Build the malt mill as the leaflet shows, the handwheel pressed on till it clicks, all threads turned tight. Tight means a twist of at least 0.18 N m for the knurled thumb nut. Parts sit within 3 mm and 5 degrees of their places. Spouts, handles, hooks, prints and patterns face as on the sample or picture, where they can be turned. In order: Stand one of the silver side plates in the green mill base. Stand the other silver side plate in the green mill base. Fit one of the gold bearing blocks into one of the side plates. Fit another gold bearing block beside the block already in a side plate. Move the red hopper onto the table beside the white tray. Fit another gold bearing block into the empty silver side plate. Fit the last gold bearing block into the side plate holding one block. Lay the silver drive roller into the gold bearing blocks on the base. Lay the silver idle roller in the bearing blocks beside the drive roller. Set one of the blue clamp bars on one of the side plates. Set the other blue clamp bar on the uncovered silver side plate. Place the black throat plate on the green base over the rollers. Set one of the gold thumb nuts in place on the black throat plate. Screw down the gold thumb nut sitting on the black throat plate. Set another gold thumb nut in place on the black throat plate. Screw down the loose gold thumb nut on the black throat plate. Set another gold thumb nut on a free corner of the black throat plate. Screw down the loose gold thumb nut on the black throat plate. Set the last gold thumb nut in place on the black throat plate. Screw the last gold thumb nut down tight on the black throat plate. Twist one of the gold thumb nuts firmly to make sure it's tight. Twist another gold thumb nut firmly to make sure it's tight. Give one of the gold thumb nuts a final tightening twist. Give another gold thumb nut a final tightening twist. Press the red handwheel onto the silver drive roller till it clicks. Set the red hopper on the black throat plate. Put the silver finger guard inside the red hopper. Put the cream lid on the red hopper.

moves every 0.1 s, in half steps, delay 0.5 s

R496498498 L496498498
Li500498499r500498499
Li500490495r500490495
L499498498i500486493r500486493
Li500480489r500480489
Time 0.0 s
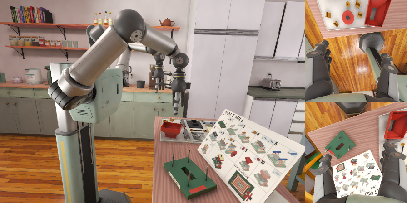C515 R533556438499600501523500597126t500425645i523574647m500574647r477574647e479473383 L511551529500600500478500402126t500576645i523426647m500426647r477426647e448470571

Li500484491r500484491
Li500487491r500487491
Li500491492r500491492
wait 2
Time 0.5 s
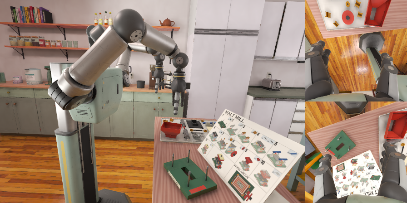C515 R532556438499600501523500597126t500425645i523574647m500574647r477574647e479473383 L511551529500600500478500402126t500576645i523413640m500426647r477413640e449470571

R499496498 L496496498
R499488498e502490503 L496486498i500499500r500499500e502488499
R497476500e503478500 L497474500e503476500
R496466498e503466500 L497464500e504464499
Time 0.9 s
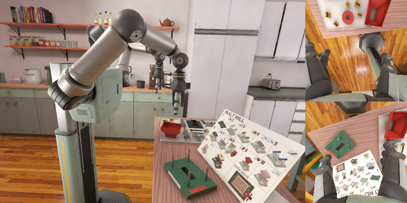C515 R532556438499600501523500597126t500425645i523574647m500574647r477574647e479473383 L511551529500600500478500402126t500576645i523400631m500426647r477400631e449470571

R496458498e501460502 L496458498e503458498
R496448498e498456504 L498448497e502454496
R496446498e498456504 L499446498e501454494
R499452498e501458504 L497454500e500456497
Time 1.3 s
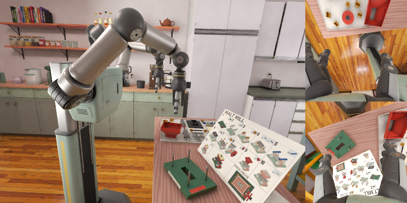C515 R533555438499600501523500597126t500425645i523574647m500574647r477574647e479472384 L511549529500600500478500402126t500576645i523397628m500426647r477397628e448469571

R499458498e502460503 L496458498e503458500
R497460500e501460502 L496458498e504460499
R496458498e501462502 L496458498e503460498
R496458498e501462502 L496460498e503460498
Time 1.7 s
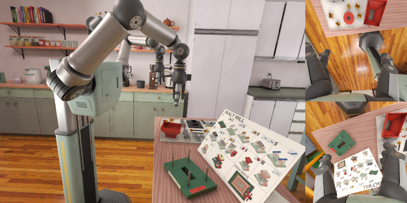C515 R532543438499600501523500597126t500425645i523574647m500574647r477574647e479461384 L511537529500600500478500402126t500576645i523397629m500426647r477397629e448458570

R498462497e503462500 L498460497e504460499
R498462497e502462503 L498460497e504460499
R497458500e502462503 L497458500e504460499
R497456500e502460503 L497458500e503458500
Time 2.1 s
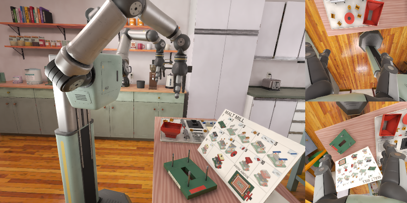C515 R533534438499600501523500597126t500425645i523574647m500574647r477574647e479452384 L511528529500600500478500402126t500576645i523397629m500426647r477397629e448449570

R496460498e501460502 L496460498e504458499
R496460498e501460502 L496458498e504458499
R498458497e501460502 L496456498e504458499
R498456497e502460503 L498456497e503458498
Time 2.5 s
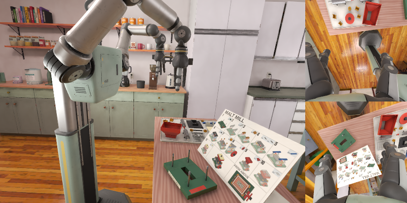C515 R533527438499600501523500597126t500425645i523574647m500574647r477574647e479445384 L511521529500600500478500402126t500576645i523397629m500426647r477397629e448442570

R496458498e502462503 L498458497e504458499
R497462500e504462502 L497462500e506460501
R497470500e507466500 L497470500e508464504
R496482498e504478499 L496482498e507476503
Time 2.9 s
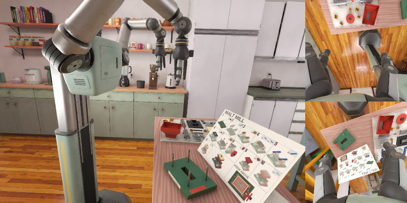C515 R533516438499600501523500597126t500425645i523574647m500574647r477574647e479434384 L511510529500600500478500402126t500576645i523397629m500426647r477397629e448431571

R496492498 L496492498e506490501
hold
hold
B500500499
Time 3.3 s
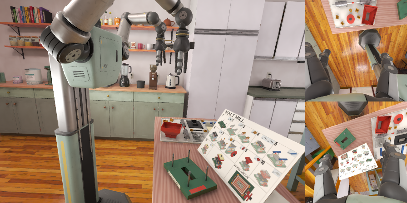C515 R533508438500600501523500597126t500425645i523574647m500574647r477574647e479425384 L511502529500600500478500402126t500576645i523397629m500426647r477397629e448422571

B499502493
B498505482
B498509470
B497512459
B496515449
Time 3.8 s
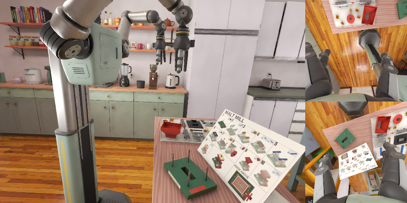C515 R533508438499600501523500597126t500425645i523574647m500574647r477574647e479424383 L511502529500600500478500402126t500576645i523397629m500426647r477397629e449421571

B496517441
B496520434
B495521428
B495521426
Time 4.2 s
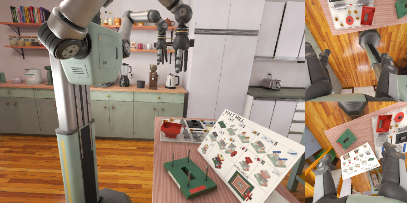C515 R531508434499600501528500596126t500425645i523574647m500574647r477574647e475424382 L515502526500600500473500404126t500576645i523397629m500426647r477397629e454421572

B495522423
B495522424
B495521427
B495520432
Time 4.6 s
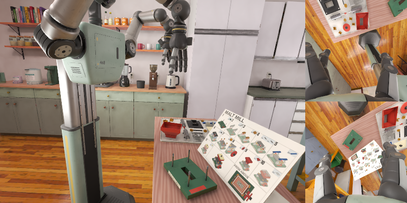C515 R524508419500600501547500588126t500425645i523574647m500574647r477574647e457424380 L527502513500600500454500411126t500576645i523397629m500426647r477397629e480421569

B496518438
B496516446
B497513455
B497509466
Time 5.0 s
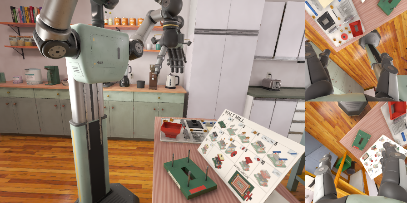C515 R514508406500600501564500577126t500425645i523574647m500574647r477574647e443424381 L536502497500600501437500423126t500576645i523397629m500426647r477397629e499421563

B498506477
B499503490
hold
hold
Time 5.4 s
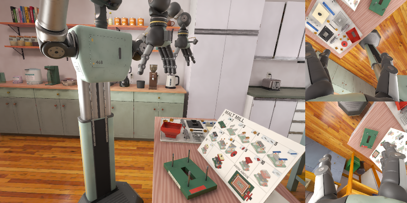C515 R503508396500600501578500563126t500425645i523574647m500574647r477574647e427424385 L542502481500600501423500436126t500576645i523397629m500426647r477397629e518421553

B500500500
L500498500
L504498499497496502500
L510496497493494505500
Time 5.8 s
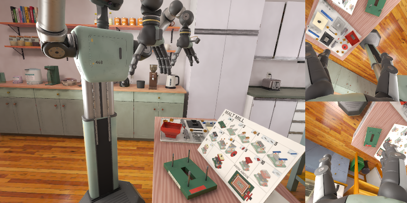C515 R498508392500600501582499557126t500425645i523574647m500574647r477574647e422424387 L543502475500600501418500442126t500576645i523397629m500426647r477397629e525421548

L518496497491492504500
L528496497487488507500e508516514
L536496499486484508500e509518516
L543498499483482507500e514526520
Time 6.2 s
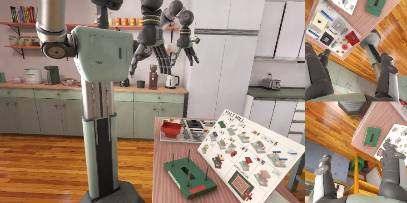C515 R498508393500600501582500557126t500425645i523574647m500574647r477574647e422424388 L544502475500600500419500442126t500576645i523397629m500426647r477397629e525422548

L550502501481482508500e516532523
L561506506481478511500e519538523
L570512512479476512500e522542524
L576520517479474512500
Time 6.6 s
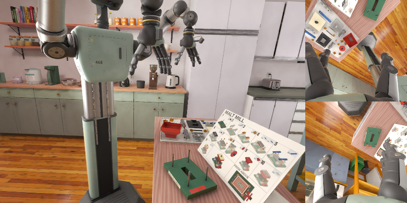C515 R498508393500600501582500557126t500425645i523574647m500574647r477574647e422424388 L549501474495600492424491436126t500576645i523397629m500426647r477397629e527426552

L582530525479472512500
L582542532482470513500
L584554538484470512500
L585568543487470512500e529564514
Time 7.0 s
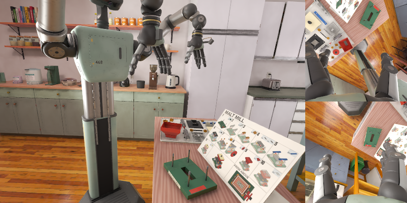C515 R498508393500600501582500557126t500425645i523574647m500574647r477574647e422424388 L562502474489597477436475427126t500576645i523398629m500426647r477397629e531434557

L581584548489468513500e531570510
L574598553492470513500e531572505
L568610557497472512500e532568497
L559618559501472512500e530566494
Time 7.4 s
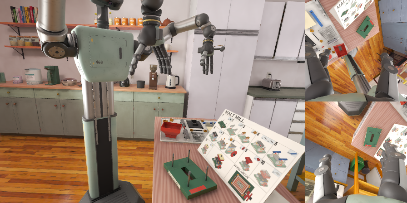C515 R498508393500600501582500557126t500425645i523574647m500574647r477574647e422424387 L581511479485590459456457421126t500576645i523398629m500426647r477398629e536446562

L549624561504474509500e529566489
L538628564509476509500e528564485
L531628564511480509500e532562480
L525626566515482507500e530560469
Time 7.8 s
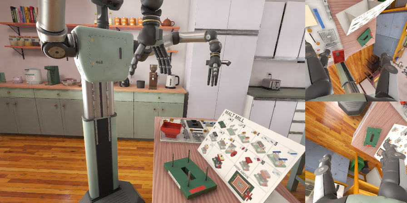C515 R498508393500600501582500557126t500425645i523574647m500574647r477574647e422424387 L597528488486585450477448418126t500576645i523398629m500426647r477398629e541457564

L519618565518486504500e530554469
L513606567521488502500e524550468
L512592565522492499500
L514580564523494498500
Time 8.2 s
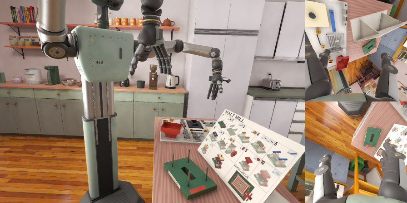C515 R498507393500600501582500557126t500425645i523574647m500574647r477574647e421424387 L609555501488585449498449414126t500576645i523398629m500426647r477398629e547471562

L512570565525496497500
L516554560524498495500e520532463
L518540556524500495500e518524460
L523526550523502494500e520520459
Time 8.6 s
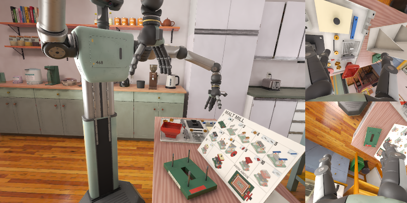C515 R498508393500600501582500557126t500425645i523574647m500574647r477574647e421424387 L614582515489590459510460409126t500576645i523398629m500426647r477398629e553483555

L524518547521502492500
L521510544520504493500
L520504538517504493500
L518498529515502494500
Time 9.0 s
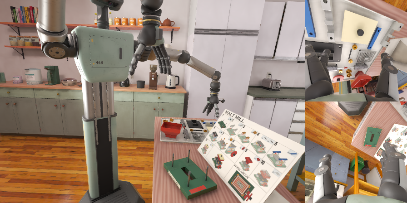C515 R498507393500600501582500557126t500425645i523574647m500574647r477574647e421424387 L619599531491597477512478403126t500576645i523398629m500426647r477398629e558492546

L515494521511502495500e511506477
L513494515509502496500e508502480
L507494510e506504481
L501496504503500498500e502506489
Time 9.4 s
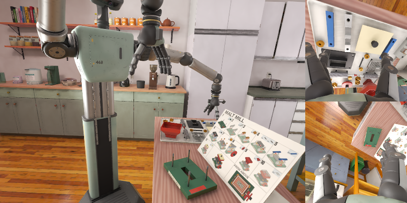C515 R498508393500600501582500557126t500425645i523574647m500574647r477574647e421424387 L625603540495599490510490401126t500576645i523398629m500426647r477398629e560494541

hold
hold
hold
hold
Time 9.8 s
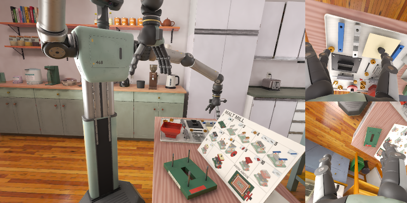C515 R498508393500600501582500557126t500425645i523574647m500574647r477574647e421424387 L629603546499600499508499400126t500576645i523398629m500426647r477398629e561495537

hold
L494494499
L493492497
hold
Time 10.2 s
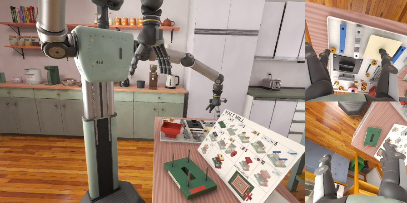C515 R498508393500600501582500557126t500425645i523574647m500574647r477574647e421424387 L630603547500600501508501400126t500576645i523398629m500426647r477398629e561495537

L493496500
hold
hold
L494506499t500498500m500502500
L494516499t500495500m500506500
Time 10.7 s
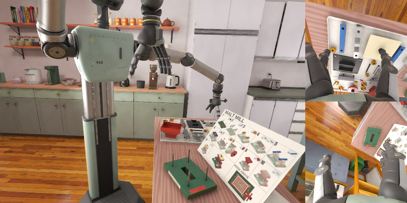C515 R498508393500600501582500557126t500425645i523574647m500574647r477574647e421424387 L630603546500600501508501400126t500576645i523398629m500426647r477398629e561495538

L497526500t500491500m500509500
L497534500t500490500m500510500
L496532501t500490500m500510500
L496524501t500491500m500511500
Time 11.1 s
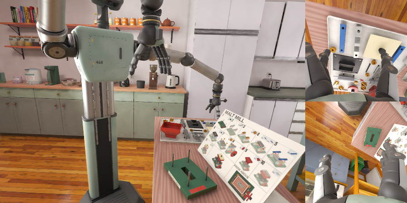C515 R498508393500600501582500557126t500425645i523574647m500574647r477574647e421424387 L629603546500600501508501400126t500575645i523398629m500426647r477398629e561495538

L496514501t500493500m500511500
L496504501t500494500m500511500
L494500499t500494499m500511500
L494498499t500493499m500511500
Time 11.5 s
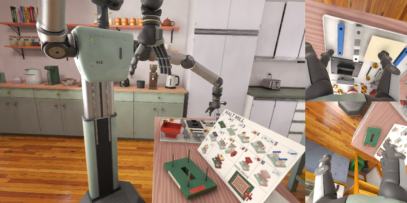C515 R498508393500600501582500557126t500425645i523574647m500574647r477574647e421424387 L629610546499600501508501400111t500566645i523398629m500437647r477398629e562499535

Lt500492499m500511500
Lt500492500m500512500
Lt500491500m500512500
Lt500491500m500512500
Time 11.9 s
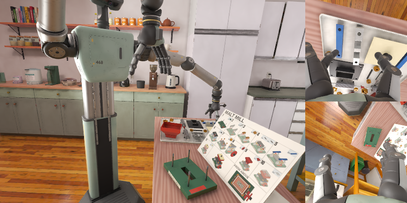C515 R498508393500600501582500557126t500425645i523574647m500574647r477574647e421424387 L629613546500600501508501400088t500557646i523398629m500451647r477398629e562502533

Lt500491500m500512500
Lt500491500m500505500
Lt500491500m500505500
Lt500489500
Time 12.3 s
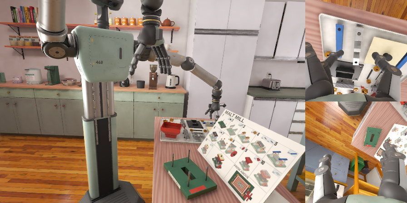C515 R498508393500600501582500557126t500425645i523574647m500574647r477574647e421424387 L629613546500600501508501400070t500550645i523398629m500462647r477398629e562502533

Lt500488500
Lt500497500m500504499
Lt500489497i500502501m500518494r500502501
Lt500498500i500500499m500500499r500500499
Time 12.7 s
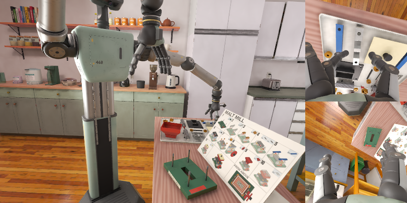C515 R498508393500600501582500557126t500425645i523574647m500574647r477574647e421424387 L629613546500600501508501400049t500541645i523398629m500473647r477398629e562502533

Lt500495500i500499499m500496501r500499499
L496498501
L496508498498502501500
L497518495m500501500
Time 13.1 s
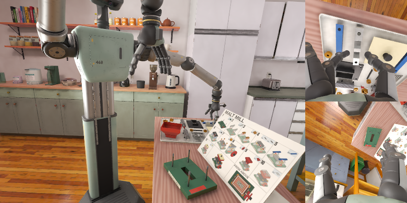C515 R498508393500600501582500557126t500425645i523574647m500574647r477574647e421424387 L629613546500600501508501400033t500531645i523398630m500480646r477398630e562502533

L497524495t500499500m500501500
L496524498t500491497i500503503m500515495r500503503
L497516500t500498500i500501500m500501500r500501500
L496508501t500494499i500501501m500508498r500501501
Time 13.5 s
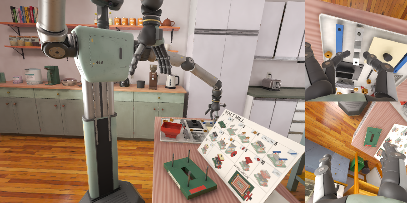C515 R498508393500600501582500557126t500425645i523574647m500574647r477574647e421424387 L630613546500600500508500400032t500527645i523397629m500477646r477397629e562502533

Lt500501501i500499499m500494502r500499499
L494496499i500497497r500497497
hold
Lt500499501i500498498m500501501r500498498
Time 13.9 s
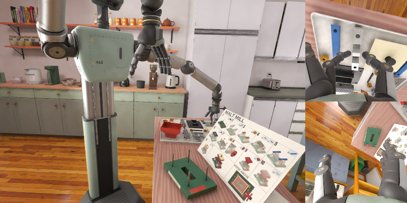C515 R498508392500600501582500557126t500425645i523574647m500574647r477574647e421424387 L630619545499600500507500400022t500523644i523398630m500483645r477398630e561509529

Lt500496500m500504500
Lt500496500i500498498r500498498
Lt500495500m500505500
Lt500497500m500502500
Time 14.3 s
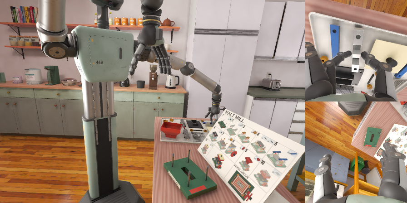C515 R498507393500600501582500557126t500425645i523574647m500574647r477574647e421424387 L630620545499600500507500400025t500522644i523399631m500479646r477399631e561510528

Lt500490496i500499499m500516494r500499499
Lt500479490i500501501m500532482r500501501
Lt500470483i500504504m500543470r500504504
Li500506505m500542471r500506505
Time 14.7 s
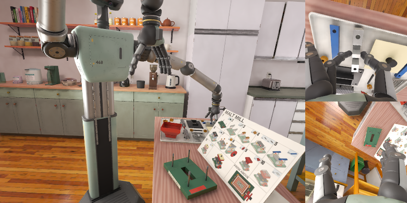C515 R498508393500600501582500557126t500425645i523574647m500574647r477574647e421424387 L630620545499600500507500400018t500519645i523400632m500483647r477400632e561510528

Lt500470483i500507505m500543471r500507505
Lt500471484i500507505r500507505
hold
Li500505503r500505503
hold
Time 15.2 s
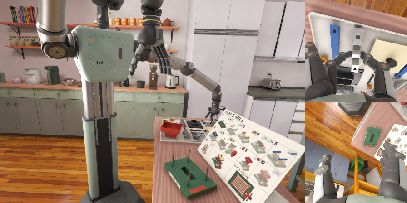C515 R498508393500600501582500557126t500425645i523574647m500574647r477574647e421424387 L630620545499600500507500400014t500517644i523402633m500485645r477402633e561511528

Li500504502r500504502
Li500504502r500504502
Li500504502r500504502
Li500504502r500504502
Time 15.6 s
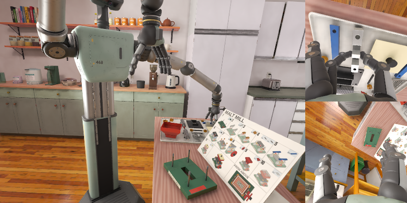C515 R498508393500600501582500557126t500425645i523574647m500574647r477574647e421424387 L630620545499600500507500400013t500516644i523410639m500485645r477410639e561510528

Li500504502r500504502
hold
Li500503501r500503501
L496484501
L494472499i500503501r500503501
L487454492
L476434480
L459434463499498498500
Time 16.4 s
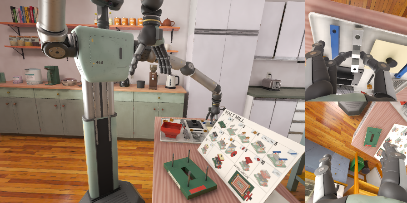C515 R498508393500600501582500557126t500425645i523574647m500574647r477574647e421424387 L630620545499600500507500400013t500516644i523419644m500485645r477419644e561511528

L442448443500494500500
L431464431500494500500
L429476425498496501500
L428482423498494501500
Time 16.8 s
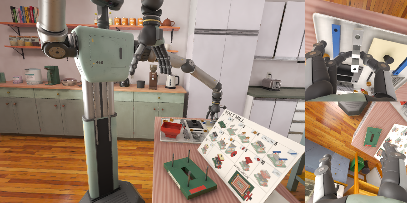C515 R498508393500600501582500557126t500425645i523574647m500574647r477574647e421424387 L629613544499600500507500400013t500516644i523422645m500485645r477422645e561499536

L429486425498494501500
L429486425498494501500
L429486425498494501500
L431486424500494500500
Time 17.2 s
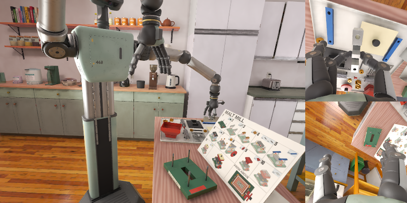C515 R498507393500600501582500557126t500425645i523574647m500574647r477574647e421424387 L616604532500600500510500401013t500516644i523422645m500485645r477422645e556488551

L431486424501494502500
L433486420498494501500
L436486420498494501500
L435486419498494501500
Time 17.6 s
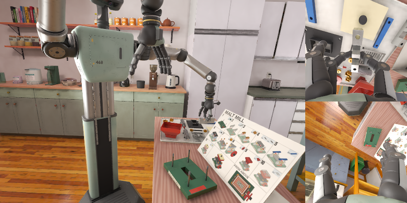C515 R498508393500600501582500557126t500425645i523574647m500574647r477574647e422424387 L601601515500600500515500401013t500516644i523422645m500485645r477422645e553486554

L438486419500494500500
L440486420500494500500
L441486417500494503500e530508442
L442488416500494503500
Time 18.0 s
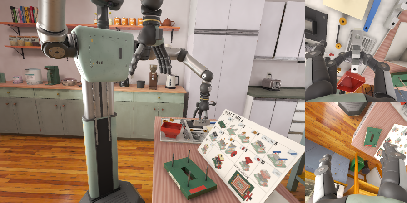C515 R498508392500600501582500557126t500425645i523574647m500574647r477574647e422424387 L587599498500600500519500402013t500516644i523422645m500485645r477422645e555487551

L447486415500494500500
L444488417500496500500
L446486413500496500500
L447486412500494500500
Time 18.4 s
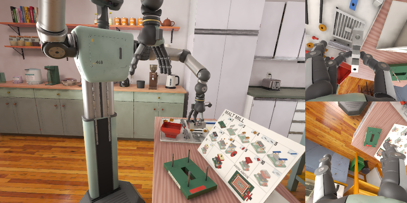C515 R498508393500600501582500557126t500425645i523574647m500574647r477574647e422424387 L574596480500600500524500403013t500516644i523422645m500485645r477422645e560489542

L449486411498494501500e514508409
L452486412498494501500e509502403
L452486412500494500500
L452486412500494500500
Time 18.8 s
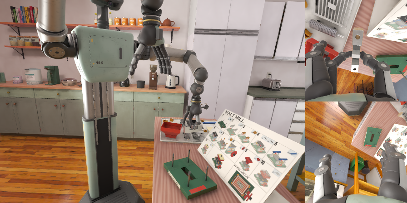C515 R498508392500600501582500557126t500425645i523574647m500574647r477574647e422424388 L564594464500600500527500404013t500516644i523422645m500485645r477422645e564491530

L452488409500494500500e492492395
L457494415500494500500e486490397
L458498420e481500408
L466508438498496501500e482508434
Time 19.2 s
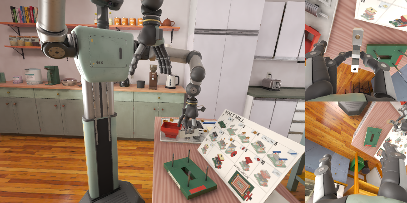C515 R498508392500600501582500557126t500425645i523574647m500574647r477574647e422424388 L552591442500600500532500405013t500516644i523422645m500485645r477422645e567493505

L478514459e485514454
L486516480e489514471
L493510493
L497504500
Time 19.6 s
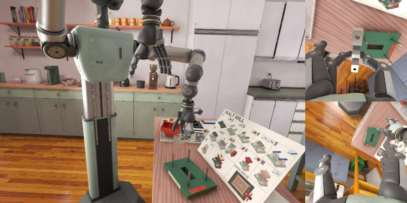C515 R498508392500600501582500557126t500425645i523574647m500574647r477574647e422424388 L542590423500600501536501407013t500516644i523422645m500485645r477422645e565492483

hold
hold
hold
hold
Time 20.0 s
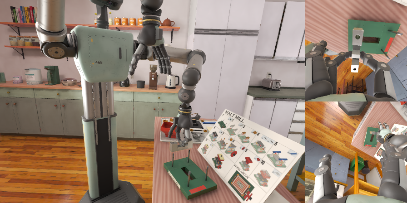C515 R498508392500600501582500557126t500425645i523574647m500574647r477574647e422424388 L538594415499600500538501407013t500516644i523422645m500485645r477422645e562494477

L497498502
L500500503
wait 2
L498498501503498498500
L500502500504498499500
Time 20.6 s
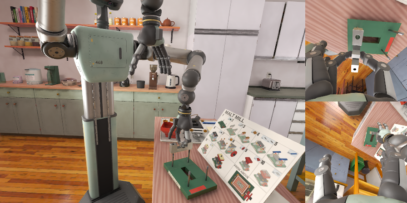C515 R498508392500600501582500557126t500425645i523574647m500574647r477574647e422424388 L538594414499600500538500407013t500516644i523422645m500485645r477422645e562495477

L502502499506500501500
L500502500
hold
hold
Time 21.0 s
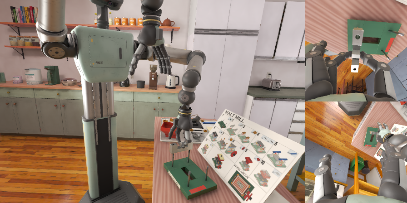C515 R498508393500600501582500557126t500425645i523574647m500574647r477574647e422424388 L539595415499600500538500407013t500516644i523422645m500485645r477422645e562495477

hold
hold
L498500501
L498502501
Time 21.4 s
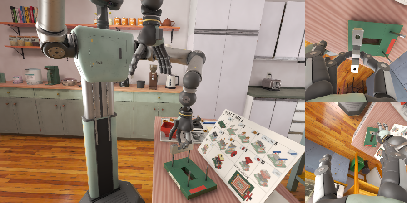C515 R498508392500600501582500557126t500425645i523574647m500574647r477574647e422424388 L539596414499600503538503408013t500516644i523422645m500485645r477422645e561495475

L497502502
L496504501
L496504501
L498504501
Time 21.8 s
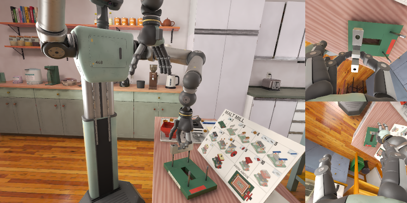C515 R498508393500600501582500557126t500425645i523574647m500574647r477574647e422424388 L539596415499600503538503408013t500516644i523422645m500485645r477422645e561495475

L498502501
hold
hold
L496506501
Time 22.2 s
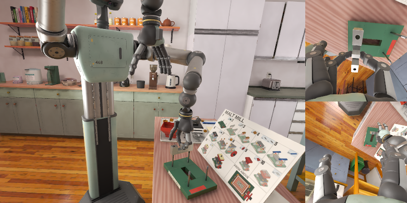C515 R498508393500600501582500557126t500425645i523574647m500574647r477574647e422424388 L539597415499600503538503408013t500516644i523422645m500485645r477422645e561496475

L496518501
L497532502
L498540501
L498544501
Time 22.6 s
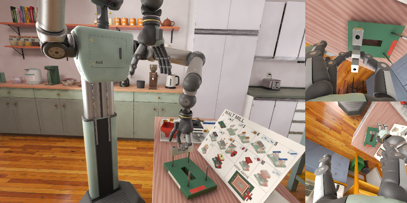C515 R498508393500600501582500557126t500425645i523574647m500574647r477574647e422424388 L539598415499600503538503408013t500516644i523422645m500485645r477422645e561496475

L498542501
L498534501
L497524502
L497514502
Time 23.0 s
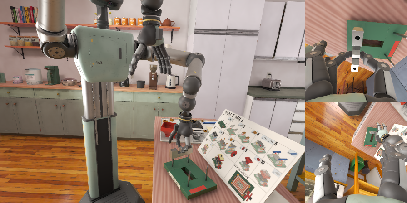C515 R498507393500600501582500557126t500425645i523574647m500574647r477574647e422424388 L539602415499600503538503408013t500516644i523422645m500485645r477422645e561499474

L497510502t500478490m500535480
Lt500492497m500513495
Lt500501500m500500501
Lm500499500
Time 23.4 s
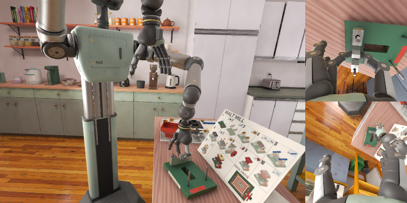C515 R498508392500600501582500557126t500425645i523574647m500574647r477574647e422424388 L539612415499600504538504408013t500516644i523422645m500485645r477422645e559504473

hold
Lt500500499m500499499
Lt500502500m500498500
Lm500498500
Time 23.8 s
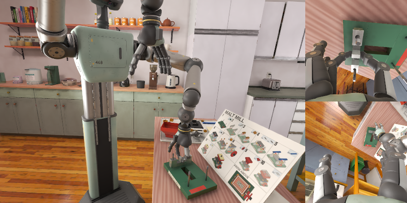C515 R498508393500600501582500557126t500425645i523574647m500574647r477574647e422424388 L539615415499600503538503408015t500518644i523422645m500484646r477422645e558505473

Lt500502500
L497498500
hold
Li500491495m500499500r500491495
Lt500501500i500486492m500498500r500486492
Lt500502501i500486492r500486492
Li500484490r500484490
L498496501i500488491m500499501r500488491
L498484501i500491493r500491493
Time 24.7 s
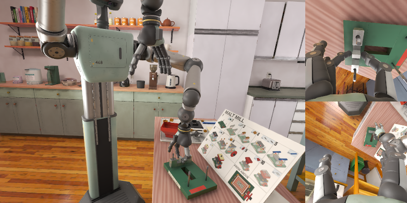C515 R498508393500600501582500557126t500425645i523574647m500574647r477574647e422424388 L539615415499600503538503408022t500521644i523422645m500481646r477422645e558505473

L498470504t500502500i500495496m500497500r500495496
L497452520500492500500t500503500m500497500
L496440540500482500500
L499446567500472500500
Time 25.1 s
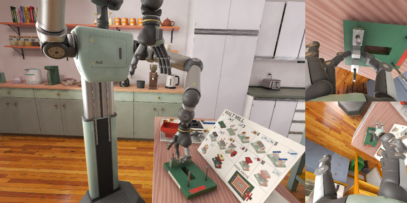C515 R498508393500600501582500557126t500425645i523574647m500574647r477574647e422424388 L539615415499600503538503408025t500523645i523404635m500479646r477404635e558505473

L498464590501462502500e524482579
L498482600501456502500e520486587
L499490602501456502500
L499494602501456502500
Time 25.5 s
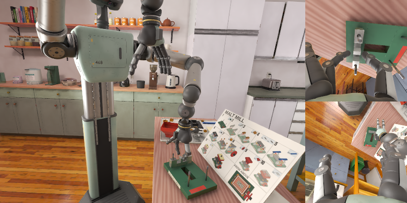C515 R498508392500600501582500557126t500425645i523574647m500574647r477574647e422424388 L539609416499600503540503409029t500524645i523397629m500477647r477397629e560503475

L499494602503456500500
L497496603501456502500
L499496602501454502500
L506496604501452502500
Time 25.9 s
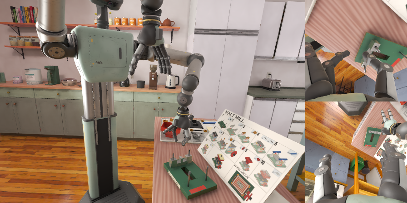C515 R498507393500600501582500557126t500425645i523574647m500574647r477574647e422424388 L539601437498600502567503426032t500526645i523397629m500476647r477397629e567498499

L516494602501450502500
L526494599501446502500
L536494592501444502500
L549496586500440500500
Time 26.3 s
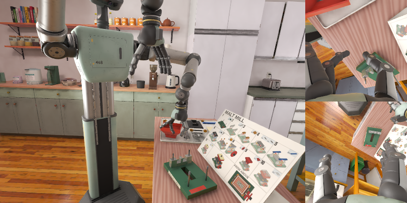C515 R498508392500600501582500557126t500425645i523574647m500574647r477574647e422424388 L540600460496600502588504453032t500526645i523397629m500476647r477397629e566496523

L562496576500440500500
L575496567501440502500
L584494556500440500500
L589496542500444500500
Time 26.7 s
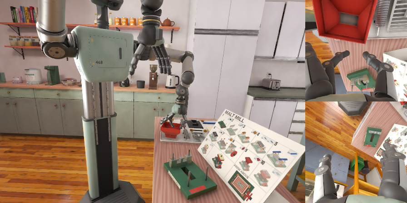C515 R498507393500600501582500557126t500425645i523574647m500574647r477574647e422424388 L544599482494600500599506491032t500526645i523397629m500476647r477397629e558490547

L593496534498446501500
L596496525498448501500
L597496519500450500500
L596496515500450500500
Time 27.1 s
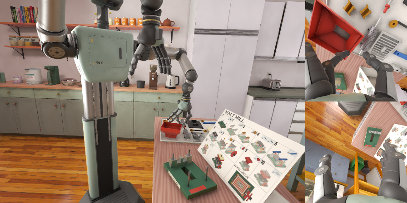C515 R498507393500600501582500557126t500425645i523574647m500574647r477574647e422424387 L557599496494600498595507532032t500526645i523397629m500476647r477397629e551485558

L598496514500450500500
L598496514500452500500
L596496510499454498500
L594498494500454497500
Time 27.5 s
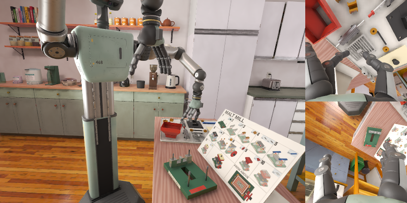C515 R498508393500600501582500557126t500425645i523574647m500574647r477574647e422424387 L581598504494600494570508571032t500526645i523397629m500476647r477397629e551484558

L589498476502458499500e541522419
L569496446500470500500e538518409
L551494420499484498500
L529508410502494499500
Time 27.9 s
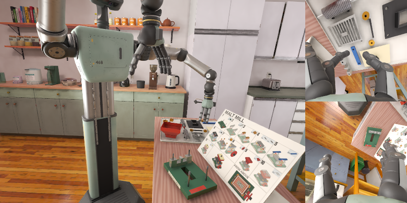C515 R498508393500600501582500557126t500425645i523574647m500574647r477574647e422424387 L600598507495600493542509590032t500526645i523397629m500476647r477397629e555487552

L518520408
L511540423
L506554449
L502548472
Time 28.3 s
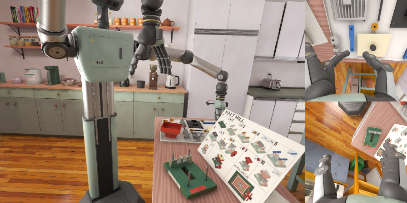C515 R498508393500600501582500557126t500425645i523574647m500574647r477574647e421424387 L621598498498600491512509599032t500526645i523397629m500476647r477397629e564492532

L499534488499500498500
L497520500
L494512502
L496504501
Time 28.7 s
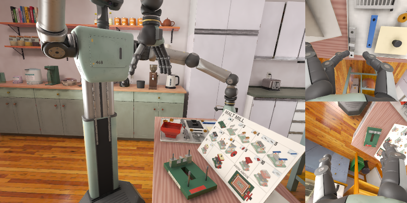C515 R498508392500600501582500557126t500425645i523574647m500574647r477574647e421424387 L626603481498600492511508599032t500526645i523397629m500476647r477397629e566497516

hold
hold
hold
hold
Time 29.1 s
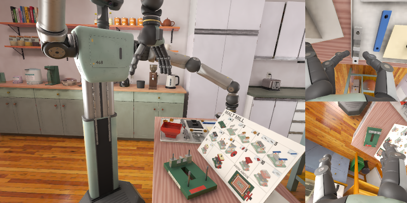C515 R498508393500600501582500557126t500425645i523574647m500574647r477574647e421424387 L627612478498600492511508599032t500526645i523397629m500476647r477397629e566504508

hold
hold
L494496502
hold
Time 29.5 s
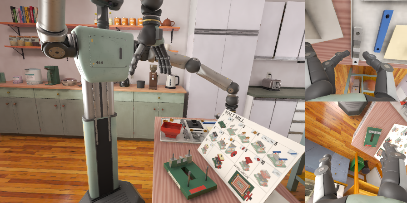C515 R498508392500600501582500557126t500425645i523574647m500574647r477574647e421424387 L627613477499600492511509599032t500526645i523397629m500476647r477397629e565504507

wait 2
L494506499
L494518499t500499500m500502500
L493526500t500497500m500505499
L494526499t500487496i500502502m500520493r500502502
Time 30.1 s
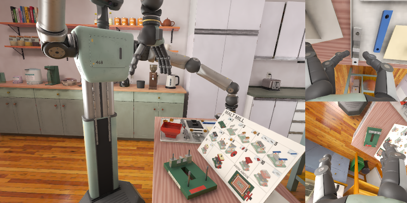C515 R498508393500600501582500557126t500425645i523574647m500574647r477574647e421424387 L627613478499600492511509599032t500526645i523397629m500476647r477397629e566504508

L496518501t500498500i500500499m500501500r500500499
L496510501t500492498i500501501m500511497r500501501
Lt500503502i500498498m500492503r500498498
Lt500503501m500493502
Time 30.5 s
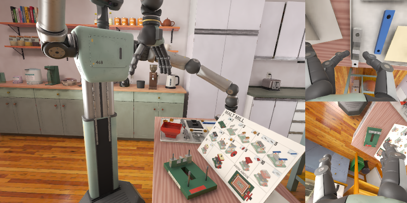C515 R498508393500600501582500557126t500425645i523574647m500574647r477574647e421424387 L626617477498600492511509599030t500525645i523397629m500477647r477397629e565507505

Lm500492502
Lt500500501i500498498m500500501r500498498
Lt500496500m500505500
hold
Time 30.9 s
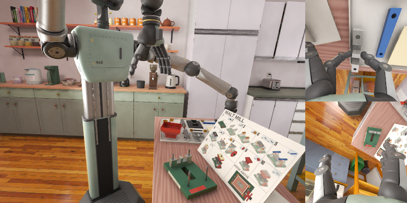C515 R498508392500600501582500557126t500425645i523574647m500574647r477574647e421424387 L627620477499600492511509599018t500520644i523400631m500484645r477400631e564510503

Lt500495500m500506500
Lt500497499i500498498m500505498r500498498
Lt500487495i500500499m500520491r500500499
Lt500476488i500503502m500535479r500503502
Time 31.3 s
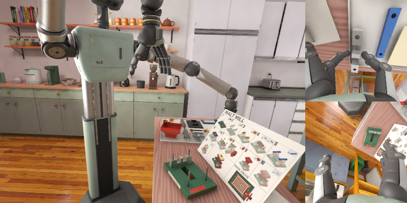C515 R498508393500600501582500557126t500425645i523574647m500574647r477574647e422424387 L627620477499600492511509599024t500522645i523399631m500479647r477399631e564510503

Lt500470483i500505504m500542471r500505504
Lt500470483i500505504r500505504
Lt500470483i500504503m500542472r500504503
Li500503502r500503502
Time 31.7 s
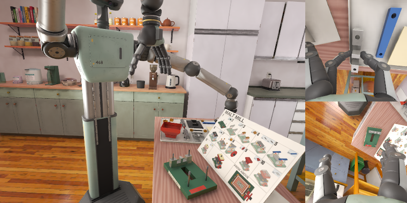C515 R498508393500600501582500557126t500425645i523574647m500574647r477574647e421424387 L627620477499600492511509599017t500519645i523400631m500483647r477400631e564510503

Lt500471484
Li500501501r500501501
L494494502
L494482502
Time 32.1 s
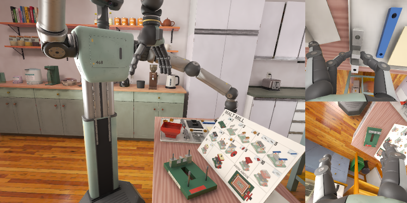C515 R498508393500600501582500557126t500425645i523574647m500574647r477574647e421424387 L627620477499600492511509599013t500516644i523408638m500485645r477408638e564510503

L496466501
L495440506
L492420513
L488418538
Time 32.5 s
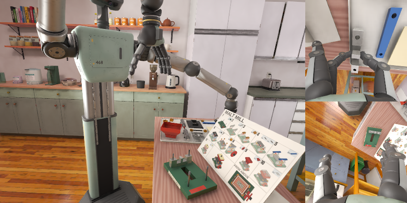C515 R498508393500600501582500557126t500425645i523574647m500574647r477574647e421424387 L626620477499600492511509599013t500516644i523412641m500485645r477412641e564510503

L480430558500502500500e499452577
L456456566500512500500e489462589
L431480554500524500500e478470589
L412488528500534500500
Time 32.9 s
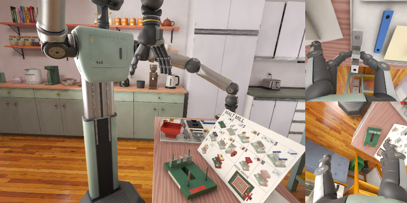C515 R498508392500600501582500557126t500425645i523574647m500574647r477574647e421424387 L626609479499600492511508599013t500516644i523411640m500485645r477411640e566501512

L400488500500542500500
L395488487501546502500
L394488482500546503500
L396490481498546501500
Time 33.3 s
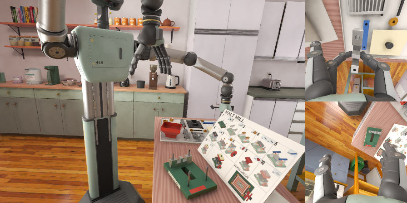C515 R498507393500600501582500557126t500425645i523574647m500574647r477574647e421424387 L620600490499600492517508598013t500516644i523411640m500485645r477411640e565494528

L398490482500546500500
L401488478501546502500
L402486469501548502500
L405486460500552500500
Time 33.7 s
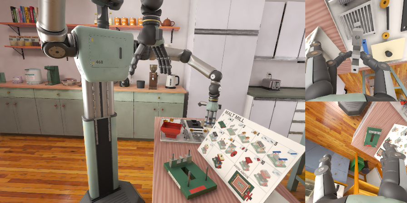C515 R498508392500600501582500557126t500425645i523574647m500574647r477574647e422424387 L598598491496600493547508588013t500516644i523411640m500485645r477411640e559489543

L410486446498556501500
L419484435500558503500
L431482427501558502500e534510427
L444482415500558500500e535508408
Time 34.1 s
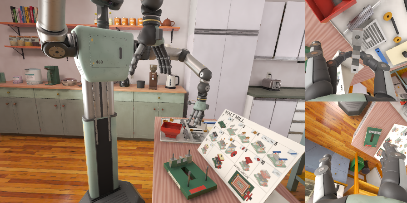C515 R498507393500600501582500557126t500425645i523574647m500574647r477574647e422424387 L574596485493600496578508562013t500516644i523411640m500485645r477411640e557487549

L458480407500556500500e531512399
L469482404501552502500e525512391
L479482402500550500500e519506388
L491482398500548500500e512496386
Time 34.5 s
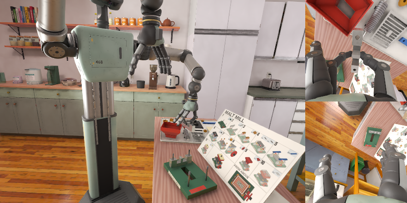C515 R498508393500600501582500557126t500425645i523574647m500574647r477574647e422424387 L556593472491600499597509522013t500516644i523411640m500485645r477411640e562490538

L497482399500544500500e505480386
L500482397497544500500e498468381
L500482397499544498500e487458382
L501480398500544500500e480458382
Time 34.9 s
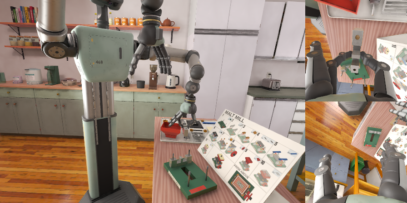C515 R498508392500600501582500557126t500425645i523574647m500574647r477574647e422424387 L550589450492600503598509481013t500516644i523411640m500485645r477411640e567491515

L502480400500544500500e471472390
L503482397497544500500e462484395
L501488401499544498500
L501492401499544498500
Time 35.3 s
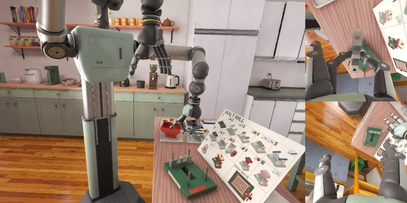C515 R498508393500600501582500557126t500425645i523574647m500574647r477574647e422424388 L550586428493600505586509449013t500516644i523411640m500485645r477411640e566485490

L500504404500542500500
L500524417500536500500
L501542436499528498500
L500544466499516498500
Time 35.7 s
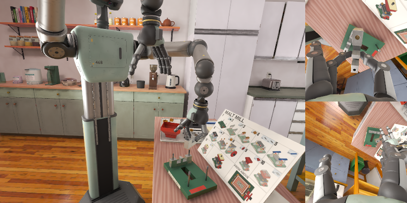C515 R498507392500600501582500557126t500425645i523574647m500574647r477574647e422424388 L551583405495600508564509424013t500516644i523411640m500485645r477411640e558480466

L499534488499506498500
L500520500
L500512503497500500500
L498504501
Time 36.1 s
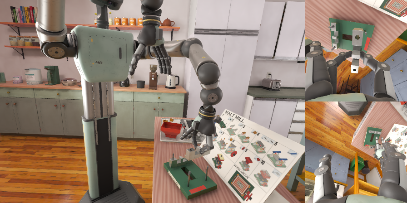C515 R498508392500600501582500557126t500425645i523574647m500574647r477574647e422424388 L552588386496599510540510409013t500516644i523411640m500485645r477411640e544485446

L497500502
hold
hold
L497502502499500498500
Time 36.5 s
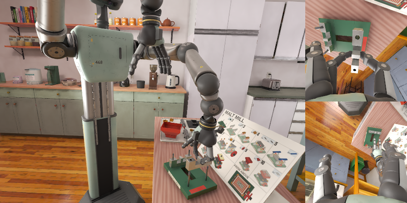C515 R498507393500600501582500557126t500425645i523574647m500574647r477574647e422424388 L552594384497600509538509408013t500516644i523411640m500485645r477411640e541489444

L497508502498500497500
L497510502
L498506501
L497504502
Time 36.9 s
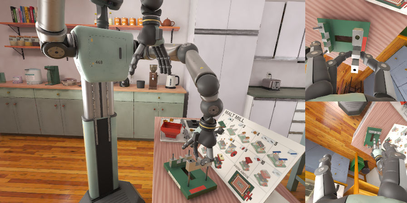C515 R498508392500600501582500557126t500425645i523574647m500574647r477574647e422424388 L552595384497600509538509408013t500516644i523411640m500485645r477411640e541489444

L497504502
L497502502
L497500502
hold
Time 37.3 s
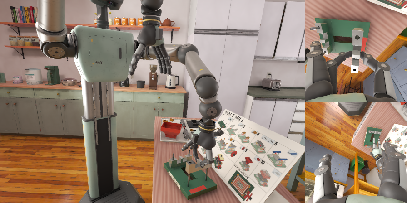C515 R498508393500600501582500557126t500425645i523574647m500574647r477574647e422424388 L552597384498600508538508408013t500516644i523411640m500485645r477411640e541491444

hold
hold
L497506502
L498518504
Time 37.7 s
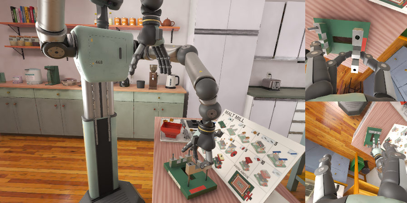C515 R498508392500600501582500557126t500425645i523574647m500574647r477574647e422424388 L552598384498600508538508408013t500516644i523411640m500485645r477411640e541491444

L498530504
L498540501
L497544502
L498542504
L497532502
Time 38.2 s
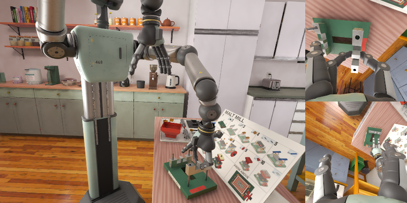C515 R498508392500600501582500557126t500425645i523574647m500574647r477574647e422424388 L552600384498600508538508408013t500516644i523411640m500485645r477411640e541492444

L497522502
L497514502
L497508502t500477489m500534482
Lt500492497m500513496
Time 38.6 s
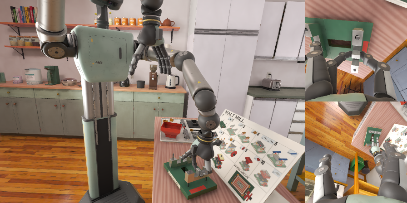C515 R498508392500600501582500557126t500425645i523574647m500574647r477574647e422424388 L552610384498600508538508408013t500516644i523411640m500485645r477411640e537500441

L498498504t500501500m500501500
Lm500500499
Lt500501500m500500499
Lm500500499
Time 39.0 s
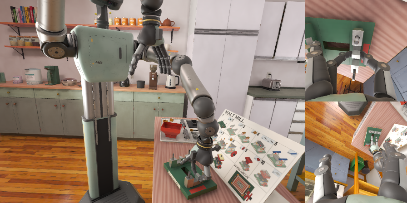C515 R498508392500600501582500557126t500425645i523574647m500574647r477574647e422424388 L552615384498600508538508408013t500516644i523411640m500485645r477411640e534504440

Lt500502500m500498500
hold
Lt500502500m500498500
Li500498498r500498498
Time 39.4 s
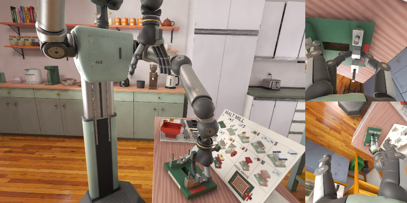C515 R498508392500600501582500557126t500425645i523574647m500574647r477574647e422424388 L552615384498600508538508408018t500519644i523411640m500483646r477411640e534504440

Lt500502500i500493495m500498500r500493495
Li500489492r500489492
Lt500502501m500498501
Li500494495r500494495
hold
Li500496496r500496496
hold
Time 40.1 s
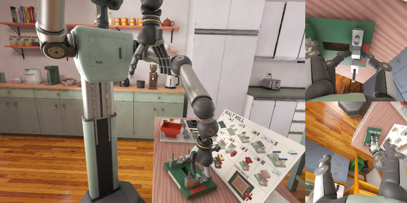C515 R498508392500600501582500557126t500425645i523574647m500574647r477574647e422424388 L552615384498600508538508408024t500522644i523405636m500480646r477405636e534504440

L498498504i500496496r500496496
Li500498498r500498498
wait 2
L498486504i500498498r500498498
L497468507
L499448523
L500436544
L502444572
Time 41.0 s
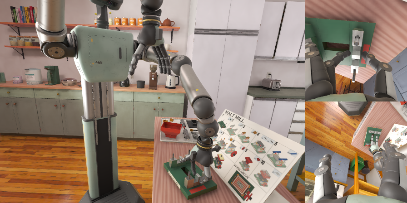C515 R498508392500600501582500557126t500425645i523574647m500574647r477574647e422424388 L552615384498600508538508408027t500523645i523402633m500478647r477402633e534504440

L503462594
L504476605r500496497
L503486604i500496497
L502490606
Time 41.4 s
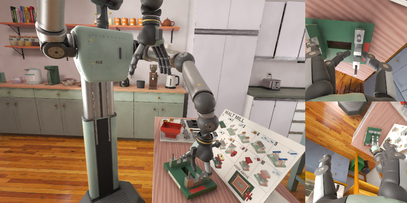C515 R498508392500600501582499557126t500425645i523574647m500574647r477574647e422424388 L552609386498600508538508408027t500523645i523404635m500478647r477404635e540498444

L501490605r500496496
L501490605i500496496r500496496
L499492606i500496496
L501492608
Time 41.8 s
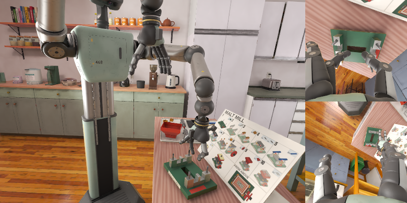C515 R498507393500600501582500557126t500425645i523574647m500574647r477574647e422424388 L554600408499600507538507408027t500523645i523404635m500478647r477403634e559488468

L501492608e512488592
L498492604
L498492604
L497492606e489516606
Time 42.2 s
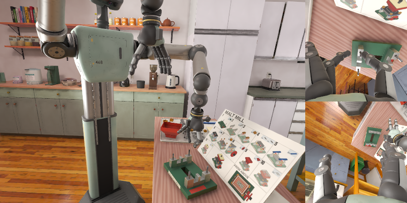C515 R498508393500600501582500557126t500425645i523574647m500574647r477574647e422424388 L555598431498600507538507408027t500523645i523401632m500478647r477401633e566486489

L496492604
L495492607
L494492605
L492494606
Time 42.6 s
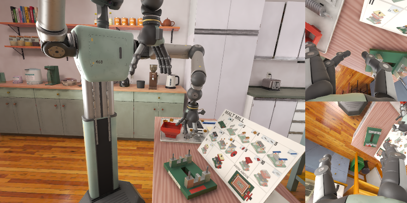C515 R498508393500600501582500557126t500425645i523574647m500574647r477574647e422424387 L555597455498600507538508408027t500523645i523401633m500478647r477401633e568484512

L491494605
L489496606
L488496604
L489500599
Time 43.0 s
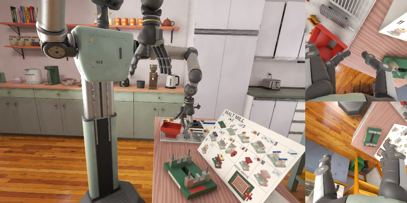C515 R498507393500600501582500557126t500425645i523574647m500574647r477574647e422424387 L555596478498600507537508408027t500523645i523401633m500478647r477401633e562487538

L490508593
L494516571
L496522542
L497518520
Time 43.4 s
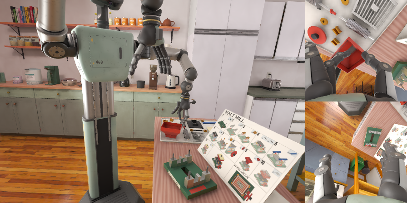C515 R498508393500600501582500557126t500425645i523574647m500574647r477574647e422424387 L553595501497600507537508408027t500523645i523401633m500478647r477401633e548488562

L497512507
hold
L496500501
hold
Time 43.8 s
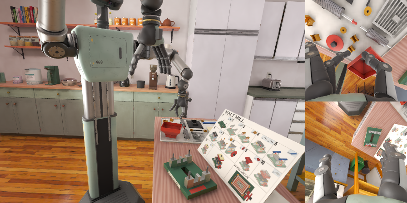C515 R498507393500600501582500557126t500425645i523574647m500574647r477574647e422424387 L551598518497600507537507408027t500523645i523401633m500478647r477401633e537486573

hold
hold
hold
L499498498
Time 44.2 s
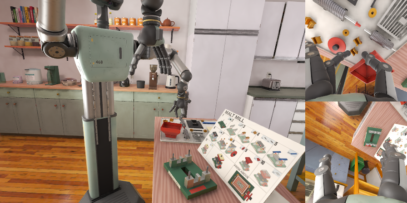C515 R498508392500600501582500557126t500425645i523574647m500574647r477574647e422424387 L551601520497600507537508408027t500523645i523401633m500478647r477401633e537486573

L500498497
L499498498
hold
hold
B502498505
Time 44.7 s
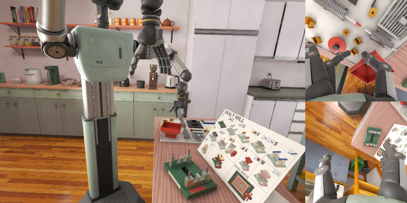C515 R498508393500600501582500557126t500425645i523574647m500574647r477574647e422424387 L551601520497600507537508408027t500523645i523401633m500478647r477401633e537486573

B507491519
B514483537
B520477550
B521476553
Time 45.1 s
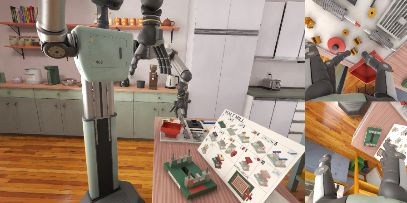C515 R498508393500600501582500557126t500425645i523574647m500574647r477574647e422424387 L552601519497600507537508408027t500523645i523401633m500478647r477401633e537486572

B519478548
B514484535
B506493516
hold
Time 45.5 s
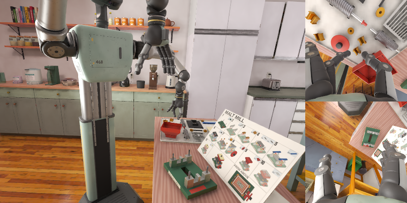C515 R505507393500600501576500565126t500425645i523574647m500574647r477574647e430424379 L546601524496600507546508412027t500523645i523401633m500478647r477401633e527486575

hold
hold
hold
hold
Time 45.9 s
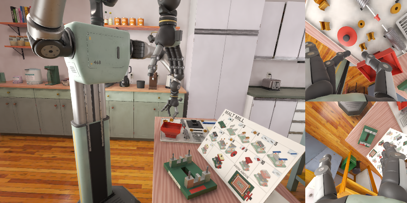C515 R512508391500600501569499573126t500425645i523574647m500574647r477574647e439424372 L539600527496600507556508417027t500523645i523401633m500478647r477401633e514486577

hold
hold
hold
hold
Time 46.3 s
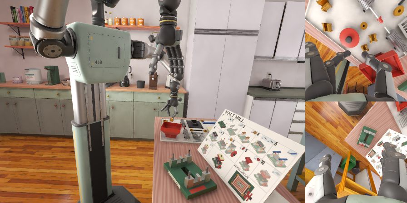C515 R512507394500600500569500573126t500425645i523574647m500574647r477574647e439424372 L539601529496600506556507417027t500523645i523401633m500478647r477401633e514486577

L499502513500496500500t500501500m500499500
L503504525499490498500t500505500m500496500
L506510550498480497500t500507500m500493500
L509516572498472497500
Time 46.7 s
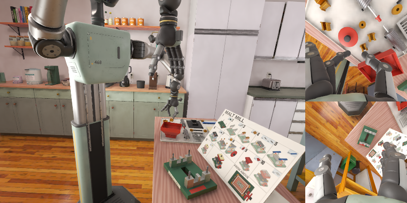C515 R512508392500600501569499573126t500425645i523574647m500574647r477574647e439424372 L539601527496600506555508417027t500523645i523401633m500478647r477401633e514486577

L512520590498468497500e452498519
L513520594498466497500e451508518
L514522596497464495500
L515522593497464495500
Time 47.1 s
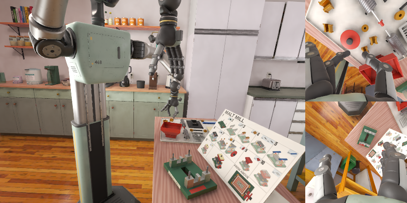C515 R512508393500600501569500573126t500425645i523574647m500574647r477574647e439424372 L540602534496600505562507422033t500526645i523401633m500475647r477401633e510486579

L514524588498466497500e483510504
L513528577498470497500e490516503
L507532551500480497500e503518498
L501532526500490497500e514516495
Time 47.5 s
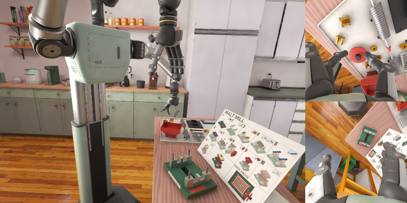C515 R512507393500600501569500573126t500425645i523574647m500574647r477574647e439424372 L543607551497600502578504438040t500530645i523401633m500472647r477401633e502486583

L500522510e514512495
L497512502e508510497
Le506504498
hold
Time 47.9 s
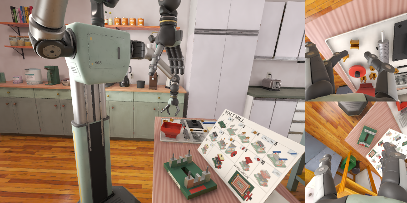C515 R512508393500600501569500573126t500425645i523574647m500574647r477574647e439424372 L547614569499600499591501459041t500530645i523401633m500471647r477401633e497488584

L497498500
hold
L497500500
L496506501
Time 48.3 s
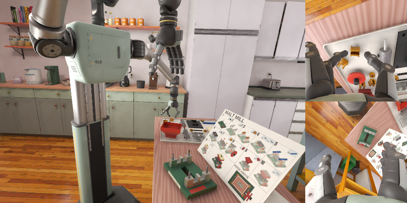C515 R512508393500600501569500573126t500425645i523574647m500574647r477574647e439424372 L547618571499600499592500461041t500530645i523401633m500471647r477401633e498490584

L496516501t500498500m500502500
L496522501t500497499i500496497m500504499r500496497
L497524500t500490497i500498499m500515496r500498498
L497518500t500499500i500497497m500501500r500497497
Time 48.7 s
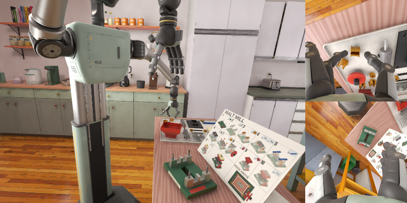C515 R512507393500600501569500573126t500425645i523574647m500574647r477574647e439424372 L547618571499600499592500461041t500530645i523401633m500471647r477401633e498490583

L496510501t500492498i500500499m500511497r500500499e503512498
L497502500t500502501i500497497m500494502r500498498
Lm500496501
Lt500503501i500496496m500494502
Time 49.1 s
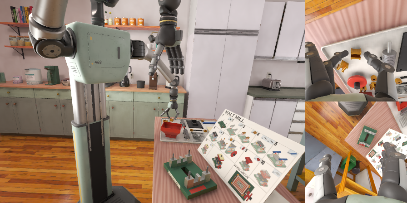C515 R512508393500600501569500573126t500425645i523574647m500574647r477574647e439424372 L547623571499600500592501461037t500528645i523400632m500474646r477400632e500492583

Lt500500501m500500501
Lt500496500i500497497m500504500
Lm500506500
Lt500495500m500506500
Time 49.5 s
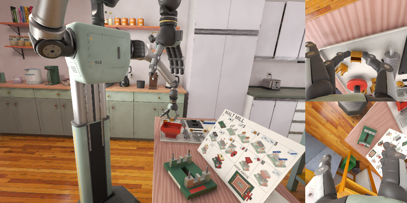C515 R512508393500600501569500573126t500425645i523574647m500574647r477574647e439424372 L547625571499600499592500461028t500525644i523401633m500478646r477399630e501494582

Lt500498500m500503499
L497498500t500491497i500498498m500514494r500503503
Lt500484493i500501501m500525488r500506505
Lt500480491i500504503m500530485r500506505
Li500506504m500528487r500506505
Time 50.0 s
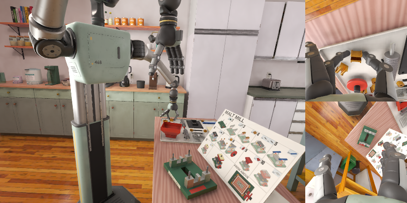C515 R512508393500600501569500573126t500425645i523574647m500574647r477574647e439424372 L547625571499600500592500461027t500524645i523401633m500479647r477397629e501494582

Lt500480492i500506504m500529486r500506505
Li500507504r500507505
Li500507504m500530486r500507505
Li500507504r500507504
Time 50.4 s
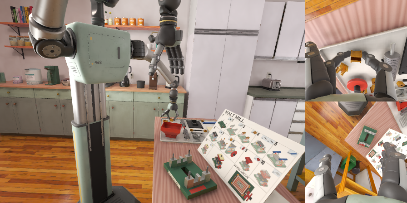C515 R512508393500600501569500573126t500425645i523574647m500574647r477574647e439424372 L547625571499600500592500461023t500522644i523403634m500481646r477401632e501494582

L497496500i500507504r500507504
L497484500i500507504r500507504
L497468500i500507503r500507504
L495442496
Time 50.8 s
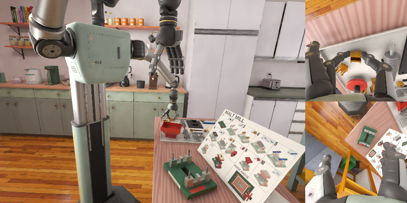C515 R512508393500600501569500573126t500425645i523574647m500574647r477574647e439424372 L547625571499600500592500461022t500521644i523412640m500481646r477409638e501494582

L496418491e465468513
L497406475500502500500e462466512
L496408456498506501500e474466509
L494426433498510501500e492478503
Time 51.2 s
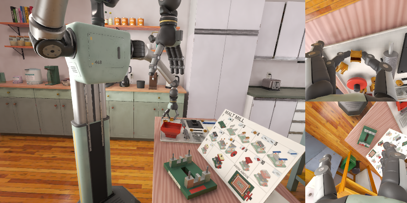C515 R512508393500600501569500573126t500425645i523574647m500574647r477574647e439424372 L547622571499600500592500461022t500521644i523419644m500481646r477417643e500492583

Re506498501 L494446413498512501500e510490497
L495470400498514501500e533502494
L494492399498516501500e548508488
L493500394497516502500e560512481
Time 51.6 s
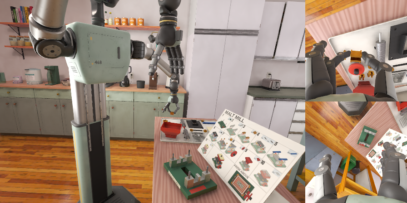C515 R512508393500600501569500573126t500425645i523574647m500574647r477574647e439424372 L546603566499600499591500459022t500521644i523422645m500481646r477420644e492484586

L492502395497514502500e567512477
L492502395498514501500e573512472
L491502394498516501500e582510464
L492502395498516501500e585510457
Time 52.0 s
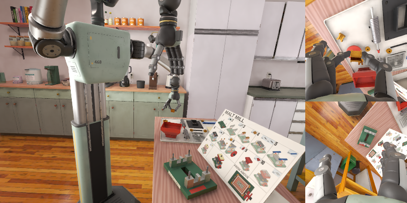C515 R512508393500600501569500573126t500425645i523574647m500574647r477574647e439424372 L545596548499600499587500451022t500521644i523422645m500481646r477420644e494483585

L492502395498514501500
L492500395498514501500
L492500395498514501500
L491502394496516501500
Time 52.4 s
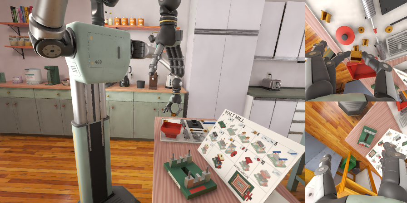C515 R512508393500600501569500573126t500425645i523574647m500574647r477574647e439424372 L544596525498600498581501441022t500521644i523422645m500481646r477420644e508485580

L490502397497516502500
L490502397498514501500
L492500395498514501500e567504394
L492500395498516501500e558500392
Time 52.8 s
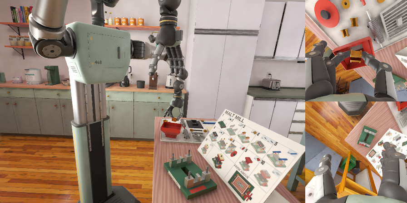C515 R512508393500600501569500573126t500425645i523574647m500574647r477574647e439424372 L543597503497600498574501432022t500521644i523422645m500481646r477420644e528487568

L492500395498516501500
L493502397498514501500
R496498501 L492502395498514501500
L490502397498514501500
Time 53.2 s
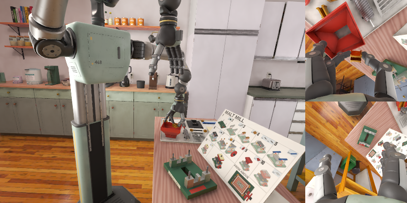C515 R512508393500600501569500573126t500425645i523574647m500574647r477574647e439424372 L541598477495600497564501423022t500521644i523422645m500481646r477420644e549489542

L492502395498516501500
L492502395498516501500e506502395
L491504398497514500500
L492508403497514500500
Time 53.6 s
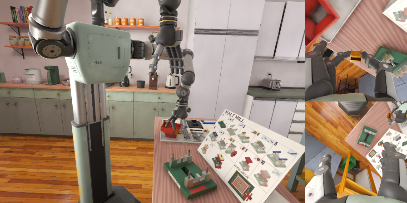C515 R512508393500600501569500573126t500425645i523574647m500574647r477574647e439424372 L540599454494600497555501417022t500521644i523422645m500481646r477420644e558490517

L492514410498514501500
L494520433498510501500
L495524459
L496518481497502500500
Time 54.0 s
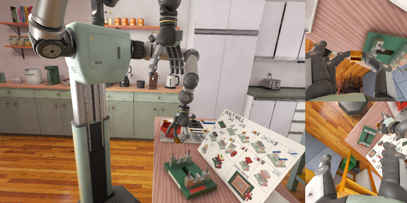C515 R512508393500600501569500573126t500425645i523574647m500574647r477574647e439424372 L539600431493600497545501411022t500521644i523422645m500481646r477420644e559491494

L498510494
hold
hold
hold
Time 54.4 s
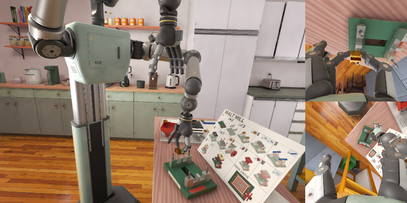C515 R512508392500600501569500573126t500425645i523574647m500574647r477574647e439424372 L538604416492600498538501408022t500521644i523422645m500481646r477420644e557494481

L497498500
L497498500502500499500
L496502501503502500500
L496504501504502499500
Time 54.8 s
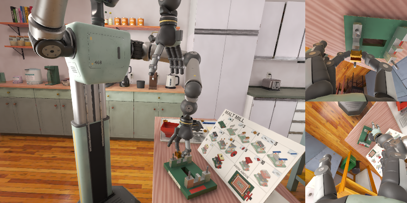C515 R512508393500600501569500573126t500425645i523574647m500574647r477574647e439424372 L538607414492600497538500407022t500521644i523422645m500481646r477420644e556496478

L496506501
L496504501503500500500
hold
hold
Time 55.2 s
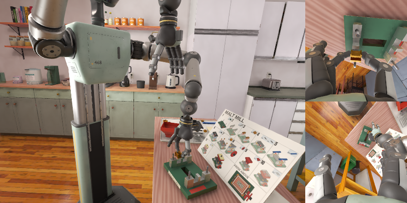C515 R512508393500600501569500573126t500425645i523574647m500574647r477574647e439424372 L538607414492600498537501407022t500521644i523422645m500481646r477420644e555496478

hold
hold
hold
L497498500500502497500
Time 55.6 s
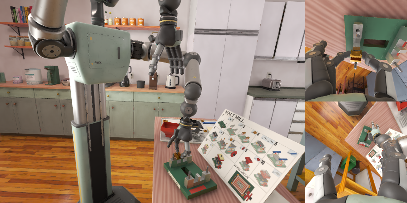C515 R512508393500600501569500573126t500425645i523574647m500574647r477574647e439424372 L538608414491600500537503407022t500521644i523422645m500481646r477420644e555497476

L497500500
L497502500
L498504501
L498504501
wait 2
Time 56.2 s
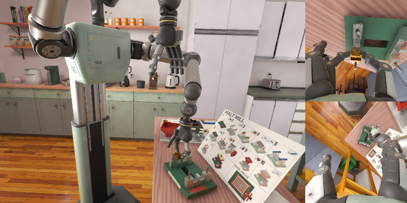C515 R512508393500600501569500573126t500425645i523574647m500574647r477574647e439424372 L538609414492600500536503407022t500521644i523422645m500481646r477420644e555497475

hold
hold
hold
hold
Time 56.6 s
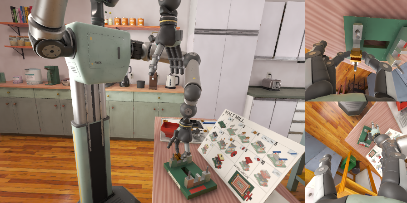C515 R512508393500600501569500573126t500425645i523574647m500574647r477574647e439424372 L538610414493600500536503407022t500521644i523422645m500481646r477420644e554498475

L496496501
hold
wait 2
L498506501
L498514501498498501500
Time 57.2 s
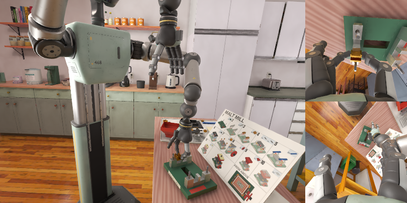C515 R512508393500600501569500573126t500425645i523574647m500574647r477574647e439424372 L538610414493600500536503407022t500521644i523422645m500481646r477420644e554498475

L496516501
L497514500
L497512500
L497508500501500502500t500485494m500523491
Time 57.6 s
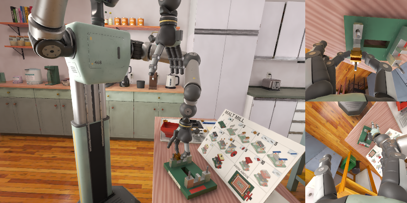C515 R512508393500600501569500573126t500425645i523574647m500574647r477574647e439424372 L538610414493600500536503407022t500521644i523422645m500481646r477420644e554498475

Lt500495499m500508498
Lt500501500m500500501
Lm500500499
Lm500500499
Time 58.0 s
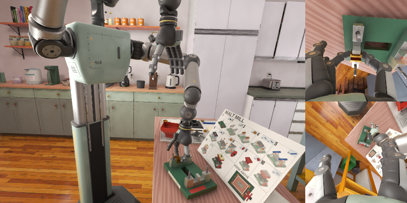C515 R512508393500600501569500573126t500425645i523574647m500574647r477574647e439424372 L538614414492600499537502407022t500521644i523422645m500481646r477420644e554500475

Lt500501500m500500499
Lt500503500i500498499m500498500r500499499
Lm500497500
hold
Li500491495r500491495
Lt500501500i500484491r500485491
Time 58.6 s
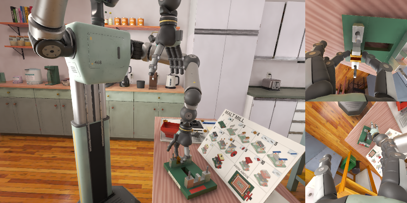C515 R512508393500600501569500573126t500425645i523574647m500574647r477574647e439424372 L538615414491600500537503407028t500524644i523422645m500478646r477420644e554501474

Lm500499500r500484490
Lt500501500i500485490r500487491
Lr500492493
Li500493494r500495495
L498496501t500501501i500496497
L498486501r500496496
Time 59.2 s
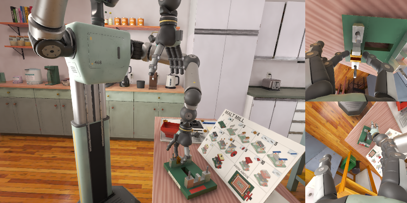C515 R512508393500600501569500573126t500425645i523574647m500574647r477574647e439424372 L538615414491600500537503407033t500526644i523411639m500475646r477409638e554501474

L497470502t500503500m500497500r500496496
L497444510500496500500
L496426522499492498500t500502500e515454528
L496430552502484499500
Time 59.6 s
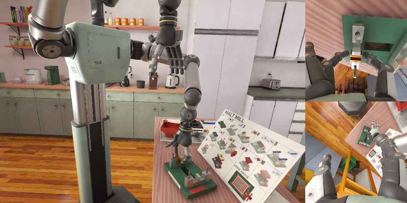C515 R512508393500600501569500573126t500425645i523574647m500574647r477574647e439424372 L538615414491600500537503407034t500527644i523400631m500475646r477402633e554501475

L495446580502474499500r500494494
L494468595502468499500
L494488602502466499500
L496498604502464499500r500496496
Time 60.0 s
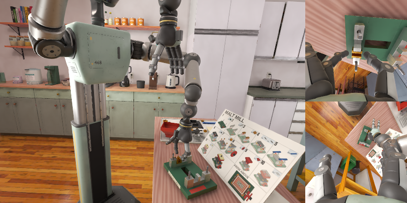C515 R512508393500600501569500573126t500425645i523574647m500574647r477574647e439424372 L538606416491600499539503408038t500529645i523398629m500473646r477402633e556494479

L493502603502464499500
L492504602502464499500
L493504601502464499500
L493504603502466499500
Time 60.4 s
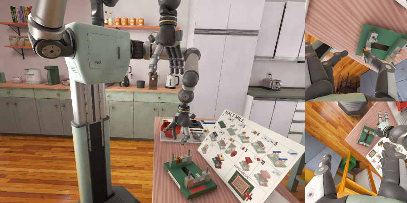C515 R512508393500600501569500573126t500425645i523574647m500574647r477574647e439424372 L537596433493600498556503417040t500530645i523398629m500472646r477401632e559490500

L493504603502466499500r500496496
L494506605503464500500
L494506602503464500500
L493504603503464498500
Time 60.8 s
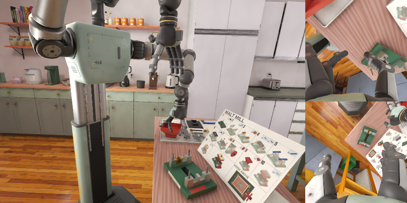C515 R512508393500600501569500573126t500425645i523574647m500574647r477574647e439424372 L536597456495600497577502437040t500530645i523398629m500472646r477402633e556491524

L494504602503466498500r500496496
L493504603502466499500
L494504605502464499500
L494504605502464499500e406484575
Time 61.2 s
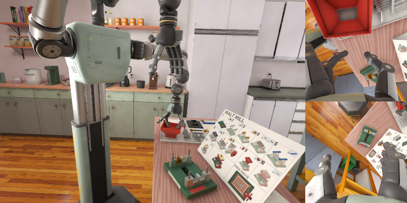C515 R512508393500600501569500573126t500425645i523574647m500574647r477574647e439424372 L535598479495600497591503460040t500530645i523398629m500472646r477402633e545490548

L494504602502464499500r500496496e405488563
L493504601502464499500e409486555
L493504603504466499500e416484540
L493504603504466499500
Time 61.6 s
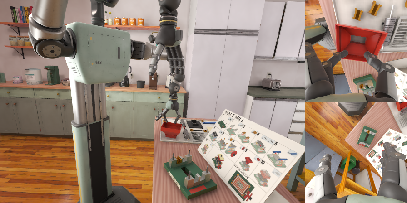C515 R512508393500600501569500573126t500425645i523574647m500574647r477574647e439424372 L534600502497600497599502486040t500530645i523398629m500472646r477402633e528486568

L494508602502464499500r500496496
L493516601502466499500
L492526596502468499500e455500513
L495542580502472499500e477512506
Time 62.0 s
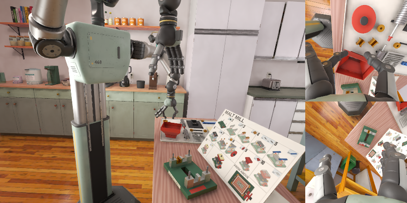C515 R512508393500600501569500573126t500425645i523574647m500574647r477574647e439424372 L533601525498600498599502514040t500530645i523398629m500472646r477402633e507483581

L496554560502480499500e501522502
L497548534502488499500r500496496
L498536514
L498524504
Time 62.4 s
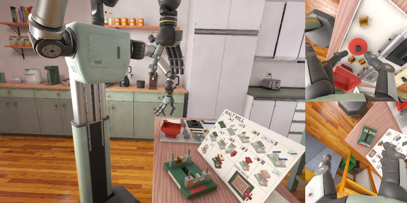C515 R512508393500600501569500573126t500425645i523574647m500574647r477574647e439424372 L532605547499600499592502539040t500530645i523398629m500472646r477403634e493480585

L497514502
L497504500r500496497
hold
hold
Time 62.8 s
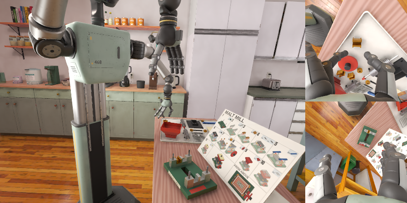C515 R512507393500600501569500573126t500425645i523574647m500574647r477574647e439424372 L532614558499600499586501551040t500530645i523398629m500472646r477403634e494483585

Lr500496496
hold
Lr500496497
hold
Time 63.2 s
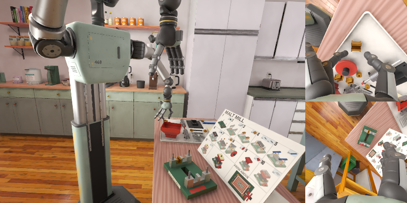C515 R512508393500600501569500573126t500425645i523574647m500574647r477574647e439424372 L532618558499600499586501551040t500530645i523398629m500472646r477402634e496485585

L499498498
hold
hold
hold
L496508501500498500500
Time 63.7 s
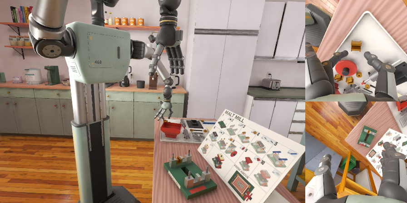C515 R512508393500600501569500573126t500425645i523574647m500574647r477574647e439424372 L532618558499600499586501551040t500530645i523398629m500472646r477399630e496485585

L496516501t500498500m500501500
L496522501m500502500r500501501
L496524501t500491498i500502501m500512497r500504503e514516495
L497518500t500498500i500500499m500502500r500501500e506514498
L497508500t500494499i500500499m500508499r500501501
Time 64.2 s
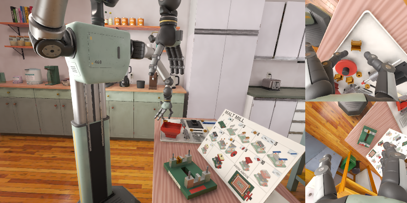C515 R512508393500600501569500573126t500425645i523574647m500574647r477574647e439424372 L532618558499600499586501551040t500530645i523398629m500472646r477397629e496485584

L496502501500498500500t500502501i500498498m500496502r500498498
Li500499500
hold
Lt500499500m500501500
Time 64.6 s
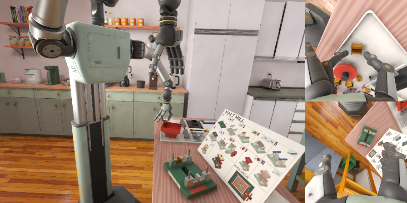C515 R512508393500600501569500573126t500425645i523574647m500574647r477574647e439424372 L532624558499600499585501552030t500526644i523399631m500477645r477399630e499488583

Lt500495500m500505500
hold
Lt500495500m500505500
Lt500496499m500506498
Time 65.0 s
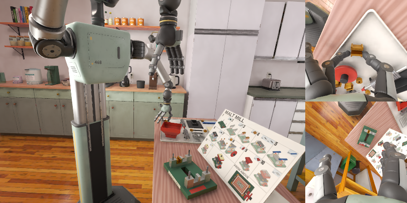C515 R512508393500600501569500573126t500425645i523574647m500574647r477574647e439424372 L532625558499600499585501553032t500526645i523397629m500476647r477398629e499489583

Lt500489496i500502502m500518493r500502502
Lt500482492i500506505m500528486r500504504
Lt500480491i500508506m500530485r500506505
Lt500479492i500507506m500530486r500506505
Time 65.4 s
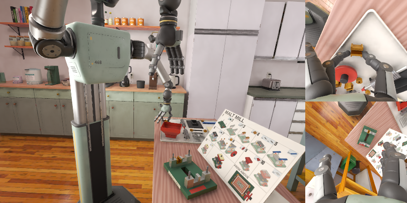C515 R512508393500600501569500573126t500425645i523574647m500574647r477574647e439424372 L532625558499600499585501553027t500523645i523398630m500478647r477398629e499489583

Lt500480492i500506505r500506505
Li500507504r500507505
Lr500507504
Li500503502r500507504
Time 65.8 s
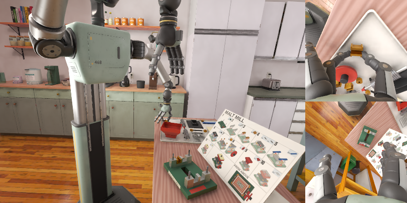C515 R512508393500600501569500573126t500425645i523574647m500574647r477574647e439424372 L532625558499600499585501553022t500521644i523403634m500481646r477401632e499489583

L497494500r500507504
L498484501r500506504
L497468500i500497498r500506503
L498442494500502500500r500506503
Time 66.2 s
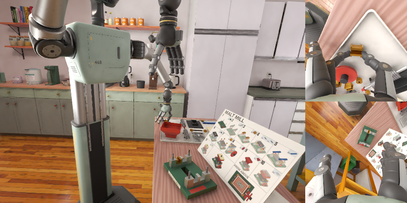C515 R512508393500600501569500573126t500425645i523574647m500574647r477574647e439424372 L532625558499600499585501553022t500521644i523413641m500481646r477409638e499489583

L497420490500504500500r500506503e465464510
L495410476500508500500e461462508
L493408459502514499500e473464504
L491424435503522500500e503474498
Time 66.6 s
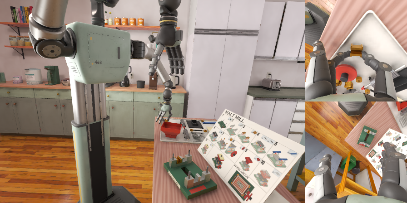C515 R513508393500600501569500573126t500425645i523574647m500574647r477574647e439424372 L532621558499600499585501553022t500521644i523414642m500481646r477416642e497487584

L491446415503528500500e531490492
L489472402501532502500e557506487
L488490398501536502500e578520479
L487500396502536499500e594526470
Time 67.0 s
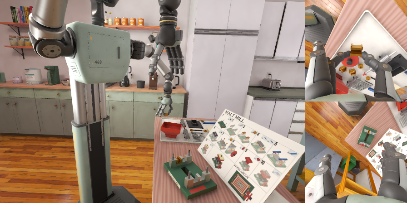C515 R512507393500600501569500573126t500425645i523574647m500574647r477574647e439424372 L531603553499600500588501547022t500521644i523414642m500481646r477422645e489478586

L490502397502536499500e607528458
L490502397501536502500e614530446
L492502395501536502500e614534426
L496502395502534499500
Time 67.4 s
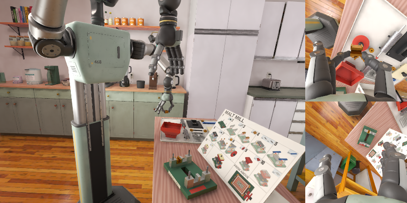C515 R512508393500600501569500573126t500425645i523574647m500574647r477574647e439424372 L530595536499600502596500528022t500521644i523414642m500481646r477422645e495477584

L496504395502536499500
L499502395500536500500
L500502397502536499500
L503502397502536499500
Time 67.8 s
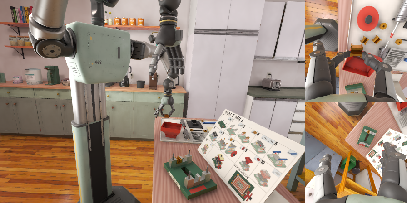C515 R512507393500600501569500573126t500425645i523574647m500574647r477574647e439424372 L528596511500600503600500497022t500521644i523414642m500481646r477422645e524485571

L504502396502536499500
L506502398502534499500e547510376
L509502395502534499500
L512502396502536499500
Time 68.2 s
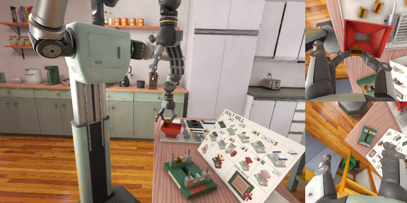C515 R513508393500600501569500573126t500425645i523574647m500574647r477574647e439424372 L529597488502600505595499469022t500521644i523414642m500481646r477422645e546491546

L513502397502536499500
L517502400502536499500
L517502400500536497500
L518502401500534497500
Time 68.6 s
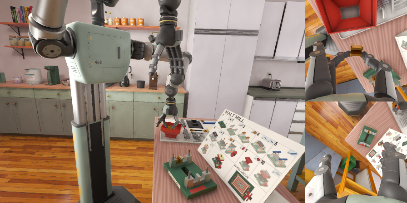C515 R512508393500600501569500573126t500425645i523574647m500574647r477574647e439424372 L531598465504600506583500445022t500521644i523414642m500481646r477422645e557494519

L520504400502534499500e491496408
L519510406502534499500
L517516414500530497500
L512522437499522498500
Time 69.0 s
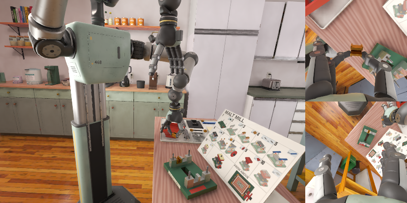C515 R512508393500600501569500573126t500425645i523574647m500574647r477574647e439424372 L535599442507600506565500424022t500521644i523414642m500481646r477422645e559496496

L507522461499514498500
L503516483499506498500
L499510496
hold
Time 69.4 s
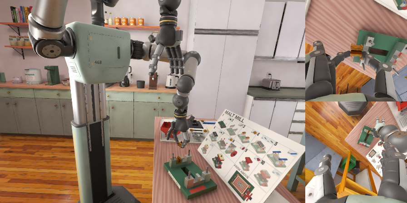C515 R512508393500600501569500573126t500425645i523574647m500574647r477574647e439424372 L539601423508599506546501411022t500521644i523414642m500481646r477422645e556496481

L498500501
hold
L497498500500502500500
hold
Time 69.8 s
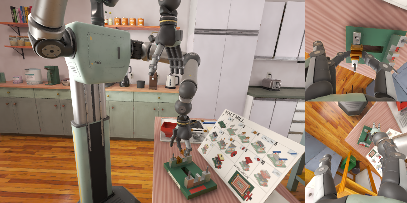C515 R512508393500600501569500573126t500425645i523574647m500574647r477574647e439424372 L541606415509599505538501407022t500521644i523414642m500481646r477422645e553499472

hold
L496502501500498500500
L496508501502496499500
L496508501
L497504500
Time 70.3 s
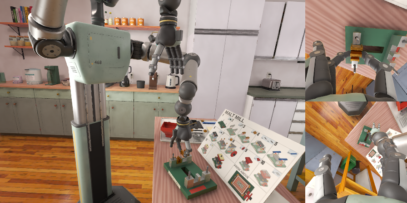C515 R512508393500600501569500573126t500425645i523574647m500574647r477574647e439424372 L541607415509599505537501407022t500521644i523414642m500481646r477422645e553499472

L498502501
L497502502
L497504502
L497504500
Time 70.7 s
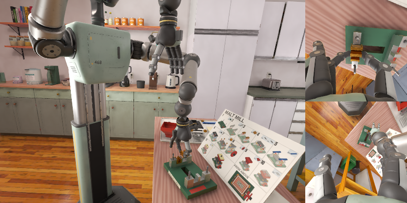C515 R512508393500600501569500573126t500425645i523574647m500574647r477574647e439424372 L541608415510599505539501408022t500521644i523414642m500481646r477422645e553500471

hold
hold
hold
L498504501
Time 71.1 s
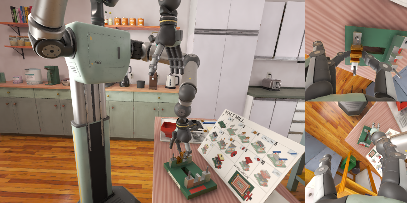C515 R512508393500600501569500573126t500425645i523574647m500574647r477574647e439424372 L541609416510599505539501408022t500521644i523414642m500481646r477422645e553501471

L498512501
L496516501
L496514501
L497510500
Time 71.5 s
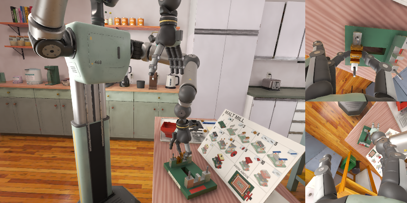C515 R512508393500600501569500573126t500425645i523574647m500574647r477574647e439424372 L541610415510599505539501408022t500521644i523414642m500481646r477422645e553501471

L498508501t500485494m500523491
Lt500495499i500499500m500508498
Lt500501500m500500501
Lm500499500
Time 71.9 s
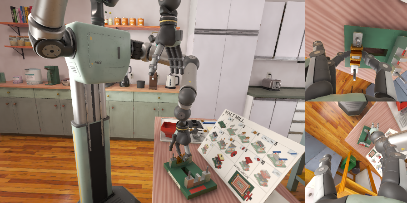C515 R512508393500600501569500573126t500425645i523574647m500574647r477574647e439424372 L541613416510599505539501408022t500521644i523413642m500481646r477422645e552502471

Lt500501500
L497500500m500500499
Lt500503500i500499500m500498500r500498499
Lm500497500
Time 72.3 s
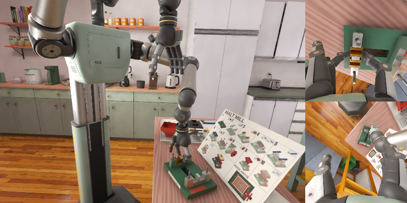C515 R512508393500600501569500573126t500425645i523574647m500574647r477574647e439424372 L541614415510599505539501408024t500522645i523413642m500480646r477422645e552504471

Lt500503500
Li500496497r500492496
Li500494496m500499500r500485491
Lt500501500i500488492m500499500r500484490
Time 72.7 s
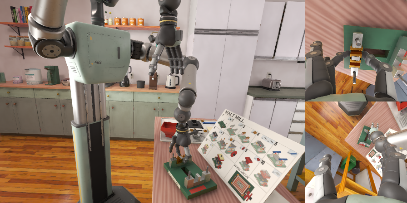C515 R512508393500600501569500573126t500425645i523574647m500574647r477574647e439424372 L541615415510599505539501408028t500523645i523412641m500478646r477422645e552504470

L498498501t500501500i500491493r500485490
Li500494496r500490492
Li500496497r500494495
L497496500r500497497
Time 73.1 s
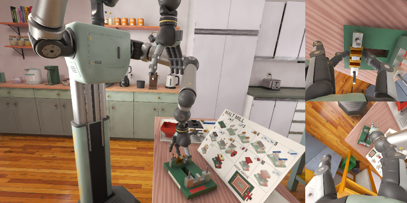C515 R512508393500600501569500573126t500425645i523574647m500574647r477574647e439424372 L541615415510599505539501408033t500526645i523413641m500475646r477417643e552504471

L497486500i500495495
L496474505500498500500t500502500i500495496m500498500r500498499
L490464524500480500500t500506500m500494500
L483458544500462500500t500509500m500491500
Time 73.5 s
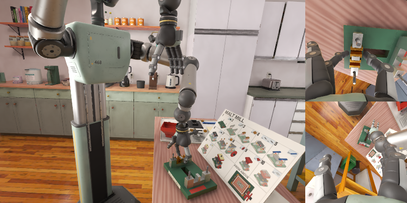C515 R512508393500600501569500573126t500425645i523574647m500574647r477574647e439424372 L541615416510599505539501408034t500527645i523404635m500475646r477400631e552504471

L479466560498446501500t500511500i500496496m500489500
L476480569497438502500t500512500i500497497m500488500e515498558
L473486573497436502500t500513500m500488500e513494560
L476486573498436501500t500513500i500496497m500488500e512482555
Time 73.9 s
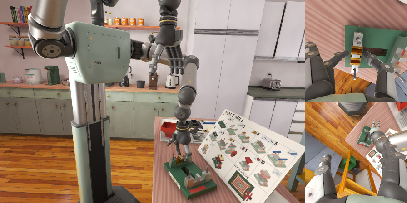C515 R512508393500600501569500573126t500425645i523574647m500574647r477574647e439424372 L541611416509599505541501409036t500528645i523402633m500474646r477397629e552502471

L481488573498436501500t500513500m500488500e509484557
L482488572498436501500t500513500i500497497m500488500
L485488575498436501500t500513500i500499499m500488500
L487488575497436500500t500513500m500488500
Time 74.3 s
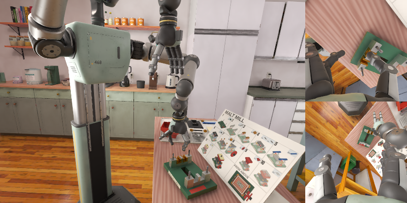C515 R512508393500600501569500573126t500425645i523574647m500574647r477574647e439424372 L536605430506600507575500433059t500539645i523400632m500462647r477397629e556500483

L492488575497436500500t500513500m500488500
L493488573498436501500t500512500m500489500
L499488574500436500500
L501488573499438498500m500497500e480482586
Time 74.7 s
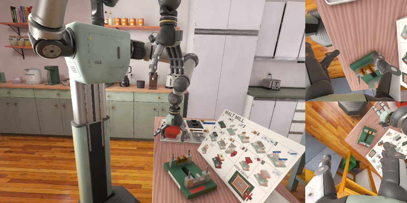C515 R512508393500600501569500573126t500425645i523574647m500574647r477574647e439424372 L532602448502600506598499482091t500555645i523397629m500446647r477397629e558498502

L505486575499436498500
L507486576497436500500
L510488576499438498500
L513490574499438498500
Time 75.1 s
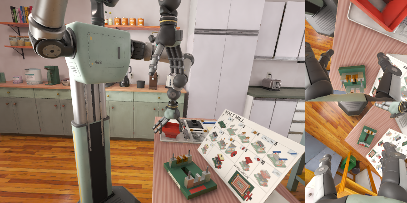C515 R512508393500600501569500573126t500425645i523574647m500574647r477574647e439424372 L531600463499600505597499526116t500567645i523397629m500433647r477397629e557497517

L516496570498440497500
L514502564498444497500
L508512549499460498500
L505520531500474500500
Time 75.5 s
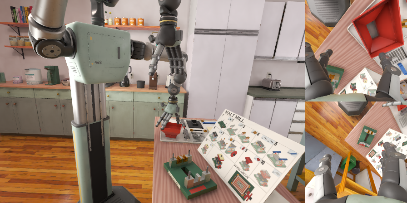C515 R512508393500600501569500573126t500425645i523574647m500574647r477574647e439424372 L533598482499600502569499572120t500570645i523397629m500432647r477397629e548492543

L500518514500486500500
L500512503
hold
hold
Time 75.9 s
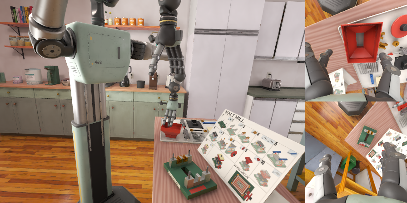C515 R512507393500600501569500573126t500425645i523574647m500574647r477574647e439424372 L536599495500600500535500594121t500570645i523397629m500432647r477397629e538489558

hold
hold
L497508502
L497520502t500498500m500501500
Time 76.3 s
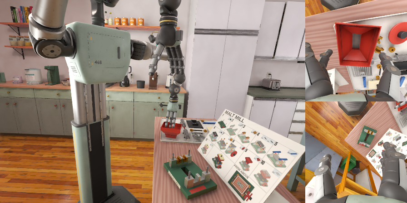C515 R513508393500600501569500573126t500425645i523574647m500574647r477574647e439424372 L537602497499600500529500596121t500570645i523397629m500432647r477397629e537489558

L496528501
L496528501t500493501i500503502m500510502r500501501
L496520501t500499500i500501500m500501500r500501500
L497510500t500498501m500503501
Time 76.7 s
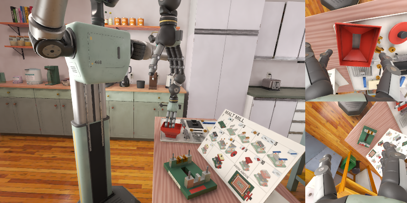C515 R512507393500600501569500573126t500425645i523574647m500574647r477574647e439424372 L536603497499600500529500596121t500570645i523397629m500432647r477397629e537489558

Lt500491502i500502502m500514502r500502502
Lt500501500i500499499m500500499r500498498
L497498500t500494501i500500501m500509501r500498498
Lt500488502i500504503m500518502r500501501
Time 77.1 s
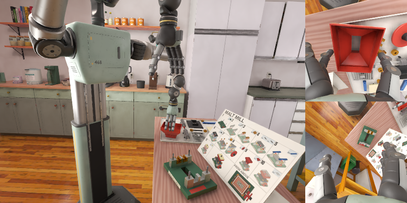C515 R513508393500600501569500573126t500425645i523574647m500574647r477574647e439424372 L536608497499600500529500596111t500566646i523399630m500437648r477398630e539491556

Lt500480502i500506505m500530501r500504503
Li500506505r500506504
Lt500479501i500506505m500531499r500506505
Li500507505r500507504
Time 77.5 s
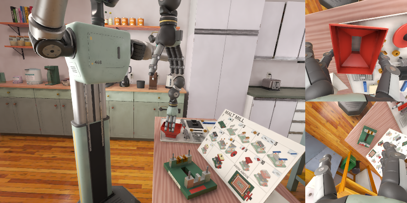C515 R512508393500600501569500573126t500425645i523574647m500574647r477574647e439424372 L536609497499600500529500596107t500565646i523398630m500440648r477401632e539491556

Lr500507504
L497496500i500507504m500532499r500507504
L497488500i500507504r500507504
L495478493i500507504r500507504
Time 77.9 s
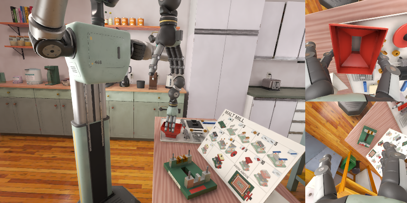C515 R512508393500600501569500573126t500425645i523574647m500574647r477574647e439424372 L536609497499600500529500596102t500562647i523404635m500442648r477407637e539491556

L489472471502496499500i500507504r500506503
L483474446502492499500i500507504
L480482423500488500500
L476492411500486500500i500504502r500502501
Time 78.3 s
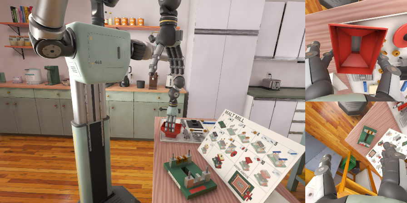C515 R512508393500600501569500573126t500425645i523574647m500574647r477574647e439424372 L536608497499600500529500596102t500561646i523413640m500441648r477415642e539491556

L477500413500488500500e549524406
L478506425500490500500
L483514448500492500500
L487520472500494500500
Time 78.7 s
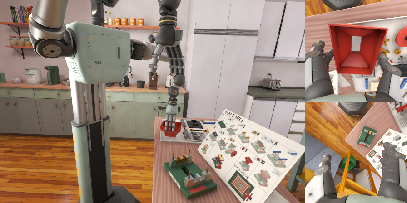C515 R512507393500600501569500573126t500425645i523574647m500574647r477574647e439424372 L534604489500600501525499597102t500561646i523419644m500441648r477421644e542492552

L493516487
L498510497
hold
hold
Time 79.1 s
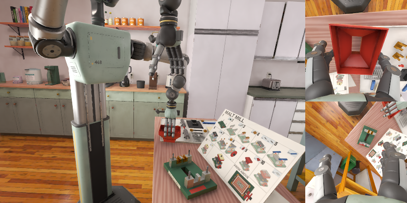C515 R513508392500600501569500573126t500425645i523574647m500574647r477574647e439424372 L530605471500600501517499599102t500562646i523422645m500442648r477422645e552497533

hold
L497502500
L497506500
L496506501
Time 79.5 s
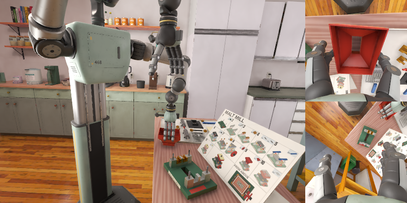C515 R512507393500600501569500573126t500425645i523574647m500574647r477574647e439424372 L529608469500600501514499599102t500562646i523422645m500442648r477422645e553500528

L497504502t500485502m500523501
Lt500495501m500508501
Lt500501500m500499500
hold
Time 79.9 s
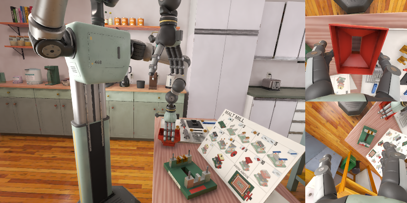C515 R512508393500600501569500573126t500425645i523574647m500574647r477574647e439424372 L529609469500600501515499599102t500562646i523422645m500442648r477422645e553501528

Lt500501500m500499500
hold
hold
hold
L497486500
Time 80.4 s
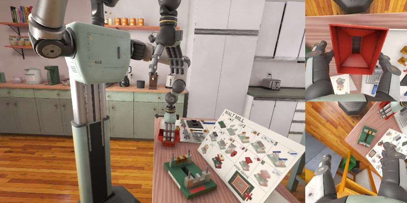C515 R512508393500600501569500573126t500425645i523574647m500574647r477574647e439424372 L529610469500600501515499599105t500564646i523422645m500440648r477422645e553501528

L498470501t500502499i500475484m500498499r500475484
L500448510500502500500t500499499m500502499
L503434525500504500500t500495499m500506499
L509454555500510500500t500492500m500509500
L516484584500516500500t500493500m500511500
L519504599500518500500t500494500m500511500
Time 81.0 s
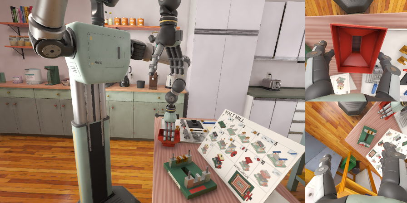C515 R512508393500600501569500573126t500425645i523574647m500574647r477574647e439424372 L530607469500600501515499599108t500565645i523418643m500439648r477418643e553500529

L520510601500518500500t500494500m500511500
L520510597502518499500t500492500m500511500
L521512595502518499500t500491500m500511500
L520518594500518500500t500491500m500512500
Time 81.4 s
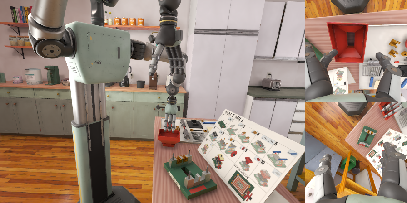C515 R512508393500600501569500573126t500425645i523574647m500574647r477574647e439424372 L531598478500600500520500598097t500560645i523398630m500446647r477399630e550495538

L517528586500518500500t500491500m500512500e448482547
L511548563499512498500t500491500m500505500
L507562537499506498500t500491500m500505500
L500554517500504500500t500491500
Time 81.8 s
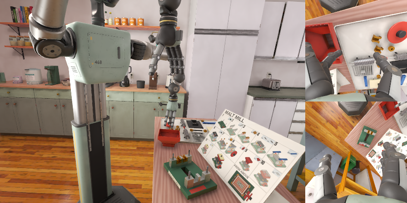C515 R512508393500600501569500573126t500425645i523574647m500574647r477574647e439424372 L537601502499600501535500594074t500552645i523398629m500460647r477398630e534487563

L501538504t500490500
L500522500t500493500
L496512501t500493499i500502502m500512497r500501500
L496504501t500499500i500500499m500500499r500499499
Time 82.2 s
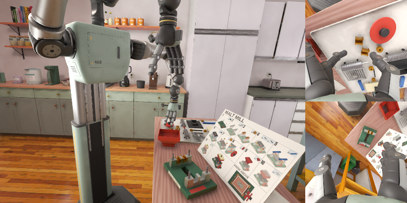C515 R512507393500600501569500573126t500425645i523574647m500574647r477574647e439424372 L540609516499600500543500590057t500544645i523398629m500469647r477398630e527485568

Lt500497500m500498500
Lt500497500
Li500496497m500497501r500496497
Li500496496
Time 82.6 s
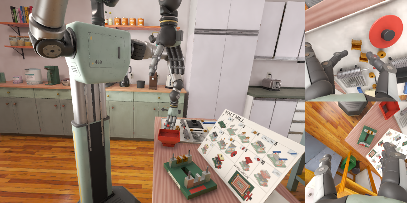C515 R513508393500600501569500573126t500425645i523574647m500574647r477574647e439424372 L540618517499600500544501590043t500534645i523398629m500473647r477399630e531487565

Lr500498498
L497500500i500499499
L496508501
L496516501502500499500t500498500m500502500
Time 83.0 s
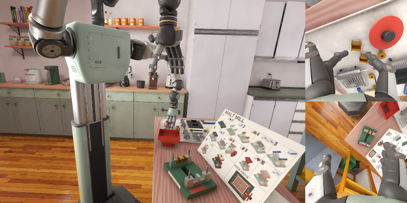C515 R512508393500600501569500573126t500425645i523574647m500574647r477574647e439424372 L540618517499600500544501590041t500531645i523401632m500472647r477399631e531487564

L496522501m500503499
L497524500t500491498i500504503m500514497r500504503
L497518500t500497500i500501500m500502500r500501500
L497510500t500493498i500501501m500509498r500502501
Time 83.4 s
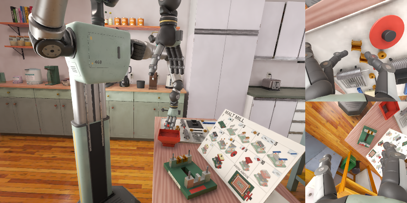C515 R512508393500600501569500573126t500425645i523574647m500574647r477574647e439424372 L540619517499600500544501590041t500531645i523397629m500472647r477397629e532488564

Lt500501501i500497498m500495502r500498498
Li500498499m500496501r500499500
Lt500499500m500502500r500498499
Lt500489497i500503503m500517494r500502502
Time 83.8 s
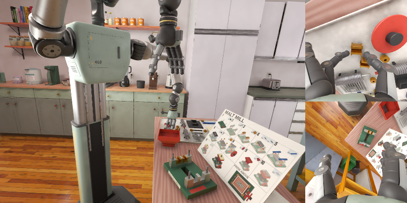C515 R512508393500600501569500573126t500425645i523574647m500574647r477574647e439424372 L540623517500600500544500590030t500527644i523399631m500478645r477399630e535490561

Lt500481493i500506505m500529488r500506505
Lt500499500i500500499m500500501r500500499
Lt500493498i500500499m500510497r500501501
Lt500485495i500504503m500522491r500505504
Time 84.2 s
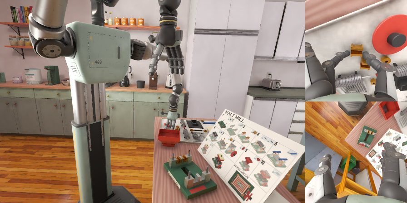C515 R512508393500600501569500573126t500425645i523574647m500574647r477574647e439424372 L540624517500600501544500590031t500526645i523397629m500476646r477397629e535490560

Lt500480492i500506505m500529486
Li500506505r500506505
Lt500479492i500507505m500529486r500507505
Li500507504r500507504
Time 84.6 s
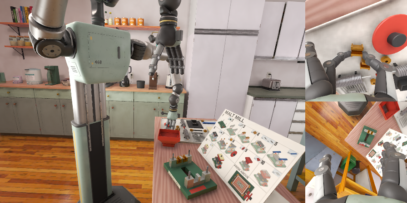C515 R512508393500600501569500573126t500425645i523574647m500574647r477574647e439424372 L540624517500600500544500590025t500523644i523400631m500481646r477400631e535490560

Li500507504r500507504
L497496500i500507504r500507504
L497484500i500506504r500507504
L497470500i500506503r500507504
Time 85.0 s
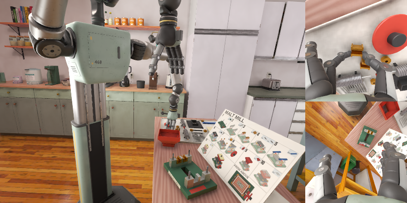C515 R512508393500600501569500573126t500425645i523574647m500574647r477574647e439424372 L540624517500600500544500590022t500522644i523406636m500482645r477407637e535490560

L497446500500502500500t500481493i500506503r500506503
L498422494500504500500i500506503r500505502
L500408480500510500500
L502406464501516502500
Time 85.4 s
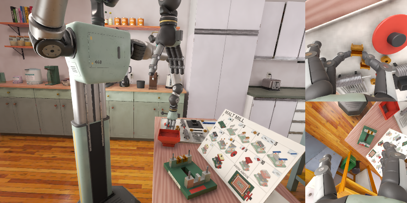C515 R512508393500600501569500573126t500425645i523574647m500574647r477574647e439424372 L540624517500600500544500590022t500522644i523413640m500482645r477414641e535490560

L504420443501526502500
L506438422503538500500
L508462408504546502500
L509482403504548502500
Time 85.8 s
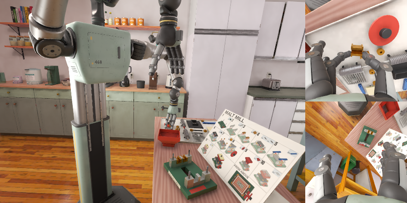C515 R512508393500600501569500573126t500425645i523574647m500574647r477574647e439424372 L540611516500600500546500589022t500522644i523420644m500482645r477421645e529486566

L508492398501550502500
L507494397501550502500
L507496399503550500500e563516396
L506496398502552499500e555510392
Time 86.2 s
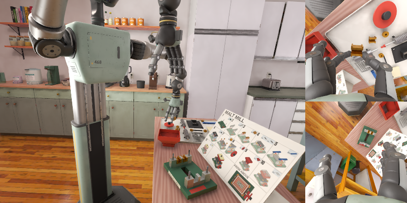C515 R512508393500600501569500573126t500425645i523574647m500574647r477574647e439424372 L542595502500600501566499575022t500522644i523422645m500482645r477422645e531485565

L508496398502550499500e544512390
L507496399503550500500e537504390
L506496398503550500500e531492385
L507494399502550499500e521486389
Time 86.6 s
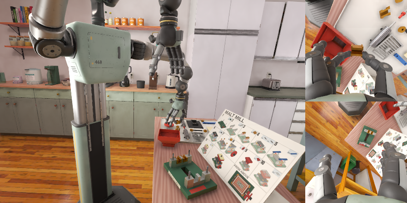C515 R513508393500600501569500573126t500425645i523574647m500574647r477574647e439424372 L545593477499600504591499540022t500522644i523422645m500482645r477422645e549492540

L506494398500552500500e513480387
L507496399502550499500e505478386
L508496401502550499500e497484392
L507494399502550499500
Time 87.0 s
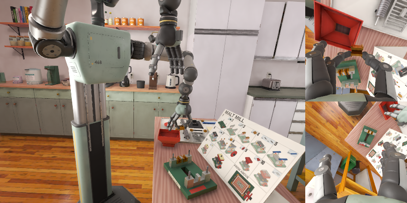C515 R512508393500600501569500573126t500425645i523574647m500574647r477574647e439424372 L547593455501600506600499503022t500522644i523422645m500482645r477422645e558492516

L507496399502550499500
L506496398500550497500
L507496399500550497500
L508496401502550499500
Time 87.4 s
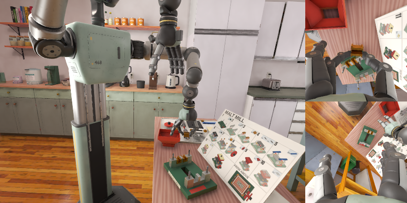C515 R512508393500600501569500573126t500425645i523574647m500574647r477574647e439424372 L550593432503600507593499464022t500522644i523422645m500482645r477422645e559488491

L506506402502550499500
L504520406500548497500
L504538423499540498500
L505550445499528498500
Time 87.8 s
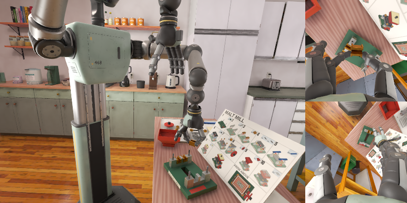C515 R512508393500600501569500573126t500425645i523574647m500574647r477574647e439424372 L551592413506600507576500435022t500522644i523422645m500482645r477422645e555487475

L502548472499516498500
L499534491
L498522501499502498500
L498514501
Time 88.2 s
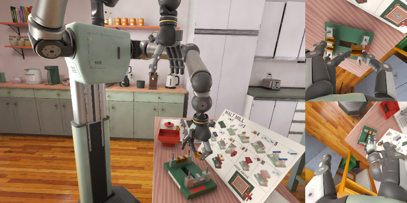C515 R512508392500600501569500573126t500425645i523574647m500574647r477574647e439424372 L554597389509599505545501411022t500522644i523422645m500482645r477422645e543490450

hold
L497498502
hold
hold
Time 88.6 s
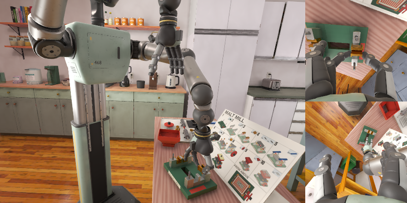C515 R512508392500600501569500573126t500425645i523574647m500574647r477574647e439424372 L554605385509599505538501407022t500522644i523422645m500482645r477422645e539495445

hold
hold
hold
L497498502
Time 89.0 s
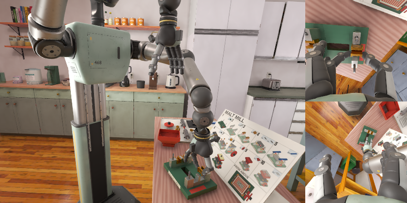C515 R512508393500600501569500573126t500425645i523574647m500574647r477574647e439424372 L554606385510599504538500407022t500522644i523422645m500482645r477422645e538497445

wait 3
L498500504
L496502505503502500500
L495504503
L497502502
L498500504
hold
hold
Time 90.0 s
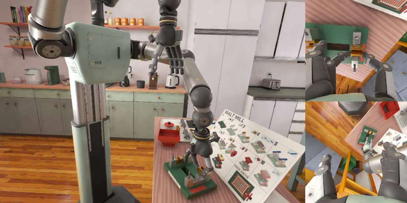C515 R512508393500600501569500573126t500425645i523574647m500574647r477574647e439424372 L554607385510599505538501407022t500522644i523422645m500482645r477422645e538497445

hold
L497498500502500499500
L497500500
L498502501
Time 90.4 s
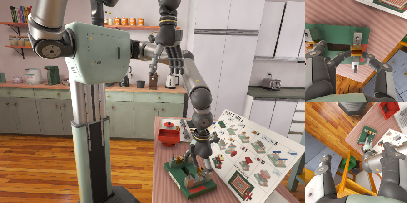C515 R512508393500600501569500573126t500425645i523574647m500574647r477574647e439424372 L554608386510599506537502407022t500522644i523422645m500482645r477422645e538498445

L500504503
L497504502
L497502502
L498500501
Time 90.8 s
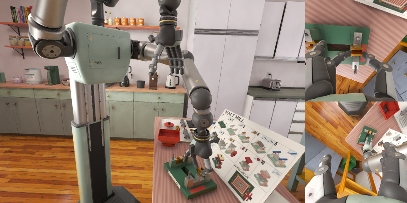C515 R512508393500600501569500573126t500425645i523574647m500574647r477574647e439424372 L554608385510599506537502407022t500522644i523422645m500482645r477422645e537498444

hold
hold
L497504502
L497510502
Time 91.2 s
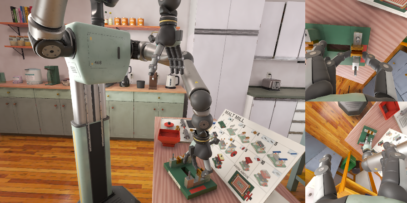C515 R512508393500600501569500573126t500425645i523574647m500574647r477574647e439424372 L554609386510599506537502407022t500522644i523422645m500482645r477422645e536499443

L498514501
L498514501
L497512502
L497506502498498501500t500485495m500523491
Lt500495499m500508498
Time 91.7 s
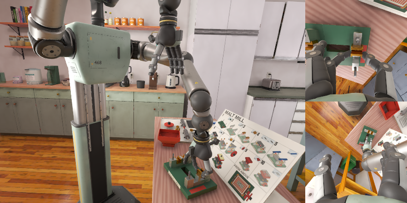C515 R512508393500600501569500573126t500425645i523574647m500574647r477574647e439424372 L554611386510599506537502407022t500522644i523422645m500482645r477422645e536500443

L500498503t500501500m500500501
Lm500499500
hold
Lt500501500m500500499
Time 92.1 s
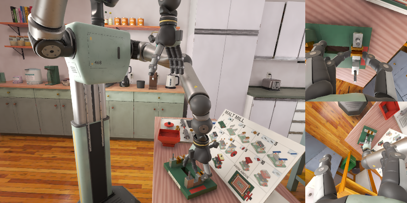C515 R512508393500600501569500573126t500425645i523574647m500574647r477574647e439424372 L554614385510599506537502407022t500522644i523422645m500482645r477422645e535502443

Lt500503499m500498499
hold
Lt500502500
Li500491495m500497500r500491495
Li500486492m500497501r500483491
Li500486492m500497501r500485492
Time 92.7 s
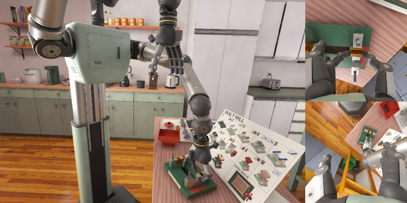C515 R512508393500600501569500573126t500425645i523574647m500574647r477574647e439424372 L554614385509599506538502407029t500525644i523422645m500479646r477422645e535502443

Li500487492r500487492
Li500490493r500490492
Li500491493r500492493
L497496502i500493495r500494495
L497484502
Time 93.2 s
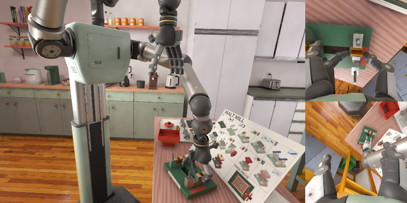C515 R512508393500600501569500573126t500425645i523574647m500574647r477574647e439424372 L554614385509599506538502407033t500527644i523411639m500476646r477409638e535502443

L498470504t500503500m500497500
L494452519500492500500
L490440541500482500500
L487450568498470501500
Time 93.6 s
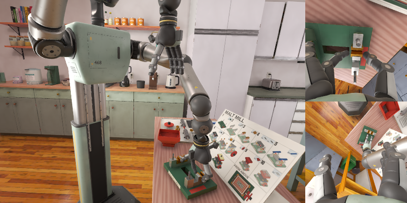C515 R512508393500600501569500573126t500425645i523574647m500574647r477574647e439424372 L554614386509599506538502407034t500527644i523400631m500475646r477399631e535502443

L483468590498458501500
L482486599498454501500
L482494602498454501500
L482500602500452503500
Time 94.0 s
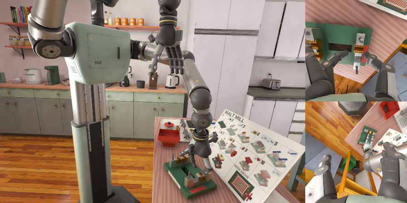C515 R512508392500600501569499573126t500425645i523574647m500574647r477574647e439424372 L553606388509599506542501409038t500529644i523398629m500473646r477397629e539498446

L483500600500452503500
L484500602498452501500
L489500601498452501500
L490500603498452501500
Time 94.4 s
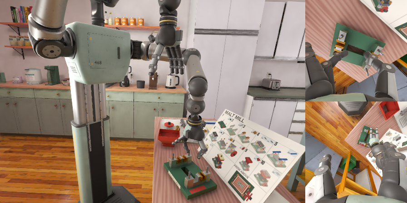C515 R512508393500600501569500573126t500425645i523574647m500574647r477574647e439424372 L550601411507600506571500429040t500530644i523398629m500472646r477397629e553494469

L493500603498452501500e502498596
L493500601498452501500e496494598
L496500601498452501500e489494599
L498500604500452500500
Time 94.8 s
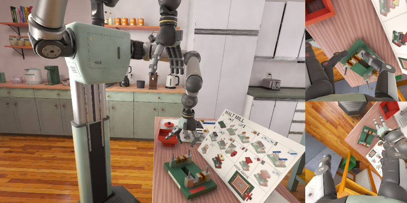C515 R512508393500600501569500573126t500425645i523574647m500574647r477574647e439424372 L547601433503600506592500460040t500530644i523398629m500472646r477397629e558495491

L503500601499454498500
L504500603497452500500
L506500601497452500500
L509500602499454498500
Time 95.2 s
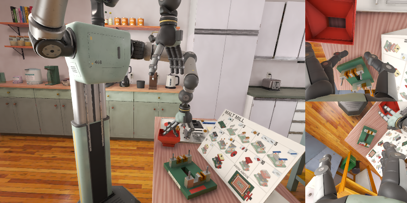C515 R512508393500600501569500573126t500425645i523574647m500574647r477574647e439424372 L546601453501600505600500492040t500530644i523398629m500472646r477397629e558495509

L510500601499454498500
L512500600497454500500
L514502598497452500500
L516512599499454498500
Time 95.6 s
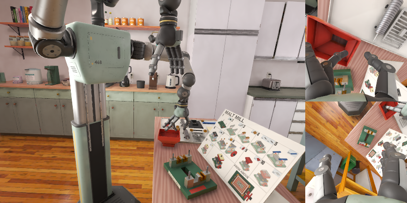C515 R512508393500600501569500573126t500425645i523574647m500574647r477574647e439424372 L547602478499600503595500532040t500530644i523398629m500472646r477397629e550492539

L516524594499456498500
L512540575499464498500
L507552554500474500500
L505546531500486500500
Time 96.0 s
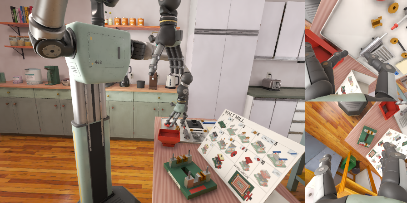C515 R512508393500600501569500573126t500425645i523574647m500574647r477574647e439424372 L550603500499600501577500564040t500530644i523398629m500472646r477397629e537488559

L499534513500494500500
L497522502
L496514501
L498504501500500497500
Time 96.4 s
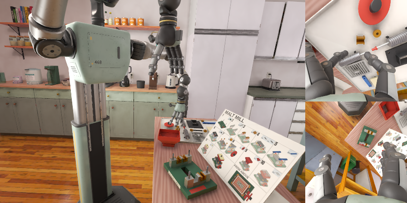C515 R512507393500600501569500573126t500425645i523574647m500574647r477574647e439424372 L553611517499600500556500583040t500530644i523398629m500472646r477397629e531486565

hold
L497498500
hold
hold
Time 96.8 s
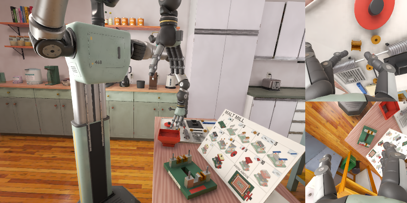C515 R513508393500600501569500573126t500425645i523574647m500574647r477574647e439424372 L554617519499600500554501584040t500530644i523398629m500472646r477397629e533488563

hold
hold
L498498497
hold
L497498500
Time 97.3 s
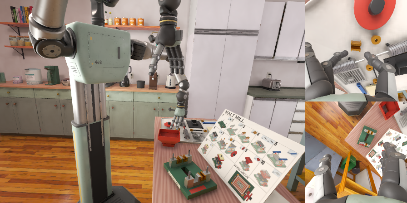C515 R512508393500600501569500573126t500425645i523574647m500574647r477574647e439424372 L554618519500600500554500584040t500530644i523398629m500472646r477397629e533488563

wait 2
L496506501
L496516501m500501500
L496524501
L497524500t500495499i500502501m500509498r500501501
L497516500t500500501i500500499m500501500r500500499
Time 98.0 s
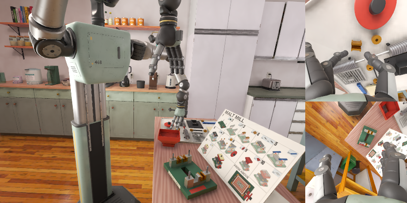C515 R512508393500600501569500573126t500425645i523574647m500574647r477574647e439424372 L554618519500600500554500584040t500530644i523398629m500472646r477397629e534488562

L497508500i500499499m500501500
Lt500493499i500501501m500511498r500501501
Lt500499500i500499500m500499500r500498498
Lt500496499i500500501m500503499
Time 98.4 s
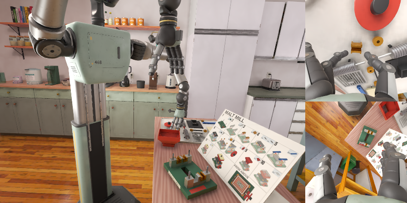C515 R512508393500600501569500573126t500425645i523574647m500574647r477574647e439424372 L553622519499600500554500584039t500530644i523398629m500473646r477398629e536490560

Lt500492498i500504503m500510497r500500499
Lt500483495i500506505m500524491r500503502
Lt500480493i500506505m500528488r500505504
Li500506505r500505504
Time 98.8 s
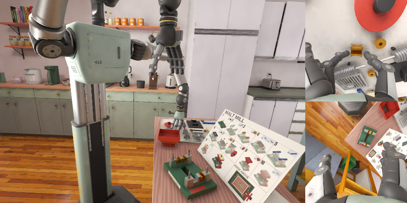C515 R512508393500600501569500573126t500425645i523574647m500574647r477574647e439424372 L553624519499600500554500584034t500529645i523398629m500477646r477401632e536491559

Lt500480493i500506505m500527488r500503502
Li500507505r500502502
Li500507504r500502501
Li500504503r500502502
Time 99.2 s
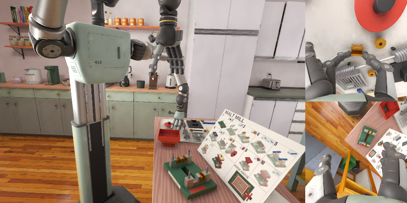C515 R512508393500600501569500573126t500425645i523574647m500574647r477574647e439424372 L554624519500600500554500584023t500523644i523402633m500482645r477405635e536491559

L497496500i500505503m500528487
L497484500i500505503
L497468500i500502501
L496440498i500502501r500502501
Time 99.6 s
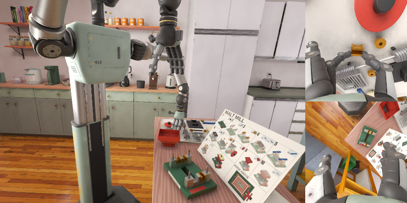C515 R512508393500600501569500573126t500425645i523574647m500574647r477574647e439424372 L554624519500600500554500584022t500522644i523409639m500482645r477409639e536491559

L494418492500498500500
L493406476500494500500e468484528
L490408458501490502500i500502501r500503501e482494513
L485424434501486502500e512504489
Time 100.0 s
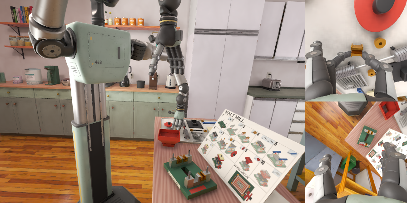C515 R512508393500600501569500573126t500425645i523574647m500574647r477574647e439424372 L554623519500600500554500584022t500522644i523414642m500482645r477412641e536490560

L483448414500484503500i500502501r500503501
L479476402501482504500i500502501r500504502
L478492397502480503500r500505502
L479500395501478502500
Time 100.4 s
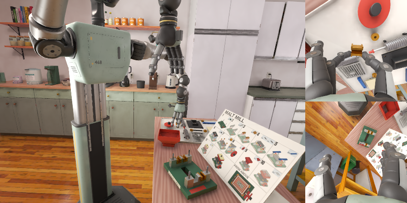C515 R512508393500600501569500573126t500425645i523574647m500574647r477574647e439424372 L552605515500600500551500586022t500522644i523416643m500482645r477414642e528485567

L480504396501478502500e566516406
L482504395500478503500e560512398
L483502394500478503500
L487502396500478503500
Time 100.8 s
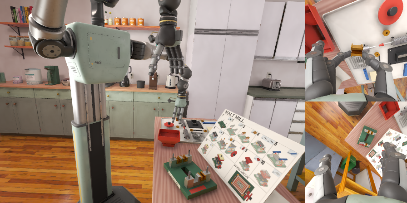C515 R512508393500600501569500573126t500425645i523574647m500574647r477574647e439424372 L549595496498600501540500592022t500522644i523418644m500482645r477418643e540488556

L489502395500478503500
L492502395500480503500
L494502396500480500500
L498502394500478500500
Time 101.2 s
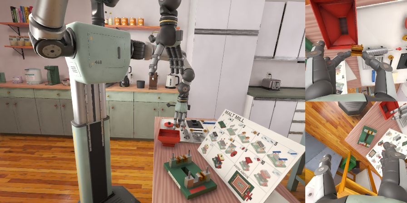C515 R512508393500600501569500573126t500425645i523574647m500574647r477574647e439424372 L546596476497600501526500597022t500522644i523418644m500482645r477422645e550491540

L499502395500478503500e504510396
L502502396498480501500
L504502396498480501500
L507504397498478501500
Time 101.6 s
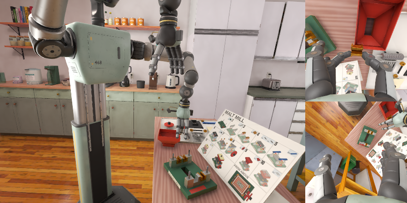C515 R512508393500600501569500573126t500425645i523574647m500574647r477574647e439424372 L544597450495600501508500600022t500522644i523418644m500482645r477422645e558496512

L510502397498478501500
L510502397498480501500
L512504396498480501500
L512510400498480501500
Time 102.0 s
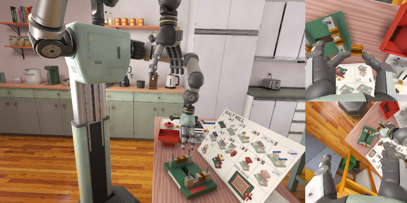C515 R512508393500600501569500573126t500425645i523574647m500574647r477574647e439424372 L545598429494600500494499600022t500522644i523418644m500482645r477422645e558497495

L513516412498482501500
L510522434500486500500
L505522462499492498500
L502516482499496498500
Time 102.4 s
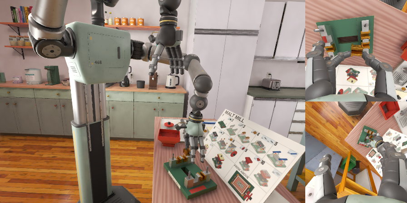C515 R512508393500600501569500573126t500425645i523574647m500574647r477574647e439424372 L548600403492600499475499597022t500522644i523418644m500482645r477422645e552501469

L501510494
L498504501
hold
hold
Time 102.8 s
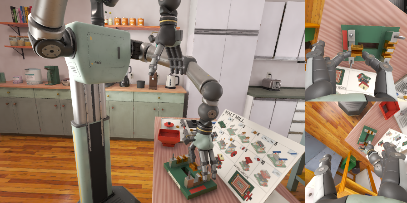C515 R512508392500600501569500573126t500425645i523574647m500574647r477574647e439424372 L550604385491600498464499593022t500522644i523418644m500482645r477422645e542505453

hold
hold
L498498504
hold
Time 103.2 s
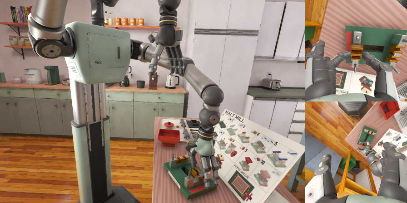C515 R512508393500600501569500573126t500425645i523574647m500574647r477574647e439424372 L551606384491600497463499593022t500522644i523418644m500482645r477422645e541506451

hold
hold
L496500501500500497500
L494504499500502497500
L493506500
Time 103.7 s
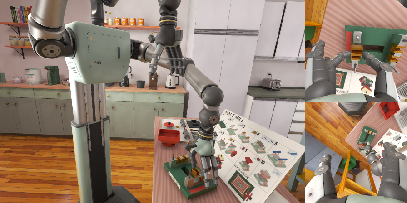C515 R512508393500600501569500573126t500425645i523574647m500574647r477574647e439424372 L551607384492600497463500593022t500522644i523418644m500482645r477422645e541506452

L496504501
L498502501
L500502503
L497502502
L497502502
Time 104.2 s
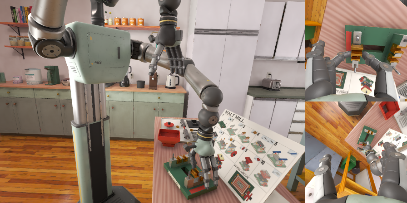C515 R512508393500600501569500573126t500425645i523574647m500574647r477574647e439424372 L550607383493600497464500593022t500522644i523418644m500482645r477422645e540506451

hold
hold
hold
L497504502
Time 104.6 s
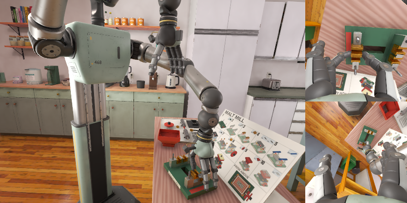C515 R512508393500600501569500573126t500425645i523574647m500574647r477574647e439424372 L550609383493600497464500593022t500522644i523418644m500482645r477422645e540507451

L497512502
L498514501
L498514501
L496512501
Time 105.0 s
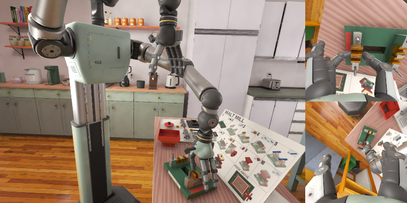C515 R512508393500600501569500573126t500425645i523574647m500574647r477574647e439424372 L550609384493600497464500593022t500522644i523418644m500482645r477422645e540507451

L497508502499500498500t500486495i500501500m500522491
Lt500495499m500508498
Lt500501500i500499500m500500501
Li500499500m500499500
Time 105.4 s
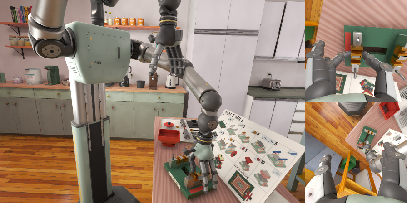C515 R512508393500600501569500573126t500425645i523574647m500574647r477574647e439424372 L551612383493600497464500593022t500522644i523418644m500482645r477422645e538509450

Lt500501500
Lm500500499
Lt500502500m500499500
Lm500498500
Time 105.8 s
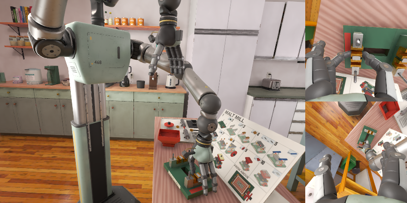C515 R512508393500600501569500573126t500425645i523574647m500574647r477574647e439424372 L550614383493600497464500593023t500523644i523419644m500481645r477422645e538510450

Lt500502499
Lt500501500i500498498m500498500r500497499
Li500490493m500498500r500488494
Lt500501501i500487492m500497501r500486492
Li500485490r500486492
Li500488491r500487491
Li500492493m500499500r500489492
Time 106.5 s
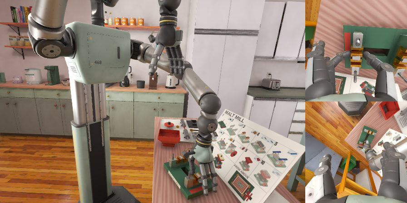C515 R512508393500600501569500573126t500425645i523574647m500574647r477574647e439424372 L550614383493600497464500593030t500526644i523418644m500478646r477422645e538510450

L497496502
L497486502i500497498e501488492
L497470502t500502500i500498499m500498500r500497497
L498446511t500505500m500495500
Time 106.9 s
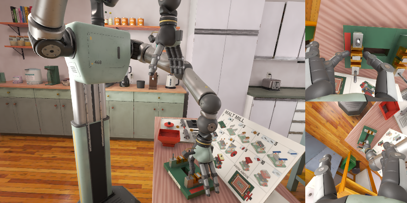C515 R512508393500600501569500573126t500425645i523574647m500574647r477574647e439424372 L550614383493600497464500593033t500527645i523406636m500476646r477409638e538510450

L499428523500502500500t500508500m500491500
L504430551502504499500t500511500m500489500r500497497
L506444577502506499500t500512500m500488500
L507468593500506500500t500513500m500488500
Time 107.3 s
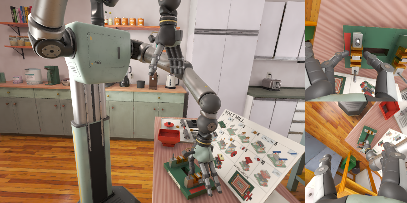C515 R512508393500600501569500573126t500425645i523574647m500574647r477574647e439424372 L550612383493600497464500593035t500527645i523398629m500475646r477399631e540507451

L508488600500508500500t500513500m500488500
L509502602503508500500t500513500m500488500e526492582
L508506600503508500500t500513500m500488500e520490584
L506506599502508499500t500513500m500488500
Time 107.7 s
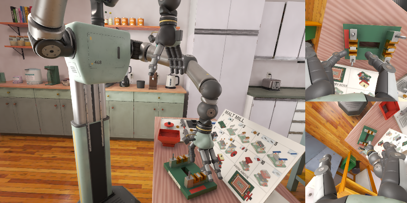C515 R512508392500600501569499573126t500425645i523574647m500574647r477574647e439424372 L551599391494600497466500594051t500535645i523397629m500466647r477400632e550500464

L508506600502508499500t500513500m500488500
L509506602502508499500t500511500m500490500
L506508601500506500500
L506508599500506500500
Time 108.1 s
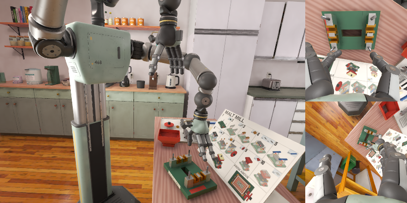C515 R512507393500600501569500573126t500425645i523574647m500574647r477574647e439424372 L553596411494600498470500596076t500547645i523397629m500453647r477400631e556498480

L508506600502508499500
L508506600502508499500e486486581
L506506599502508499500
L508506600500508497500
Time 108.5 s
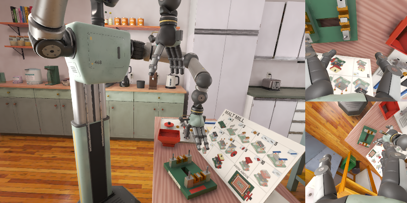C515 R512508393500600501569500573126t500425645i523574647m500574647r477574647e439424372 L556598433495600499476500597104t500561645i523398629m500439647r477400631e558497501

L508506600500508497500
L508506600502508499500
L508506600500508500500
L509506602500508497500
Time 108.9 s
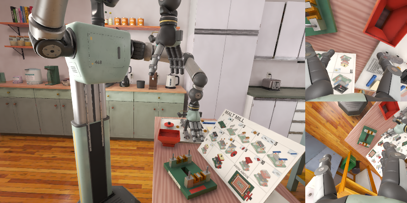C515 R512508393500600501569500573126t500425645i523574647m500574647r477574647e439424372 L558600455495600499482500598110t500565645i523398629m500437647r477400631e556495521

L506506599500508497500
L506506599502506499500
L508508600502506499500
L508508600500508497500
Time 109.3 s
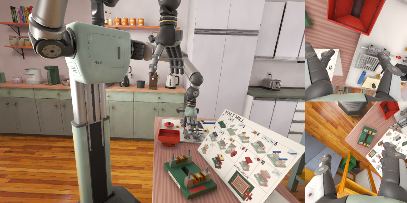C515 R512508393500600501569500573126t500425645i523574647m500574647r477574647e439424372 L560602477496600500488500599110t500565645i523398629m500437647r477400631e550493539

L508506600499508498500
L506506601500508500500
L508506600500508497500
Re504502502 L509506599500508497500e463490531
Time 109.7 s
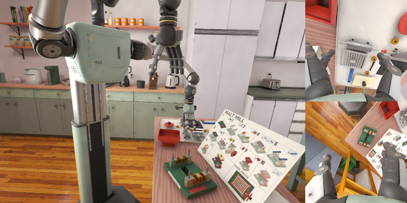C515 R512508393500600501569500573126t500425645i523574647m500574647r477574647e439424372 L562604502497600500494500600110t500565645i523398629m500437647r477400631e538488558

L508510597500506497500e469494525
L506516591500506497500e480494514
L503520584502506499500e491496509
L504522561502506499500
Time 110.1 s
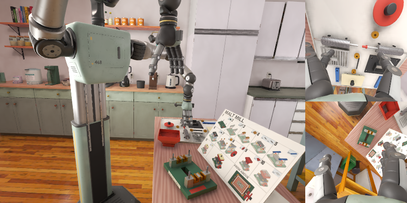C515 R512508393500600501569500573126t500425645i523574647m500574647r477574647e439424372 L564606522497600500500500600110t500565645i523398629m500437647r477400631e530485566

L503522535
L499518516
L497510507
hold
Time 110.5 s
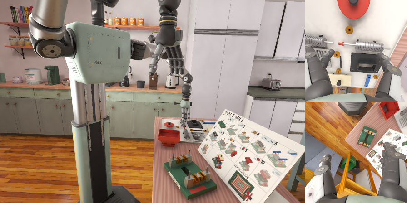C515 R512507393500600501569500573126t500425645i523574647m500574647r477574647e439424372 L567609543499600500505501600111t500565645i523398629m500437647r477400631e523483571

L497500500
hold
hold
hold
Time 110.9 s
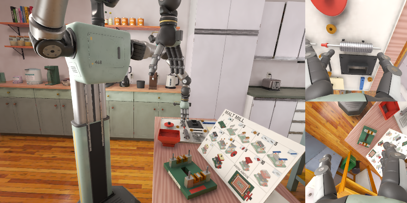C515 R513508393500600501569500573126t500425645i523574647m500574647r477574647e439424372 L568615552499600500508500600111t500565645i523398629m500437647r477400631e524483571

hold
L498496497
hold
hold
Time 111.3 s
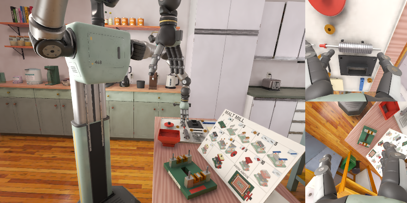C515 R512508393500600501569500573126t500425645i523574647m500574647r477574647e439424372 L568615553499600500508500600111t500565645i523398629m500437647r477400631e524484570

L497498500
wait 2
L497506500
L497514500t500497500m500501500r500498498
L496522501t500498500m500500499
L496524501t500490501i500501501m500514502r500499499
L497516500t500500499i500500499m500500499r500497497
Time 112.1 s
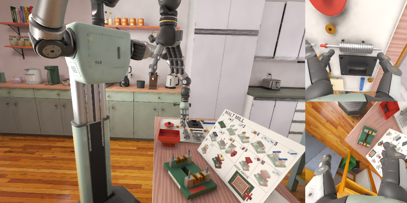C515 R512508393500600501569500573126t500425645i523574647m500574647r477574647e439424372 L568615552499600500508500600111t500565645i523398629m500437647r477400631e524484570

L497508500t500498501m500505501r500497497
Lt500489501i500502502m500518501r500500499
Lt500501500i500496496m500497500r500496496
L497502502500500500500t500502499i500496496m500496499r500496496
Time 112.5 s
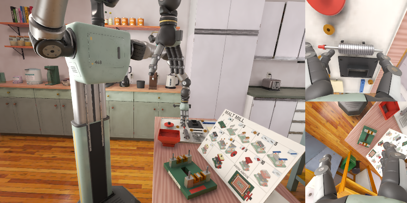C515 R512508393500600501569500573126t500425645i523574647m500574647r477574647e439424372 L567618552499600500508500600108t500564645i523398629m500437647r477400632e526485569

Lt500495500i500497497m500508500r500495496
L497502500t500479500i500501500m500533498r500498499
Lt500465498i500503503m500554491r500502502
Lt500461497i500505504m500556488r500506505
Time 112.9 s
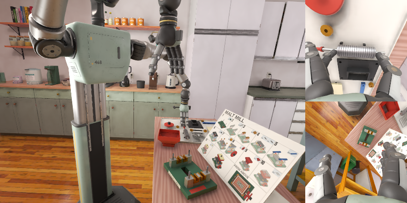C515 R512508393500600501569500573126t500425645i523574647m500574647r477574647e439424372 L567621552499600500508501600099t500560646i523401632m500443647r477401633e528486568

Lt500460495i500505504m500556486r500506505
Li500505504r500507505
Lt500464496i500505503m500553488
Lt500469498m500547492r500504503
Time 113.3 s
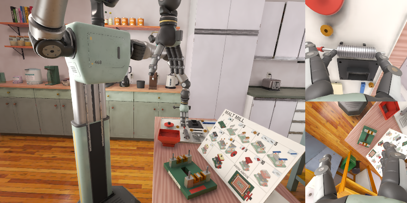C515 R512508393500600501569500573126t500425645i523574647m500574647r477574647e439424372 L568621552499600499508501600094t500558645i523402634m500446647r477401632e528486568

Lt500474499i500503502m500540495r500505503
L497494500t500481500i500506503m500530498
L497480500t500484500i500506504m500524499r500502501
L497456495t500486501i500504502m500521500r500503501
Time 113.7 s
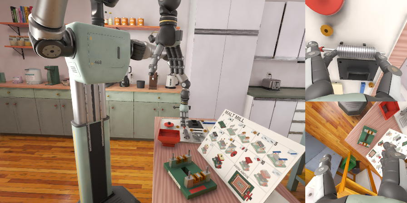C515 R512508393500600501569500573126t500425645i523574647m500574647r477574647e439424372 L567621552499600499508501600092t500557645i523408638m500446647r477408638e528486568

L495426486t500487501i500504502m500520500r500503502
L490412465502498499500t500485501i500501500m500523499r500504502
L486418439500494500500t500481500i500502501m500529498r500504502e478492513
L484440416500492500500t500476500i500502501m500534497r500501501e495506503
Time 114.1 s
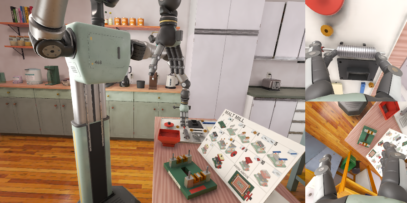C515 R513508393500600501569500573126t500425645i523574647m500574647r477574647e439424372 L567620552499600499508501600093t500557645i523414641m500446647r477414641e528486568

L485464403500492500500t500469499i500503501m500545493r500502501
L482480400500492500500t500462497m500554488r500501500
L481486398500490500500t500461496m500556486r500499499
L480488399498490501500i500502501m500557486r500500499
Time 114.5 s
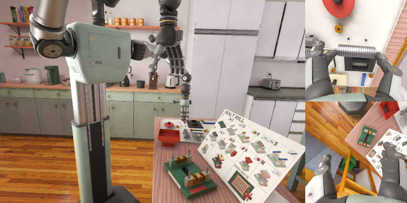C515 R512507393500600501569500573126t500425645i523574647m500574647r477574647e439424372 L566604545499600500506500600094t500558645i523418643m500446647r477418643e520481574

L478488397498492501500r500502501
L479488395500492500500
L479490395500492500500r500503501
L481490398500492500500
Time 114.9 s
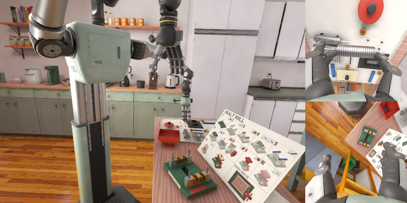C515 R513508393500600501569500573126t500425645i523574647m500574647r477574647e439424372 L563599523500600501499499600093t500557645i523421644m500446647r477419644e525483570

L480488396498492501500
L480488396497490500500
L480488399499490498500
L480488399500492500500e548512409
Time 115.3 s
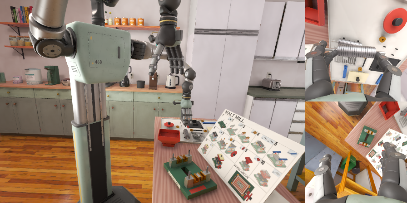C515 R512507393500600501569500573126t500425645i523574647m500574647r477574647e439424372 L559598501500600501492499600093t500557645i523422645m500447647r477421645e537487559

L480488396500492500500
L481488398500492500500
L477488396500490500500
L478488397500490500500
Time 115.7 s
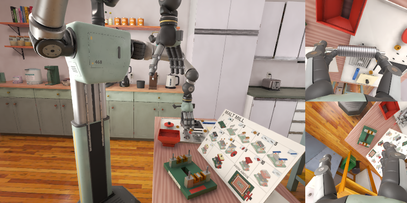C515 R513508393500600501569500573126t500425645i523574647m500574647r477574647e439424372 L555596478500600500485500599093t500557645i523422645m500447647r477422645e548492543

L478488397499492498500
L478488397499492498500e511504394
L478488397499492498500e507486392
L481486398499492498500e499486392
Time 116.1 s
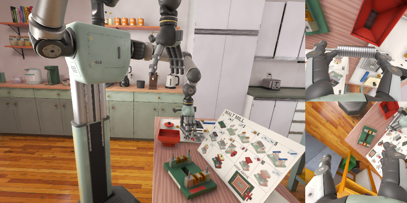C515 R513508393500600501569500573126t500425645i523574647m500574647r477574647e439424372 L552595458500600501480499598093t500557645i523422645m500447647r477422645e555494527

L481488398500492500500e491494394
L480494396498490501500e484488391
L480504399497490500500e476494394
L482518410499492498500e470512406
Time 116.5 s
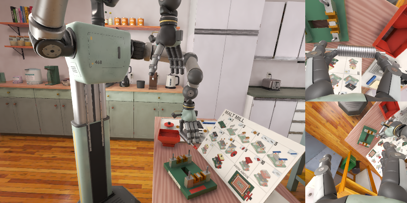C515 R513508393500600501569500573126t500425645i523574647m500574647r477574647e439424372 L547594433500600501472499596093t500557645i523422645m500446647r477422645e559495498

L483538428499494498500e468528420
L489544454e473530445
L494538477e481526467
L497526492e488520484
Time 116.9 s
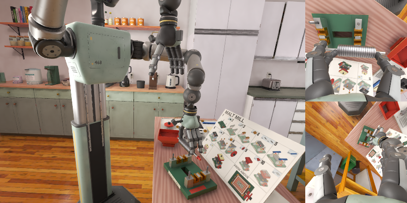C515 R512508393500600501569500573126t500425645i523574647m500574647r477574647e439424372 L544594413500600501466499594093t500557645i523422645m500447647r477422645e557493481

L496516501e493514490
L497504502e497506492
hold
L498494501500498500500
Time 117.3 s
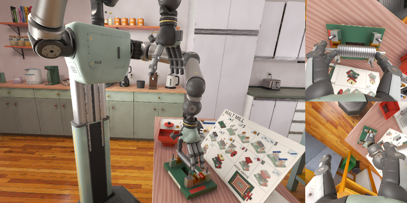C515 R512508392500600501569500573126t500425645i523574647m500574647r477574647e439424372 L542602398501600501462499593093t500557645i523422645m500446647r477422645e550498464

hold
hold
hold
hold
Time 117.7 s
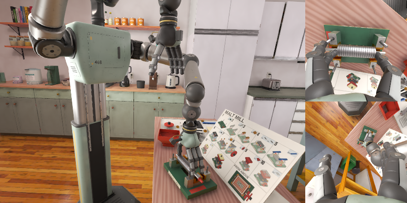C515 R512508393500600501569500573126t500425645i523574647m500574647r477574647e439424372 L542607398501600501463500593093t500557645i523422645m500447647r477422645e549501462

L495494503
hold
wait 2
L497498500
L497500500499502498500
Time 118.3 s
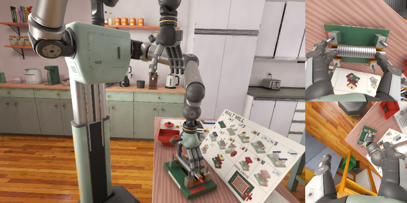C515 R512508393500600501569500573126t500425645i523574647m500574647r477574647e439424372 L542606398501600501462500592093t500557645i523422645m500446647r477422645e549501462

L496502501
L496502501
L497504500
L497506500
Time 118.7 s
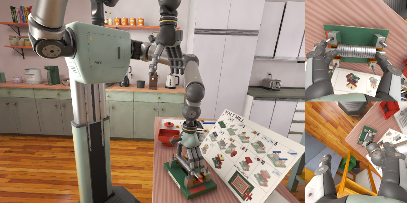C515 R512508393500600501569500573126t500425645i523574647m500574647r477574647e439424372 L542607398501600501462500592093t500557645i523422645m500446647r477422645e549501462

L498506501
L497506502t500470498m500544493
L497502502t500490501i500501501m500515501
L497500502500500500500t500501500m500499500
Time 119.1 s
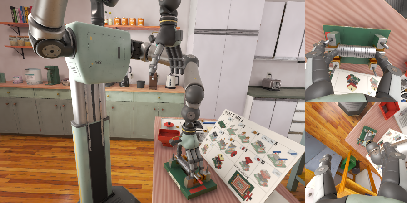C515 R512508393500600501569500573126t500425645i523574647m500574647r477574647e439424372 L542608398501600500462500593093t500557645i523421645m500447647r477422645e548502462

hold
L495500503t500501500i500501500
Lt500501500m500500501
Lt500503500m500499500
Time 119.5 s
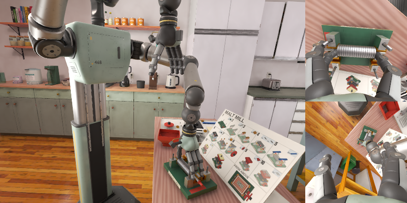C515 R512508393500600501569500573126t500425645i523574647m500574647r477574647e439424372 L542610398501600500462500593093t500557645i523420644m500446647r477422645e548503462

Li500502501m500499500
Lt500504501i500503501m500499500
hold
Li500503502
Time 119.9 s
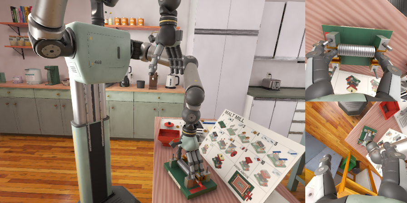C515 R512508393500600501569500573126t500425645i523574647m500574647r477574647e439424372 L542610398501600500462500593098t500559645i523420644m500443647r477422645e548503462

hold
Li500503502
hold
Lt500500499
Lt500499499i500504502
hold
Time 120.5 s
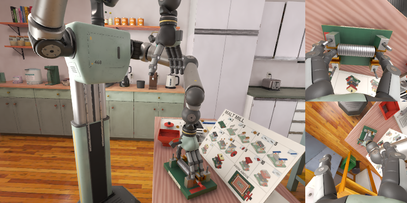C515 R512508393500600501569500573126t500425645i523574647m500574647r477574647e439424372 L542610398501600500462500593102t500562646i523420644m500442647r477422645e548503462

Lt500498500i500505502
Lt500497500
Lt500496500
Lt500496500i500505502
Lt500496500
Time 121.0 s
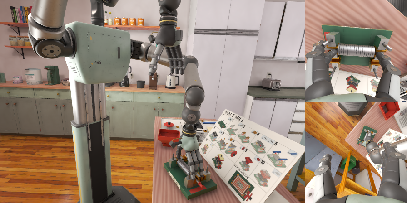C515 R512508393500600501569500573126t500425645i523574647m500574647r477574647e439424372 L542610398501600500462500592103t500563645i523420644m500442647r477422645e548503462

L497496502t500496500
L497484502
L498466511t500504501i500499499m500496500r500490495
L503446525499504498500t500506501i500485492m500495500r500486492
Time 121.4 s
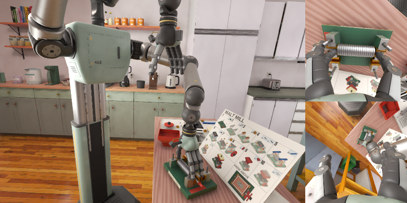C515 R512508393500600501569500573126t500425645i523574647m500574647r477574647e439424372 L542610398501600500462500592100t500560645i523421645m500442647r477422645e548503462

L510444549500508500500t500506500i500486493r500483490
L516462577500510500500i500482489r500485490e532466568
L520484594500512500500t500502499i500487490r500488492e529478582
L524496599501514502500i500489492e523492587
L522504600501512502500r500496497e517492586
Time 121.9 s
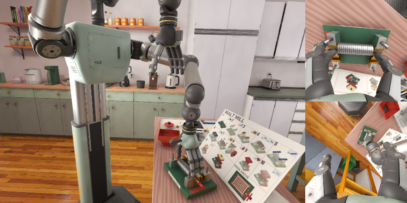C515 R512508392500600501569500573126t500425645i523574647m500574647r477574647e439424372 L542605399501600500462500593101t500559645i523422645m500440647r477418643e551499466

L521508598500512500500
L522508597502512499500m500499499
L521508598503512500500
L521508598501514502500
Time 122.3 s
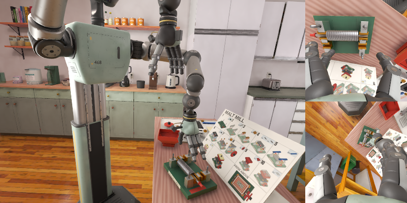C515 R512507393500600501569500573126t500425645i523574647m500574647r477574647e439424372 L545599414502600500469501595108t500563645i523404635m500437647r477401632e556495479

L521508598500514500500
L521508598500512500500t500501500
L520508597500512500500e481492580
L518510598502512499500e479486577
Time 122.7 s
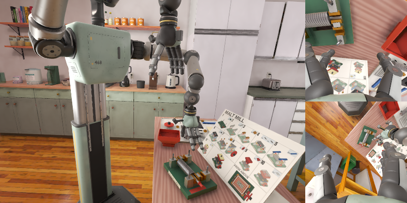C515 R512508393500600501569500573126t500425645i523574647m500574647r477574647e439424372 L551600436501600500478500598109t500564645i523398630m500437647r477398630e559493499

L518510598502512499500e473494576
L518508598500514500500e467498578
L516510599500514500500e465494572
L515512597500512500500
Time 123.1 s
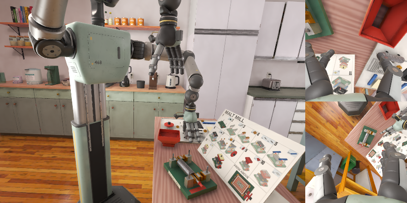C515 R512508393500600501569500573126t500425645i523574647m500574647r477574647e439424372 L557603460500600500489500599110t500565645i523398630m500437646r477398629e556492525

L514518588502510499500
L509526572502510499500
L504530544
L501526522500502500500
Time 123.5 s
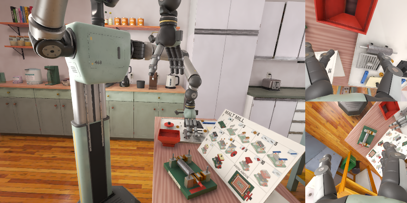C515 R512508393500600501569500573126t500425645i523574647m500574647r477574647e439424372 L561606482500600500500500600111t500565645i523398630m500437646r477398629e548490543

L499518506
L498508501
hold
L497498500
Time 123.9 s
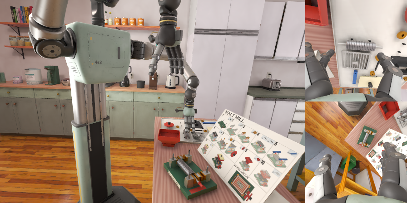C515 R512507393500600501569500573126t500425645i523574647m500574647r477574647e439424372 L564610498499600500507500600111t500565645i523398630m500437646r477398629e543490551

hold
hold
hold
hold
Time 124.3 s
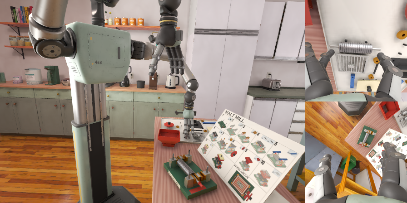C515 R512508393500600501569500573126t500425645i523574647m500574647r477574647e439424372 L564615501499600500508500600111t500565645i523398630m500437646r477398629e544491550

L496498498
L498498497
hold
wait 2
L496506501
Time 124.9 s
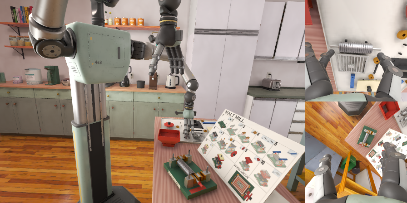C515 R512508393500600501569500573126t500425645i523574647m500574647r477574647e439424372 L564615501499600500508500600111t500565645i523398630m500437646r477398629e544491550

L496516501t500497500m500503500
L497522502t500495501m500507501
L497522500t500486502i500504503m500522502r500502502
L497516500t500499500i500499500m500502500r500500499
L497510500m500496500
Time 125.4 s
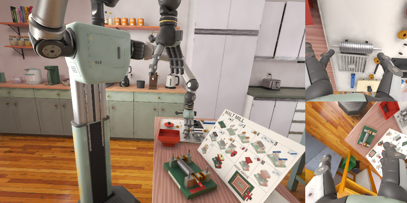C515 R512508393500600501569500573126t500425645i523574647m500574647r477574647e439424372 L564615500499600500508500600111t500565645i523398630m500437646r477398629e544491550

L497504502m500493499r500499499
Lm500494499r500496496
L497502500502502499500t500497500m500503500r500497497
Lt500493500
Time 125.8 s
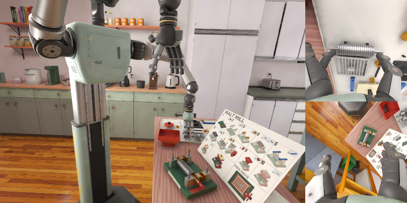C515 R512508393500600501569500573126t500425645i523574647m500574647r477574647e439424372 L564620500499600500508500600096t500559646i523400631m500445647r477398630e545493547

L497500500m500506500
Lm500506500
Lt500501500m500502500
Lt500488502i500502502m500521502r500498498
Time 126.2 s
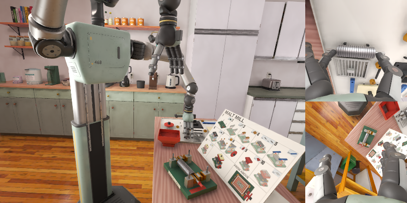C515 R512507393500600501569500573126t500425645i523574647m500574647r477574647e439424372 L564621501499600500508500600104t500562645i523398629m500440647r477400632e545493547

Lt500473501i500505504m500542497r500501500
Lt500461497i500506505m500557489r500504503
Li500506505r500505504
Lt500460495i500506505m500556487r500504503
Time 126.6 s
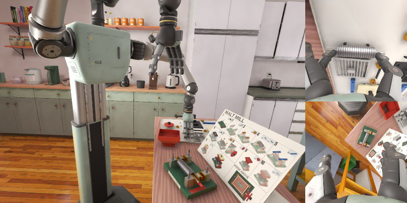C515 R512508393500600501569500573126t500425645i523574647m500574647r477574647e439424372 L564621500500600500509500600098t500559645i523398629m500443646r477401633e545493547

Lt500463496i500507505m500554488
Lt500467497i500507505m500550491r500502501
Lt500472498i500507504m500543494r500502501
L497494500t500479500i500507504m500533498r500503502
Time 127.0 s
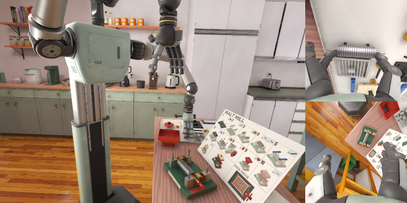C515 R512508393500600501569500573126t500425645i523574647m500574647r477574647e439424372 L564620500500600500509500600093t500557645i523402633m500446647r477407637e545493547

L497482500t500482500i500507504m500528499r500504503
L498458497t500485500i500507504m500524499
L496428491500506500500t500486501i500507504m500523500r500501501
L493412473500520500500t500484501i500505502m500526499r500498499
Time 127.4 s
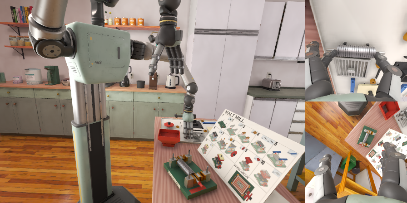C515 R512508393500600501569500573126t500425645i523574647m500574647r477574647e439424372 L564620500500600500509500600093t500557645i523411639m500446647r477411640e545493547

L490414448500538500500t500480500m500530498
L488434428502554499500t500476500m500535497
L487460416502562499500t500467497m500548491e538494443
L487478413500564500500t500462496m500555487e542494431
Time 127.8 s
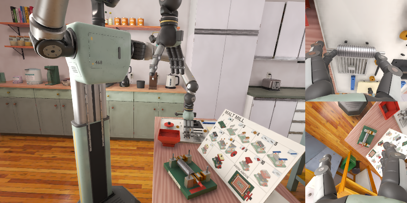C515 R513508393500600501569500573126t500425645i523574647m500574647r477574647e439424372 L564615500499600500509500600094t500557645i523418643m500445647r477414642e544492549

L486486414500566500500t500461495m500556486e540496425
L485488417500564500500i500501500m500556486e536500420
L482486417500564500500e532500418
L482486417500564500500e528498416
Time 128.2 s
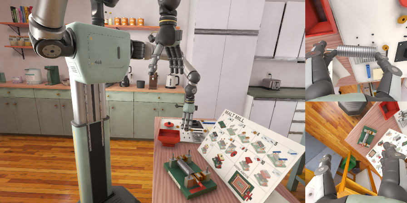C515 R512507393500600501569500573126t500425645i523574647m500574647r477574647e439424372 L562599486500600501546499589093t500557645i523422645m500446647r477412640e547488546

L484486416500566500500e524496414
L486486414498566501500e520492414
L486486414498564501500t500462496m500555487
L484486416499564498500
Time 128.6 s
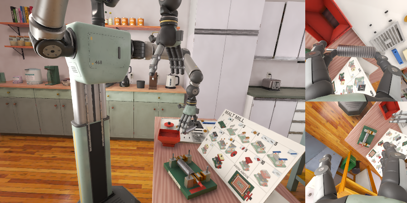C515 R513508393500600501569500573126t500425645i523574647m500574647r477574647e439424372 L560598467500600501583499556092t500556645i523423645m500446647r477411640e555488529

L483486414499566498500t500463496m500554488
L484486416500564500500
L486486414500564500500t500464497m500552489
Re506502501 L485486417499564498500e491486411
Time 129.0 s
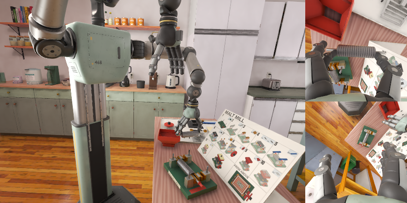C515 R513508393500600501569500573126t500425645i523574647m500574647r477574647e439424372 L557596449500600501600500509093t500556645i523423645m500446647r477411640e559486511

L484486416499566498500e486484412
L485492417499566498500e480492413
L484500416500566500500e477496409
L485516424500558500500
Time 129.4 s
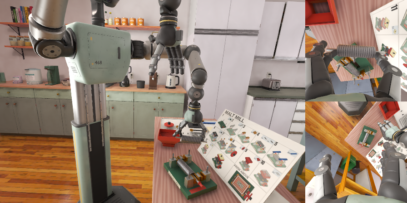C515 R512508393500600501569500573126t500425645i523574647m500574647r477574647e439424372 L554594432500600501594500466093t500557645i523423645m500446647r477411640e559486497

L487540440499546498500
L490550463499530498500
L496538483499514498500
L498524497
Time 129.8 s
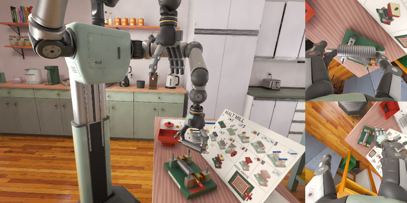C515 R512508393500600501569500573126t500425645i523574647m500574647r477574647e439424372 L552594411501600501560501420093t500557645i523423645m500446647r477411640e555483473

L497514502498502501500
L497506502
hold
L498504504502498499500
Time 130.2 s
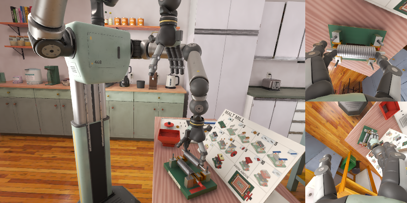C515 R512508392500600501569500573126t500425645i523574647m500574647r477574647e439424372 L550604401501600501539501408093t500557645i523423645m500446647r477411640e550489461

hold
hold
L496512505504500502500
L496518505
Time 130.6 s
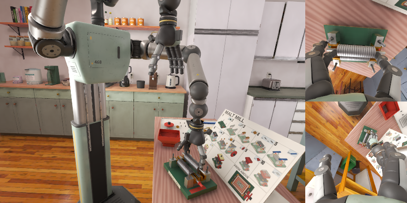C515 R512507393500600501569500573126t500425645i523574647m500574647r477574647e439424372 L550605401501600499538499407093t500557645i523423645m500446647r477411640e550490462

L496522508507498503500
L497524507
L499530506
L499536506
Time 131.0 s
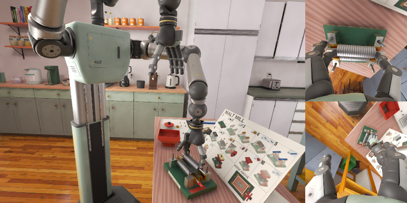C515 R512508393500600501569500573126t500425645i523574647m500574647r477574647e439424372 L550605401502600499538498408093t500557645i523423645m500446647r477411640e550490462

L497538507
L499544508t500473499m500542495
Lt500491501m500515501
Lt500501500m500500501
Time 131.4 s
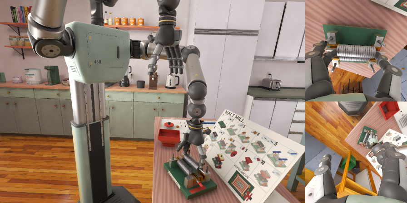C515 R512507393500600501569500573126t500425645i523574647m500574647r477574647e439424372 L550606401503600497539496408093t500556645i523423645m500445647r477411640e550491462

L499542508
Lt500502501m500500501
Lt500503502m500501500
Lt500506502i500497499m500499500r500498499
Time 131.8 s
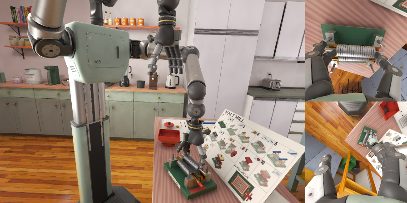C515 R511507394500600501569500573126t500425645i523574647m500574647r477574647e440424372 L550606401504600495539494408094t500556644i523423645m500444646r477411640e551491463

Lt500507503m500498501
Lt500508503i500497499m500498501
Lt500509503i500499500
Lt500510502
Lt500510501i500479486m500501500r500487489
Lt500507500m500504500
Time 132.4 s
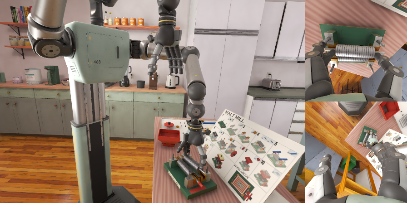C515 R512507393500600501569500573126t500425645i523574647m500574647r477574647e440424372 L550606400504600495539494408097t500556643i523421644m500441646r477410640e551491463

hold
Lm500505500
Lm500506501
Lt500499501m500507501
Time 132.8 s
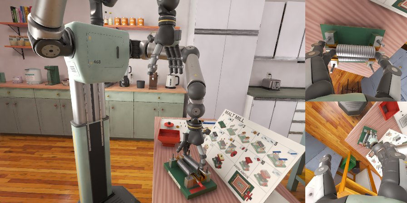C515 R511507393500600501569500573126t500425645i523574647m500574647r477574647e440424372 L550606401504600494539493408102t500560645i523418643m500440647r477411640e551491463

Lt500489503m500513502
Lt500473504i500504504m500535500r500498498
Lt500459502i500506505m500555492r500501501
Lt500455501i500506505m500558488r500504503
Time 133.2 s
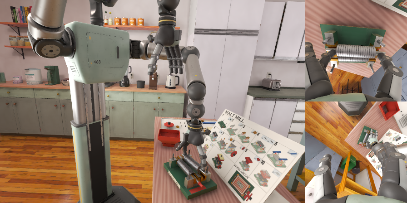C515 R512507393500600501569500573126t500425645i523574647m500574647r477574647e440424372 L550607401504600495539494408110t500568644i523398630m500440646r477403634e551491463

Lt500454500i500506505m500558487r500505503
L497530507515502507500t500456499i500506505m500557486r500505503
L498522504t500458497i500507505m500557485r500506504
L497510502t500462498m500553487r500507504
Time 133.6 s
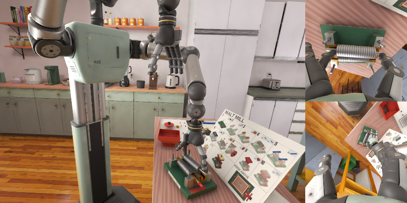C515 R512507393500600501569500573126t500425645i523574647m500574647r477574647e440424372 L550607401504600495539494408107t500569643i523399631m500444646r477403634e551491463

L495498503t500467499m500548490r500507504
L495494503t500473500i500504503m500540494r500506503
L495490503507500503500t500480501i500505503m500530497r500506503
L493490505t500486501m500522499r500506503
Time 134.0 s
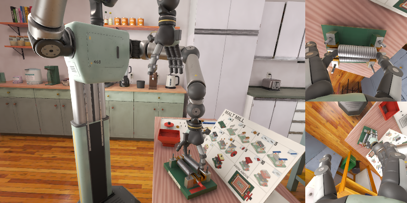C515 R512507394500600501569500573126t500425645i523574647m500574647r477574647e439424372 L550606401503600495539494408093t500560645i523406637m500448646r477409638e551491463

Lt500489501i500501500m500517500r500505502
Lt500492501i500501500m500512500r500504502
Lt500493501i500501501m500510500r500501500
Lt500489502i500502501m500517500r500498499
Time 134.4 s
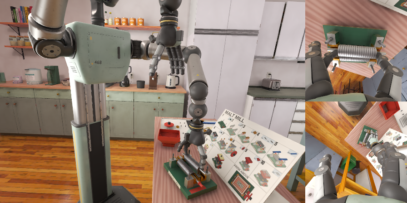C515 R513508392500600501569500573126t500425645i523574647m500574647r477574647e439424372 L550605401501600499538499408093t500559645i523411640m500448646r477416642e550490462

L497496502t500479501i500500499m500531497r500495498
L497498507503498500500t500471498i500497498m500539491
Lt500503499i500482487m500484500r500478486
L497500502500500500500i500481487
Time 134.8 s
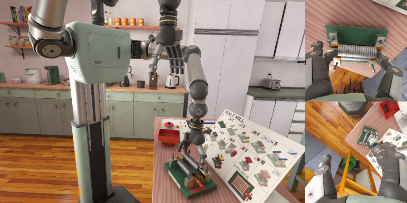C515 R512507393500600501569500573126t500425645i523574647m500574647r477574647e439424372 L550605402501600501538500408095t500560645i523415642m500447647r477422645e550490462

Li500487491r500484488
Lt500509499i500494495r500493494
L498496501
L498488501i500498498r500496496
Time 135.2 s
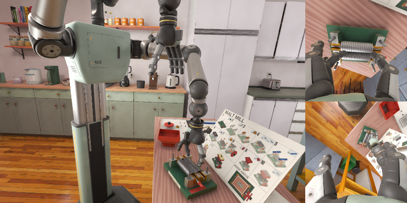C515 R512507393500600501569500573126t500425645i523574647m500574647r477574647e439424372 L550604402500600502539501408039t500538645i523414641m500481643r477417643e550489462

L498478504r500497497
L504472529
L513472560r500497497
R497498502 L519478582
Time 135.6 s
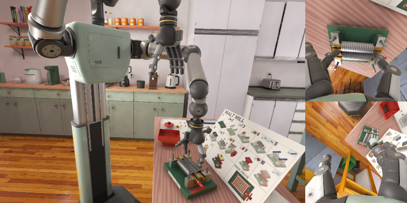C515 R512507393500600501569500573126t500425645i523574647m500574647r477574647e439424372 L550604402500600502539501408087t500553645i523399631m500448647r477400632e550489462

L523486594
L524492599
L524496599
L524496596e512506592
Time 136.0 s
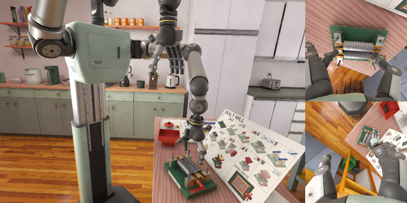C515 R512508392500600501569499573126t500425645i523574647m500574647r477574647e439424372 L551600407501600502539501408088t500554645i523399631m500447646r477400631e554485469

L524496599
L521496598
L522494600e492510596
L524494599e487510595
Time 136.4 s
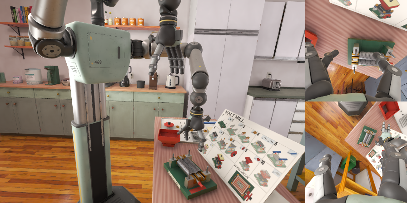C515 R512507393500600501569500573126t500425645i523574647m500574647r477574647e439424372 L556597427500600501539501408088t500554645i523399631m500447646r477400631e559482489

L524496599e482506589
L522496597
L521496598
L522494597
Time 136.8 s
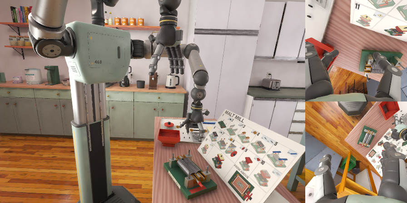C515 R512507393500600501569500573126t500425645i523574647m500574647r477574647e439424372 L562597449500600501539501408088t500554645i523399631m500447646r477400631e559484512

L522494597
L524494599
L524494599
L522494597
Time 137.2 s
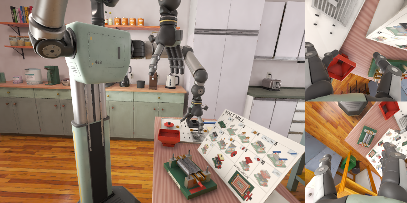C515 R512507393500600501569500573126t500425645i523574647m500574647r477574647e439424372 L567596471500600501539501408088t500554645i523399631m500447646r477400631e553484533

L522496597
L522496597
L522494597
L522494597
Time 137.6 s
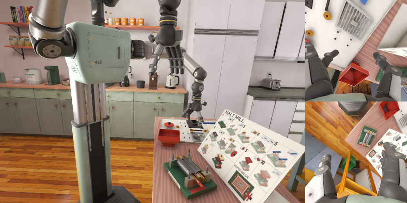C515 R512507393500600501569500573126t500425645i523574647m500574647r477574647e439424372 L572595489499600501539501408088t500554645i523399631m500447646r477400631e547485546

L524496599
L522496597
L522496597
L521502591
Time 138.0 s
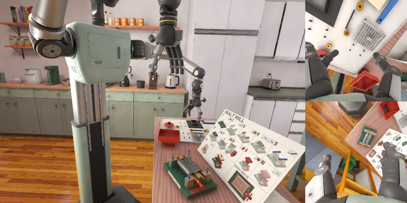C515 R512507393500600501569500573126t500425645i523574647m500574647r477574647e439424372 L578595514499600501539501408088t500554645i523399631m500447646r477400631e534487562

L520508587
L515516566
L509520543
L504516519
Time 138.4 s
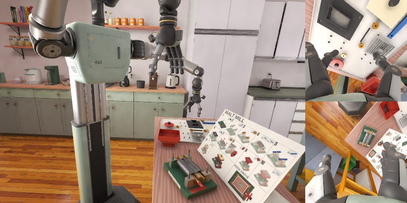C515 R512507393500600501569500573126t500425645i523574647m500574647r477574647e439424372 L584594535499600500539501408088t500554645i523399631m500447646r477400631e528488568

L499510508
L496504501
hold
L497498500
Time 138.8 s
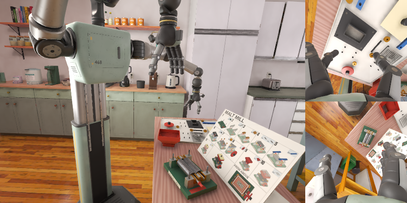C515 R512507393500600501569500573126t500425645i523574647m500574647r477574647e439424372 L589598552499600500539501408088t500554645i523399631m500447646r477400631e528487568

hold
hold
B497503492
B492510476
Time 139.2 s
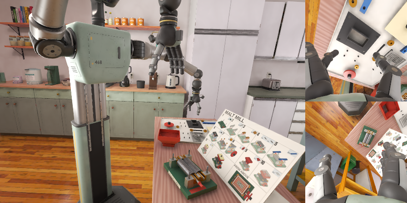C515 R512508393500600501569500573126t500425645i523574647m500574647r477574647e439424372 L589600553499600500539501408088t500554645i523399631m500447646r477400631e528487567

B487518459
B483523447
B481525442
B482524444
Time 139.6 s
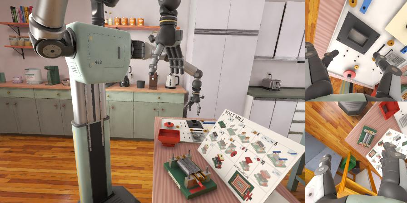C515 R512508392500600501569500572126t500425645i523574647m500574647r477574647e438424372 L590600553499600501538501408088t500554645i523399631m500447646r477400631e529487567

B485520453
B490514468
B496506486
hold
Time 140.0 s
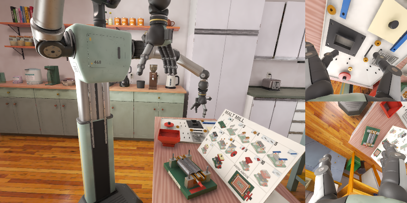C515 R501507391500600501579500561126t500425645i523574647m500574647r477574647e425424382 L602600538499600500524501403088t500554645i523399631m500447646r477400631e544487561

hold
hold
hold
hold
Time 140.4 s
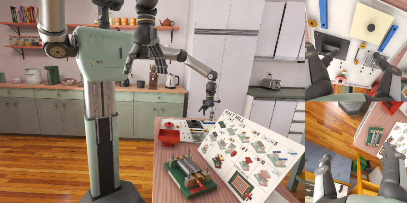C515 R494507391500600501585500553126t500425645i523574647m500574647r477574647e417424390 L609600527499600501514501401088t500554645i523399631m500447646r477400631e554487555

hold
hold
hold
hold
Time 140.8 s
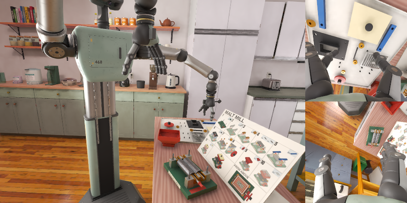C515 R493507390500600501585499553126t500425645i523574647m500574647r477574647e417424389 L609600526499600501514501401088t500554645i523399631m500447646r477400631e554487555

L501500509t500498500i500499499m500502500r500498498
L509506523500504497500t500495500m500506500
L520514542501506494500t500491500m500509500
L529520558500508493500t500489500i500498498m500511500
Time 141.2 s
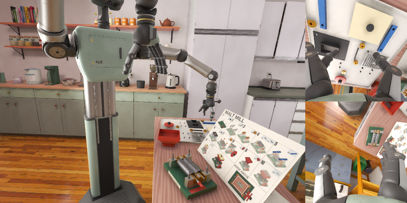C515 R494507391500600501585500553126t500425645i523574647m500574647r477574647e417424389 L609600527499600501514501401088t500554645i523399631m500447646r477400631e554487555

L536524568499512491500m500512500
L539528575500512490500t500494500m500512500
L541528579500512490500t500495500m500512500
L543528577500512490500t500494500m500512500
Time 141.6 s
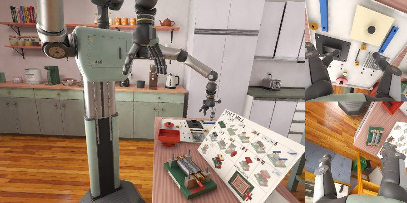C515 R493507391500600501585500553126t500425645i523574647m500574647r477574647e417424389 L612602531501600501512501401080t500550645i523400631m500452646r477400632e554487555

L538532571500510490500t500492500m500510500
L530534560500508490500t500490500m500505500e518536460
L517534537501506494500t500488500m500504500e510544469
L503534522t500497499m500506499
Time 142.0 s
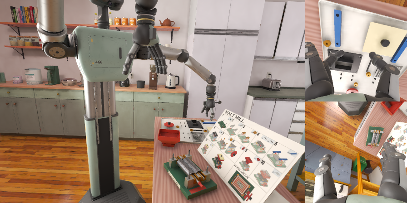C515 R494507391500600501585500553126t500425645i523574647m500574647r477574647e417424389 L620608545506600500504500400061t500543645i523400632m500464646r477400632e555488553

L497530512500502497500t500487497i500500499m500522493r500499499
L495514503t500498500i500497498m500501500r500497497
Lt500498500m500497501
Lt500500501i500497498m500489503
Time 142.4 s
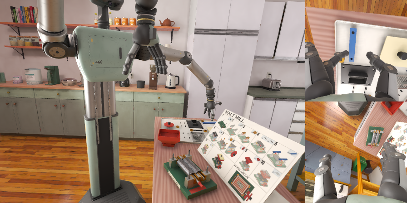C515 R494507391500600501585500553126t500425645i523574647m500574647r477574647e417424389 L629615559512599500497500400041t500533645i523400632m500474646r477400632e560494544

Li500496496r500497498
Li500498498m500497501
Lr500496496
Lr500498498
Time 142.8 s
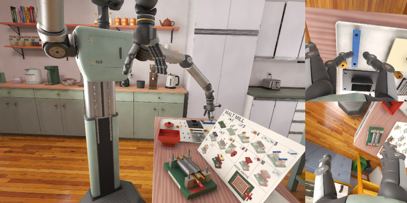C515 R494507391500600501585500553126t500425645i523574647m500574647r477574647e417424389 L629620560513599500496500400024t500526644i523401633m500485644r477401633e560498542

hold
L497496502
hold
hold
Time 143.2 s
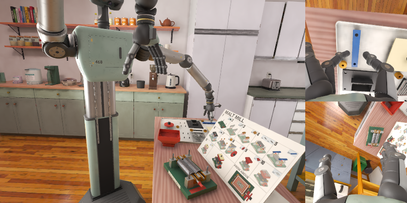C515 R494507391500600501585500553126t500425645i523574647m500574647r477574647e417424389 L629620561514599500496500400033t500526645i523398629m500476647r477399631e560498543

hold
L497504500
L496514501t500499500m500502500
L494522502
L496522501500498500500t500494499i500502502m500510497r500502502
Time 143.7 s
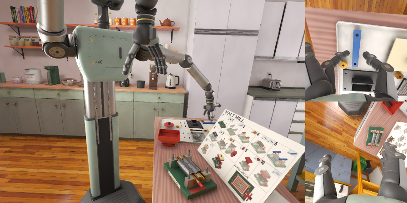C515 R493507391500600501585500553126t500425645i523574647m500574647r477574647e417424389 L629620561514599500496500400033t500526645i523398629m500476647r477398629e560498543

L494516499t500499500i500499500m500501500r500499500
L496506501500500500500t500498500m500503500
L496500501t500492498i500502501m500512497r500502502
Lt500499501i500500499m500498501r500500499
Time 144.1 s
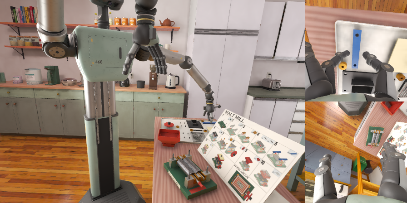C515 R493507391500600501585500553126t500425645i523574647m500574647r477574647e417424389 L629623561514599500496500400031t500526645i523398629m500477647r477398629e560501541

Li500498498r500499499
Lt500499500i500497497m500501500
Lt500491497i500499499m500517494r500501500
Lt500483493i500502502m500529487r500503503
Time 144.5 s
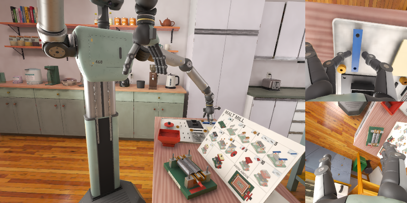C515 R493507391500600501585500553126t500425645i523574647m500574647r477574647e417424389 L629626561513599500497500400023t500523644i523399630m500482646r477398630e560505540

Lt500481492i500505504m500528486r500506505
Lt500479492i500506504r500506505
Li500506504r500506505
Lt500480492i500505504r500505504
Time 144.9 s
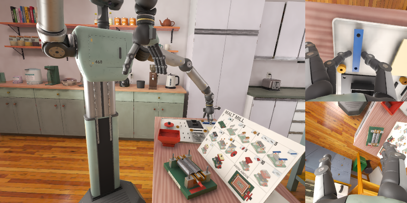C515 R493507391500600501585500553126t500425645i523574647m500574647r477574647e417424389 L629626561513599500497500400018t500521644i523401633m500485645r477400631e560505540

Li500507504r500504503
hold
L497496502
L497486502i500505502
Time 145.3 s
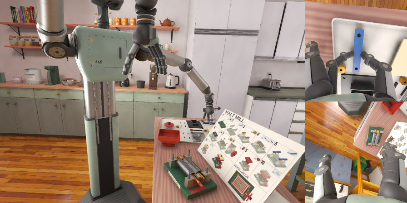C515 R493507391500600501585500553126t500425645i523574647m500574647r477574647e417424389 L629626561513599500497500400014t500520644i523407637m500488645r477406636e560505540

L497470500i500505503
L489448488i500505503
L475434471500496500500i500505502
L455440451500494500500i500502501
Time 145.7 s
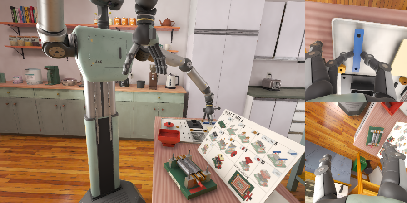C515 R493507391500600501585500553126t500425645i523574647m500574647r477574647e417424389 L629626561513599500497500400014t500520644i523415642m500488645r477411640e560505540

L441456434500494500500
L437470425500494500500i500501500
L435482423498494501500
L434486422498494501500
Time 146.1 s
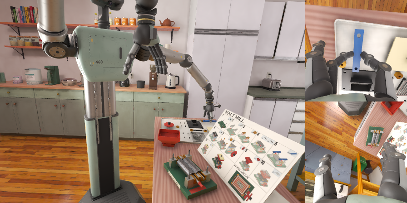C515 R494507391500600501585500553126t500425645i523574647m500574647r477574647e417424389 L626617558513599500498500400014t500520644i523420645m500488645r477411640e559492546

L434488422500494500500
L434488422500494500500
L434488422498492501500
L436488420498492501500
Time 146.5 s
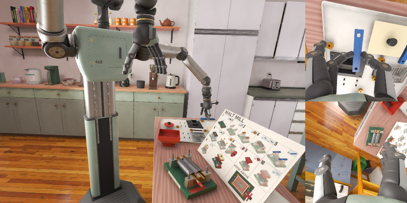C515 R493507391500600501585500553126t500425645i523574647m500574647r477574647e417424389 L613610542514599501502500400014t500520644i523423645m500488645r477411640e553483557

L438488419501492502500
L439488418501494502500
L439488418498494501500
L441488417498492501500
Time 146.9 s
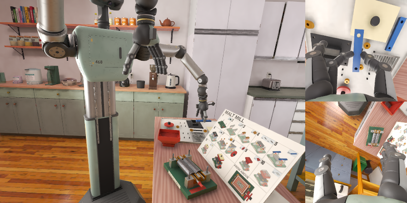C515 R494508391500600501585500553126t500425645i523574647m500574647r477574647e417424389 L601608527514599501506501400014t500520644i523423645m500488645r477411640e551481559

L442488416500492500500
L442488416500494500500
L445488416500494500500
L447488412500492500500
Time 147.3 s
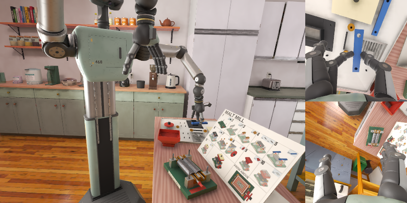C515 R494507391500600501585500553126t500425645i523574647m500574647r477574647e417424389 L586605507513599502513501401014t500520644i523423645m500488645r477411640e554482556

L448488414500492500500
L450486413500494500500e529530420
L452488412500494500500e529522410
L453488410500492500500e526516403
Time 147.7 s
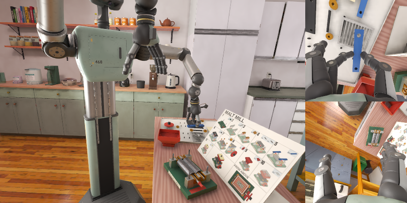C515 R493507391500600501585500553126t500425645i523574647m500574647r477574647e417424389 L574603488513599503518501402014t500520644i523423645m500488645r477411640e559488546

L453486410500492500500e519520403
L455486409500492500500e511524399
L455490409500494500500e507514392
L457488408500494500500e502490383
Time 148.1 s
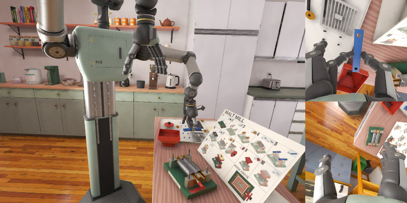C515 R494507391500600501585500553126t500425645i523574647m500574647r477574647e417424390 L563600469514599504523501403014t500520644i523423645m500488645r477411640e566494529

L457486405500492500500e497472379
L457488408500492500500e487466379
L458490410500494500500e478464383
L461496415500494500500e471476393
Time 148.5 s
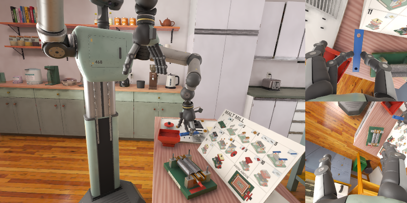C515 R494507391500600501585500553126t500425645i523574647m500574647r477574647e417424390 L555598452514599505528501404014t500520644i523423645m500488645r477411640e568497513

L464504422500494500500e468498410
L472512444500496500500
L482516464497498500500
L491514484
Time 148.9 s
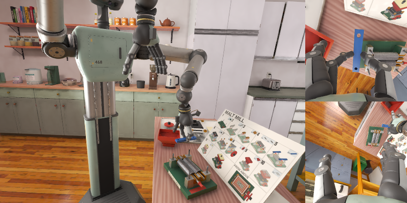C515 R493508391500600501585500553126t500425645i523574647m500574647r477574647e417424390 L546596431514599506533501406014t500520644i523423645m500488645r477411640e567492487

L495510496
L497504500
hold
hold
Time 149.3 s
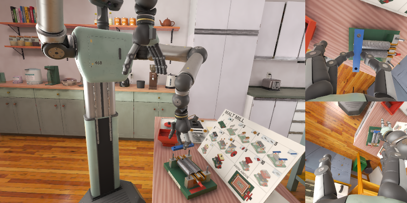C515 R493507391500600501585500553126t500425645i523574647m500574647r477574647e417424390 L540598415514599506537501407014t500520644i523423645m500488645r477411640e560491466

hold
L497498502
hold
hold
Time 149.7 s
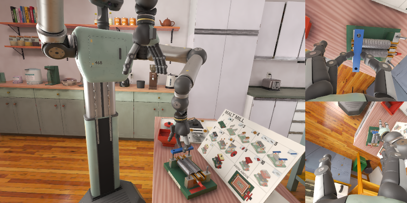C515 R494507391500600501585500553126t500425645i523574647m500574647r477574647e417424390 L540600414514599506537500407014t500520644i523423645m500488645r477411640e559492465

L497500502
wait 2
L498496501
hold
L497498502502498499500
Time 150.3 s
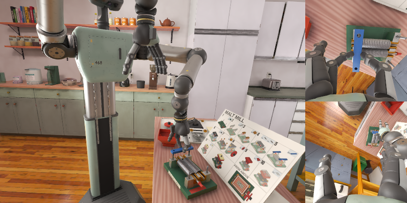C515 R494507391500600501585500553126t500425645i523574647m500574647r477574647e417424390 L539600414514599506537500407014t500520644i523423645m500488645r477411640e560493466

L493502505503498500500
L493504505
L495504503
L497502502
L498502501
L497504500
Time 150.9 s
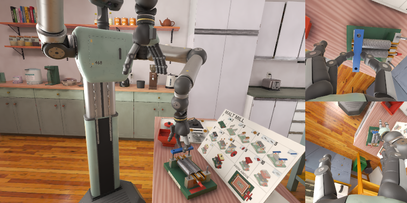C515 R494507391500600501585500553126t500425645i523574647m500574647r477574647e417424390 L539600415514599506538501407014t500520644i523423645m500488645r477411640e559493465

L496506501
L497504502
L498502501
hold
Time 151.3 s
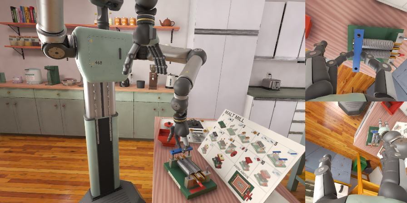C515 R494507391500600501585500553126t500425645i523574647m500574647r477574647e417424390 L539602415513599507538501407014t500520644i523423645m500488645r477411640e559493465

hold
hold
hold
hold
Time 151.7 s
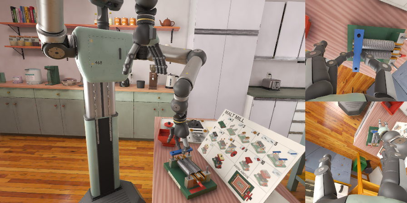C515 R493507391500600501585500553126t500425645i523574647m500574647r477574647e417424390 L539603415513599507538501407014t500520644i523423645m500488645r477411640e559494465

L497498500
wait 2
L497506500
L497516500
L497520502497500500500
L497520502
L497516502497502500500
L497510500t500485494m500519491
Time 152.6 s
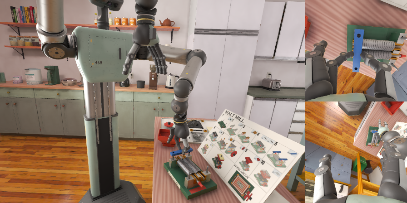C515 R494507391500600501585500553126t500425645i523574647m500574647r477574647e417424390 L539603415513599507538501407014t500520644i523423645m500488645r477411640e559494465

Lt500495499m500507498
Lt500501500m500500501
Lm500500499
Lt500501500m500500499
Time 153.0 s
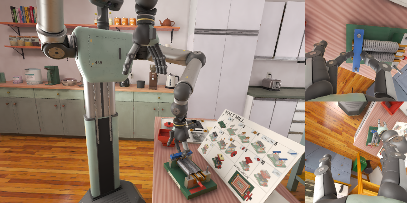C515 R494507391500600501585500553126t500425645i523574647m500574647r477574647e417424390 L539608415513599506538501407014t500520644i523423645m500488645r477411640e559497465

Lt500501500m500500499
Lt500502500m500499500
hold
hold
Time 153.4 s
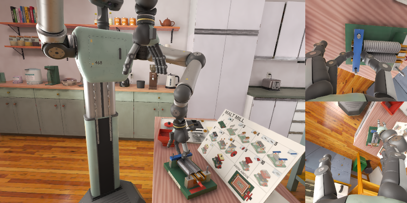C515 R494507391500600501585500553126t500425645i523574647m500574647r477574647e417424390 L539609415513599505537500407016t500521644i523423645m500486646r477411640e558498465

Lt500500499
Lt500499500i500489494m500496500r500494496
Li500483491m500495501
Lt500500501m500495501r500489491
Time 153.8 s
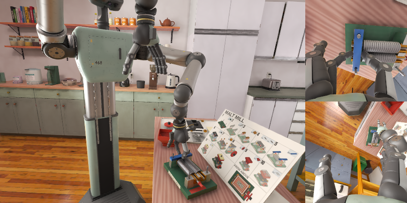C515 R494507391500600501585500553126t500425645i523574647m500574647r477574647e417424390 L539609415513599505537500407020t500523644i523423645m500485645r477411640e558498465

Li500488492m500496501r500492493
Li500489492r500493494
Lr500494495
L498486501i500494495r500494495
L497472502500498500500t500502500m500498500r500494495
L499448508500496500500t500505500m500495500
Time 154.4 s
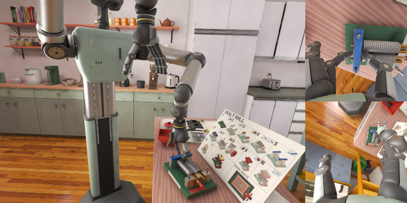C515 R494507391500600501585500553126t500425645i523574647m500574647r477574647e417424390 L539609415513599505537500407025t500523644i523408637m500480646r477405636e558498465

L504432519498490501500t500509500i500497497m500491500
L515436546498476501500t500511500m500489500
L525456573497464502500t500512500m500488500
L529482590495458503500t500513500m500488500
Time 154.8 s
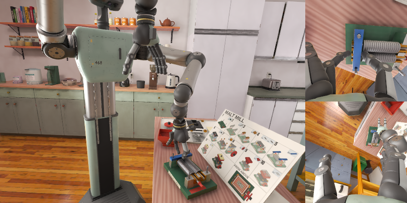C515 R494507391500600501585500553126t500425645i523574647m500574647r477574647e417424390 L539608415513599505537500407027t500523645i523399631m500479647r477401632e559496466

L532502593496454505500t500513500m500488500e524500599
L532516593496454505500t500513500m500488500e515500593
L532520590497454502500t500513500m500488500
L536520588497456502500t500513500m500488500
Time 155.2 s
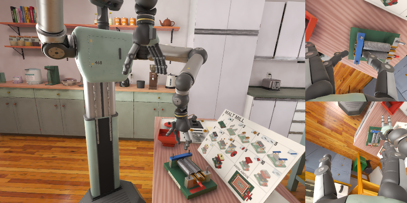C515 R493507391500600501585500553126t500425645i523574647m500574647r477574647e417424390 L541595422512599505549499413044t500531645i523400631m500469647r477398630e565490478

L539520585495460503500t500513500m500488500
L546520585497462502500t500513500m500488500
R497498502 L552518583497464502500t500514500m500488500
L557518577497468502500t500512500m500488500
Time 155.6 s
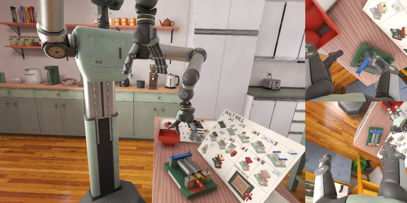C515 R494507391500600501585500553126t500425645i523574647m500574647r477574647e417424390 L549597443507600505576498435071t500545645i523400631m500456647r477398630e569490501

L564518572497472502500t500510500m500490500
L568518567497476502500t500508499
L573516561498478501500
L578514557498482501500t500502500
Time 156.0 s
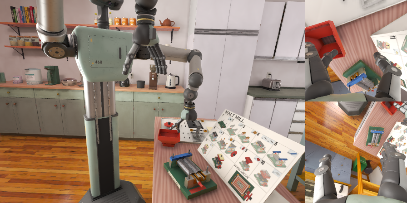C515 R493507391500600501585500553126t500425645i523574647m500574647r477574647e417424390 L559601461503600503592498462100t500559645i523400631m500441647r477398630e567491523

L580512551498488501500t500501500
L584512546500492500500
L587510539500494497500
L590510534
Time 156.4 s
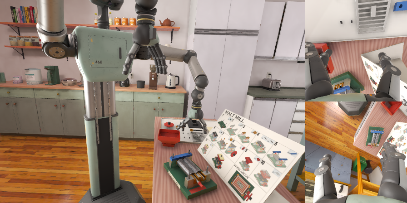C515 R494507391500600501585500553126t500425645i523574647m500574647r477574647e417424390 L573606476500600501598500482123t500571645i523400631m500430647r477398630e564490535

L589512532500500500500e514508458
L581516528e516512450
L573520524e513520446
L551526520
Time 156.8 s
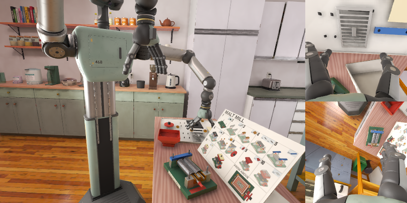C515 R494507391500600501585500553126t500425645i523574647m500574647r477574647e417424390 L592609487499600501600501491125t500572645i523400631m500429647r477398630e563491536

L530524511
L512516506
L502508503
hold
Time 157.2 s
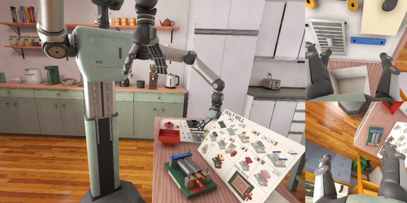C515 R494508391500600501585500553126t500425645i523574647m500574647r477574647e417424390 L611613493499600500600501492125t500573645i523400631m500429647r477398630e566493527

hold
L497498500
hold
hold
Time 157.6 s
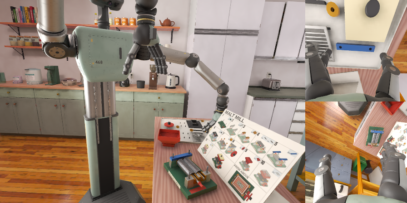C515 R494507391500600501585500553126t500425645i523574647m500574647r477574647e417424390 L618618495499600500600501492125t500573645i523400631m500429647r477398630e567497522

hold
L494508502
L494520502499500498500
L496526501
L498522501
L506512501
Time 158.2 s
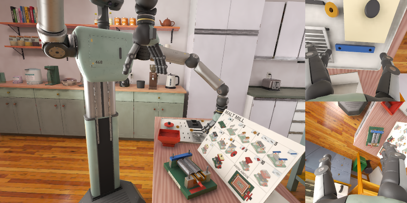C515 R494507391500600501585500553126t500425645i523574647m500574647r477574647e417424390 L618619496499600500600501492125t500573645i523400631m500429647r477398630e567497522

L512502499
L514498500
L512496499m500501500
hold
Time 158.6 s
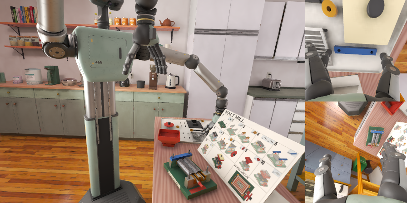C515 R494507391500600501585500553126t500425645i523574647m500574647r477574647e417424390 L618623496500600500600500492125t500573645i523400631m500429647r477398630e567499520

L497496502
L494498502
hold
hold
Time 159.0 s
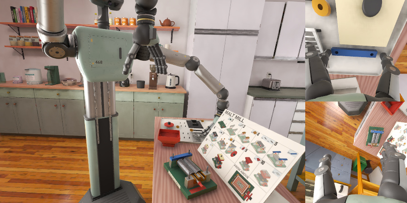C515 R494507391500600501585500553126t500425645i523574647m500574647r477574647e417424390 L621625495500600500600500492126t500573645i523400631m500429647r477398630e567502517

hold
L497500500
L496504501500498500500t500498500i500498498m500501500
Lt500495500m500505500
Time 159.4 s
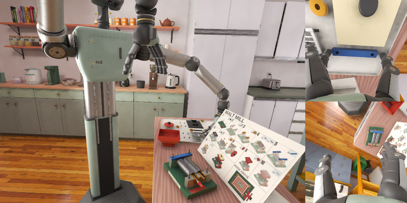C515 R494507391500600501585500553126t500425645i523574647m500574647r477574647e417424390 L621625495500600500600500492125t500573645i523400631m500429647r477398630e567502516

L496500501t500495500
Lt500496500m500504500
Lt500499500m500500499
Lt500493502i500498498m500514503r500501501
Lt500484504i500501501m500528504r500504503
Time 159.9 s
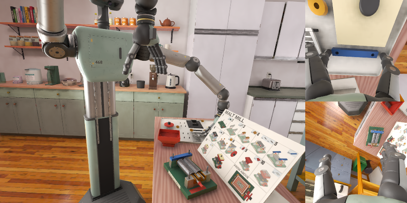C515 R494507391500600501585500553126t500425645i523574647m500574647r477574647e417424390 L621625495500600500600500492124t500572645i523400631m500430647r477398630e567503516

Lt500476504i500504504m500539502r500507506
Li500506505m500537502r500507505
Lt500474503i500507505m500538501r500506505
Li500507505r500506505
Lr500507504
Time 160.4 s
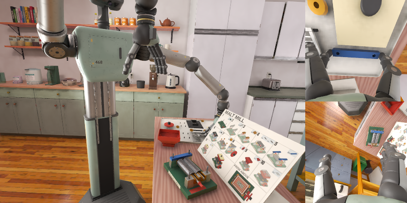C515 R494507391500600501585500553126t500425645i523574647m500574647r477574647e417424390 L621626495500600500600500493115t500568645i523401633m500435647r477399631e567503516

Lt500475503i500505503
L497496500r500505503
L497484500r500507504
L496470501i500505503r500507504
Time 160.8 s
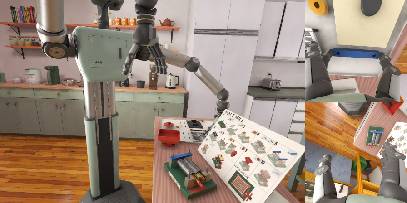C515 R494507391500600501585500553126t500425645i523574647m500574647r477574647e417424390 L621626495500600500600500493113t500567646i523408638m500436647r477406637e567503516

L490444500i500505503
L477424499
L450422496500496500500i500503502r500503501
L427434493500494500500
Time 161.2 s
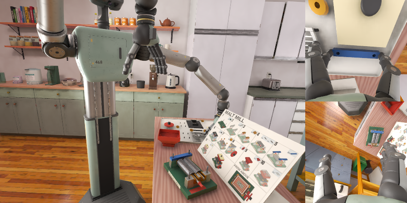C515 R494507391500600501585500553126t500425645i523574647m500574647r477574647e417424390 L621625495499600500600501492113t500567646i523412640m500436647r477414641e567502516

L410456491500494500500
L401474489501492502500i500500499r500502501
L397486487500492503500
L396492486498492501500
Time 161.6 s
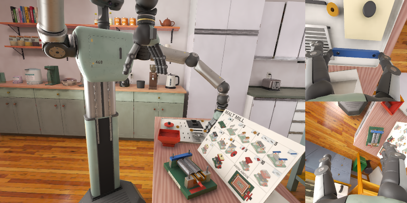C515 R494507391500600501585500553126t500425645i523574647m500574647r477574647e417424390 L618613495500600500600500493113t500567646i523416643m500436647r477419644e567495524

L398492482500492500500t500476503i500503501
L398492477501492502500i500505502
L402492466500492503500
L407490456498490501500
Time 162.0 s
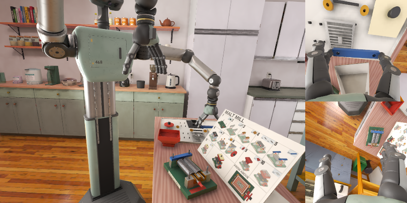C515 R493507391500600501585500553126t500425645i523574647m500574647r477574647e417424390 L598605493500600500600500498113t500567646i523418644m500436647r477422645e562489540

L415490443500490500500
L424490431500490500500e529506437
L436490418501490502500
L452488409500490500500
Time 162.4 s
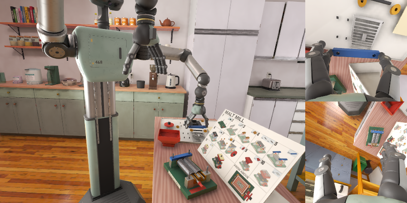C515 R493507391500600501585500553126t500425645i523574647m500574647r477574647e417424390 L573603487500600500600500505113t500567646i523421644m500436647r477423645e559488546

L461490405500490500500
L475488403500490500500
L485488400500492503500
L492488400498492501500
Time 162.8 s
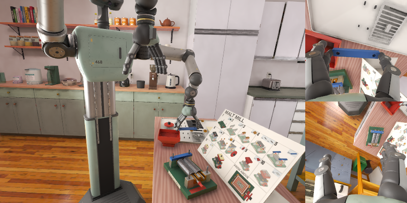C515 R494507391500600501585500553126t500425645i523574647m500574647r477574647e417424390 L557601473500600501599500513113t500567646i523422645m500436647r477423645e565489534

L497490399500492500500e502498400
L498490398500492500500
L498488398499492498500
L498490401499492498500
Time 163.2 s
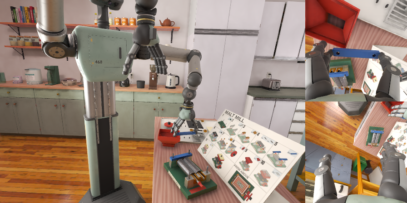C515 R494507391500600501585500553126t500425645i523574647m500574647r477574647e417424390 L552599451500600501598500520113t500567646i523422645m500436647r477423645e569491512

L498490401500492500500
L497490399500494500500
L498490401499494498500
L498492401499492498500
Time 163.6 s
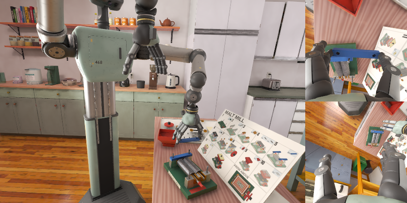C515 R494507391500600501585500553126t500425645i523574647m500574647r477574647e417424390 L552597428500600501596500526113t500567646i523422645m500436647r477423645e568492491

L498498404499492498500e451504407
L497506414499494498500
L498512435499496498500
L498518462499496498500
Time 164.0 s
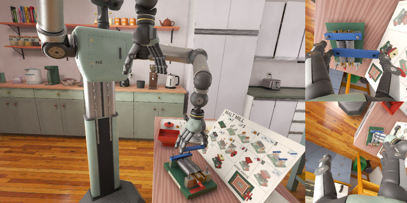C515 R494507391500600501585500553126t500425645i523574647m500574647r477574647e417424390 L552596406500600501595500532113t500567646i523422645m500436647r477423645e562493471

L499514481
L499510496
hold
hold
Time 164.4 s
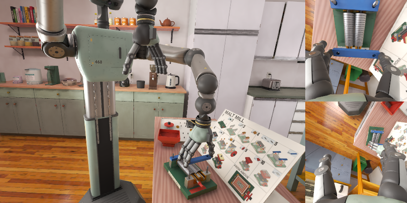C515 R493508391500600501585500553126t500425645i523574647m500574647r477574647e417424390 L552597387500600501593499536113t500567646i523422645m500436647r477423645e551495453

hold
L496502501497500500500
L494508502494498499500
L495508503
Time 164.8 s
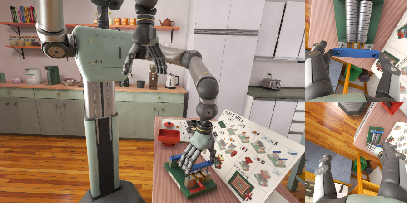C515 R494507391500600501585500553126t500425645i523574647m500574647r477574647e417424390 L552600384501600501593499537113t500567646i523422645m500436647r477423645e549497451

L498504504
L497504502
L497504502
L496504501
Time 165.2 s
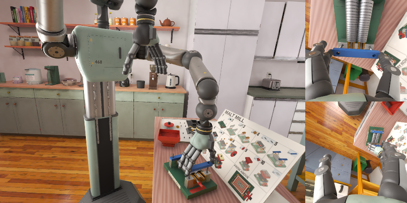C515 R493507391500600501585500553126t500425645i523574647m500574647r477574647e417424390 L552601384501600498593499538113t500567646i523422645m500436647r477423645e550497452

hold
hold
hold
hold
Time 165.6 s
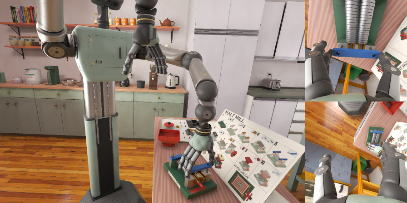C515 R494507391500600501585500553126t500425645i523574647m500574647r477574647e417424390 L552603384501600498592500538113t500567646i523422645m500436647r477423645e550498452

L498490501
L500484503
L497484502
L497488502
hold
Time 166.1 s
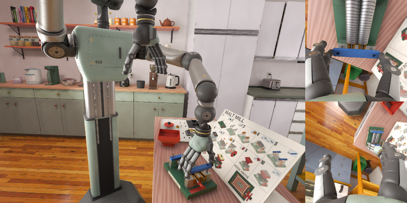C515 R494507391500600501585500553126t500425645i523574647m500574647r477574647e417424390 L552603384501600498592500538113t500567646i523422645m500436647r477423645e550499452

hold
hold
L497502500503502500500
L497504500507502503500
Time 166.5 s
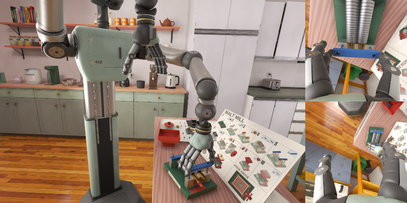C515 R494507391500600501585500553126t500425645i523574647m500574647r477574647e417424390 L552601384501600498592500538113t500567646i523422645m500436647r477423645e550497453

L496504501507500503500
L497504502
L497506502
L498504504
L497502502
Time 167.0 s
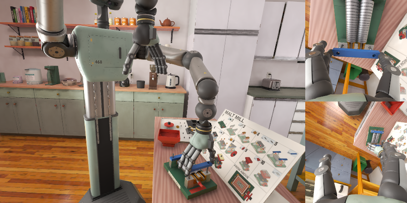C515 R494507391500600501585500553126t500425645i523574647m500574647r477574647e417424390 L552601384501600499593500538113t500567646i523422645m500436647r477423645e550497452

L498502501
hold
hold
hold
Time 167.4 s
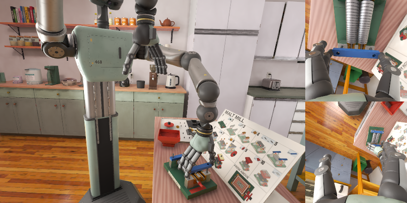C515 R493507391500600501585500553126t500425645i523574647m500574647r477574647e417424390 L552603384500600502593500538113t500567646i523422645m500436647r477423645e548499449

hold
L497504502
L497514502
L497520502
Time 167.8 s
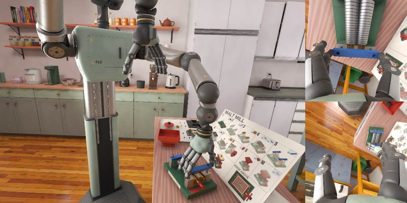C515 R494507391500600501585500553126t500425645i523574647m500574647r477574647e417424390 L552604384500600502593500538113t500567646i523422645m500436647r477423645e547499449

L498518501
L497514502
L497510502t500482502m500530502
Lt500494501m500510502
Lt500501500m500499500
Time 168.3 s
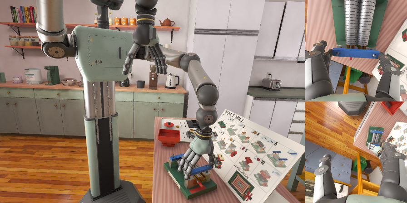C515 R494507391500600501585500553126t500425645i523574647m500574647r477574647e417424390 L552606384500600502593500538113t500567646i523422645m500436647r477423645e547500449

hold
Lm500499500
Lt500500501
Lt500503501i500498499m500497501r500498499
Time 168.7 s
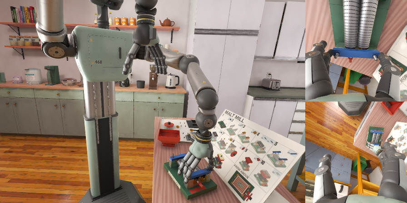C515 R494507391500600501585500553126t500425645i523574647m500574647r477574647e417424390 L552609384500600502593500538114t500567645i523422645m500436647r477423645e545503448

Lt500504501m500497501
Lt500503500i500496498m500497500r500495498
Li500488494r500487493
Lt500500499i500486492r500486492
Li500484490r500484489
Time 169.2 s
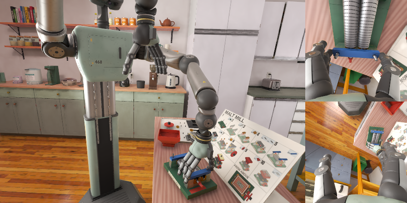C515 R494507391500600501585500553126t500425645i523574647m500574647r477574647e417424390 L552609384500600502593500538118t500569645i523422645m500433647r477423645e545502448

Li500487491r500487491
Li500491493r500490492
Li500495495m500499500
L498496501i500498498
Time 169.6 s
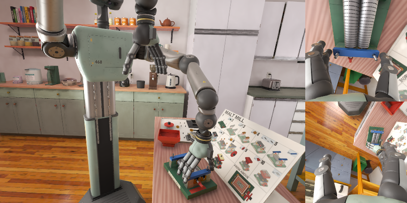C515 R494507391500600501585500553126t500425645i523574647m500574647r477574647e417424390 L552609384500600502593500538125t500572646i523415641m500430647r477415642e545502448

L498484501i500498498
L496470505t500499500i500496496m500501500r500499499
L498452521500496500500t500495500m500505500
L501444543500492500500t500492500m500508500
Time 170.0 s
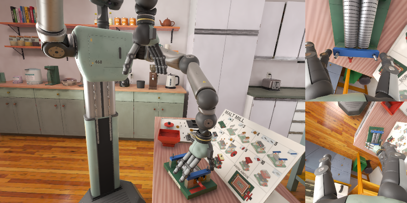C515 R494507391500600501585500553126t500425645i523574647m500574647r477574647e417424390 L552609384500600502593500538125t500573645i523400631m500430647r477400631e545502448

L506454570500488500500t500490500m500510500e552470566
L507476593500484500500t500490500m500510500e553480578
L509490602500482500500t500492499m500509499
L507500603500482500500t500494499m500503499
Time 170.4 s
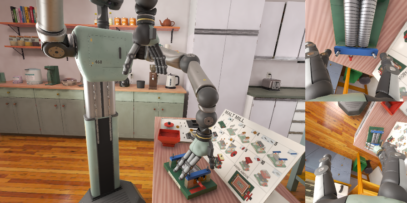C515 R493507391500600501585500553126t500425645i523574647m500574647r477574647e417424390 L552605385500600502593499538125t500572645i523402633m500429647r477398629e549499451

L507506603501482502500t500499500
L508508600501482502500t500499501i500497497m500510501r500501502
L508506600500482500500t500503500i500496496m500501500r500499500
L507506603500482500500t500499500
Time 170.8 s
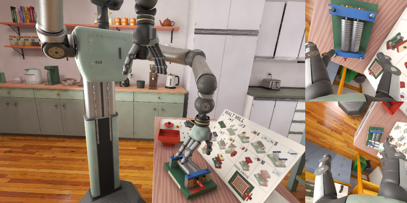C515 R493507391500600501585500553126t500425645i523574647m500574647r477574647e417424390 L553597399500600501589499546105t500563645i523402633m500440647r477398629e559494464

L510506603500482500500t500498499
L513506601500482500500m500498500
L513508601502482499500e498490587
L515508600502482499500t500499500e494486581
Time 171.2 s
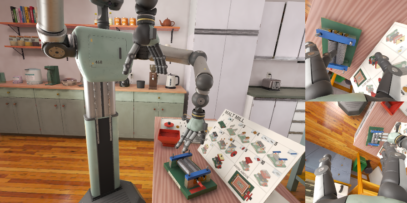C515 R494507391500600501585500553126t500425645i523574647m500574647r477574647e417424390 L556599424500600501581500559094t500559645i523402633m500447647r477398629e568495491

L518506598500482500500
L518506598500482500500
L518506600500482500500
L520506601500480500500
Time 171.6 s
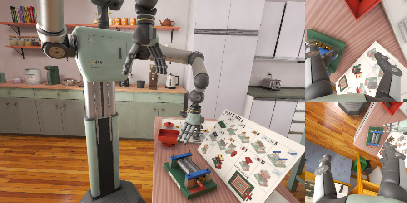C515 R494507391500600501585500553126t500425645i523574647m500574647r477574647e417424390 L559601447500600501572500570094t500557645i523402634m500445647r477398630e569494513

L524506599500482500500
L526508599500482500500
L527508596500482500500
L528506598500480500500
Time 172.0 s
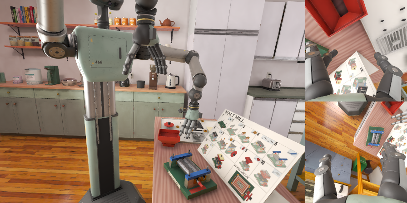C515 R494507391500600501585500553126t500425645i523574647m500574647r477574647e417424390 L563603468500600501561500579094t500557645i523402634m500445647r477398630e565491533

L530506597500482500500
L531506598502482499500
L532506597502482499500e472490540
L534506596500482500500e474492536
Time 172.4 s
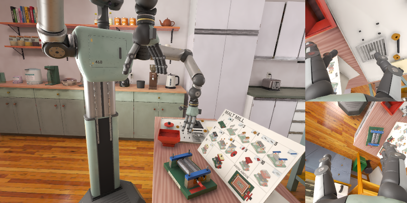C515 R494507391500600501585500553126t500425645i523574647m500574647r477574647e417424390 L568605487499600500551500586094t500557645i523402634m500445647r477399630e559488546

L535506593499482498500e475492530
L535506593499482498500
L534508596500482500500
L536510595502482499500
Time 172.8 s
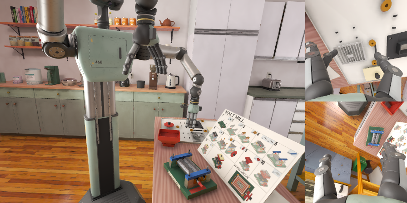C515 R494507391500600501585500553126t500425645i523574647m500574647r477574647e417424390 L576607511499600500536500593094t500557645i523402634m500445647r477399630e550483560

L533514587502482499500
L529520578500484500500
L521522557500490500500
L513522535500494497500
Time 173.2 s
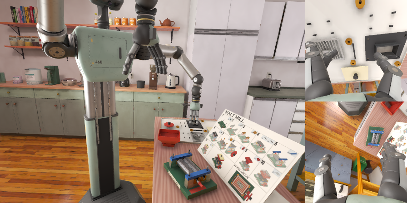C515 R494507391500600501585500553126t500425645i523574647m500574647r477574647e417424389 L584609532499600499523501597094t500557645i523402634m500445647r477399630e545481565

L504518519
L497510507
L496504501
L497500500500500500500
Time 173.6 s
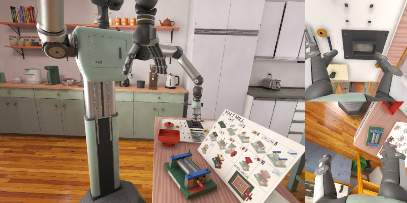C515 R494507391500600501585500553126t500425645i523574647m500574647r477574647e417424389 L591613549498600500511501599094t500557645i523402634m500445647r477399630e546482565

hold
hold
L497506500
L496514501500498500500t500499500m500501500
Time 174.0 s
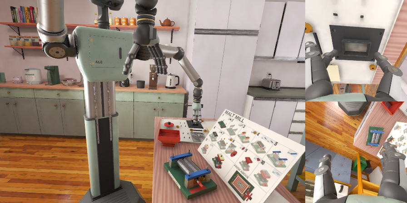C515 R494507391500600501585500553126t500425645i523574647m500574647r477574647e417424389 L593617554499600500508500600094t500557645i523402634m500445647r477399630e548483562

L497520502t500497500m500505500r500499499
L496524501t500485501i500497498m500522500r500501501
L496518498t500498500i500495495m500502500r500499499
L498508501t500490500i500496497m500513499r500500499
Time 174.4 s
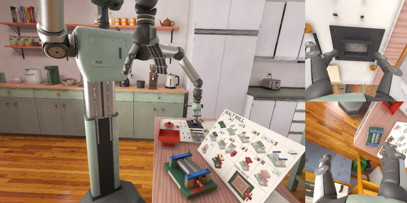C515 R494507391500600501585500553126t500425645i523574647m500574647r477574647e417424389 L593617554499600500508500600094t500557645i523402634m500445647r477399630e548483562

L497502502t500503499i500497497m500493499r500498498
Lt500504499m500493499r500497497
Li500499499m500491500r500496496
Lt500498500m500502500r500497497
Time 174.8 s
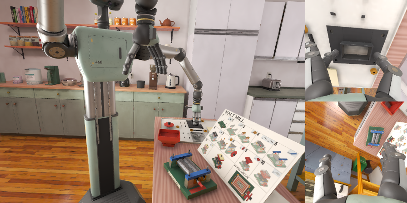C515 R494507391500600501585500553126t500425645i523574647m500574647r477574647e417424389 L593622554499600500507500600079t500551645i523401633m500454647r477399631e552486558

Lt500493500
hold
Lm500505500
Lt500498500m500506500r500497497
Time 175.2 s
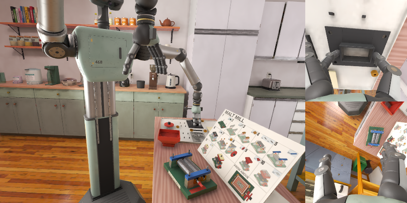C515 R494507391500600501585500553126t500425645i523574647m500574647r477574647e417424389 L593623554499600500507500600086t500553645i523398630m500449646r477400632e552486558

Lt500485500i500504503m500527498r500499499
Lt500471496i500506505m500545489r500502501
Lt500464493i500506505m500552483r500504503
Lt500466494i500506505m500548486r500505504
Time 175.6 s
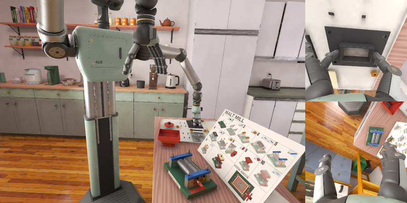C515 R494507391500600501585500553126t500425645i523574647m500574647r477574647e417424389 L593623554499600500507500600080t500550645i523398629m500451646r477401632e552486558

Lt500468495i500506505m500545488r500504503
Lt500474497i500507505m500537492
Lt500479498i500507504m500530495r500502501
Lt500482499i500507504m500526497r500502501
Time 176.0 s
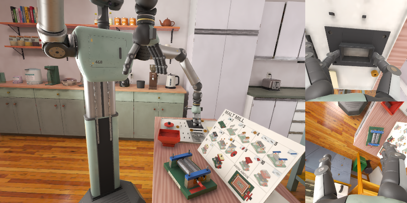C515 R494507391500600501585500553126t500425645i523574647m500574647r477574647e417424389 L593623554499600500507500600075t500549645i523402632m500455647r477404635e552486558

L497494500t500485499i500507504m500522497
L497484500t500486500i500507504m500521498r500503502e502490499
Re506498498 L497468500500502500500t500484499i500507504m500524497r500504502e495480506
Re506502501 L493442493500504500500t500482499i500506503m500526496e479468525
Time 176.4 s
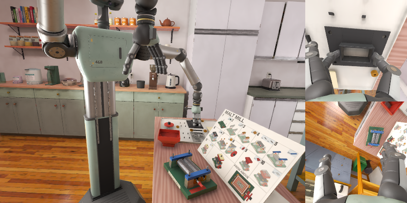C515 R494507391500600501585500553126t500425645i523574647m500574647r477574647e417424389 L593623554499600500507500600075t500548645i523407637m500455646r477409639e552486558

L483420480500510500500t500480498m500528495
L468418459500522500500m500528496r500503502
L454434439500534500500i500502500r500504502
L447456422500542500500t500482499m500527496
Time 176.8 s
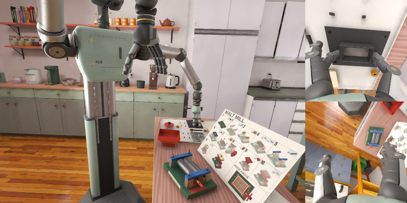C515 R494507391500600501585500553126t500425645i523574647m500574647r477574647e417424389 L593621554499600500507500600076t500549645i523417643m500454647r477412641e551484559

L442474416500546500500m500527496r500501500
L441486414498548501500t500474496i500498500m500539491r500501500
L438490414498548501500t500463492m500552483r500501500
L440490413500548500500t500462492i500499500m500553482r500503501e515514487
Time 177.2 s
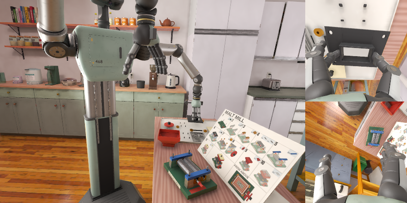C515 R493507391500600501585500553126t500425645i523574647m500574647r477574647e417424389 L588606547499600500520500598076t500548645i523421645m500454647r477416643e543475567

L442488411500548500500i500501500m500554481
L445488409500548500500
L447490408498548501500i500501500
L450492406498548501500
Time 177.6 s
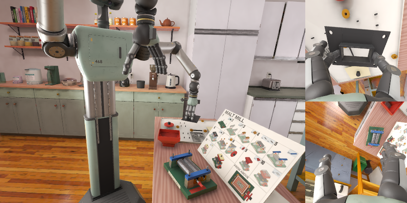C515 R494508391500600501585500553126t500425645i523574647m500574647r477574647e417424389 L576601529499600500553500585075t500548645i523421645m500454647r477419644e544473567

L454490405500548500500
L459490404500550500500
L461490400500550500500
L462490399500550500500
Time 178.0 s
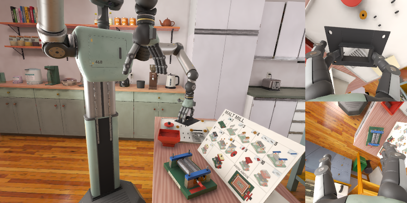C515 R493507391500600501585500553126t500425645i523574647m500574647r477574647e417424389 L564599509500600500581500559075t500547645i523422645m500454647r477422645e549478561

L468490400500548500500
L473490397500548500500e537536400
L477488399500548500500
L483488397500550500500
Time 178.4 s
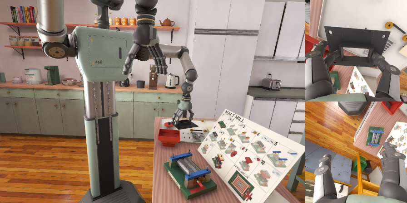C515 R494507391500600501585500553126t500425645i523574647m500574647r477574647e417424389 L555598488499600500597500525075t500547645i523423645m500454647r477422645e559487547

L483490397500550500500
L486490397499548498500e509510393
L489488395499548498500e505492386
L494490396500546500500e500480390
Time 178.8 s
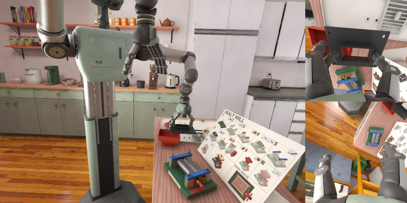C515 R494508391500600501585500553126t500425645i523574647m500574647r477574647e417424390 L549596466500600501599500487075t500547645i523423645m500454647r477422645e566495526

L497490396498546501500e492476393
L497490396499548498500
L497490396499548498500
L496498402500544500500
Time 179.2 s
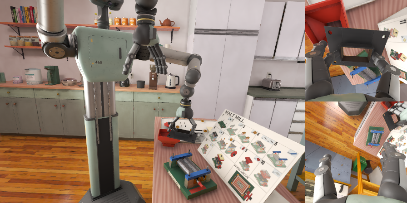C515 R494507391500600501585500553126t500425645i523574647m500574647r477574647e417424390 L546594443500600501587500451075t500547645i523423645m500454647r477422645e568497502

L497504409497542500500
L496512432497532500500
L497516458499520498500
L498516480499510498500
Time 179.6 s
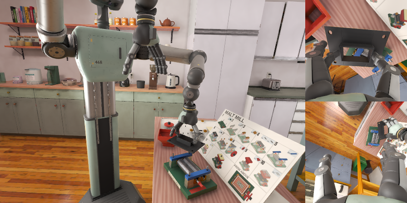C515 R494507391500600501585500553126t500425645i523574647m500574647r477574647e417424390 L546593419500600501564501423075t500547645i523423645m500454647r477422645e565493480

L498510494
hold
hold
L496496501500500500500
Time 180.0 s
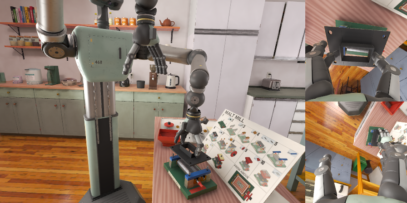C515 R494507391500600501585500553126t500425645i523574647m500574647r477574647e417424390 L546595401500600501540501409075t500547645i523423645m500454647r477422645e559495466

hold
L497498500
L498502501
L497508502502500499500
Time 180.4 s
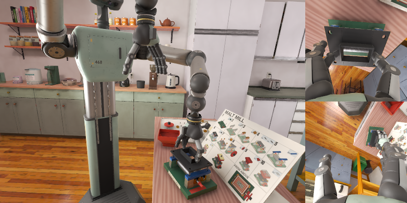C515 R494507391500600501585500553126t500425645i523574647m500574647r477574647e417424390 L546597399501600500538500407075t500547645i523423645m500454647r477422645e559496465

L497508502
L496504501
L496502501
L497502502
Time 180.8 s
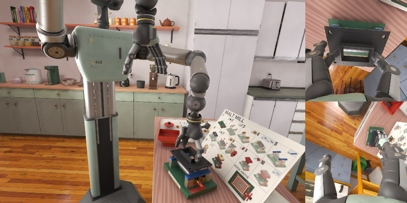C515 R494507391500600501585500553126t500425645i523574647m500574647r477574647e417424390 L546598399500600501538500407075t500547645i523423645m500454647r477422645e558496464

L498502501
L498502501
hold
hold
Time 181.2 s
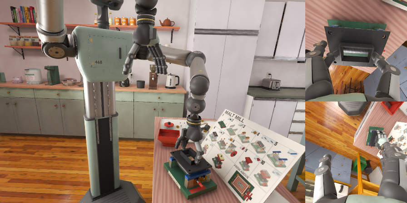C515 R494507391500600501585500553126t500425645i523574647m500574647r477574647e417424390 L546600399501600501538501407075t500547645i523423645m500454647r477422645e558497463

hold
L497504502
L497512502
L497514502
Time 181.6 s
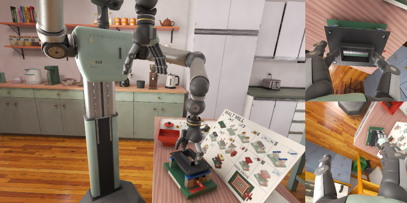C515 R494507391500600501585500553126t500425645i523574647m500574647r477574647e417424390 L546601399501600501538501407075t500547645i523423645m500454647r477422645e558498463

L497510500t500471495m500543489
Lt500490499m500515499
Lt500501500m500500501
Lm500499500
Lt500501500
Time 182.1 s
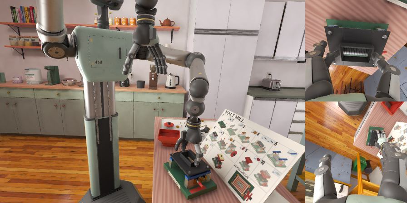C515 R494507391500600501585500553126t500425645i523574647m500574647r477574647e417424390 L546603400501600501538501407075t500547645i523423645m500454647r477422645e557499463

Lm500500499
Lt500501501
Lt500506500i500476485m500506500r500477485
Lt500500501i500480489m500515500r500481489
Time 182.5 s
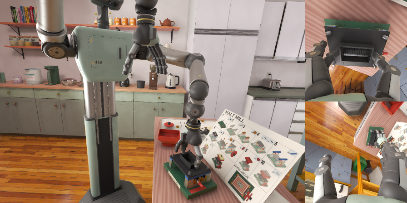C515 R494507391500600501585500553126t500425645i523574647m500574647r477574647e417424390 L546604399501600501538501407078t500549645i523423645m500452647r477422645e557499463

Lt500493500i500490495m500523498r500490495
Lt500502499i500491493m500493500r500490493
L499496498m500490500
L499486498m500488500
L498472504t500506500m500501500
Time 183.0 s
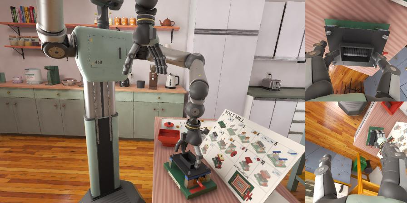C515 R494507391500600501585500553126t500425645i523574647m500574647r477574647e417424390 L546604399501600501538501407081t500552646i523412640m500453646r477412640e557499463

L501454519500496500500t500501500m500510500
L508444539500492500500t500497500i500499499
L516460567500488500500t500492500m500510500
L521482588500484500500t500489500m500510500e532484576
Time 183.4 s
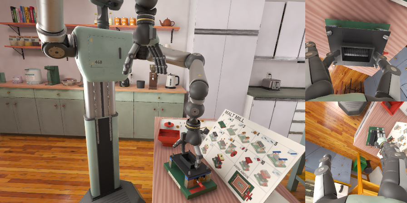C515 R494507391500600501585500553126t500425645i523574647m500574647r477574647e417424390 L546604400501600501538501407084t500553645i523401632m500451647r477400632e557499463

L524502596501480502500t500489500m500511500
L526512595500480500500t500491500m500512500
L524516599500482500500t500492500m500511500
L522514597500482500500t500493500m500505500
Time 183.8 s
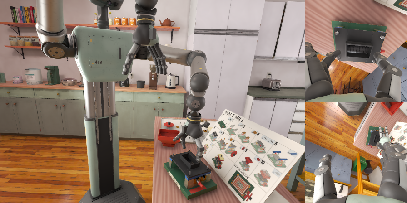C515 R493507391500600501585500553126t500425645i523574647m500574647r477574647e417424390 L547594405501600501541500409081t500555645i523398630m500456647r477399631e563494473

L522514597500480500500t500491500m500504500
L524516599500480500500t500490500
L524516596500482500500t500496500
L524516596500482500500t500492498i500502502m500514496r500499499
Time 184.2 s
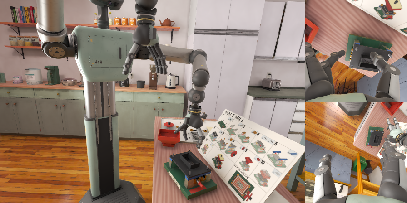C515 R494507391500600501585500553126t500425645i523574647m500574647r477574647e417424390 L553596426501600501554500416059t500544645i523397629m500468647r477399631e568493493

L523516594500482500500t500498500i500500499m500501500r500498498
L523516594500482500500t500496500m500498500
L523514594500480500500t500497500r500497497
L524514596500480500500t500497500i500498498
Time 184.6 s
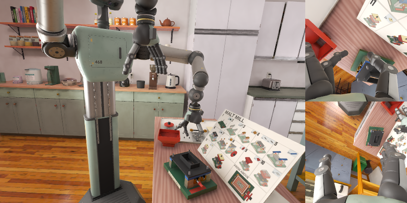C515 R494507391500600501585500553126t500425645i523574647m500574647r477574647e417424389 L559599447500600500566500425045t500535645i523397629m500473647r477399631e569493514

L524516596500482500500i500498498
L524516596500482500500r500496497
L524516596500480500500
L524514596500480500500i500498498r500498498
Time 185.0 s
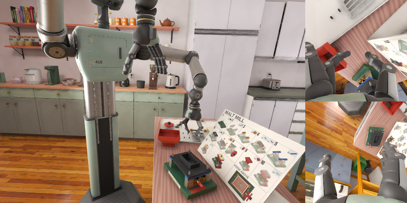C515 R494507391500600501585500553126t500425645i523574647m500574647r477574647e417424389 L564603468500600500576500435038t500531645i523400632m500475646r477400631e565491533

L522516597502482499500
L521518595502482499500i500495496e472488540
L523522587499482498500e476492529
L519526575499484498500e486496515
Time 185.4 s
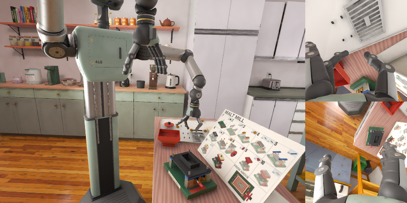C515 R494507391500600501585500553126t500425645i523574647m500574647r477574647e417424389 L570607489499600500585501447038t500529645i523402633m500473646r477399630e559488547

L512528555500490500500e498502501
L507528534500494500500i500498498
L502520516
L499510506
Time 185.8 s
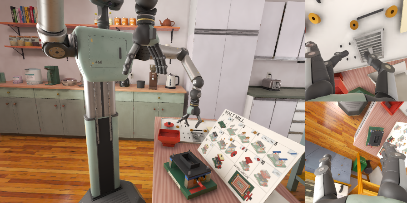C515 R494508391500600501585500553126t500425645i523574647m500574647r477574647e417424390 L576612510499600500592501460038t500529645i523402633m500473646r477397629e553485556

L496504501i500497498
hold
Li500498498
hold
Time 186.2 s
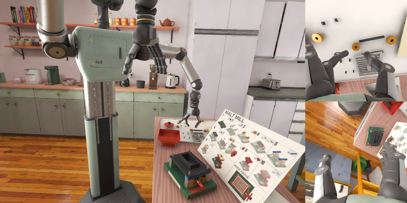C515 R494507391500600501585500553126t500425645i523574647m500574647r477574647e417424389 L579618521499600500594501466038t500529645i523399631m500473646r477397629e553485556

hold
L497506500
L497514500t500499500m500501500
L497520500
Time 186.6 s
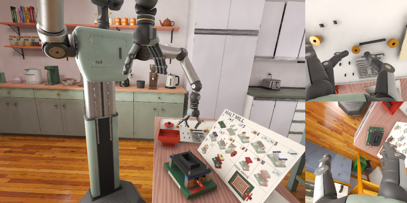C515 R494507391500600501585500553126t500425645i523574647m500574647r477574647e417424389 L579620521499600500594501466038t500529645i523398629m500473646r477397629e553485556

L497522500t500494499i500502502m500509498r500502502
L497516500t500499500i500501500m500501500r500499500
L497508502t500498500m500503500r500501500
Lt500491498i500503503m500513497r500502502
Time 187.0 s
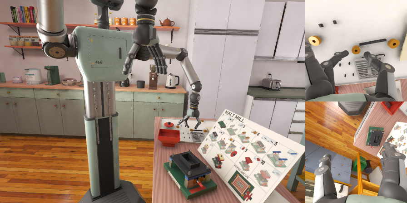C515 R494507391500600501585500553126t500425645i523574647m500574647r477574647e417424389 L579621521499600500594501466038t500529645i523397629m500473646r477397629e554486555

Lt500500501i500498499m500499501r500500499
Lt500496499i500500501m500505499r500498498
Lt500491498i500503503m500512496r500501500
Lt500481493i500506505m500526488r500503502
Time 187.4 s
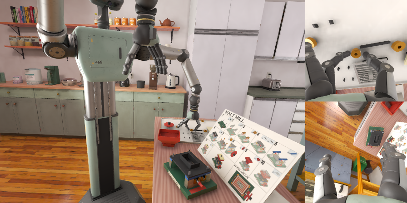C515 R494507391500600501585500553126t500425645i523574647m500574647r477574647e417424389 L579625521499600500594501466031t500526644i523399630m500477646r477398630e556488552

Lt500480492i500507506m500527487r500505504
Lt500480492i500508506m500527487r500504503
Li500506504r500503502
Li500505503r500502501
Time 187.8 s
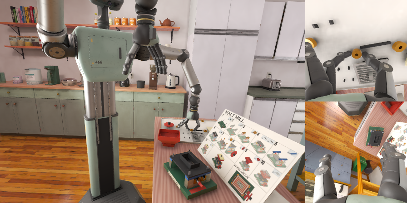C515 R494507391500600501585500553126t500425645i523574647m500574647r477574647e417424389 L579625521499600500594501466022t500523644i523399630m500483645r477402633e556488552

Li500505503r500501500
Li500506504
Li500507504
hold
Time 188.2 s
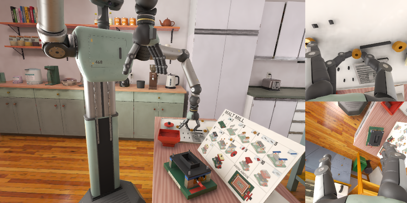C515 R494507391500600501585500553126t500425645i523574647m500574647r477574647e417424389 L579625521499600500594501466019t500521644i523407637m500484645r477409639e556488552

hold
Li500503501r500496497
hold
Li500503501
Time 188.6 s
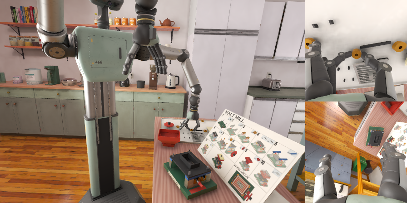C515 R494507391500600501585500553126t500425645i523574647m500574647r477574647e417424389 L579625521499600500594501466019t500520644i523414641m500484645r477415643e556488552

L498498501i500504502
L498496501
L497486500
L497470500
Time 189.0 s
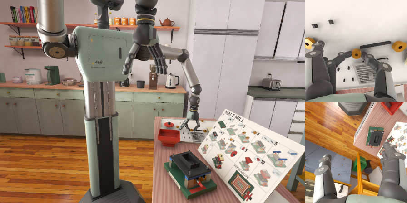C515 R494507391500600501585500553126t500425645i523574647m500574647r477574647e417424389 L579625521499600500594501466019t500520644i523419644m500484645r477416643e556488552

L494446495500496500500
L491428487500492500500
L483424466500484500500
L471430442500476500500
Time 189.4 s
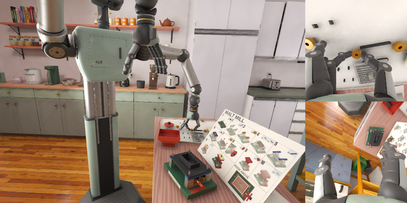C515 R494507391500600501585500553126t500425645i523574647m500574647r477574647e417424389 L579624521499600500594501466019t500520644i523422645m500483645r477417643e556487552

L464450425500468500500
L460470413500462500500
L458484410501462502500
L458488410501462502500
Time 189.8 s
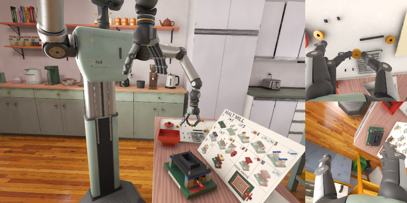C515 R493507391500600501585500553126t500425645i523574647m500574647r477574647e417424389 L577611517499600500596501473019t500520644i523423646m500483645r477417643e551483560

L456488411500460500500
L454488412500460500500
L456488411500460500500
L455488409500460500500e537516417
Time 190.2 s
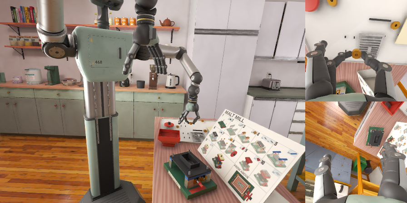C515 R494507391500600501585500553126t500425645i523574647m500574647r477574647e417424389 L569603499499600500600501499019t500520644i523423646m500483645r477417643e554485555

L457488408500460500500
L459488409500460500500
L454490412500460500500
L455488409500460500500
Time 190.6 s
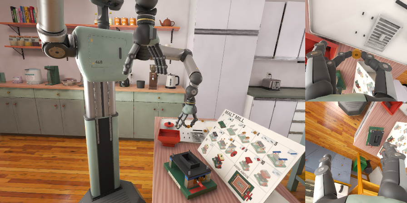C515 R494507391500600501585500553126t500425645i523574647m500574647r477574647e417424389 L561601481500600500597500525019t500520644i523423646m500483645r477417643e560488545

L455488409500460500500
L456488411500460500500e504508399
L456490411500460500500
L456488411500460500500
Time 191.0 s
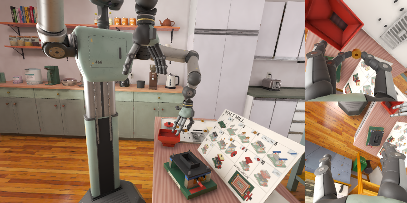C515 R494507391500600501585500553126t500425645i523574647m500574647r477574647e417424390 L552599461500600501585500553019t500520644i523423646m500483645r477417643e567492526

L455488409498460501500
L456490411499460498500e480494399
L457498415499462498500e474488398
L463504423500466500500
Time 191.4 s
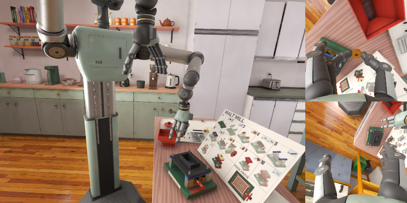C515 R494507391500600501585500553126t500425645i523574647m500574647r477574647e417424390 L543597441500600501565499576019t500520644i523423646m500483645r477417643e569495504

L473512445500474500500
L482518468497484500500
L491516487
L495510496500498500500
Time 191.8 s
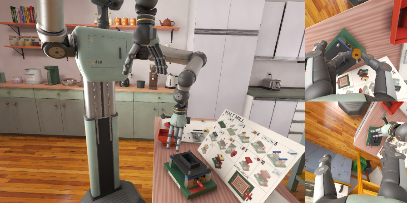C515 R494507391500600501585500553126t500425645i523574647m500574647r477574647e417424390 L533595419501600501536499593019t500520644i523423646m500483645r477417643e564495477

hold
hold
hold
L497504500497500502500
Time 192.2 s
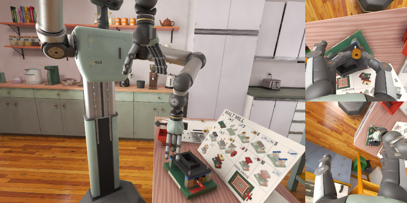C515 R493507391500600501585500553126t500425645i523574647m500574647r477574647e417424390 L529599410501600500523499597019t500520644i523423646m500483645r477417643e560498469

L499510498495500503500
L500510500
L498506501
L497508502500500500500
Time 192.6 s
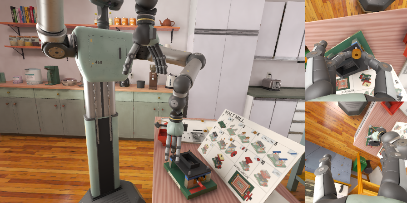C515 R494507391500600501585500553126t500425645i523574647m500574647r477574647e417424390 L529600410501600501523499597019t500520644i523423646m500483645r477417643e560499468

L496512501
L497510500
L498506501500504500500
L498502501500520500500
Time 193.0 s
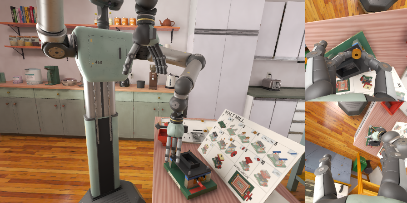C515 R494507391500600501585500553126t500425645i523574647m500574647r477574647e417424390 L529602410499600499523501597019t500520644i523423646m500483645r477417643e560500469

L498500501500540500500
L497498500500550500500
L497498500500548500500
L497498500500528500500
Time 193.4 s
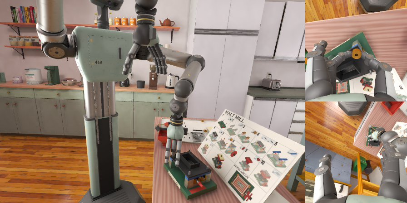C515 R494507391500600501585500553126t500425645i523574647m500574647r477574647e417424390 L529605410499600499524501597019t500520644i523423646m500483645r477417643e560502469

hold
hold
Lt500486495m500521491r500496497
Lt500495499m500508498r500498499
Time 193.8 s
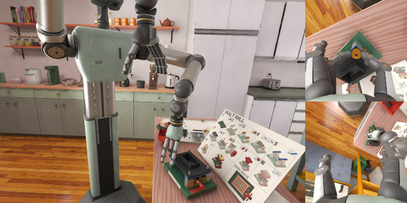C515 R493507391500600501585500553126t500425645i523574647m500574647r477574647e417424390 L529605410498600500551501586019t500520644i523423646m500483645r477417643e560501468

Lt500501500m500500501r500499500
Lm500499500
Lt500501499
Lm500499499
Lt500503500i500495498m500496500r500497498
Lt500507500i500489494m500491500r500492495
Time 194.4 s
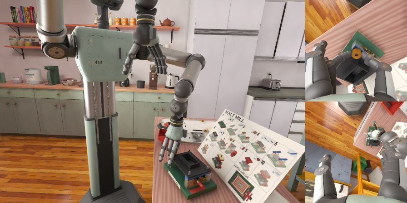C515 R494507391500600501585500553126t500425645i523574647m500574647r477574647e417424390 L529605410498600500557501582021t500521644i523423646m500483646r477416643e559500468

Lt500509501i500486492m500492501r500487491
Lt500505501i500486492m500494501r500487491
Li500487491r500491492
L491500494500500497500i500489491r500493494
L487500485503500493500i500492493r500495495
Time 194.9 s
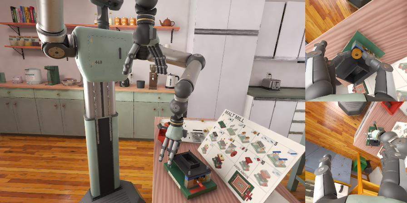C515 R494507391500600501585500553126t500425645i523574647m500574647r477574647e417424390 L529605410498600500557501582026t500524644i523420645m500480645r477415643e559500468

L494500477r500496497e482496464
L504500475
L505498472r500499499
L496498471t500496499
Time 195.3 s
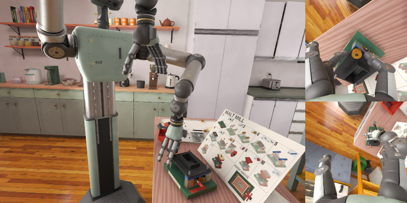C515 R494507391500600501585500553126t500425645i523574647m500574647r477574647e417424390 L529605409498600500557501582039t500530645i523404635m500473646r477403633e559500467

L486498473t500495499
L474498477t500494499r500497497
L465498486t500494499r500496496
L460498496t500494499r500496496
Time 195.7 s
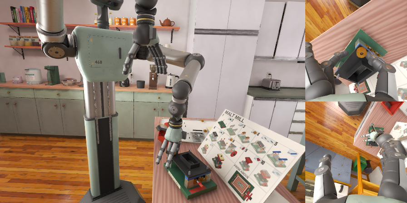C515 R493507391500600501585500553126t500425645i523574647m500574647r477574647e417424390 L529605405501600502557498582042t500533645i523398630m500473647r477397629e556500462

L461498511t500495500
L470498519t500498500
L480498527t500500501
L491498529t500502500
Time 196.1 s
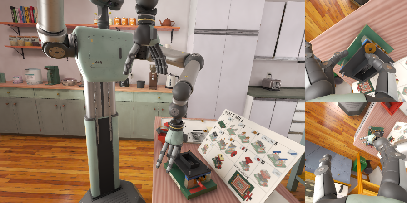C515 R494508391500600501585500553126t500425645i523574647m500574647r477574647e417424390 L528605400501600501557498582042t500532645i523398629m500473647r477401632e554500458

L501500529t500503500
L510500527t500505500
L519498523t500506501
L525498514t500507501
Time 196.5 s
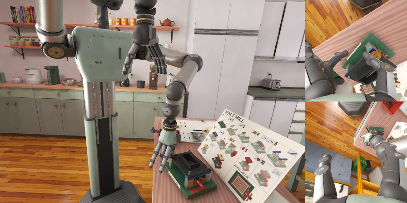C515 R493507391500600501585500553126t500425645i523574647m500574647r477574647e417424390 L520605401501600501558499582035t500526644i523398629m500473647r477401632e553501457

L530498504
L533498491t500505501
L528498480t500502501e498492494
L519498474t500499500e493488483
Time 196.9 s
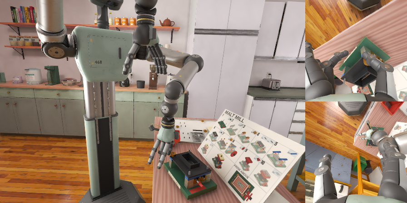C515 R493507391500600501585500553126t500425645i523574647m500574647r477574647e417424390 L520605406501600501557499582034t500525644i523398629m500473647r477401632e555501461

L506498474t500497500e490498483
L494498475e487502478
L485498476t500495499e484500474
L476496480t500494499e484506477
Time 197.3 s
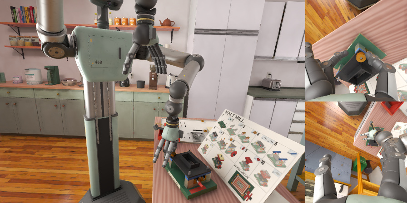C515 R493507391500600501585500553126t500425645i523574647m500574647r477574647e417424390 L526605408501600501557498582042t500533645i523398629m500473647r477401632e557501464

L468498486t500493499e484506477
L460498496t500493499e486504480
L458498510t500494499e493508493
L466498522
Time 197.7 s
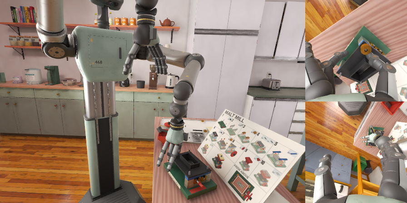C515 R494508391500600501585500553126t500425645i523574647m500574647r477574647e417424390 L529606402501600501557498582044t500535646i523398629m500473647r477401632e555500459

L478500528
L491500529500500500500t500502500
L501500529t500503500
L511498529t500504501
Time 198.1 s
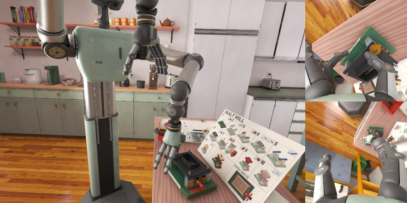C515 R494508390500600501585500553126t500425645i523574647m500574647r477574647e417424390 L523605399501600501558499582037t500527645i523398629m500473647r477401632e552500456

L519498523t500505501
L525498514t500506501
L530498504t500506501
L531498492
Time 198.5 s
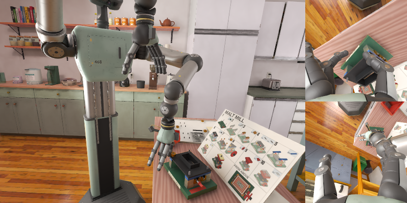C515 R493507391500600501585500553126t500425645i523574647m500574647r477574647e417424390 L519605404501600501558499582035t500525644i523398629m500473647r477401632e554501459

L517498490
L505498494t500499500
Lt500498500
Lt500497500
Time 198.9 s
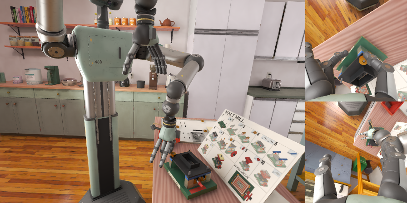C515 R493507391500600501585500553126t500425645i523574647m500574647r477574647e417424390 L522605408500600501558499582038t500528645i523398629m500473647r477401632e556501463

L497496502t500496500
L503496508498500501500t500495499
L505496514t500495499
L490496517498500501500
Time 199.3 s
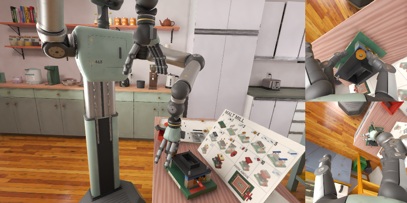C515 R494508391500600501585500553126t500425645i523574647m500574647r477574647e417424390 L527605407501600501558499582043t500534645i523398629m500473647r477401632e557500464

L469498512t500499500
L461498501
L461498491
L468498479e482502468
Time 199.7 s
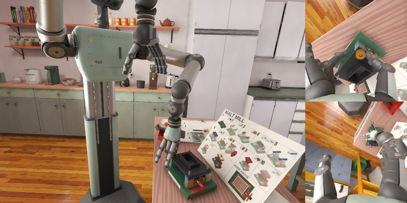C515 R493507391500600501585500553126t500425645i523574647m500574647r477574647e417424390 L528605408500600501557499582040t500531645i523398629m500473647r477401632e558500466

L477498475e481498467
L495498486
L512498503
L519498513
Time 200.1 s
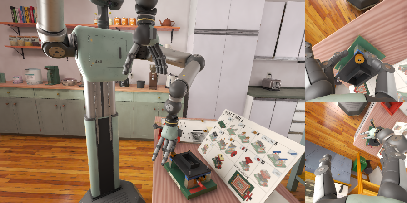C515 R494507391500600501585500553126t500425645i523574647m500574647r477574647e417424390 L523605410500600500558500582038t500529645i523398629m500473647r477401632e558501465

L520498515500500500500
L527498510t500502500
L530498501
L531498488
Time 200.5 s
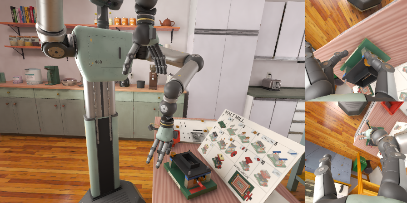C515 R493507390500600501585500553126t500425645i523574647m500574647r477574647e417424390 L519605406500600500558500582039t500529645i523398629m500473647r477401632e555501460

L525498480
L516498474
L507498473t500496499
L496496473
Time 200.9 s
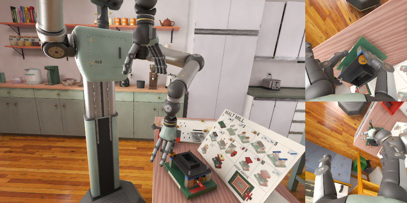C515 R493507391500600501585500553126t500425645i523574647m500574647r477574647e417424390 L523605409499600501558500582038t500529645i523398629m500473647r477401632e557501464

L487496478t500495499
L478496479
L470498485t500494499
L465498496
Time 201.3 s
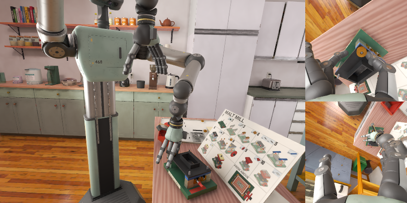C515 R494508391500600501585500553126t500425645i523574647m500574647r477574647e417424390 L529605405500600501557500582042t500533645i523398629m500473647r477401632e557500463

L465498506
L469498515
L477498519t500501501e501500502
L487498524t500503501e506498508
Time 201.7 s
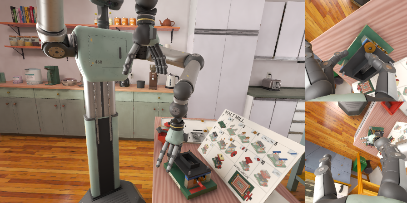C515 R494507391500600501585500553126t500425645i523574647m500574647r477574647e417424390 L527605399500600500558500582040t500531645i523398629m500473647r477401632e554501458

L494498526e509498513
L504500529t500504501
L511500526
L520500520t500506501
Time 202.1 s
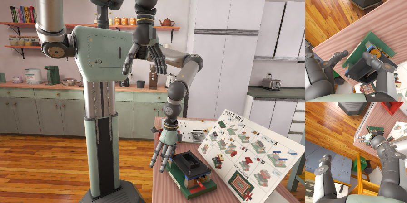C515 R493507391500600501585500553126t500425645i523574647m500574647r477574647e417424390 L521605401500600500558500582036t500526644i523398629m500473647r477401632e553501458

L525500511t500506501
L530498501t500506501
L530498491
L517498490
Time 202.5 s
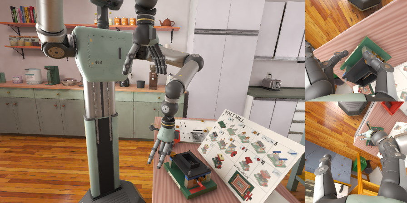C515 R493507391500600501585500553126t500425645i523574647m500574647r477574647e417424390 L520605405500600500558500582035t500526644i523398629m500473647r477401632e555501460

Lt500499500
Lt500498499
Lt500497499
L497498502t500496499
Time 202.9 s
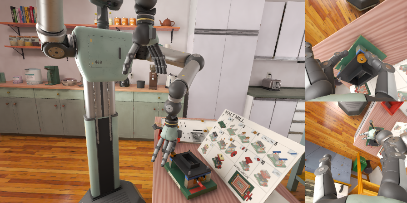C515 R493507391500600501585500553126t500425645i523574647m500574647r477574647e417424390 L524605409500600501557500582041t500532645i523398629m500473647r477401632e557500464

L501498509t500495499
L503498515t500494499
L484498516
L462498512t500499500
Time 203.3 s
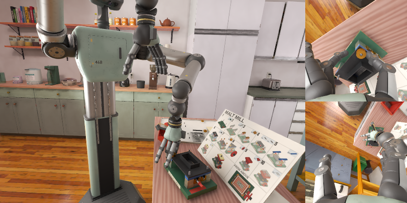C515 R494508391500600501585500553126t500425645i523574647m500574647r477574647e417424390 L527605407500600501557500582043t500534646i523398629m500473647r477401632e558500464

L455498495
L457498477
L472498464
L487498460
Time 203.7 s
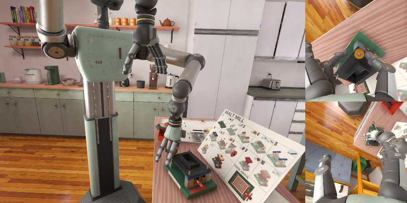C515 R494507391500600501585500553126t500425645i523574647m500574647r477574647e417424390 L528605409500600500558500582040t500531645i523398629m500473647r477401632e558500466

L500498480
L510498507e504490502
L509498523e510494515
L509498526e511500519
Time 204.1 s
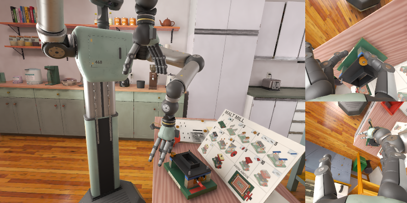C515 R493507391500600501585500553126t500425645i523574647m500574647r477574647e417424390 L519605408500600500558500582038t500529645i523398629m500473647r477401632e556502462

L513500522e511500519
L516500516t500503501e508496511
L521498509t500504501e508494511
L522498504e507500513
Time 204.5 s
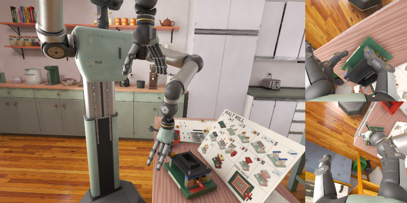C515 R493508390500600501585500553126t500425645i523574647m500574647r477574647e417424390 L519605403500600501558500582038t500529645i523398629m500473647r477401632e554501459

L525498497t500504501e502498503
L523498491t500501500
L513498491
L502498496t500498500
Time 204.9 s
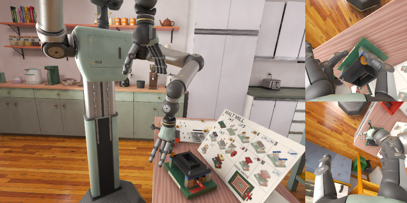C515 R493507391500600501585500553126t500425645i523574647m500574647r477574647e417424390 L521605408499600501558500582037t500528644i523398629m500473647r477401632e557500463

Lt500496499
hold
L498498501t500495499
L502498506t500494499
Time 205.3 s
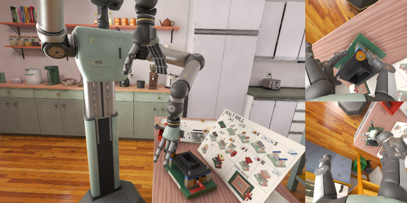C515 R494507391500600501585500553126t500425645i523574647m500574647r477574647e417424390 L526605408500600501557500582043t500533646i523398629m500473647r477401632e558500464

L507500513t500498499m500502500r500496497
L507500513t500497499m500504499
L504500512t500487497i500502502m500521494r500499499
Lt500476492i500504504m500536484r500503503
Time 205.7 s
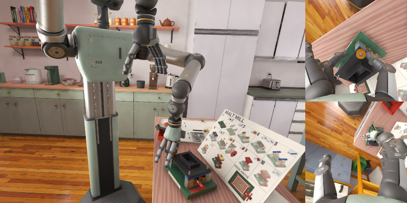C515 R494507391500600501585500553126t500425645i523574647m500574647r477574647e417424390 L527605408500600500558500582043t500533645i523398629m500473647r477401632e558500464

Lt500499501i500499499m500498501r500499499
Lt500504502m500492503
Lt500499501i500498498m500502501
Lt500484495i500503503m500524490r500501500
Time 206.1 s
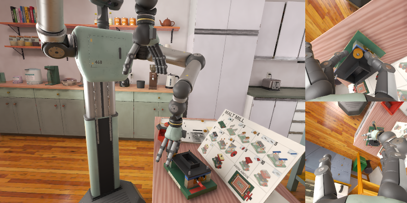C515 R494507391500600501585500553126t500425645i523574647m500574647r477574647e417424390 L528605409500600500558500582038t500530645i523398629m500474646r477399631e559500466

Lt500472488i500506505m500541477r500503503
Lt500471485m500543472r500506505
Lt500471485i500506505m500543472r500506504
Li500507505r500506504
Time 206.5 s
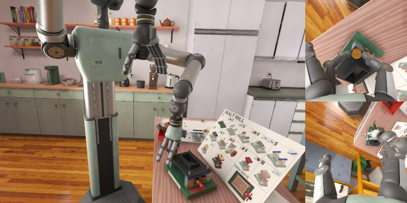C515 R493507391500600501585500553126t500425645i523574647m500574647r477574647e417424390 L529605410500600500558500582028t500525644i523398630m500479646r477400632e559500467

L498496501500506500500t500472486r500505503
L498496501500534500500i500507505r500507504
L498496501499564498500i500507504r500507504
L498496501499578498500i500507504r500507504
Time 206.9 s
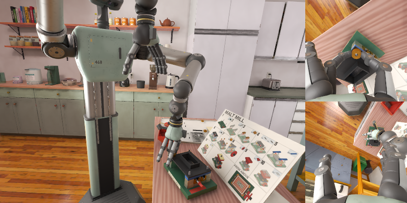C515 R494507391500600501585500553126t500425645i523574647m500574647r477574647e417424390 L529605410500600500558500582018t500520643i523403634m500484645r477404635e559500467

L498496501499580498500i500504502r500506503
L498496501499568498500i500504502r500505502e496484488
L498496501502556499500i500504502r500504502
L498496501502552499500i500504502r500504502
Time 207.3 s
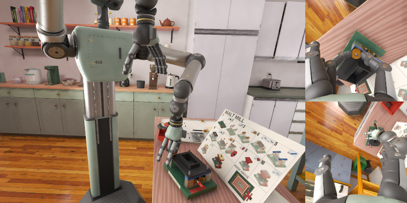C515 R494507391500600501585500553126t500425645i523574647m500574647r477574647e417424390 L529605410499600500571500570018t500520643i523410639m500483645r477412640e559499467

L498496501499550498500
L498496501499548498500i500503501
L500496500500548500500e495482486
L500496500500550500500
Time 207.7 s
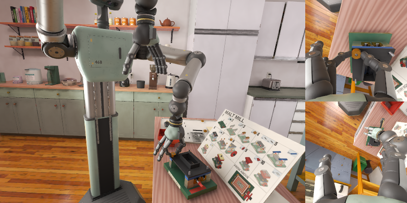C515 R494507391500600501585500553126t500425645i523574647m500574647r477574647e417424390 L529605410500600500597500523018t500520643i523417643m500483645r477420644e559495465

L498496501499546498500
L500496500499528498500
L500496500500510500500
hold
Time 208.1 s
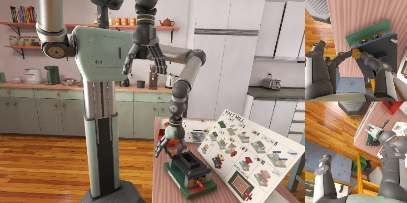C515 R494507391500600501585500553126t500425645i523574647m500574647r477574647e417424390 L529605410500600501599500484018t500520643i523421645m500483645r477422645e558493463

hold
L500496500499520498500
L500496500499542498500
L500496500500550500500
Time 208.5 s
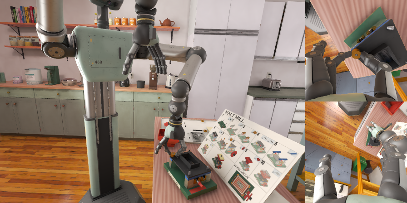C515 R493507391500600501585500553126t500425645i523574647m500574647r477574647e417424390 L529605410500600501591500458018t500519643i523422645m500483645r477422645e558491462

L500496500500548500500
L499496498499550498500
L499496498499550498500
L500496500500548500500
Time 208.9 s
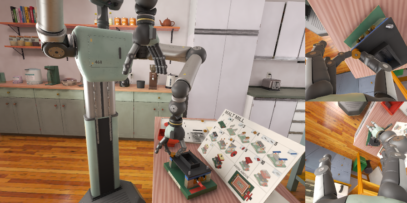C515 R493507391500600501585500553126t500425645i523574647m500574647r477574647e417424390 L529605410500600501585500448018t500519643i523422645m500483645r477422645e558490462

L500496500500546500500e499504498
L500496500499528498500
hold
hold
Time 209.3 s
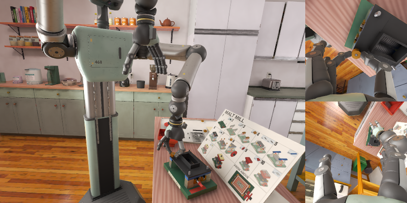C515 R493507391500600501585500553126t500425645i523574647m500574647r477574647e417424390 L529606410500600501563500423018t500519643i523422645m500483645r477422645e557489461

L499496498500520500500
L499496498500542500500
L499496498497550500500e500498500
L499496498497550500500e502510503
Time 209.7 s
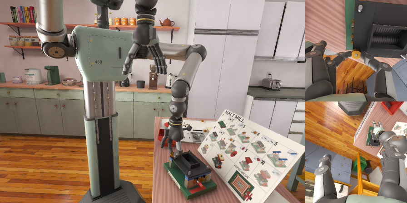C515 R493507391500600501585500553126t500425645i523574647m500574647r477574647e417424390 L529606410500600501537501407018t500519643i523422645m500483645r477422645e557488461

L499496498499548498500
L499496498500550500500
L499496498500550500500e498498497
L499496498499546498500e503508508
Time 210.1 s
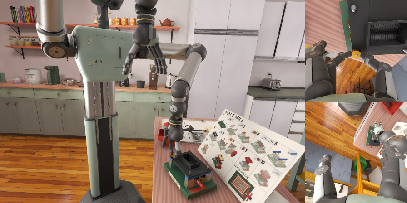C515 R493507391500600501585500553126t500425645i523574647m500574647r477574647e417424390 L529606410500600501516501401018t500519643i523422645m500483645r477422645e557488460

L499496498497528500500
hold
hold
L499496498500500500500
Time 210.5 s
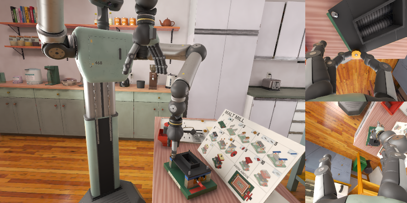C515 R494507391500600501585500553126t500425645i523574647m500574647r477574647e417424390 L529606410500600501478501402018t500519643i523422645m500483645r477422645e557488460

hold
hold
L497496500500510500500
L497496500500522500500
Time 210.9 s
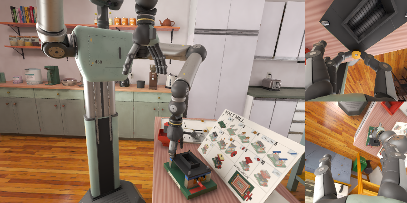C515 R494507391500600501585500553126t500425645i523574647m500574647r477574647e417424390 L529606410501600500461501408018t500519643i523422645m500483645r477422645e557489461

L497496500499528498500
L497496500497526500500
L497496500498516501500
L497496500500506500500
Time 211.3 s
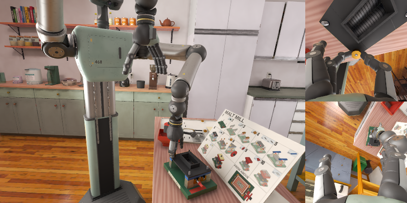C515 R493507391500600501585500553126t500425645i523574647m500574647r477574647e417424390 L529606410501600501460501408018t500519643i523422645m500483645r477422645e557489461

hold
hold
Lt500485494m500524489
Lt500501500m500501500
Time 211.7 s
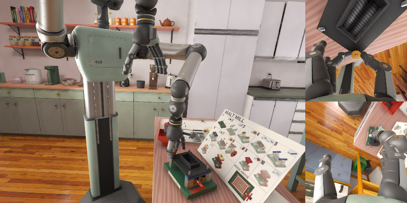C515 R494507391500600501585500553126t500425645i523574647m500574647r477574647e417424390 L529606410501600500444501417018t500519643i523422645m500483645r477422645e557488460

Lm500500501
Lt500501500m500500499
Lm500500499
Lt500501500
L498498501t500503500m500499500
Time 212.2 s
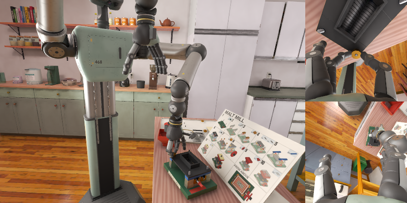C515 R494507391500600501585500553126t500425645i523574647m500574647r477574647e417424390 L529605410501600501443501418020t500520643i523422645m500482646r477422645e557487460

Lm500499500
Lt500502500
Lt500499500
L497498502500478500500t500500501i500492496m500498500r500492496
L497496502500438500500t500501501i500486492m500497501r500486492
L498496501500412500500t500502501i500486492r500481488
L498494501500404500500t500502501i500487491m500498501r500485490
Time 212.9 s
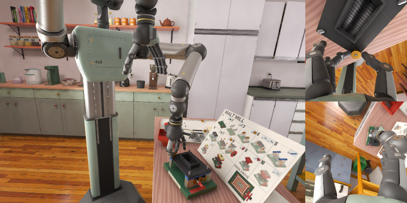C515 R494507391500600501585500553126t500425645i523574647m500574647r477574647e417424390 L529605410501600501442501418027t500524644i523422645m500479646r477422645e557487460

L497496502500402500500t500502500i500489492r500489492
L497500502500402500500t500502500i500491493m500499500r500492494e501518504
L497502500500402500500m500499500
L497500500500402500500i500496497
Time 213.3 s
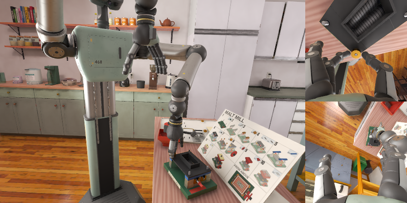C515 R493507391500600501585500553126t500425645i523574647m500574647r477574647e417424390 L529605410501600500470501405029t500524644i523413640m500477646r477414641e557489461

L498500501500424500500
L497500502500466500500
L498498501500492500500
hold
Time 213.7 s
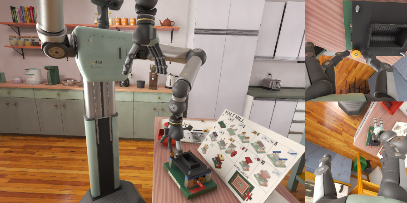C515 R494507391500600501585500553126t500425645i523574647m500574647r477574647e417424390 L529605410500600500550500414032t500526645i523400631m500476647r477398630e559495464

Lt500497500m500504500
Lt500494500m500505500
Lt500491500m500505500
Lt500496500m500505500
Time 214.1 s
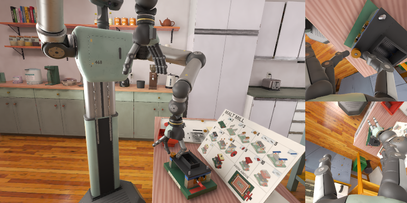C515 R493507391500600501585500553126t500425645i523574647m500574647r477574647e417424390 L529605410500600500577500436033t500526645i523397629m500476647r477398629e559497466

Lt500496500m500502500
Lt500495499m500510497
Lt500483493i500503503m500528487r500503502
Lt500472486i500506505m500542475r500506505
Lt500470483i500506505m500545470r500506505
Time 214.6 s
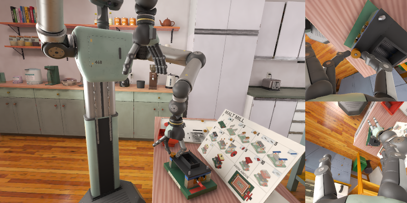C515 R494507391500600501585500553126t500425645i523574647m500574647r477574647e417424390 L529605410500600500577500436025t500522645i523397629m500479647r477398629e559497466

Lt500469483i500506505r500506505
L497496500500508500500i500506505r500506505
L496496501500522500500i500506505m500545471r500507505
L496496501500530500500i500506505r500507505
L496496501499532498500r500504503
L496496501499534498500i500503502r500504502
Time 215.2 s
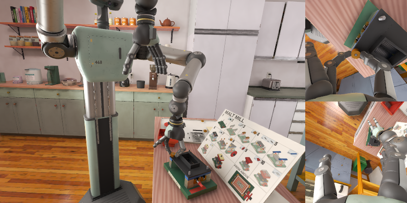C515 R494507391500600501585500553126t500425645i523574647m500574647r477574647e417424390 L529605410500600500577500436018t500518644i523402633m500482646r477402633e559497466

L497496500500534500500r500501501
L497498500500534500500
L497496502499534498500r500502501
L497496502499534498500r500501500
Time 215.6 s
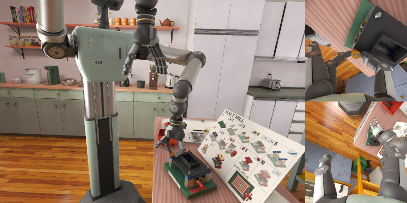C515 R494507391500600501585500553126t500425645i523574647m500574647r477574647e417424390 L529605410500600501565501424018t500518644i523409639m500482646r477410639e559496465

L497498500500534500500
L497496500500526500500r500502501e497488492
L497496502r500505502
hold
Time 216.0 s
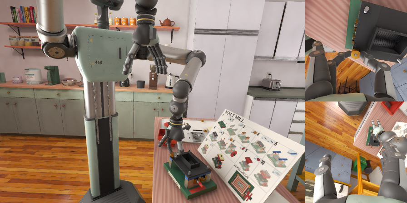C515 R494507391500600501585500553126t500425645i523574647m500574647r477574647e417424390 L529605410500600501546501411018t500518644i523413641m500482646r477412640e559495465

hold
Lr500505502
hold
hold
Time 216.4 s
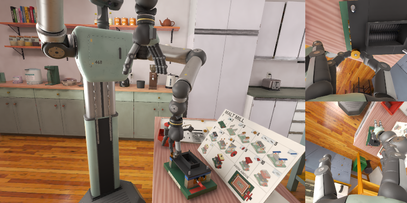C515 R494507391500600501585500553126t500425645i523574647m500574647r477574647e417424390 L529605410500600501524501403018t500518644i523413641m500482646r477414642e558493463

hold
L497496502
hold
hold
L497496502499516498500
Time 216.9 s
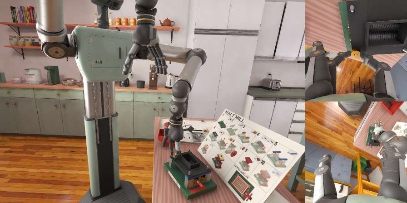C515 R494507391500600501585500553126t500425645i523574647m500574647r477574647e417424390 L529605410500600501525501403018t500518644i523413641m500482646r477422645e558493464

L497496502499528498500
L497496502500532500500
L497496502500534500500
L497496502500534500500
L497496502500532500500
L497496502499532498500
L497496502499534498500
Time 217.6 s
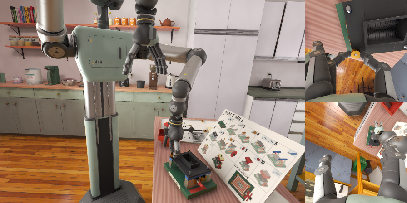C515 R494507391500600501585500553126t500425645i523574647m500574647r477574647e417424390 L529605410501600500512500401018t500518644i523413641m500482646r477423645e558492463

L497496502500534500500
L497496502500532500500
L495496503500522500500
hold
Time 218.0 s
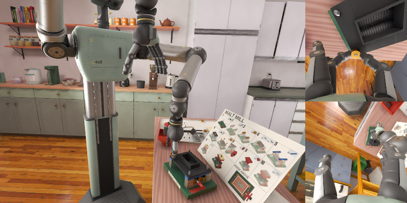C515 R494507391500600501585500553126t500425645i523574647m500574647r477574647e417424390 L529605410500600501489501401018t500518644i523413641m500482646r477423645e558491462

hold
Lt500476489i500499499m500535481
Lt500492497i500499500m500513495
Lt500501500m500501500
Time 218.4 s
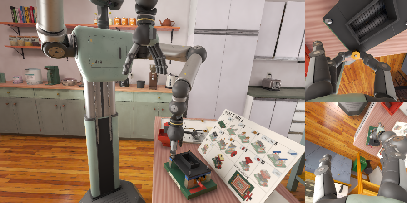C515 R494507391500600501585500553126t500425645i523574647m500574647r477574647e417424390 L530605410501600501469501405017t500518644i523413641m500483646r477423645e558490462

Li500499499m500499500
hold
Lt500499499
Lt500501499m500498499
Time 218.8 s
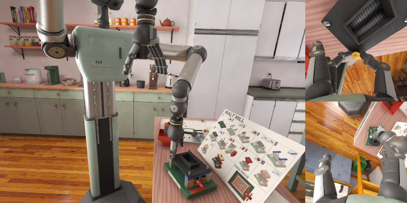C515 R494507391500600501585500553126t500425645i523574647m500574647r477574647e417424390 L530605410501600501466501406017t500518644i523414642m500483646r477423645e558490462

Lt500505500i500494497m500495500r500492496
Lt500506500i500489493m500494500r500486493
Li500488491m500496500r500482490
Lt500502500i500490492m500498500r500484490
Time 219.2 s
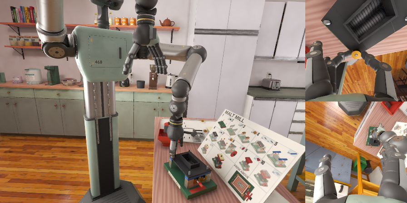C515 R493507391500600501585500553126t500425645i523574647m500574647r477574647e417424390 L529605410501600501465501406023t500521645i523414641m500480647r477423645e558490462

Li500493494r500488491
hold
Li500497498r500496496
Lr500497497
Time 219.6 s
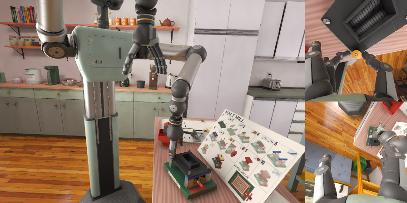C515 R494507391500600501585500553126t500425645i523574647m500574647r477574647e417424390 L529605410500600501465501406031t500525644i523407637m500476646r477413641e558490462

Lr500496497
hold
hold
L497500500r500499499
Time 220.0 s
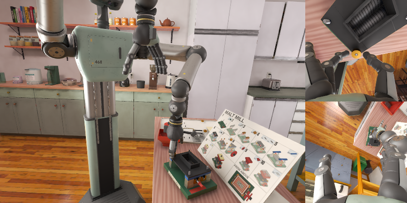C515 R494507391500600501585500553126t500425645i523574647m500574647r477574647e417424390 L529605410500600501465501406034t500527644i523398629m500475646r477400632e558490462

hold
hold
L498498501
hold
L498496501500478500500
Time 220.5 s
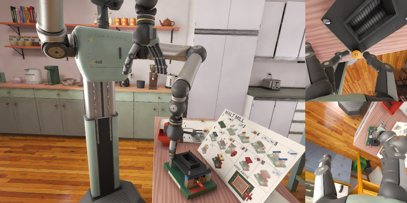C515 R494507391500600501585500553126t500425645i523574647m500574647r477574647e417424390 L529605410500600501465501406034t500527644i523398629m500475646r477397629e558490462

L497496500500440500500e500506500
L498496501500414500500
L497494500500408500500
L497494502500406500500
L497494502500404500500
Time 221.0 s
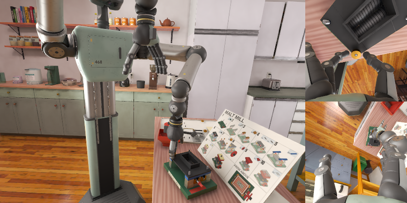C515 R494507391500600501585500553126t500425645i523574647m500574647r477574647e417424390 L529605410500600501472501404034t500527644i523398629m500475646r477397629e558490462

L498494501502406499500
L498494501502408499500
L496498501500406500500e499516506
L500500503500404500500
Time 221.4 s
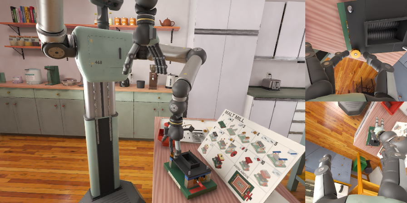C515 R494507391500600501585500553126t500425645i523574647m500574647r477574647e417424390 L529605410500600500530500405034t500527644i523398629m500475646r477397629e558493464

L502502503502406499500t500502501
L501504502500406500500
L498502501500406500500e499518506
L497502502501406502500
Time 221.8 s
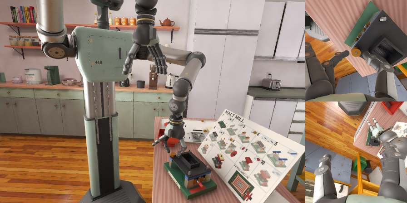C515 R493507391500600501585500553126t500425645i523574647m500574647r477574647e417424390 L528604410500600500590500456032t500525644i523398629m500475646r477397629e559498466

L496500501500406500500
L496500501502406499500
L497500500500428500500e496510498
L498500501500466500500
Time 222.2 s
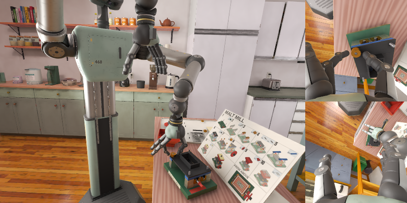C515 R494508391500600501585500553126t500425645i523574647m500574647r477574647e417424390 L529605410500600500597500526033t500526645i523398629m500475646r477397629e559502469

hold
hold
hold
Lt500499500m500502500
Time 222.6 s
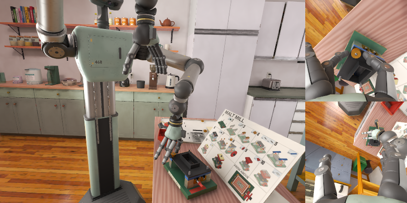C515 R493507391500600501585500553126t500425645i523574647m500574647r477574647e417424390 L528605410500600501561500580034t500527645i523398629m500475646r477397629e559506470

L496498501t500493498i500501501m500510497r500503502
Lt500497500i500500499m500502500r500500499
Lt500496500m500504500r500499499
Lt500497501m500497502
Lt500496501i500498498m500498501
Lt500496500
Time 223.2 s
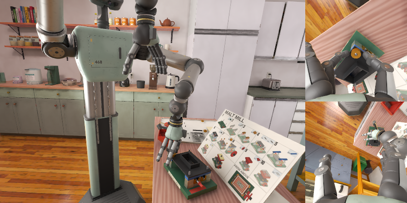C515 R494507391500600501585500553126t500425645i523574647m500574647r477574647e417424390 L529605410500600501558500582030t500526645i523398629m500477646r477398630e559506470

Lt500495498m500510497r500501501
Lt500483493i500499499m500528488r500505504
Lt500472486i500502502m500542476r500506505
Lt500470484i500505504m500543473r500506505
L498498501t500469483i500506505m500543473r500506505
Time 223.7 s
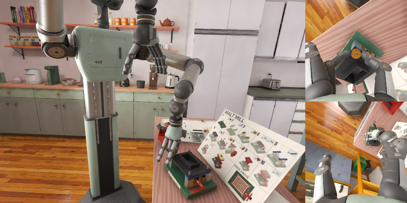C515 R494507391500600501585500553126t500425645i523574647m500574647r477574647e417424390 L529605410500600501558500582025t500521645i523401633m500478647r477397628e559506470

Li500506504r500506505
L498498501500502500500i500505503r500507505
L497498500500516500500i500503502r500507504
L497496500500530500500r500507504
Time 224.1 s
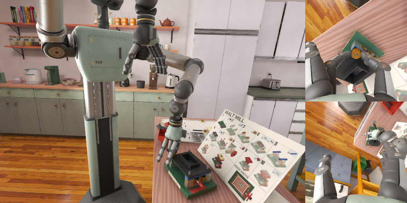C515 R494507391500600501585500553126t500425645i523574647m500574647r477574647e417424390 L528605410500600501558500582018t500519644i523404635m500483645r477402633e559506470

L498496501500536500500r500507504
L498498501499538498500i500498498r500507504
L497498500499538498500m500543472r500507504
L497498502500536500500r500506503
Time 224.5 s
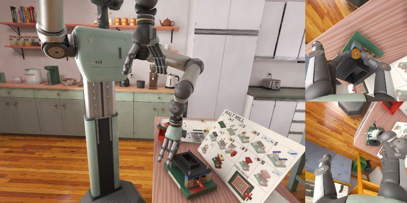C515 R494507391500600501585500553126t500425645i523574647m500574647r477574647e417424390 L529605410500600501562500579018t500519644i523413642m500483645r477410639e559506470

L493498505501522502500
hold
L493498507502502499500
hold
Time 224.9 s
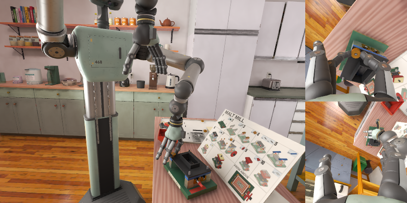C515 R494507391500600501585500553126t500425645i523574647m500574647r477574647e417424390 L529605409500600500580500559017t500518644i523415643m500483645r477418643e559505469

Lt500477489i500496497m500535481r500501500
Lt500492497i500498499m500513495
Lt500501500i500499500m500500501r500499500
Lm500499500r500499500
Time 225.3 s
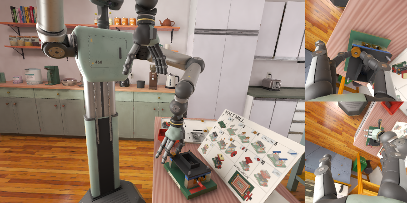C515 R494507391500600501585500553126t500425645i523574647m500574647r477574647e417424390 L529605409500600500586500552017t500518643i523416643m500483645r477421645e559504469

hold
Lt500500499m500500499
Lt500503500i500497498m500498499r500496498
Lt500504500m500497500
Lt500504500m500497500
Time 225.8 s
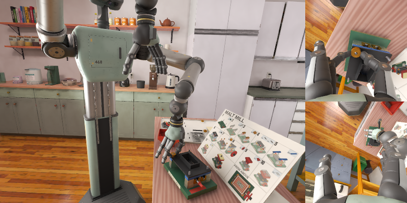C515 R494507391500600501585500553126t500425645i523574647m500574647r477574647e417424390 L529605409500600500586500552021t500520644i523416643m500481646r477421645e559504469

Li500494496r500493496
Lt500502500i500489493r500487492
Lt500502501i500489492r500487491
Li500491493m500499501r500487491
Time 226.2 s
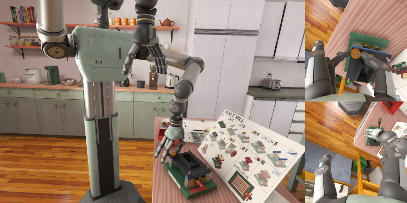C515 R494507391500600501585500553126t500425645i523574647m500574647r477574647e417424390 L529605410500600501586500551026t500522644i523415642m500478646r477418644e559504469

Li500493494r500491493
Li500493494r500494495
L497496500500496500500r500498498
L497496500500478500500r500496497
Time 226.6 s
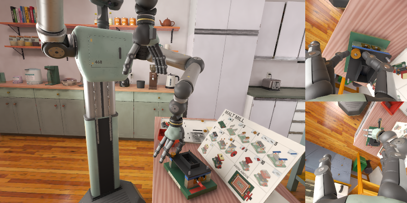C515 R494507391500600501585500553126t500425645i523574647m500574647r477574647e417424390 L529605410500600501586500551030t500525644i523407637m500476646r477410639e559504469

L497496502500456500500r500496496
L497498502500446500500
L497500502500450500500r500499499e498504497
L498500501500470500500
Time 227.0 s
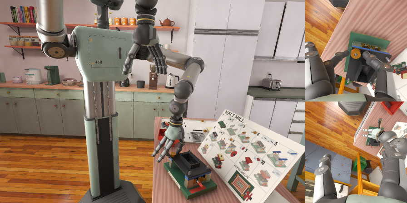C515 R494507391500600501585500553126t500425645i523574647m500574647r477574647e417424390 L529605410500600501585500552033t500526645i523399631m500475647r477401633e559504469

L497498500500490500500
hold
hold
Lt500499500m500503500
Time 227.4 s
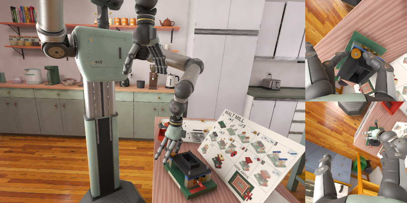C515 R494507391500600501585500553126t500425645i523574647m500574647r477574647e417424390 L529605410500600500565500576033t500526645i523398630m500475647r477398629e559506470

Lt500495500m500506500
hold
L496498501500502500500t500495500m500506499
L496498501500516500500t500495500m500506499
L498498501499530498500t500495500m500501499
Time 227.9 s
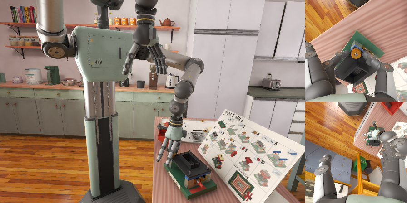C515 R494507391500600501585500553126t500425645i523574647m500574647r477574647e417424390 L529605410500600500558500582032t500526645i523398630m500476647r477398629e559506470

L498498501499536498500t500494498m500510496r500501501
L498498501500536500500t500482493i500502502m500528487r500505504
L497498500500536500500t500472485i500505505m500543473r500506505
L498498501500534500500t500470483i500508507m500546470r500506505
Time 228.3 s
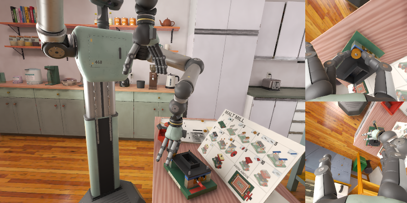C515 R494507391500600501585500553126t500425645i523574647m500574647r477574647e417424390 L528605410499600501562500579023t500522645i523398630m500481647r477398629e559506470

L497496502500522500500t500469483i500507506r500506505
Lt500470484i500506505r500506505
Li500506504r500507505
Lr500507504
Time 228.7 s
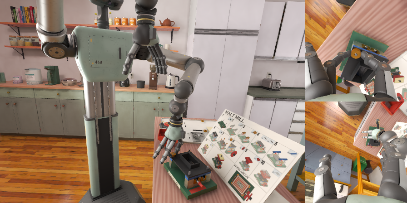C515 R494507391500600501585500553126t500425645i523574647m500574647r477574647e417424390 L529605410500600500581500559019t500520645i523400631m500482646r477401632e559504469

L497496502502502499500
L497496502502514499500i500505503r500505503
L497496502499526498500i500505503r500507504
L497496502499532498500
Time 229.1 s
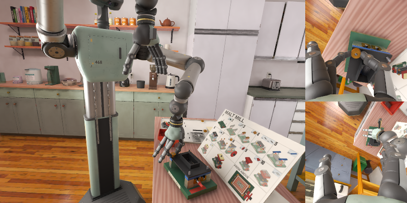C515 R494507391500600501585500553126t500425645i523574647m500574647r477574647e417424390 L529606410499600500586500551018t500519644i523408638m500482646r477408638e559504469

L498496501500534500500i500504502r500504502
L498496501500534500500
L498496501500534500500i500503501r500502501
L498498501500534500500i500503501
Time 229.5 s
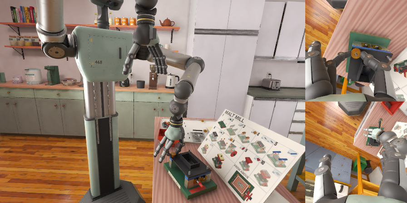C515 R494507391500600501585500553126t500425645i523574647m500574647r477574647e417424390 L529606410500600500591500542018t500518644i523413641m500483646r477415642e559504469

L496498505502536499500
L496496508500534497500i500504502e497488490
L497498510502534499500
L497498510502536499500
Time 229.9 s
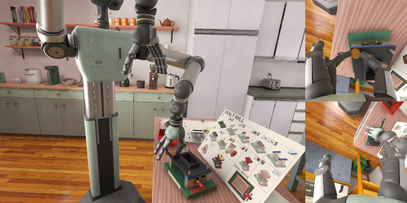C515 R494507391500600501585500553126t500425645i523574647m500574647r477574647e417424390 L529605410500600500598500521018t500519644i523417643m500482646r477419644e559503469

L499498513502532499500
L500498517502520499500t500473485m500541472r500501500
Lt500474486m500539474
Lt500476487m500538476
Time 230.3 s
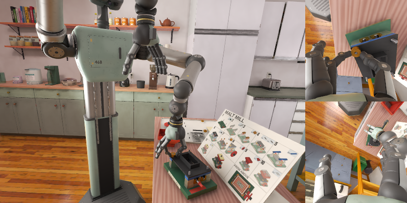C515 R493507390500600501585500553126t500425645i523574647m500574647r477574647e417424390 L529605409500600500600500496017t500518644i523421644m500483646r477420645e559501467

Lt500476488m500537477r500501500
Lt500482492m500529485
Lt500494498m500511496
Lt500501500m500501500r500499500
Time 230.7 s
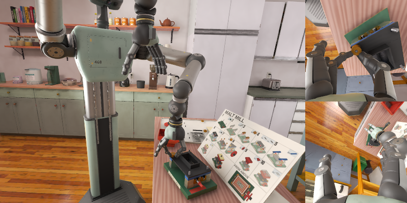C515 R493508390500600501585499553126t500425645i523574647m500574647r477574647e417424390 L528605408500600499597500477012t500516643i523422645m500486645r477421645e559500466

Lm500500499
Lt500500499m500500499
Lt500499499
Lt500500499m500501499
Lt500505500i500492496m500495499r500492496
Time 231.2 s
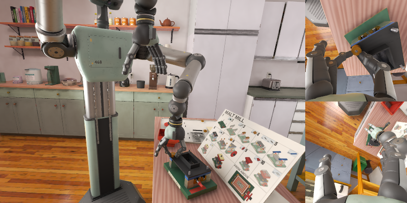C515 R493507390500600501585499553126t500425645i523574647m500574647r477574647e417424390 L528605408500600499597500477016t500518644i523422645m500484646r477422645e559500467

L498500501t500510500i500486492m500491499r500486492
Lt500512501i500483489m500490500r500483489
Lt500508501i500484490m500494501r500485489
Lt500508501i500489492r500489492
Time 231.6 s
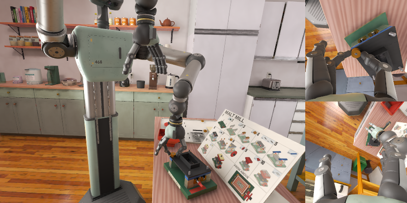C515 R494507391500600501585500553126t500425645i523574647m500574647r477574647e417424390 L529605410500600500597500477022t500521644i523422645m500480647r477421645e559500467

Lt500507501i500492494m500501500r500493494
Lt500507501i500495496m500501500r500496497
Lt500507501r500499499
Lt500508501r500497497
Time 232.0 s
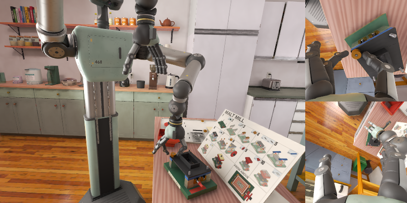C515 R493507391500600501585500553126t500425645i523574647m500574647r477574647e417424390 L528605411500600501597500477038t500527644i523406636m500472646r477405635e559500467

Lt500508502r500498498
L502496496t500508502r500498498
L502486496t500509502r500497497
L503474500500498500500t500503501m500501500r500498498
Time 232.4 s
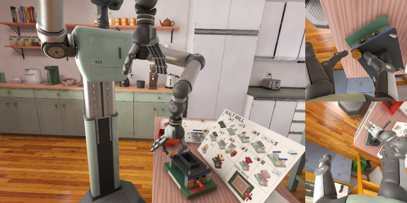C515 R493507391500600501585500553126t500425645i523574647m500574647r477574647e417424390 L528605411500600501597500477039t500529644i523397629m500472647r477399631e559500467

L507466527500490500500t500496499m500507499
L511468561500480500500t500487497i500503503m500517496r500501501
L516480587500472500500t500479494i500506505m500526491r500504503
L516492599500466500500t500500501i500500499m500495501r500496497
L517500603500466500500t500506501r500496496e522494590
L517502603500466500500i500496496
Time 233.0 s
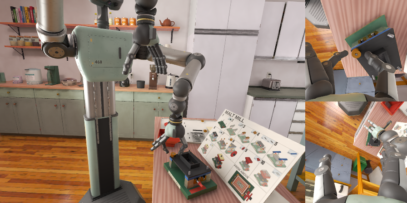C515 R494508391500600501585500553126t500425645i523574647m500574647r477574647e417424390 L529602411500600501598500479042t500533646i523397629m500472647r477400631e561498470

L518504600500466500500
L518504600501466502500i500499500
L518502600501466502500m500499500
L519502602502468499500
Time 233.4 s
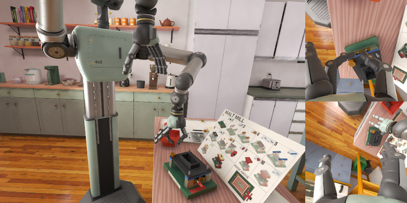C515 R494507391500600501585500553126t500425645i523574647m500574647r477574647e417424390 L533599431500600500600500501017t500521643i523401632m500486643r477401632e567496489

L519504602502468499500
L518504600500466500500
L518504600500466500500
L518504600500468500500
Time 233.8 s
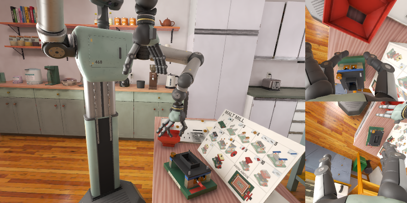C515 R494507391500600501585500553126t500425645i523574647m500574647r477574647e417424390 L537600453499600500596501527037t500528644i523397629m500473647r477397629e568495513

L518504600500468500500
L518502600500466500500
L519502599502466499500e443472585
L519504599502468499500e443476575
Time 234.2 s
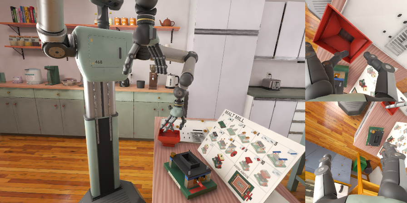C515 R494507391500600501585500553126t500425645i523574647m500574647r477574647e417424389 L541601472499600500588500548037t500529644i523398629m500473647r477397629e565492531

L518504598500468500500
L518506600500466500500
L518514598499466498500
L517526593499468498500
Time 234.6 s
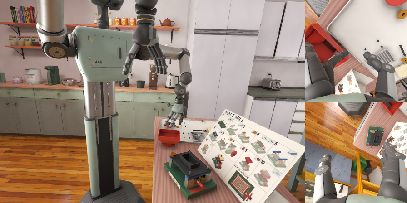C515 R494507391500600501585500553126t500425645i523574647m500574647r477574647e417424389 L546602498499600500570501571037t500529644i523398630m500473647r477397629e552484558

L515542576500476500500e485500513
L509554555500484500500
L505550528502490499500
L501536512502496499500e534506471
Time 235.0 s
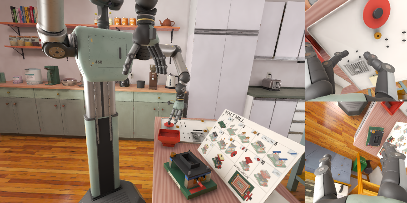C515 R494507391500600501585500553126t500425645i523574647m500574647r477574647e417424389 L550604516499600500553501585037t500529644i523398630m500473647r477397629e542479569

L498522501i500500499e529500475
L494512502e519502482
L496504501i500499499e510502490
L496500501i500496496e507502493
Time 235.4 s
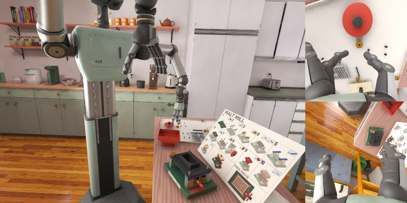C515 R493507391500600501585500553126t500425645i523574647m500574647r477574647e417424389 L554613533499600499535501594037t500529644i523398630m500473647r477397629e538478572

Li500496496
hold
L498500501i500496497
L498506501
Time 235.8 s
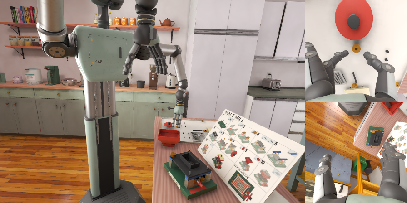C515 R494508391500600501585500553126t500425645i523574647m500574647r477574647e417424389 L554619534499600500534500594037t500529644i523400631m500473647r477397629e543479568

L496514501t500499500i500497498m500502500
L496522501t500500501m500501500e523510477
L497524500t500495499i500502502m500509498r500502502e528512470
L497516500t500500501i500501501m500501500r500500501e519510479
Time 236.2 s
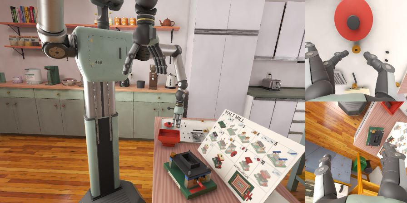C515 R494507391500600501585500553126t500425645i523574647m500574647r477574647e417424390 L554619534499600500534500594037t500529644i523400632m500473647r477397629e544479567

L497508500t500499500m500502500e511504485
Lt500491498i500501501m500512497r500503503
Lt500499500i500499499m500499500r500501500
Lt500499500m500497501r500498498
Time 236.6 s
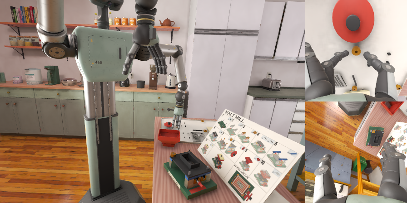C515 R493507391500600501585500553126t500425645i523574647m500574647r477574647e417424389 L554624535499600500534500594036t500528645i523397629m500474646r477397629e548481562

Lt500499500i500499499m500501500r500498498
Lt500490497i500502501m500516495r500499499
Lt500482494i500505504m500528488r500503502
Lt500500501i500498498m500499501r500497497
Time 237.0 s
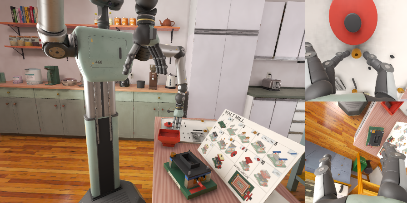C515 R494507391500600501585500553126t500425645i523574647m500574647r477574647e417424389 L554626535499600500534500594024t500524644i523398630m500482645r477399631e550482561

Lt500493498i500497497m500509497r500497497
Lt500485495i500498498m500520492r500498498
Lt500480492i500503502m500527487r500502502
Li500504503r500504503
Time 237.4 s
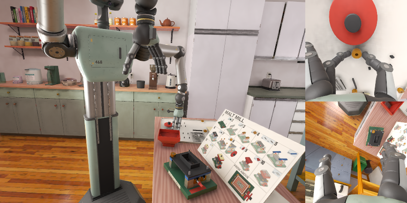C515 R494507391500600501585500553126t500425645i523574647m500574647r477574647e417424389 L554625535499600500534500594021t500522644i523401632m500483645r477401633e550482561

Lt500480492i500503502m500528486r500504503
Li500502501r500504503
Lr500504503
Li500499499
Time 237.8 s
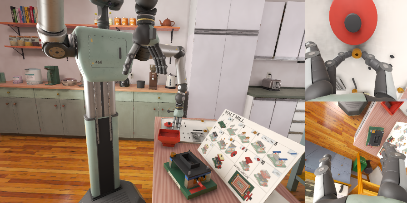C515 R494507391500600501585500553126t500425645i523574647m500574647r477574647e417424389 L554625534499600500534500594020t500521644i523405635m500484645r477405635e550482561

L497486500
L497470500500498500500e490480510
L498446494e481462518
L498428484500496500500e468460530
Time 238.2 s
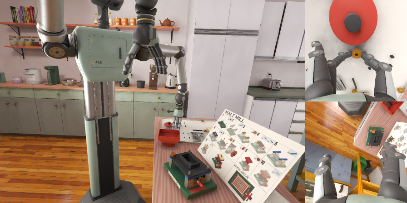C515 R494507391500600501585500553126t500425645i523574647m500574647r477574647e417424389 L554625534499600500534500594019t500521644i523412641m500484645r477408638e550482561

L503426459500488500500
L505436435500482500500
L510454417500480500500
L511472406500476500500
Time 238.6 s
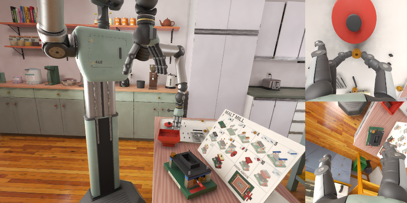C515 R494507391500600501585500553126t500425645i523574647m500574647r477574647e417424389 L554623534499600500533500594019t500520644i523416643m500484645r477411640e548480562

L510484400500474500500
L508490398500474500500
L504492402500474500500
L501492401500474500500
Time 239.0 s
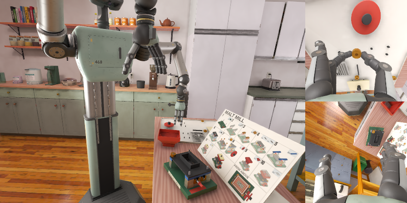C515 R493507391500600501585500553126t500425645i523574647m500574647r477574647e417424389 L555606524499600500524500597019t500520644i523416643m500484645r477411640e544474566

L498490401500474500500
L497490399500474500500
L495492400500474500500
L494492401500474500500
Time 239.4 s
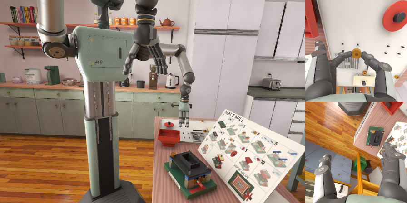C515 R494508391500600501585500553126t500425645i523574647m500574647r477574647e417424389 L558603502499600500505500600019t500520644i523416643m500484645r477411640e554482555

L491490401500474500500e529526413
L486490402500474500500e525520404
L485488403499474498500e519516406
L482490402499474498500
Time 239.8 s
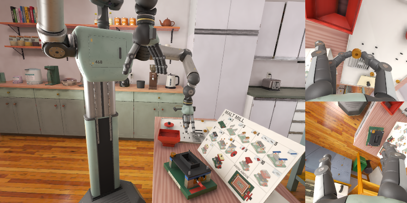C515 R493507391500600501585500553126t500425645i523574647m500574647r477574647e417424389 L558602482499600500487500599019t500520644i523416643m500484645r477411640e560489544

L481490401500474500500
L481488401500474500500
L480488403500474500500
L479490405500474500500
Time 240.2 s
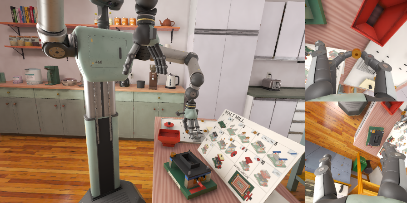C515 R494507391500600501585500553126t500425645i523574647m500574647r477574647e417424389 L556600457499600500465499594019t500520644i523416643m500484645r477411640e568496519

L476490404499474498500
L476488404499476498500e480498399
L478488403500476500500e474492398
L479488402500474500500e467496406
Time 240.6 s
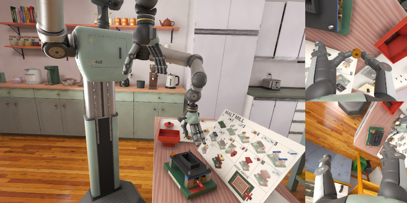C515 R494507391500600501585500553126t500425645i523574647m500574647r477574647e417424390 L553598435500600500447499585019t500520644i523416643m500484645r477411640e568500498

L478492403499474498500
L478494403499474498500
L478498410499476498500
L479504419499478498500
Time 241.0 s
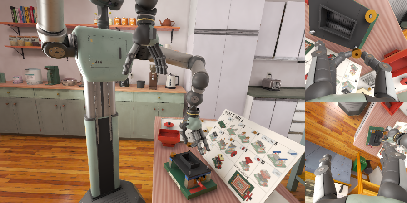C515 R494507391500600501585500553126t500425645i523574647m500574647r477574647e417424390 L548596414500600501432500573019t500520644i523416643m500484645r477411640e563500477

L484512440499484498500
L489518464499492498500
L496516483500496500500
L498510497
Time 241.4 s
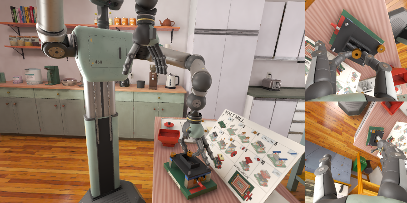C515 R494507391500600501585500553126t500425645i523574647m500574647r477574647e417424390 L544595392500600501418500558019t500520644i523416643m500484645r477411640e553501458

hold
L497500502497500500500
L498498501
hold
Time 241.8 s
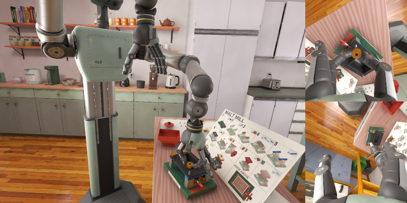C515 R493507391500600501585500553126t500425645i523574647m500574647r477574647e417424390 L541598380501600501413500549019t500520644i523416643m500484645r477411640e546503449

hold
L498502504497500500500
L501506504
L501506504497498500500
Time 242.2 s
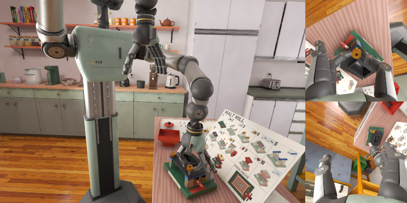C515 R494507391500600501585500553126t500425645i523574647m500574647r477574647e417424390 L541600380500600500413500549019t500520644i523416643m500484645r477411640e545504448

L498504504
L497502502
L497502500
L497508500
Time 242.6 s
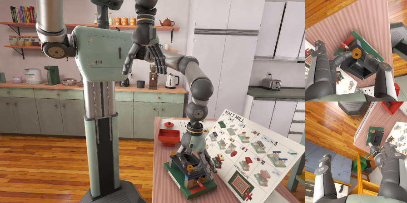C515 R493507391500600501585500553126t500425645i523574647m500574647r477574647e417424390 L542600380500600499413501549019t500520644i523416643m500484645r477411640e546505450

L498512501
L500510503
L498508504500504500500
L498504501500522500500
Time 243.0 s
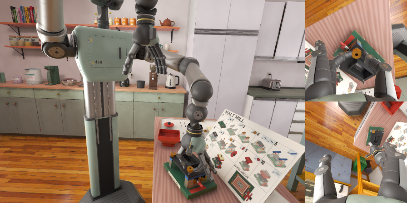C515 R494507391500600501585500553126t500425645i523574647m500574647r477574647e417424390 L542602380500600498412501548019t500520644i523416643m500484645r477411640e546505450

L498500501499540498500
L498498501499548498500
L500498500500548500500e495486489
L500498500500530500500
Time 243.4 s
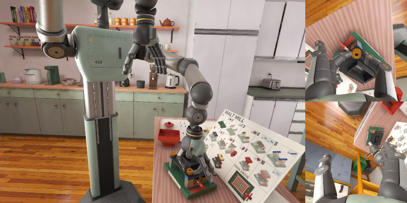C515 R493507391500600501585500553126t500425645i523574647m500574647r477574647e417424390 L542604380500600498412501548019t500520644i523416643m500484645r477411640e545507450

L500498503
hold
hold
Lt500490497i500498499m500515495
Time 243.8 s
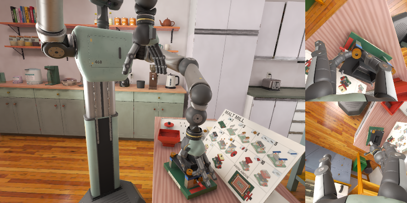C515 R493507391500600501585500553126t500425645i523574647m500574647r477574647e417424390 L542605380500600498430502572019t500521644i523416643m500484645r477411640e545505449

Lt500499500i500499500m500501500
Lt500501500m500499500
hold
L498500501t500501499i500501500m500500499
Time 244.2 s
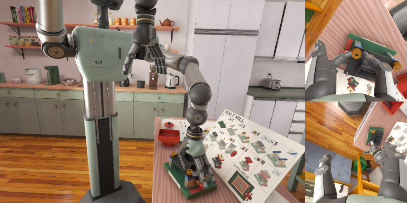C515 R493507391500600501585500553126t500425645i523574647m500574647r477574647e417424390 L542605380500600498437502578019t500521644i523416643m500484645r477411640e546504449

Li500499500m500499500r500499499
Lt500505500i500496498m500493500r500497498
Lt500508501i500489493m500490501r500492494
Lt500508501i500490493m500492501r500492494
Lt500504501i500494495
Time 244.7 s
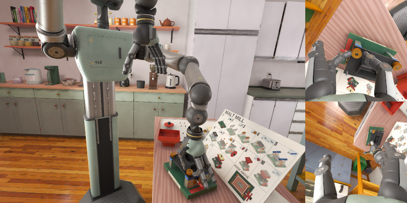C515 R493507391500600501585500553126t500425645i523574647m500574647r477574647e417424390 L542605380500600498437501577023t500523644i523416643m500482646r477411640e546504449

Lt500501500i500491493r500490492
Lm500499500
L500500497502500499500i500491493
L503502488506500498500i500494495
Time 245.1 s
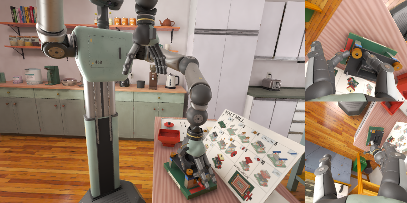C515 R494507391500600501585500553126t500425645i523574647m500574647r477574647e417424390 L542605380500600498437501577034t500528644i523410639m500475646r477409638e546504449

L511500487r500498498
L519498496i500498498
L527496503500500497500
L530496501t500496500r500498498
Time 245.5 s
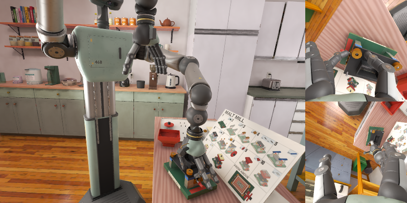C515 R494507391500600501585500553126t500425645i523574647m500574647r477574647e417424390 L542605379500600498437501577039t500530645i523401632m500473646r477399631e545504448

L527498490t500494499i500498498
L519498479t500493499r500497497
L507498473t500493499
L497498468t500493499
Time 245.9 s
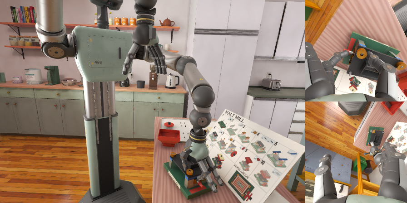C515 R493507391500600501585499553126t500425645i523574647m500574647r477574647e417424390 L546605378501600501437499578044t500534645i523399630m500472646r477399631e541504445

L484498470
L474498477
L469498488
L467496499t500502501
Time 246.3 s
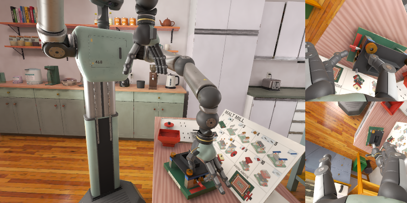C515 R494507391500600501585500553126t500425645i523574647m500574647r477574647e417424390 L551605375501600501437500578041t500532645i523399631m500472646r477400631e538504442

L468496510t500503501
L472498520t500504501
L480500527t500505501
L489498530t500506501
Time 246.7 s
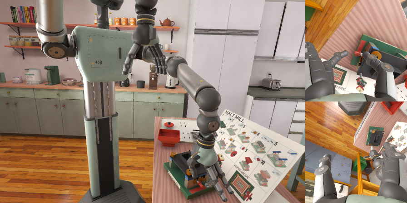C515 R493507390500600501585500553126t500425645i523574647m500574647r477574647e417424390 L548605369501600501437500578035t500525644i523399631m500472646r477400631e527506434

L499498533t500506501
L512498533t500505500
L522498531t500503500
L528500522
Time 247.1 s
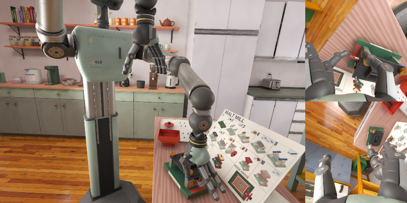C515 R493507391500600501585500553126t500425645i523574647m500574647r477574647e417424390 L542605371501600500437500578035t500526644i523399631m500472646r477400631e534505438

L530500511t500498500
L527498500t500497499
L522498489t500495499
L515498480t500495499
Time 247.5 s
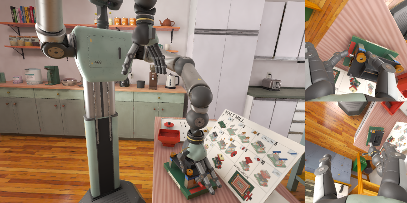C515 R493507391500600501585499553126t500425645i523574647m500574647r477574647e417424390 L543605377501600501437500577044t500534645i523399631m500472646r477400631e540505444

L506496474t500495499
L496498471t500494499
L485498472t500495500
L474498477
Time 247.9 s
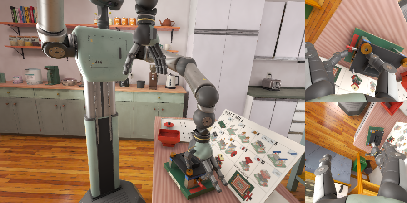C515 R494507391500600501585500553126t500425645i523574647m500574647r477574647e417424390 L550605377501600501437500577043t500534645i523399631m500472646r477400631e540505444

L466498487
L466498500500500500500t500501501
L468498510t500502501
L472498520t500503500
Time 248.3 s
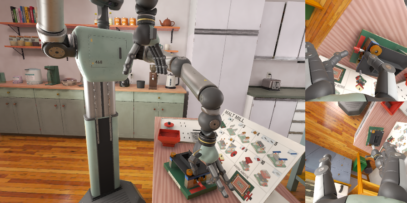C515 R494507391500600501585500553126t500425645i523574647m500574647r477574647e417424390 L551605371501600501437500578037t500527644i523399631m500472646r477400631e530506436

L480498527t500504500e533496523
L489498533t500505500e532494521
L500498532t500506501
L513496532t500505501
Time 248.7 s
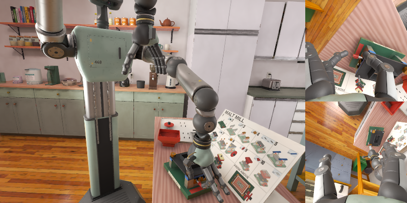C515 R493507390500600501585499553126t500425645i523574647m500574647r477574647e417424390 L544605369501600501437500578036t500526645i523399631m500472646r477400631e529506435

L516498526
L510498515
Lt500498500
hold
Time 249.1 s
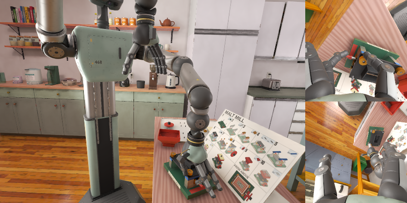C515 R493507391500600501585500553126t500425645i523574647m500574647r477574647e417424390 L541605373501600501437500578038t500528644i523399631m500472646r477400631e536505440

Lt500496499
L504496502
L517496507t500495499
L526496506t500494499
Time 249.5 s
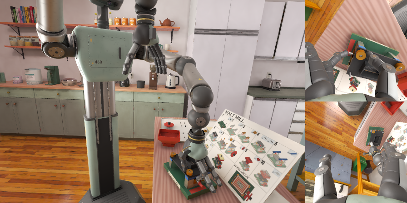C515 R494507391500600501585500553126t500425645i523574647m500574647r477574647e417424390 L543605377501600501437500578043t500534646i523399630m500472646r477400631e540505444

L527496500t500493499
L525496490t500492499
L518496480t500491498
L506496471
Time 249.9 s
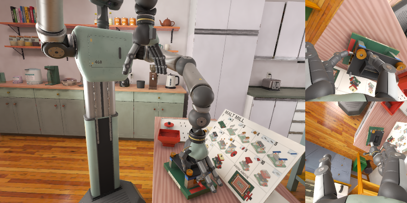C515 R493507391500600501585500553126t500425645i523574647m500574647r477574647e417424390 L545605378501600501437500578044t500534645i523399630m500472646r477400631e541505444

L496498471t500495499
L486498473t500498500
L480498482t500502501
L473496490t500504501
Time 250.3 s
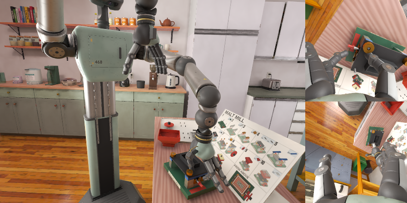C515 R494507391500600501585500553126t500425645i523574647m500574647r477574647e417424390 L550605377500600501437500578040t500530645i523399630m500472646r477400631e540504443

L468496500t500504501
L468498510
L472498520t500503500
L478498528
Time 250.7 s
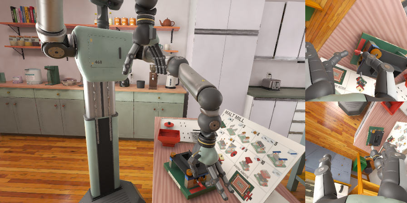C515 R493507390500600501585500553126t500425645i523574647m500574647r477574647e417424390 L549605369500600501437500578035t500525644i523399630m500472646r477400631e528505434

L489498533t500505501
L499498533t500506501
L512498533
L522500531
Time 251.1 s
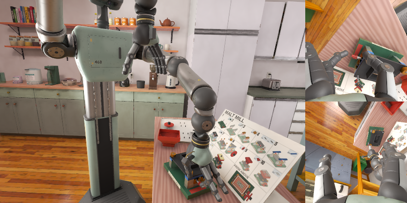C515 R493507391500600501585500553126t500425645i523574647m500574647r477574647e417424390 L543605369501600501437500578036t500526644i523399630m500472646r477399631e532505437

L529500524r500497497
L531500512
L528498502t500496500
L522496489t500495499
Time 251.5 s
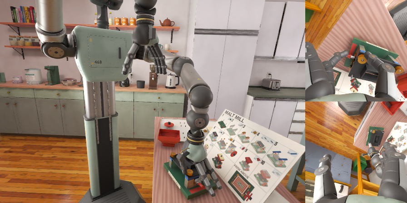C515 R493507391500600501585499553126t500425645i523574647m500574647r477574647e417424390 L542605375501600501437500578042t500532645i523399630m500472646r477399631e539505443

L515496480t500494499
L506498474t500494499
L496498471t500494499
L485498472
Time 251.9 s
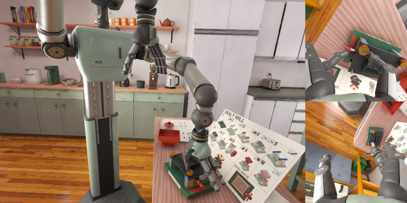C515 R494507391500600501585500553126t500425645i523574647m500574647r477574647e417424390 L548605378501600501437500578044t500535646i523399630m500472646r477400631e541505445

L475498479t500497500
L470498489t500499500
L467498499
L468498510t500502500
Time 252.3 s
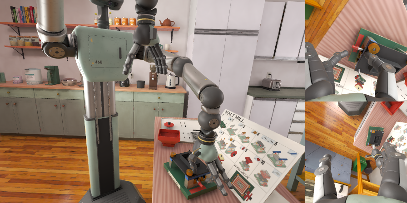C515 R494507391500600501585500553126t500425645i523574647m500574647r477574647e417424390 L552605373501600501437499578040t500530645i523399630m500472646r477400631e536505440

L473498521t500503500
L480498527
L489498530t500504501
L499498533t500505501
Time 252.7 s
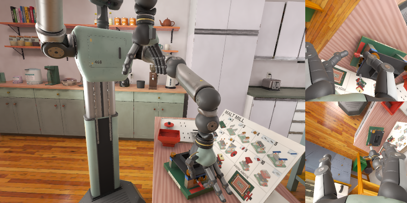C515 R493507390500600501585499553126t500425645i523574647m500574647r477574647e417424390 L546605368501600501437500578036t500527644i523399630m500472646r477400631e527506434

L512498533e525494521
L517498527t500503501
L513496515
Lt500498500
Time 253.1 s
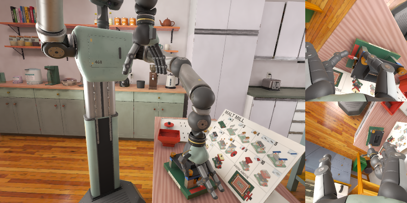C515 R493507391500600501585500553126t500425645i523574647m500574647r477574647e417424390 L541605372501600500437500578037t500527644i523399630m500472646r477400631e536506440

Lt500497500
Lt500495499
L493498505
L488498511t500494499
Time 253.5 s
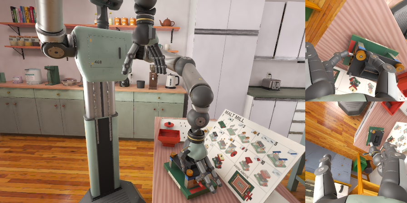C515 R493507391500600501585499553126t500425645i523574647m500574647r477574647e417424390 L543605377501600501437500578043t500534646i523399630m500472646r477400631e540505444

L483498504t500494499
L481498487
L482498468t500499500
L494500460t500501500
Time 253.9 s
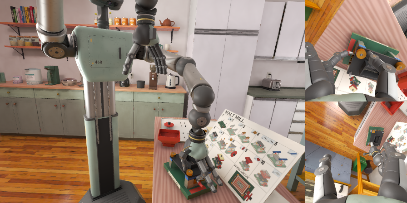C515 R493507391500600501585500553126t500425645i523574647m500574647r477574647e417424390 L543605377501600501437500578043t500533646i523398630m500472646r477400631e541505445

L509500464
L522498472
L531498485
L538496498e442506467
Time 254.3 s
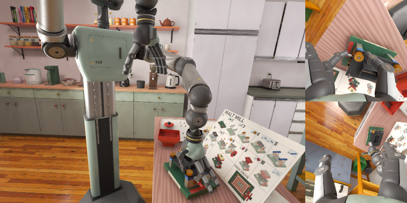C515 R494507391500600501585500553126t500425645i523574647m500574647r477574647e417424390 L540605374501600501437500578038t500528645i523398630m500472646r477400631e538506442

L525498511
L499496516
L483496517
L473494514
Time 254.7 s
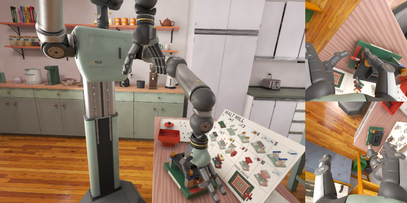C515 R493507391500600501585500553126t500425645i523574647m500574647r477574647e417424390 L545605367500600501437499578039t500529645i523398630m500472646r477400631e524506432

L473496517t500503501
L473498521t500505501
L481498528t500507501
L492498533
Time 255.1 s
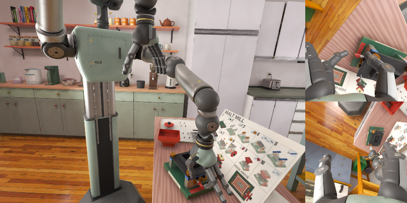C515 R493507391500600501585500553126t500425645i523574647m500574647r477574647e417424390 L547605368501600500437500578037t500527644i523398630m500472646r477400631e528505434

L503500532t500507501
L515500531t500506501
L516500523
L509500513t500499500
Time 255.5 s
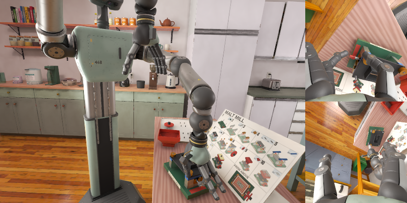C515 R493507390500600501585499553126t500425645i523574647m500574647r477574647e417424390 L542605371501600500437500578036t500526644i523398630m500472646r477400631e535505439

Lt500496500
Lt500495500
Lt500494500
Lt500493499
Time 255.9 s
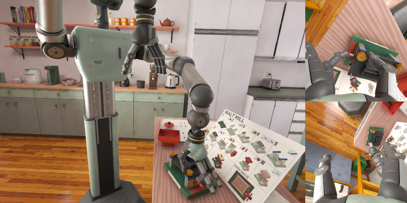C515 R493507391500600501585500553126t500425645i523574647m500574647r477574647e417424390 L543605376501600501437500578045t500536646i523398630m500472646r477400631e540505444

Lt500492499
Lt500491499
hold
Lt500490498
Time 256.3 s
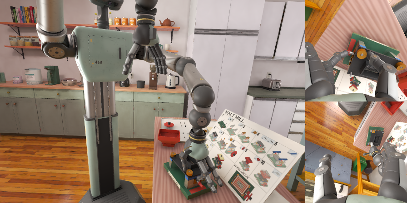C515 R494507391500600501585500553126t500425645i523574647m500574647r477574647e417424390 L544605377501600501437500578045t500535646i523398630m500472646r477400631e540505444

Lt500490498
Lt500489498
Lt500489498
hold
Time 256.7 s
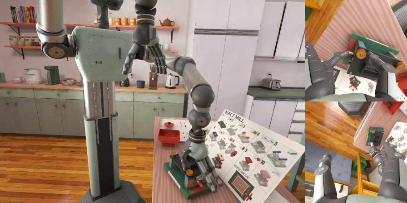C515 R493507391500600501585500553126t500425645i523574647m500574647r477574647e417424390 L544605377500600501437499578044t500534646i523398630m500472646r477399631e540505444

Lt500488497
hold
Lt500488497
Lt500488497
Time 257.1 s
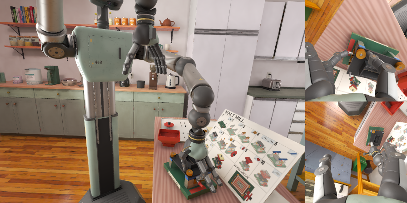C515 R493507391500600501585500553126t500425645i523574647m500574647r477574647e417424390 L543605377500600501437499578042t500533646i523398630m500472646r477399631e540505444

Lt500487497
hold
hold
hold
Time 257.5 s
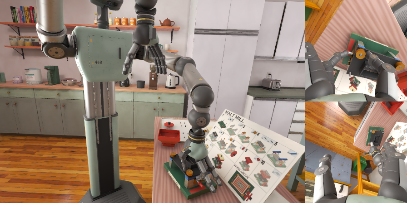C515 R493507391500600501585500553126t500425645i523574647m500574647r477574647e417424390 L543605377500600501437499578041t500532645i523398630m500472646r477399631e540505444

Lt500486496
hold
hold
hold
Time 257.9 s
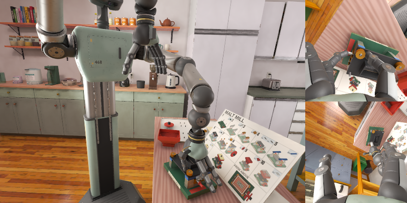C515 R493507391500600501585500553126t500425645i523574647m500574647r477574647e417424390 L543605377500600501437499578041t500531645i523398630m500472646r477399631e540505444

hold
Lt500486496
hold
hold
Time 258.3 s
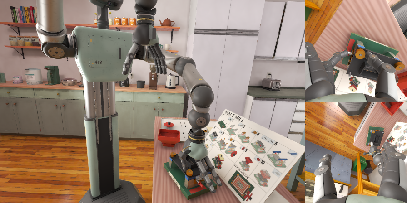C515 R493507391500600501585500553126t500425645i523574647m500574647r477574647e417424390 L543605378500600501437499578040t500531645i523398630m500472646r477399631e540505444

Lt500486497
hold
Lt500485497
hold
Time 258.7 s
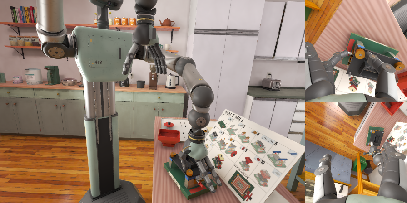C515 R493507391500600501585500553126t500425645i523574647m500574647r477574647e417424390 L543605378500600501437499578040t500530645i523398630m500472646r477399631e540505444

hold
hold
hold
hold
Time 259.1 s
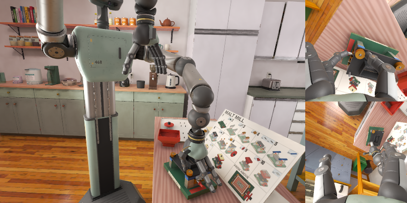C515 R493507391500600501585500553126t500425645i523574647m500574647r477574647e417424390 L543605378500600501437499578040t500530645i523398630m500472646r477399631e540505444

hold
hold
hold
Lt500485496
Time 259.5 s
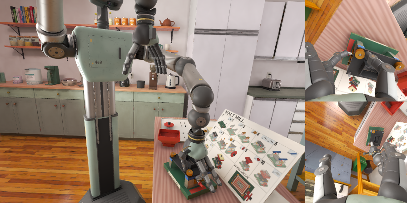C515 R493507391500600501585500553126t500425645i523574647m500574647r477574647e417424390 L543605378500600502437499578040t500530645i523398630m500472646r477399631e540505444

hold
hold
hold
hold
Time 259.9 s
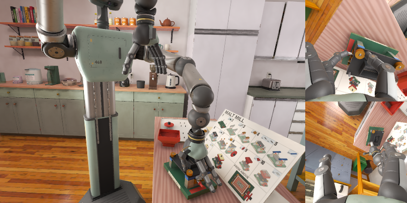C515 R493507391500600501585500553126t500425645i523574647m500574647r477574647e417424390 L543605378500600502437499578040t500530645i523398630m500472646r477399631e540505444

L498496501
L493496507t500492498i500499499m500501500r500499499
L491498509t500497499
L493496507t500493498i500501500m500513497r500500499
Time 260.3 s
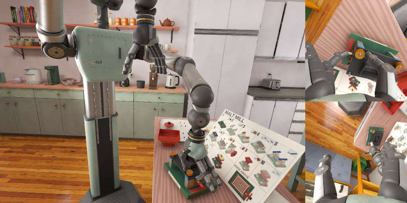C515 R493507391500600501585500553126t500425645i523574647m500574647r477574647e417424390 L543605378500600502437499578040t500530645i523398630m500472646r477399630e540505444

L495496506t500484495i500503502m500528490r500502502
Lt500475490i500505504m500539481r500505504
Lt500503502i500498498m500493503r500497497
Lt500499500i500493494m500501501r500495496
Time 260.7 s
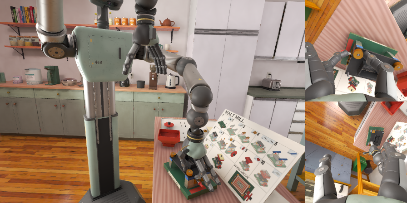C515 R494508391500600501585500553126t500425645i523574647m500574647r477574647e417424390 L542605379501600501437500578035t500526644i523399631m500473646r477399631e542506446

Lt500486495i500494495m500520492r500498498
L497498502t500473488i500499499m500538478r500505504
Lt500470485i500504503m500541473
Lt500470485i500505504m500541473r500506505
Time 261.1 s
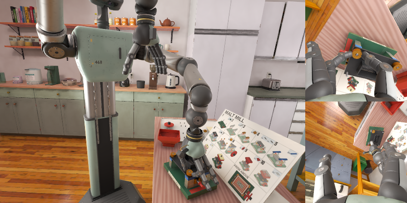C515 R494507391500600501585500553126t500425645i523574647m500574647r477574647e417424390 L542605379501600501437500578020t500522644i523406636m500484644r477403634e543506447

Li500504503r500507505
L496498501500506500500r500507505
L496498501500538500500i500502501r500507504
L494498499500574500500r500506504e493482490
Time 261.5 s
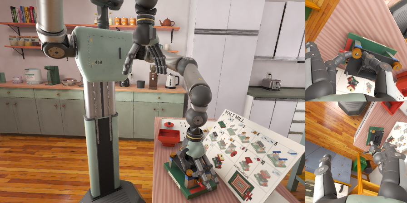C515 R494507391500600501585500553126t500425645i523574647m500574647r477574647e417424390 L542605380501600501437500578019t500521644i523404635m500484644r477402633e543506447

L493498500498590501500
L494498502500592500500i500503502m500541473r500505503
L494498502500592500500i500505503r500502501
L494496502500592500500
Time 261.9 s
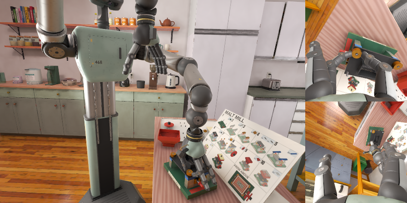C515 R494507391500600501585500553126t500425645i523574647m500574647r477574647e417424390 L542605380501600501447500585018t500520643i523410639m500484644r477411640e543505447

L495496503500590500500i500502501r500501500e492476486
L495498503500592500500i500502501
L496498505500594500500
L496498505500584500500i500502501r500503501
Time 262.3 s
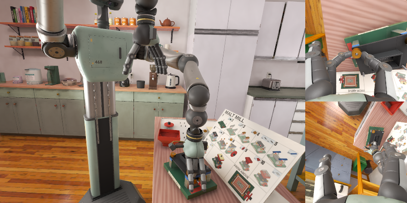C515 R494508391500600501585500553126t500425645i523574647m500574647r477574647e417424390 L542605379501600500513500599018t500520643i523413641m500484644r477416643e543501445

L498496504502552499500
L498496504502520499500i500502501m500542473r500504502
L500498503
hold
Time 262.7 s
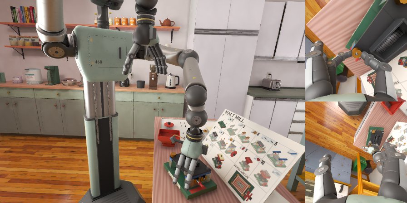C515 R494507391500600501585500553126t500425645i523574647m500574647r477574647e417424390 L542605379501600500568500574018t500520643i523416643m500484644r477418643e543497444

L501496504500502500500
L501498504500510500500
L500498503499520498500
L500498503499524498500
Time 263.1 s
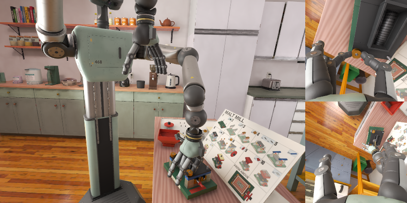C515 R493507391500600501585500553126t500425645i523574647m500574647r477574647e417424390 L541605379501600501587499549018t500520643i523418643m500484644r477421645e542494443

L500498503500526500500
L501496504502526499500
L501498504502524499500
L500498503500516500500
hold
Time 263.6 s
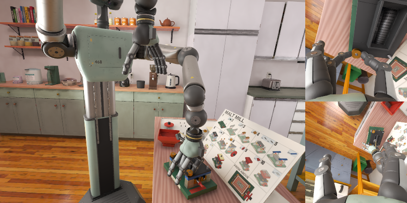C515 R493507391500600501585500553126t500425645i523574647m500574647r477574647e417424390 L541605379501600500592499540018t500520643i523418644m500484645r477422645e542494443

hold
hold
L500498503499512498500
L500498503499522498500
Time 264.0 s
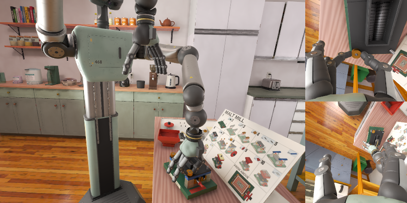C515 R493507391500600501585500553126t500425645i523574647m500574647r477574647e417424390 L541605380500600501597499525018t500520643i523418644m500484645r477422645e542493442

L501498504502526499500
L501498504502526499500t500472486i500501500m500543471
L501498502500526500500
L501498502500524500500
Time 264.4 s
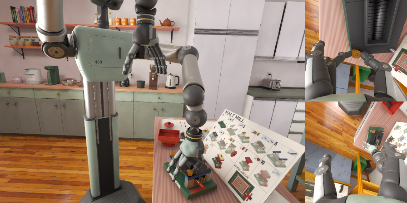C515 R493507391500600501585500553126t500425645i523574647m500574647r477574647e417424390 L541605380500600500597500522018t500520643i523418644m500484645r477422645e542492442

L501498509502516499500i500503501
hold
hold
Lt500479491m500534480
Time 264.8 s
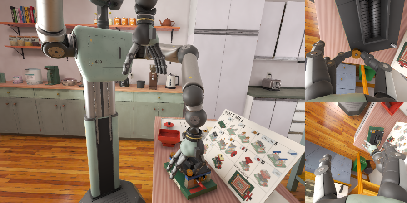C515 R493507391500600501585500553126t500425645i523574647m500574647r477574647e417424390 L541605379501600500600499505018t500520643i523419644m500484645r477422645e541491442

Lt500493497i500499500m500513495
Lt500501500m500500501
Lm500499500
Lt500501500
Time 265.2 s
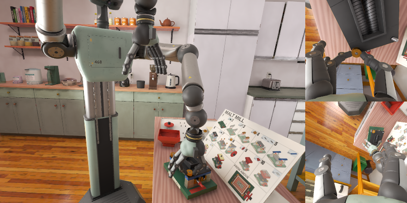C515 R493507390500600501585499553126t500425645i523574647m500574647r477574647e417424390 L541605379500600500600500495017t500519643i523422645m500484645r477422645e541491441

Lt500501500m500501499
Lt500502500
L498498501
Lt500501500m500503499
Lt500499500
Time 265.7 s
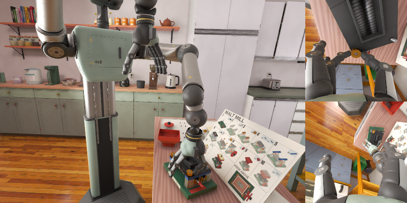C515 R493507391500600501585500553126t500425645i523574647m500574647r477574647e417424390 L542605380501600501600499495023t500521643i523420645m500480646r477422645e541491441

Lm500504498
L498496501
L498484501m500504498
L499468506t500501500m500503499
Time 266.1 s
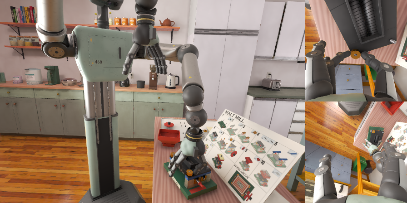C515 R493507391500600501585500553126t500425645i523574647m500574647r477574647e417424390 L542605380501600501600499495025t500522644i523421645m500479646r477422645e541491441

L502452523500506500500t500504500i500492496m500498499r500492496
L502444548500512500500t500506501i500487492m500494502r500486492
L506458577500518500500i500486492m500493502r500481488
L509482599500522500500t500504501i500488491m500494502r500484489
L511500605500524500500i500489491r500488491
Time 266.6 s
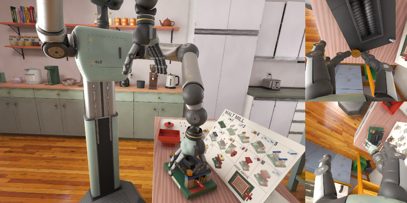C515 R493507391500600501585500553126t500425645i523574647m500574647r477574647e417424390 L542603380501600501600499495023t500521644i523421645m500481645r477422645e541490442

L511508605501524502500i500495495e550512584
L512512602501524502500i500496497r500496497e543520585
L513514604500524500500r500498498e539518590
L514512603500526500500e534526596
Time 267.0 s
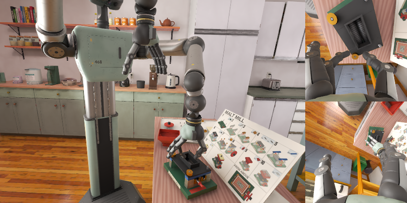C515 R493507391500600501585499553126t500425645i523574647m500574647r477574647e417424390 L543594393501600501599499484032t500526644i523407637m500476646r477407637e550481451

Re504506502 L517512603502526499500i500496496e526528599
L522512603502526499500t500501500i500496496
L525510600500526500500e511514595
L529512600500524500500e506514601
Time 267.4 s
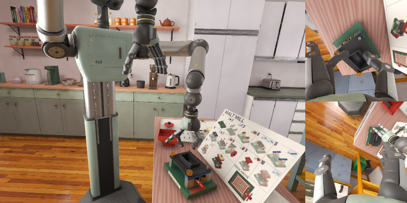C515 R494507391500600501585500553126t500425645i523574647m500574647r477574647e417424389 L547597418500600500593500464036t500528645i523403634m500474646r477398630e564482476

L532512597500524500500e499510599
L537514597500526500500e492512599
L540512594500526500500e485514596
L545512593502526499500
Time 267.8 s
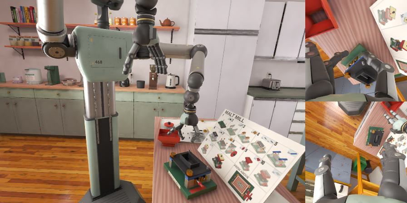C515 R494507391500600501585500553126t500425645i523574647m500574647r477574647e417424390 L551600438500600501585500448036t500528645i523402633m500474646r477398629e569485493

L548512591502526499500
L553512588500526500500
L556512588500526500500
L558512584500526500500
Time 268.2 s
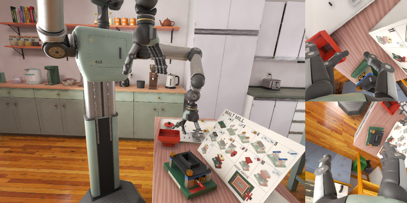C515 R494507391500600501585500553126t500425645i523574647m500574647r477574647e417424389 L560603462500600500572500431036t500528645i523402633m500474646r477398629e568488522

L560512580500526500500
L564512580499526498500
L567512577500526497500
L567512577502526499500
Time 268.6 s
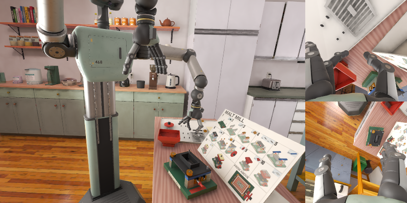C515 R494507391500600501585500553126t500425645i523574647m500574647r477574647e417424389 L571606479499600500559501419037t500528645i523402633m500474646r477398629e564489535

L567512577500524500500
L564518572500524500500
L558524564500522497500
L542526549500516497500
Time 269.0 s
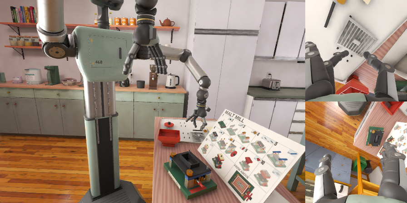C515 R494507391500600501585500553126t500425645i523574647m500574647r477574647e417424389 L587610499499600500540500408037t500528645i523402633m500474646r477398629e559488547

L523524528500510500500
L509518513
L501512504
hold
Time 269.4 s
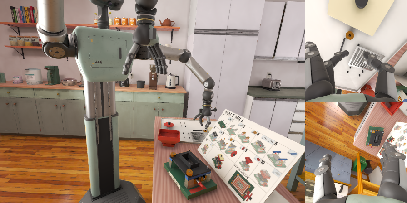C515 R494507391500600501585500553126t500425645i523574647m500574647r477574647e417424389 L602615515499600500523500403037t500528645i523402633m500474646r477398629e559489546

hold
hold
hold
L496506501
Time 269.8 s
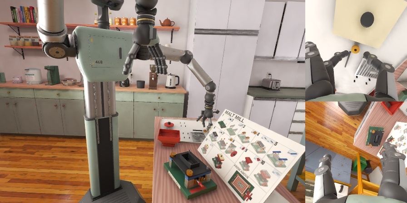C515 R494507391500600501585500553126t500425645i523574647m500574647r477574647e417424389 L605619519499600500518500402037t500528645i523402633m500474646r477398629e561491543

L496516501499500498500t500499500m500501500
L496520501m500503500
L496522501t500492498i500498498m500513497r500503503
L497516502t500498500i500496496m500502500r500499500
L497508502t500494499i500496497m500508498r500501501
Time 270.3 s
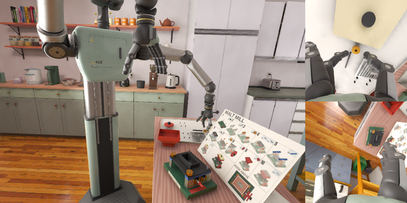C515 R494507391500600501585500553126t500425645i523574647m500574647r477574647e417424389 L605620519499600500518500402037t500528645i523402633m500474646r477398629e561491542

L497502500t500501501m500495501r500499499
Lm500496501r500499499
Li500497498
L498496501t500500501m500500501
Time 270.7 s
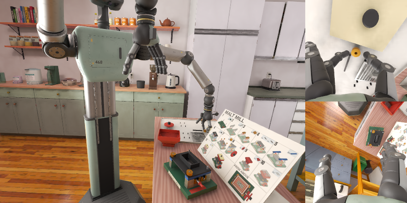C515 R494507391500600501585500553126t500425645i523574647m500574647r477574647e417424389 L605625519499600500518500402027t500525644i523402633m500480645r477398630e562493539

Lt500496500m500504500r500498498
Lm500504500
Lt500495500m500505500
Lt500499500m500501500
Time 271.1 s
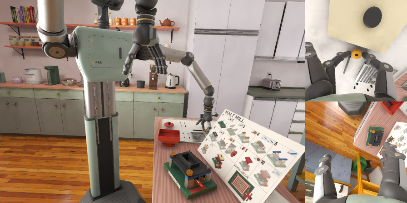C515 R494507391500600501585500553126t500425645i523574647m500574647r477574647e417424389 L605626519500600500518500402029t500524644i523399630m500478646r477400631e562493539

Lt500493498i500501500m500512496r500499499
Lt500485494i500503503m500523490r500502502
Lt500479491i500506505m500530485r500505504
Li500507505m500528486r500507505
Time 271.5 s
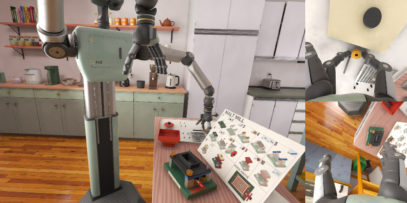C515 R494507391500600501585500553126t500425645i523574647m500574647r477574647e417424389 L605626519500600500518500402023t500522645i523398630m500481647r477400631e562493539

Lt500479491i500507505m500529486r500507505
Li500507505r500507505
Li500507504r500507504
Lt500480492i500507504r500507504
hold
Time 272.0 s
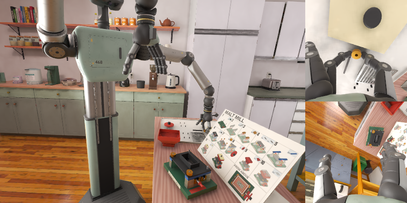C515 R494507391500600501585500553126t500425645i523574647m500574647r477574647e417424389 L605626519500600500518500402019t500520644i523403634m500483646r477403634e562493539

L498484501i500506503r500506503
L497468500
L491442494500498500500i500505502r500506503
L484422484500494500500i500504502r500505502
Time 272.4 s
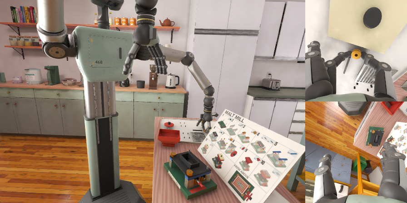C515 R494507391500600501585500553126t500425645i523574647m500574647r477574647e417424389 L605626519500600500518500402019t500519644i523412640m500483646r477412640e562493539

L468420469500486500500
L452432450500480500500
L441452434500474500500
L435470423501470502500
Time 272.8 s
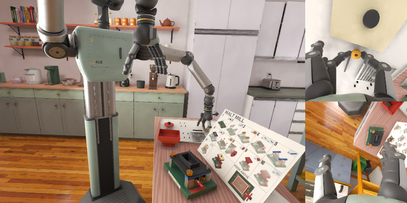C515 R494507391500600501585500553126t500425645i523574647m500574647r477574647e417424389 L605621519499600500519500402019t500519644i523418643m500483646r477418643e560490544

L433482420501468502500
L435488419498468501500
L436490418498468501500
L438488416500468500500
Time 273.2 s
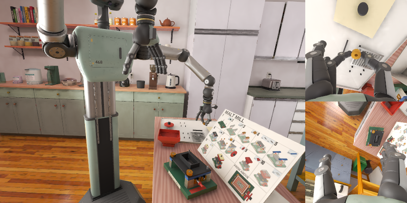C515 R493507391500600501585500553126t500425645i523574647m500574647r477574647e417424389 L597606511500600500530500405019t500519644i523421645m500483646r477423645e556487552

L440486415500468500500
L442486411498468501500
L446488411500468503500
L449488411501468502500
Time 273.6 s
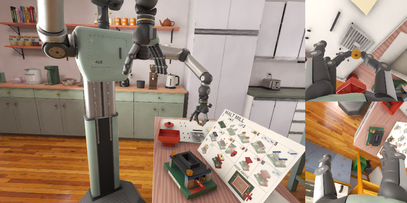C515 R494508391500600501585500553126t500425645i523574647m500574647r477574647e417424389 L583602493500600500552500415019t500519644i523422645m500483646r477423645e559487547

L451488407500468500500
L454488405500468500500
L458486407500468500500
L461486405500468500500
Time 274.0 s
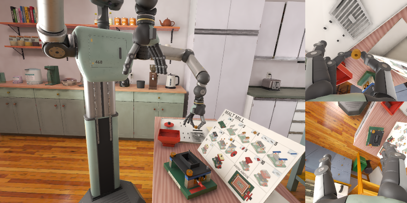C515 R494507391500600501585500553126t500425645i523574647m500574647r477574647e417424389 L572600476500600500569500427019t500519644i523422645m500483646r477423645e563489538

L464488405500468500500e504506399
L466490404500468500500e498504398
L468494407500470500500
L471502415499472498500
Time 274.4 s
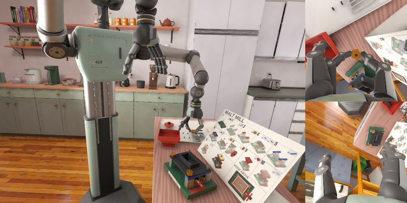C515 R494507391500600501585500553126t500425645i523574647m500574647r477574647e417424389 L561597453500600501586501449019t500519644i523422645m500483646r477423645e569492515

L477512437499480498500
L485518462500488500500
L493516483498494501500
L497510495
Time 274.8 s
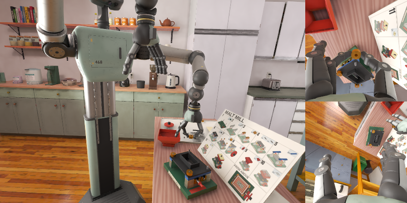C515 R494508391500600501585500553126t500425645i523574647m500574647r477574647e417424390 L554596432500600501596500471019t500519644i523422645m500483646r477423645e568494494

L498504501
hold
hold
hold
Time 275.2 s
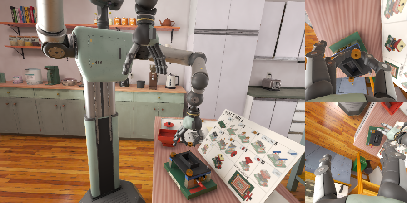C515 R493507391500600501585500553126t500425645i523574647m500574647r477574647e417424390 L550598420500600501599500484019t500519644i523422645m500483646r477423645e566497484

L496502498503500500500
L496506498504500502500
L497506500
L496504501
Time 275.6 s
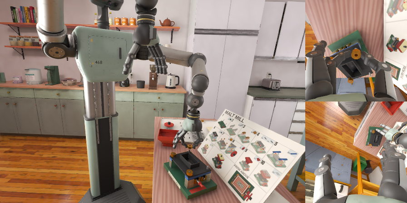C515 R494507391500600501585500553126t500425645i523574647m500574647r477574647e417424390 L550600419500600500599500485019t500519644i523422645m500483646r477423645e566498484

L497502502
L497502502
L498508501
L497512500
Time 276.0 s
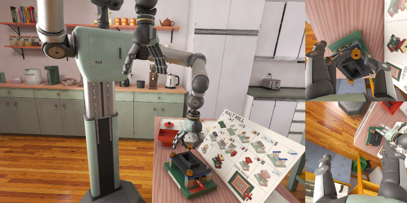C515 R494507391500600501585500553126t500425645i523574647m500574647r477574647e417424390 L550601419499600502599502485019t500519644i523422645m500483646r477423645e565499482

L498510501
L498508501500504500500
L497502502500520500500
L496498501500540500500
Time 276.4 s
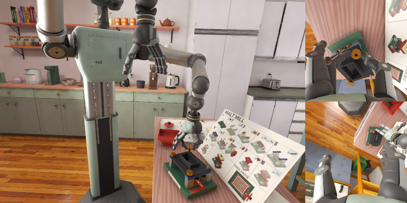C515 R494507391500600501585500553126t500425645i523574647m500574647r477574647e417424390 L550602419499600502599502485019t500519644i523422645m500483646r477423645e565499482

L497498500500550500500
L497498500502546499500
L496498501502528499500
L496498501500510500500
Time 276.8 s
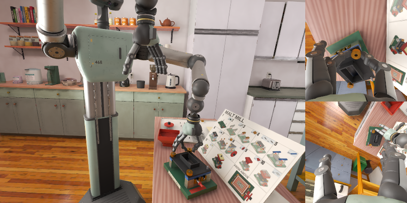C515 R494507391500600501585500553126t500425645i523574647m500574647r477574647e417424390 L550605419499600502599502483019t500519644i523422645m500482646r477423645e565500481

hold
hold
Lt500485494m500523490
Lt500495498m500508497
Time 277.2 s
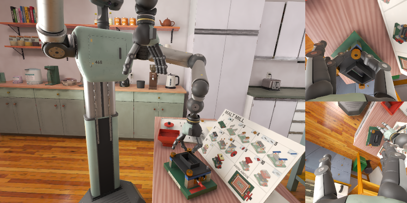C515 R494507391500600501585500553126t500425645i523574647m500574647r477574647e417424390 L550605419499600503588502453019t500519644i523422645m500483646r477423645e564499480

Lt500501500m500500501
Lm500499500
L498498501
Lt500501500m500499500
Lt500502500m500497500
Lt500507500i500492496m500493500r500492496
Lt500509500i500486492m500492500r500486492
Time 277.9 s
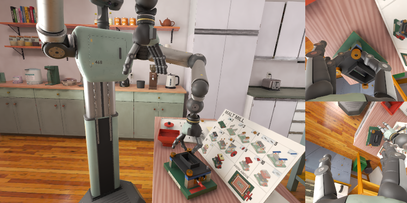C515 R494507391500600501585500553126t500425645i523574647m500574647r477574647e417424390 L550605419499600503586502449023t500521644i523422645m500481646r477423645e564499480

Lt500506500i500486492r500486492
Li500487491r500484490
Li500488491r500488492
L496498501i500490493r500490493
L487498507496500498500
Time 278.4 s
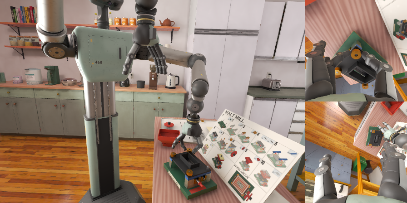C515 R494507391500600501585500553126t500425645i523574647m500574647r477574647e417424390 L550605419499600503586502449033t500526645i523416642m500475647r477417642e564499480

L478498511495500496500r500497497
L473498504496500498500e500498500
L471498494i500499499e496498483
L467498492
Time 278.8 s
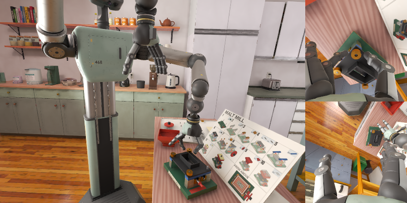C515 R494507391500600501585500553126t500425645i523574647m500574647r477574647e417424390 L550605419499600503586502449039t500529645i523400632m500472647r477401632e564499480

L467498499i500498498
L471498511t500494500
L475498520t500493499
L484500529
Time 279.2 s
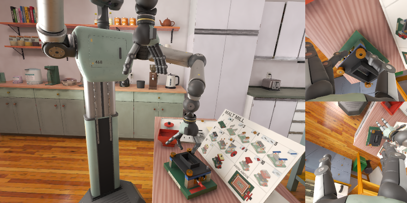C515 R494507391500600501585500553126t500425645i523574647m500574647r477574647e417424390 L546605420501600500586499449043t500533645i523399631m500472647r477398630e565499481

L491500536t500494499
L504500537
L514500530
L522500521
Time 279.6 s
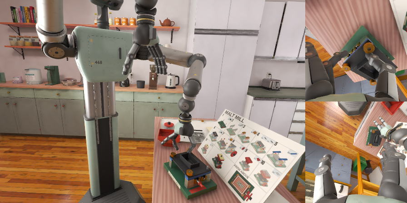C515 R493507390500600501585500553126t500425645i523574647m500574647r477574647e417424390 L540605419501600500586499448042t500532645i523399631m500472647r477398629e564499480

L526500513t500503501
L527498500t500505501
L527498490t500506501
L520498480t500508502
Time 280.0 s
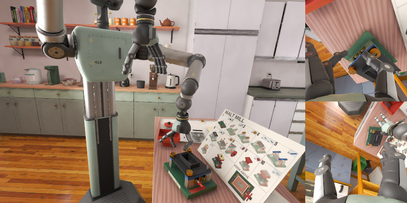C515 R493507391500600501585500553126t500425645i523574647m500574647r477574647e417424390 L539605425501600500586499448035t500525644i523399631m500472647r477398629e565499483

L511498475t500509502
L500498468t500508502
L488496467t500507501
L479498471
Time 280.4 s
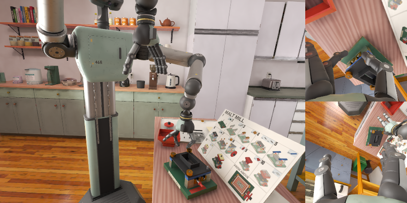C515 R494507391500600501585500553126t500425645i523574647m500574647r477574647e417424390 L546605427501600501586500449034t500523644i523399631m500472647r477398629e566499487

L475498479t500499499
L474498491
L473496500t500496499
L474498509t500495499
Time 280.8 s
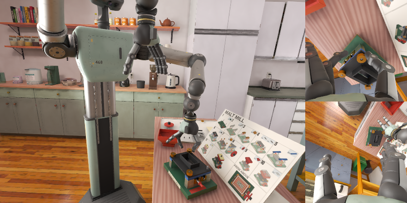C515 R494508391500600501585500553126t500425645i523574647m500574647r477574647e417424390 L547605422501600501586500449044t500534646i523399631m500472647r477398629e565499483

L477498519t500494499
L483498527t500493499
L491500536t500492499
L504500537t500493499e506494518
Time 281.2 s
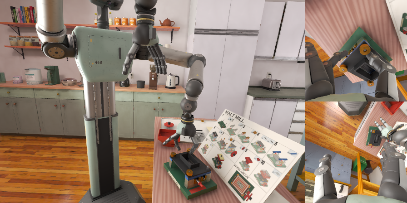C515 R493507391500600501585500553126t500425645i523574647m500574647r477574647e417424390 L542605418501600500586500449046t500536646i523399631m500472647r477398629e564500479

L517500537
L523498523
L528500512t500501501
L526500499t500503501
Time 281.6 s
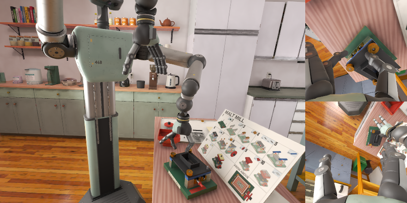C515 R493508390500600501585500553126t500425645i523574647m500574647r477574647e417424390 L538605422500600500585500448040t500530645i523399631m500472647r477398629e565500482

L525498490t500505501
L519498482t500508501
L510498476t500508502
L498496470t500508502
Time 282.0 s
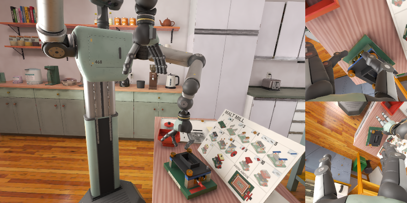C515 R494507391500600501585500553126t500425645i523574647m500574647r477574647e417424390 L543605428501600501586500449034t500524644i523399631m500472647r477398629e566499487

L490496468t500506501
L488496479
Lt500499500
hold
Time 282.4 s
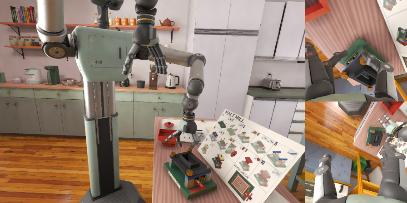C515 R494507391500600501585500553126t500425645i523574647m500574647r477574647e417424390 L548605426501600501586500449036t500526644i523399631m500472647r477398629e566498487

L497498502t500496499
L498498501t500495499
L507498495t500494499
L513498493t500494499
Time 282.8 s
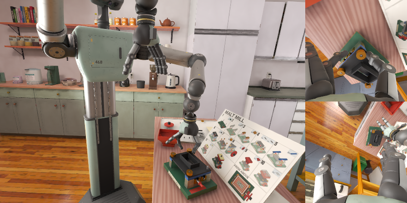C515 R494508390500600501585500553126t500425645i523574647m500574647r477574647e417424389 L547605421501600501586500449045t500535646i523399631m500472647r477398629e565499482

L511498512
L504498537t500499500
L486498546
L473496539
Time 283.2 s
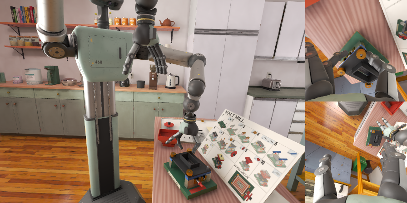C515 R494507391500600501585500553126t500425645i523574647m500574647r477574647e417424390 L548605421501600501586500449043t500532645i523399631m500472647r477398629e565499482

L479498512
L492498486
L503498473
L506498474
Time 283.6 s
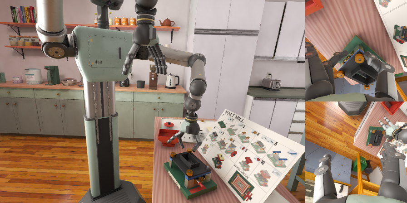C515 R494507391500600501585500553126t500425645i523574647m500574647r477574647e417424390 L548605426500600501586500449039t500529645i523399631m500472647r477398629e566498488

L498496470
L488496469
L479498473
L474498481e493498473
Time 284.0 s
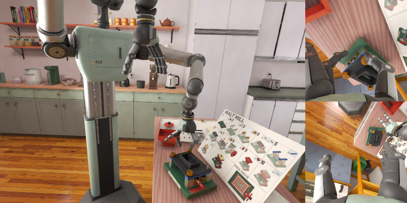C515 R493507391500600501585500553126t500425645i523574647m500574647r477574647e417424389 L547605426501600501586500449039t500529645i523399631m500472647r477398629e566499487

L471498491t500495499
L470498499
L471498511t500494499
L476498522t500494499
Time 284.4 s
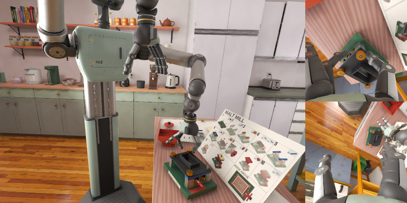C515 R494508391500600501585500553126t500425645i523574647m500574647r477574647e417424389 L547605420501600500586500449043t500533646i523399631m500472647r477398629e565500482

L484498529t500495499
L492500533t500496499
L503500535
L512500531
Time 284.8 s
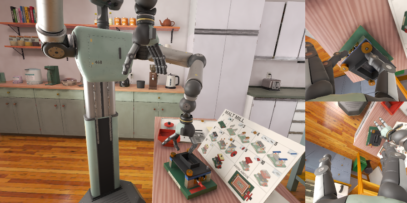C515 R493507391500600501585500553126t500425645i523574647m500574647r477574647e417424390 L541605419501600500586500449041t500531645i523399631m500472647r477398629e564499479

L520500520t500502500
L525500511t500503501
L527498500t500505501
L526498491t500506502
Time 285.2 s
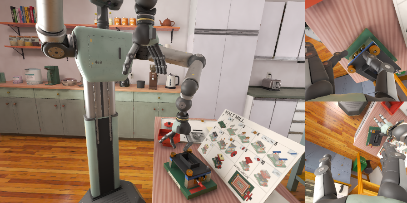C515 R493507391500600501585500553126t500425645i523574647m500574647r477574647e417424390 L539605424501600500586500448036t500525644i523399631m500472647r477398629e565499483

L519498482t500508502
L510498473t500509502
L500496468t500508501
L490496468
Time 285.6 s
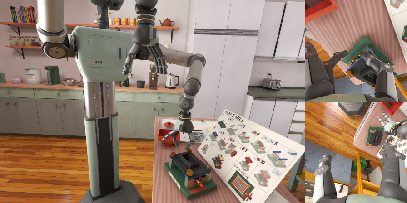C515 R494507391500600501585500553126t500425645i523574647m500574647r477574647e417424390 L544605428501600501586500449034t500524643i523399631m500472647r477398629e566499487

L488496479t500502500
Lt500499500
Lt500498500
Lt500497500
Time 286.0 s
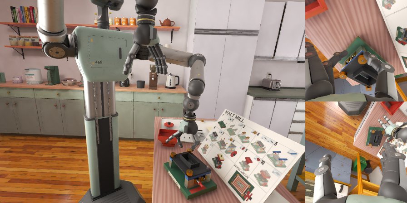C515 R494507391500600501585500553126t500425645i523574647m500574647r477574647e417424390 L548605425501600501586500449041t500531645i523399631m500472647r477398629e566499486

Lt500495500
hold
Lt500494499
Lt500494499
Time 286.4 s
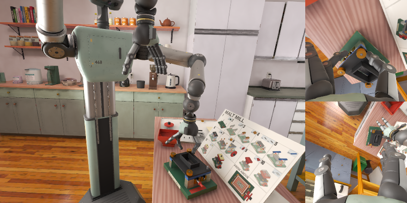C515 R493507391500600501585500553126t500425645i523574647m500574647r477574647e417424390 L547605421501600501586500449045t500535646i523399631m500472647r477398629e565499482

Lt500493499
Lt500493498
Lt500492498
hold
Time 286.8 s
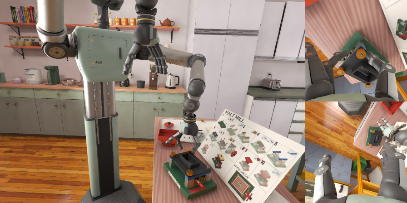C515 R494507391500600501585500553126t500425645i523574647m500574647r477574647e417424390 L547605421501600500586500449043t500533646i523399631m500472647r477398629e565499482

Lt500492498
Lt500492498
hold
Lt500491498
hold
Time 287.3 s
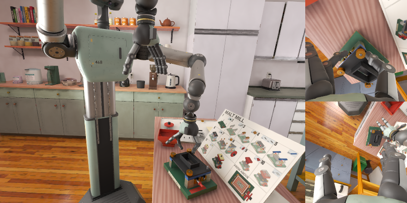C515 R494507391500600501585500553126t500425645i523574647m500574647r477574647e417424390 L547605421501600500586500449042t500532645i523399630m500472647r477398629e565499482

hold
Lt500490498
hold
hold
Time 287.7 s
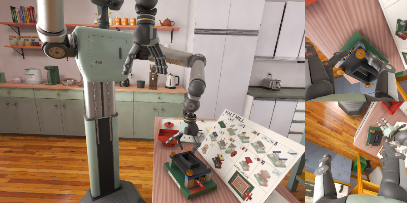C515 R494507391500600501585500553126t500425645i523574647m500574647r477574647e417424390 L547605420501600500586500449042t500532645i523399630m500472647r477398629e565499482

Lt500490498
Lt500490498
Lt500489498
hold
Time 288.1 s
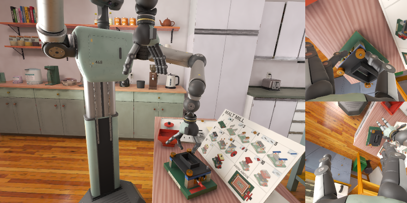C515 R494507391500600501585500553126t500425645i523574647m500574647r477574647e417424390 L547605420501600500586500449041t500531645i523399630m500472647r477398629e565499482

hold
hold
Lt500489497
hold
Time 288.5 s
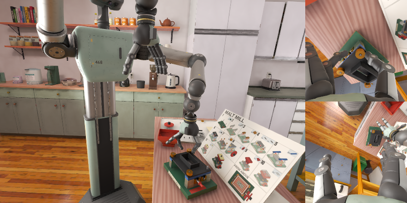C515 R494507391500600501585500553126t500425645i523574647m500574647r477574647e417424390 L547605420501600500586499449041t500531645i523399630m500472647r477398629e565499482

hold
hold
hold
hold
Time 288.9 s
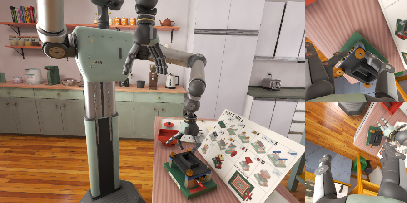C515 R494507391500600501585500553126t500425645i523574647m500574647r477574647e417424390 L548605420501600500586499449040t500530645i523399630m500472647r477398629e565499482

hold
hold
Lt500489497
hold
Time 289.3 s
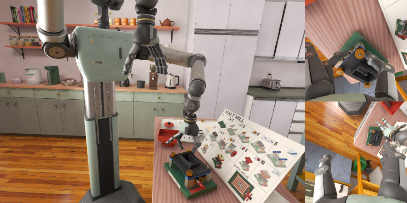C515 R494507391500600501585500553126t500425645i523574647m500574647r477574647e417424390 L548605420501600500586499449040t500530645i523399630m500472647r477398629e565499482

hold
hold
L500498500
L509496496
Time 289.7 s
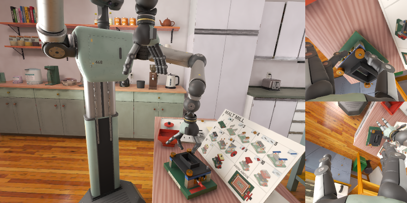C515 R494507391500600501585500553126t500425645i523574647m500574647r477574647e417424390 L548605420501600500586499449040t500530645i523399630m500472647r477398629e565499482

L510496507
L506496523t500494498
L499498530t500496499
L494498529t500498499
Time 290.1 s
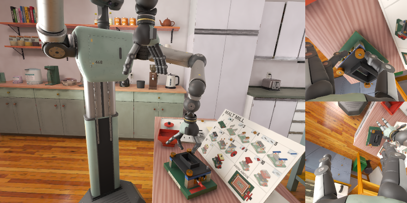C515 R494507391500600501585500553126t500425645i523574647m500574647r477574647e417424390 L548605420501600500586500449038t500528645i523399630m500472647r477398629e565499482

L485498510t500500501
L480498490t500502501
L483498476t500506502
L484498470500502500500t500505501
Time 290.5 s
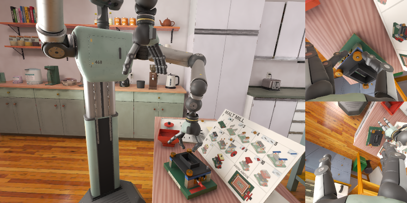C515 R494507391500600501585500553126t500425645i523574647m500574647r477574647e417424390 L550605423501600501586500449033t500523643i523399630m500472647r477398629e566499486

L484498477t500503500
Lt500499500
hold
Lt500496499
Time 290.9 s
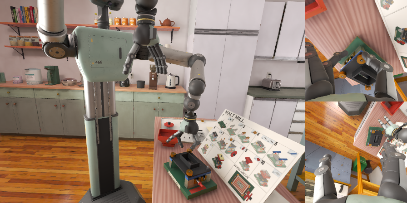C515 R494507391500600501585500553126t500425645i523574647m500574647r477574647e417424390 L549605424501600501586499450037t500527644i523399630m500472647r477398629e566499485

L497498502t500495499
L503500498t500494499e499494491
L511500492t500498499m500502500
L511498492t500498500i500499499
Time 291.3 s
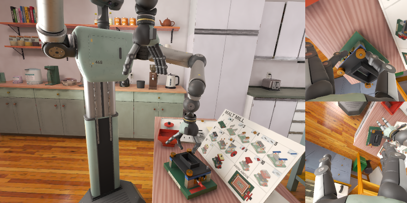C515 R493508390500600501585499553126t500425645i523574647m500574647r477574647e417424389 L547605420501600501586500448043t500533646i523399630m500472647r477398629e565499482

L508498494t500491498i500501500m500514496r500502502
L503498498t500480494i500503502m500530488r500504504
Lt500498500i500498498m500501500r500499500
Lt500499500m500501501r500499499
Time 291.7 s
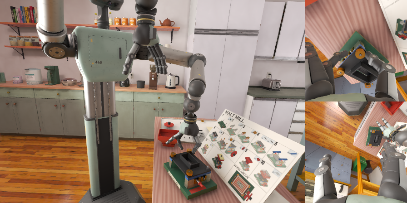C515 R494507391500600501585500553126t500425645i523574647m500574647r477574647e417424390 L548605420501600501586500448040t500530645i523399630m500472647r477398629e565499481

Lt500499501m500502501
Lt500485495i500498498m500523491r500502501
Lt500474489i500502501m500538479r500503503
Lt500472486i500505504m500541474r500505504
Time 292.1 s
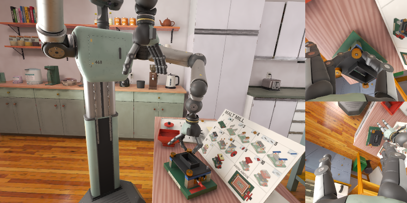C515 R493507391500600501585500553126t500425645i523574647m500574647r477574647e417424390 L549606419501600501586500448021t500522643i523404635m500483644r477399631e565499481

Lt500471486i500505504m500542473r500505504
Li500504503r500506504
L497498500500506500500
L498498501500534500500i500502501r500504502
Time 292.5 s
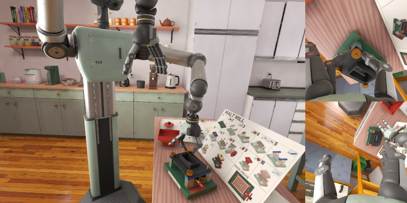C515 R494507391500600501585500553126t500425645i523574647m500574647r477574647e417424390 L550605419501600501586500448020t500521643i523402633m500483645r477402633e565498481

L500498500499564498500i500502501r500505503
L500498500499580498500r500506504
L500498500500582500500i500503502r500507504
L500498500500584500500i500504503r500504502
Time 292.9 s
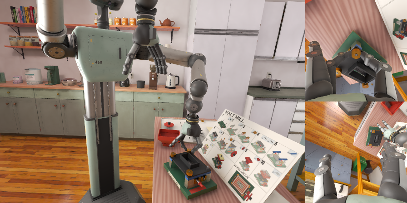C515 R494507391500600501585500553126t500425645i523574647m500574647r477574647e417424390 L550605419501600501585500448018t500519643i523409639m500483645r477409638e565499481

L500498500500582500500e498482487
L497498500500582500500i500501500r500502501
L497498500499578498500i500498498r500503501
L497498500499548498500
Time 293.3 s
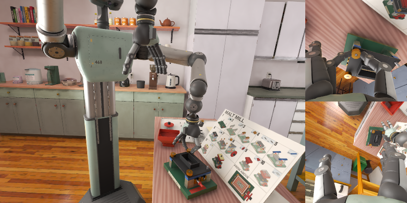C515 R493507391500600501585500553126t500425645i523574647m500574647r477574647e417424390 L550606419501600501544501410018t500519643i523412640m500483645r477415642e565496480

L497498500500518500500
Lr500502501
hold
Lt500479491i500496497m500534482
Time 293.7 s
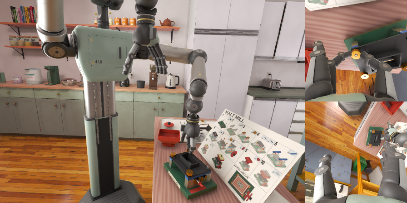C515 R494507391500600501585500553126t500425645i523574647m500574647r477574647e417424389 L550606419501600501486501401018t500519643i523416643m500483645r477419644e565493478

Lt500493498i500498499m500513496r500499500
Lt500501500i500499500m500500501
Lm500500499
Lt500501499m500500499
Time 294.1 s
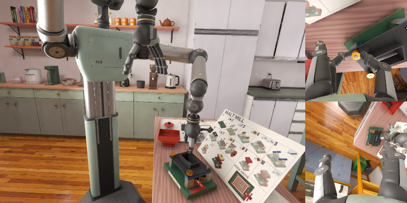C515 R494507391500600501585500553126t500425645i523574647m500574647r477574647e417424389 L551606419501600501478501403017t500518643i523417643m500483645r477421645e565492478

hold
Lt500502500i500497498m500498500r500496498
Lt500503500
L496498501500496500500t500503501
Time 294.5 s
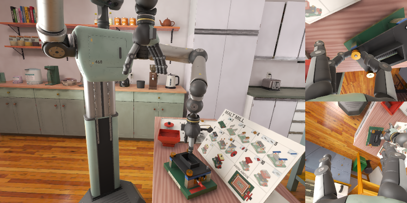C515 R494507391500600501585500553126t500425645i523574647m500574647r477574647e417424389 L551605419501600501477501403021t500520644i523416643m500481646r477420645e565492478

L496498501500472500500t500503501i500499500
L496498501500450500500t500503501i500501501
L497498502500462500500i500500501
Li500494496m500499500r500492495
Lr500490493
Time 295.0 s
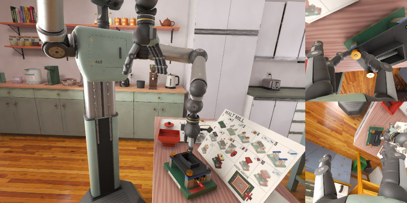C515 R494507391500600501585500553126t500425645i523574647m500574647r477574647e417424389 L550606419501600501479501402025t500521643i523414642m500479646r477417643e565493478

L498498501t500501501i500484487m500500501r500482487
Lt500498501m500503501
Lt500497501
Lm500504500
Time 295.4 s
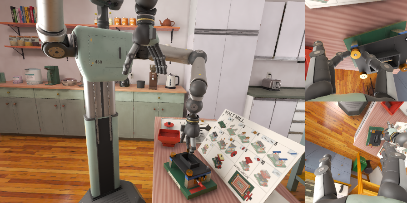C515 R493507391500600501585500553126t500425645i523574647m500574647r477574647e417424389 L550605419500600501503501400028t500524644i523413642m500478646r477416642e565494479

Lt500496500m500505500
Lt500495500m500500499
Lm500499500
Lt500489496i500497497m500518493r500502502
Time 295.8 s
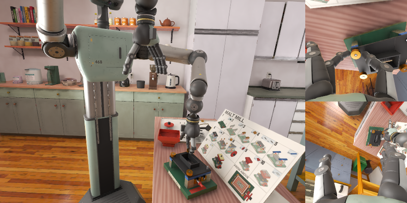C515 R494507391500600501585500553126t500425645i523574647m500574647r477574647e417424389 L550606419500600501503501400026t500523645i523403634m500479647r477399630e565494479

Lt500479490i500499499m500536482r500505504
Lt500470483i500503502m500547469r500506505
Li500504503m500545470r500506505
Lt500470483i500504503m500545470r500506505
Li500502502r500506505
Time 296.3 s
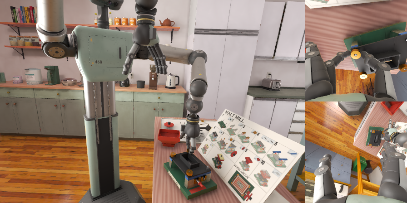C515 R494507391500600501585500553126t500425645i523574647m500574647r477574647e417424389 L550605419500600501503501400023t500520645i523402633m500479647r477398630e565494479

Lt500471484i500501501r500507505
hold
hold
hold
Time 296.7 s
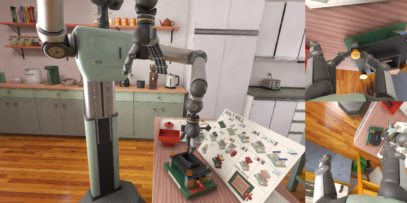C515 R494507391500600501585500553126t500425645i523574647m500574647r477574647e417424389 L550606419500600501503501400018t500518644i523409638m500482646r477404635e565494479

Lr500502501
hold
Lr500502501
Lr500503502
L497496502500502500500
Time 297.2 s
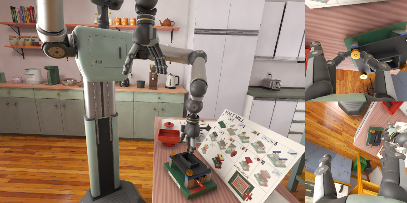C515 R494507391500600501585500553126t500425645i523574647m500574647r477574647e417424389 L550606419500600501503501400018t500518644i523411640m500482646r477412641e565494479

L497496502500510500500
L497496502499518498500
L497496502499520498500r500499499
L497496502500522500500
L498496501500522500500
L498496501500522500500r500502501
L497496502500522500500
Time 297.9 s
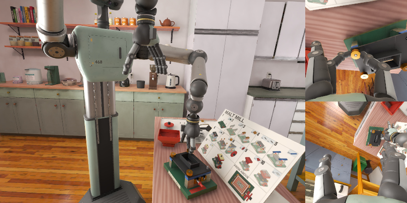C515 R494507391500600501585500553126t500425645i523574647m500574647r477574647e417424389 L550606419500600501498501400018t500518644i523411640m500482646r477415643e565494479

L494498502500518500500
L491496501m500544471r500503501
hold
hold
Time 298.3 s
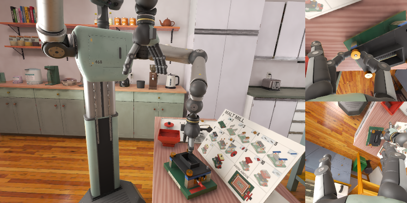C515 R494507391500600501585500553126t500425645i523574647m500574647r477574647e417424389 L551606419501600501480501402017t500518644i523411640m500483646r477415642e565493478

Lt500470484r500503501
Lt500483492m500527487r500502501
Lt500498499m500503499r500499500
Lt500501500m500500501
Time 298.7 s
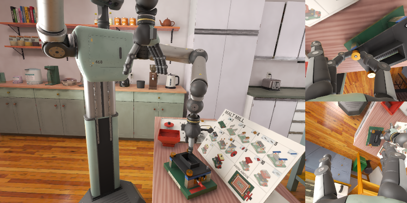C515 R494508391500600501585500553126t500425645i523574647m500574647r477574647e417424389 L551606419501600501473501404017t500518644i523411640m500483646r477418643e565493478

Lm500499500
Lt500500499
Lt500500499m500500499
Lt500503500m500498499
hold
Lt500504500
hold
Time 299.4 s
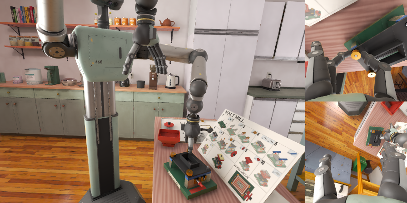C515 R494507391500600501585500553126t500425645i523574647m500574647r477574647e417424389 L551605419501600501473501404022t500520645i523411640m500480647r477418644e565493478

hold
Lt500503500
hold
hold
L493486497t500504501e499490496
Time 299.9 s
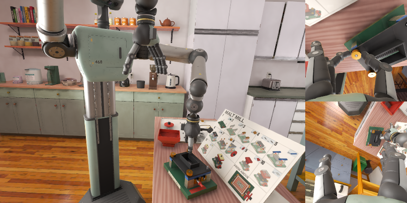C515 R494507391500600501585500553126t500425645i523574647m500574647r477574647e417424389 L551605419501600501473501404026t500522644i523411640m500478646r477418644e565493478

L494470502t500506501i500497498m500497500r500495497e503480505
L503452518500496500500t500509502i500494496m500496501r500488493e509474523
L515444541500488500500t500505501m500496501r500487492e516472553
L528456566500480500500t500502501i500491492m500497501r500488492e518480573
L537482589500476500500t500499500r500493494e516490587
L540498594500474500500i500493494r500493494
L540506594500474500500i500494495m500499500
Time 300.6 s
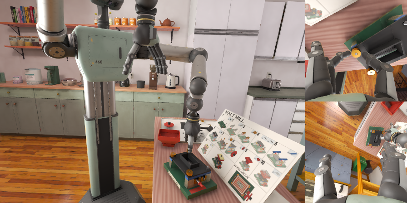C515 R493508391500600501585500553126t500425645i523574647m500574647r477574647e417424390 L550601420501600501473501404031t500526644i523410640m500477646r477416643e566489481

L539510595500474500500i500494495r500496497
L537510594500472500500i500494495r500496497
L537510594502472499500i500496496r500496496
L539510595502474499500i500496496r500496497
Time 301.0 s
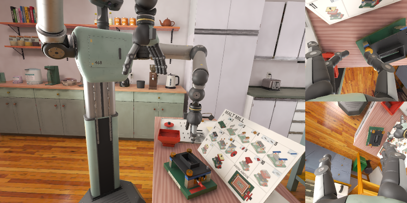C515 R494507391500600501585500553126t500425645i523574647m500574647r477574647e417424390 L557594435501600500488500401037t500529645i523405636m500474647r477403634e569486500

L539512595500474500500
L537512594500474500500
L537510594500474500500
L537510594500474500500
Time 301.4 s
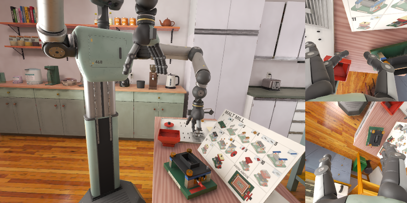C515 R494507391500600501585500553126t500425645i523574647m500574647r477574647e417424389 L566597456500600500509500400037t500529645i523400632m500473647r477401632e568487521

L538510591500474500500
L539510595502472499500
L537510594502474499500
L536510592500474500500e472500540
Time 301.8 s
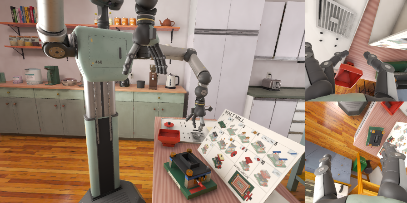C515 R494507391500600501585500553126t500425645i523574647m500574647r477574647e417424389 L575600477500600500529500404037t500529645i523398629m500473647r477398630e562488539

L537512594500474500500e474502536
L539512593499474498500e478504528
L537510597500472500500
L537510594500472500500
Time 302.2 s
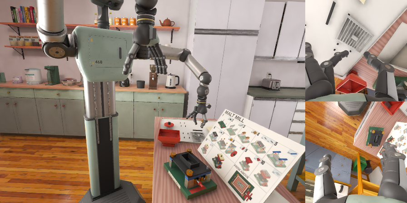C515 R494507391500600501585500553126t500425645i523574647m500574647r477574647e417424389 L584603498499600501548501412037t500529645i523397629m500473647r477397629e556487552

L537510597502474499500
L537510594502474499500
L537510594500474500500
L539510593499474498500e517496483
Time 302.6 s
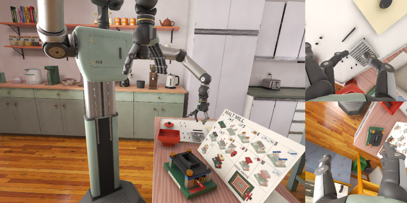C515 R494507391500600501585500553126t500425645i523574647m500574647r477574647e417424389 L593606518499600500565500424037t500529645i523397629m500473647r477397629e551488559

L537512594500474497500e522494472
L535514593502474499500e528506463
L536518585502474499500e531520454
L532522580502478499500
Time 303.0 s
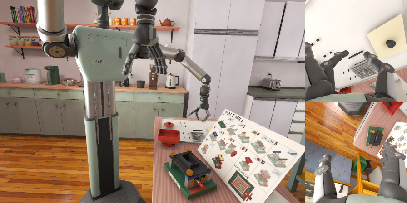C515 R494507391500600501585500553126t500425645i523574647m500574647r477574647e417424389 L601609536499600500578501437037t500529645i523397629m500473647r477397629e550487560

L522524558499484498500
L512524533499490498500
L502518516
L496510505e499522496
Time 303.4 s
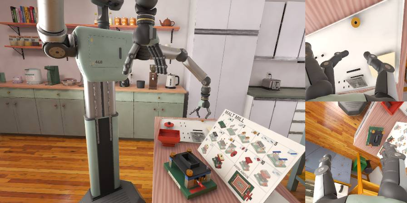C515 R494507391500600501585500553126t500425645i523574647m500574647r477574647e417424389 L611613559499600500590501457037t500529645i523397629m500473647r477397629e556488552

hold
L496498501
hold
hold
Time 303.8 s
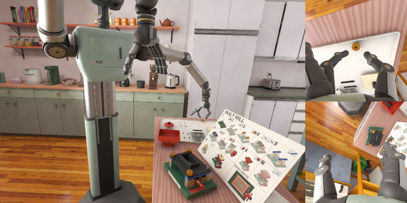C515 R494507391500600501585500553126t500425645i523574647m500574647r477574647e417424389 L617619571499600500594501467037t500529645i523397629m500473647r477397629e559496545

L497504500
L496514501t500498500m500502500
L496520501t500497499i500500501m500504499
L496522501t500490498i500503503m500514496r500504503
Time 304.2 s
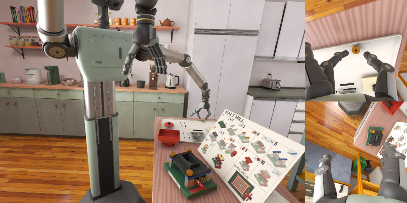C515 R493507391500600501585500553126t500425645i523574647m500574647r477574647e417424389 L617620571499600500594500467037t500529645i523397629m500473647r477397629e559497545

L494516499t500499500i500500501m500501500r500501500
L494508499t500492498i500502502m500510497r500502502
Lt500502501i500498498m500494502r500497498
hold
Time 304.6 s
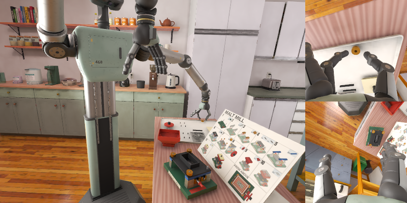C515 R494507391500600501585500553126t500425645i523574647m500574647r477574647e417424389 L617622571499600500594500467036t500528645i523397629m500474647r477397629e559500544

Lt500499500m500501500r500499499
Lt500490497i500501501m500516495r500503502
Lt500482493i500504503m500528488r500506505
Lt500481492i500507505m500528487r500506505
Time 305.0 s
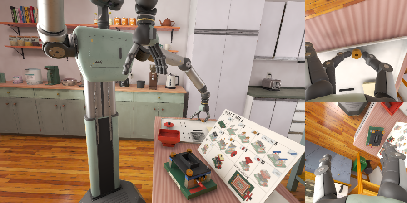C515 R494507391500600501585500553126t500425645i523574647m500574647r477574647e417424389 L616626571499600500594500467023t500523644i523399630m500482645r477399630e558503543

Lt500481492i500507506m500527487r500506505
Lt500481493i500507505r500506505
Li500507504r500507505
Li500507504r500507505
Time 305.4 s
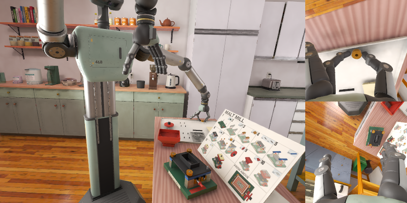C515 R494507391500600501585500553126t500425645i523574647m500574647r477574647e417424389 L616626571500600500594500467021t500522644i523400631m500483645r477399631e558503543

Li500507504r500506504
Li500507504r500506504
Li500507504
L497494500
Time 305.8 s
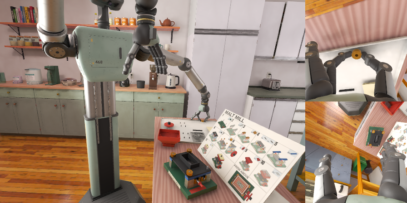C515 R494507391500600501585500553126t500425645i523574647m500574647r477574647e417424389 L616626571500600500594500467019t500520643i523407637m500484645r477405636e558503543

Li500504502r500501500
hold
L494496499
Li500502501r500503501
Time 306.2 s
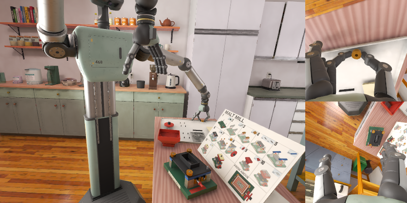C515 R494507391500600501585500553126t500425645i523574647m500574647r477574647e417424389 L616626571500600500594500467019t500520644i523416642m500484645r477413641e558503543

hold
L497488500r500505502
L497476500r500505502
L490466485500502500500
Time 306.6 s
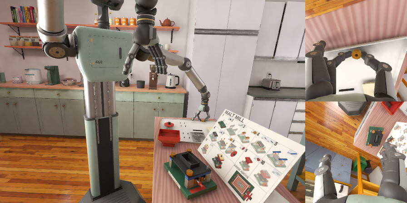C515 R494507391500600501585500553126t500425645i523574647m500574647r477574647e417424389 L616626571500600500594500467019t500520644i523421645m500484645r477416642e558503543

L473460458500506500500
L458462434500512500500
L449468418500516500500
L446476413501516502500e485462528
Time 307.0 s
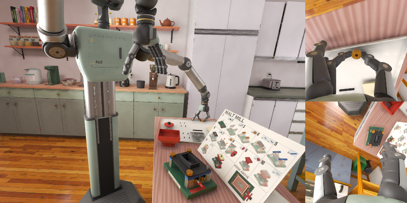C515 R494507391500600501585500553126t500425645i523574647m500574647r477574647e417424389 L616624571500600500594500467019t500520644i523422645m500484645r477419644e559500544

L443482410501516502500
L443486410498518501500
L448486410498518501500
L446486411500516500500
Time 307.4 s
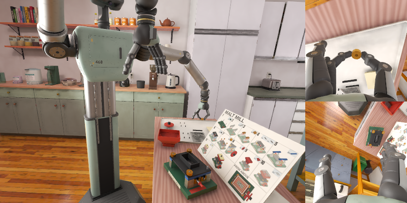C515 R494507391500600501585500553126t500425645i523574647m500574647r477574647e417424389 L611618562500600500593500462019t500520644i523422645m500484645r477422645e557489550

L446486413500516500500
L446484411498516501500
L448484410498516501500
L451486410500516500500
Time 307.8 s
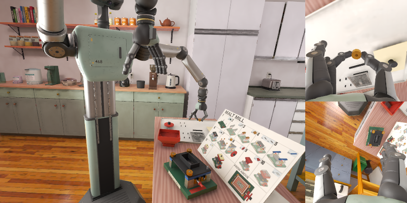C515 R494507391500600501585500553126t500425645i523574647m500574647r477574647e417424389 L599614543500600500587501450019t500520644i523422645m500484645r477422645e553482556

L453486406500518500500
L455486407500518500500
L459486404500516500500
L461484405498516501500
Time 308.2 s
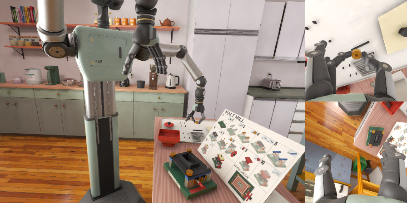C515 R494507391500600501585500553126t500425645i523574647m500574647r477574647e417424389 L588611524500600500580501439019t500520644i523422645m500484645r477422645e553481557

L465484402498518501500
L468484403500518500500
L471486400500516500500
L474484398500516500500
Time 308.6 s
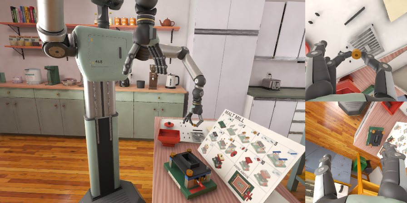C515 R494507391500600501585500553126t500425645i523574647m500574647r477574647e417424389 L577608501500600501569500428019t500520644i523422645m500484645r477422645e557485550

L477484399500518500500
L481486401500518500500e522522413
L484486401500516500500e519516406
L488482398500516500500
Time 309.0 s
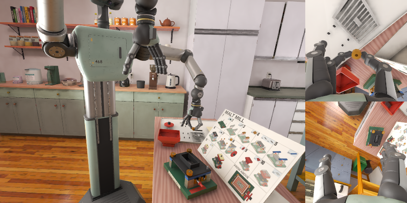C515 R494507391500600501585500553126t500425645i523574647m500574647r477574647e417424389 L570605482500600500561500420019t500520644i523422645m500484645r477422645e561490541

L490484399500516500500
L491486398499516498500
L493486397499518498500
L494486399502518499500
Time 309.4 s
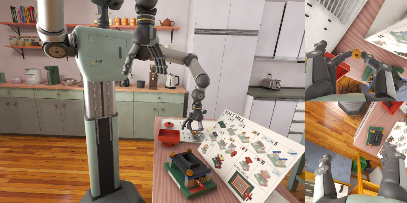C515 R494508391500600501585500553126t500425645i523574647m500574647r477574647e417424389 L566602459500600500549501413019t500520644i523422645m500484645r477422645e566497524

L493484397500516500500
L492484400499516498500e480490399
L496484397499516498500e472486395
L497488399499516498500
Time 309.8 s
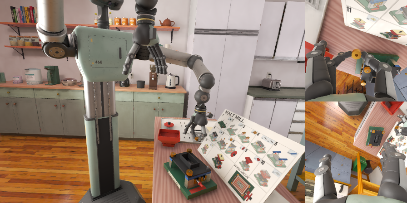C515 R494507391500600501585500553126t500425645i523574647m500574647r477574647e417424389 L564599434500600500537500407019t500520644i523422645m500484645r477422645e568500498

L493496404500516500500
L493506421500514500500
L496514446499508498500
L497516472499504498500
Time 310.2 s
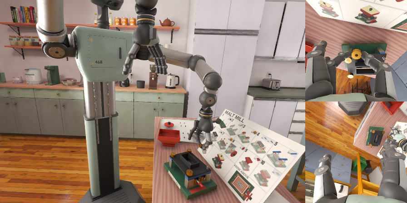C515 R494507391500600501585500553126t500425645i523574647m500574647r477574647e417424390 L563596411500600501524501403019t500520644i523422645m500484645r477422645e563499476

L499512491499502498500
L499506498
hold
hold
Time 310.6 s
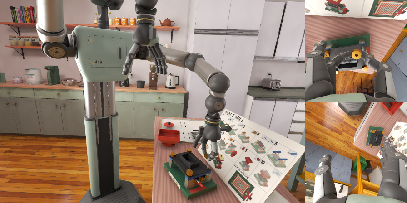C515 R493507391500600501585500553126t500425645i523574647m500574647r477574647e417424390 L563597391500600501513501401019t500520644i523422645m500484645r477422645e554500458

hold
hold
hold
L496498505
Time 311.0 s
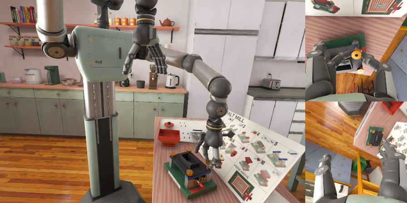C515 R494507391500600501585500553126t500425645i523574647m500574647r477574647e417424390 L563599389501600501512500401019t500520644i523422645m500484645r477422645e552501456

hold
hold
hold
L494504502
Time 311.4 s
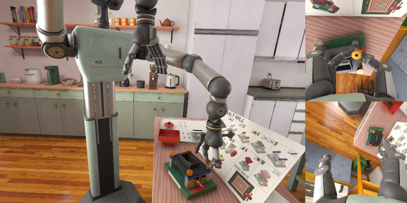C515 R494507391500600501585500553126t500425645i523574647m500574647r477574647e417424390 L563599388501600501512500401019t500520644i523422645m500484645r477422645e552501456

L492508503502500499500
L495508503
L496504501
L496502501
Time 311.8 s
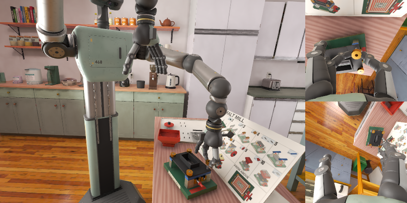C515 R494507391500600501585500553126t500425645i523574647m500574647r477574647e417424390 L563600389501600500512500401019t500520644i523422645m500484645r477422645e552501456

L497502502
L498506501
L498510501
L497510502
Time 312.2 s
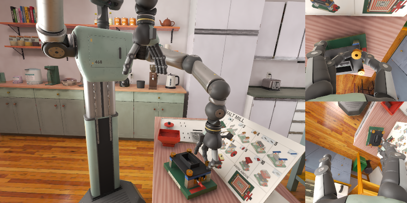C515 R494507391500600501585500553126t500425645i523574647m500574647r477574647e417424390 L562602389501600501512501401019t500520644i523422645m500484645r477422645e551502455

L497508502500504500500
L497502502500522500500
L497498502500540500500
L497498502500548500500
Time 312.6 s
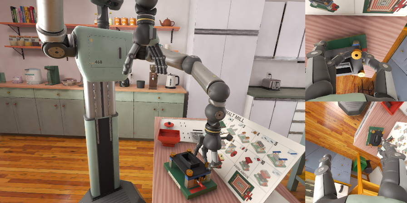C515 R494507391500600501585500553126t500425645i523574647m500574647r477574647e417424390 L563604389501600501512501401019t500520644i523422645m500484645r477422645e551503455

L497498502500546500500
L497498502500530500500
hold
hold
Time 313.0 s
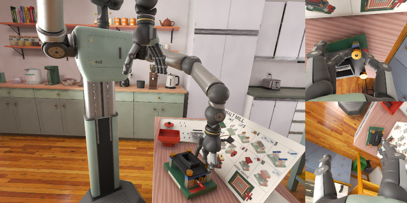C515 R494507391500600501585500553126t500425645i523574647m500574647r477574647e417424390 L563605389501600501496501400019t500520644i523422645m500484645r477422645e550503454

Lt500486495m500521492
Lt500495499m500507498
Lt500501500m500500501
Lm500499500
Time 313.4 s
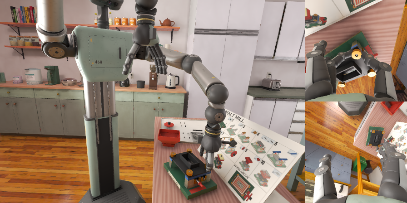C515 R494507391500600501585500553126t500425645i523574647m500574647r477574647e417424390 L563605389501600501474501404019t500520644i523422645m500484645r477422645e551502454

hold
Lt500501499m500500499
Lt500503499m500498499
Lt500507500i500492496m500492500r500492496
Lt500508501i500486492m500491501r500486492
Lt500505501i500484491r500486492
L497498502i500487491m500496501r500487492
L500498510i500488491r500490493
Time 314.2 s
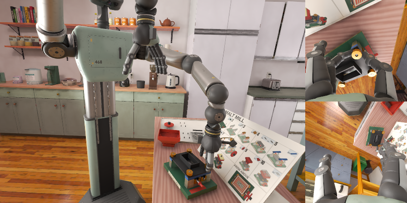C515 R494507391500600501585500553126t500425645i523574647m500574647r477574647e417424390 L563605389501600501474501403023t500523644i523422645m500481645r477422645e551502454

L502496520498500501500r500492494
L493496525i500493495r500493494
L482498523r500495496
L481498526
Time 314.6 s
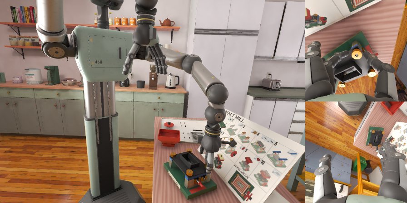C515 R494507391500600501585500553126t500425645i523574647m500574647r477574647e417424390 L563605389501600501474501403038t500529644i523408638m500473646r477410638e551502454

L488498528t500496500i500499499
L498498531t500495499
L509498530t500494499
L520498525t500493499
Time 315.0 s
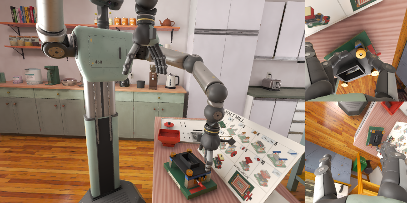C515 R494507391500600501585500553126t500425645i523574647m500574647r477574647e417424390 L562605392500600500474500403042t500533645i523398630m500472646r477400631e553502458

L530498518t500493499
L535498504
L531498492t500498500
L520500483
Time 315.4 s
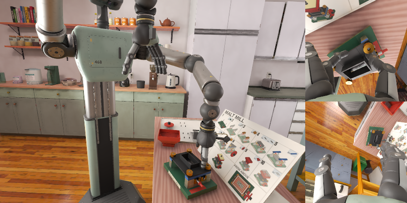C515 R493507391500600501585500553126t500425645i523574647m500574647r477574647e417424390 L560605398500600500473500404042t500533645i523399630m500472646r477398629e557501465

L513498476t500502501
L501496474t500504501
L493496473t500506501
L484498474t500508501
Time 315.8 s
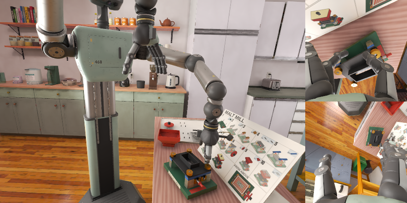C515 R494507391500600501585500553126t500425645i523574647m500574647r477574647e417424390 L567605400500600501474500404034t500525644i523399630m500472646r477398629e558501466

L475498479t500509502
L466498490t500509502
L460498499t500507501
L464498511
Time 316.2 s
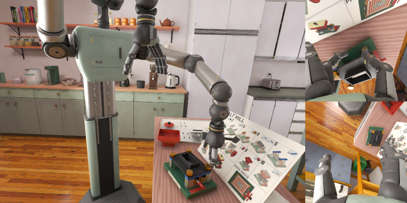C515 R494507391500600501585500553126t500425645i523574647m500574647r477574647e417424389 L569605395500600501474501403033t500523644i523399630m500472646r477398629e555501460

L471498518t500499500
L481498521t500498500
L490498524t500496499
L499498526t500495499
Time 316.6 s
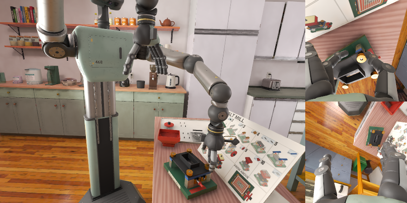C515 R494508390500600501585500553126t500425645i523574647m500574647r477574647e417424389 L565605392500600500474500403043t500533646i523399630m500472646r477398629e553501458

L508498529t500494499
L520498525t500493499
L530498518t500492499
L535498504t500493499
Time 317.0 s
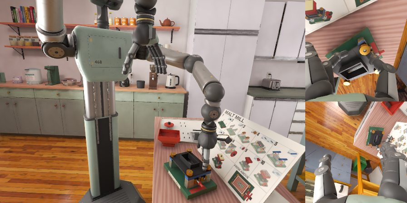C515 R493507391500600501585500553126t500425645i523574647m500574647r477574647e417424390 L560605395501600500474500404045t500535646i523399630m500472646r477398629e555502461

L537496493
L524498483
L514498475t500502500
L501496474t500503500
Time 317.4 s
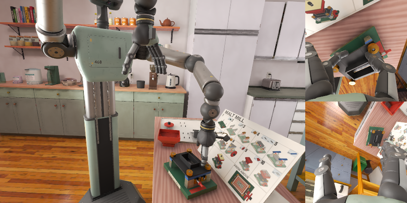C515 R493507391500600501585499553126t500425645i523574647m500574647r477574647e417424390 L562605401500600501472501404039t500530645i523399630m500472646r477398629e558501466

L493496473t500505501
L483496476t500507501
L476496480t500508502
L467498489t500508502
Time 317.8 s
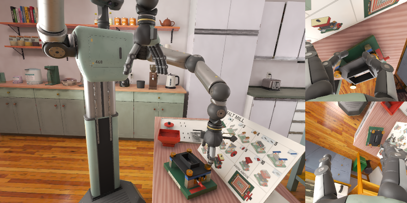C515 R494508391500600501585500553126t500425645i523574647m500574647r477574647e417424390 L569605398500600501474501403034t500524644i523399630m500472646r477398629e556501463

L460498496t500507501
L471498504
Lt500500499
Lt500498500
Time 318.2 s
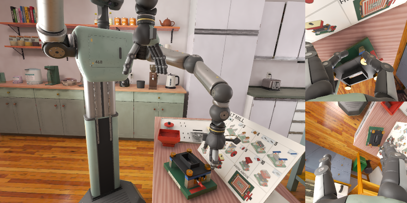C515 R494507391500600501585500553126t500425645i523574647m500574647r477574647e417424389 L569605394501600501475501403035t500525644i523399630m500472646r477398629e554502459

Lt500497500
Lt500496500
Lt500495500
L492498506t500495499
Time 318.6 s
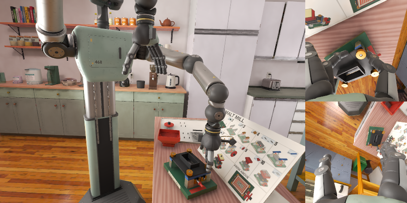C515 R493507391500600501585499553126t500425645i523574647m500574647r477574647e417424389 L563605392501600500474501403044t500534645i523399630m500472646r477398629e553502458

L482498513t500494499
L480498520t500494499
L484498526t500493499
L494498529t500493499
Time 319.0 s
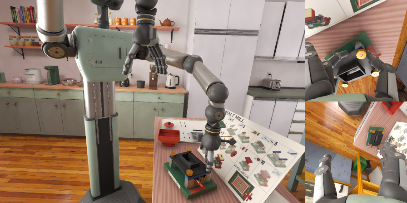C515 R494508391500600501585500553126t500425645i523574647m500574647r477574647e417424390 L563605392500600500474500403043t500534646i523399630m500472646r477398629e553502458

L505498531t500492499
L515498528
L525498521
L530496511
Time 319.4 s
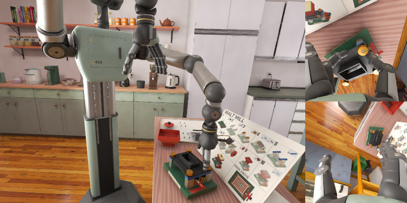C515 R493507391500600501585500553126t500425645i523574647m500574647r477574647e417424390 L560605395500600500474500404042t500533645i523399630m500472646r477398629e555502461

L529496499t500499499
L523498488t500502500
L516498481t500504500
L507496475t500505501
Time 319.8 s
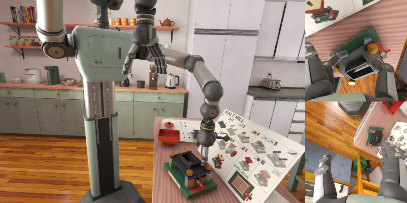C515 R493507391500600501585500553126t500425645i523574647m500574647r477574647e417424390 L562605400500600501473501404036t500526645i523399630m500472646r477398629e558502466

L497496472t500506501
L489498474t500507501
L478498476t500508502
L470498485t500508502
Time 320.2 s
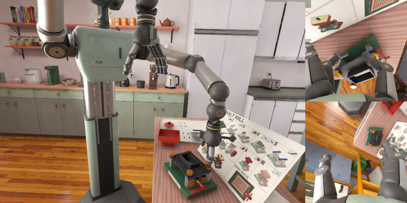C515 R494508391500600501585500553126t500425645i523574647m500574647r477574647e417424390 L568605399500600501474501403034t500524644i523399630m500472646r477398629e558501465

L461498493t500507501
L468498503
hold
Lt500499500
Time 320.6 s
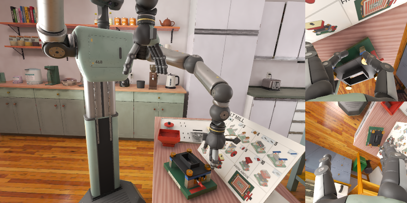C515 R494507391500600501585500553126t500425645i523574647m500574647r477574647e417424389 L569605394501600501475501403036t500526644i523399630m500472646r477398629e554502459

Lt500497500
Lt500496500
L495498496t500495499
L491498487t500494499
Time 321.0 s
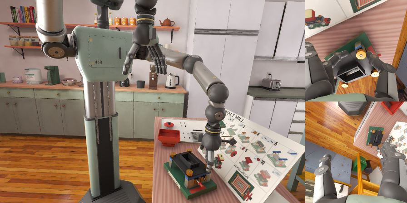C515 R493507391500600501585500553126t500425645i523574647m500574647r477574647e417424389 L563605392501600500474501403044t500535646i523399630m500472646r477398629e553502458

L502498486t500494499
L525496497t500497500
L535496512t500499500
L531498530
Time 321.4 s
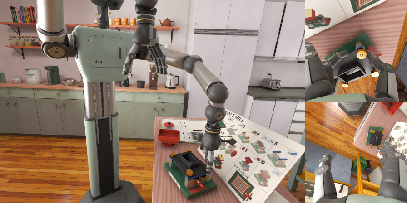C515 R494507391500600501585500553126t500425645i523574647m500574647r477574647e417424390 L564605392500600500474501403043t500534646i523399630m500472646r477398629e553502458

L515498528
L491496511
L476496497
L473498490t500501500
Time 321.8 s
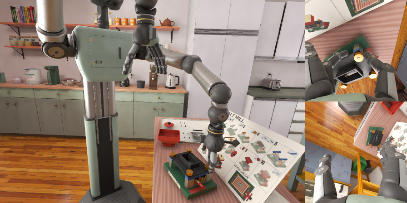C515 R493507391500600501585500553126t500425645i523574647m500574647r477574647e417424390 L568605391500600501474501403039t500529645i523399630m500472646r477398629e551502456

L470498489
L465498496
L471498504
L483498507t500497500
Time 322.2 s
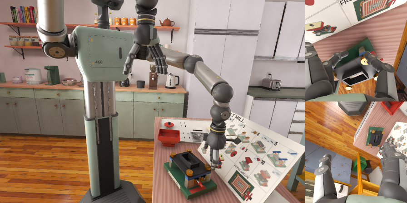C515 R494507391500600501585500553126t500425645i523574647m500574647r477574647e417424390 L569605394501600500474500403038t500529645i523399630m500472646r477398629e554502459

hold
Lt500495499
hold
L496500498t500494499
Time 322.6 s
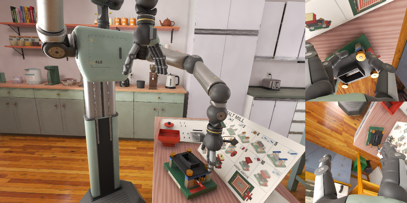C515 R494508390500600501585500553126t500425645i523574647m500574647r477574647e417424389 L565605391501600500474500403042t500532645i523399630m500472646r477398629e553502458

L493500490t500493499
L492500489t500499500m500503501
L493498490t500496499i500499499m500506499
L494498492t500487496i500501501m500522493r500504504
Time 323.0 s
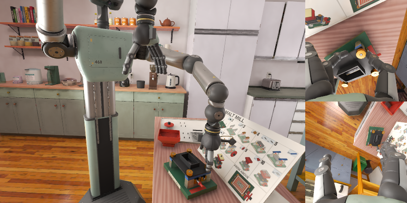C515 R494507391500600501585500553126t500425645i523574647m500574647r477574647e417424390 L563605392500600500474500403042t500533645i523399630m500472646r477398629e553502458

Lt500499500i500499499m500501500r500499500
Lt500497500m500503500r500499500
Lt500503502i500498498m500493503
Lt500491498i500499499m500515496r500501501
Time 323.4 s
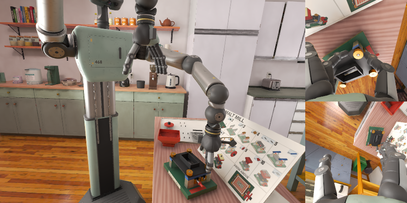C515 R494507391500600501585500553126t500425645i523574647m500574647r477574647e417424390 L563605390500600501474501403036t500529645i523399630m500474647r477398629e551503455

Lt500478492i500502502m500532485r500505504
Lt500468485i500505504m500545472r500506505
Lt500472486i500507506m500541473r500506505
L496496501500512500500t500470485i500507506m500543472r500506505
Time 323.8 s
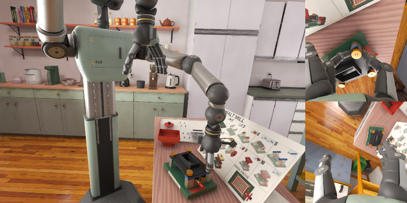C515 R494507391500600501585500553126t500425645i523574647m500574647r477574647e417424390 L563605389500600501474501403026t500524644i523399631m500480646r477398630e551503454

L497496500500534500500t500471485i500507505r500506505
L497496500499550498500r500507505
L497496500499554498500
L498494501500554500500
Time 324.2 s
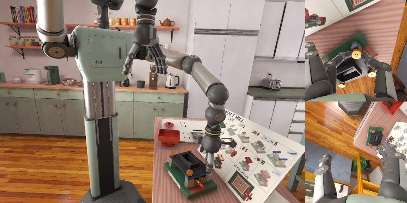C515 R494507391500600501585500553126t500425645i523574647m500574647r477574647e417424390 L563606389500600501474501403018t500520644i523404635m500484645r477403634e551503454

L498496501500554500500r500503502
L498496501500542500500
L498494501500520500500
hold
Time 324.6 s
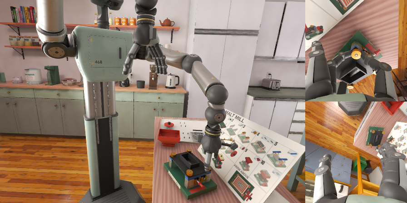C515 R494507391500600501585500553126t500425645i523574647m500574647r477574647e417424390 L563606389501600501444501417018t500519643i523413641m500483645r477410640e551501454

hold
L497496500498520501500
L497496500498540501500
L497494500499546498500
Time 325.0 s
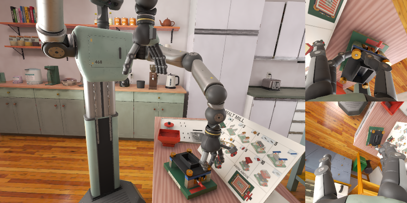C515 R494507391500600501585500553126t500425645i523574647m500574647r477574647e417424390 L563606389501600501423501437018t500519643i523414642m500484645r477413641e550499453

L497496502499546498500
L497496502500546500500
L497496502500544500500
L497496502500528500500
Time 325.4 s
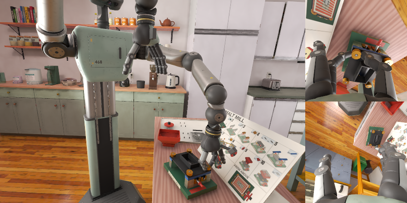C515 R494507391500600501585500553126t500425645i523574647m500574647r477574647e417424390 L563606389500600501417500445018t500519643i523414642m500484645r477413641e550499453

hold
hold
hold
hold
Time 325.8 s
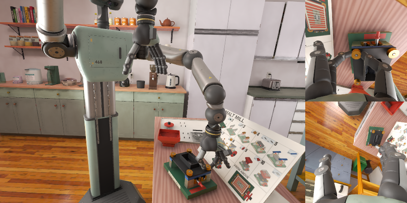C515 R494507391500600501585500553126t500425645i523574647m500574647r477574647e417424390 L563606389501600501403501476018t500519643i523414642m500484645r477413641e550496452

L497494502
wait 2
L497494502500510500500
L497494502500516500500
L497494502500518500500
L497494502500520500500
L497494502500520500500e493490490
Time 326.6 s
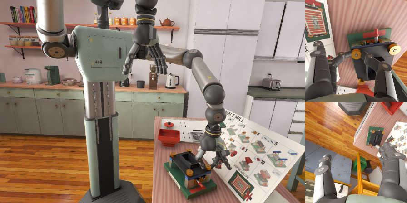C515 R494507391500600501585500553126t500425645i523574647m500574647r477574647e417424390 L563605389501600501401501483018t500520643i523414642m500483645r477413641e550496452

L498494501500518500500
hold
hold
hold
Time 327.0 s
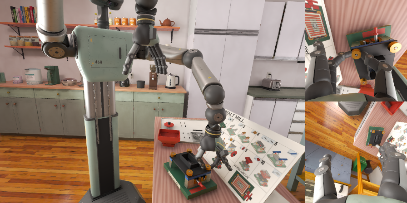C515 R494507391500600501585500553126t500425645i523574647m500574647r477574647e417424390 L563605389501600501400501491018t500520643i523414642m500483645r477413641e550495452

Lt500485494i500499499m500524489
Lt500499500i500499500m500501500
Lt500501500m500499500
L497496502
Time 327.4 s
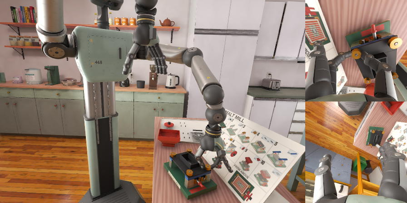C515 R494507391500600501585500553126t500425645i523574647m500574647r477574647e417424390 L563605389500600501400500502018t500520644i523414642m500483645r477413641e550493451

Lt500500499
L498498504500502500500m500499500r500499499
Lt500501500i500501501
Lt500501500m500498500
Li500500501m500499500
Li500499499
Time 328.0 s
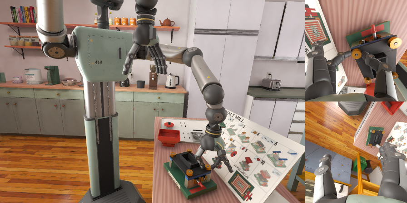C515 R493507391500600501585500553126t500425645i523574647m500574647r477574647e417424390 L563605389501600501400500502023t500522644i523414642m500481646r477413641e550493451

Li500499499
Lt500500499
hold
hold
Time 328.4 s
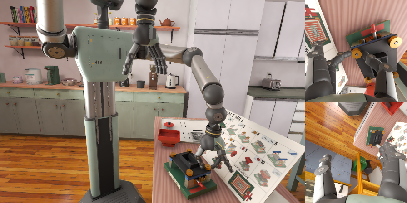C515 R494507391500600501585500553126t500425645i523574647m500574647r477574647e417424390 L563605389500600501400500503026t500524644i523414642m500480646r477413641e550493451

Lt500499500
L496498501
hold
hold
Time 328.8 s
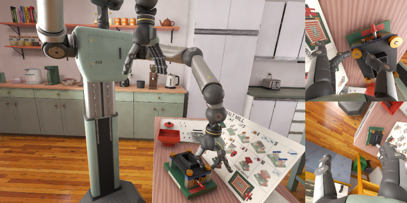C515 R494507391500600501585500553126t500425645i523574647m500574647r477574647e417424390 L563605389500600501400500503026t500524643i523417644m500480646r477412641e550493451

hold
L498488501
L497472502t500501500m500499500
L494450509500496500500t500502500m500498500
L491438521500488500500t500502501i500494496m500497500r500494496
L479450550500468500500t500502501i500489493m500496500r500490493
L465476574500450500500t500502501i500483488r500489492e542486566
L461490587500442500500i500486490r500491493e541498571
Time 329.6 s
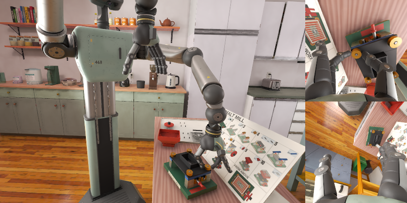C515 R494507391500600501585500553126t500425645i523574647m500574647r477574647e417424390 L563604389500600501400500503026t500523644i523417644m500480646r477412641e550493451

L459496588500440500500i500493494r500494495e534504572
L464504580500444500500t500501500i500496496r500496496e526512560
L468512569501452502500i500495495e518514549
L477522543501468502500
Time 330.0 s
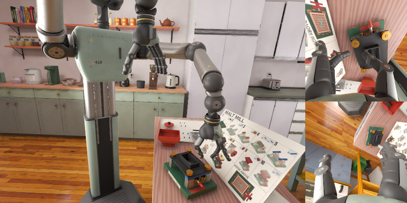C515 R493507391500600501585500553126t500425645i523574647m500574647r477574647e417424390 L560594397501600501401501486031t500525644i523413641m500476646r477406636e559485463

L486528522500486500500i500496497r500496496
L493520507500496500500r500496496
L497512502r500496496
L498504501
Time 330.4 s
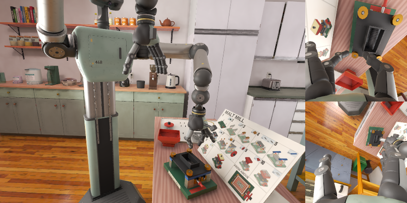C515 R494507391500600501585500553126t500425645i523574647m500574647r477574647e417424390 L552594415501600500416501446033t500526645i523402633m500475646r477399631e565486479

hold
hold
Lr500496496
L497498500
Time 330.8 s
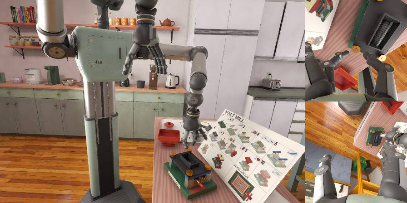C515 R494507391500600501585500553126t500425645i523574647m500574647r477574647e417424390 L550599419501600500422501437034t500527645i523397629m500475646r477401632e566489480

L497506500
L496516501502500499500
L496522501r500496496
L496522501
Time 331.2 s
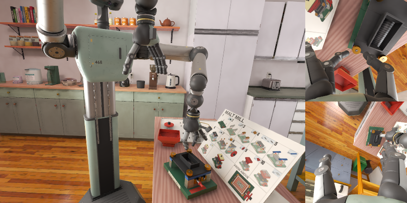C515 R494507391500600501585500553126t500425645i523574647m500574647r477574647e417424390 L550600419501600500422501437034t500527645i523397629m500475646r477402633e566489480

L497516502
L498506501
Lr500496496
hold
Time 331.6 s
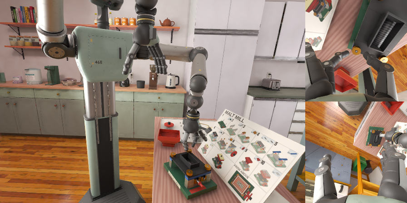C515 R494507391500600501585500553126t500425645i523574647m500574647r477574647e417424390 L550602419501600501422501437034t500527645i523397629m500475646r477402633e565491478

Lt500499500m500501500r500495496
Lt500496500m500504500
hold
Lt500496500m500504500
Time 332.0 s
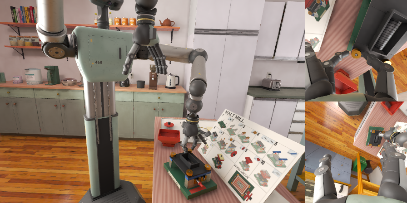C515 R494507391500600501585500553126t500425645i523574647m500574647r477574647e417424390 L550605419501600501422501437034t500527645i523397629m500475646r477402633e565492478

Lt500496500m500504500
Lt500496500m500504500
Lt500496500m500504500
Lt500499500m500501500
Lt500488496i500502502m500518493r500501500
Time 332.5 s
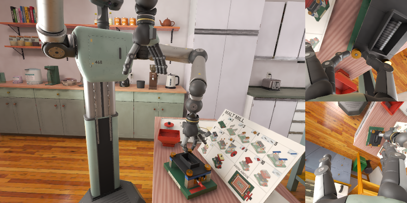C515 R494507391500600501585500553126t500425645i523574647m500574647r477574647e417424390 L550605419501600501422501437027t500523644i523397629m500479646r477399630e565492478

L498500501t500477489i500505504m500535481r500504503
Lt500469483i500507506m500544471r500506505
Li500506505r500506505
Lt500469484i500506505m500543472r500504503
Lt500470484i500506505r500504502
Li500506505r500503502
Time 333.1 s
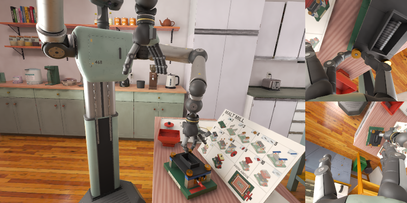C515 R494507391500600501585500553126t500425645i523574647m500574647r477574647e417424390 L550605419501600501422501437020t500520644i523399631m500483646r477402633e565492478

Lr500503502
Lr500506503
Lr500504503
hold
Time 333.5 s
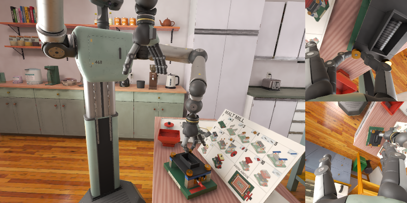C515 R493507391500600501585500553126t500425645i523574647m500574647r477574647e417424390 L550606419501600501422501437018t500519644i523405636m500483645r477408638e565493478

Li500499499r500503502
Lr500499499
L498498501500506500500
L498498501500512500500r500498499
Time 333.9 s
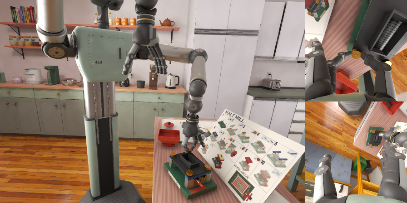C515 R494507391500600501585500553126t500425645i523574647m500574647r477574647e417424390 L550606419501600501422501437018t500519644i523412641m500483645r477414641e565492478

L498496501500516500500r500502501
L498496501500518500500
L498498501500518500500r500500499
L497498502498518501500r500501500
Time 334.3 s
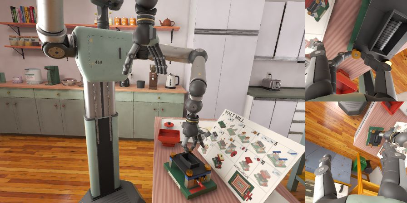C515 R494507391500600501585500553126t500425645i523574647m500574647r477574647e417424390 L550606419501600501421501439018t500519644i523415642m500483645r477414642e565492478

L497496502498520501500r500502501
L497496502500520500500r500505502
hold
L497498500500504500500
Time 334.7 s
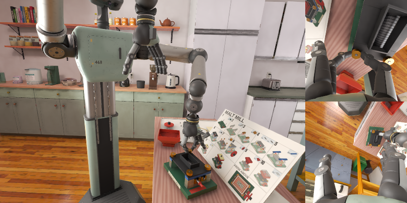C515 R494507391500600501585500553126t500425645i523574647m500574647r477574647e417424390 L550606419501600501414501449018t500519644i523415643m500483645r477416643e565492477

Lr500503501
hold
hold
hold
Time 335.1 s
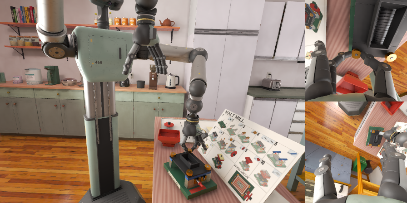C515 R494507391500600501585500553126t500425645i523574647m500574647r477574647e417424390 L550605419501600501408501460018t500519644i523415643m500483645r477420644e565491477

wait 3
L497498500500508500500
L497498500500514500500
L497498500500518500500
L497498500500518500500
L497498500500516500500
L497498500500516500500
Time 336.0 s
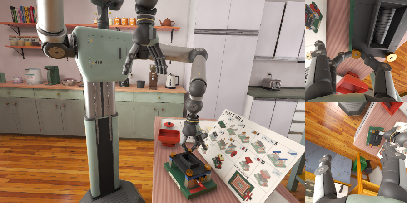C515 R494507391500600501585500553126t500425645i523574647m500574647r477574647e417424390 L550606419501600501408501460018t500519644i523415643m500483645r477422645e565491477

L498498501500516500500
L498498501499516498500
hold
L498498501500506500500
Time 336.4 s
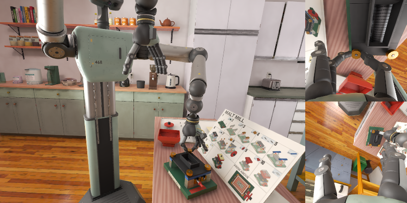C515 R494507391500600501585500553126t500425645i523574647m500574647r477574647e417424390 L550606419501600501404501471018t500519644i523415643m500483645r477422645e564491476

hold
hold
Lt500477490i500497498m500534482
Lt500492497i500499499m500513495
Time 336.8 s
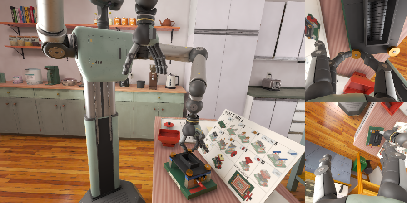C515 R494507391500600501585500553126t500425645i523574647m500574647r477574647e417424390 L550606419501600501402501481018t500519644i523415643m500483645r477422645e564490476

L496498505t500501500i500499500m500501500
Lm500499500
Li500498499
Lt500500499
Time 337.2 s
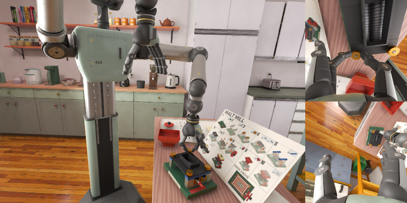C515 R494508391500600501585500553126t500425645i523574647m500574647r477574647e417424390 L550606418501600501402501482017t500519644i523415643m500484645r477422645e564490476

Lt500502500i500497498m500498500r500497499
Lt500503500i500498499
hold
hold
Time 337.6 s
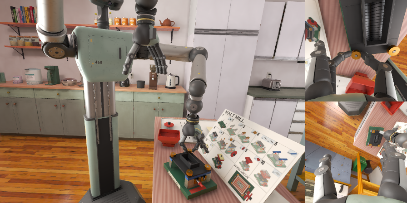C515 R494507391500600501585500553126t500425645i523574647m500574647r477574647e417424390 L550605419501600501402501483022t500521644i523416643m500481646r477422645e564490476

Li500493495m500499500r500491495
Li500493495m500498500r500486492
Lt500501501i500488491r500486492
L498496501i500489491r500487491
L498484501r500491493
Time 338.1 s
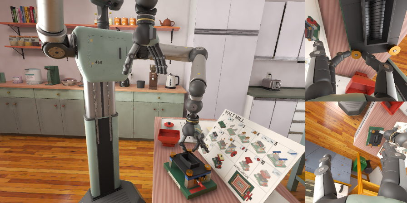C515 R494507391500600501585500553126t500425645i523574647m500574647r477574647e417424390 L550606419501600501402501482027t500524644i523414642m500479646r477420644e564490476

L496474501500496500500t500502500i500495495m500497500
L488468497500476500500t500502500i500497497
L480470492500456500500r500497497
L476478490500444500500
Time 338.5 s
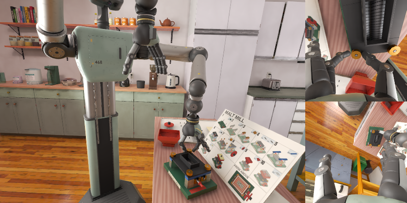C515 R494507391500600501585500553126t500425645i523574647m500574647r477574647e417424390 L550606419501600501402501482029t500524644i523405636m500477646r477406636e564490476

L474486491500438500500e495504486
L474490491500436500500r500496497e495504486
L473492490500434500500i500499500r500497497
L473492493500434500500r500497497
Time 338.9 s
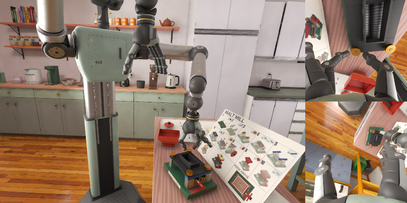C515 R494507391500600501585500553126t500425645i523574647m500574647r477574647e417424390 L549600418501600501405501470033t500526645i523399630m500475646r477400631e565488477

L473490490500434500500
L474490491500436500500
L474492491500436500500
L473492490500436500500
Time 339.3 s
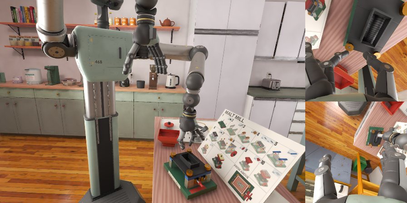C515 R494508391500600501585500553126t500425645i523574647m500574647r477574647e417424390 L544598416501600501429501430034t500527645i523398629m500474646r477399631e564489475

L471492491500436500500
L473490490499436498500
L474492491500436500500e492504481
L474496491500438500500
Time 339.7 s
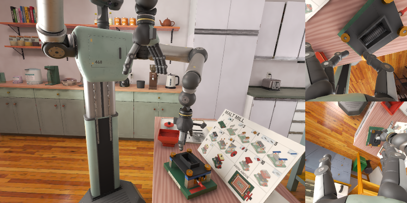C515 R494507391500600501585500553126t500425645i523574647m500574647r477574647e417424390 L539596414500600501471501404034t500527645i523397629m500474646r477397629e563492474

L477504492500444500500
L482516496500458500500
L488522497500472500500
L492520499500486500500
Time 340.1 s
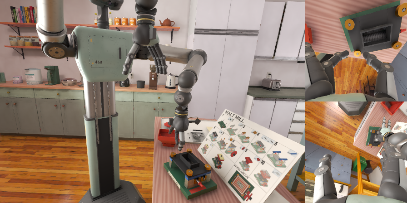C515 R494507391500600501585500553126t500425645i523574647m500574647r477574647e417424390 L534595412501600500514500401034t500527645i523397629m500474646r477397629e562494472

L496512501
L498504501
hold
hold
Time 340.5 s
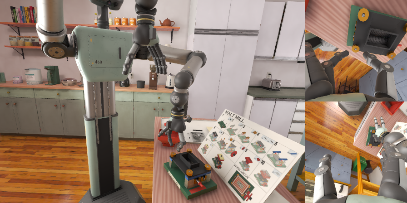C515 R493507391500600501585500553126t500425645i523574647m500574647r477574647e417424390 L530596410501600500552500415034t500527645i523397629m500474646r477397629e561496469

L497506502
L497516502
L496522501
L497522500
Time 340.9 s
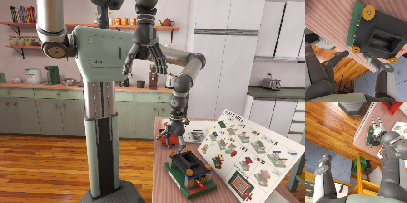C515 R494507391500600501585500553126t500425645i523574647m500574647r477574647e417424390 L529599410500600500557500418034t500527645i523397629m500474646r477397629e560499468

L498516501
L497508502
hold
hold
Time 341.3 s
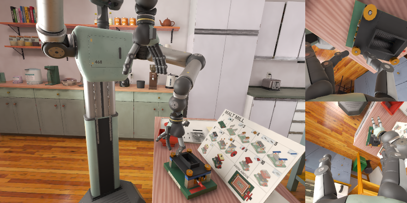C515 R494507391500600501585500553126t500425645i523574647m500574647r477574647e417424390 L529603410500600501557500418034t500527645i523397629m500474646r477397629e559500468

L497498500t500499500m500501500
Lt500496500m500504500
hold
Lt500496500m500504500
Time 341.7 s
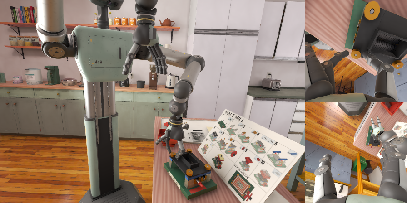C515 R494507391500600501585500553126t500425645i523574647m500574647r477574647e417424390 L529605410500600500557500418034t500527645i523397629m500474646r477397629e559502468

Lt500496500m500504500
Lt500496500m500504500
Lt500496500m500504500
Lt500500501m500501500
Lt500489496i500502502m500518493r500503503
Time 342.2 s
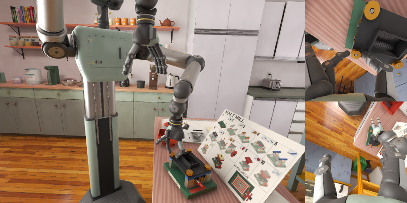C515 R494507391500600501585500553126t500425645i523574647m500574647r477574647e417424390 L529605410500600500557500418026t500522645i523397629m500479646r477397629e559502468

Lt500477489i500505504m500535482r500506505
Lt500469482i500507506m500544471
Lt500470483i500506505m500543472r500506505
Lt500472486i500506505m500541475r500506505
Li500506505m500542474r500507505
Lt500475488i500507505m500538478r500507505
Lt500471484m500544472r500506504
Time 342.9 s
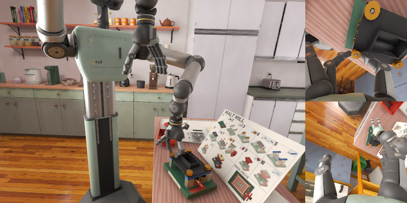C515 R494507391500600501585500553126t500425645i523574647m500574647r477574647e417424390 L529606410500600501557500418019t500519644i523401633m500482646r477402633e559502468

Lr500506504
Li500503502
hold
hold
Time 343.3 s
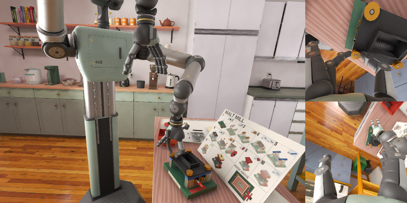C515 R494507391500600501585500553126t500425645i523574647m500574647r477574647e417424390 L529606410500600501557500418018t500518644i523408638m500482645r477409638e559502468

L494496499499508498500
L494496499499516498500
L494496499500518500500
L494496499500518500500
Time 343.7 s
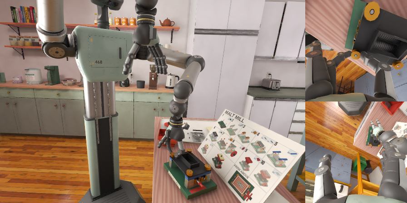C515 R494507391500600501585500553126t500425645i523574647m500574647r477574647e417424390 L529606410500600501557500418018t500518644i523412640m500482645r477414642e559502468

L494496499500518500500
L494496499500520500500
L494496499500520500500
L496496501497518500500
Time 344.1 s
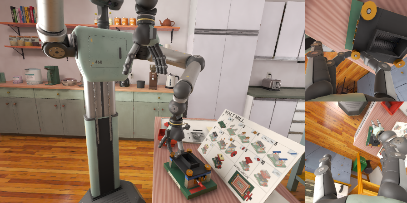C515 R494507391500600501585500553126t500425645i523574647m500574647r477574647e417424390 L529606410501600501551500414018t500518644i523413641m500482645r477415642e559502468

L496496501497512500500
hold
hold
hold
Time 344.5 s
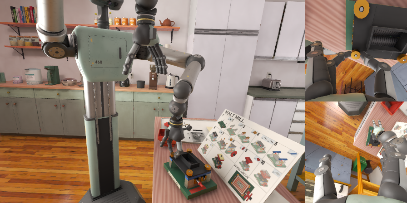C515 R494507391500600501585500553126t500425645i523574647m500574647r477574647e417424390 L529606410501600501537501407018t500518644i523413641m500482645r477415642e559501467

hold
hold
L497496502
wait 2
L497496502502508499500
L497496502502516499500
L497496502500520500500
L497496502500520500500
L497496502500520500500
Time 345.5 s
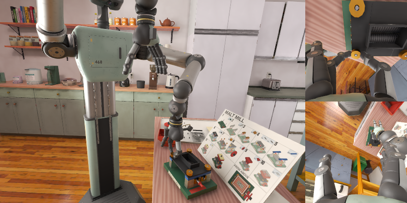C515 R494507391500600501585500553126t500425645i523574647m500574647r477574647e417424390 L529606410501600500533500405018t500518644i523413641m500482645r477415642e559501467

L497496502500520500500
L497496502499520498500
L497496502499520498500
L493496500500520500500
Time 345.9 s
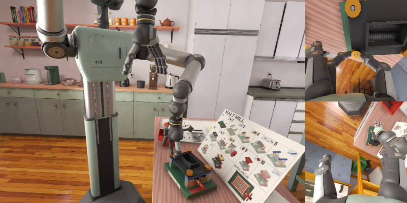C515 R494507391500600501585500553126t500425645i523574647m500574647r477574647e417424390 L529606410501600501522501403018t500518644i523413641m500482645r477415642e559500467

L491496501500520500500
L491496501498520501500
L491496501498518501500
L490496500500512500500
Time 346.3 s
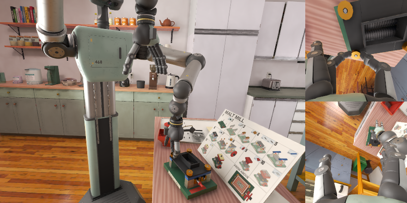C515 R494507391500600501585500553126t500425645i523574647m500574647r477574647e417424390 L530605410501600501509501400017t500518644i523413641m500483645r477415642e559499467

L488496501
hold
hold
Lt500484494m500524490
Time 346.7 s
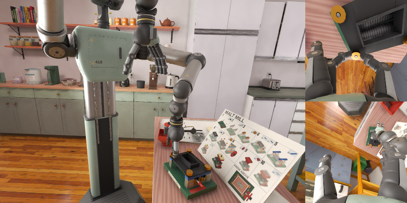C515 R494507391500600501585500553126t500425645i523574647m500574647r477574647e417424389 L530605410501600501496501400017t500518644i523413641m500484645r477415642e559499466

Lt500501500m500501500
Lm500500501
Lm500500499
Lt500499499m500500499
Lt500500499m500500499
Lt500502499m500499499
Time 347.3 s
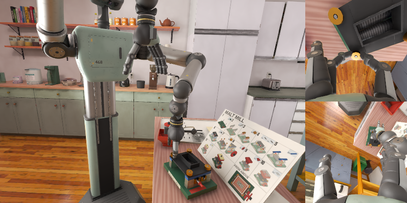C515 R494507391500600501585500553126t500425645i523574647m500574647r477574647e417424389 L530605410502600501492501400018t500519644i523413641m500483646r477415642e559498466

hold
hold
hold
Lt500499500
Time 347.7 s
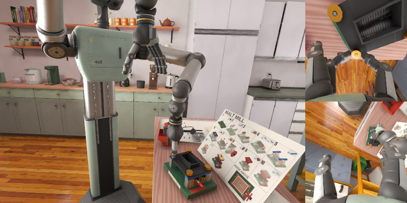C515 R493507391500600501585500553126t500425645i523574647m500574647r477574647e417424389 L529605410501600501491501400023t500521644i523413641m500481646r477415642e559498466

hold
hold
hold
L498498501
L498500501
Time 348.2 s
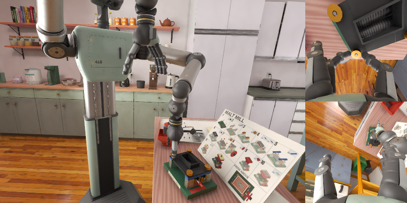C515 R494507391500600501585500553126t500425645i523574647m500574647r477574647e417424390 L529605410501600501491501400025t500523643i523413641m500480645r477415642e559498466

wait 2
L498498501
hold
Lt500502502i500484488m500498502r500482487
L496498501500508500500t500498500i500486489m500505499r500484488e498494494
L496498501500514500500t500490498i500491493m500516495r500491493e498494494
L496498501500510500500t500478491i500501501m500532484r500501501
Lt500471485i500506505m500542474r500506505
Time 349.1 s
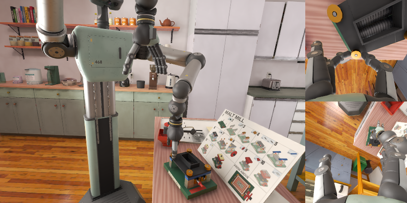C515 R494507391500600501585500553126t500425645i523574647m500574647r477574647e417424390 L529606410501600501491501400025t500522643i523413641m500480645r477415642e559499466

Lt500472485i500506505r500506505
Lt500471485i500506505m500542474r500506505
Li500505503
Li500504503r500503502
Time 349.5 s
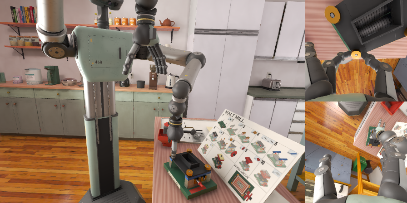C515 R494507391500600501585500553126t500425645i523574647m500574647r477574647e417424390 L529606410501600501484501401020t500520644i523401633m500483645r477403633e559498466

Li500503502r500502501
Li500505503r500503502
Li500502501r500503502
Li500502501r500503502
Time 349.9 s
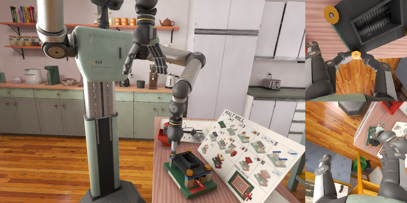C515 R494507391500600501585500553126t500425645i523574647m500574647r477574647e417424390 L529606410501600501484501401018t500519643i523410639m500483645r477410639e559498465

L497496502500504500500i500502501r500502501
L497496502500510500500
L496498501500512500500i500503502
L496496501500512500500i500503501r500502501
L496496501500512500500
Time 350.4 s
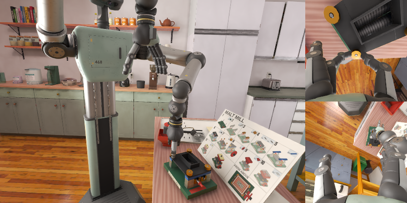C515 R494507391500600501585500553126t500425645i523574647m500574647r477574647e417424390 L529606410501600501484501401018t500519643i523413641m500483645r477412641e559498465

L496498501500514500500
L497496502500514500500i500503501r500502501
L497496502500514500500i500504502
L498498501499516498500
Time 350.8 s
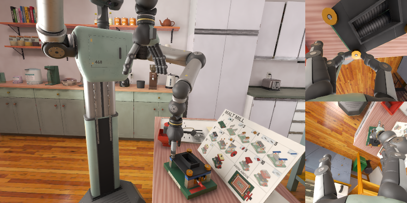C515 R494507391500600501585500553126t500425645i523574647m500574647r477574647e417424390 L529606410501600501478501403018t500519643i523416643m500483645r477414642e559497465

L498498501499514498500
L498496501500510500500m500542473r500502501
hold
hold
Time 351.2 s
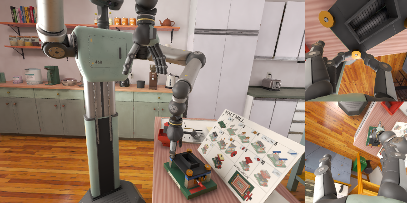C515 R494507391500600501585500553126t500425645i523574647m500574647r477574647e417424390 L529606410501600501469501405018t500519643i523419644m500483645r477416643e558497465

Lt500478490m500534482
Lt500492498m500513496r500499500
Lt500501500m500500501
Lm500499500
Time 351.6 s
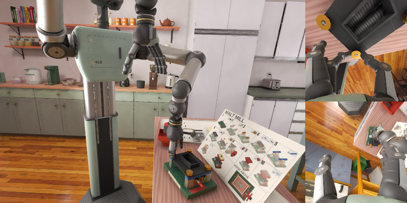C515 R493507391500600501585500553126t500425645i523574647m500574647r477574647e417424390 L529606410501600501462501408018t500519643i523422645m500483645r477418643e558496465

Lt500500499
Lt500500499m500500499
Lm500500499
L496498501
hold
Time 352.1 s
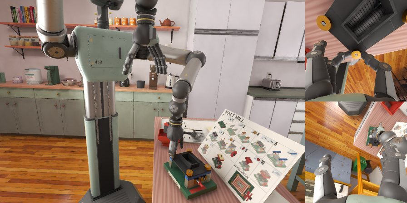C515 R494507391500600501585500553126t500425645i523574647m500574647r477574647e417424390 L529605410501600501461501408023t500521644i523422645m500481646r477417644e558496465

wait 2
L498484501
L500472503500494500500t500501500m500500499
L512466506500474500500m500499500
L525468514500454500500t500502501i500489494m500497501r500494496
L533474516499440498500t500503501i500486492m500496501r500486490e515492531
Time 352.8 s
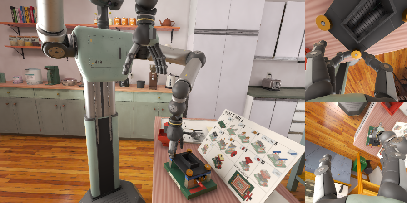C515 R494507391500600501585500553126t500425645i523574647m500574647r477574647e417424390 L529605410501600501461501408024t500522643i523422645m500480645r477417644e558496465

L537484518500434500500t500503501i500483489m500496501r500486490e513496528
L536488516500432500500t500503501i500487491e511496526
L536488516500432500500i500490492m500498501r500491493
L536486516500432500500i500493495
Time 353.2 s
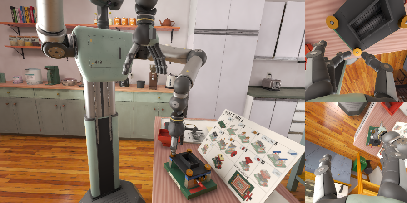C515 R493507391500600501585500553126t500425645i523574647m500574647r477574647e417424390 L532599411500600501479501402025t500523643i523420644m500479645r477417643e561494469

L534488517500434500500i500495496r500495496
L533490516500436500500
L530496515502440499500i500499499
L521512512502454499500
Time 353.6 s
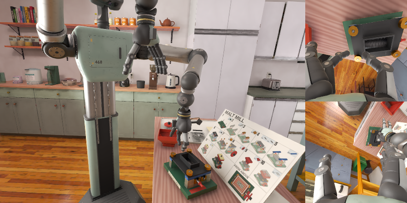C515 R494507391500600501585500553126t500425645i523574647m500574647r477574647e417424390 L540596415500600500530500405032t500526644i523403633m500476646r477403633e564493476

L512524506499472498500
L505522504499486498500
L500512503
L497504500
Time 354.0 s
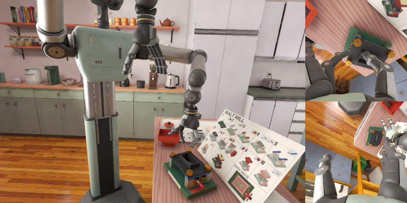C515 R494507391500600501585500553126t500425645i523574647m500574647r477574647e417424390 L548595418500600501572500430033t500526645i523398630m500475647r477397629e566494482

hold
hold
L494506502
L494516502
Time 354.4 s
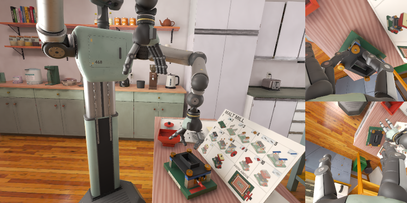C515 R494507391500600501585500553126t500425645i523574647m500574647r477574647e417424390 L550599419501600501581500441033t500526645i523398629m500475647r477397629e566496483

L495520503
L497522502
L497516500
L497508500
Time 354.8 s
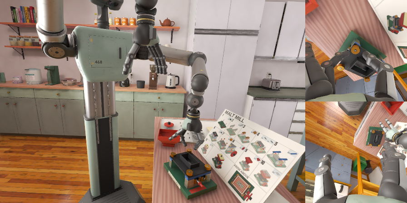C515 R494507391500600501585500553126t500425645i523574647m500574647r477574647e417424390 L550600419501600500581500441033t500526645i523398629m500475647r477397629e566497483

L498502501
hold
hold
hold
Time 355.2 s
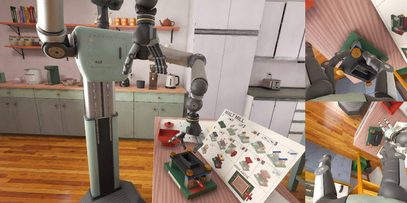C515 R494507391500600501585500553126t500425645i523574647m500574647r477574647e417424390 L550605419501600500580500441033t500526645i523398629m500475647r477397629e565499482

Lm500501500
Lt500494498i500502502m500511497r500501501
Lt500499500i500499500m500501500r500500499
Lt500496500m500503500
Lt500497501m500498501r500499499
hold
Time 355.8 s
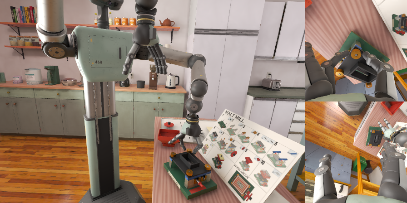C515 R494507391500600501585500553126t500425645i523574647m500574647r477574647e417424390 L550606419501600500580500441033t500526645i523398629m500475647r477397629e565500482

Lt500496500
Lt500496500
Lt500494498i500499499m500510497r500499499
Lt500482493i500502501m500528488r500502501
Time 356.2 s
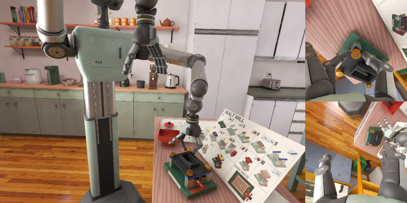C515 R494507391500600501585500553126t500425645i523574647m500574647r477574647e417424390 L550606419501600500580500441025t500522644i523399630m500479646r477400632e565500482

Lt500472486i500505504m500541476r500505504
Lt500470483i500507505m500542473r500506505
Lt500469483i500505504m500543473r500505504
Li500503502r500504503
Li500501501
Li500501501r500503502
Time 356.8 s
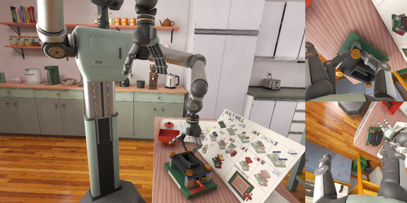C515 R494507391500600501585500553126t500425645i523574647m500574647r477574647e417424390 L550606419501600500580500441019t500519644i523401633m500482645r477402633e565500482

Li500502501
L496496501502502499500
L496496501502506499500
L497496502500508500500r500502501
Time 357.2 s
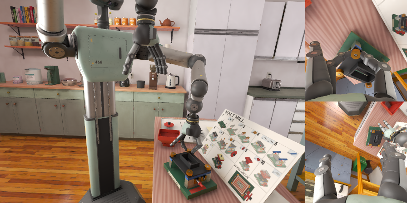C515 R494507391500600501585500553126t500425645i523574647m500574647r477574647e417424390 L550606419501600500580500441018t500518644i523410639m500482645r477409639e565500482

L497496502500510500500
L497496502500512500500
L496496501500514500500r500503502
L496496501500514500500
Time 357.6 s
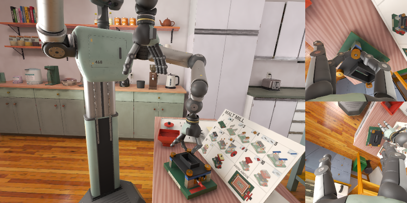C515 R494507391500600501585500553126t500425645i523574647m500574647r477574647e417424390 L550606419501600501580500439018t500518644i523415642m500482645r477411640e565500481

L496496501500514500500
L496496501500514500500r500501500
L496496501500516500500
L496496501499514498500
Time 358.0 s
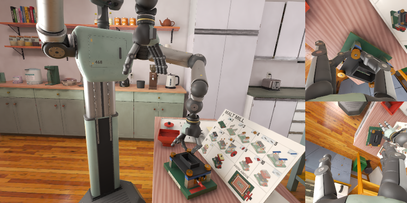C515 R494507391500600501585500553126t500425645i523574647m500574647r477574647e417424390 L550606419500600501574501432018t500518644i523416643m500482645r477413641e565499481

L496496501499510498500r500502501
Lr500504502
hold
hold
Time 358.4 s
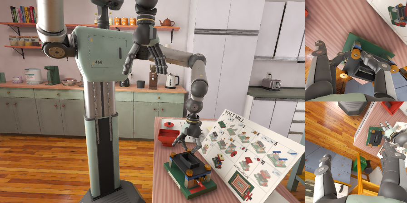C515 R494507391500600501585500553126t500425645i523574647m500574647r477574647e417424390 L550606419500600501567501426018t500518644i523417643m500482645r477416643e565499481

L497496502500506500500
L497496502500510500500r500502501e500490497
L497496502500514500500
L497496502500514500500
hold
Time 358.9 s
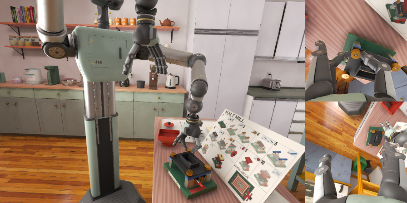C515 R494507391500600501585500553126t500425645i523574647m500574647r477574647e417424390 L550606419501600501564500423018t500518644i523417643m500482645r477419644e565499481

hold
hold
Lt500484493i500497498m500524489
Lt500499500i500499500m500501500
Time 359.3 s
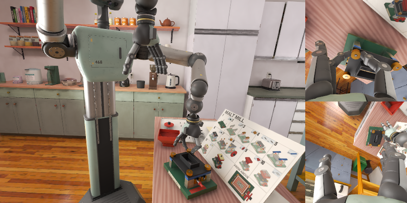C515 R494507391500600501585500553126t500425645i523574647m500574647r477574647e417424389 L551606419501600501560501420018t500518644i523417643m500483645r477420645e565497481

Lt500501500m500500501
Lm500499500
L494498499t500500499
Lt500500499m500500499r500498499
Lt500502499i500497498m500498499r500496498
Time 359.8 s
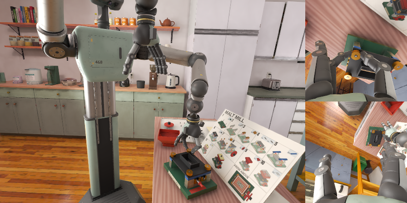C515 R494507391500600501585500553126t500425645i523574647m500574647r477574647e417424389 L550606420500600501558501418019t500519644i523417644m500482646r477421645e565497481

Lt500502500
Li500498499m500498500
Lm500499500r500497498
Li500491494m500499501r500489493
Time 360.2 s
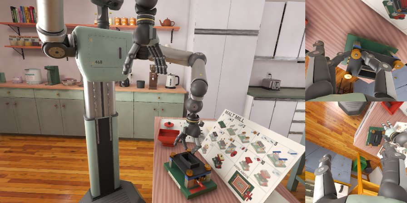C515 R494507391500600501585500553126t500425645i523574647m500574647r477574647e417424389 L550605419500600501557501418023t500522644i523416643m500480646r477421645e565497481

Lt500502501i500489492m500499501r500487491
Li500491493m500499501r500487491
L498492501i500495496r500490492
L498480501i500494495m500499500r500493495
L497460495500494500500t500502500i500494495m500498500r500495496
L494440485500484500500
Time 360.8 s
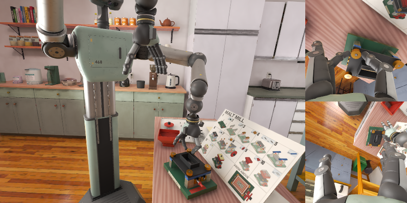C515 R494507391500600501585500553126t500425645i523574647m500574647r477574647e417424390 L550605419500600501557501418028t500523644i523410639m500478646r477412640e565497481

L491442467499468498500r500499499
L486466449500450500500i500499499
L483488438500440500500i500499499
L484496436500436500500
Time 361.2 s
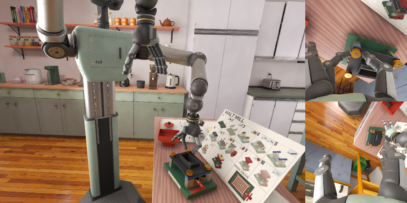C515 R494507391500600501585500553126t500425645i523574647m500574647r477574647e417424390 L550604419500600501558501418030t500525645i523403634m500477646r477401632e565497481

L485498437500436500500
L483498438500436500500i500498498e469500436
L483498438500436500500e465492434
L484496436499436498500e461502435
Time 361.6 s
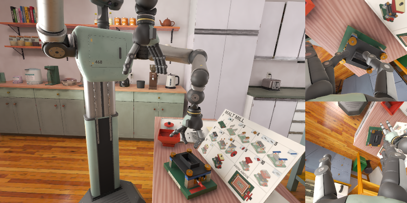C515 R493507391500600501585500553126t500425645i523574647m500574647r477574647e417424390 L549593412500600500576500435033t500526645i523398630m500475646r477398630e564493477

L482500437499436498500e458512441
L484506443500440500500
L487514455500452500500
L490524473500470500500
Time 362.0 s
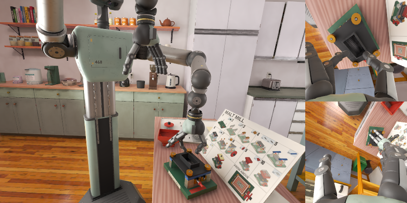C515 R494508391500600501585500553126t500425645i523574647m500574647r477574647e417424390 L546593398500600501598500478033t500526645i523399631m500475646r477398629e558496464

L495524486499484498500
L498516497
L497508502
hold
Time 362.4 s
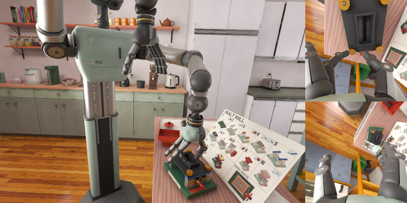C515 R493507391500600501585500553126t500425645i523574647m500574647r477574647e417424390 L542594383500600501595500530033t500526645i523399631m500475646r477398629e548498450

L498498501
hold
hold
L497506502
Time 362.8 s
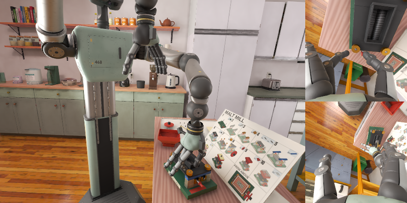C515 R493507391500600501585500553126t500425645i523574647m500574647r477574647e417424390 L542599380501600501592499540033t500526645i523399631m500475646r477398629e545501447

L494516502
L495522503502500499500
L497522502
L498516501
L498508501
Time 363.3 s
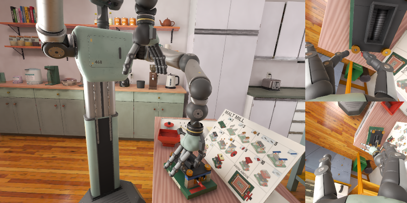C515 R493507391500600501585500553126t500425645i523574647m500574647r477574647e417424390 L542599380501600500592499540033t500526645i523399631m500475646r477398629e545501447

L497502502
hold
hold
hold
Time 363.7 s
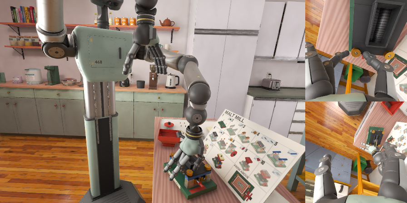C515 R493507391500600501585500553126t500425645i523574647m500574647r477574647e417424390 L541605380501600501592499540033t500526645i523399631m500475646r477398629e543504446

Li500498498
L498496501497500500500t500493498i500499499m500510497r500501501
Lt500499500i500498498m500501500r500499500
Lt500496500m500503500
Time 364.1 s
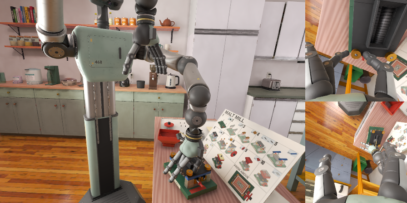C515 R493507391500600501585500553126t500425645i523574647m500574647r477574647e417424390 L541605380501600501592499540033t500526645i523399631m500475646r477398629e543504446

Lt500497501m500497502
Lm500498501
Lt500496500
Lt500495500
Lt500497500
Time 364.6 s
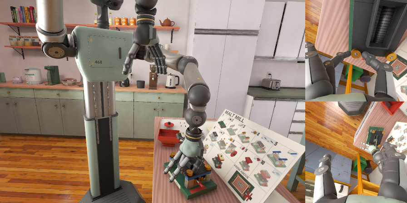C515 R493507391500600501585500553126t500425645i523574647m500574647r477574647e417424390 L541605380501600500592499540027t500524644i523400631m500479646r477397629e544504447

Lt500488495i500499499m500519493r500501500
Lt500477489i500502502m500536483r500503503
L496498501t500469482i500505504m500545472r500506505
Lt500470483i500507505m500543473r500506505
Lt500469483i500507505m500543473r500507505
Li500507505r500506504
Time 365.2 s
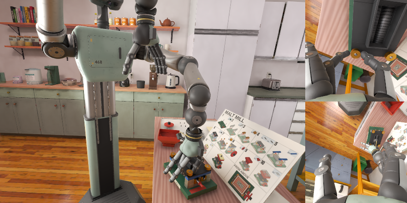C515 R494507391500600501585500553126t500425645i523574647m500574647r477574647e417424390 L542605380501600500592499540025t500520645i523400631m500477647r477399630e544504447

Li500507504r500504503
Li500507504r500505503
hold
Li500506503r500503502
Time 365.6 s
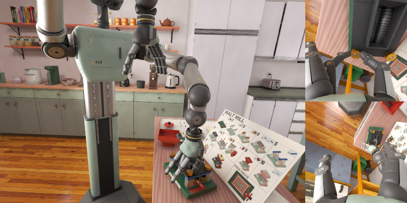C515 R494507391500600501585500553126t500425645i523574647m500574647r477574647e417424390 L542605380501600500592499540018t500517644i523406636m500481645r477405636e544504447

Li500506503r500503502
L496496501500504500500
L496496501500510500500i500505502r500501501
L496496501500512500500
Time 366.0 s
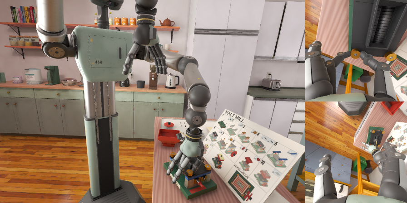C515 R494507391500600501585500553126t500425645i523574647m500574647r477574647e417424390 L542605380501600500592499540018t500517644i523414641m500481645r477411640e544504447

L496496501500512500500
L496496501500512500500r500497498
L496496501499514498500
L496496501500514497500
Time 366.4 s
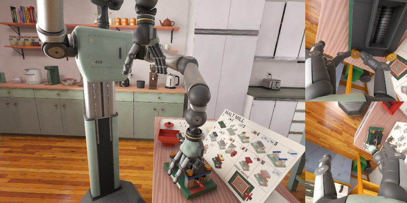C515 R494507391500600501585500553126t500425645i523574647m500574647r477574647e417424390 L542605380501600500592499539018t500517644i523419644m500481645r477414642e544504447

L496496501502516499500
L496496501500516500500
L496496501500514500500
hold
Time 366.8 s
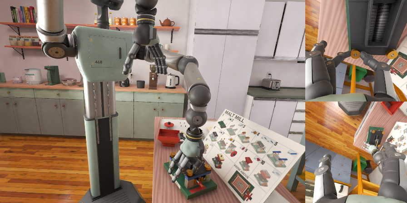C515 R494507391500600501585500553126t500425645i523574647m500574647r477574647e417424390 L542605380500600500595500531018t500517644i523422645m500481645r477414642e544504447

hold
L494496502499508498500
L494496502499512498500
L494496502500512500500
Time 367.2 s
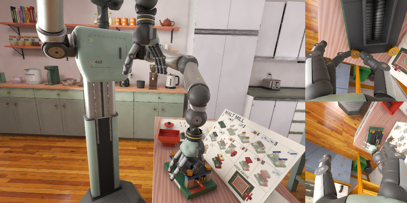C515 R494507391500600501585500553126t500425645i523574647m500574647r477574647e417424390 L542605380501600500598499519018t500517644i523423645m500481645r477413641e544503446

L494496502500512500500
hold
hold
Lt500477489m500534482r500499499
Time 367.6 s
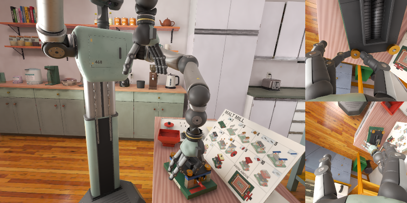C515 R494507391500600501585500553126t500425645i523574647m500574647r477574647e417424390 L542605380501600500599499516018t500517644i523423645m500482645r477413641e544503447

Lt500492497m500513496
Lt500501500m500500501r500499500
L496498501m500499500r500498499
hold
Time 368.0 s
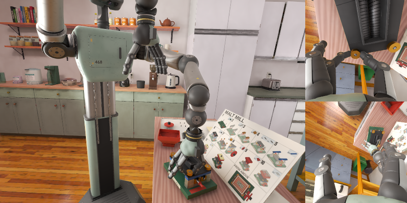C515 R494507391500600501585500553126t500425645i523574647m500574647r477574647e417424390 L542605380501600500600499510018t500517644i523423645m500481645r477413641e544503447

L497498502502502499500t500499499m500499499
Lt500501499m500498499
Lt500501499m500497500
Lm500498500
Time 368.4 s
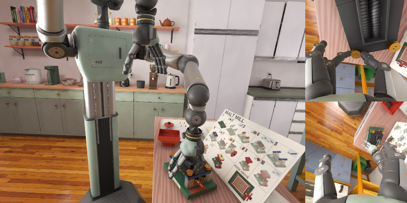C515 R494507391500600501585500553126t500425645i523574647m500574647r477574647e417424390 L541605380501600500600499509022t500520645i523423645m500480646r477414642e544502447

Lm500500501
Lm500501500
hold
hold
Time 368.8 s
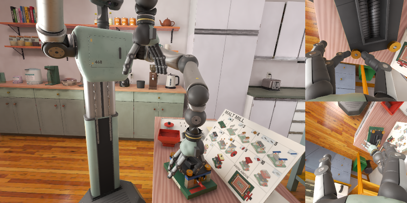C515 R494507391500600501585500553126t500425645i523574647m500574647r477574647e417424390 L541605380501600500600499509025t500521644i523423645m500479645r477413641e544502446

L498484501
L499470506
L497454527
L497446551t500502501i500488494m500499501r500493495
L499448577t500503501i500486492r500494496
L497454593i500483490m500499501r500489492e555462574
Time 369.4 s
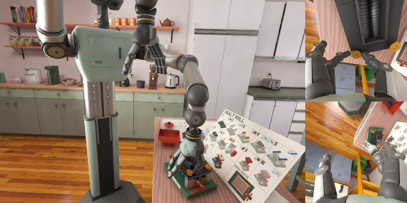C515 R493507391500600501585500553126t500425645i523574647m500574647r477574647e417424390 L541604380501600500600499508026t500522644i523423645m500478646r477413641e544502446

L496462598501500502500i500485490m500499500r500493494e549456576
L494464595i500488492r500495496e540458570
L494466588i500493494r500496497e531458564
L495468575i500497497r500495496e523466560
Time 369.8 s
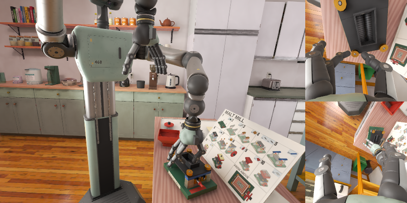C515 R493507391500600501585499553126t500425645i523574647m500574647r477574647e417424390 L541594390502600500600498508027t500523644i523415641m500478646r477410639e554496457

L496478552i500497498r500496497
L495488538r500496496
L497488524r500496496
L499492516i500499499
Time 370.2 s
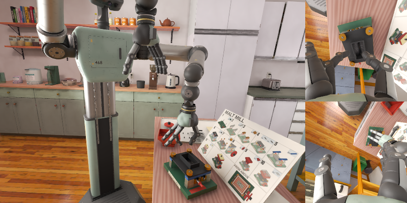C515 R494507391500600501585500553126t500425645i523574647m500574647r477574647e417424390 L541586411501600500600499509030t500524645i523399631m500477646r477405635e564487474

L496496508
L495498503r500499499
hold
hold
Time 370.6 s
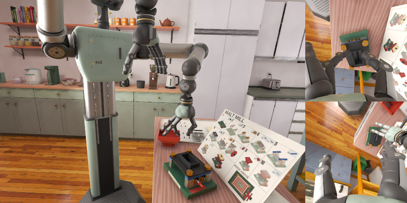C515 R494507391500600501585500553126t500425645i523574647m500574647r477574647e417424390 L541583420501600500600499509030t500525645i523398629m500477646r477400631e566484482

Ri500502499r500502499
Ri500510496r500510496
Ri500517491r500517491
Ri500516491r500516491
Ri500516490r500516490
Ri500515489r500515489
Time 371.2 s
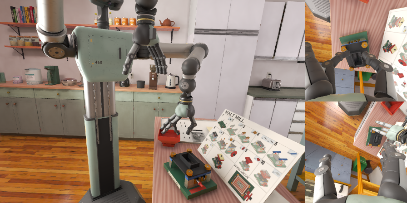C515 R494507391500600501585500553126t500425645i523574647m500574647r477574647e417424390 L541583421501600501600499509030t500525645i523398629m500477646r477397629e567484482

hold
hold
hold
B500500501
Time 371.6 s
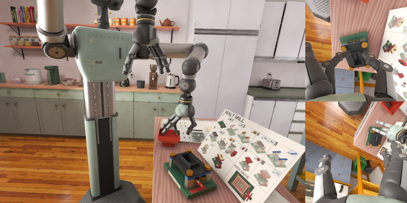C515 R494507391500600501585500553126t500425645i523591638m500574647r477591638e417424390 L541583421501600501600499509030t500525645i523398629m500477646r477397629e567484482

B500499505
B500498511
B500497517
B499495523
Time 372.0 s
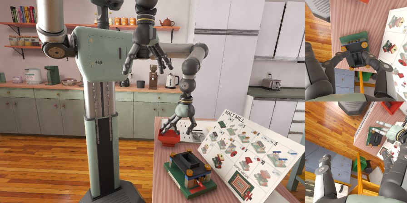C515 R494507391500600501585500553126t500424645i523602630m500574647r477602630e417424390 L541583421501600501600499509030t500525645i523398629m500477646r477397629e567484482

B499494528
B499494533
B500493539
B500491544
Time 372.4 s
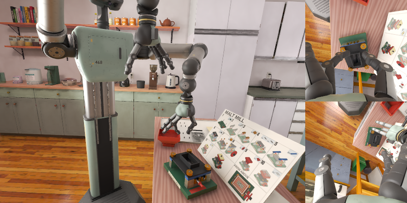C515 R496507393500600501583500555126t500424645i523602629m500574647r477602629e420424389 L542583424501600501599499512030t500525645i523398629m500477646r477397629e566484486

B499490549
L497498500 B499490553
B499489558
B499488563
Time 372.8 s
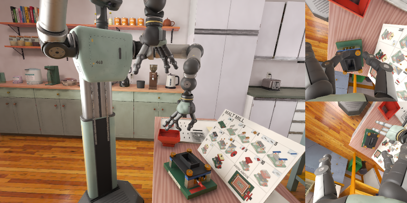C515 R502507399500600501577500563126t500424645i523602629m500574647r477602629e427424388 L545582435501600501598499522030t500525645i523398629m500477646r477397629e563484500

B499487566
B499486569
B499486572
B500486575
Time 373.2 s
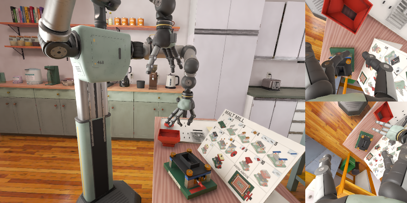C515 R512507411500600501566500575126t500424645i523602629m500574647r477602629e440424388 L549583453501600501593499537030t500525645i523398629m500477646r477397629e555484520

B500485578
B499484580
B499484582
B499484583
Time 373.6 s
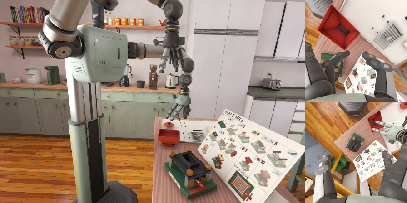C515 R522507429500600501549500587126t500424645i523602629m500574647r477602629e455424390 L548583478500600501583499556030t500525645i523398629m500477646r477397629e541484544

B499484583
B499484584
B499484583
B499484584
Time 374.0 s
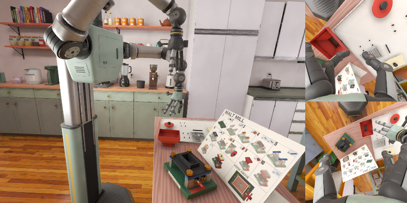C515 R527508448499600501529500596126t500424645i523602629m500574647r477602629e468424395 L543583502500600501569499572030t500525645i523398629m500477646r477397629e524484562

B500484583
B500484582
B499484580
B499485578
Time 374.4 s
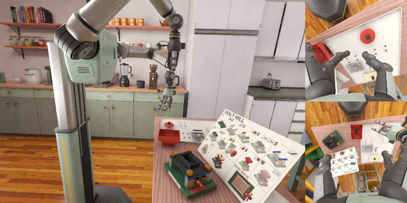C515 R528507475499600500500500600126t500424645i523602629m500574647r477602629e488424410 L527583531500600501545499589030t500525645i523398629m500477646r477397629e488484585

B499485577
B499486574
B499486571
B499487567
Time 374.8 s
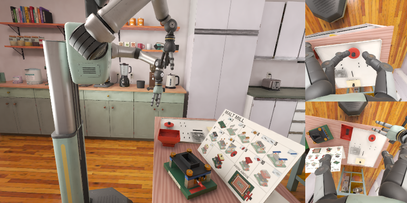C515 R522507498499600500475500597126t500424645i523602629m500574647r477602629e500424425 L507583552500600501522499598030t500525645i523398629m500477646r477397629e456484595

B499487564
B499488560
B500489556
B500490551
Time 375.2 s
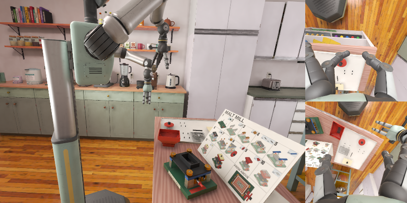C515 R513507515499600500456500590126t500424645i523602629m500574647r477602629e506424437 L488583565499600501501499600030t500525645i523398629m500477646r477397629e433484597

B499491546
B499492542
B499493536
B499494531
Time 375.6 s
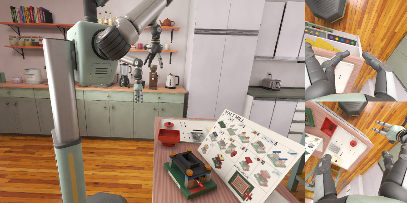C515 R502507529499600500439500579126t500424645i523602629m500574647r477602629e510424452 L467583573499600501482499598030t500525645i523398629m500477646r477397629e406484593

B500495526
B500496520
B500498514
B500499509
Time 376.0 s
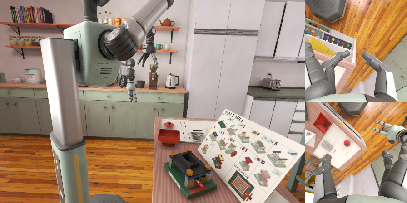C515 R491507539499600500428500569126t500424645i523602629m500574647r477602629e511424465 L450583577499600501467499594030t500525645i523398629m500477646r477397629e384484587

hold
hold
hold
R507510495502496499500t500502500m500498500
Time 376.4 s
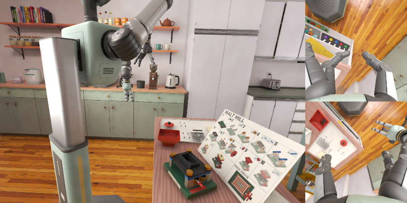C515 R486507542499600500424500565126t500424645i523602629m500574647r477602629e511424470 L443583578499600501461499592030t500525645i523398629m500477646r477397629e377484583

R513524493504490499500t500505500m500495500
R524544493509482499500t500509500m500492500
R534564493512476496500t500510500m500490500
R542580490514470495500t500510500m500489500
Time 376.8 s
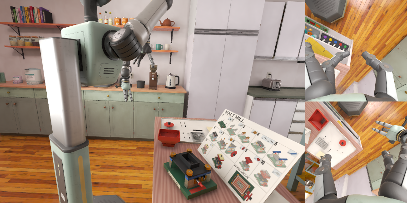C515 R486507543499600500423500564126t500424645i523602629m500574647r477602629e511424470 L442583578499600501461499592030t500525645i523398629m500477646r477397629e376484583

R545586490517466496500t500509500m500489500e553536484
R545588490518466497500t500507499m500489499e553538482
R545586490518466497500t500506499m500489499e552542483
R545586490518466497500t500506500m500489500
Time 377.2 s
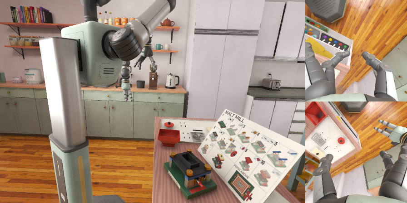C515 R489515542500600504417498556118t500431645i523602629m500567647r477602629e515426469 L442583578499600501461499592030t500525645i523398629m500477646r477397629e376484583

R546588489518466497500t500507500m500489500
R547588491518466497500t500508500m500489500
R547590491516466498500t500509500m500488500
R546588492517466500500t500509500m500488500e557584467
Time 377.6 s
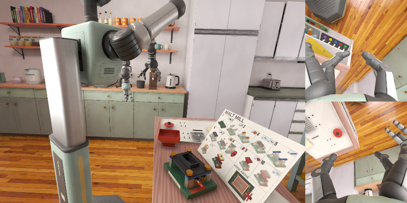C515 R499534541501599516406495533095t500441645i523602629m500554647r477602629e527434466 L442582578499600501461499592030t500525645i523398629m500477646r477397629e376484583

R546588492517466500500t500509499m500488500e564610455
R547588491517466500500t500509500m500490500e558620447
R547588491518466502500t500509500m500495500e540602452
R546588492517466503500t500509500m500497500e527592456
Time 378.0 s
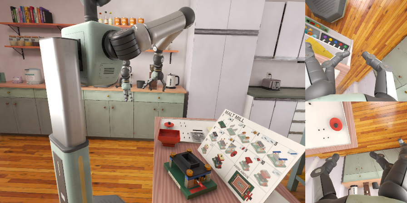C515 R511557540496595530400495504073t500449645i523602629m500539646r477602629e541449459 L442583578499600501461499592030t500525645i523398629m500477646r477397629e376484583

R544588493517464503500t500511500
R544588493518466504500t500512500
R544588493518466504500t500504499i500500501m500493498r500500501
R540586494515470504500t500513497i500496503m500477493r500496503e494576502
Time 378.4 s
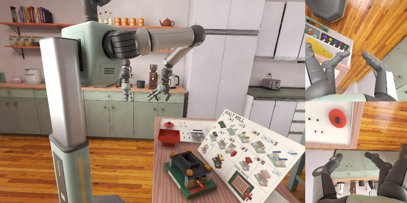C515 R521577539486591540403495477052t500458645i523602629m500527646r477602629e553472449 L443582578499600501461499592030t500525645i523398629m500477646r477397629e376484583

R532578497512476503500t500502500i500500501m500500501r500500501
R521562495508484501500t500504499m500499500
R509542496504492499500t500499501m500512503
R502524499503496500500i500504496r500504496
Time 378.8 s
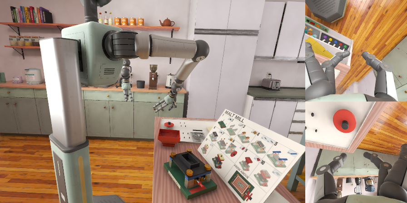C515 R530594538474585545411496455041t500468645i523602629m500526646r477602629e555485444 L442582578499600501461499592030t500525645i523398629m500477646r477397629e376484583

R499512498i500503497r500503497
hold
R499500498i500502498
Ri500504497r500504497
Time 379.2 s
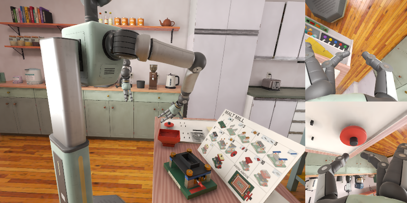C515 R536611538464581547419499441029t500473644i523600631m500520645r477600631e553501446 L443583578499600501461499592030t500525645i523398629m500477646r477397629e376484583

hold
Ri500503497r500502498
Ri500501499
hold
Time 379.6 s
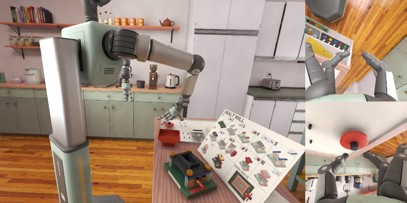C515 R537613538464581547420499440035t500472645i523600631m500525646r477600631e552502446 L442582578499600501461499592030t500525645i523398629m500477646r477397629e376484583

hold
R498496497
hold
hold
hold
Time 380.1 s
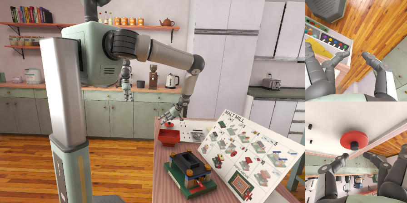C515 R537613538464581547420499440035t500472645i523603629m500525646r477603629e552502446 L442582578499600501461499592030t500525645i523398629m500477646r477397629e376484583

R502508499502502499500
R504518499t500501500m500499500
R502526499
R500528500t500509498i500497503m500487497r500497502
R499522498t500501500i500499500m500500501r500499500
R502510499502502499500t500503499m500496499
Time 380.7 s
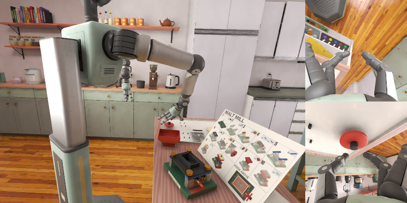C515 R536613538464581547420499440035t500472645i523603629m500525646r477603629e552502446 L442582578499600501461499592030t500525645i523398629m500477646r477397629e376484583

Rt500499501m500504502r500502499
Rm500504501r500501500
Rt500498502i500502498m500505502r500501500
R498504497t500501501i500504496m500499501
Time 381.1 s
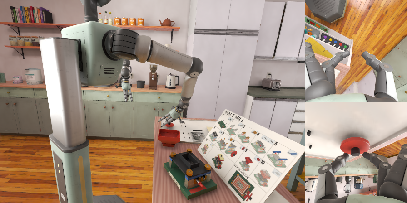C515 R537618538464580548419499441031t500474644i523603629m500523646r477602629e551506448 L442582578499600501461499592030t500525645i523398629m500477646r477397629e376484583

Rt500503501m500497501
Rt500504501
R498504497t500505500m500495500
Rt500502499m500498499
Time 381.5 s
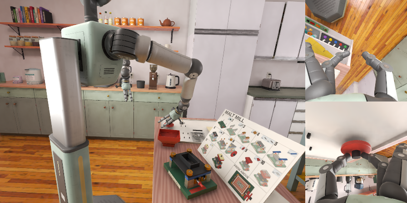C515 R537619538465580549419500442026t500477644i523598633m500520646r477603629e551507447 L442582577499600501461499592030t500525645i523398629m500477646r477397629e376484583

Rt500513495i500503497m500480492r500498502
Rt500524489i500501500m500464481r500495504
Rt500531483i500497502m500456471r500492507
Ri500495504
Rt500530484i500494505m500457472r500494505
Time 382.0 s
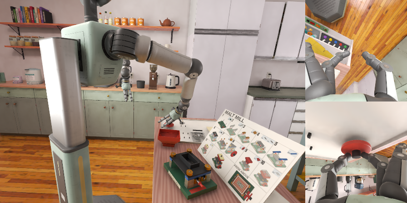C515 R537619538465580549419501442023t500479645i523598633m500520647r477603629e551507447 L442582577499600501461499592030t500525645i523398629m500477646r477397629e376484583

Ri500493505r500493505
Ri500495503
hold
R499498496i500496502r500496502
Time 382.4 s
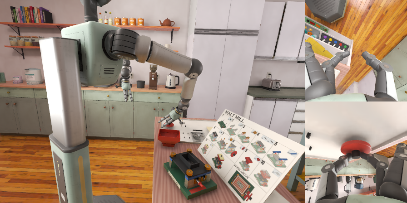C515 R537619538465580549419501442017t500482644i523596635m500516645r477598634e551507447 L442583578499600501461499592030t500525645i523398629m500477646r477397629e376484583

R499488496i500495503r500496502
R498468497t500527486i500494503m500459475r500495503
R496444498t500522490i500493504m500466482r500493504
R491426494t500516494i500493503m500474488r500493504
R483414490r500495502e517444476
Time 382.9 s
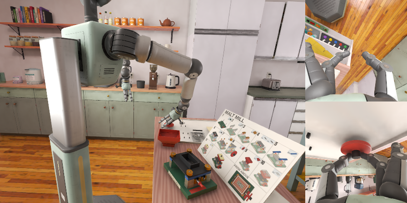C515 R537619538465580549419501442017t500482644i523588640m500516645r477590639e551507447 L442582578499600501461499592030t500525645i523398629m500477646r477397629e376484583

R480416490t500519492m500469485r500498501e514444482
R481426491t500523490i500498500m500465481e510454483
R485446493t500526487i500499500m500462477r500499500
R492462496t500529485m500459473r500499500
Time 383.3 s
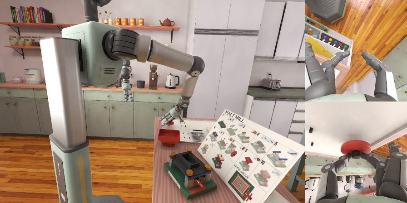C515 R537611538465580549419500442017t500482644i523582644m500517646r477583643e554500443 L443582578499600501461499592030t500525645i523398629m500477646r477397629e376484583

R495474496t500530484i500501500m500457471
R495482496r500499500
R496490498
hold
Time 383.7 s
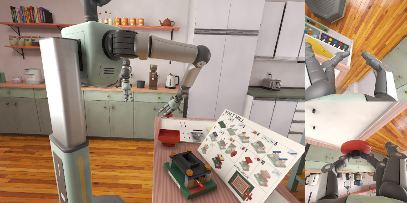C515 R533594536466580549419501442017t500482644i523577645m500516646r477580645e556489438 L442582578499600501461499592030t500525645i523398629m500477646r477397629e376484583

hold
hold
B500500498
B500498491
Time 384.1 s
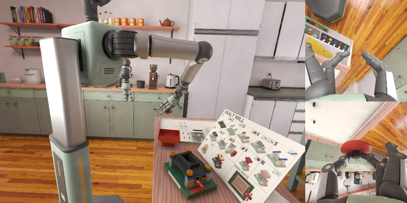C515 R532589535465580548419500442017t500482644i523578645m500516646r477578645e557487436 L442582578499600501461499592030t500525645i523398629m500477646r477397629e376484583

B500496481
B499494470
B499493460
B499491451
B499490444
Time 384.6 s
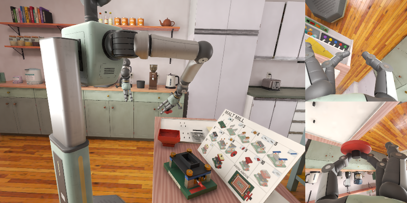C515 R532589535466580549419500442017t500482644i523577645m500516646r477578645e557487435 L443583577499600501461499592030t500525645i523398629m500477646r477397629e377484583

B498488437
B498487431
B498487427
B498486423
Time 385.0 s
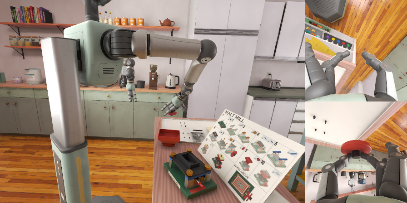C515 R541589523470580551414500449017t500482644i523577645m500516646r477578645e557487422 L456583573499600501469499595030t500525645i523398629m500477646r477397629e390484584

B498486422
B498486421
B497486424
B498486427
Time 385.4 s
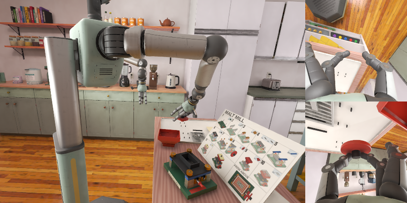C515 R559589489482580557405500469017t500482644i523577645m500516646r477578645e551487382 L486583556499600501490499600030t500525645i523398629m500477646r477397629e429484581

B498487430
B498488434
B498490441
B499491450
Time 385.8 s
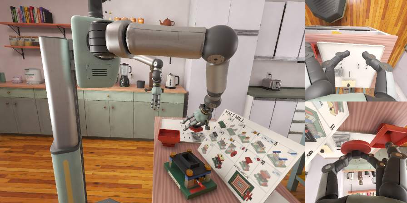C515 R570589448496580559400500493017t500482644i523577645m500516646r477578645e536487347 L515583531499600501515499599030t500525645i523398629m500477646r477397629e465484568

B499492458
B500494468
B500496477
B500498487
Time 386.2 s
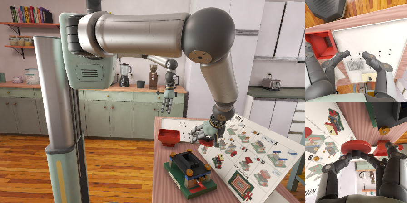C515 R570589415507580559401500511017t500482644i523577645m500516646r477578645e522487325 L533582506500600501533499594030t500525645i523398629m500477646r477397629e487484556

hold
hold
hold
hold
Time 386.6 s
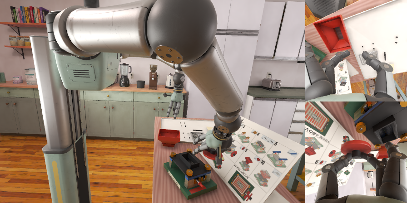C515 R567589390515580558403500525017t500482644i523577645m500516646r477578645e506487308 L543582486500600501546499589030t500525645i523398629m500477646r477397629e505484541

hold
hold
R497484500 L495502486498504497500
R497468500498502501500 L490506473494510492500
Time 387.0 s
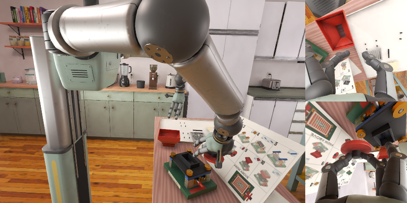C515 R567589389516580557404500527017t500482644i523577645m500516646r477578645e505487307 L543582485500600501547499588030t500525645i523398629m500477646r477397629e506484540

R497456495496512508500 L485512454491516487500
R493452490491524519500 L482518437484520482500
R492472486487534526500 L479524422482524478500
R493496483485540530500 L479526412478528476500
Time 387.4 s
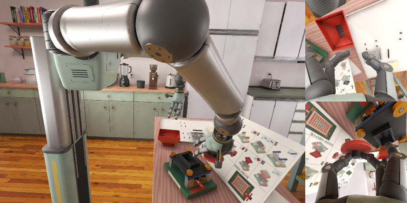C515 R567589388516580557404500527017t500482644i523577645m500516646r477578645e505487307 L543582485500600501547499588030t500525645i523398629m500477646r477397629e506484540

R492514481484542533500 L479526409478530476500e499534498
R492520479483544534500 L479526412477530477500e496536498
R492524479486544535500 L479526412477530477500e493546497
R492524479488544535500 L478526415475528479500e490550497
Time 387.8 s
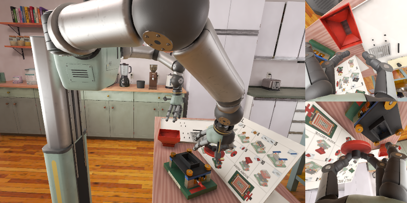C515 R566580387515584552408493539017t500482644i523577645m500516646r477578645e504481306 L541586473511599491558501581030t500525645i523398629m500477646r477397629e505489541

R491524477490546537500 L477526413473528480500e491552491
R491526477492546537500 L480528413474528481500e495552489
R491526474497544537500 L482532420476528483500e496554483
R493526473501546536500 L483536428477524485500e496554481
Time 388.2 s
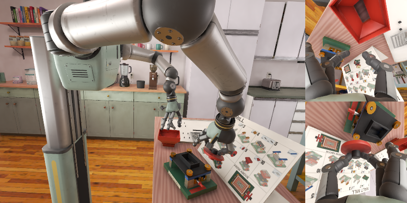C515 R565584382507592537430478568017t500482644i523577645m500516646r477578645e509481312 L536593452522593472576502566030t500525645i523398629m500477646r477397629e505498540

R491526474503546535500t500524488i500499500m500462477r500499501 L487538450484516487500
R491526474506544535500t500519492i500497501m500470484r500497501 L491534474490510493500
R493524476510542532500t500516494m500473487 L495524489
R490526475512542531500t500513495i500499500m500478490r500499501 L498514497
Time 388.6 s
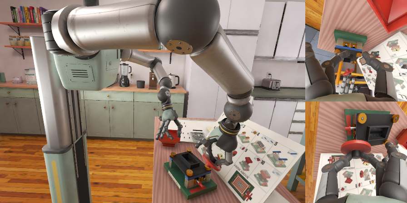C515 R563590377491594532465467588017t500482644i523577645m500516646r477578645e513486318 L532599433526583450588501548030t500525645i523398629m500477646r477397629e504509537

R490524475515540528500i500501500r500501500
R491522477517538527500 L498500501
R490524475519538526500
R492522479521538522500
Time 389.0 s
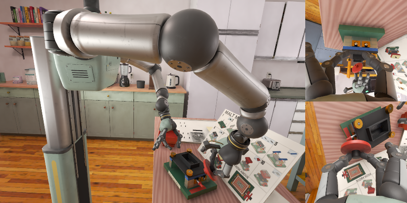C515 R561595372480590539502460592017t500482644i523576646m500517646r477577645e514492320 L530606423526575439592499538030t500525645i523398629m500477646r477397629e503516534

R490522480521538522500i500501499r500501499
R489522478521538522500
R489528481520534520500
R489532481518532519500
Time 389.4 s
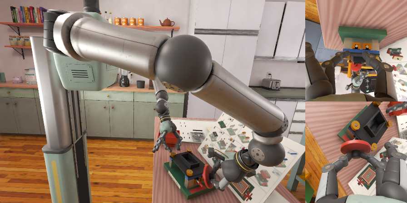C515 R560601367475579556539455581018t500481644i523576646m500517646r477576646e512502320 L530607423525575439593499538030t500525645i523398629m500477646r477397629e503517534

R492534489515526514500e490544517
R493532493509516509500e493538525
R493522497503508505500t500515494m500476489e500528527
R496514501501504502500t500514495m500478491e502518520
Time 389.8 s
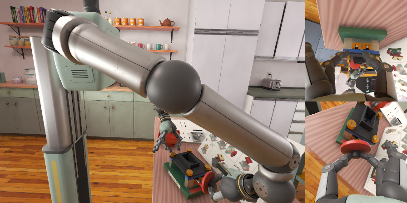C515 R559606362481564574567454558018t500481644i523577645m500517646r477576646e508512319 L530608423525575439593499538030t500525645i523398629m500477646r477397629e503517534

Re502508513
Rm500478490
R498496501
Rt500513495
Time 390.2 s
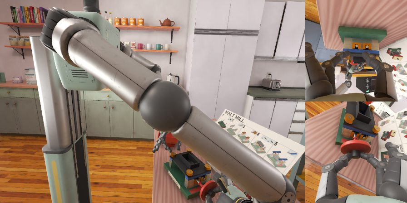C515 R557614359489553584582457538018t500481644i523577645m500517646r477577645e505523324 L530608423525575439593499538030t500525645i523398629m500477646r477397629e503517534

hold
hold
R495498503 L498500501
L498500504
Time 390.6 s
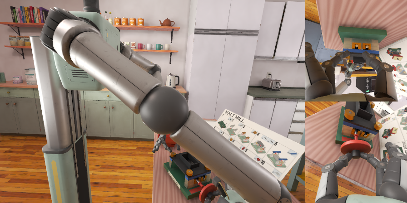C515 R558616359490553584583458537018t500481644i523578645m500517646r477577645e505524325 L530608423525575439593499538030t500525645i523398629m500477646r477397629e503517534

hold
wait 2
R494496512503502500500 L499502496
R492496520 L500504493
R492498516 L501506492
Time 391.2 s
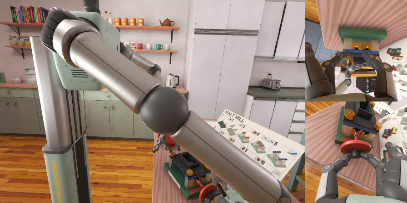C515 R557616359490553584583458537018t500481644i523578645m500517646r477577645e505524325 L530608423525575439593499538030t500525645i523398629m500477646r477397629e502517534

R494496509 L502508489
R493496507 L502510486
R491498509t500517493m500474487r500501500 L502510489499500498500
R493498510t500520492m500469484 L501508492
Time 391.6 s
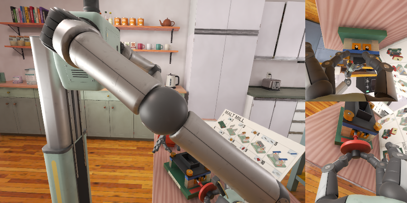C515 R557616361490552585583457535018t500481644i523578645m500517646r477577645e505524324 L530608422525575439593499538030t500525645i523398629m500477646r477397629e503517534

R494496509t500523489m500465480 L501504494
Rt500526487m500462476 L500502497
R497496502502500499500t500528485m500459473
Rt500529485m500458472
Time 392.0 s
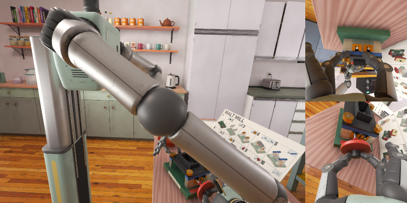C515 R556616362491552585583457535018t500481644i523578645m500517646r477577645e504524323 L531610420525575438593499538030t500525645i523398629m500477646r477397629e504519531

hold
R497498502t500529484m500457471
R495498506503498500500
R493500510504498502500 L499498498
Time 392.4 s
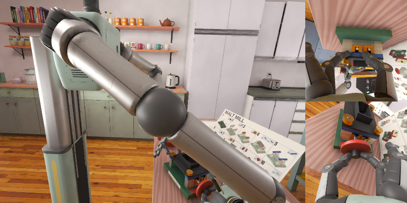C515 R556616364491552585583457535017t500482644i523578645m500516646r477578645e504524322 L532612419526574438593499538030t500524645i523398629m500477646r477397629e504520530

R492500513
R492498513 L499498496t500501501
R490498514 L501498492
R489498515 L503498488
R489498523503498500500 L506498484
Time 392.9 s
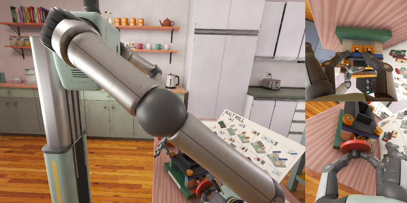C515 R556616364490550586583457536016t500482644i523578645m500516646r477578645e504525324 L532612419526574438593499538030t500524645i523398629m500477646r477397629e504520530

R486498529 L505498479
R486498535 L507496475
R485498540 L509496471t500503502m500501501
R483498544 L510496469t500498500m500505499r500501501
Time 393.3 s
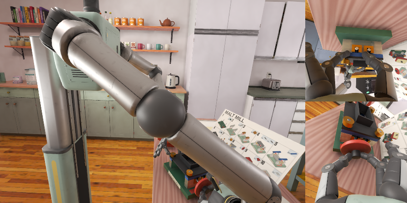C515 R555616366490551586583457535016t500482644i523578645m500516646r477578645e503525322 L532612419526575439592499538029t500524645i523398629m500477646r477397629e504520529

R482498547 L510496466t500492498i500505504m500514496r500504503
Lt500486495i500506505m500523492r500506505
Lt500483494i500506505m500526490r500506505
Lt500487497i500506505m500520493r500506505
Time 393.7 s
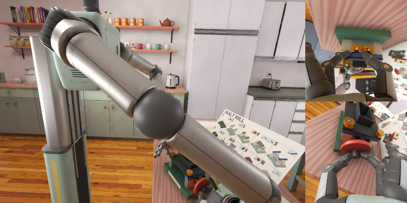C515 R554616366490551585583457535016t500482643i523578645m500516645r477578645e502525320 L532612419527575440592498539029t500523644i523398629m500476646r477397629e505520529

Lt500490498i500506505m500515495r500506505
Lt500493499i500507505m500511497r500507505
R484500546 L506494471t500495500i500507504m500507498r500507504
R488500535504496502500 L504494478t500497501m500505500r500507504
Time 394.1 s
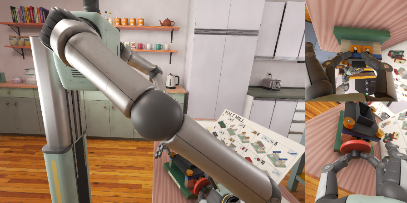C515 R554616366491552585583457535016t500482643i523578645m500516645r477578645e502525320 L533612419527576441592498540020t500520642i523402633m500482644r477401632e505521528

R493500525 L500494486t500498501i500506503m500503500r500507504
R494502516503498500500 L497494490t500499501i500507504m500501500r500507504
R497500510 L495494493t500501501i500505503m500499500r500505503
R500500503 L495496496t500501501i500499500m500497501r500499500
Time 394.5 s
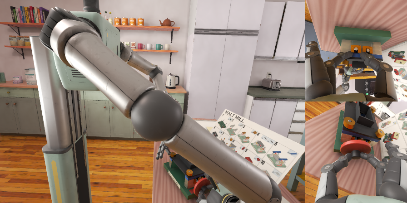C515 R554616366491552585583457535016t500482643i523578645m500516645r477578645e502525320 L532612418527576441592499540018t500520642i523409638m500483644r477409638e505521528

R500500497 L496496498t500505502i500485491m500493502r500483489
R503500493 L497498500t500506502i500485490
R503500490 Li500488491r500484488
R500500493 Lt500505502
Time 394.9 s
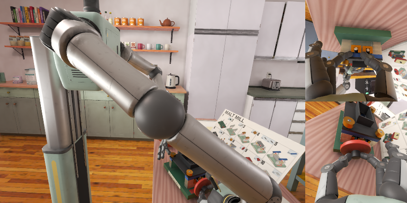C515 R555616366490551585583457536016t500482643i523578645m500516645r477578645e503525322 L532612419527575440592499539018t500520643i523415642m500483645r477416642e504521529

Lt500504501i500495496
Lt500504501
hold
Li500496497
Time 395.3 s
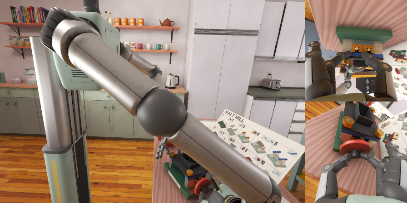C515 R555616366489550586583457536016t500482643i523578645m500516645r477578645e505525325 L531612419526574438593499538027t500523645i523405636m500478646r477403634e504521530

R494500502501502502500 Li500496496
R492500506t500522491m500468483
R492500506t500506498m500490497 Li500497497
Rt500499500m500500501
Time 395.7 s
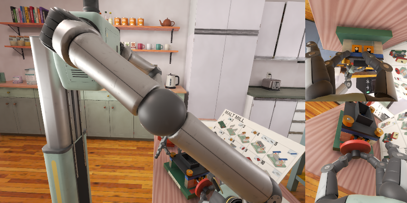C515 R556616366489550586583457536016t500482643i523578645m500516645r477578645e505525325 L531612419526574438593499538030t500525645i523402634m500477646r477398629e504521530

Rm500500499 Lt500502500
Rt500499500m500500499
Rt500499500
Rt500496500i500502499m500502500r500502499
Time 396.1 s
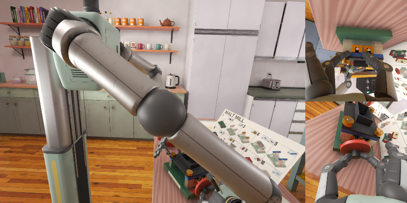C515 R555616366490550586583457535017t500482643i523578645m500516645r477578645e504525324 L531612419526574438593499538030t500525645i523399630m500477646r477397629e504521530

Rt500495500m500503500
Rt500494500m500503500
Rt500495500m500503500
R497496500 L498496501t500502501
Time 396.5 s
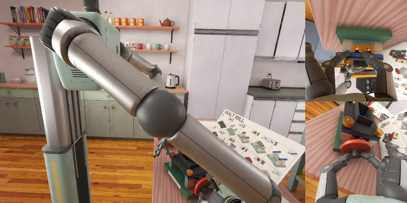C515 R555616366490550586583457535021t500480643i523578645m500519646r477578645e504526324 L531612419526574438593499538030t500525645i523398629m500477646r477397629e504521530

R503490488 L495490511
R507480473497500500500t500499501i500503499m500502501r500503499 L491480521503500500500e500478514
R497458465492500499500t500500501i500511494m500502501r500512493 L484468529513500505500t500499500
R478442466487502499500i500514492r500514492 L482458530521500509500t500498499
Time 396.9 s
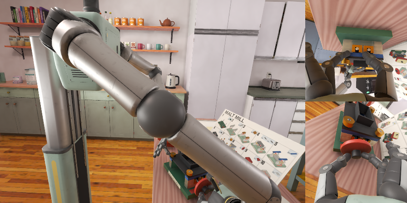C515 R555616366489550586583457535026t500477643i523579644m500521645r477580644e504526324 L531612419526574438593499538030t500525645i523398629m500477646r477397629e504521530

R461434473486502500500t500500501i500514492r500516490 L483458522525500511500
R452434480484502499500i500511493m500501500r500512491 L487464512527500510500
R448428483482504498500i500509493r500509493 L490466510529502514500t500499500
R444422483480504500500i500506495 L491464511533500516500
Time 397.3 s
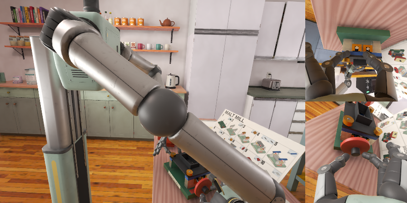C515 R556615363489550586583457535031t500474643i523580644m500523646r477580644e505524324 L531610421526575439593499538032t500527646i523398629m500477646r477397629e503519532

R441418486478504501500i500505496 L490462514535500514500e557442425
R439418487478504501500r500501499 L490462514535500514500
R436418486478502501500 L490462514536500516500
R436418486478502501500 L491464511533500516500
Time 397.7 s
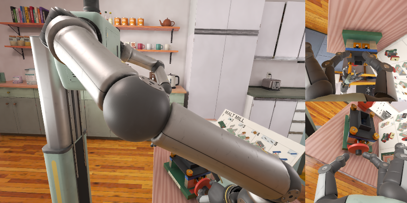C515 R548600356492562578584462539033t500474644i523597634m500524646r477598633e485514297 L527601426519587455593499537030t500525645i523398629m500477646r477397629e512507527

R441422486480504500500 L491470511528500512500
R446430487480504500500r500502498 L491478509521500509500e518466443
R456442490484502502500 L495484506515500507500e513466456
R469458495488500501500 L496490505510500503500e508472470
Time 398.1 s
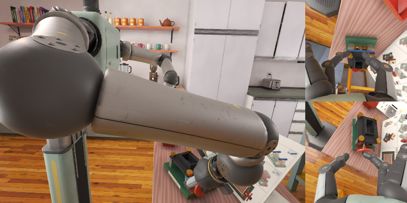C515 R538585352495573568585468541033t500474645i523602629m500525646r477602629e472505287 L526594430511596476593499537030t500525645i523398629m500477646r477397629e520498516

R479474498493500500500 Le504484482
R487484499
R491492501
R497494502500500500500
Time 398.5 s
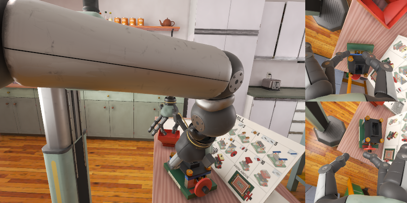C515 R524567347497584554587475543033t500474645i523603629m500525646r477601631e458492279 L524587432501600498593499537030t500525645i523398629m500477646r477397629e526487500

hold
hold
hold
hold
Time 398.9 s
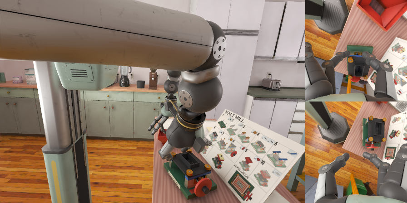C515 R520562346497587550587478544033t500474645i523603629m500525646r477601631e455490279 L524587433501600501593499537030t500525645i523398629m500477646r477397629e527485498

L499500513500492500500t500502500m500498500
R497498502 L501504526500482500500t500506500m500494500
L504510544500466500500t500509500m500491500
L505516563500452500500t500511500m500489500
L507518576500442500500t500512500m500488500
L509520582500438500500t500513500m500488500
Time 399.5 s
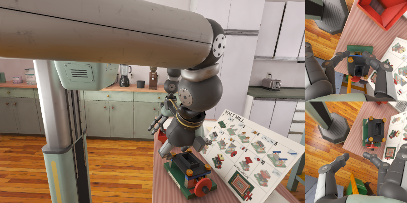C515 R520562346497586550587478544033t500474645i523603629m500525646r477601631e455490279 L524587433501600501592499538030t500525645i523398629m500477646r477397629e526485499

L510520583500436500500t500513500m500488500
L511520581500436500500t500513500m500488500e468506565
L509524577500438500500t500513500m500488500
L507528569500446500500t500513500m500488500
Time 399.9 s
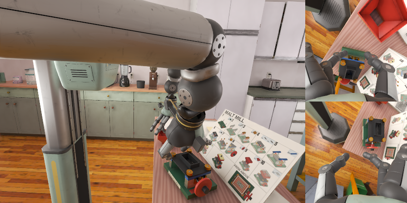C515 R520562346497586550587478544033t500474645i523603629m500525646r477601631e455490279 L526589443500600501577499563047t500533645i523398629m500468646r477397629e523488511

L505534548500464500500t500513500m500488500
L503532525500482500500t500514500m500488500
L500524510500492500500t500511500m500488500
L498512501t500510500m500491500
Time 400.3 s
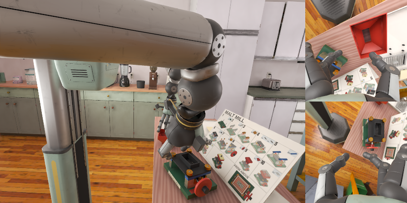C515 R520562346497586550587478544033t500474645i523603629m500525646r477601631e455490279 L528594461500600501538499592075t500547645i523398629m500454647r477397629e515491527

L496506501
Lt500505500
Lt500502499
hold
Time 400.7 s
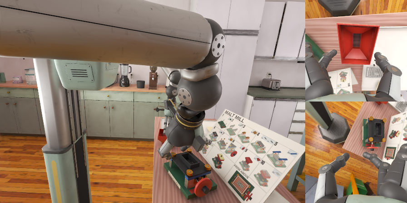C515 R520562346497586550587478544033t500474645i523603629m500525646r477601631e455490279 L530601470499600501515499599104t500561646i523398629m500439647r477397629e512495531

hold
L500508503
L500520503t500498500m500502500
L498528501502500499500t500497501m500503501
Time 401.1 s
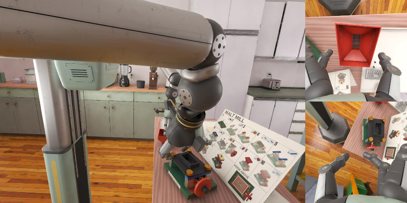C515 R520562346497586550587478544033t500474645i523603629m500525646r477601631e455490279 L529603470500600501515499599119t500569645i523398629m500432647r477397629e512496531

L497528500t500490502i500503503m500514503r500503503
L497522502t500499500i500499500m500501500r500499500
L497512502t500493502i500502502m500511502r500502502
L497504502t500488502i500505504m500519502r500504504
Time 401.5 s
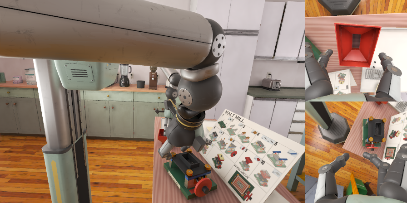C515 R520562346497586550587478544033t500474645i523603629m500525646r477601631e455490279 L529603470500600501515499599119t500569645i523398629m500432647r477397629e512496531

Lt500502499i500499499m500496498r500499499
Lt500500499i500497497m500499499r500498498
Lt500492501i500497497m500513501r500499499
Lt500481502i500502501m500529501r500505504
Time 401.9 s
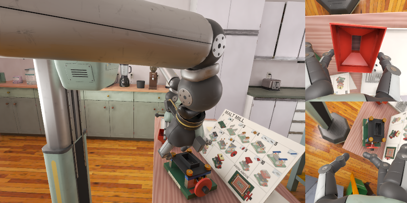C515 R520562346497586550587478544033t500474645i523603629m500525646r477601631e455490279 L529609470500600502515499599108t500564646i523398629m500439648r477398630e512500529

Lt500478502i500505504m500533500r500506505
Lt500477501i500505504m500532499r500506505
Li500503502r500506505
Li500502502m500532499r500507505
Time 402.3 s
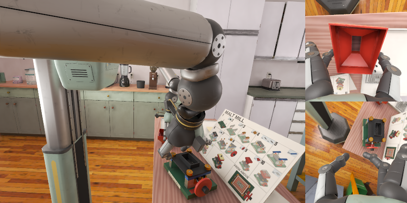C515 R520562346497586550587478544033t500474645i523603629m500525646r477601631e455490279 L529610470500600501515499599107t500564646i523401632m500439648r477398630e512500529

Lt500479501i500502501m500533499r500507505
hold
L498498501t500480501r500505503
R497488502e506492501 L498488501e503486498
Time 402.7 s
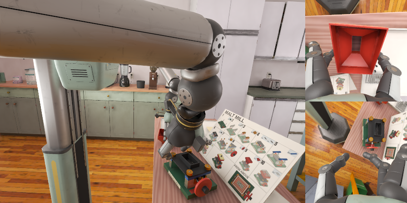C515 R520562346497586550587478544033t500474645i523603629m500525646r477601631e455490279 L529610470500600501515499599102t500561646i523408638m500441648r477404635e512500530

R497472502e506476501 L498472501e503470498
R498456501e506464501 L498458501i500496498r500503501e502458499
R497452502e506460501 L497452502e502456499
R497456502e506462501 L498454501r500503502e500460500
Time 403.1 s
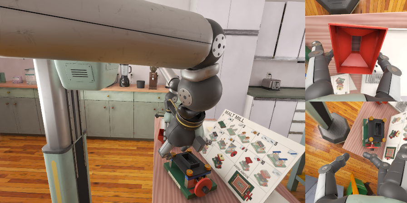C515 R520562346497586550587478544033t500474645i523603629m500525646r477601631e455490279 L529610470500600501515499599102t500561646i523414642m500441648r477411640e512500529

R498468501e507468503 L498468501r500505502e500468497
Re506482501 L498486501
Li500501500r500502501
Lr500502501
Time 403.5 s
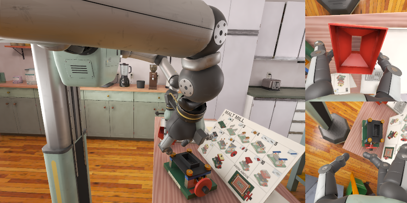C515 R520555346497586550587478544033t500474645i523603629m500525646r477601631e455482279 L529603470500600501515499599102t500561646i523414642m500441648r477416642e512492530

Li500502501
Li500505502
hold
Li500505503 B499502496
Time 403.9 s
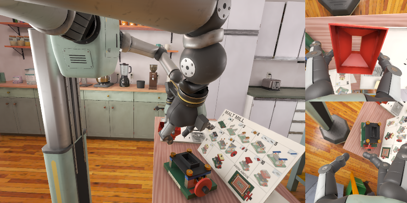C515 R520550346497587550587478544033t500474645i523603629m500525646r477601631e455478279 L529598470500600501515499599102t500561645i523411640m500442648r477421644e512488529

Li500506503 B496506488
B494511478
Li500502501 B491516470
Li500501500 B489520462
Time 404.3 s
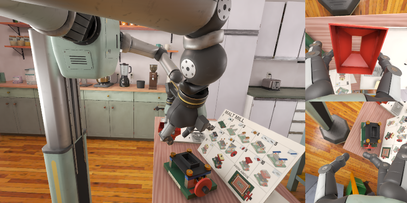C515 R520550346497586550587478544033t500474645i523603629m500525646r477601631e455478279 L529598470500600501515499599102t500561645i523415642m500442648r477422645e512488529

B487523455
B485527447
B483531440
B482534435
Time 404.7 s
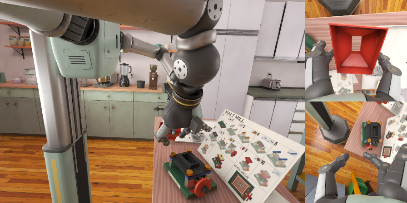C515 R514550345499586550589478540033t500474645i523603629m500525646r477601631e444477281 L530598468500600502519499598102t500561645i523422645m500442648r477422645e516488528

B482536430
B481539426
B480541423
B479541421
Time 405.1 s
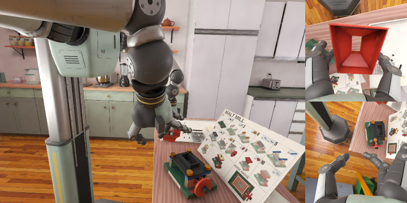C515 R499550344505586550593478529033t500474645i523603629m500525646r477601631e424477288 L530598464500600501531499595102t500561645i523422645m500442648r477422645e523488526

B478542418
B479542419
B479541421
B479540422
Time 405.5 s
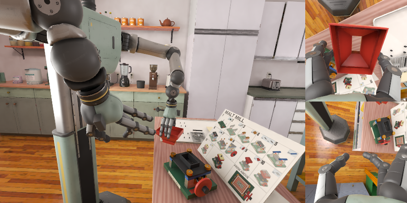C515 R473550345516586548597478508033t500474645i523603629m500525646r477601631e388478307 L529598456501600501551499586102t500561645i523422645m500442648r477422645e535488518

B480539426
B482537429
B482535432
B483532438
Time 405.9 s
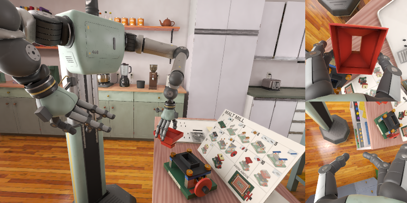C515 R441550356529586541596477481033t500474645i523603629m500525646r477601631e345478348 L525598448501600501573499569102t500561645i523422645m500442648r477422645e549488503

B485528445
B487525451
B488521459
B490517467
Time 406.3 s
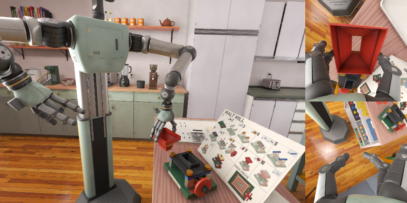C515 R418550371537586534589478460033t500474645i523603629m500525646r477601631e323478384 L520598441501600501586499550102t500561645i523422645m500442648r477422645e556488490

B493513475
B495509483
B498504492
hold
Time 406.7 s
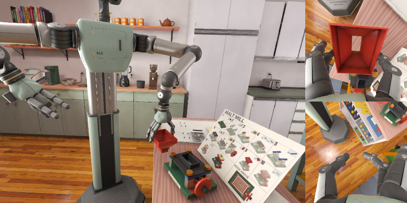C515 R403550385542586527581478446033t500474645i523603629m500525646r477601631e312478411 L516598438501600501593499536102t500561645i523422645m500442648r477422645e559488480

hold
hold
hold
hold
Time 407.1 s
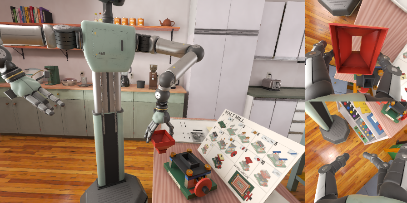C515 R398550392544587524577478440033t500474645i523603629m500525646r477601631e309478421 L514598436501600501596499529102t500561645i523422645m500442648r477422645e560488477

hold
hold
hold
L501486502
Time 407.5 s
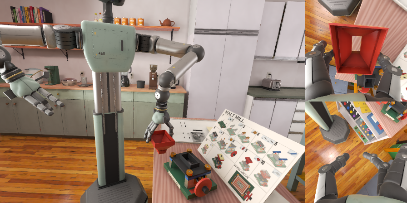C515 R398550391544586524577478440033t500474645i523603629m500525646r477601631e309478421 L514598436501600501596499529102t500561645i523422645m500442648r477422645e560488477

L501468502
L507444495
L517430486500498500500
L536440464
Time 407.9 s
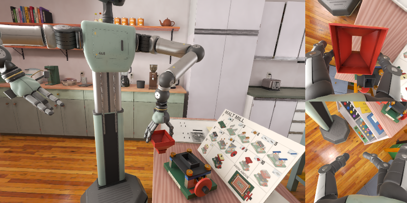C515 R398550392544586524577478440033t500474645i523603629m500525646r477601631e309478421 L514598436501600501596499529102t500561645i523422645m500442648r477422645e560488477

L554460442500496500500
L565474429500494500500e492476481
L569478424500494500500
L569480424500494500500
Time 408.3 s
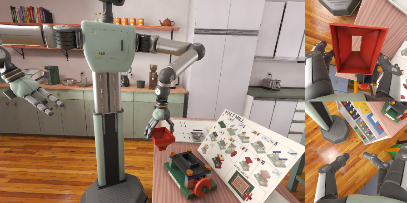C515 R398550392544586524577478440033t500474645i523603629m500525646r477601631e309478421 L515591435501600500596499529102t500561645i523422645m500442648r477422645e562484478

L567482428500494500500
L563488433500494500500
L559494438
L540508457497498500500
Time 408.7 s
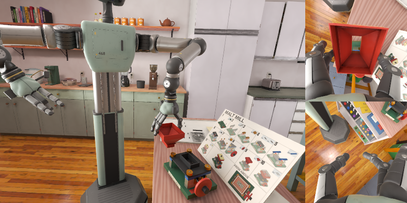C515 R398550392544586524577478440033t500474645i523603629m500525646r477601631e309478421 L525581424501600500595499532102t500561645i523422645m500442648r477422645e562478477

L523522477497498500500
L511522495499498498500
L504512502
L500504503
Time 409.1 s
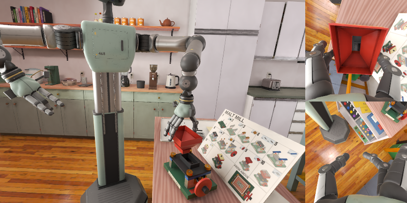C515 R398550392544587524577478440033t500474645i523603629m500525646r477601631e309478421 L541578405500600501593499537102t500561645i523422645m500442648r477422645e556476468

L500500503
hold
hold
L498500501
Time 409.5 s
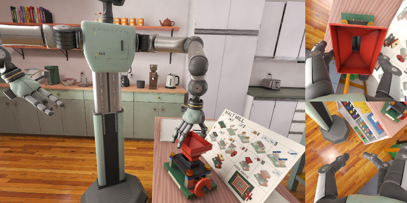C515 R398550392544586524577478440033t500474645i523603629m500525646r477601631e309478421 L546582400500600501592499538102t500561645i523422645m500442648r477422645e554479466

L498504501
L500506503
L501504504
L501502504
L500502503
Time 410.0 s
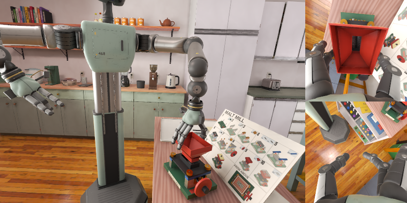C515 R398550392544586524577478440033t500474645i523603629m500525646r477601631e309478421 L546582399501600500592499538102t500561645i523422645m500442648r477422645e554479465

L501504502
L502506503
hold
hold
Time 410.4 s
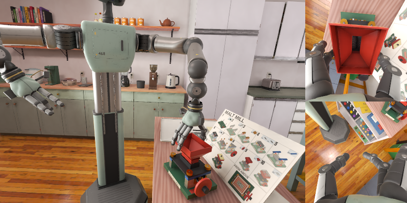C515 R398550392544586524577478440033t500474645i523603629m500525646r477601631e309478421 L546584399501600500593499538102t500561645i523422645m500442648r477422645e553480465

hold
L500506503
L500514503
L500516503e490504490
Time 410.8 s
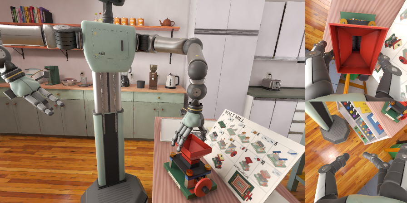C515 R398550392544586524577478440033t500474645i523603629m500525646r477601631e309478421 L546585399501600501593499538102t500561645i523422645m500442648r477422645e553481465

L501510502t500484502m500524501
L501504502t500495501m500508501
Lt500501500m500499500
hold
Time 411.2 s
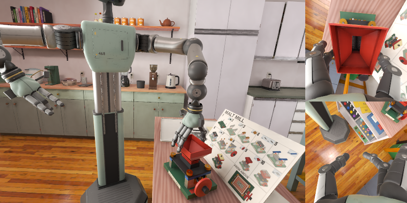C515 R398550392544586524577478440033t500474645i523603629m500525646r477601631e309478421 L546586399501600500592499538102t500561645i523422645m500442648r477422645e553481465

Lm500499500
Lt500501500
Lm500499500
Lt500501501
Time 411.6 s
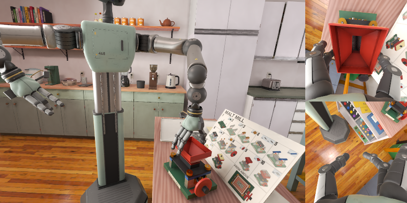C515 R398550392544586524577478440033t500474645i523603629m500525646r477601631e309478421 L546589399501600501592499538103t500563645i523422645m500441648r477422645e552482464

hold
hold
Lt500501500i500488494m500498500r500488494
L501496504i500483491m500497499r500486492
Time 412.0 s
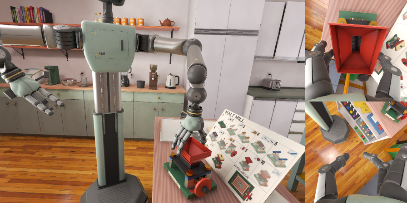C515 R398550392544586524577478440033t500474645i523603629m500525646r477601631e309478421 L546589399501600500592499538109t500565646i523422645m500438647r477422645e552482464

L501486504t500502499i500482489m500497499r500486492
L501472504t500503499i500484488m500500499r500484488
L503448510t500499500i500491492m500504500
L505428524500502500500t500495500m500508500
L508442553501506502500t500491500m500510500
L514468581503510500500t500490499m500511500
L517500593503512500500t500491499m500512500
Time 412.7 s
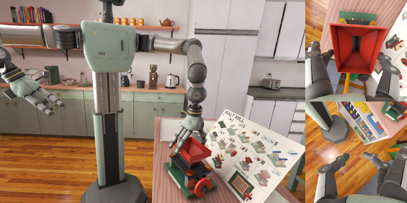C515 R398550392544586524577478440033t500474645i523603629m500525646r477601631e309478421 L546587399501600500593499538112t500566645i523405636m500436647r477408638e553480465

L519524595501512502500t500493500m500512500
L520534597501512502500t500494500m500512500e533506570
L520536594501510502500t500493500m500512500
L522536593503510500500t500492500m500512500
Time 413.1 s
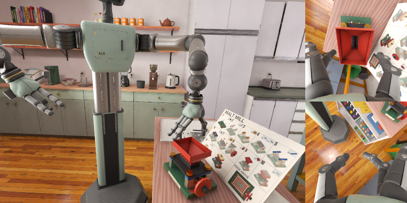C515 R398550392544586524577478440033t500474645i523603629m500525646r477601631e309478421 L547575407501600501594499535098t500561646i523401633m500444647r477398630e561473475

L526538595503512500500t500491500m500512500
L531536591500512500500t500490500m500512500
L533538592500512500500t500490500m500512500
L537538589503512500500t500491500m500505500
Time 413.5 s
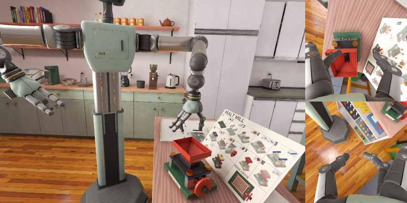C515 R398550392544586524577478440033t500474645i523603629m500525646r477601631e309477421 L551580428500600502597500526077t500553645i523401633m500458647r477398630e569474491

L540536587503512500500t500490500m500505500
L540536584500512500500t500489500m500503500
L543536585500512500500t500488500m500503500e501502556
L545536583502512499500t500488500e498506556
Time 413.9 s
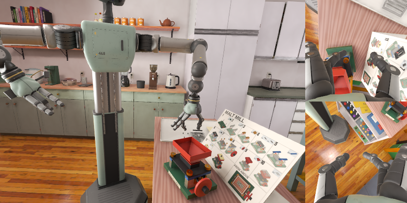C515 R398550392544586524577478440033t500474645i523603629m500525646r477601631e309477421 L557589448500600503598500518054t500544645i523401633m500472647r477398630e573477508

L548536581502512499500t500497499i500496497m500506499e495514555
L551538582502510499500t500492497i500498499m500514495r500504503e495508548
L552536576500510500500t500497500i500496496m500499500r500499500
L549540568500510500500t500497500i500498498m500501500
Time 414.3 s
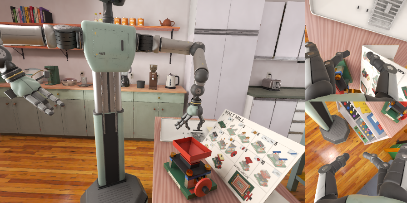C515 R398550392544586524577478440033t500474645i523603629m500525646r477601631e310478421 L565596464500600504600500509040t500535645i523401633m500477647r477398630e574479519

L543544560502510499500t500498501i500497497m500492502
L529540543m500496501e496518505
L515532524500504500500e498518497
L507522513i500497497
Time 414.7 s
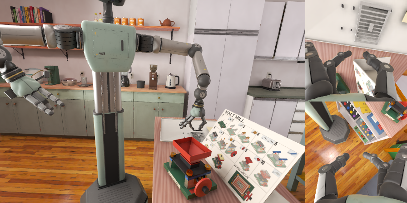C515 R398550392544587524577478440033t500474645i523603629m500525646r477601631e310478421 L577606484500600505600500500020t500525644i523400631m500486644r477400631e573481533

L501512504
L498504501
Li500497498
hold
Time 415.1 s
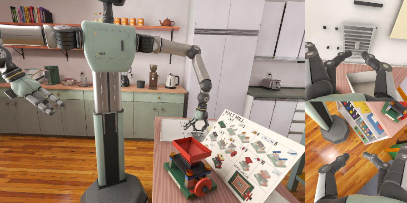C515 R398550392544587524577478440033t500474645i523603629m500525646r477601631e310478421 L585615495500600506600500494024t500522645i523400632m500481646r477398629e572484535

Li500496497
Li500498498
hold
hold
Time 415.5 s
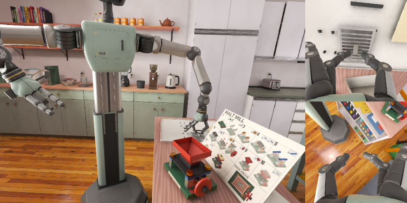C515 R398550392544587524577478440033t500474645i523603629m500525646r477601631e310477421 L586618496500600506600500493024t500522645i523401632m500480646r477398629e572485534

L497498502i500498498
hold
L498498501
hold
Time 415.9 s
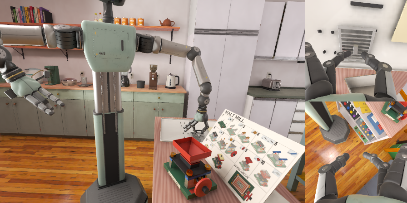C515 R398550392544587524577478440033t500474645i523603629m500525646r477601631e310477421 L586618496500600506600500493024t500522645i523397629m500480646r477398629e572485534

hold
L498508501
L497518500503500500500t500499500i500498498m500501500
L497524500t500498499m500503499
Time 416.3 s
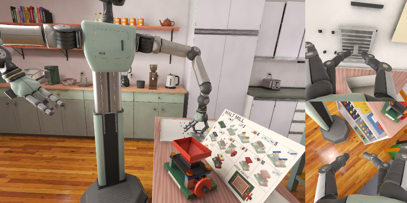C515 R398550392544587524577478440033t500474645i523603629m500525646r477601631e310477421 L586618496500600506600500493024t500522645i523400631m500480646r477398629e572485534

L497524500t500492497i500500499m500512496r500503503
L500518503t500498500i500497498m500502500r500499500
L498508501t500495499i500498498m500507498r500501501
L498502501t500489496i500501500m500515494r500504503
Lt500483494i500506505m500524489r500507506
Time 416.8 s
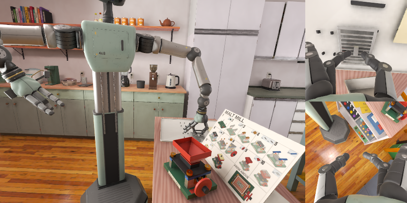C515 R398550392544587524577478440033t500474645i523603629m500525646r477601631e310477421 L585621496500600507600501493023t500521645i523400631m500481646r477398629e572487531

Lt500503502i500498498m500493503r500496496
Lt500502501m500498502r500494494
Lt500494498i500499499m500511496r500496496
Lt500485493i500506505m500524488r500501501
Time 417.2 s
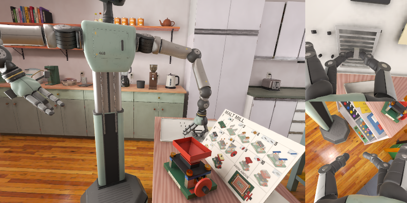C515 R398550392544587524577478440033t500474645i523603629m500525646r477601631e310477421 L586624496500600507600501493012t500517644i523399631m500487645r477399631e572489529

Lt500482492i500506505m500526486r500504503
Lt500482492i500506505m500526486r500505503
Li500507505r500505504
Li500507505r500507504
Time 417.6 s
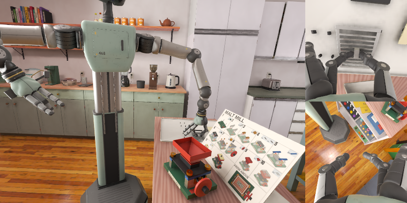C515 R398550392544587524577478440033t500474645i523603629m500525646r477601631e310477421 L585624496500600507600500493010t500516644i523399631m500488645r477402634e572489529

Li500507504r500507504
Li500506504
L500496503i500506503r500506503
L500486503i500506503r500506503
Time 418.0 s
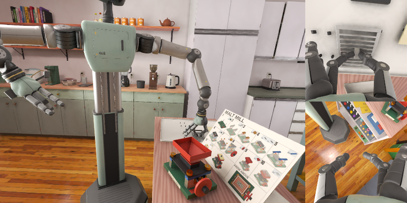C515 R398550392544587524577478440033t500474645i523603629m500525646r477601631e310477421 L585624496500600507600501493007t500514643i523406637m500490645r477408638e572489529

L500470500
L499444498i500504502r500505502
L496418498i500504502
L495404496
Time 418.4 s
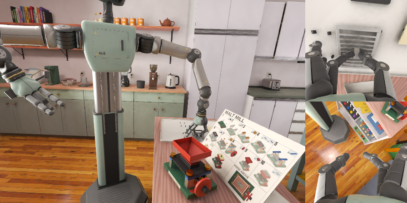C515 R398550392544587524577478440033t500474645i523603629m500525646r477601631e310477421 L585624496500600507600501493007t500514643i523413641m500490645r477415641e572489529

L493398493500498500500
L488398484
L483402476500496500500
L471414462500494500500
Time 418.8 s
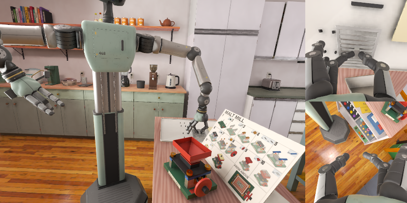C515 R398550392544587524577478440033t500474645i523603629m500525646r477601631e310477421 L585612496500600507600500493007t500514643i523420644m500490645r477422645e572483537

L459426446500492500500
L451454432498490501500
L444478422498488501500
L442490416498486501500e518500418
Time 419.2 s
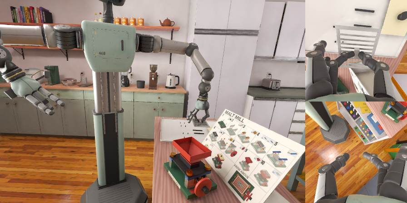C515 R398550392544587524577478440033t500474645i523603629m500525646r477601631e310478421 L583591492500600506600500495007t500514643i523422645m500490645r477422645e570477546

L446494413498488501500
L450492413497488500500
L450492413498486501500
L455492409498486501500
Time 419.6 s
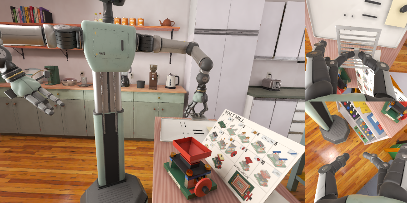C515 R398550392544587524577478440033t500474645i523603629m500525646r477601631e310478421 L574580480500600506600500501007t500514643i523422645m500490645r477422645e571476543

L458492407497488500500
L463492406497488500500e488498403
L466492404497488500500
L471490405497488500500
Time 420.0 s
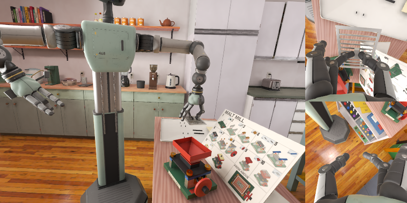C515 R398550392544587524577478440033t500474645i523603629m500525646r477601631e310478421 L563579461500600505599500511007t500514643i523422645m500490645r477422645e574476525

L473492404497486500500
L477494406497488500500
L479494405497488500500e458494410
L483498407497488500500e451486404
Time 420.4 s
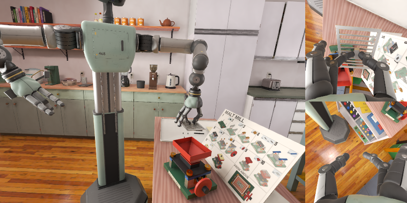C515 R398550392544587524577478440033t500474645i523603629m500525646r477601631e309478421 L554577439499600503598500521007t500514643i523422645m500490645r477422645e572477504

L487504413496490498500
L490516438497492500500
L493522466499494498500
L498518487
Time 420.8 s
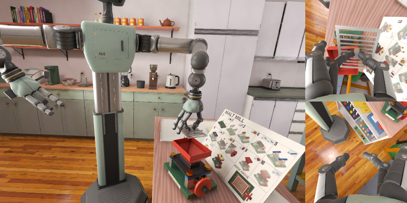C515 R398550392544587524577478440033t500474645i523603629m500525646r477601631e309478421 L548576415500600502595500532007t500514643i523422645m500490645r477422645e564477480

L500510497
L502504503
hold
hold
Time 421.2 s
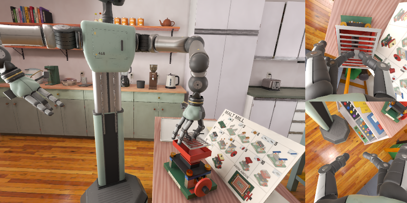C515 R398550391544586524577478440033t500474645i523603629m500525646r477601631e309477421 L546579401500600501593500537007t500514643i523422645m500490645r477422645e556477468

L500498503
hold
hold
hold
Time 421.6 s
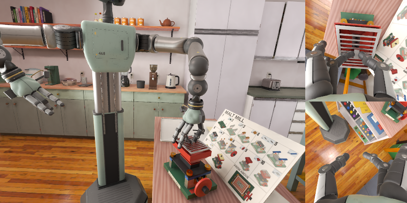C515 R398550392544586524577478440033t500474645i523603629m500525646r477601631e309477421 L546581399501600501593499538007t500514643i523422645m500490645r477422645e554479466

L502498506
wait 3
L498500501500500503500
L498504501500498503500
L498504501
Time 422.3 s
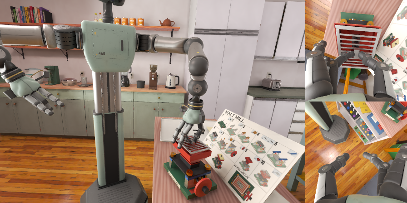C515 R398550392544586524577478440033t500474645i523603629m500525646r477601631e309477421 L546581400501600500593499538007t500514643i523422645m500490645r477422645e554479466

L500504503
L500504503
L500504503
L500504503
L501504504
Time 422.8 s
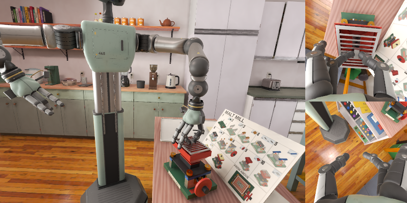C515 R398550392544586524577478440033t500474645i523603629m500525646r477601631e309477421 L546582399500600500592500539007t500514643i523422645m500490645r477422645e554480466

L501502504
hold
L500498503
hold
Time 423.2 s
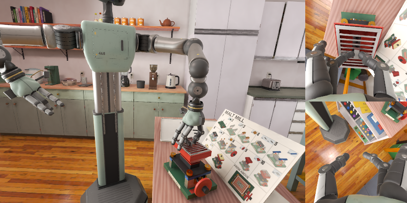C515 R398550392544586524577478440033t500474645i523603629m500525646r477601631e309477421 L546584399500600500592500539007t500514643i523422645m500490645r477422645e554481466

L500498503
L500504503
L500510503
L501514504
L501512504
L500510503
L500506503t500487494m500520490
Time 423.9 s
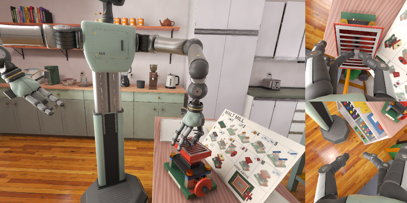C515 R398550392544586524577478440033t500474645i523603629m500525646r477601631e309477421 L546584399500600500592500539007t500514643i523422645m500490645r477422645e554481466

L501502504t500495498m500507497
Lt500501500m500500501
Lm500499500
Lt500501500
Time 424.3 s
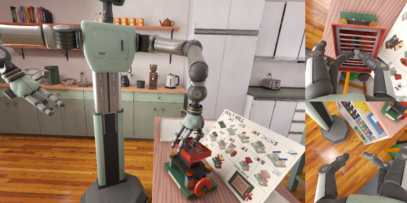C515 R398550392544586524577478440033t500474645i523603629m500525646r477601631e309477421 L546587399500600500592500539007t500514643i523422645m500490645r477422645e553483465

Lt500501500m500500499
Lm500500499
Lt500501500
hold
hold
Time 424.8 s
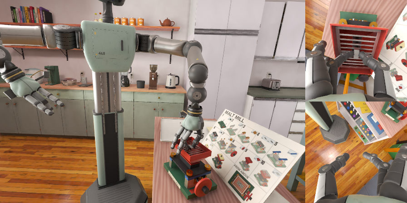C515 R398550392544586524577478440033t500474645i523603629m500525646r477601631e309477421 L546588399500600500592500539011t500516644i523422645m500487645r477422645e553484465

L501486502
L502472506t500502499m500499500
L506456523500502500500t500506500i500493496m500493501r500493497
L511448543500504500500t500510501i500486492m500488501r500484491
L518462570500506500500t500510501i500483490m500488501r500483491
L525486593501508502500t500507501i500487491m500492501r500485490
L526506602501508502500t500504501i500489491r500489492e543492577
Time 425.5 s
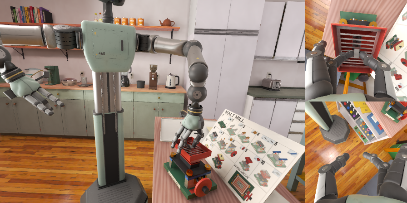C515 R398550392544586524577478440033t500474645i523603629m500525646r477601631e309477421 L546586399500600500592500539012t500517644i523422645m500487645r477422645e553483465

L526516602500508500500i500492494m500498501r500493494
L528520598500510500500r500495496
L528520598500510500500i500497497m500499500
L531522596500508500500i500499499
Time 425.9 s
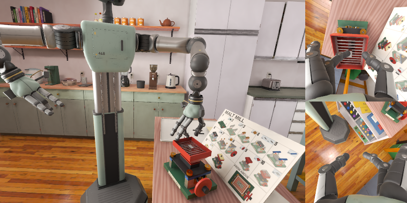C515 R398550392544586524577478440033t500474645i523603629m500525646r477601631e309477421 L549578413500600501594500534033t500526644i523406636m500475646r477405636e563478479

L534522596500508500500
L537520594500510500500
L542520593500510500500
L546522588500510500500e502496572
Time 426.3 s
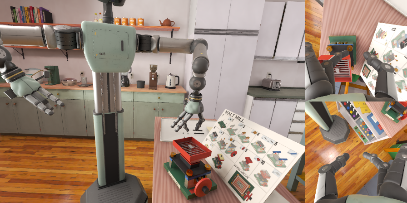C515 R398550392544586524577478440033t500474645i523603629m500525646r477601631e309478421 L555582435500600500596500528037t500528645i523398630m500474647r477398630e571477498

L547522587500508500500
L550520584500508500500
L555522584500510500500
L558522581500510500500
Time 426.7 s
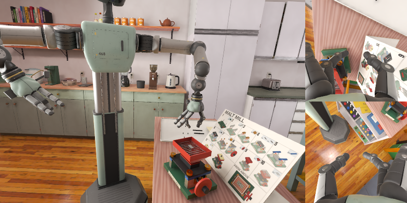C515 R398550392544586524577478440033t500474645i523603629m500525646r477601631e309478421 L564587455499600500598501521037t500528645i523397629m500473647r477398629e574478518

L561520579500510500500
L563520575500508497500
L567520573500508497500
L569520569500510500500
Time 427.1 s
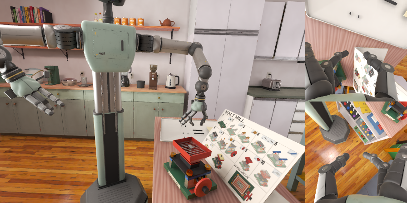C515 R398550392544586524577478440033t500474645i523603629m500525646r477601631e310478421 L573592472499600500599501515037t500528645i523397629m500473647r477398629e573478530

L570520568500510500500
L574520565499508498500
L576520561499508498500
L576522561502510499500
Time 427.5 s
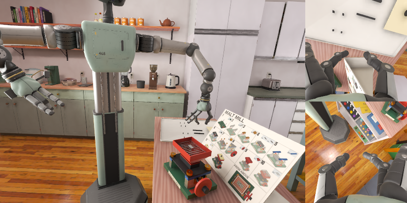C515 R398550392544587524577478440033t500474645i523603629m500525646r477601631e310478421 L589598490499600501600501507037t500528645i523397629m500473647r477398629e571478544

L576522559502510499500
L571526555499508498500
L560532550499506498500
L543532536
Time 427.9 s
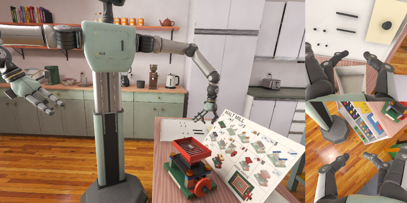C515 R398550392544587524577478440033t500474645i523603629m500525646r477601631e310478421 L604602503499600500600501501037t500528645i523397629m500473647r477398629e570478546

L524526520499502498500
L511518512
L502510506
L498504501502500499500
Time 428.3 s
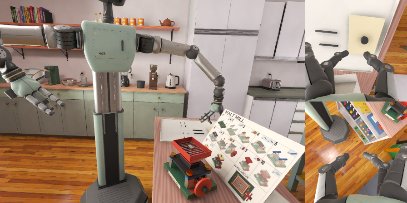C515 R398550392544587524577478440033t500474645i523603629m500525646r477601631e310478421 L620608515499600500600501494037t500528645i523397629m500473647r477398629e571482540

hold
hold
hold
hold
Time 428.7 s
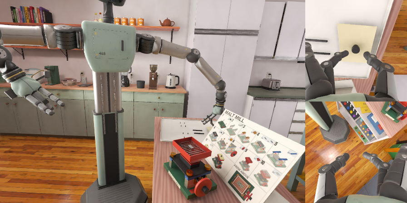C515 R398550392544587524577478440033t500474645i523603629m500525646r477601631e310478421 L626614519499600500600501493037t500528645i523397629m500473647r477398630e572489534

hold
L497496500
L496496498
hold
L498498501
hold
L498500501
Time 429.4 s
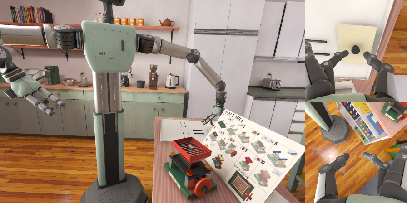C515 R398550392544587524577478440033t500474645i523603629m500525646r477601631e310478421 L626614519499600501600501493037t500528645i523397629m500473647r477398630e572489533

L497506502
L496514501t500498500m500502500
L496522501m500503499
L497524500t500491498i500504503m500513497r500502501
L498518501t500498500i500500501m500502500r500500499
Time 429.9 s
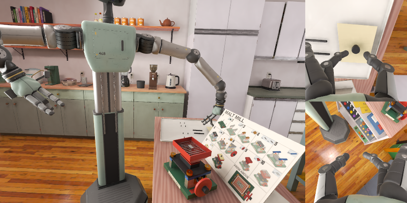C515 R398550392544587524577478440033t500474645i523603629m500525646r477601631e310478421 L626614519499600501600501493037t500528645i523397629m500473647r477398630e572489533

L498508501t500493498i500502502m500510498r500501500
L497502502t500502501i500498498m500495502r500498498
Lm500496501r500499499
Lm500494501r500499500
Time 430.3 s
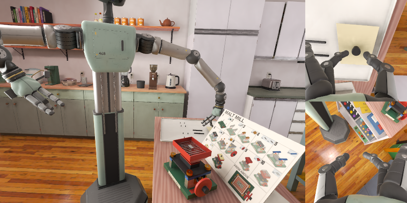C515 R398550392544587524577478440033t500474645i523603629m500525646r477601631e310478421 L625618519499600501600501493034t500527645i523397629m500475646r477398630e571492531

Lt500500501m500501501r500499500
Lt500495500m500504500
hold
Lt500494500m500505500
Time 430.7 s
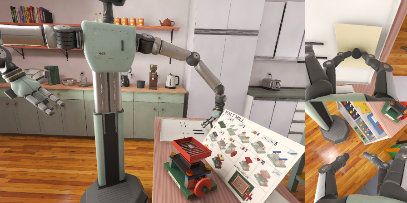C515 R398550392544587524577478440033t500474645i523603629m500525646r477601631e310478421 L625620519499600501600501493025t500523644i523399630m500480646r477399630e571494530

Lt500497499i500500501m500505499
Lt500490496i500502502m500517494r500503502
Lt500483492i500505504m500528487r500506505
Lt500480491i500506505m500531484r500506505
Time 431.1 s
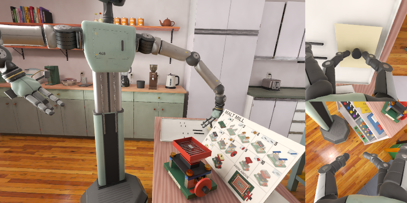C515 R398550392544587524577478440033t500474645i523603629m500525646r477601631e310478421 L625620519499600501600501493028t500524645i523398629m500478647r477397629e571494530

Lt500479491i500506505m500531485r500506505
Lt500482493i500506505m500527487r500506505
Lt500488496i500506505m500518493r500507505
Lt500491497i500507505m500514495r500507505
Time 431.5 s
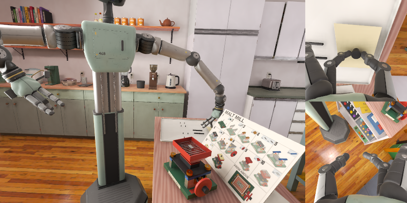C515 R398550392544587524577478440033t500474645i523603629m500525646r477601631e310478421 L625620519499600501600501493020t500520645i523399631m500482646r477400632e571494530

Li500507504
L498496501i500507504r500505503
L498484501i500506504r500503502
L494472499i500507504
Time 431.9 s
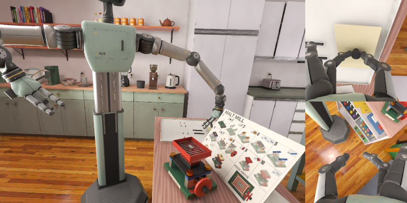C515 R398550392544587524577478440033t500474645i523603629m500525646r477601631e310478421 L625620519499600501600501493019t500519644i523406636m500482646r477407637e571494530

L473458490500498500500r500502501
L448448476500496500500t500489497i500502501m500516494r500501500
L427450463500494500500t500487495i500501500m500519492
L415458457498492501500t500485494i500501500m500522490r500501500
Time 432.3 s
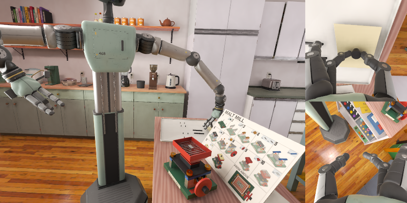C515 R398550392544587524577478440033t500474645i523603629m500525646r477601631e310478421 L625620519499600501600501492020t500520645i523413641m500482646r477413641e571494530

L413464457498492501500t500483493m500525488r500503502
L411466455500492500500t500481492i500503501m500528486r500504502
L411468455500492500500t500480491m500531484r500504502
L412468452500492500500r500502501
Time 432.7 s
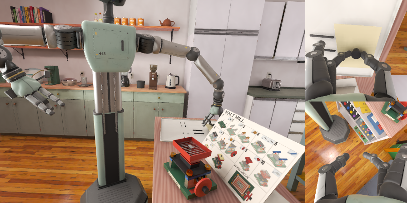C515 R398550392544587524577478440033t500474645i523603629m500525646r477601631e310478421 L615610514500600501600500495020t500520645i523419644m500482646r477415642e571483541

L414470451501492502500r500502501
L417468449500492503500
L421466444498492501500
L423466440500492500500
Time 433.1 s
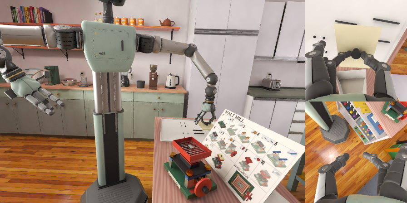C515 R398550392544587524577478440033t500474645i523603629m500525646r477601631e310478421 L599603505500600500600500501019t500519644i523421644m500482646r477418644e570479548

L426468435501490502500e516502457
L432466428500490503500e517502444
L439464425500492500500
L441466421500492500500
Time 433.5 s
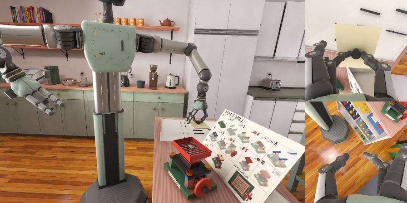C515 R398550392544587524577478440033t500474645i523603629m500525646r477601631e310478421 L578596492500600500600500508019t500519644i523422645m500482646r477420645e569477549

L448466417500490500500
L455466417501490502500
L462464412500492503500
L468466410498492501500e499492405
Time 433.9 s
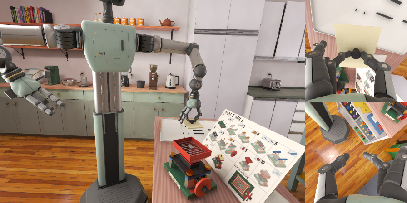C515 R398550392544587524577478440033t500474645i523603629m500525646r477601631e310478421 L564589477500600501599500514019t500519644i523422645m500482646r477420645e572478539

L474466408500492500500
L479466405500492500500
L483468404500492500500
L487470406500492500500e478482410
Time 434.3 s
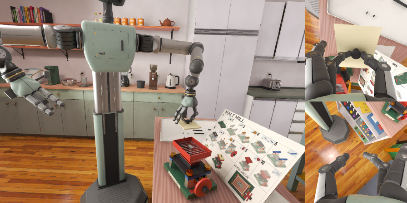C515 R398550392544587524577478440033t500474645i523603629m500525646r477601631e310478421 L554581458500600501598500521019t500519644i523422645m500482646r477420645e574478520

L490468404499492498500e471468405
Re502500496 L491470405499492498500e464460405
L492476403500492500500e457470405
L493488404500492500500
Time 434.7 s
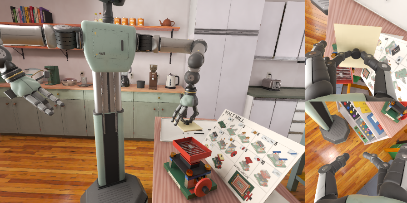C515 R398550392544587524577478440033t500474645i523603629m500525646r477601631e310478421 L549575440500600501596500527019t500519644i523422645m500482646r477420645e572477505

L492512417497492500500
L495534437497494500500
L498538462
L499534488
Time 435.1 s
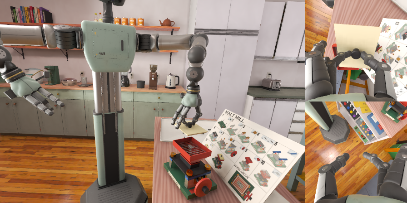C515 R398550392544587524577478440033t500474645i523603629m500525646r477601631e309477421 L547569418501600501594499533019t500519644i523422645m500482646r477420645e566471485

L500524500
L502514503
L502504503
hold
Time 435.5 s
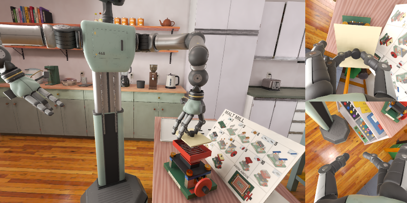C515 R398550392544586524577478440033t500474645i523603629m500525646r477601631e309477421 L546573400500600501593499538019t500519644i523422645m500482646r477420645e556472468

hold
hold
hold
L502498506
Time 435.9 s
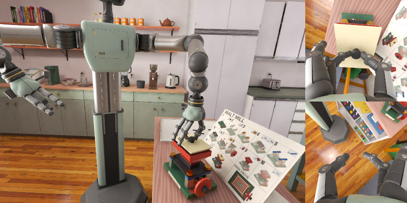C515 R398550392544586524577478440033t500474645i523603629m500525646r477601631e309477421 L546578399501600500593499538019t500519644i523422645m500482646r477420645e554476466

hold
hold
hold
L500504503501500502500
L498510504500500503500
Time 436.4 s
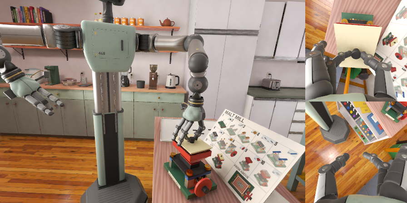C515 R398550392544586524577478440033t500474645i523603629m500525646r477601631e309477421 L546578399501600500593499537019t500519644i523422645m500482646r477420645e554476466

L499510506
L501506504
L500502503
L500502503
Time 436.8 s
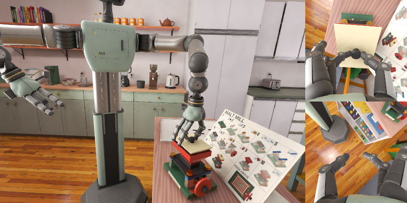C515 R398550392544586524577478440033t500474645i523603629m500525646r477601631e309477421 L546579400500600501593500538019t500519644i523422645m500482646r477420645e554476466

L500502503
L500502503
hold
hold
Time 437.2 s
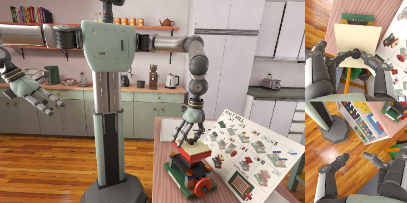C515 R398550392544586524577478440033t500474645i523603629m500525646r477601631e309477421 L546581400499600500593501537019t500519644i523422645m500482646r477420645e554477466

hold
L501498504t500490497m500517494
Lt500501500m500501500
Lm500499500
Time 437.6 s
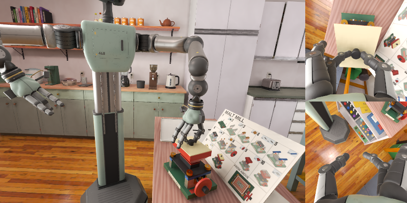C515 R398550392544586524577478440033t500474645i523603629m500525646r477601631e309477421 L546582400499600500593500537019t500519644i523422645m500482646r477420645e554478466

hold
Lt500500499
Lt500501500m500500499
Lt500504500m500497500
Lt500504500m500496500
hold
Li500488494r500489494
Li500483491r500486492
Li500482489r500486492
Li500488492r500490493
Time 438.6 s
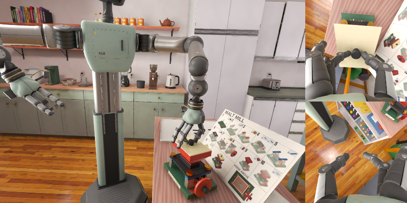C515 R398550392544586524577478440033t500474645i523603629m500525646r477601631e309477421 L546581400499600500593500537027t500523645i523422645m500478646r477420645e554478466

Lr500494495
Li500495496r500496496
L500492503r500496497
L500482503i500496497
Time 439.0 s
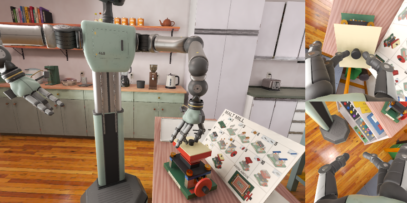C515 R398550392544586524577478440033t500474645i523603629m500525646r477601631e309477421 L546581400499600500593500537031t500525645i523406637m500476647r477408638e554478466

L494466502t500504500i500496496m500496500
L482450503t500508500i500497497m500493500r500496497
L459448505t500511500i500496497m500490500r500496496
Re504504495 L432458504t500512500m500489500r500496496e490474485
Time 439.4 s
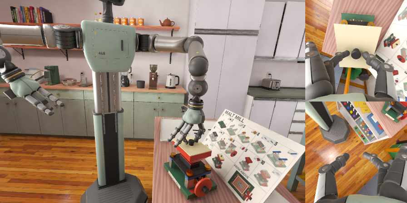C515 R398550392544586524577478440033t500474645i523603629m500525646r477601631e309477421 L546581400499600500593500537031t500525645i523401633m500476647r477405636e554478466

L419470504501500502500e481470477
L424474503i500499499e477470475
L438480503
L458486503
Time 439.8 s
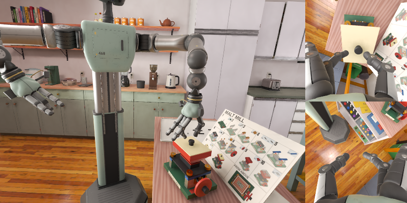C515 R398550392544586524577478440033t500474645i523603629m500525646r477601631e309477421 L541572400499600500593501538043t500531645i523400632m500470647r477401632e555473467

L475492506
L486494505
L492496503
hold
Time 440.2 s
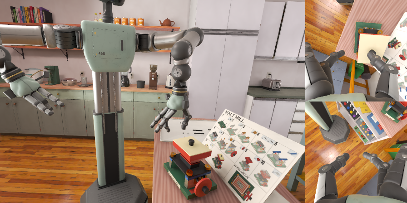C515 R398550392544586524577478440033t500474645i523603629m500525646r477601631e309477421 L525566400499600500593501538058t500539645i523397629m500463647r477398629e552467463

hold
hold
hold
hold
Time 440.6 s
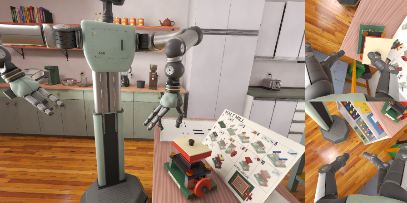C515 R398550392544586524577478440033t500474645i523603629m500525646r477601631e309477421 L521565400499600500593501538059t500539645i523397629m500463647r477398629e551467462

hold
hold
hold
hold
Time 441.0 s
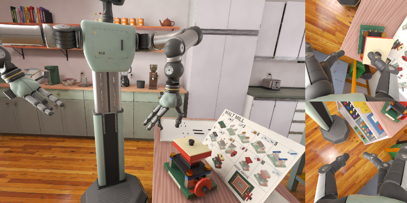C515 R398550392544586524577478440033t500474645i523603629m500525646r477601631e309477421 L520565400499600500593501538059t500539645i523397629m500463647r477398629e551467462

hold
hold
hold
hold
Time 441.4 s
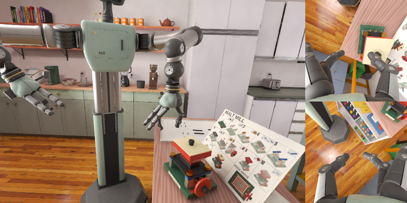C515 R398550392544586524577478440033t500474645i523603629m500525646r477601631e309477421 L521565400499600500593501538059t500540645i523397629m500463647r477398629e551467462

hold
hold
hold
hold
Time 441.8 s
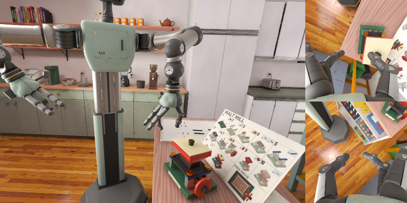C515 R398550392544586524577478440033t500474645i523603629m500525646r477601631e309477421 L521565400499600500593501538059t500540645i523397629m500463647r477398629e551467462

done
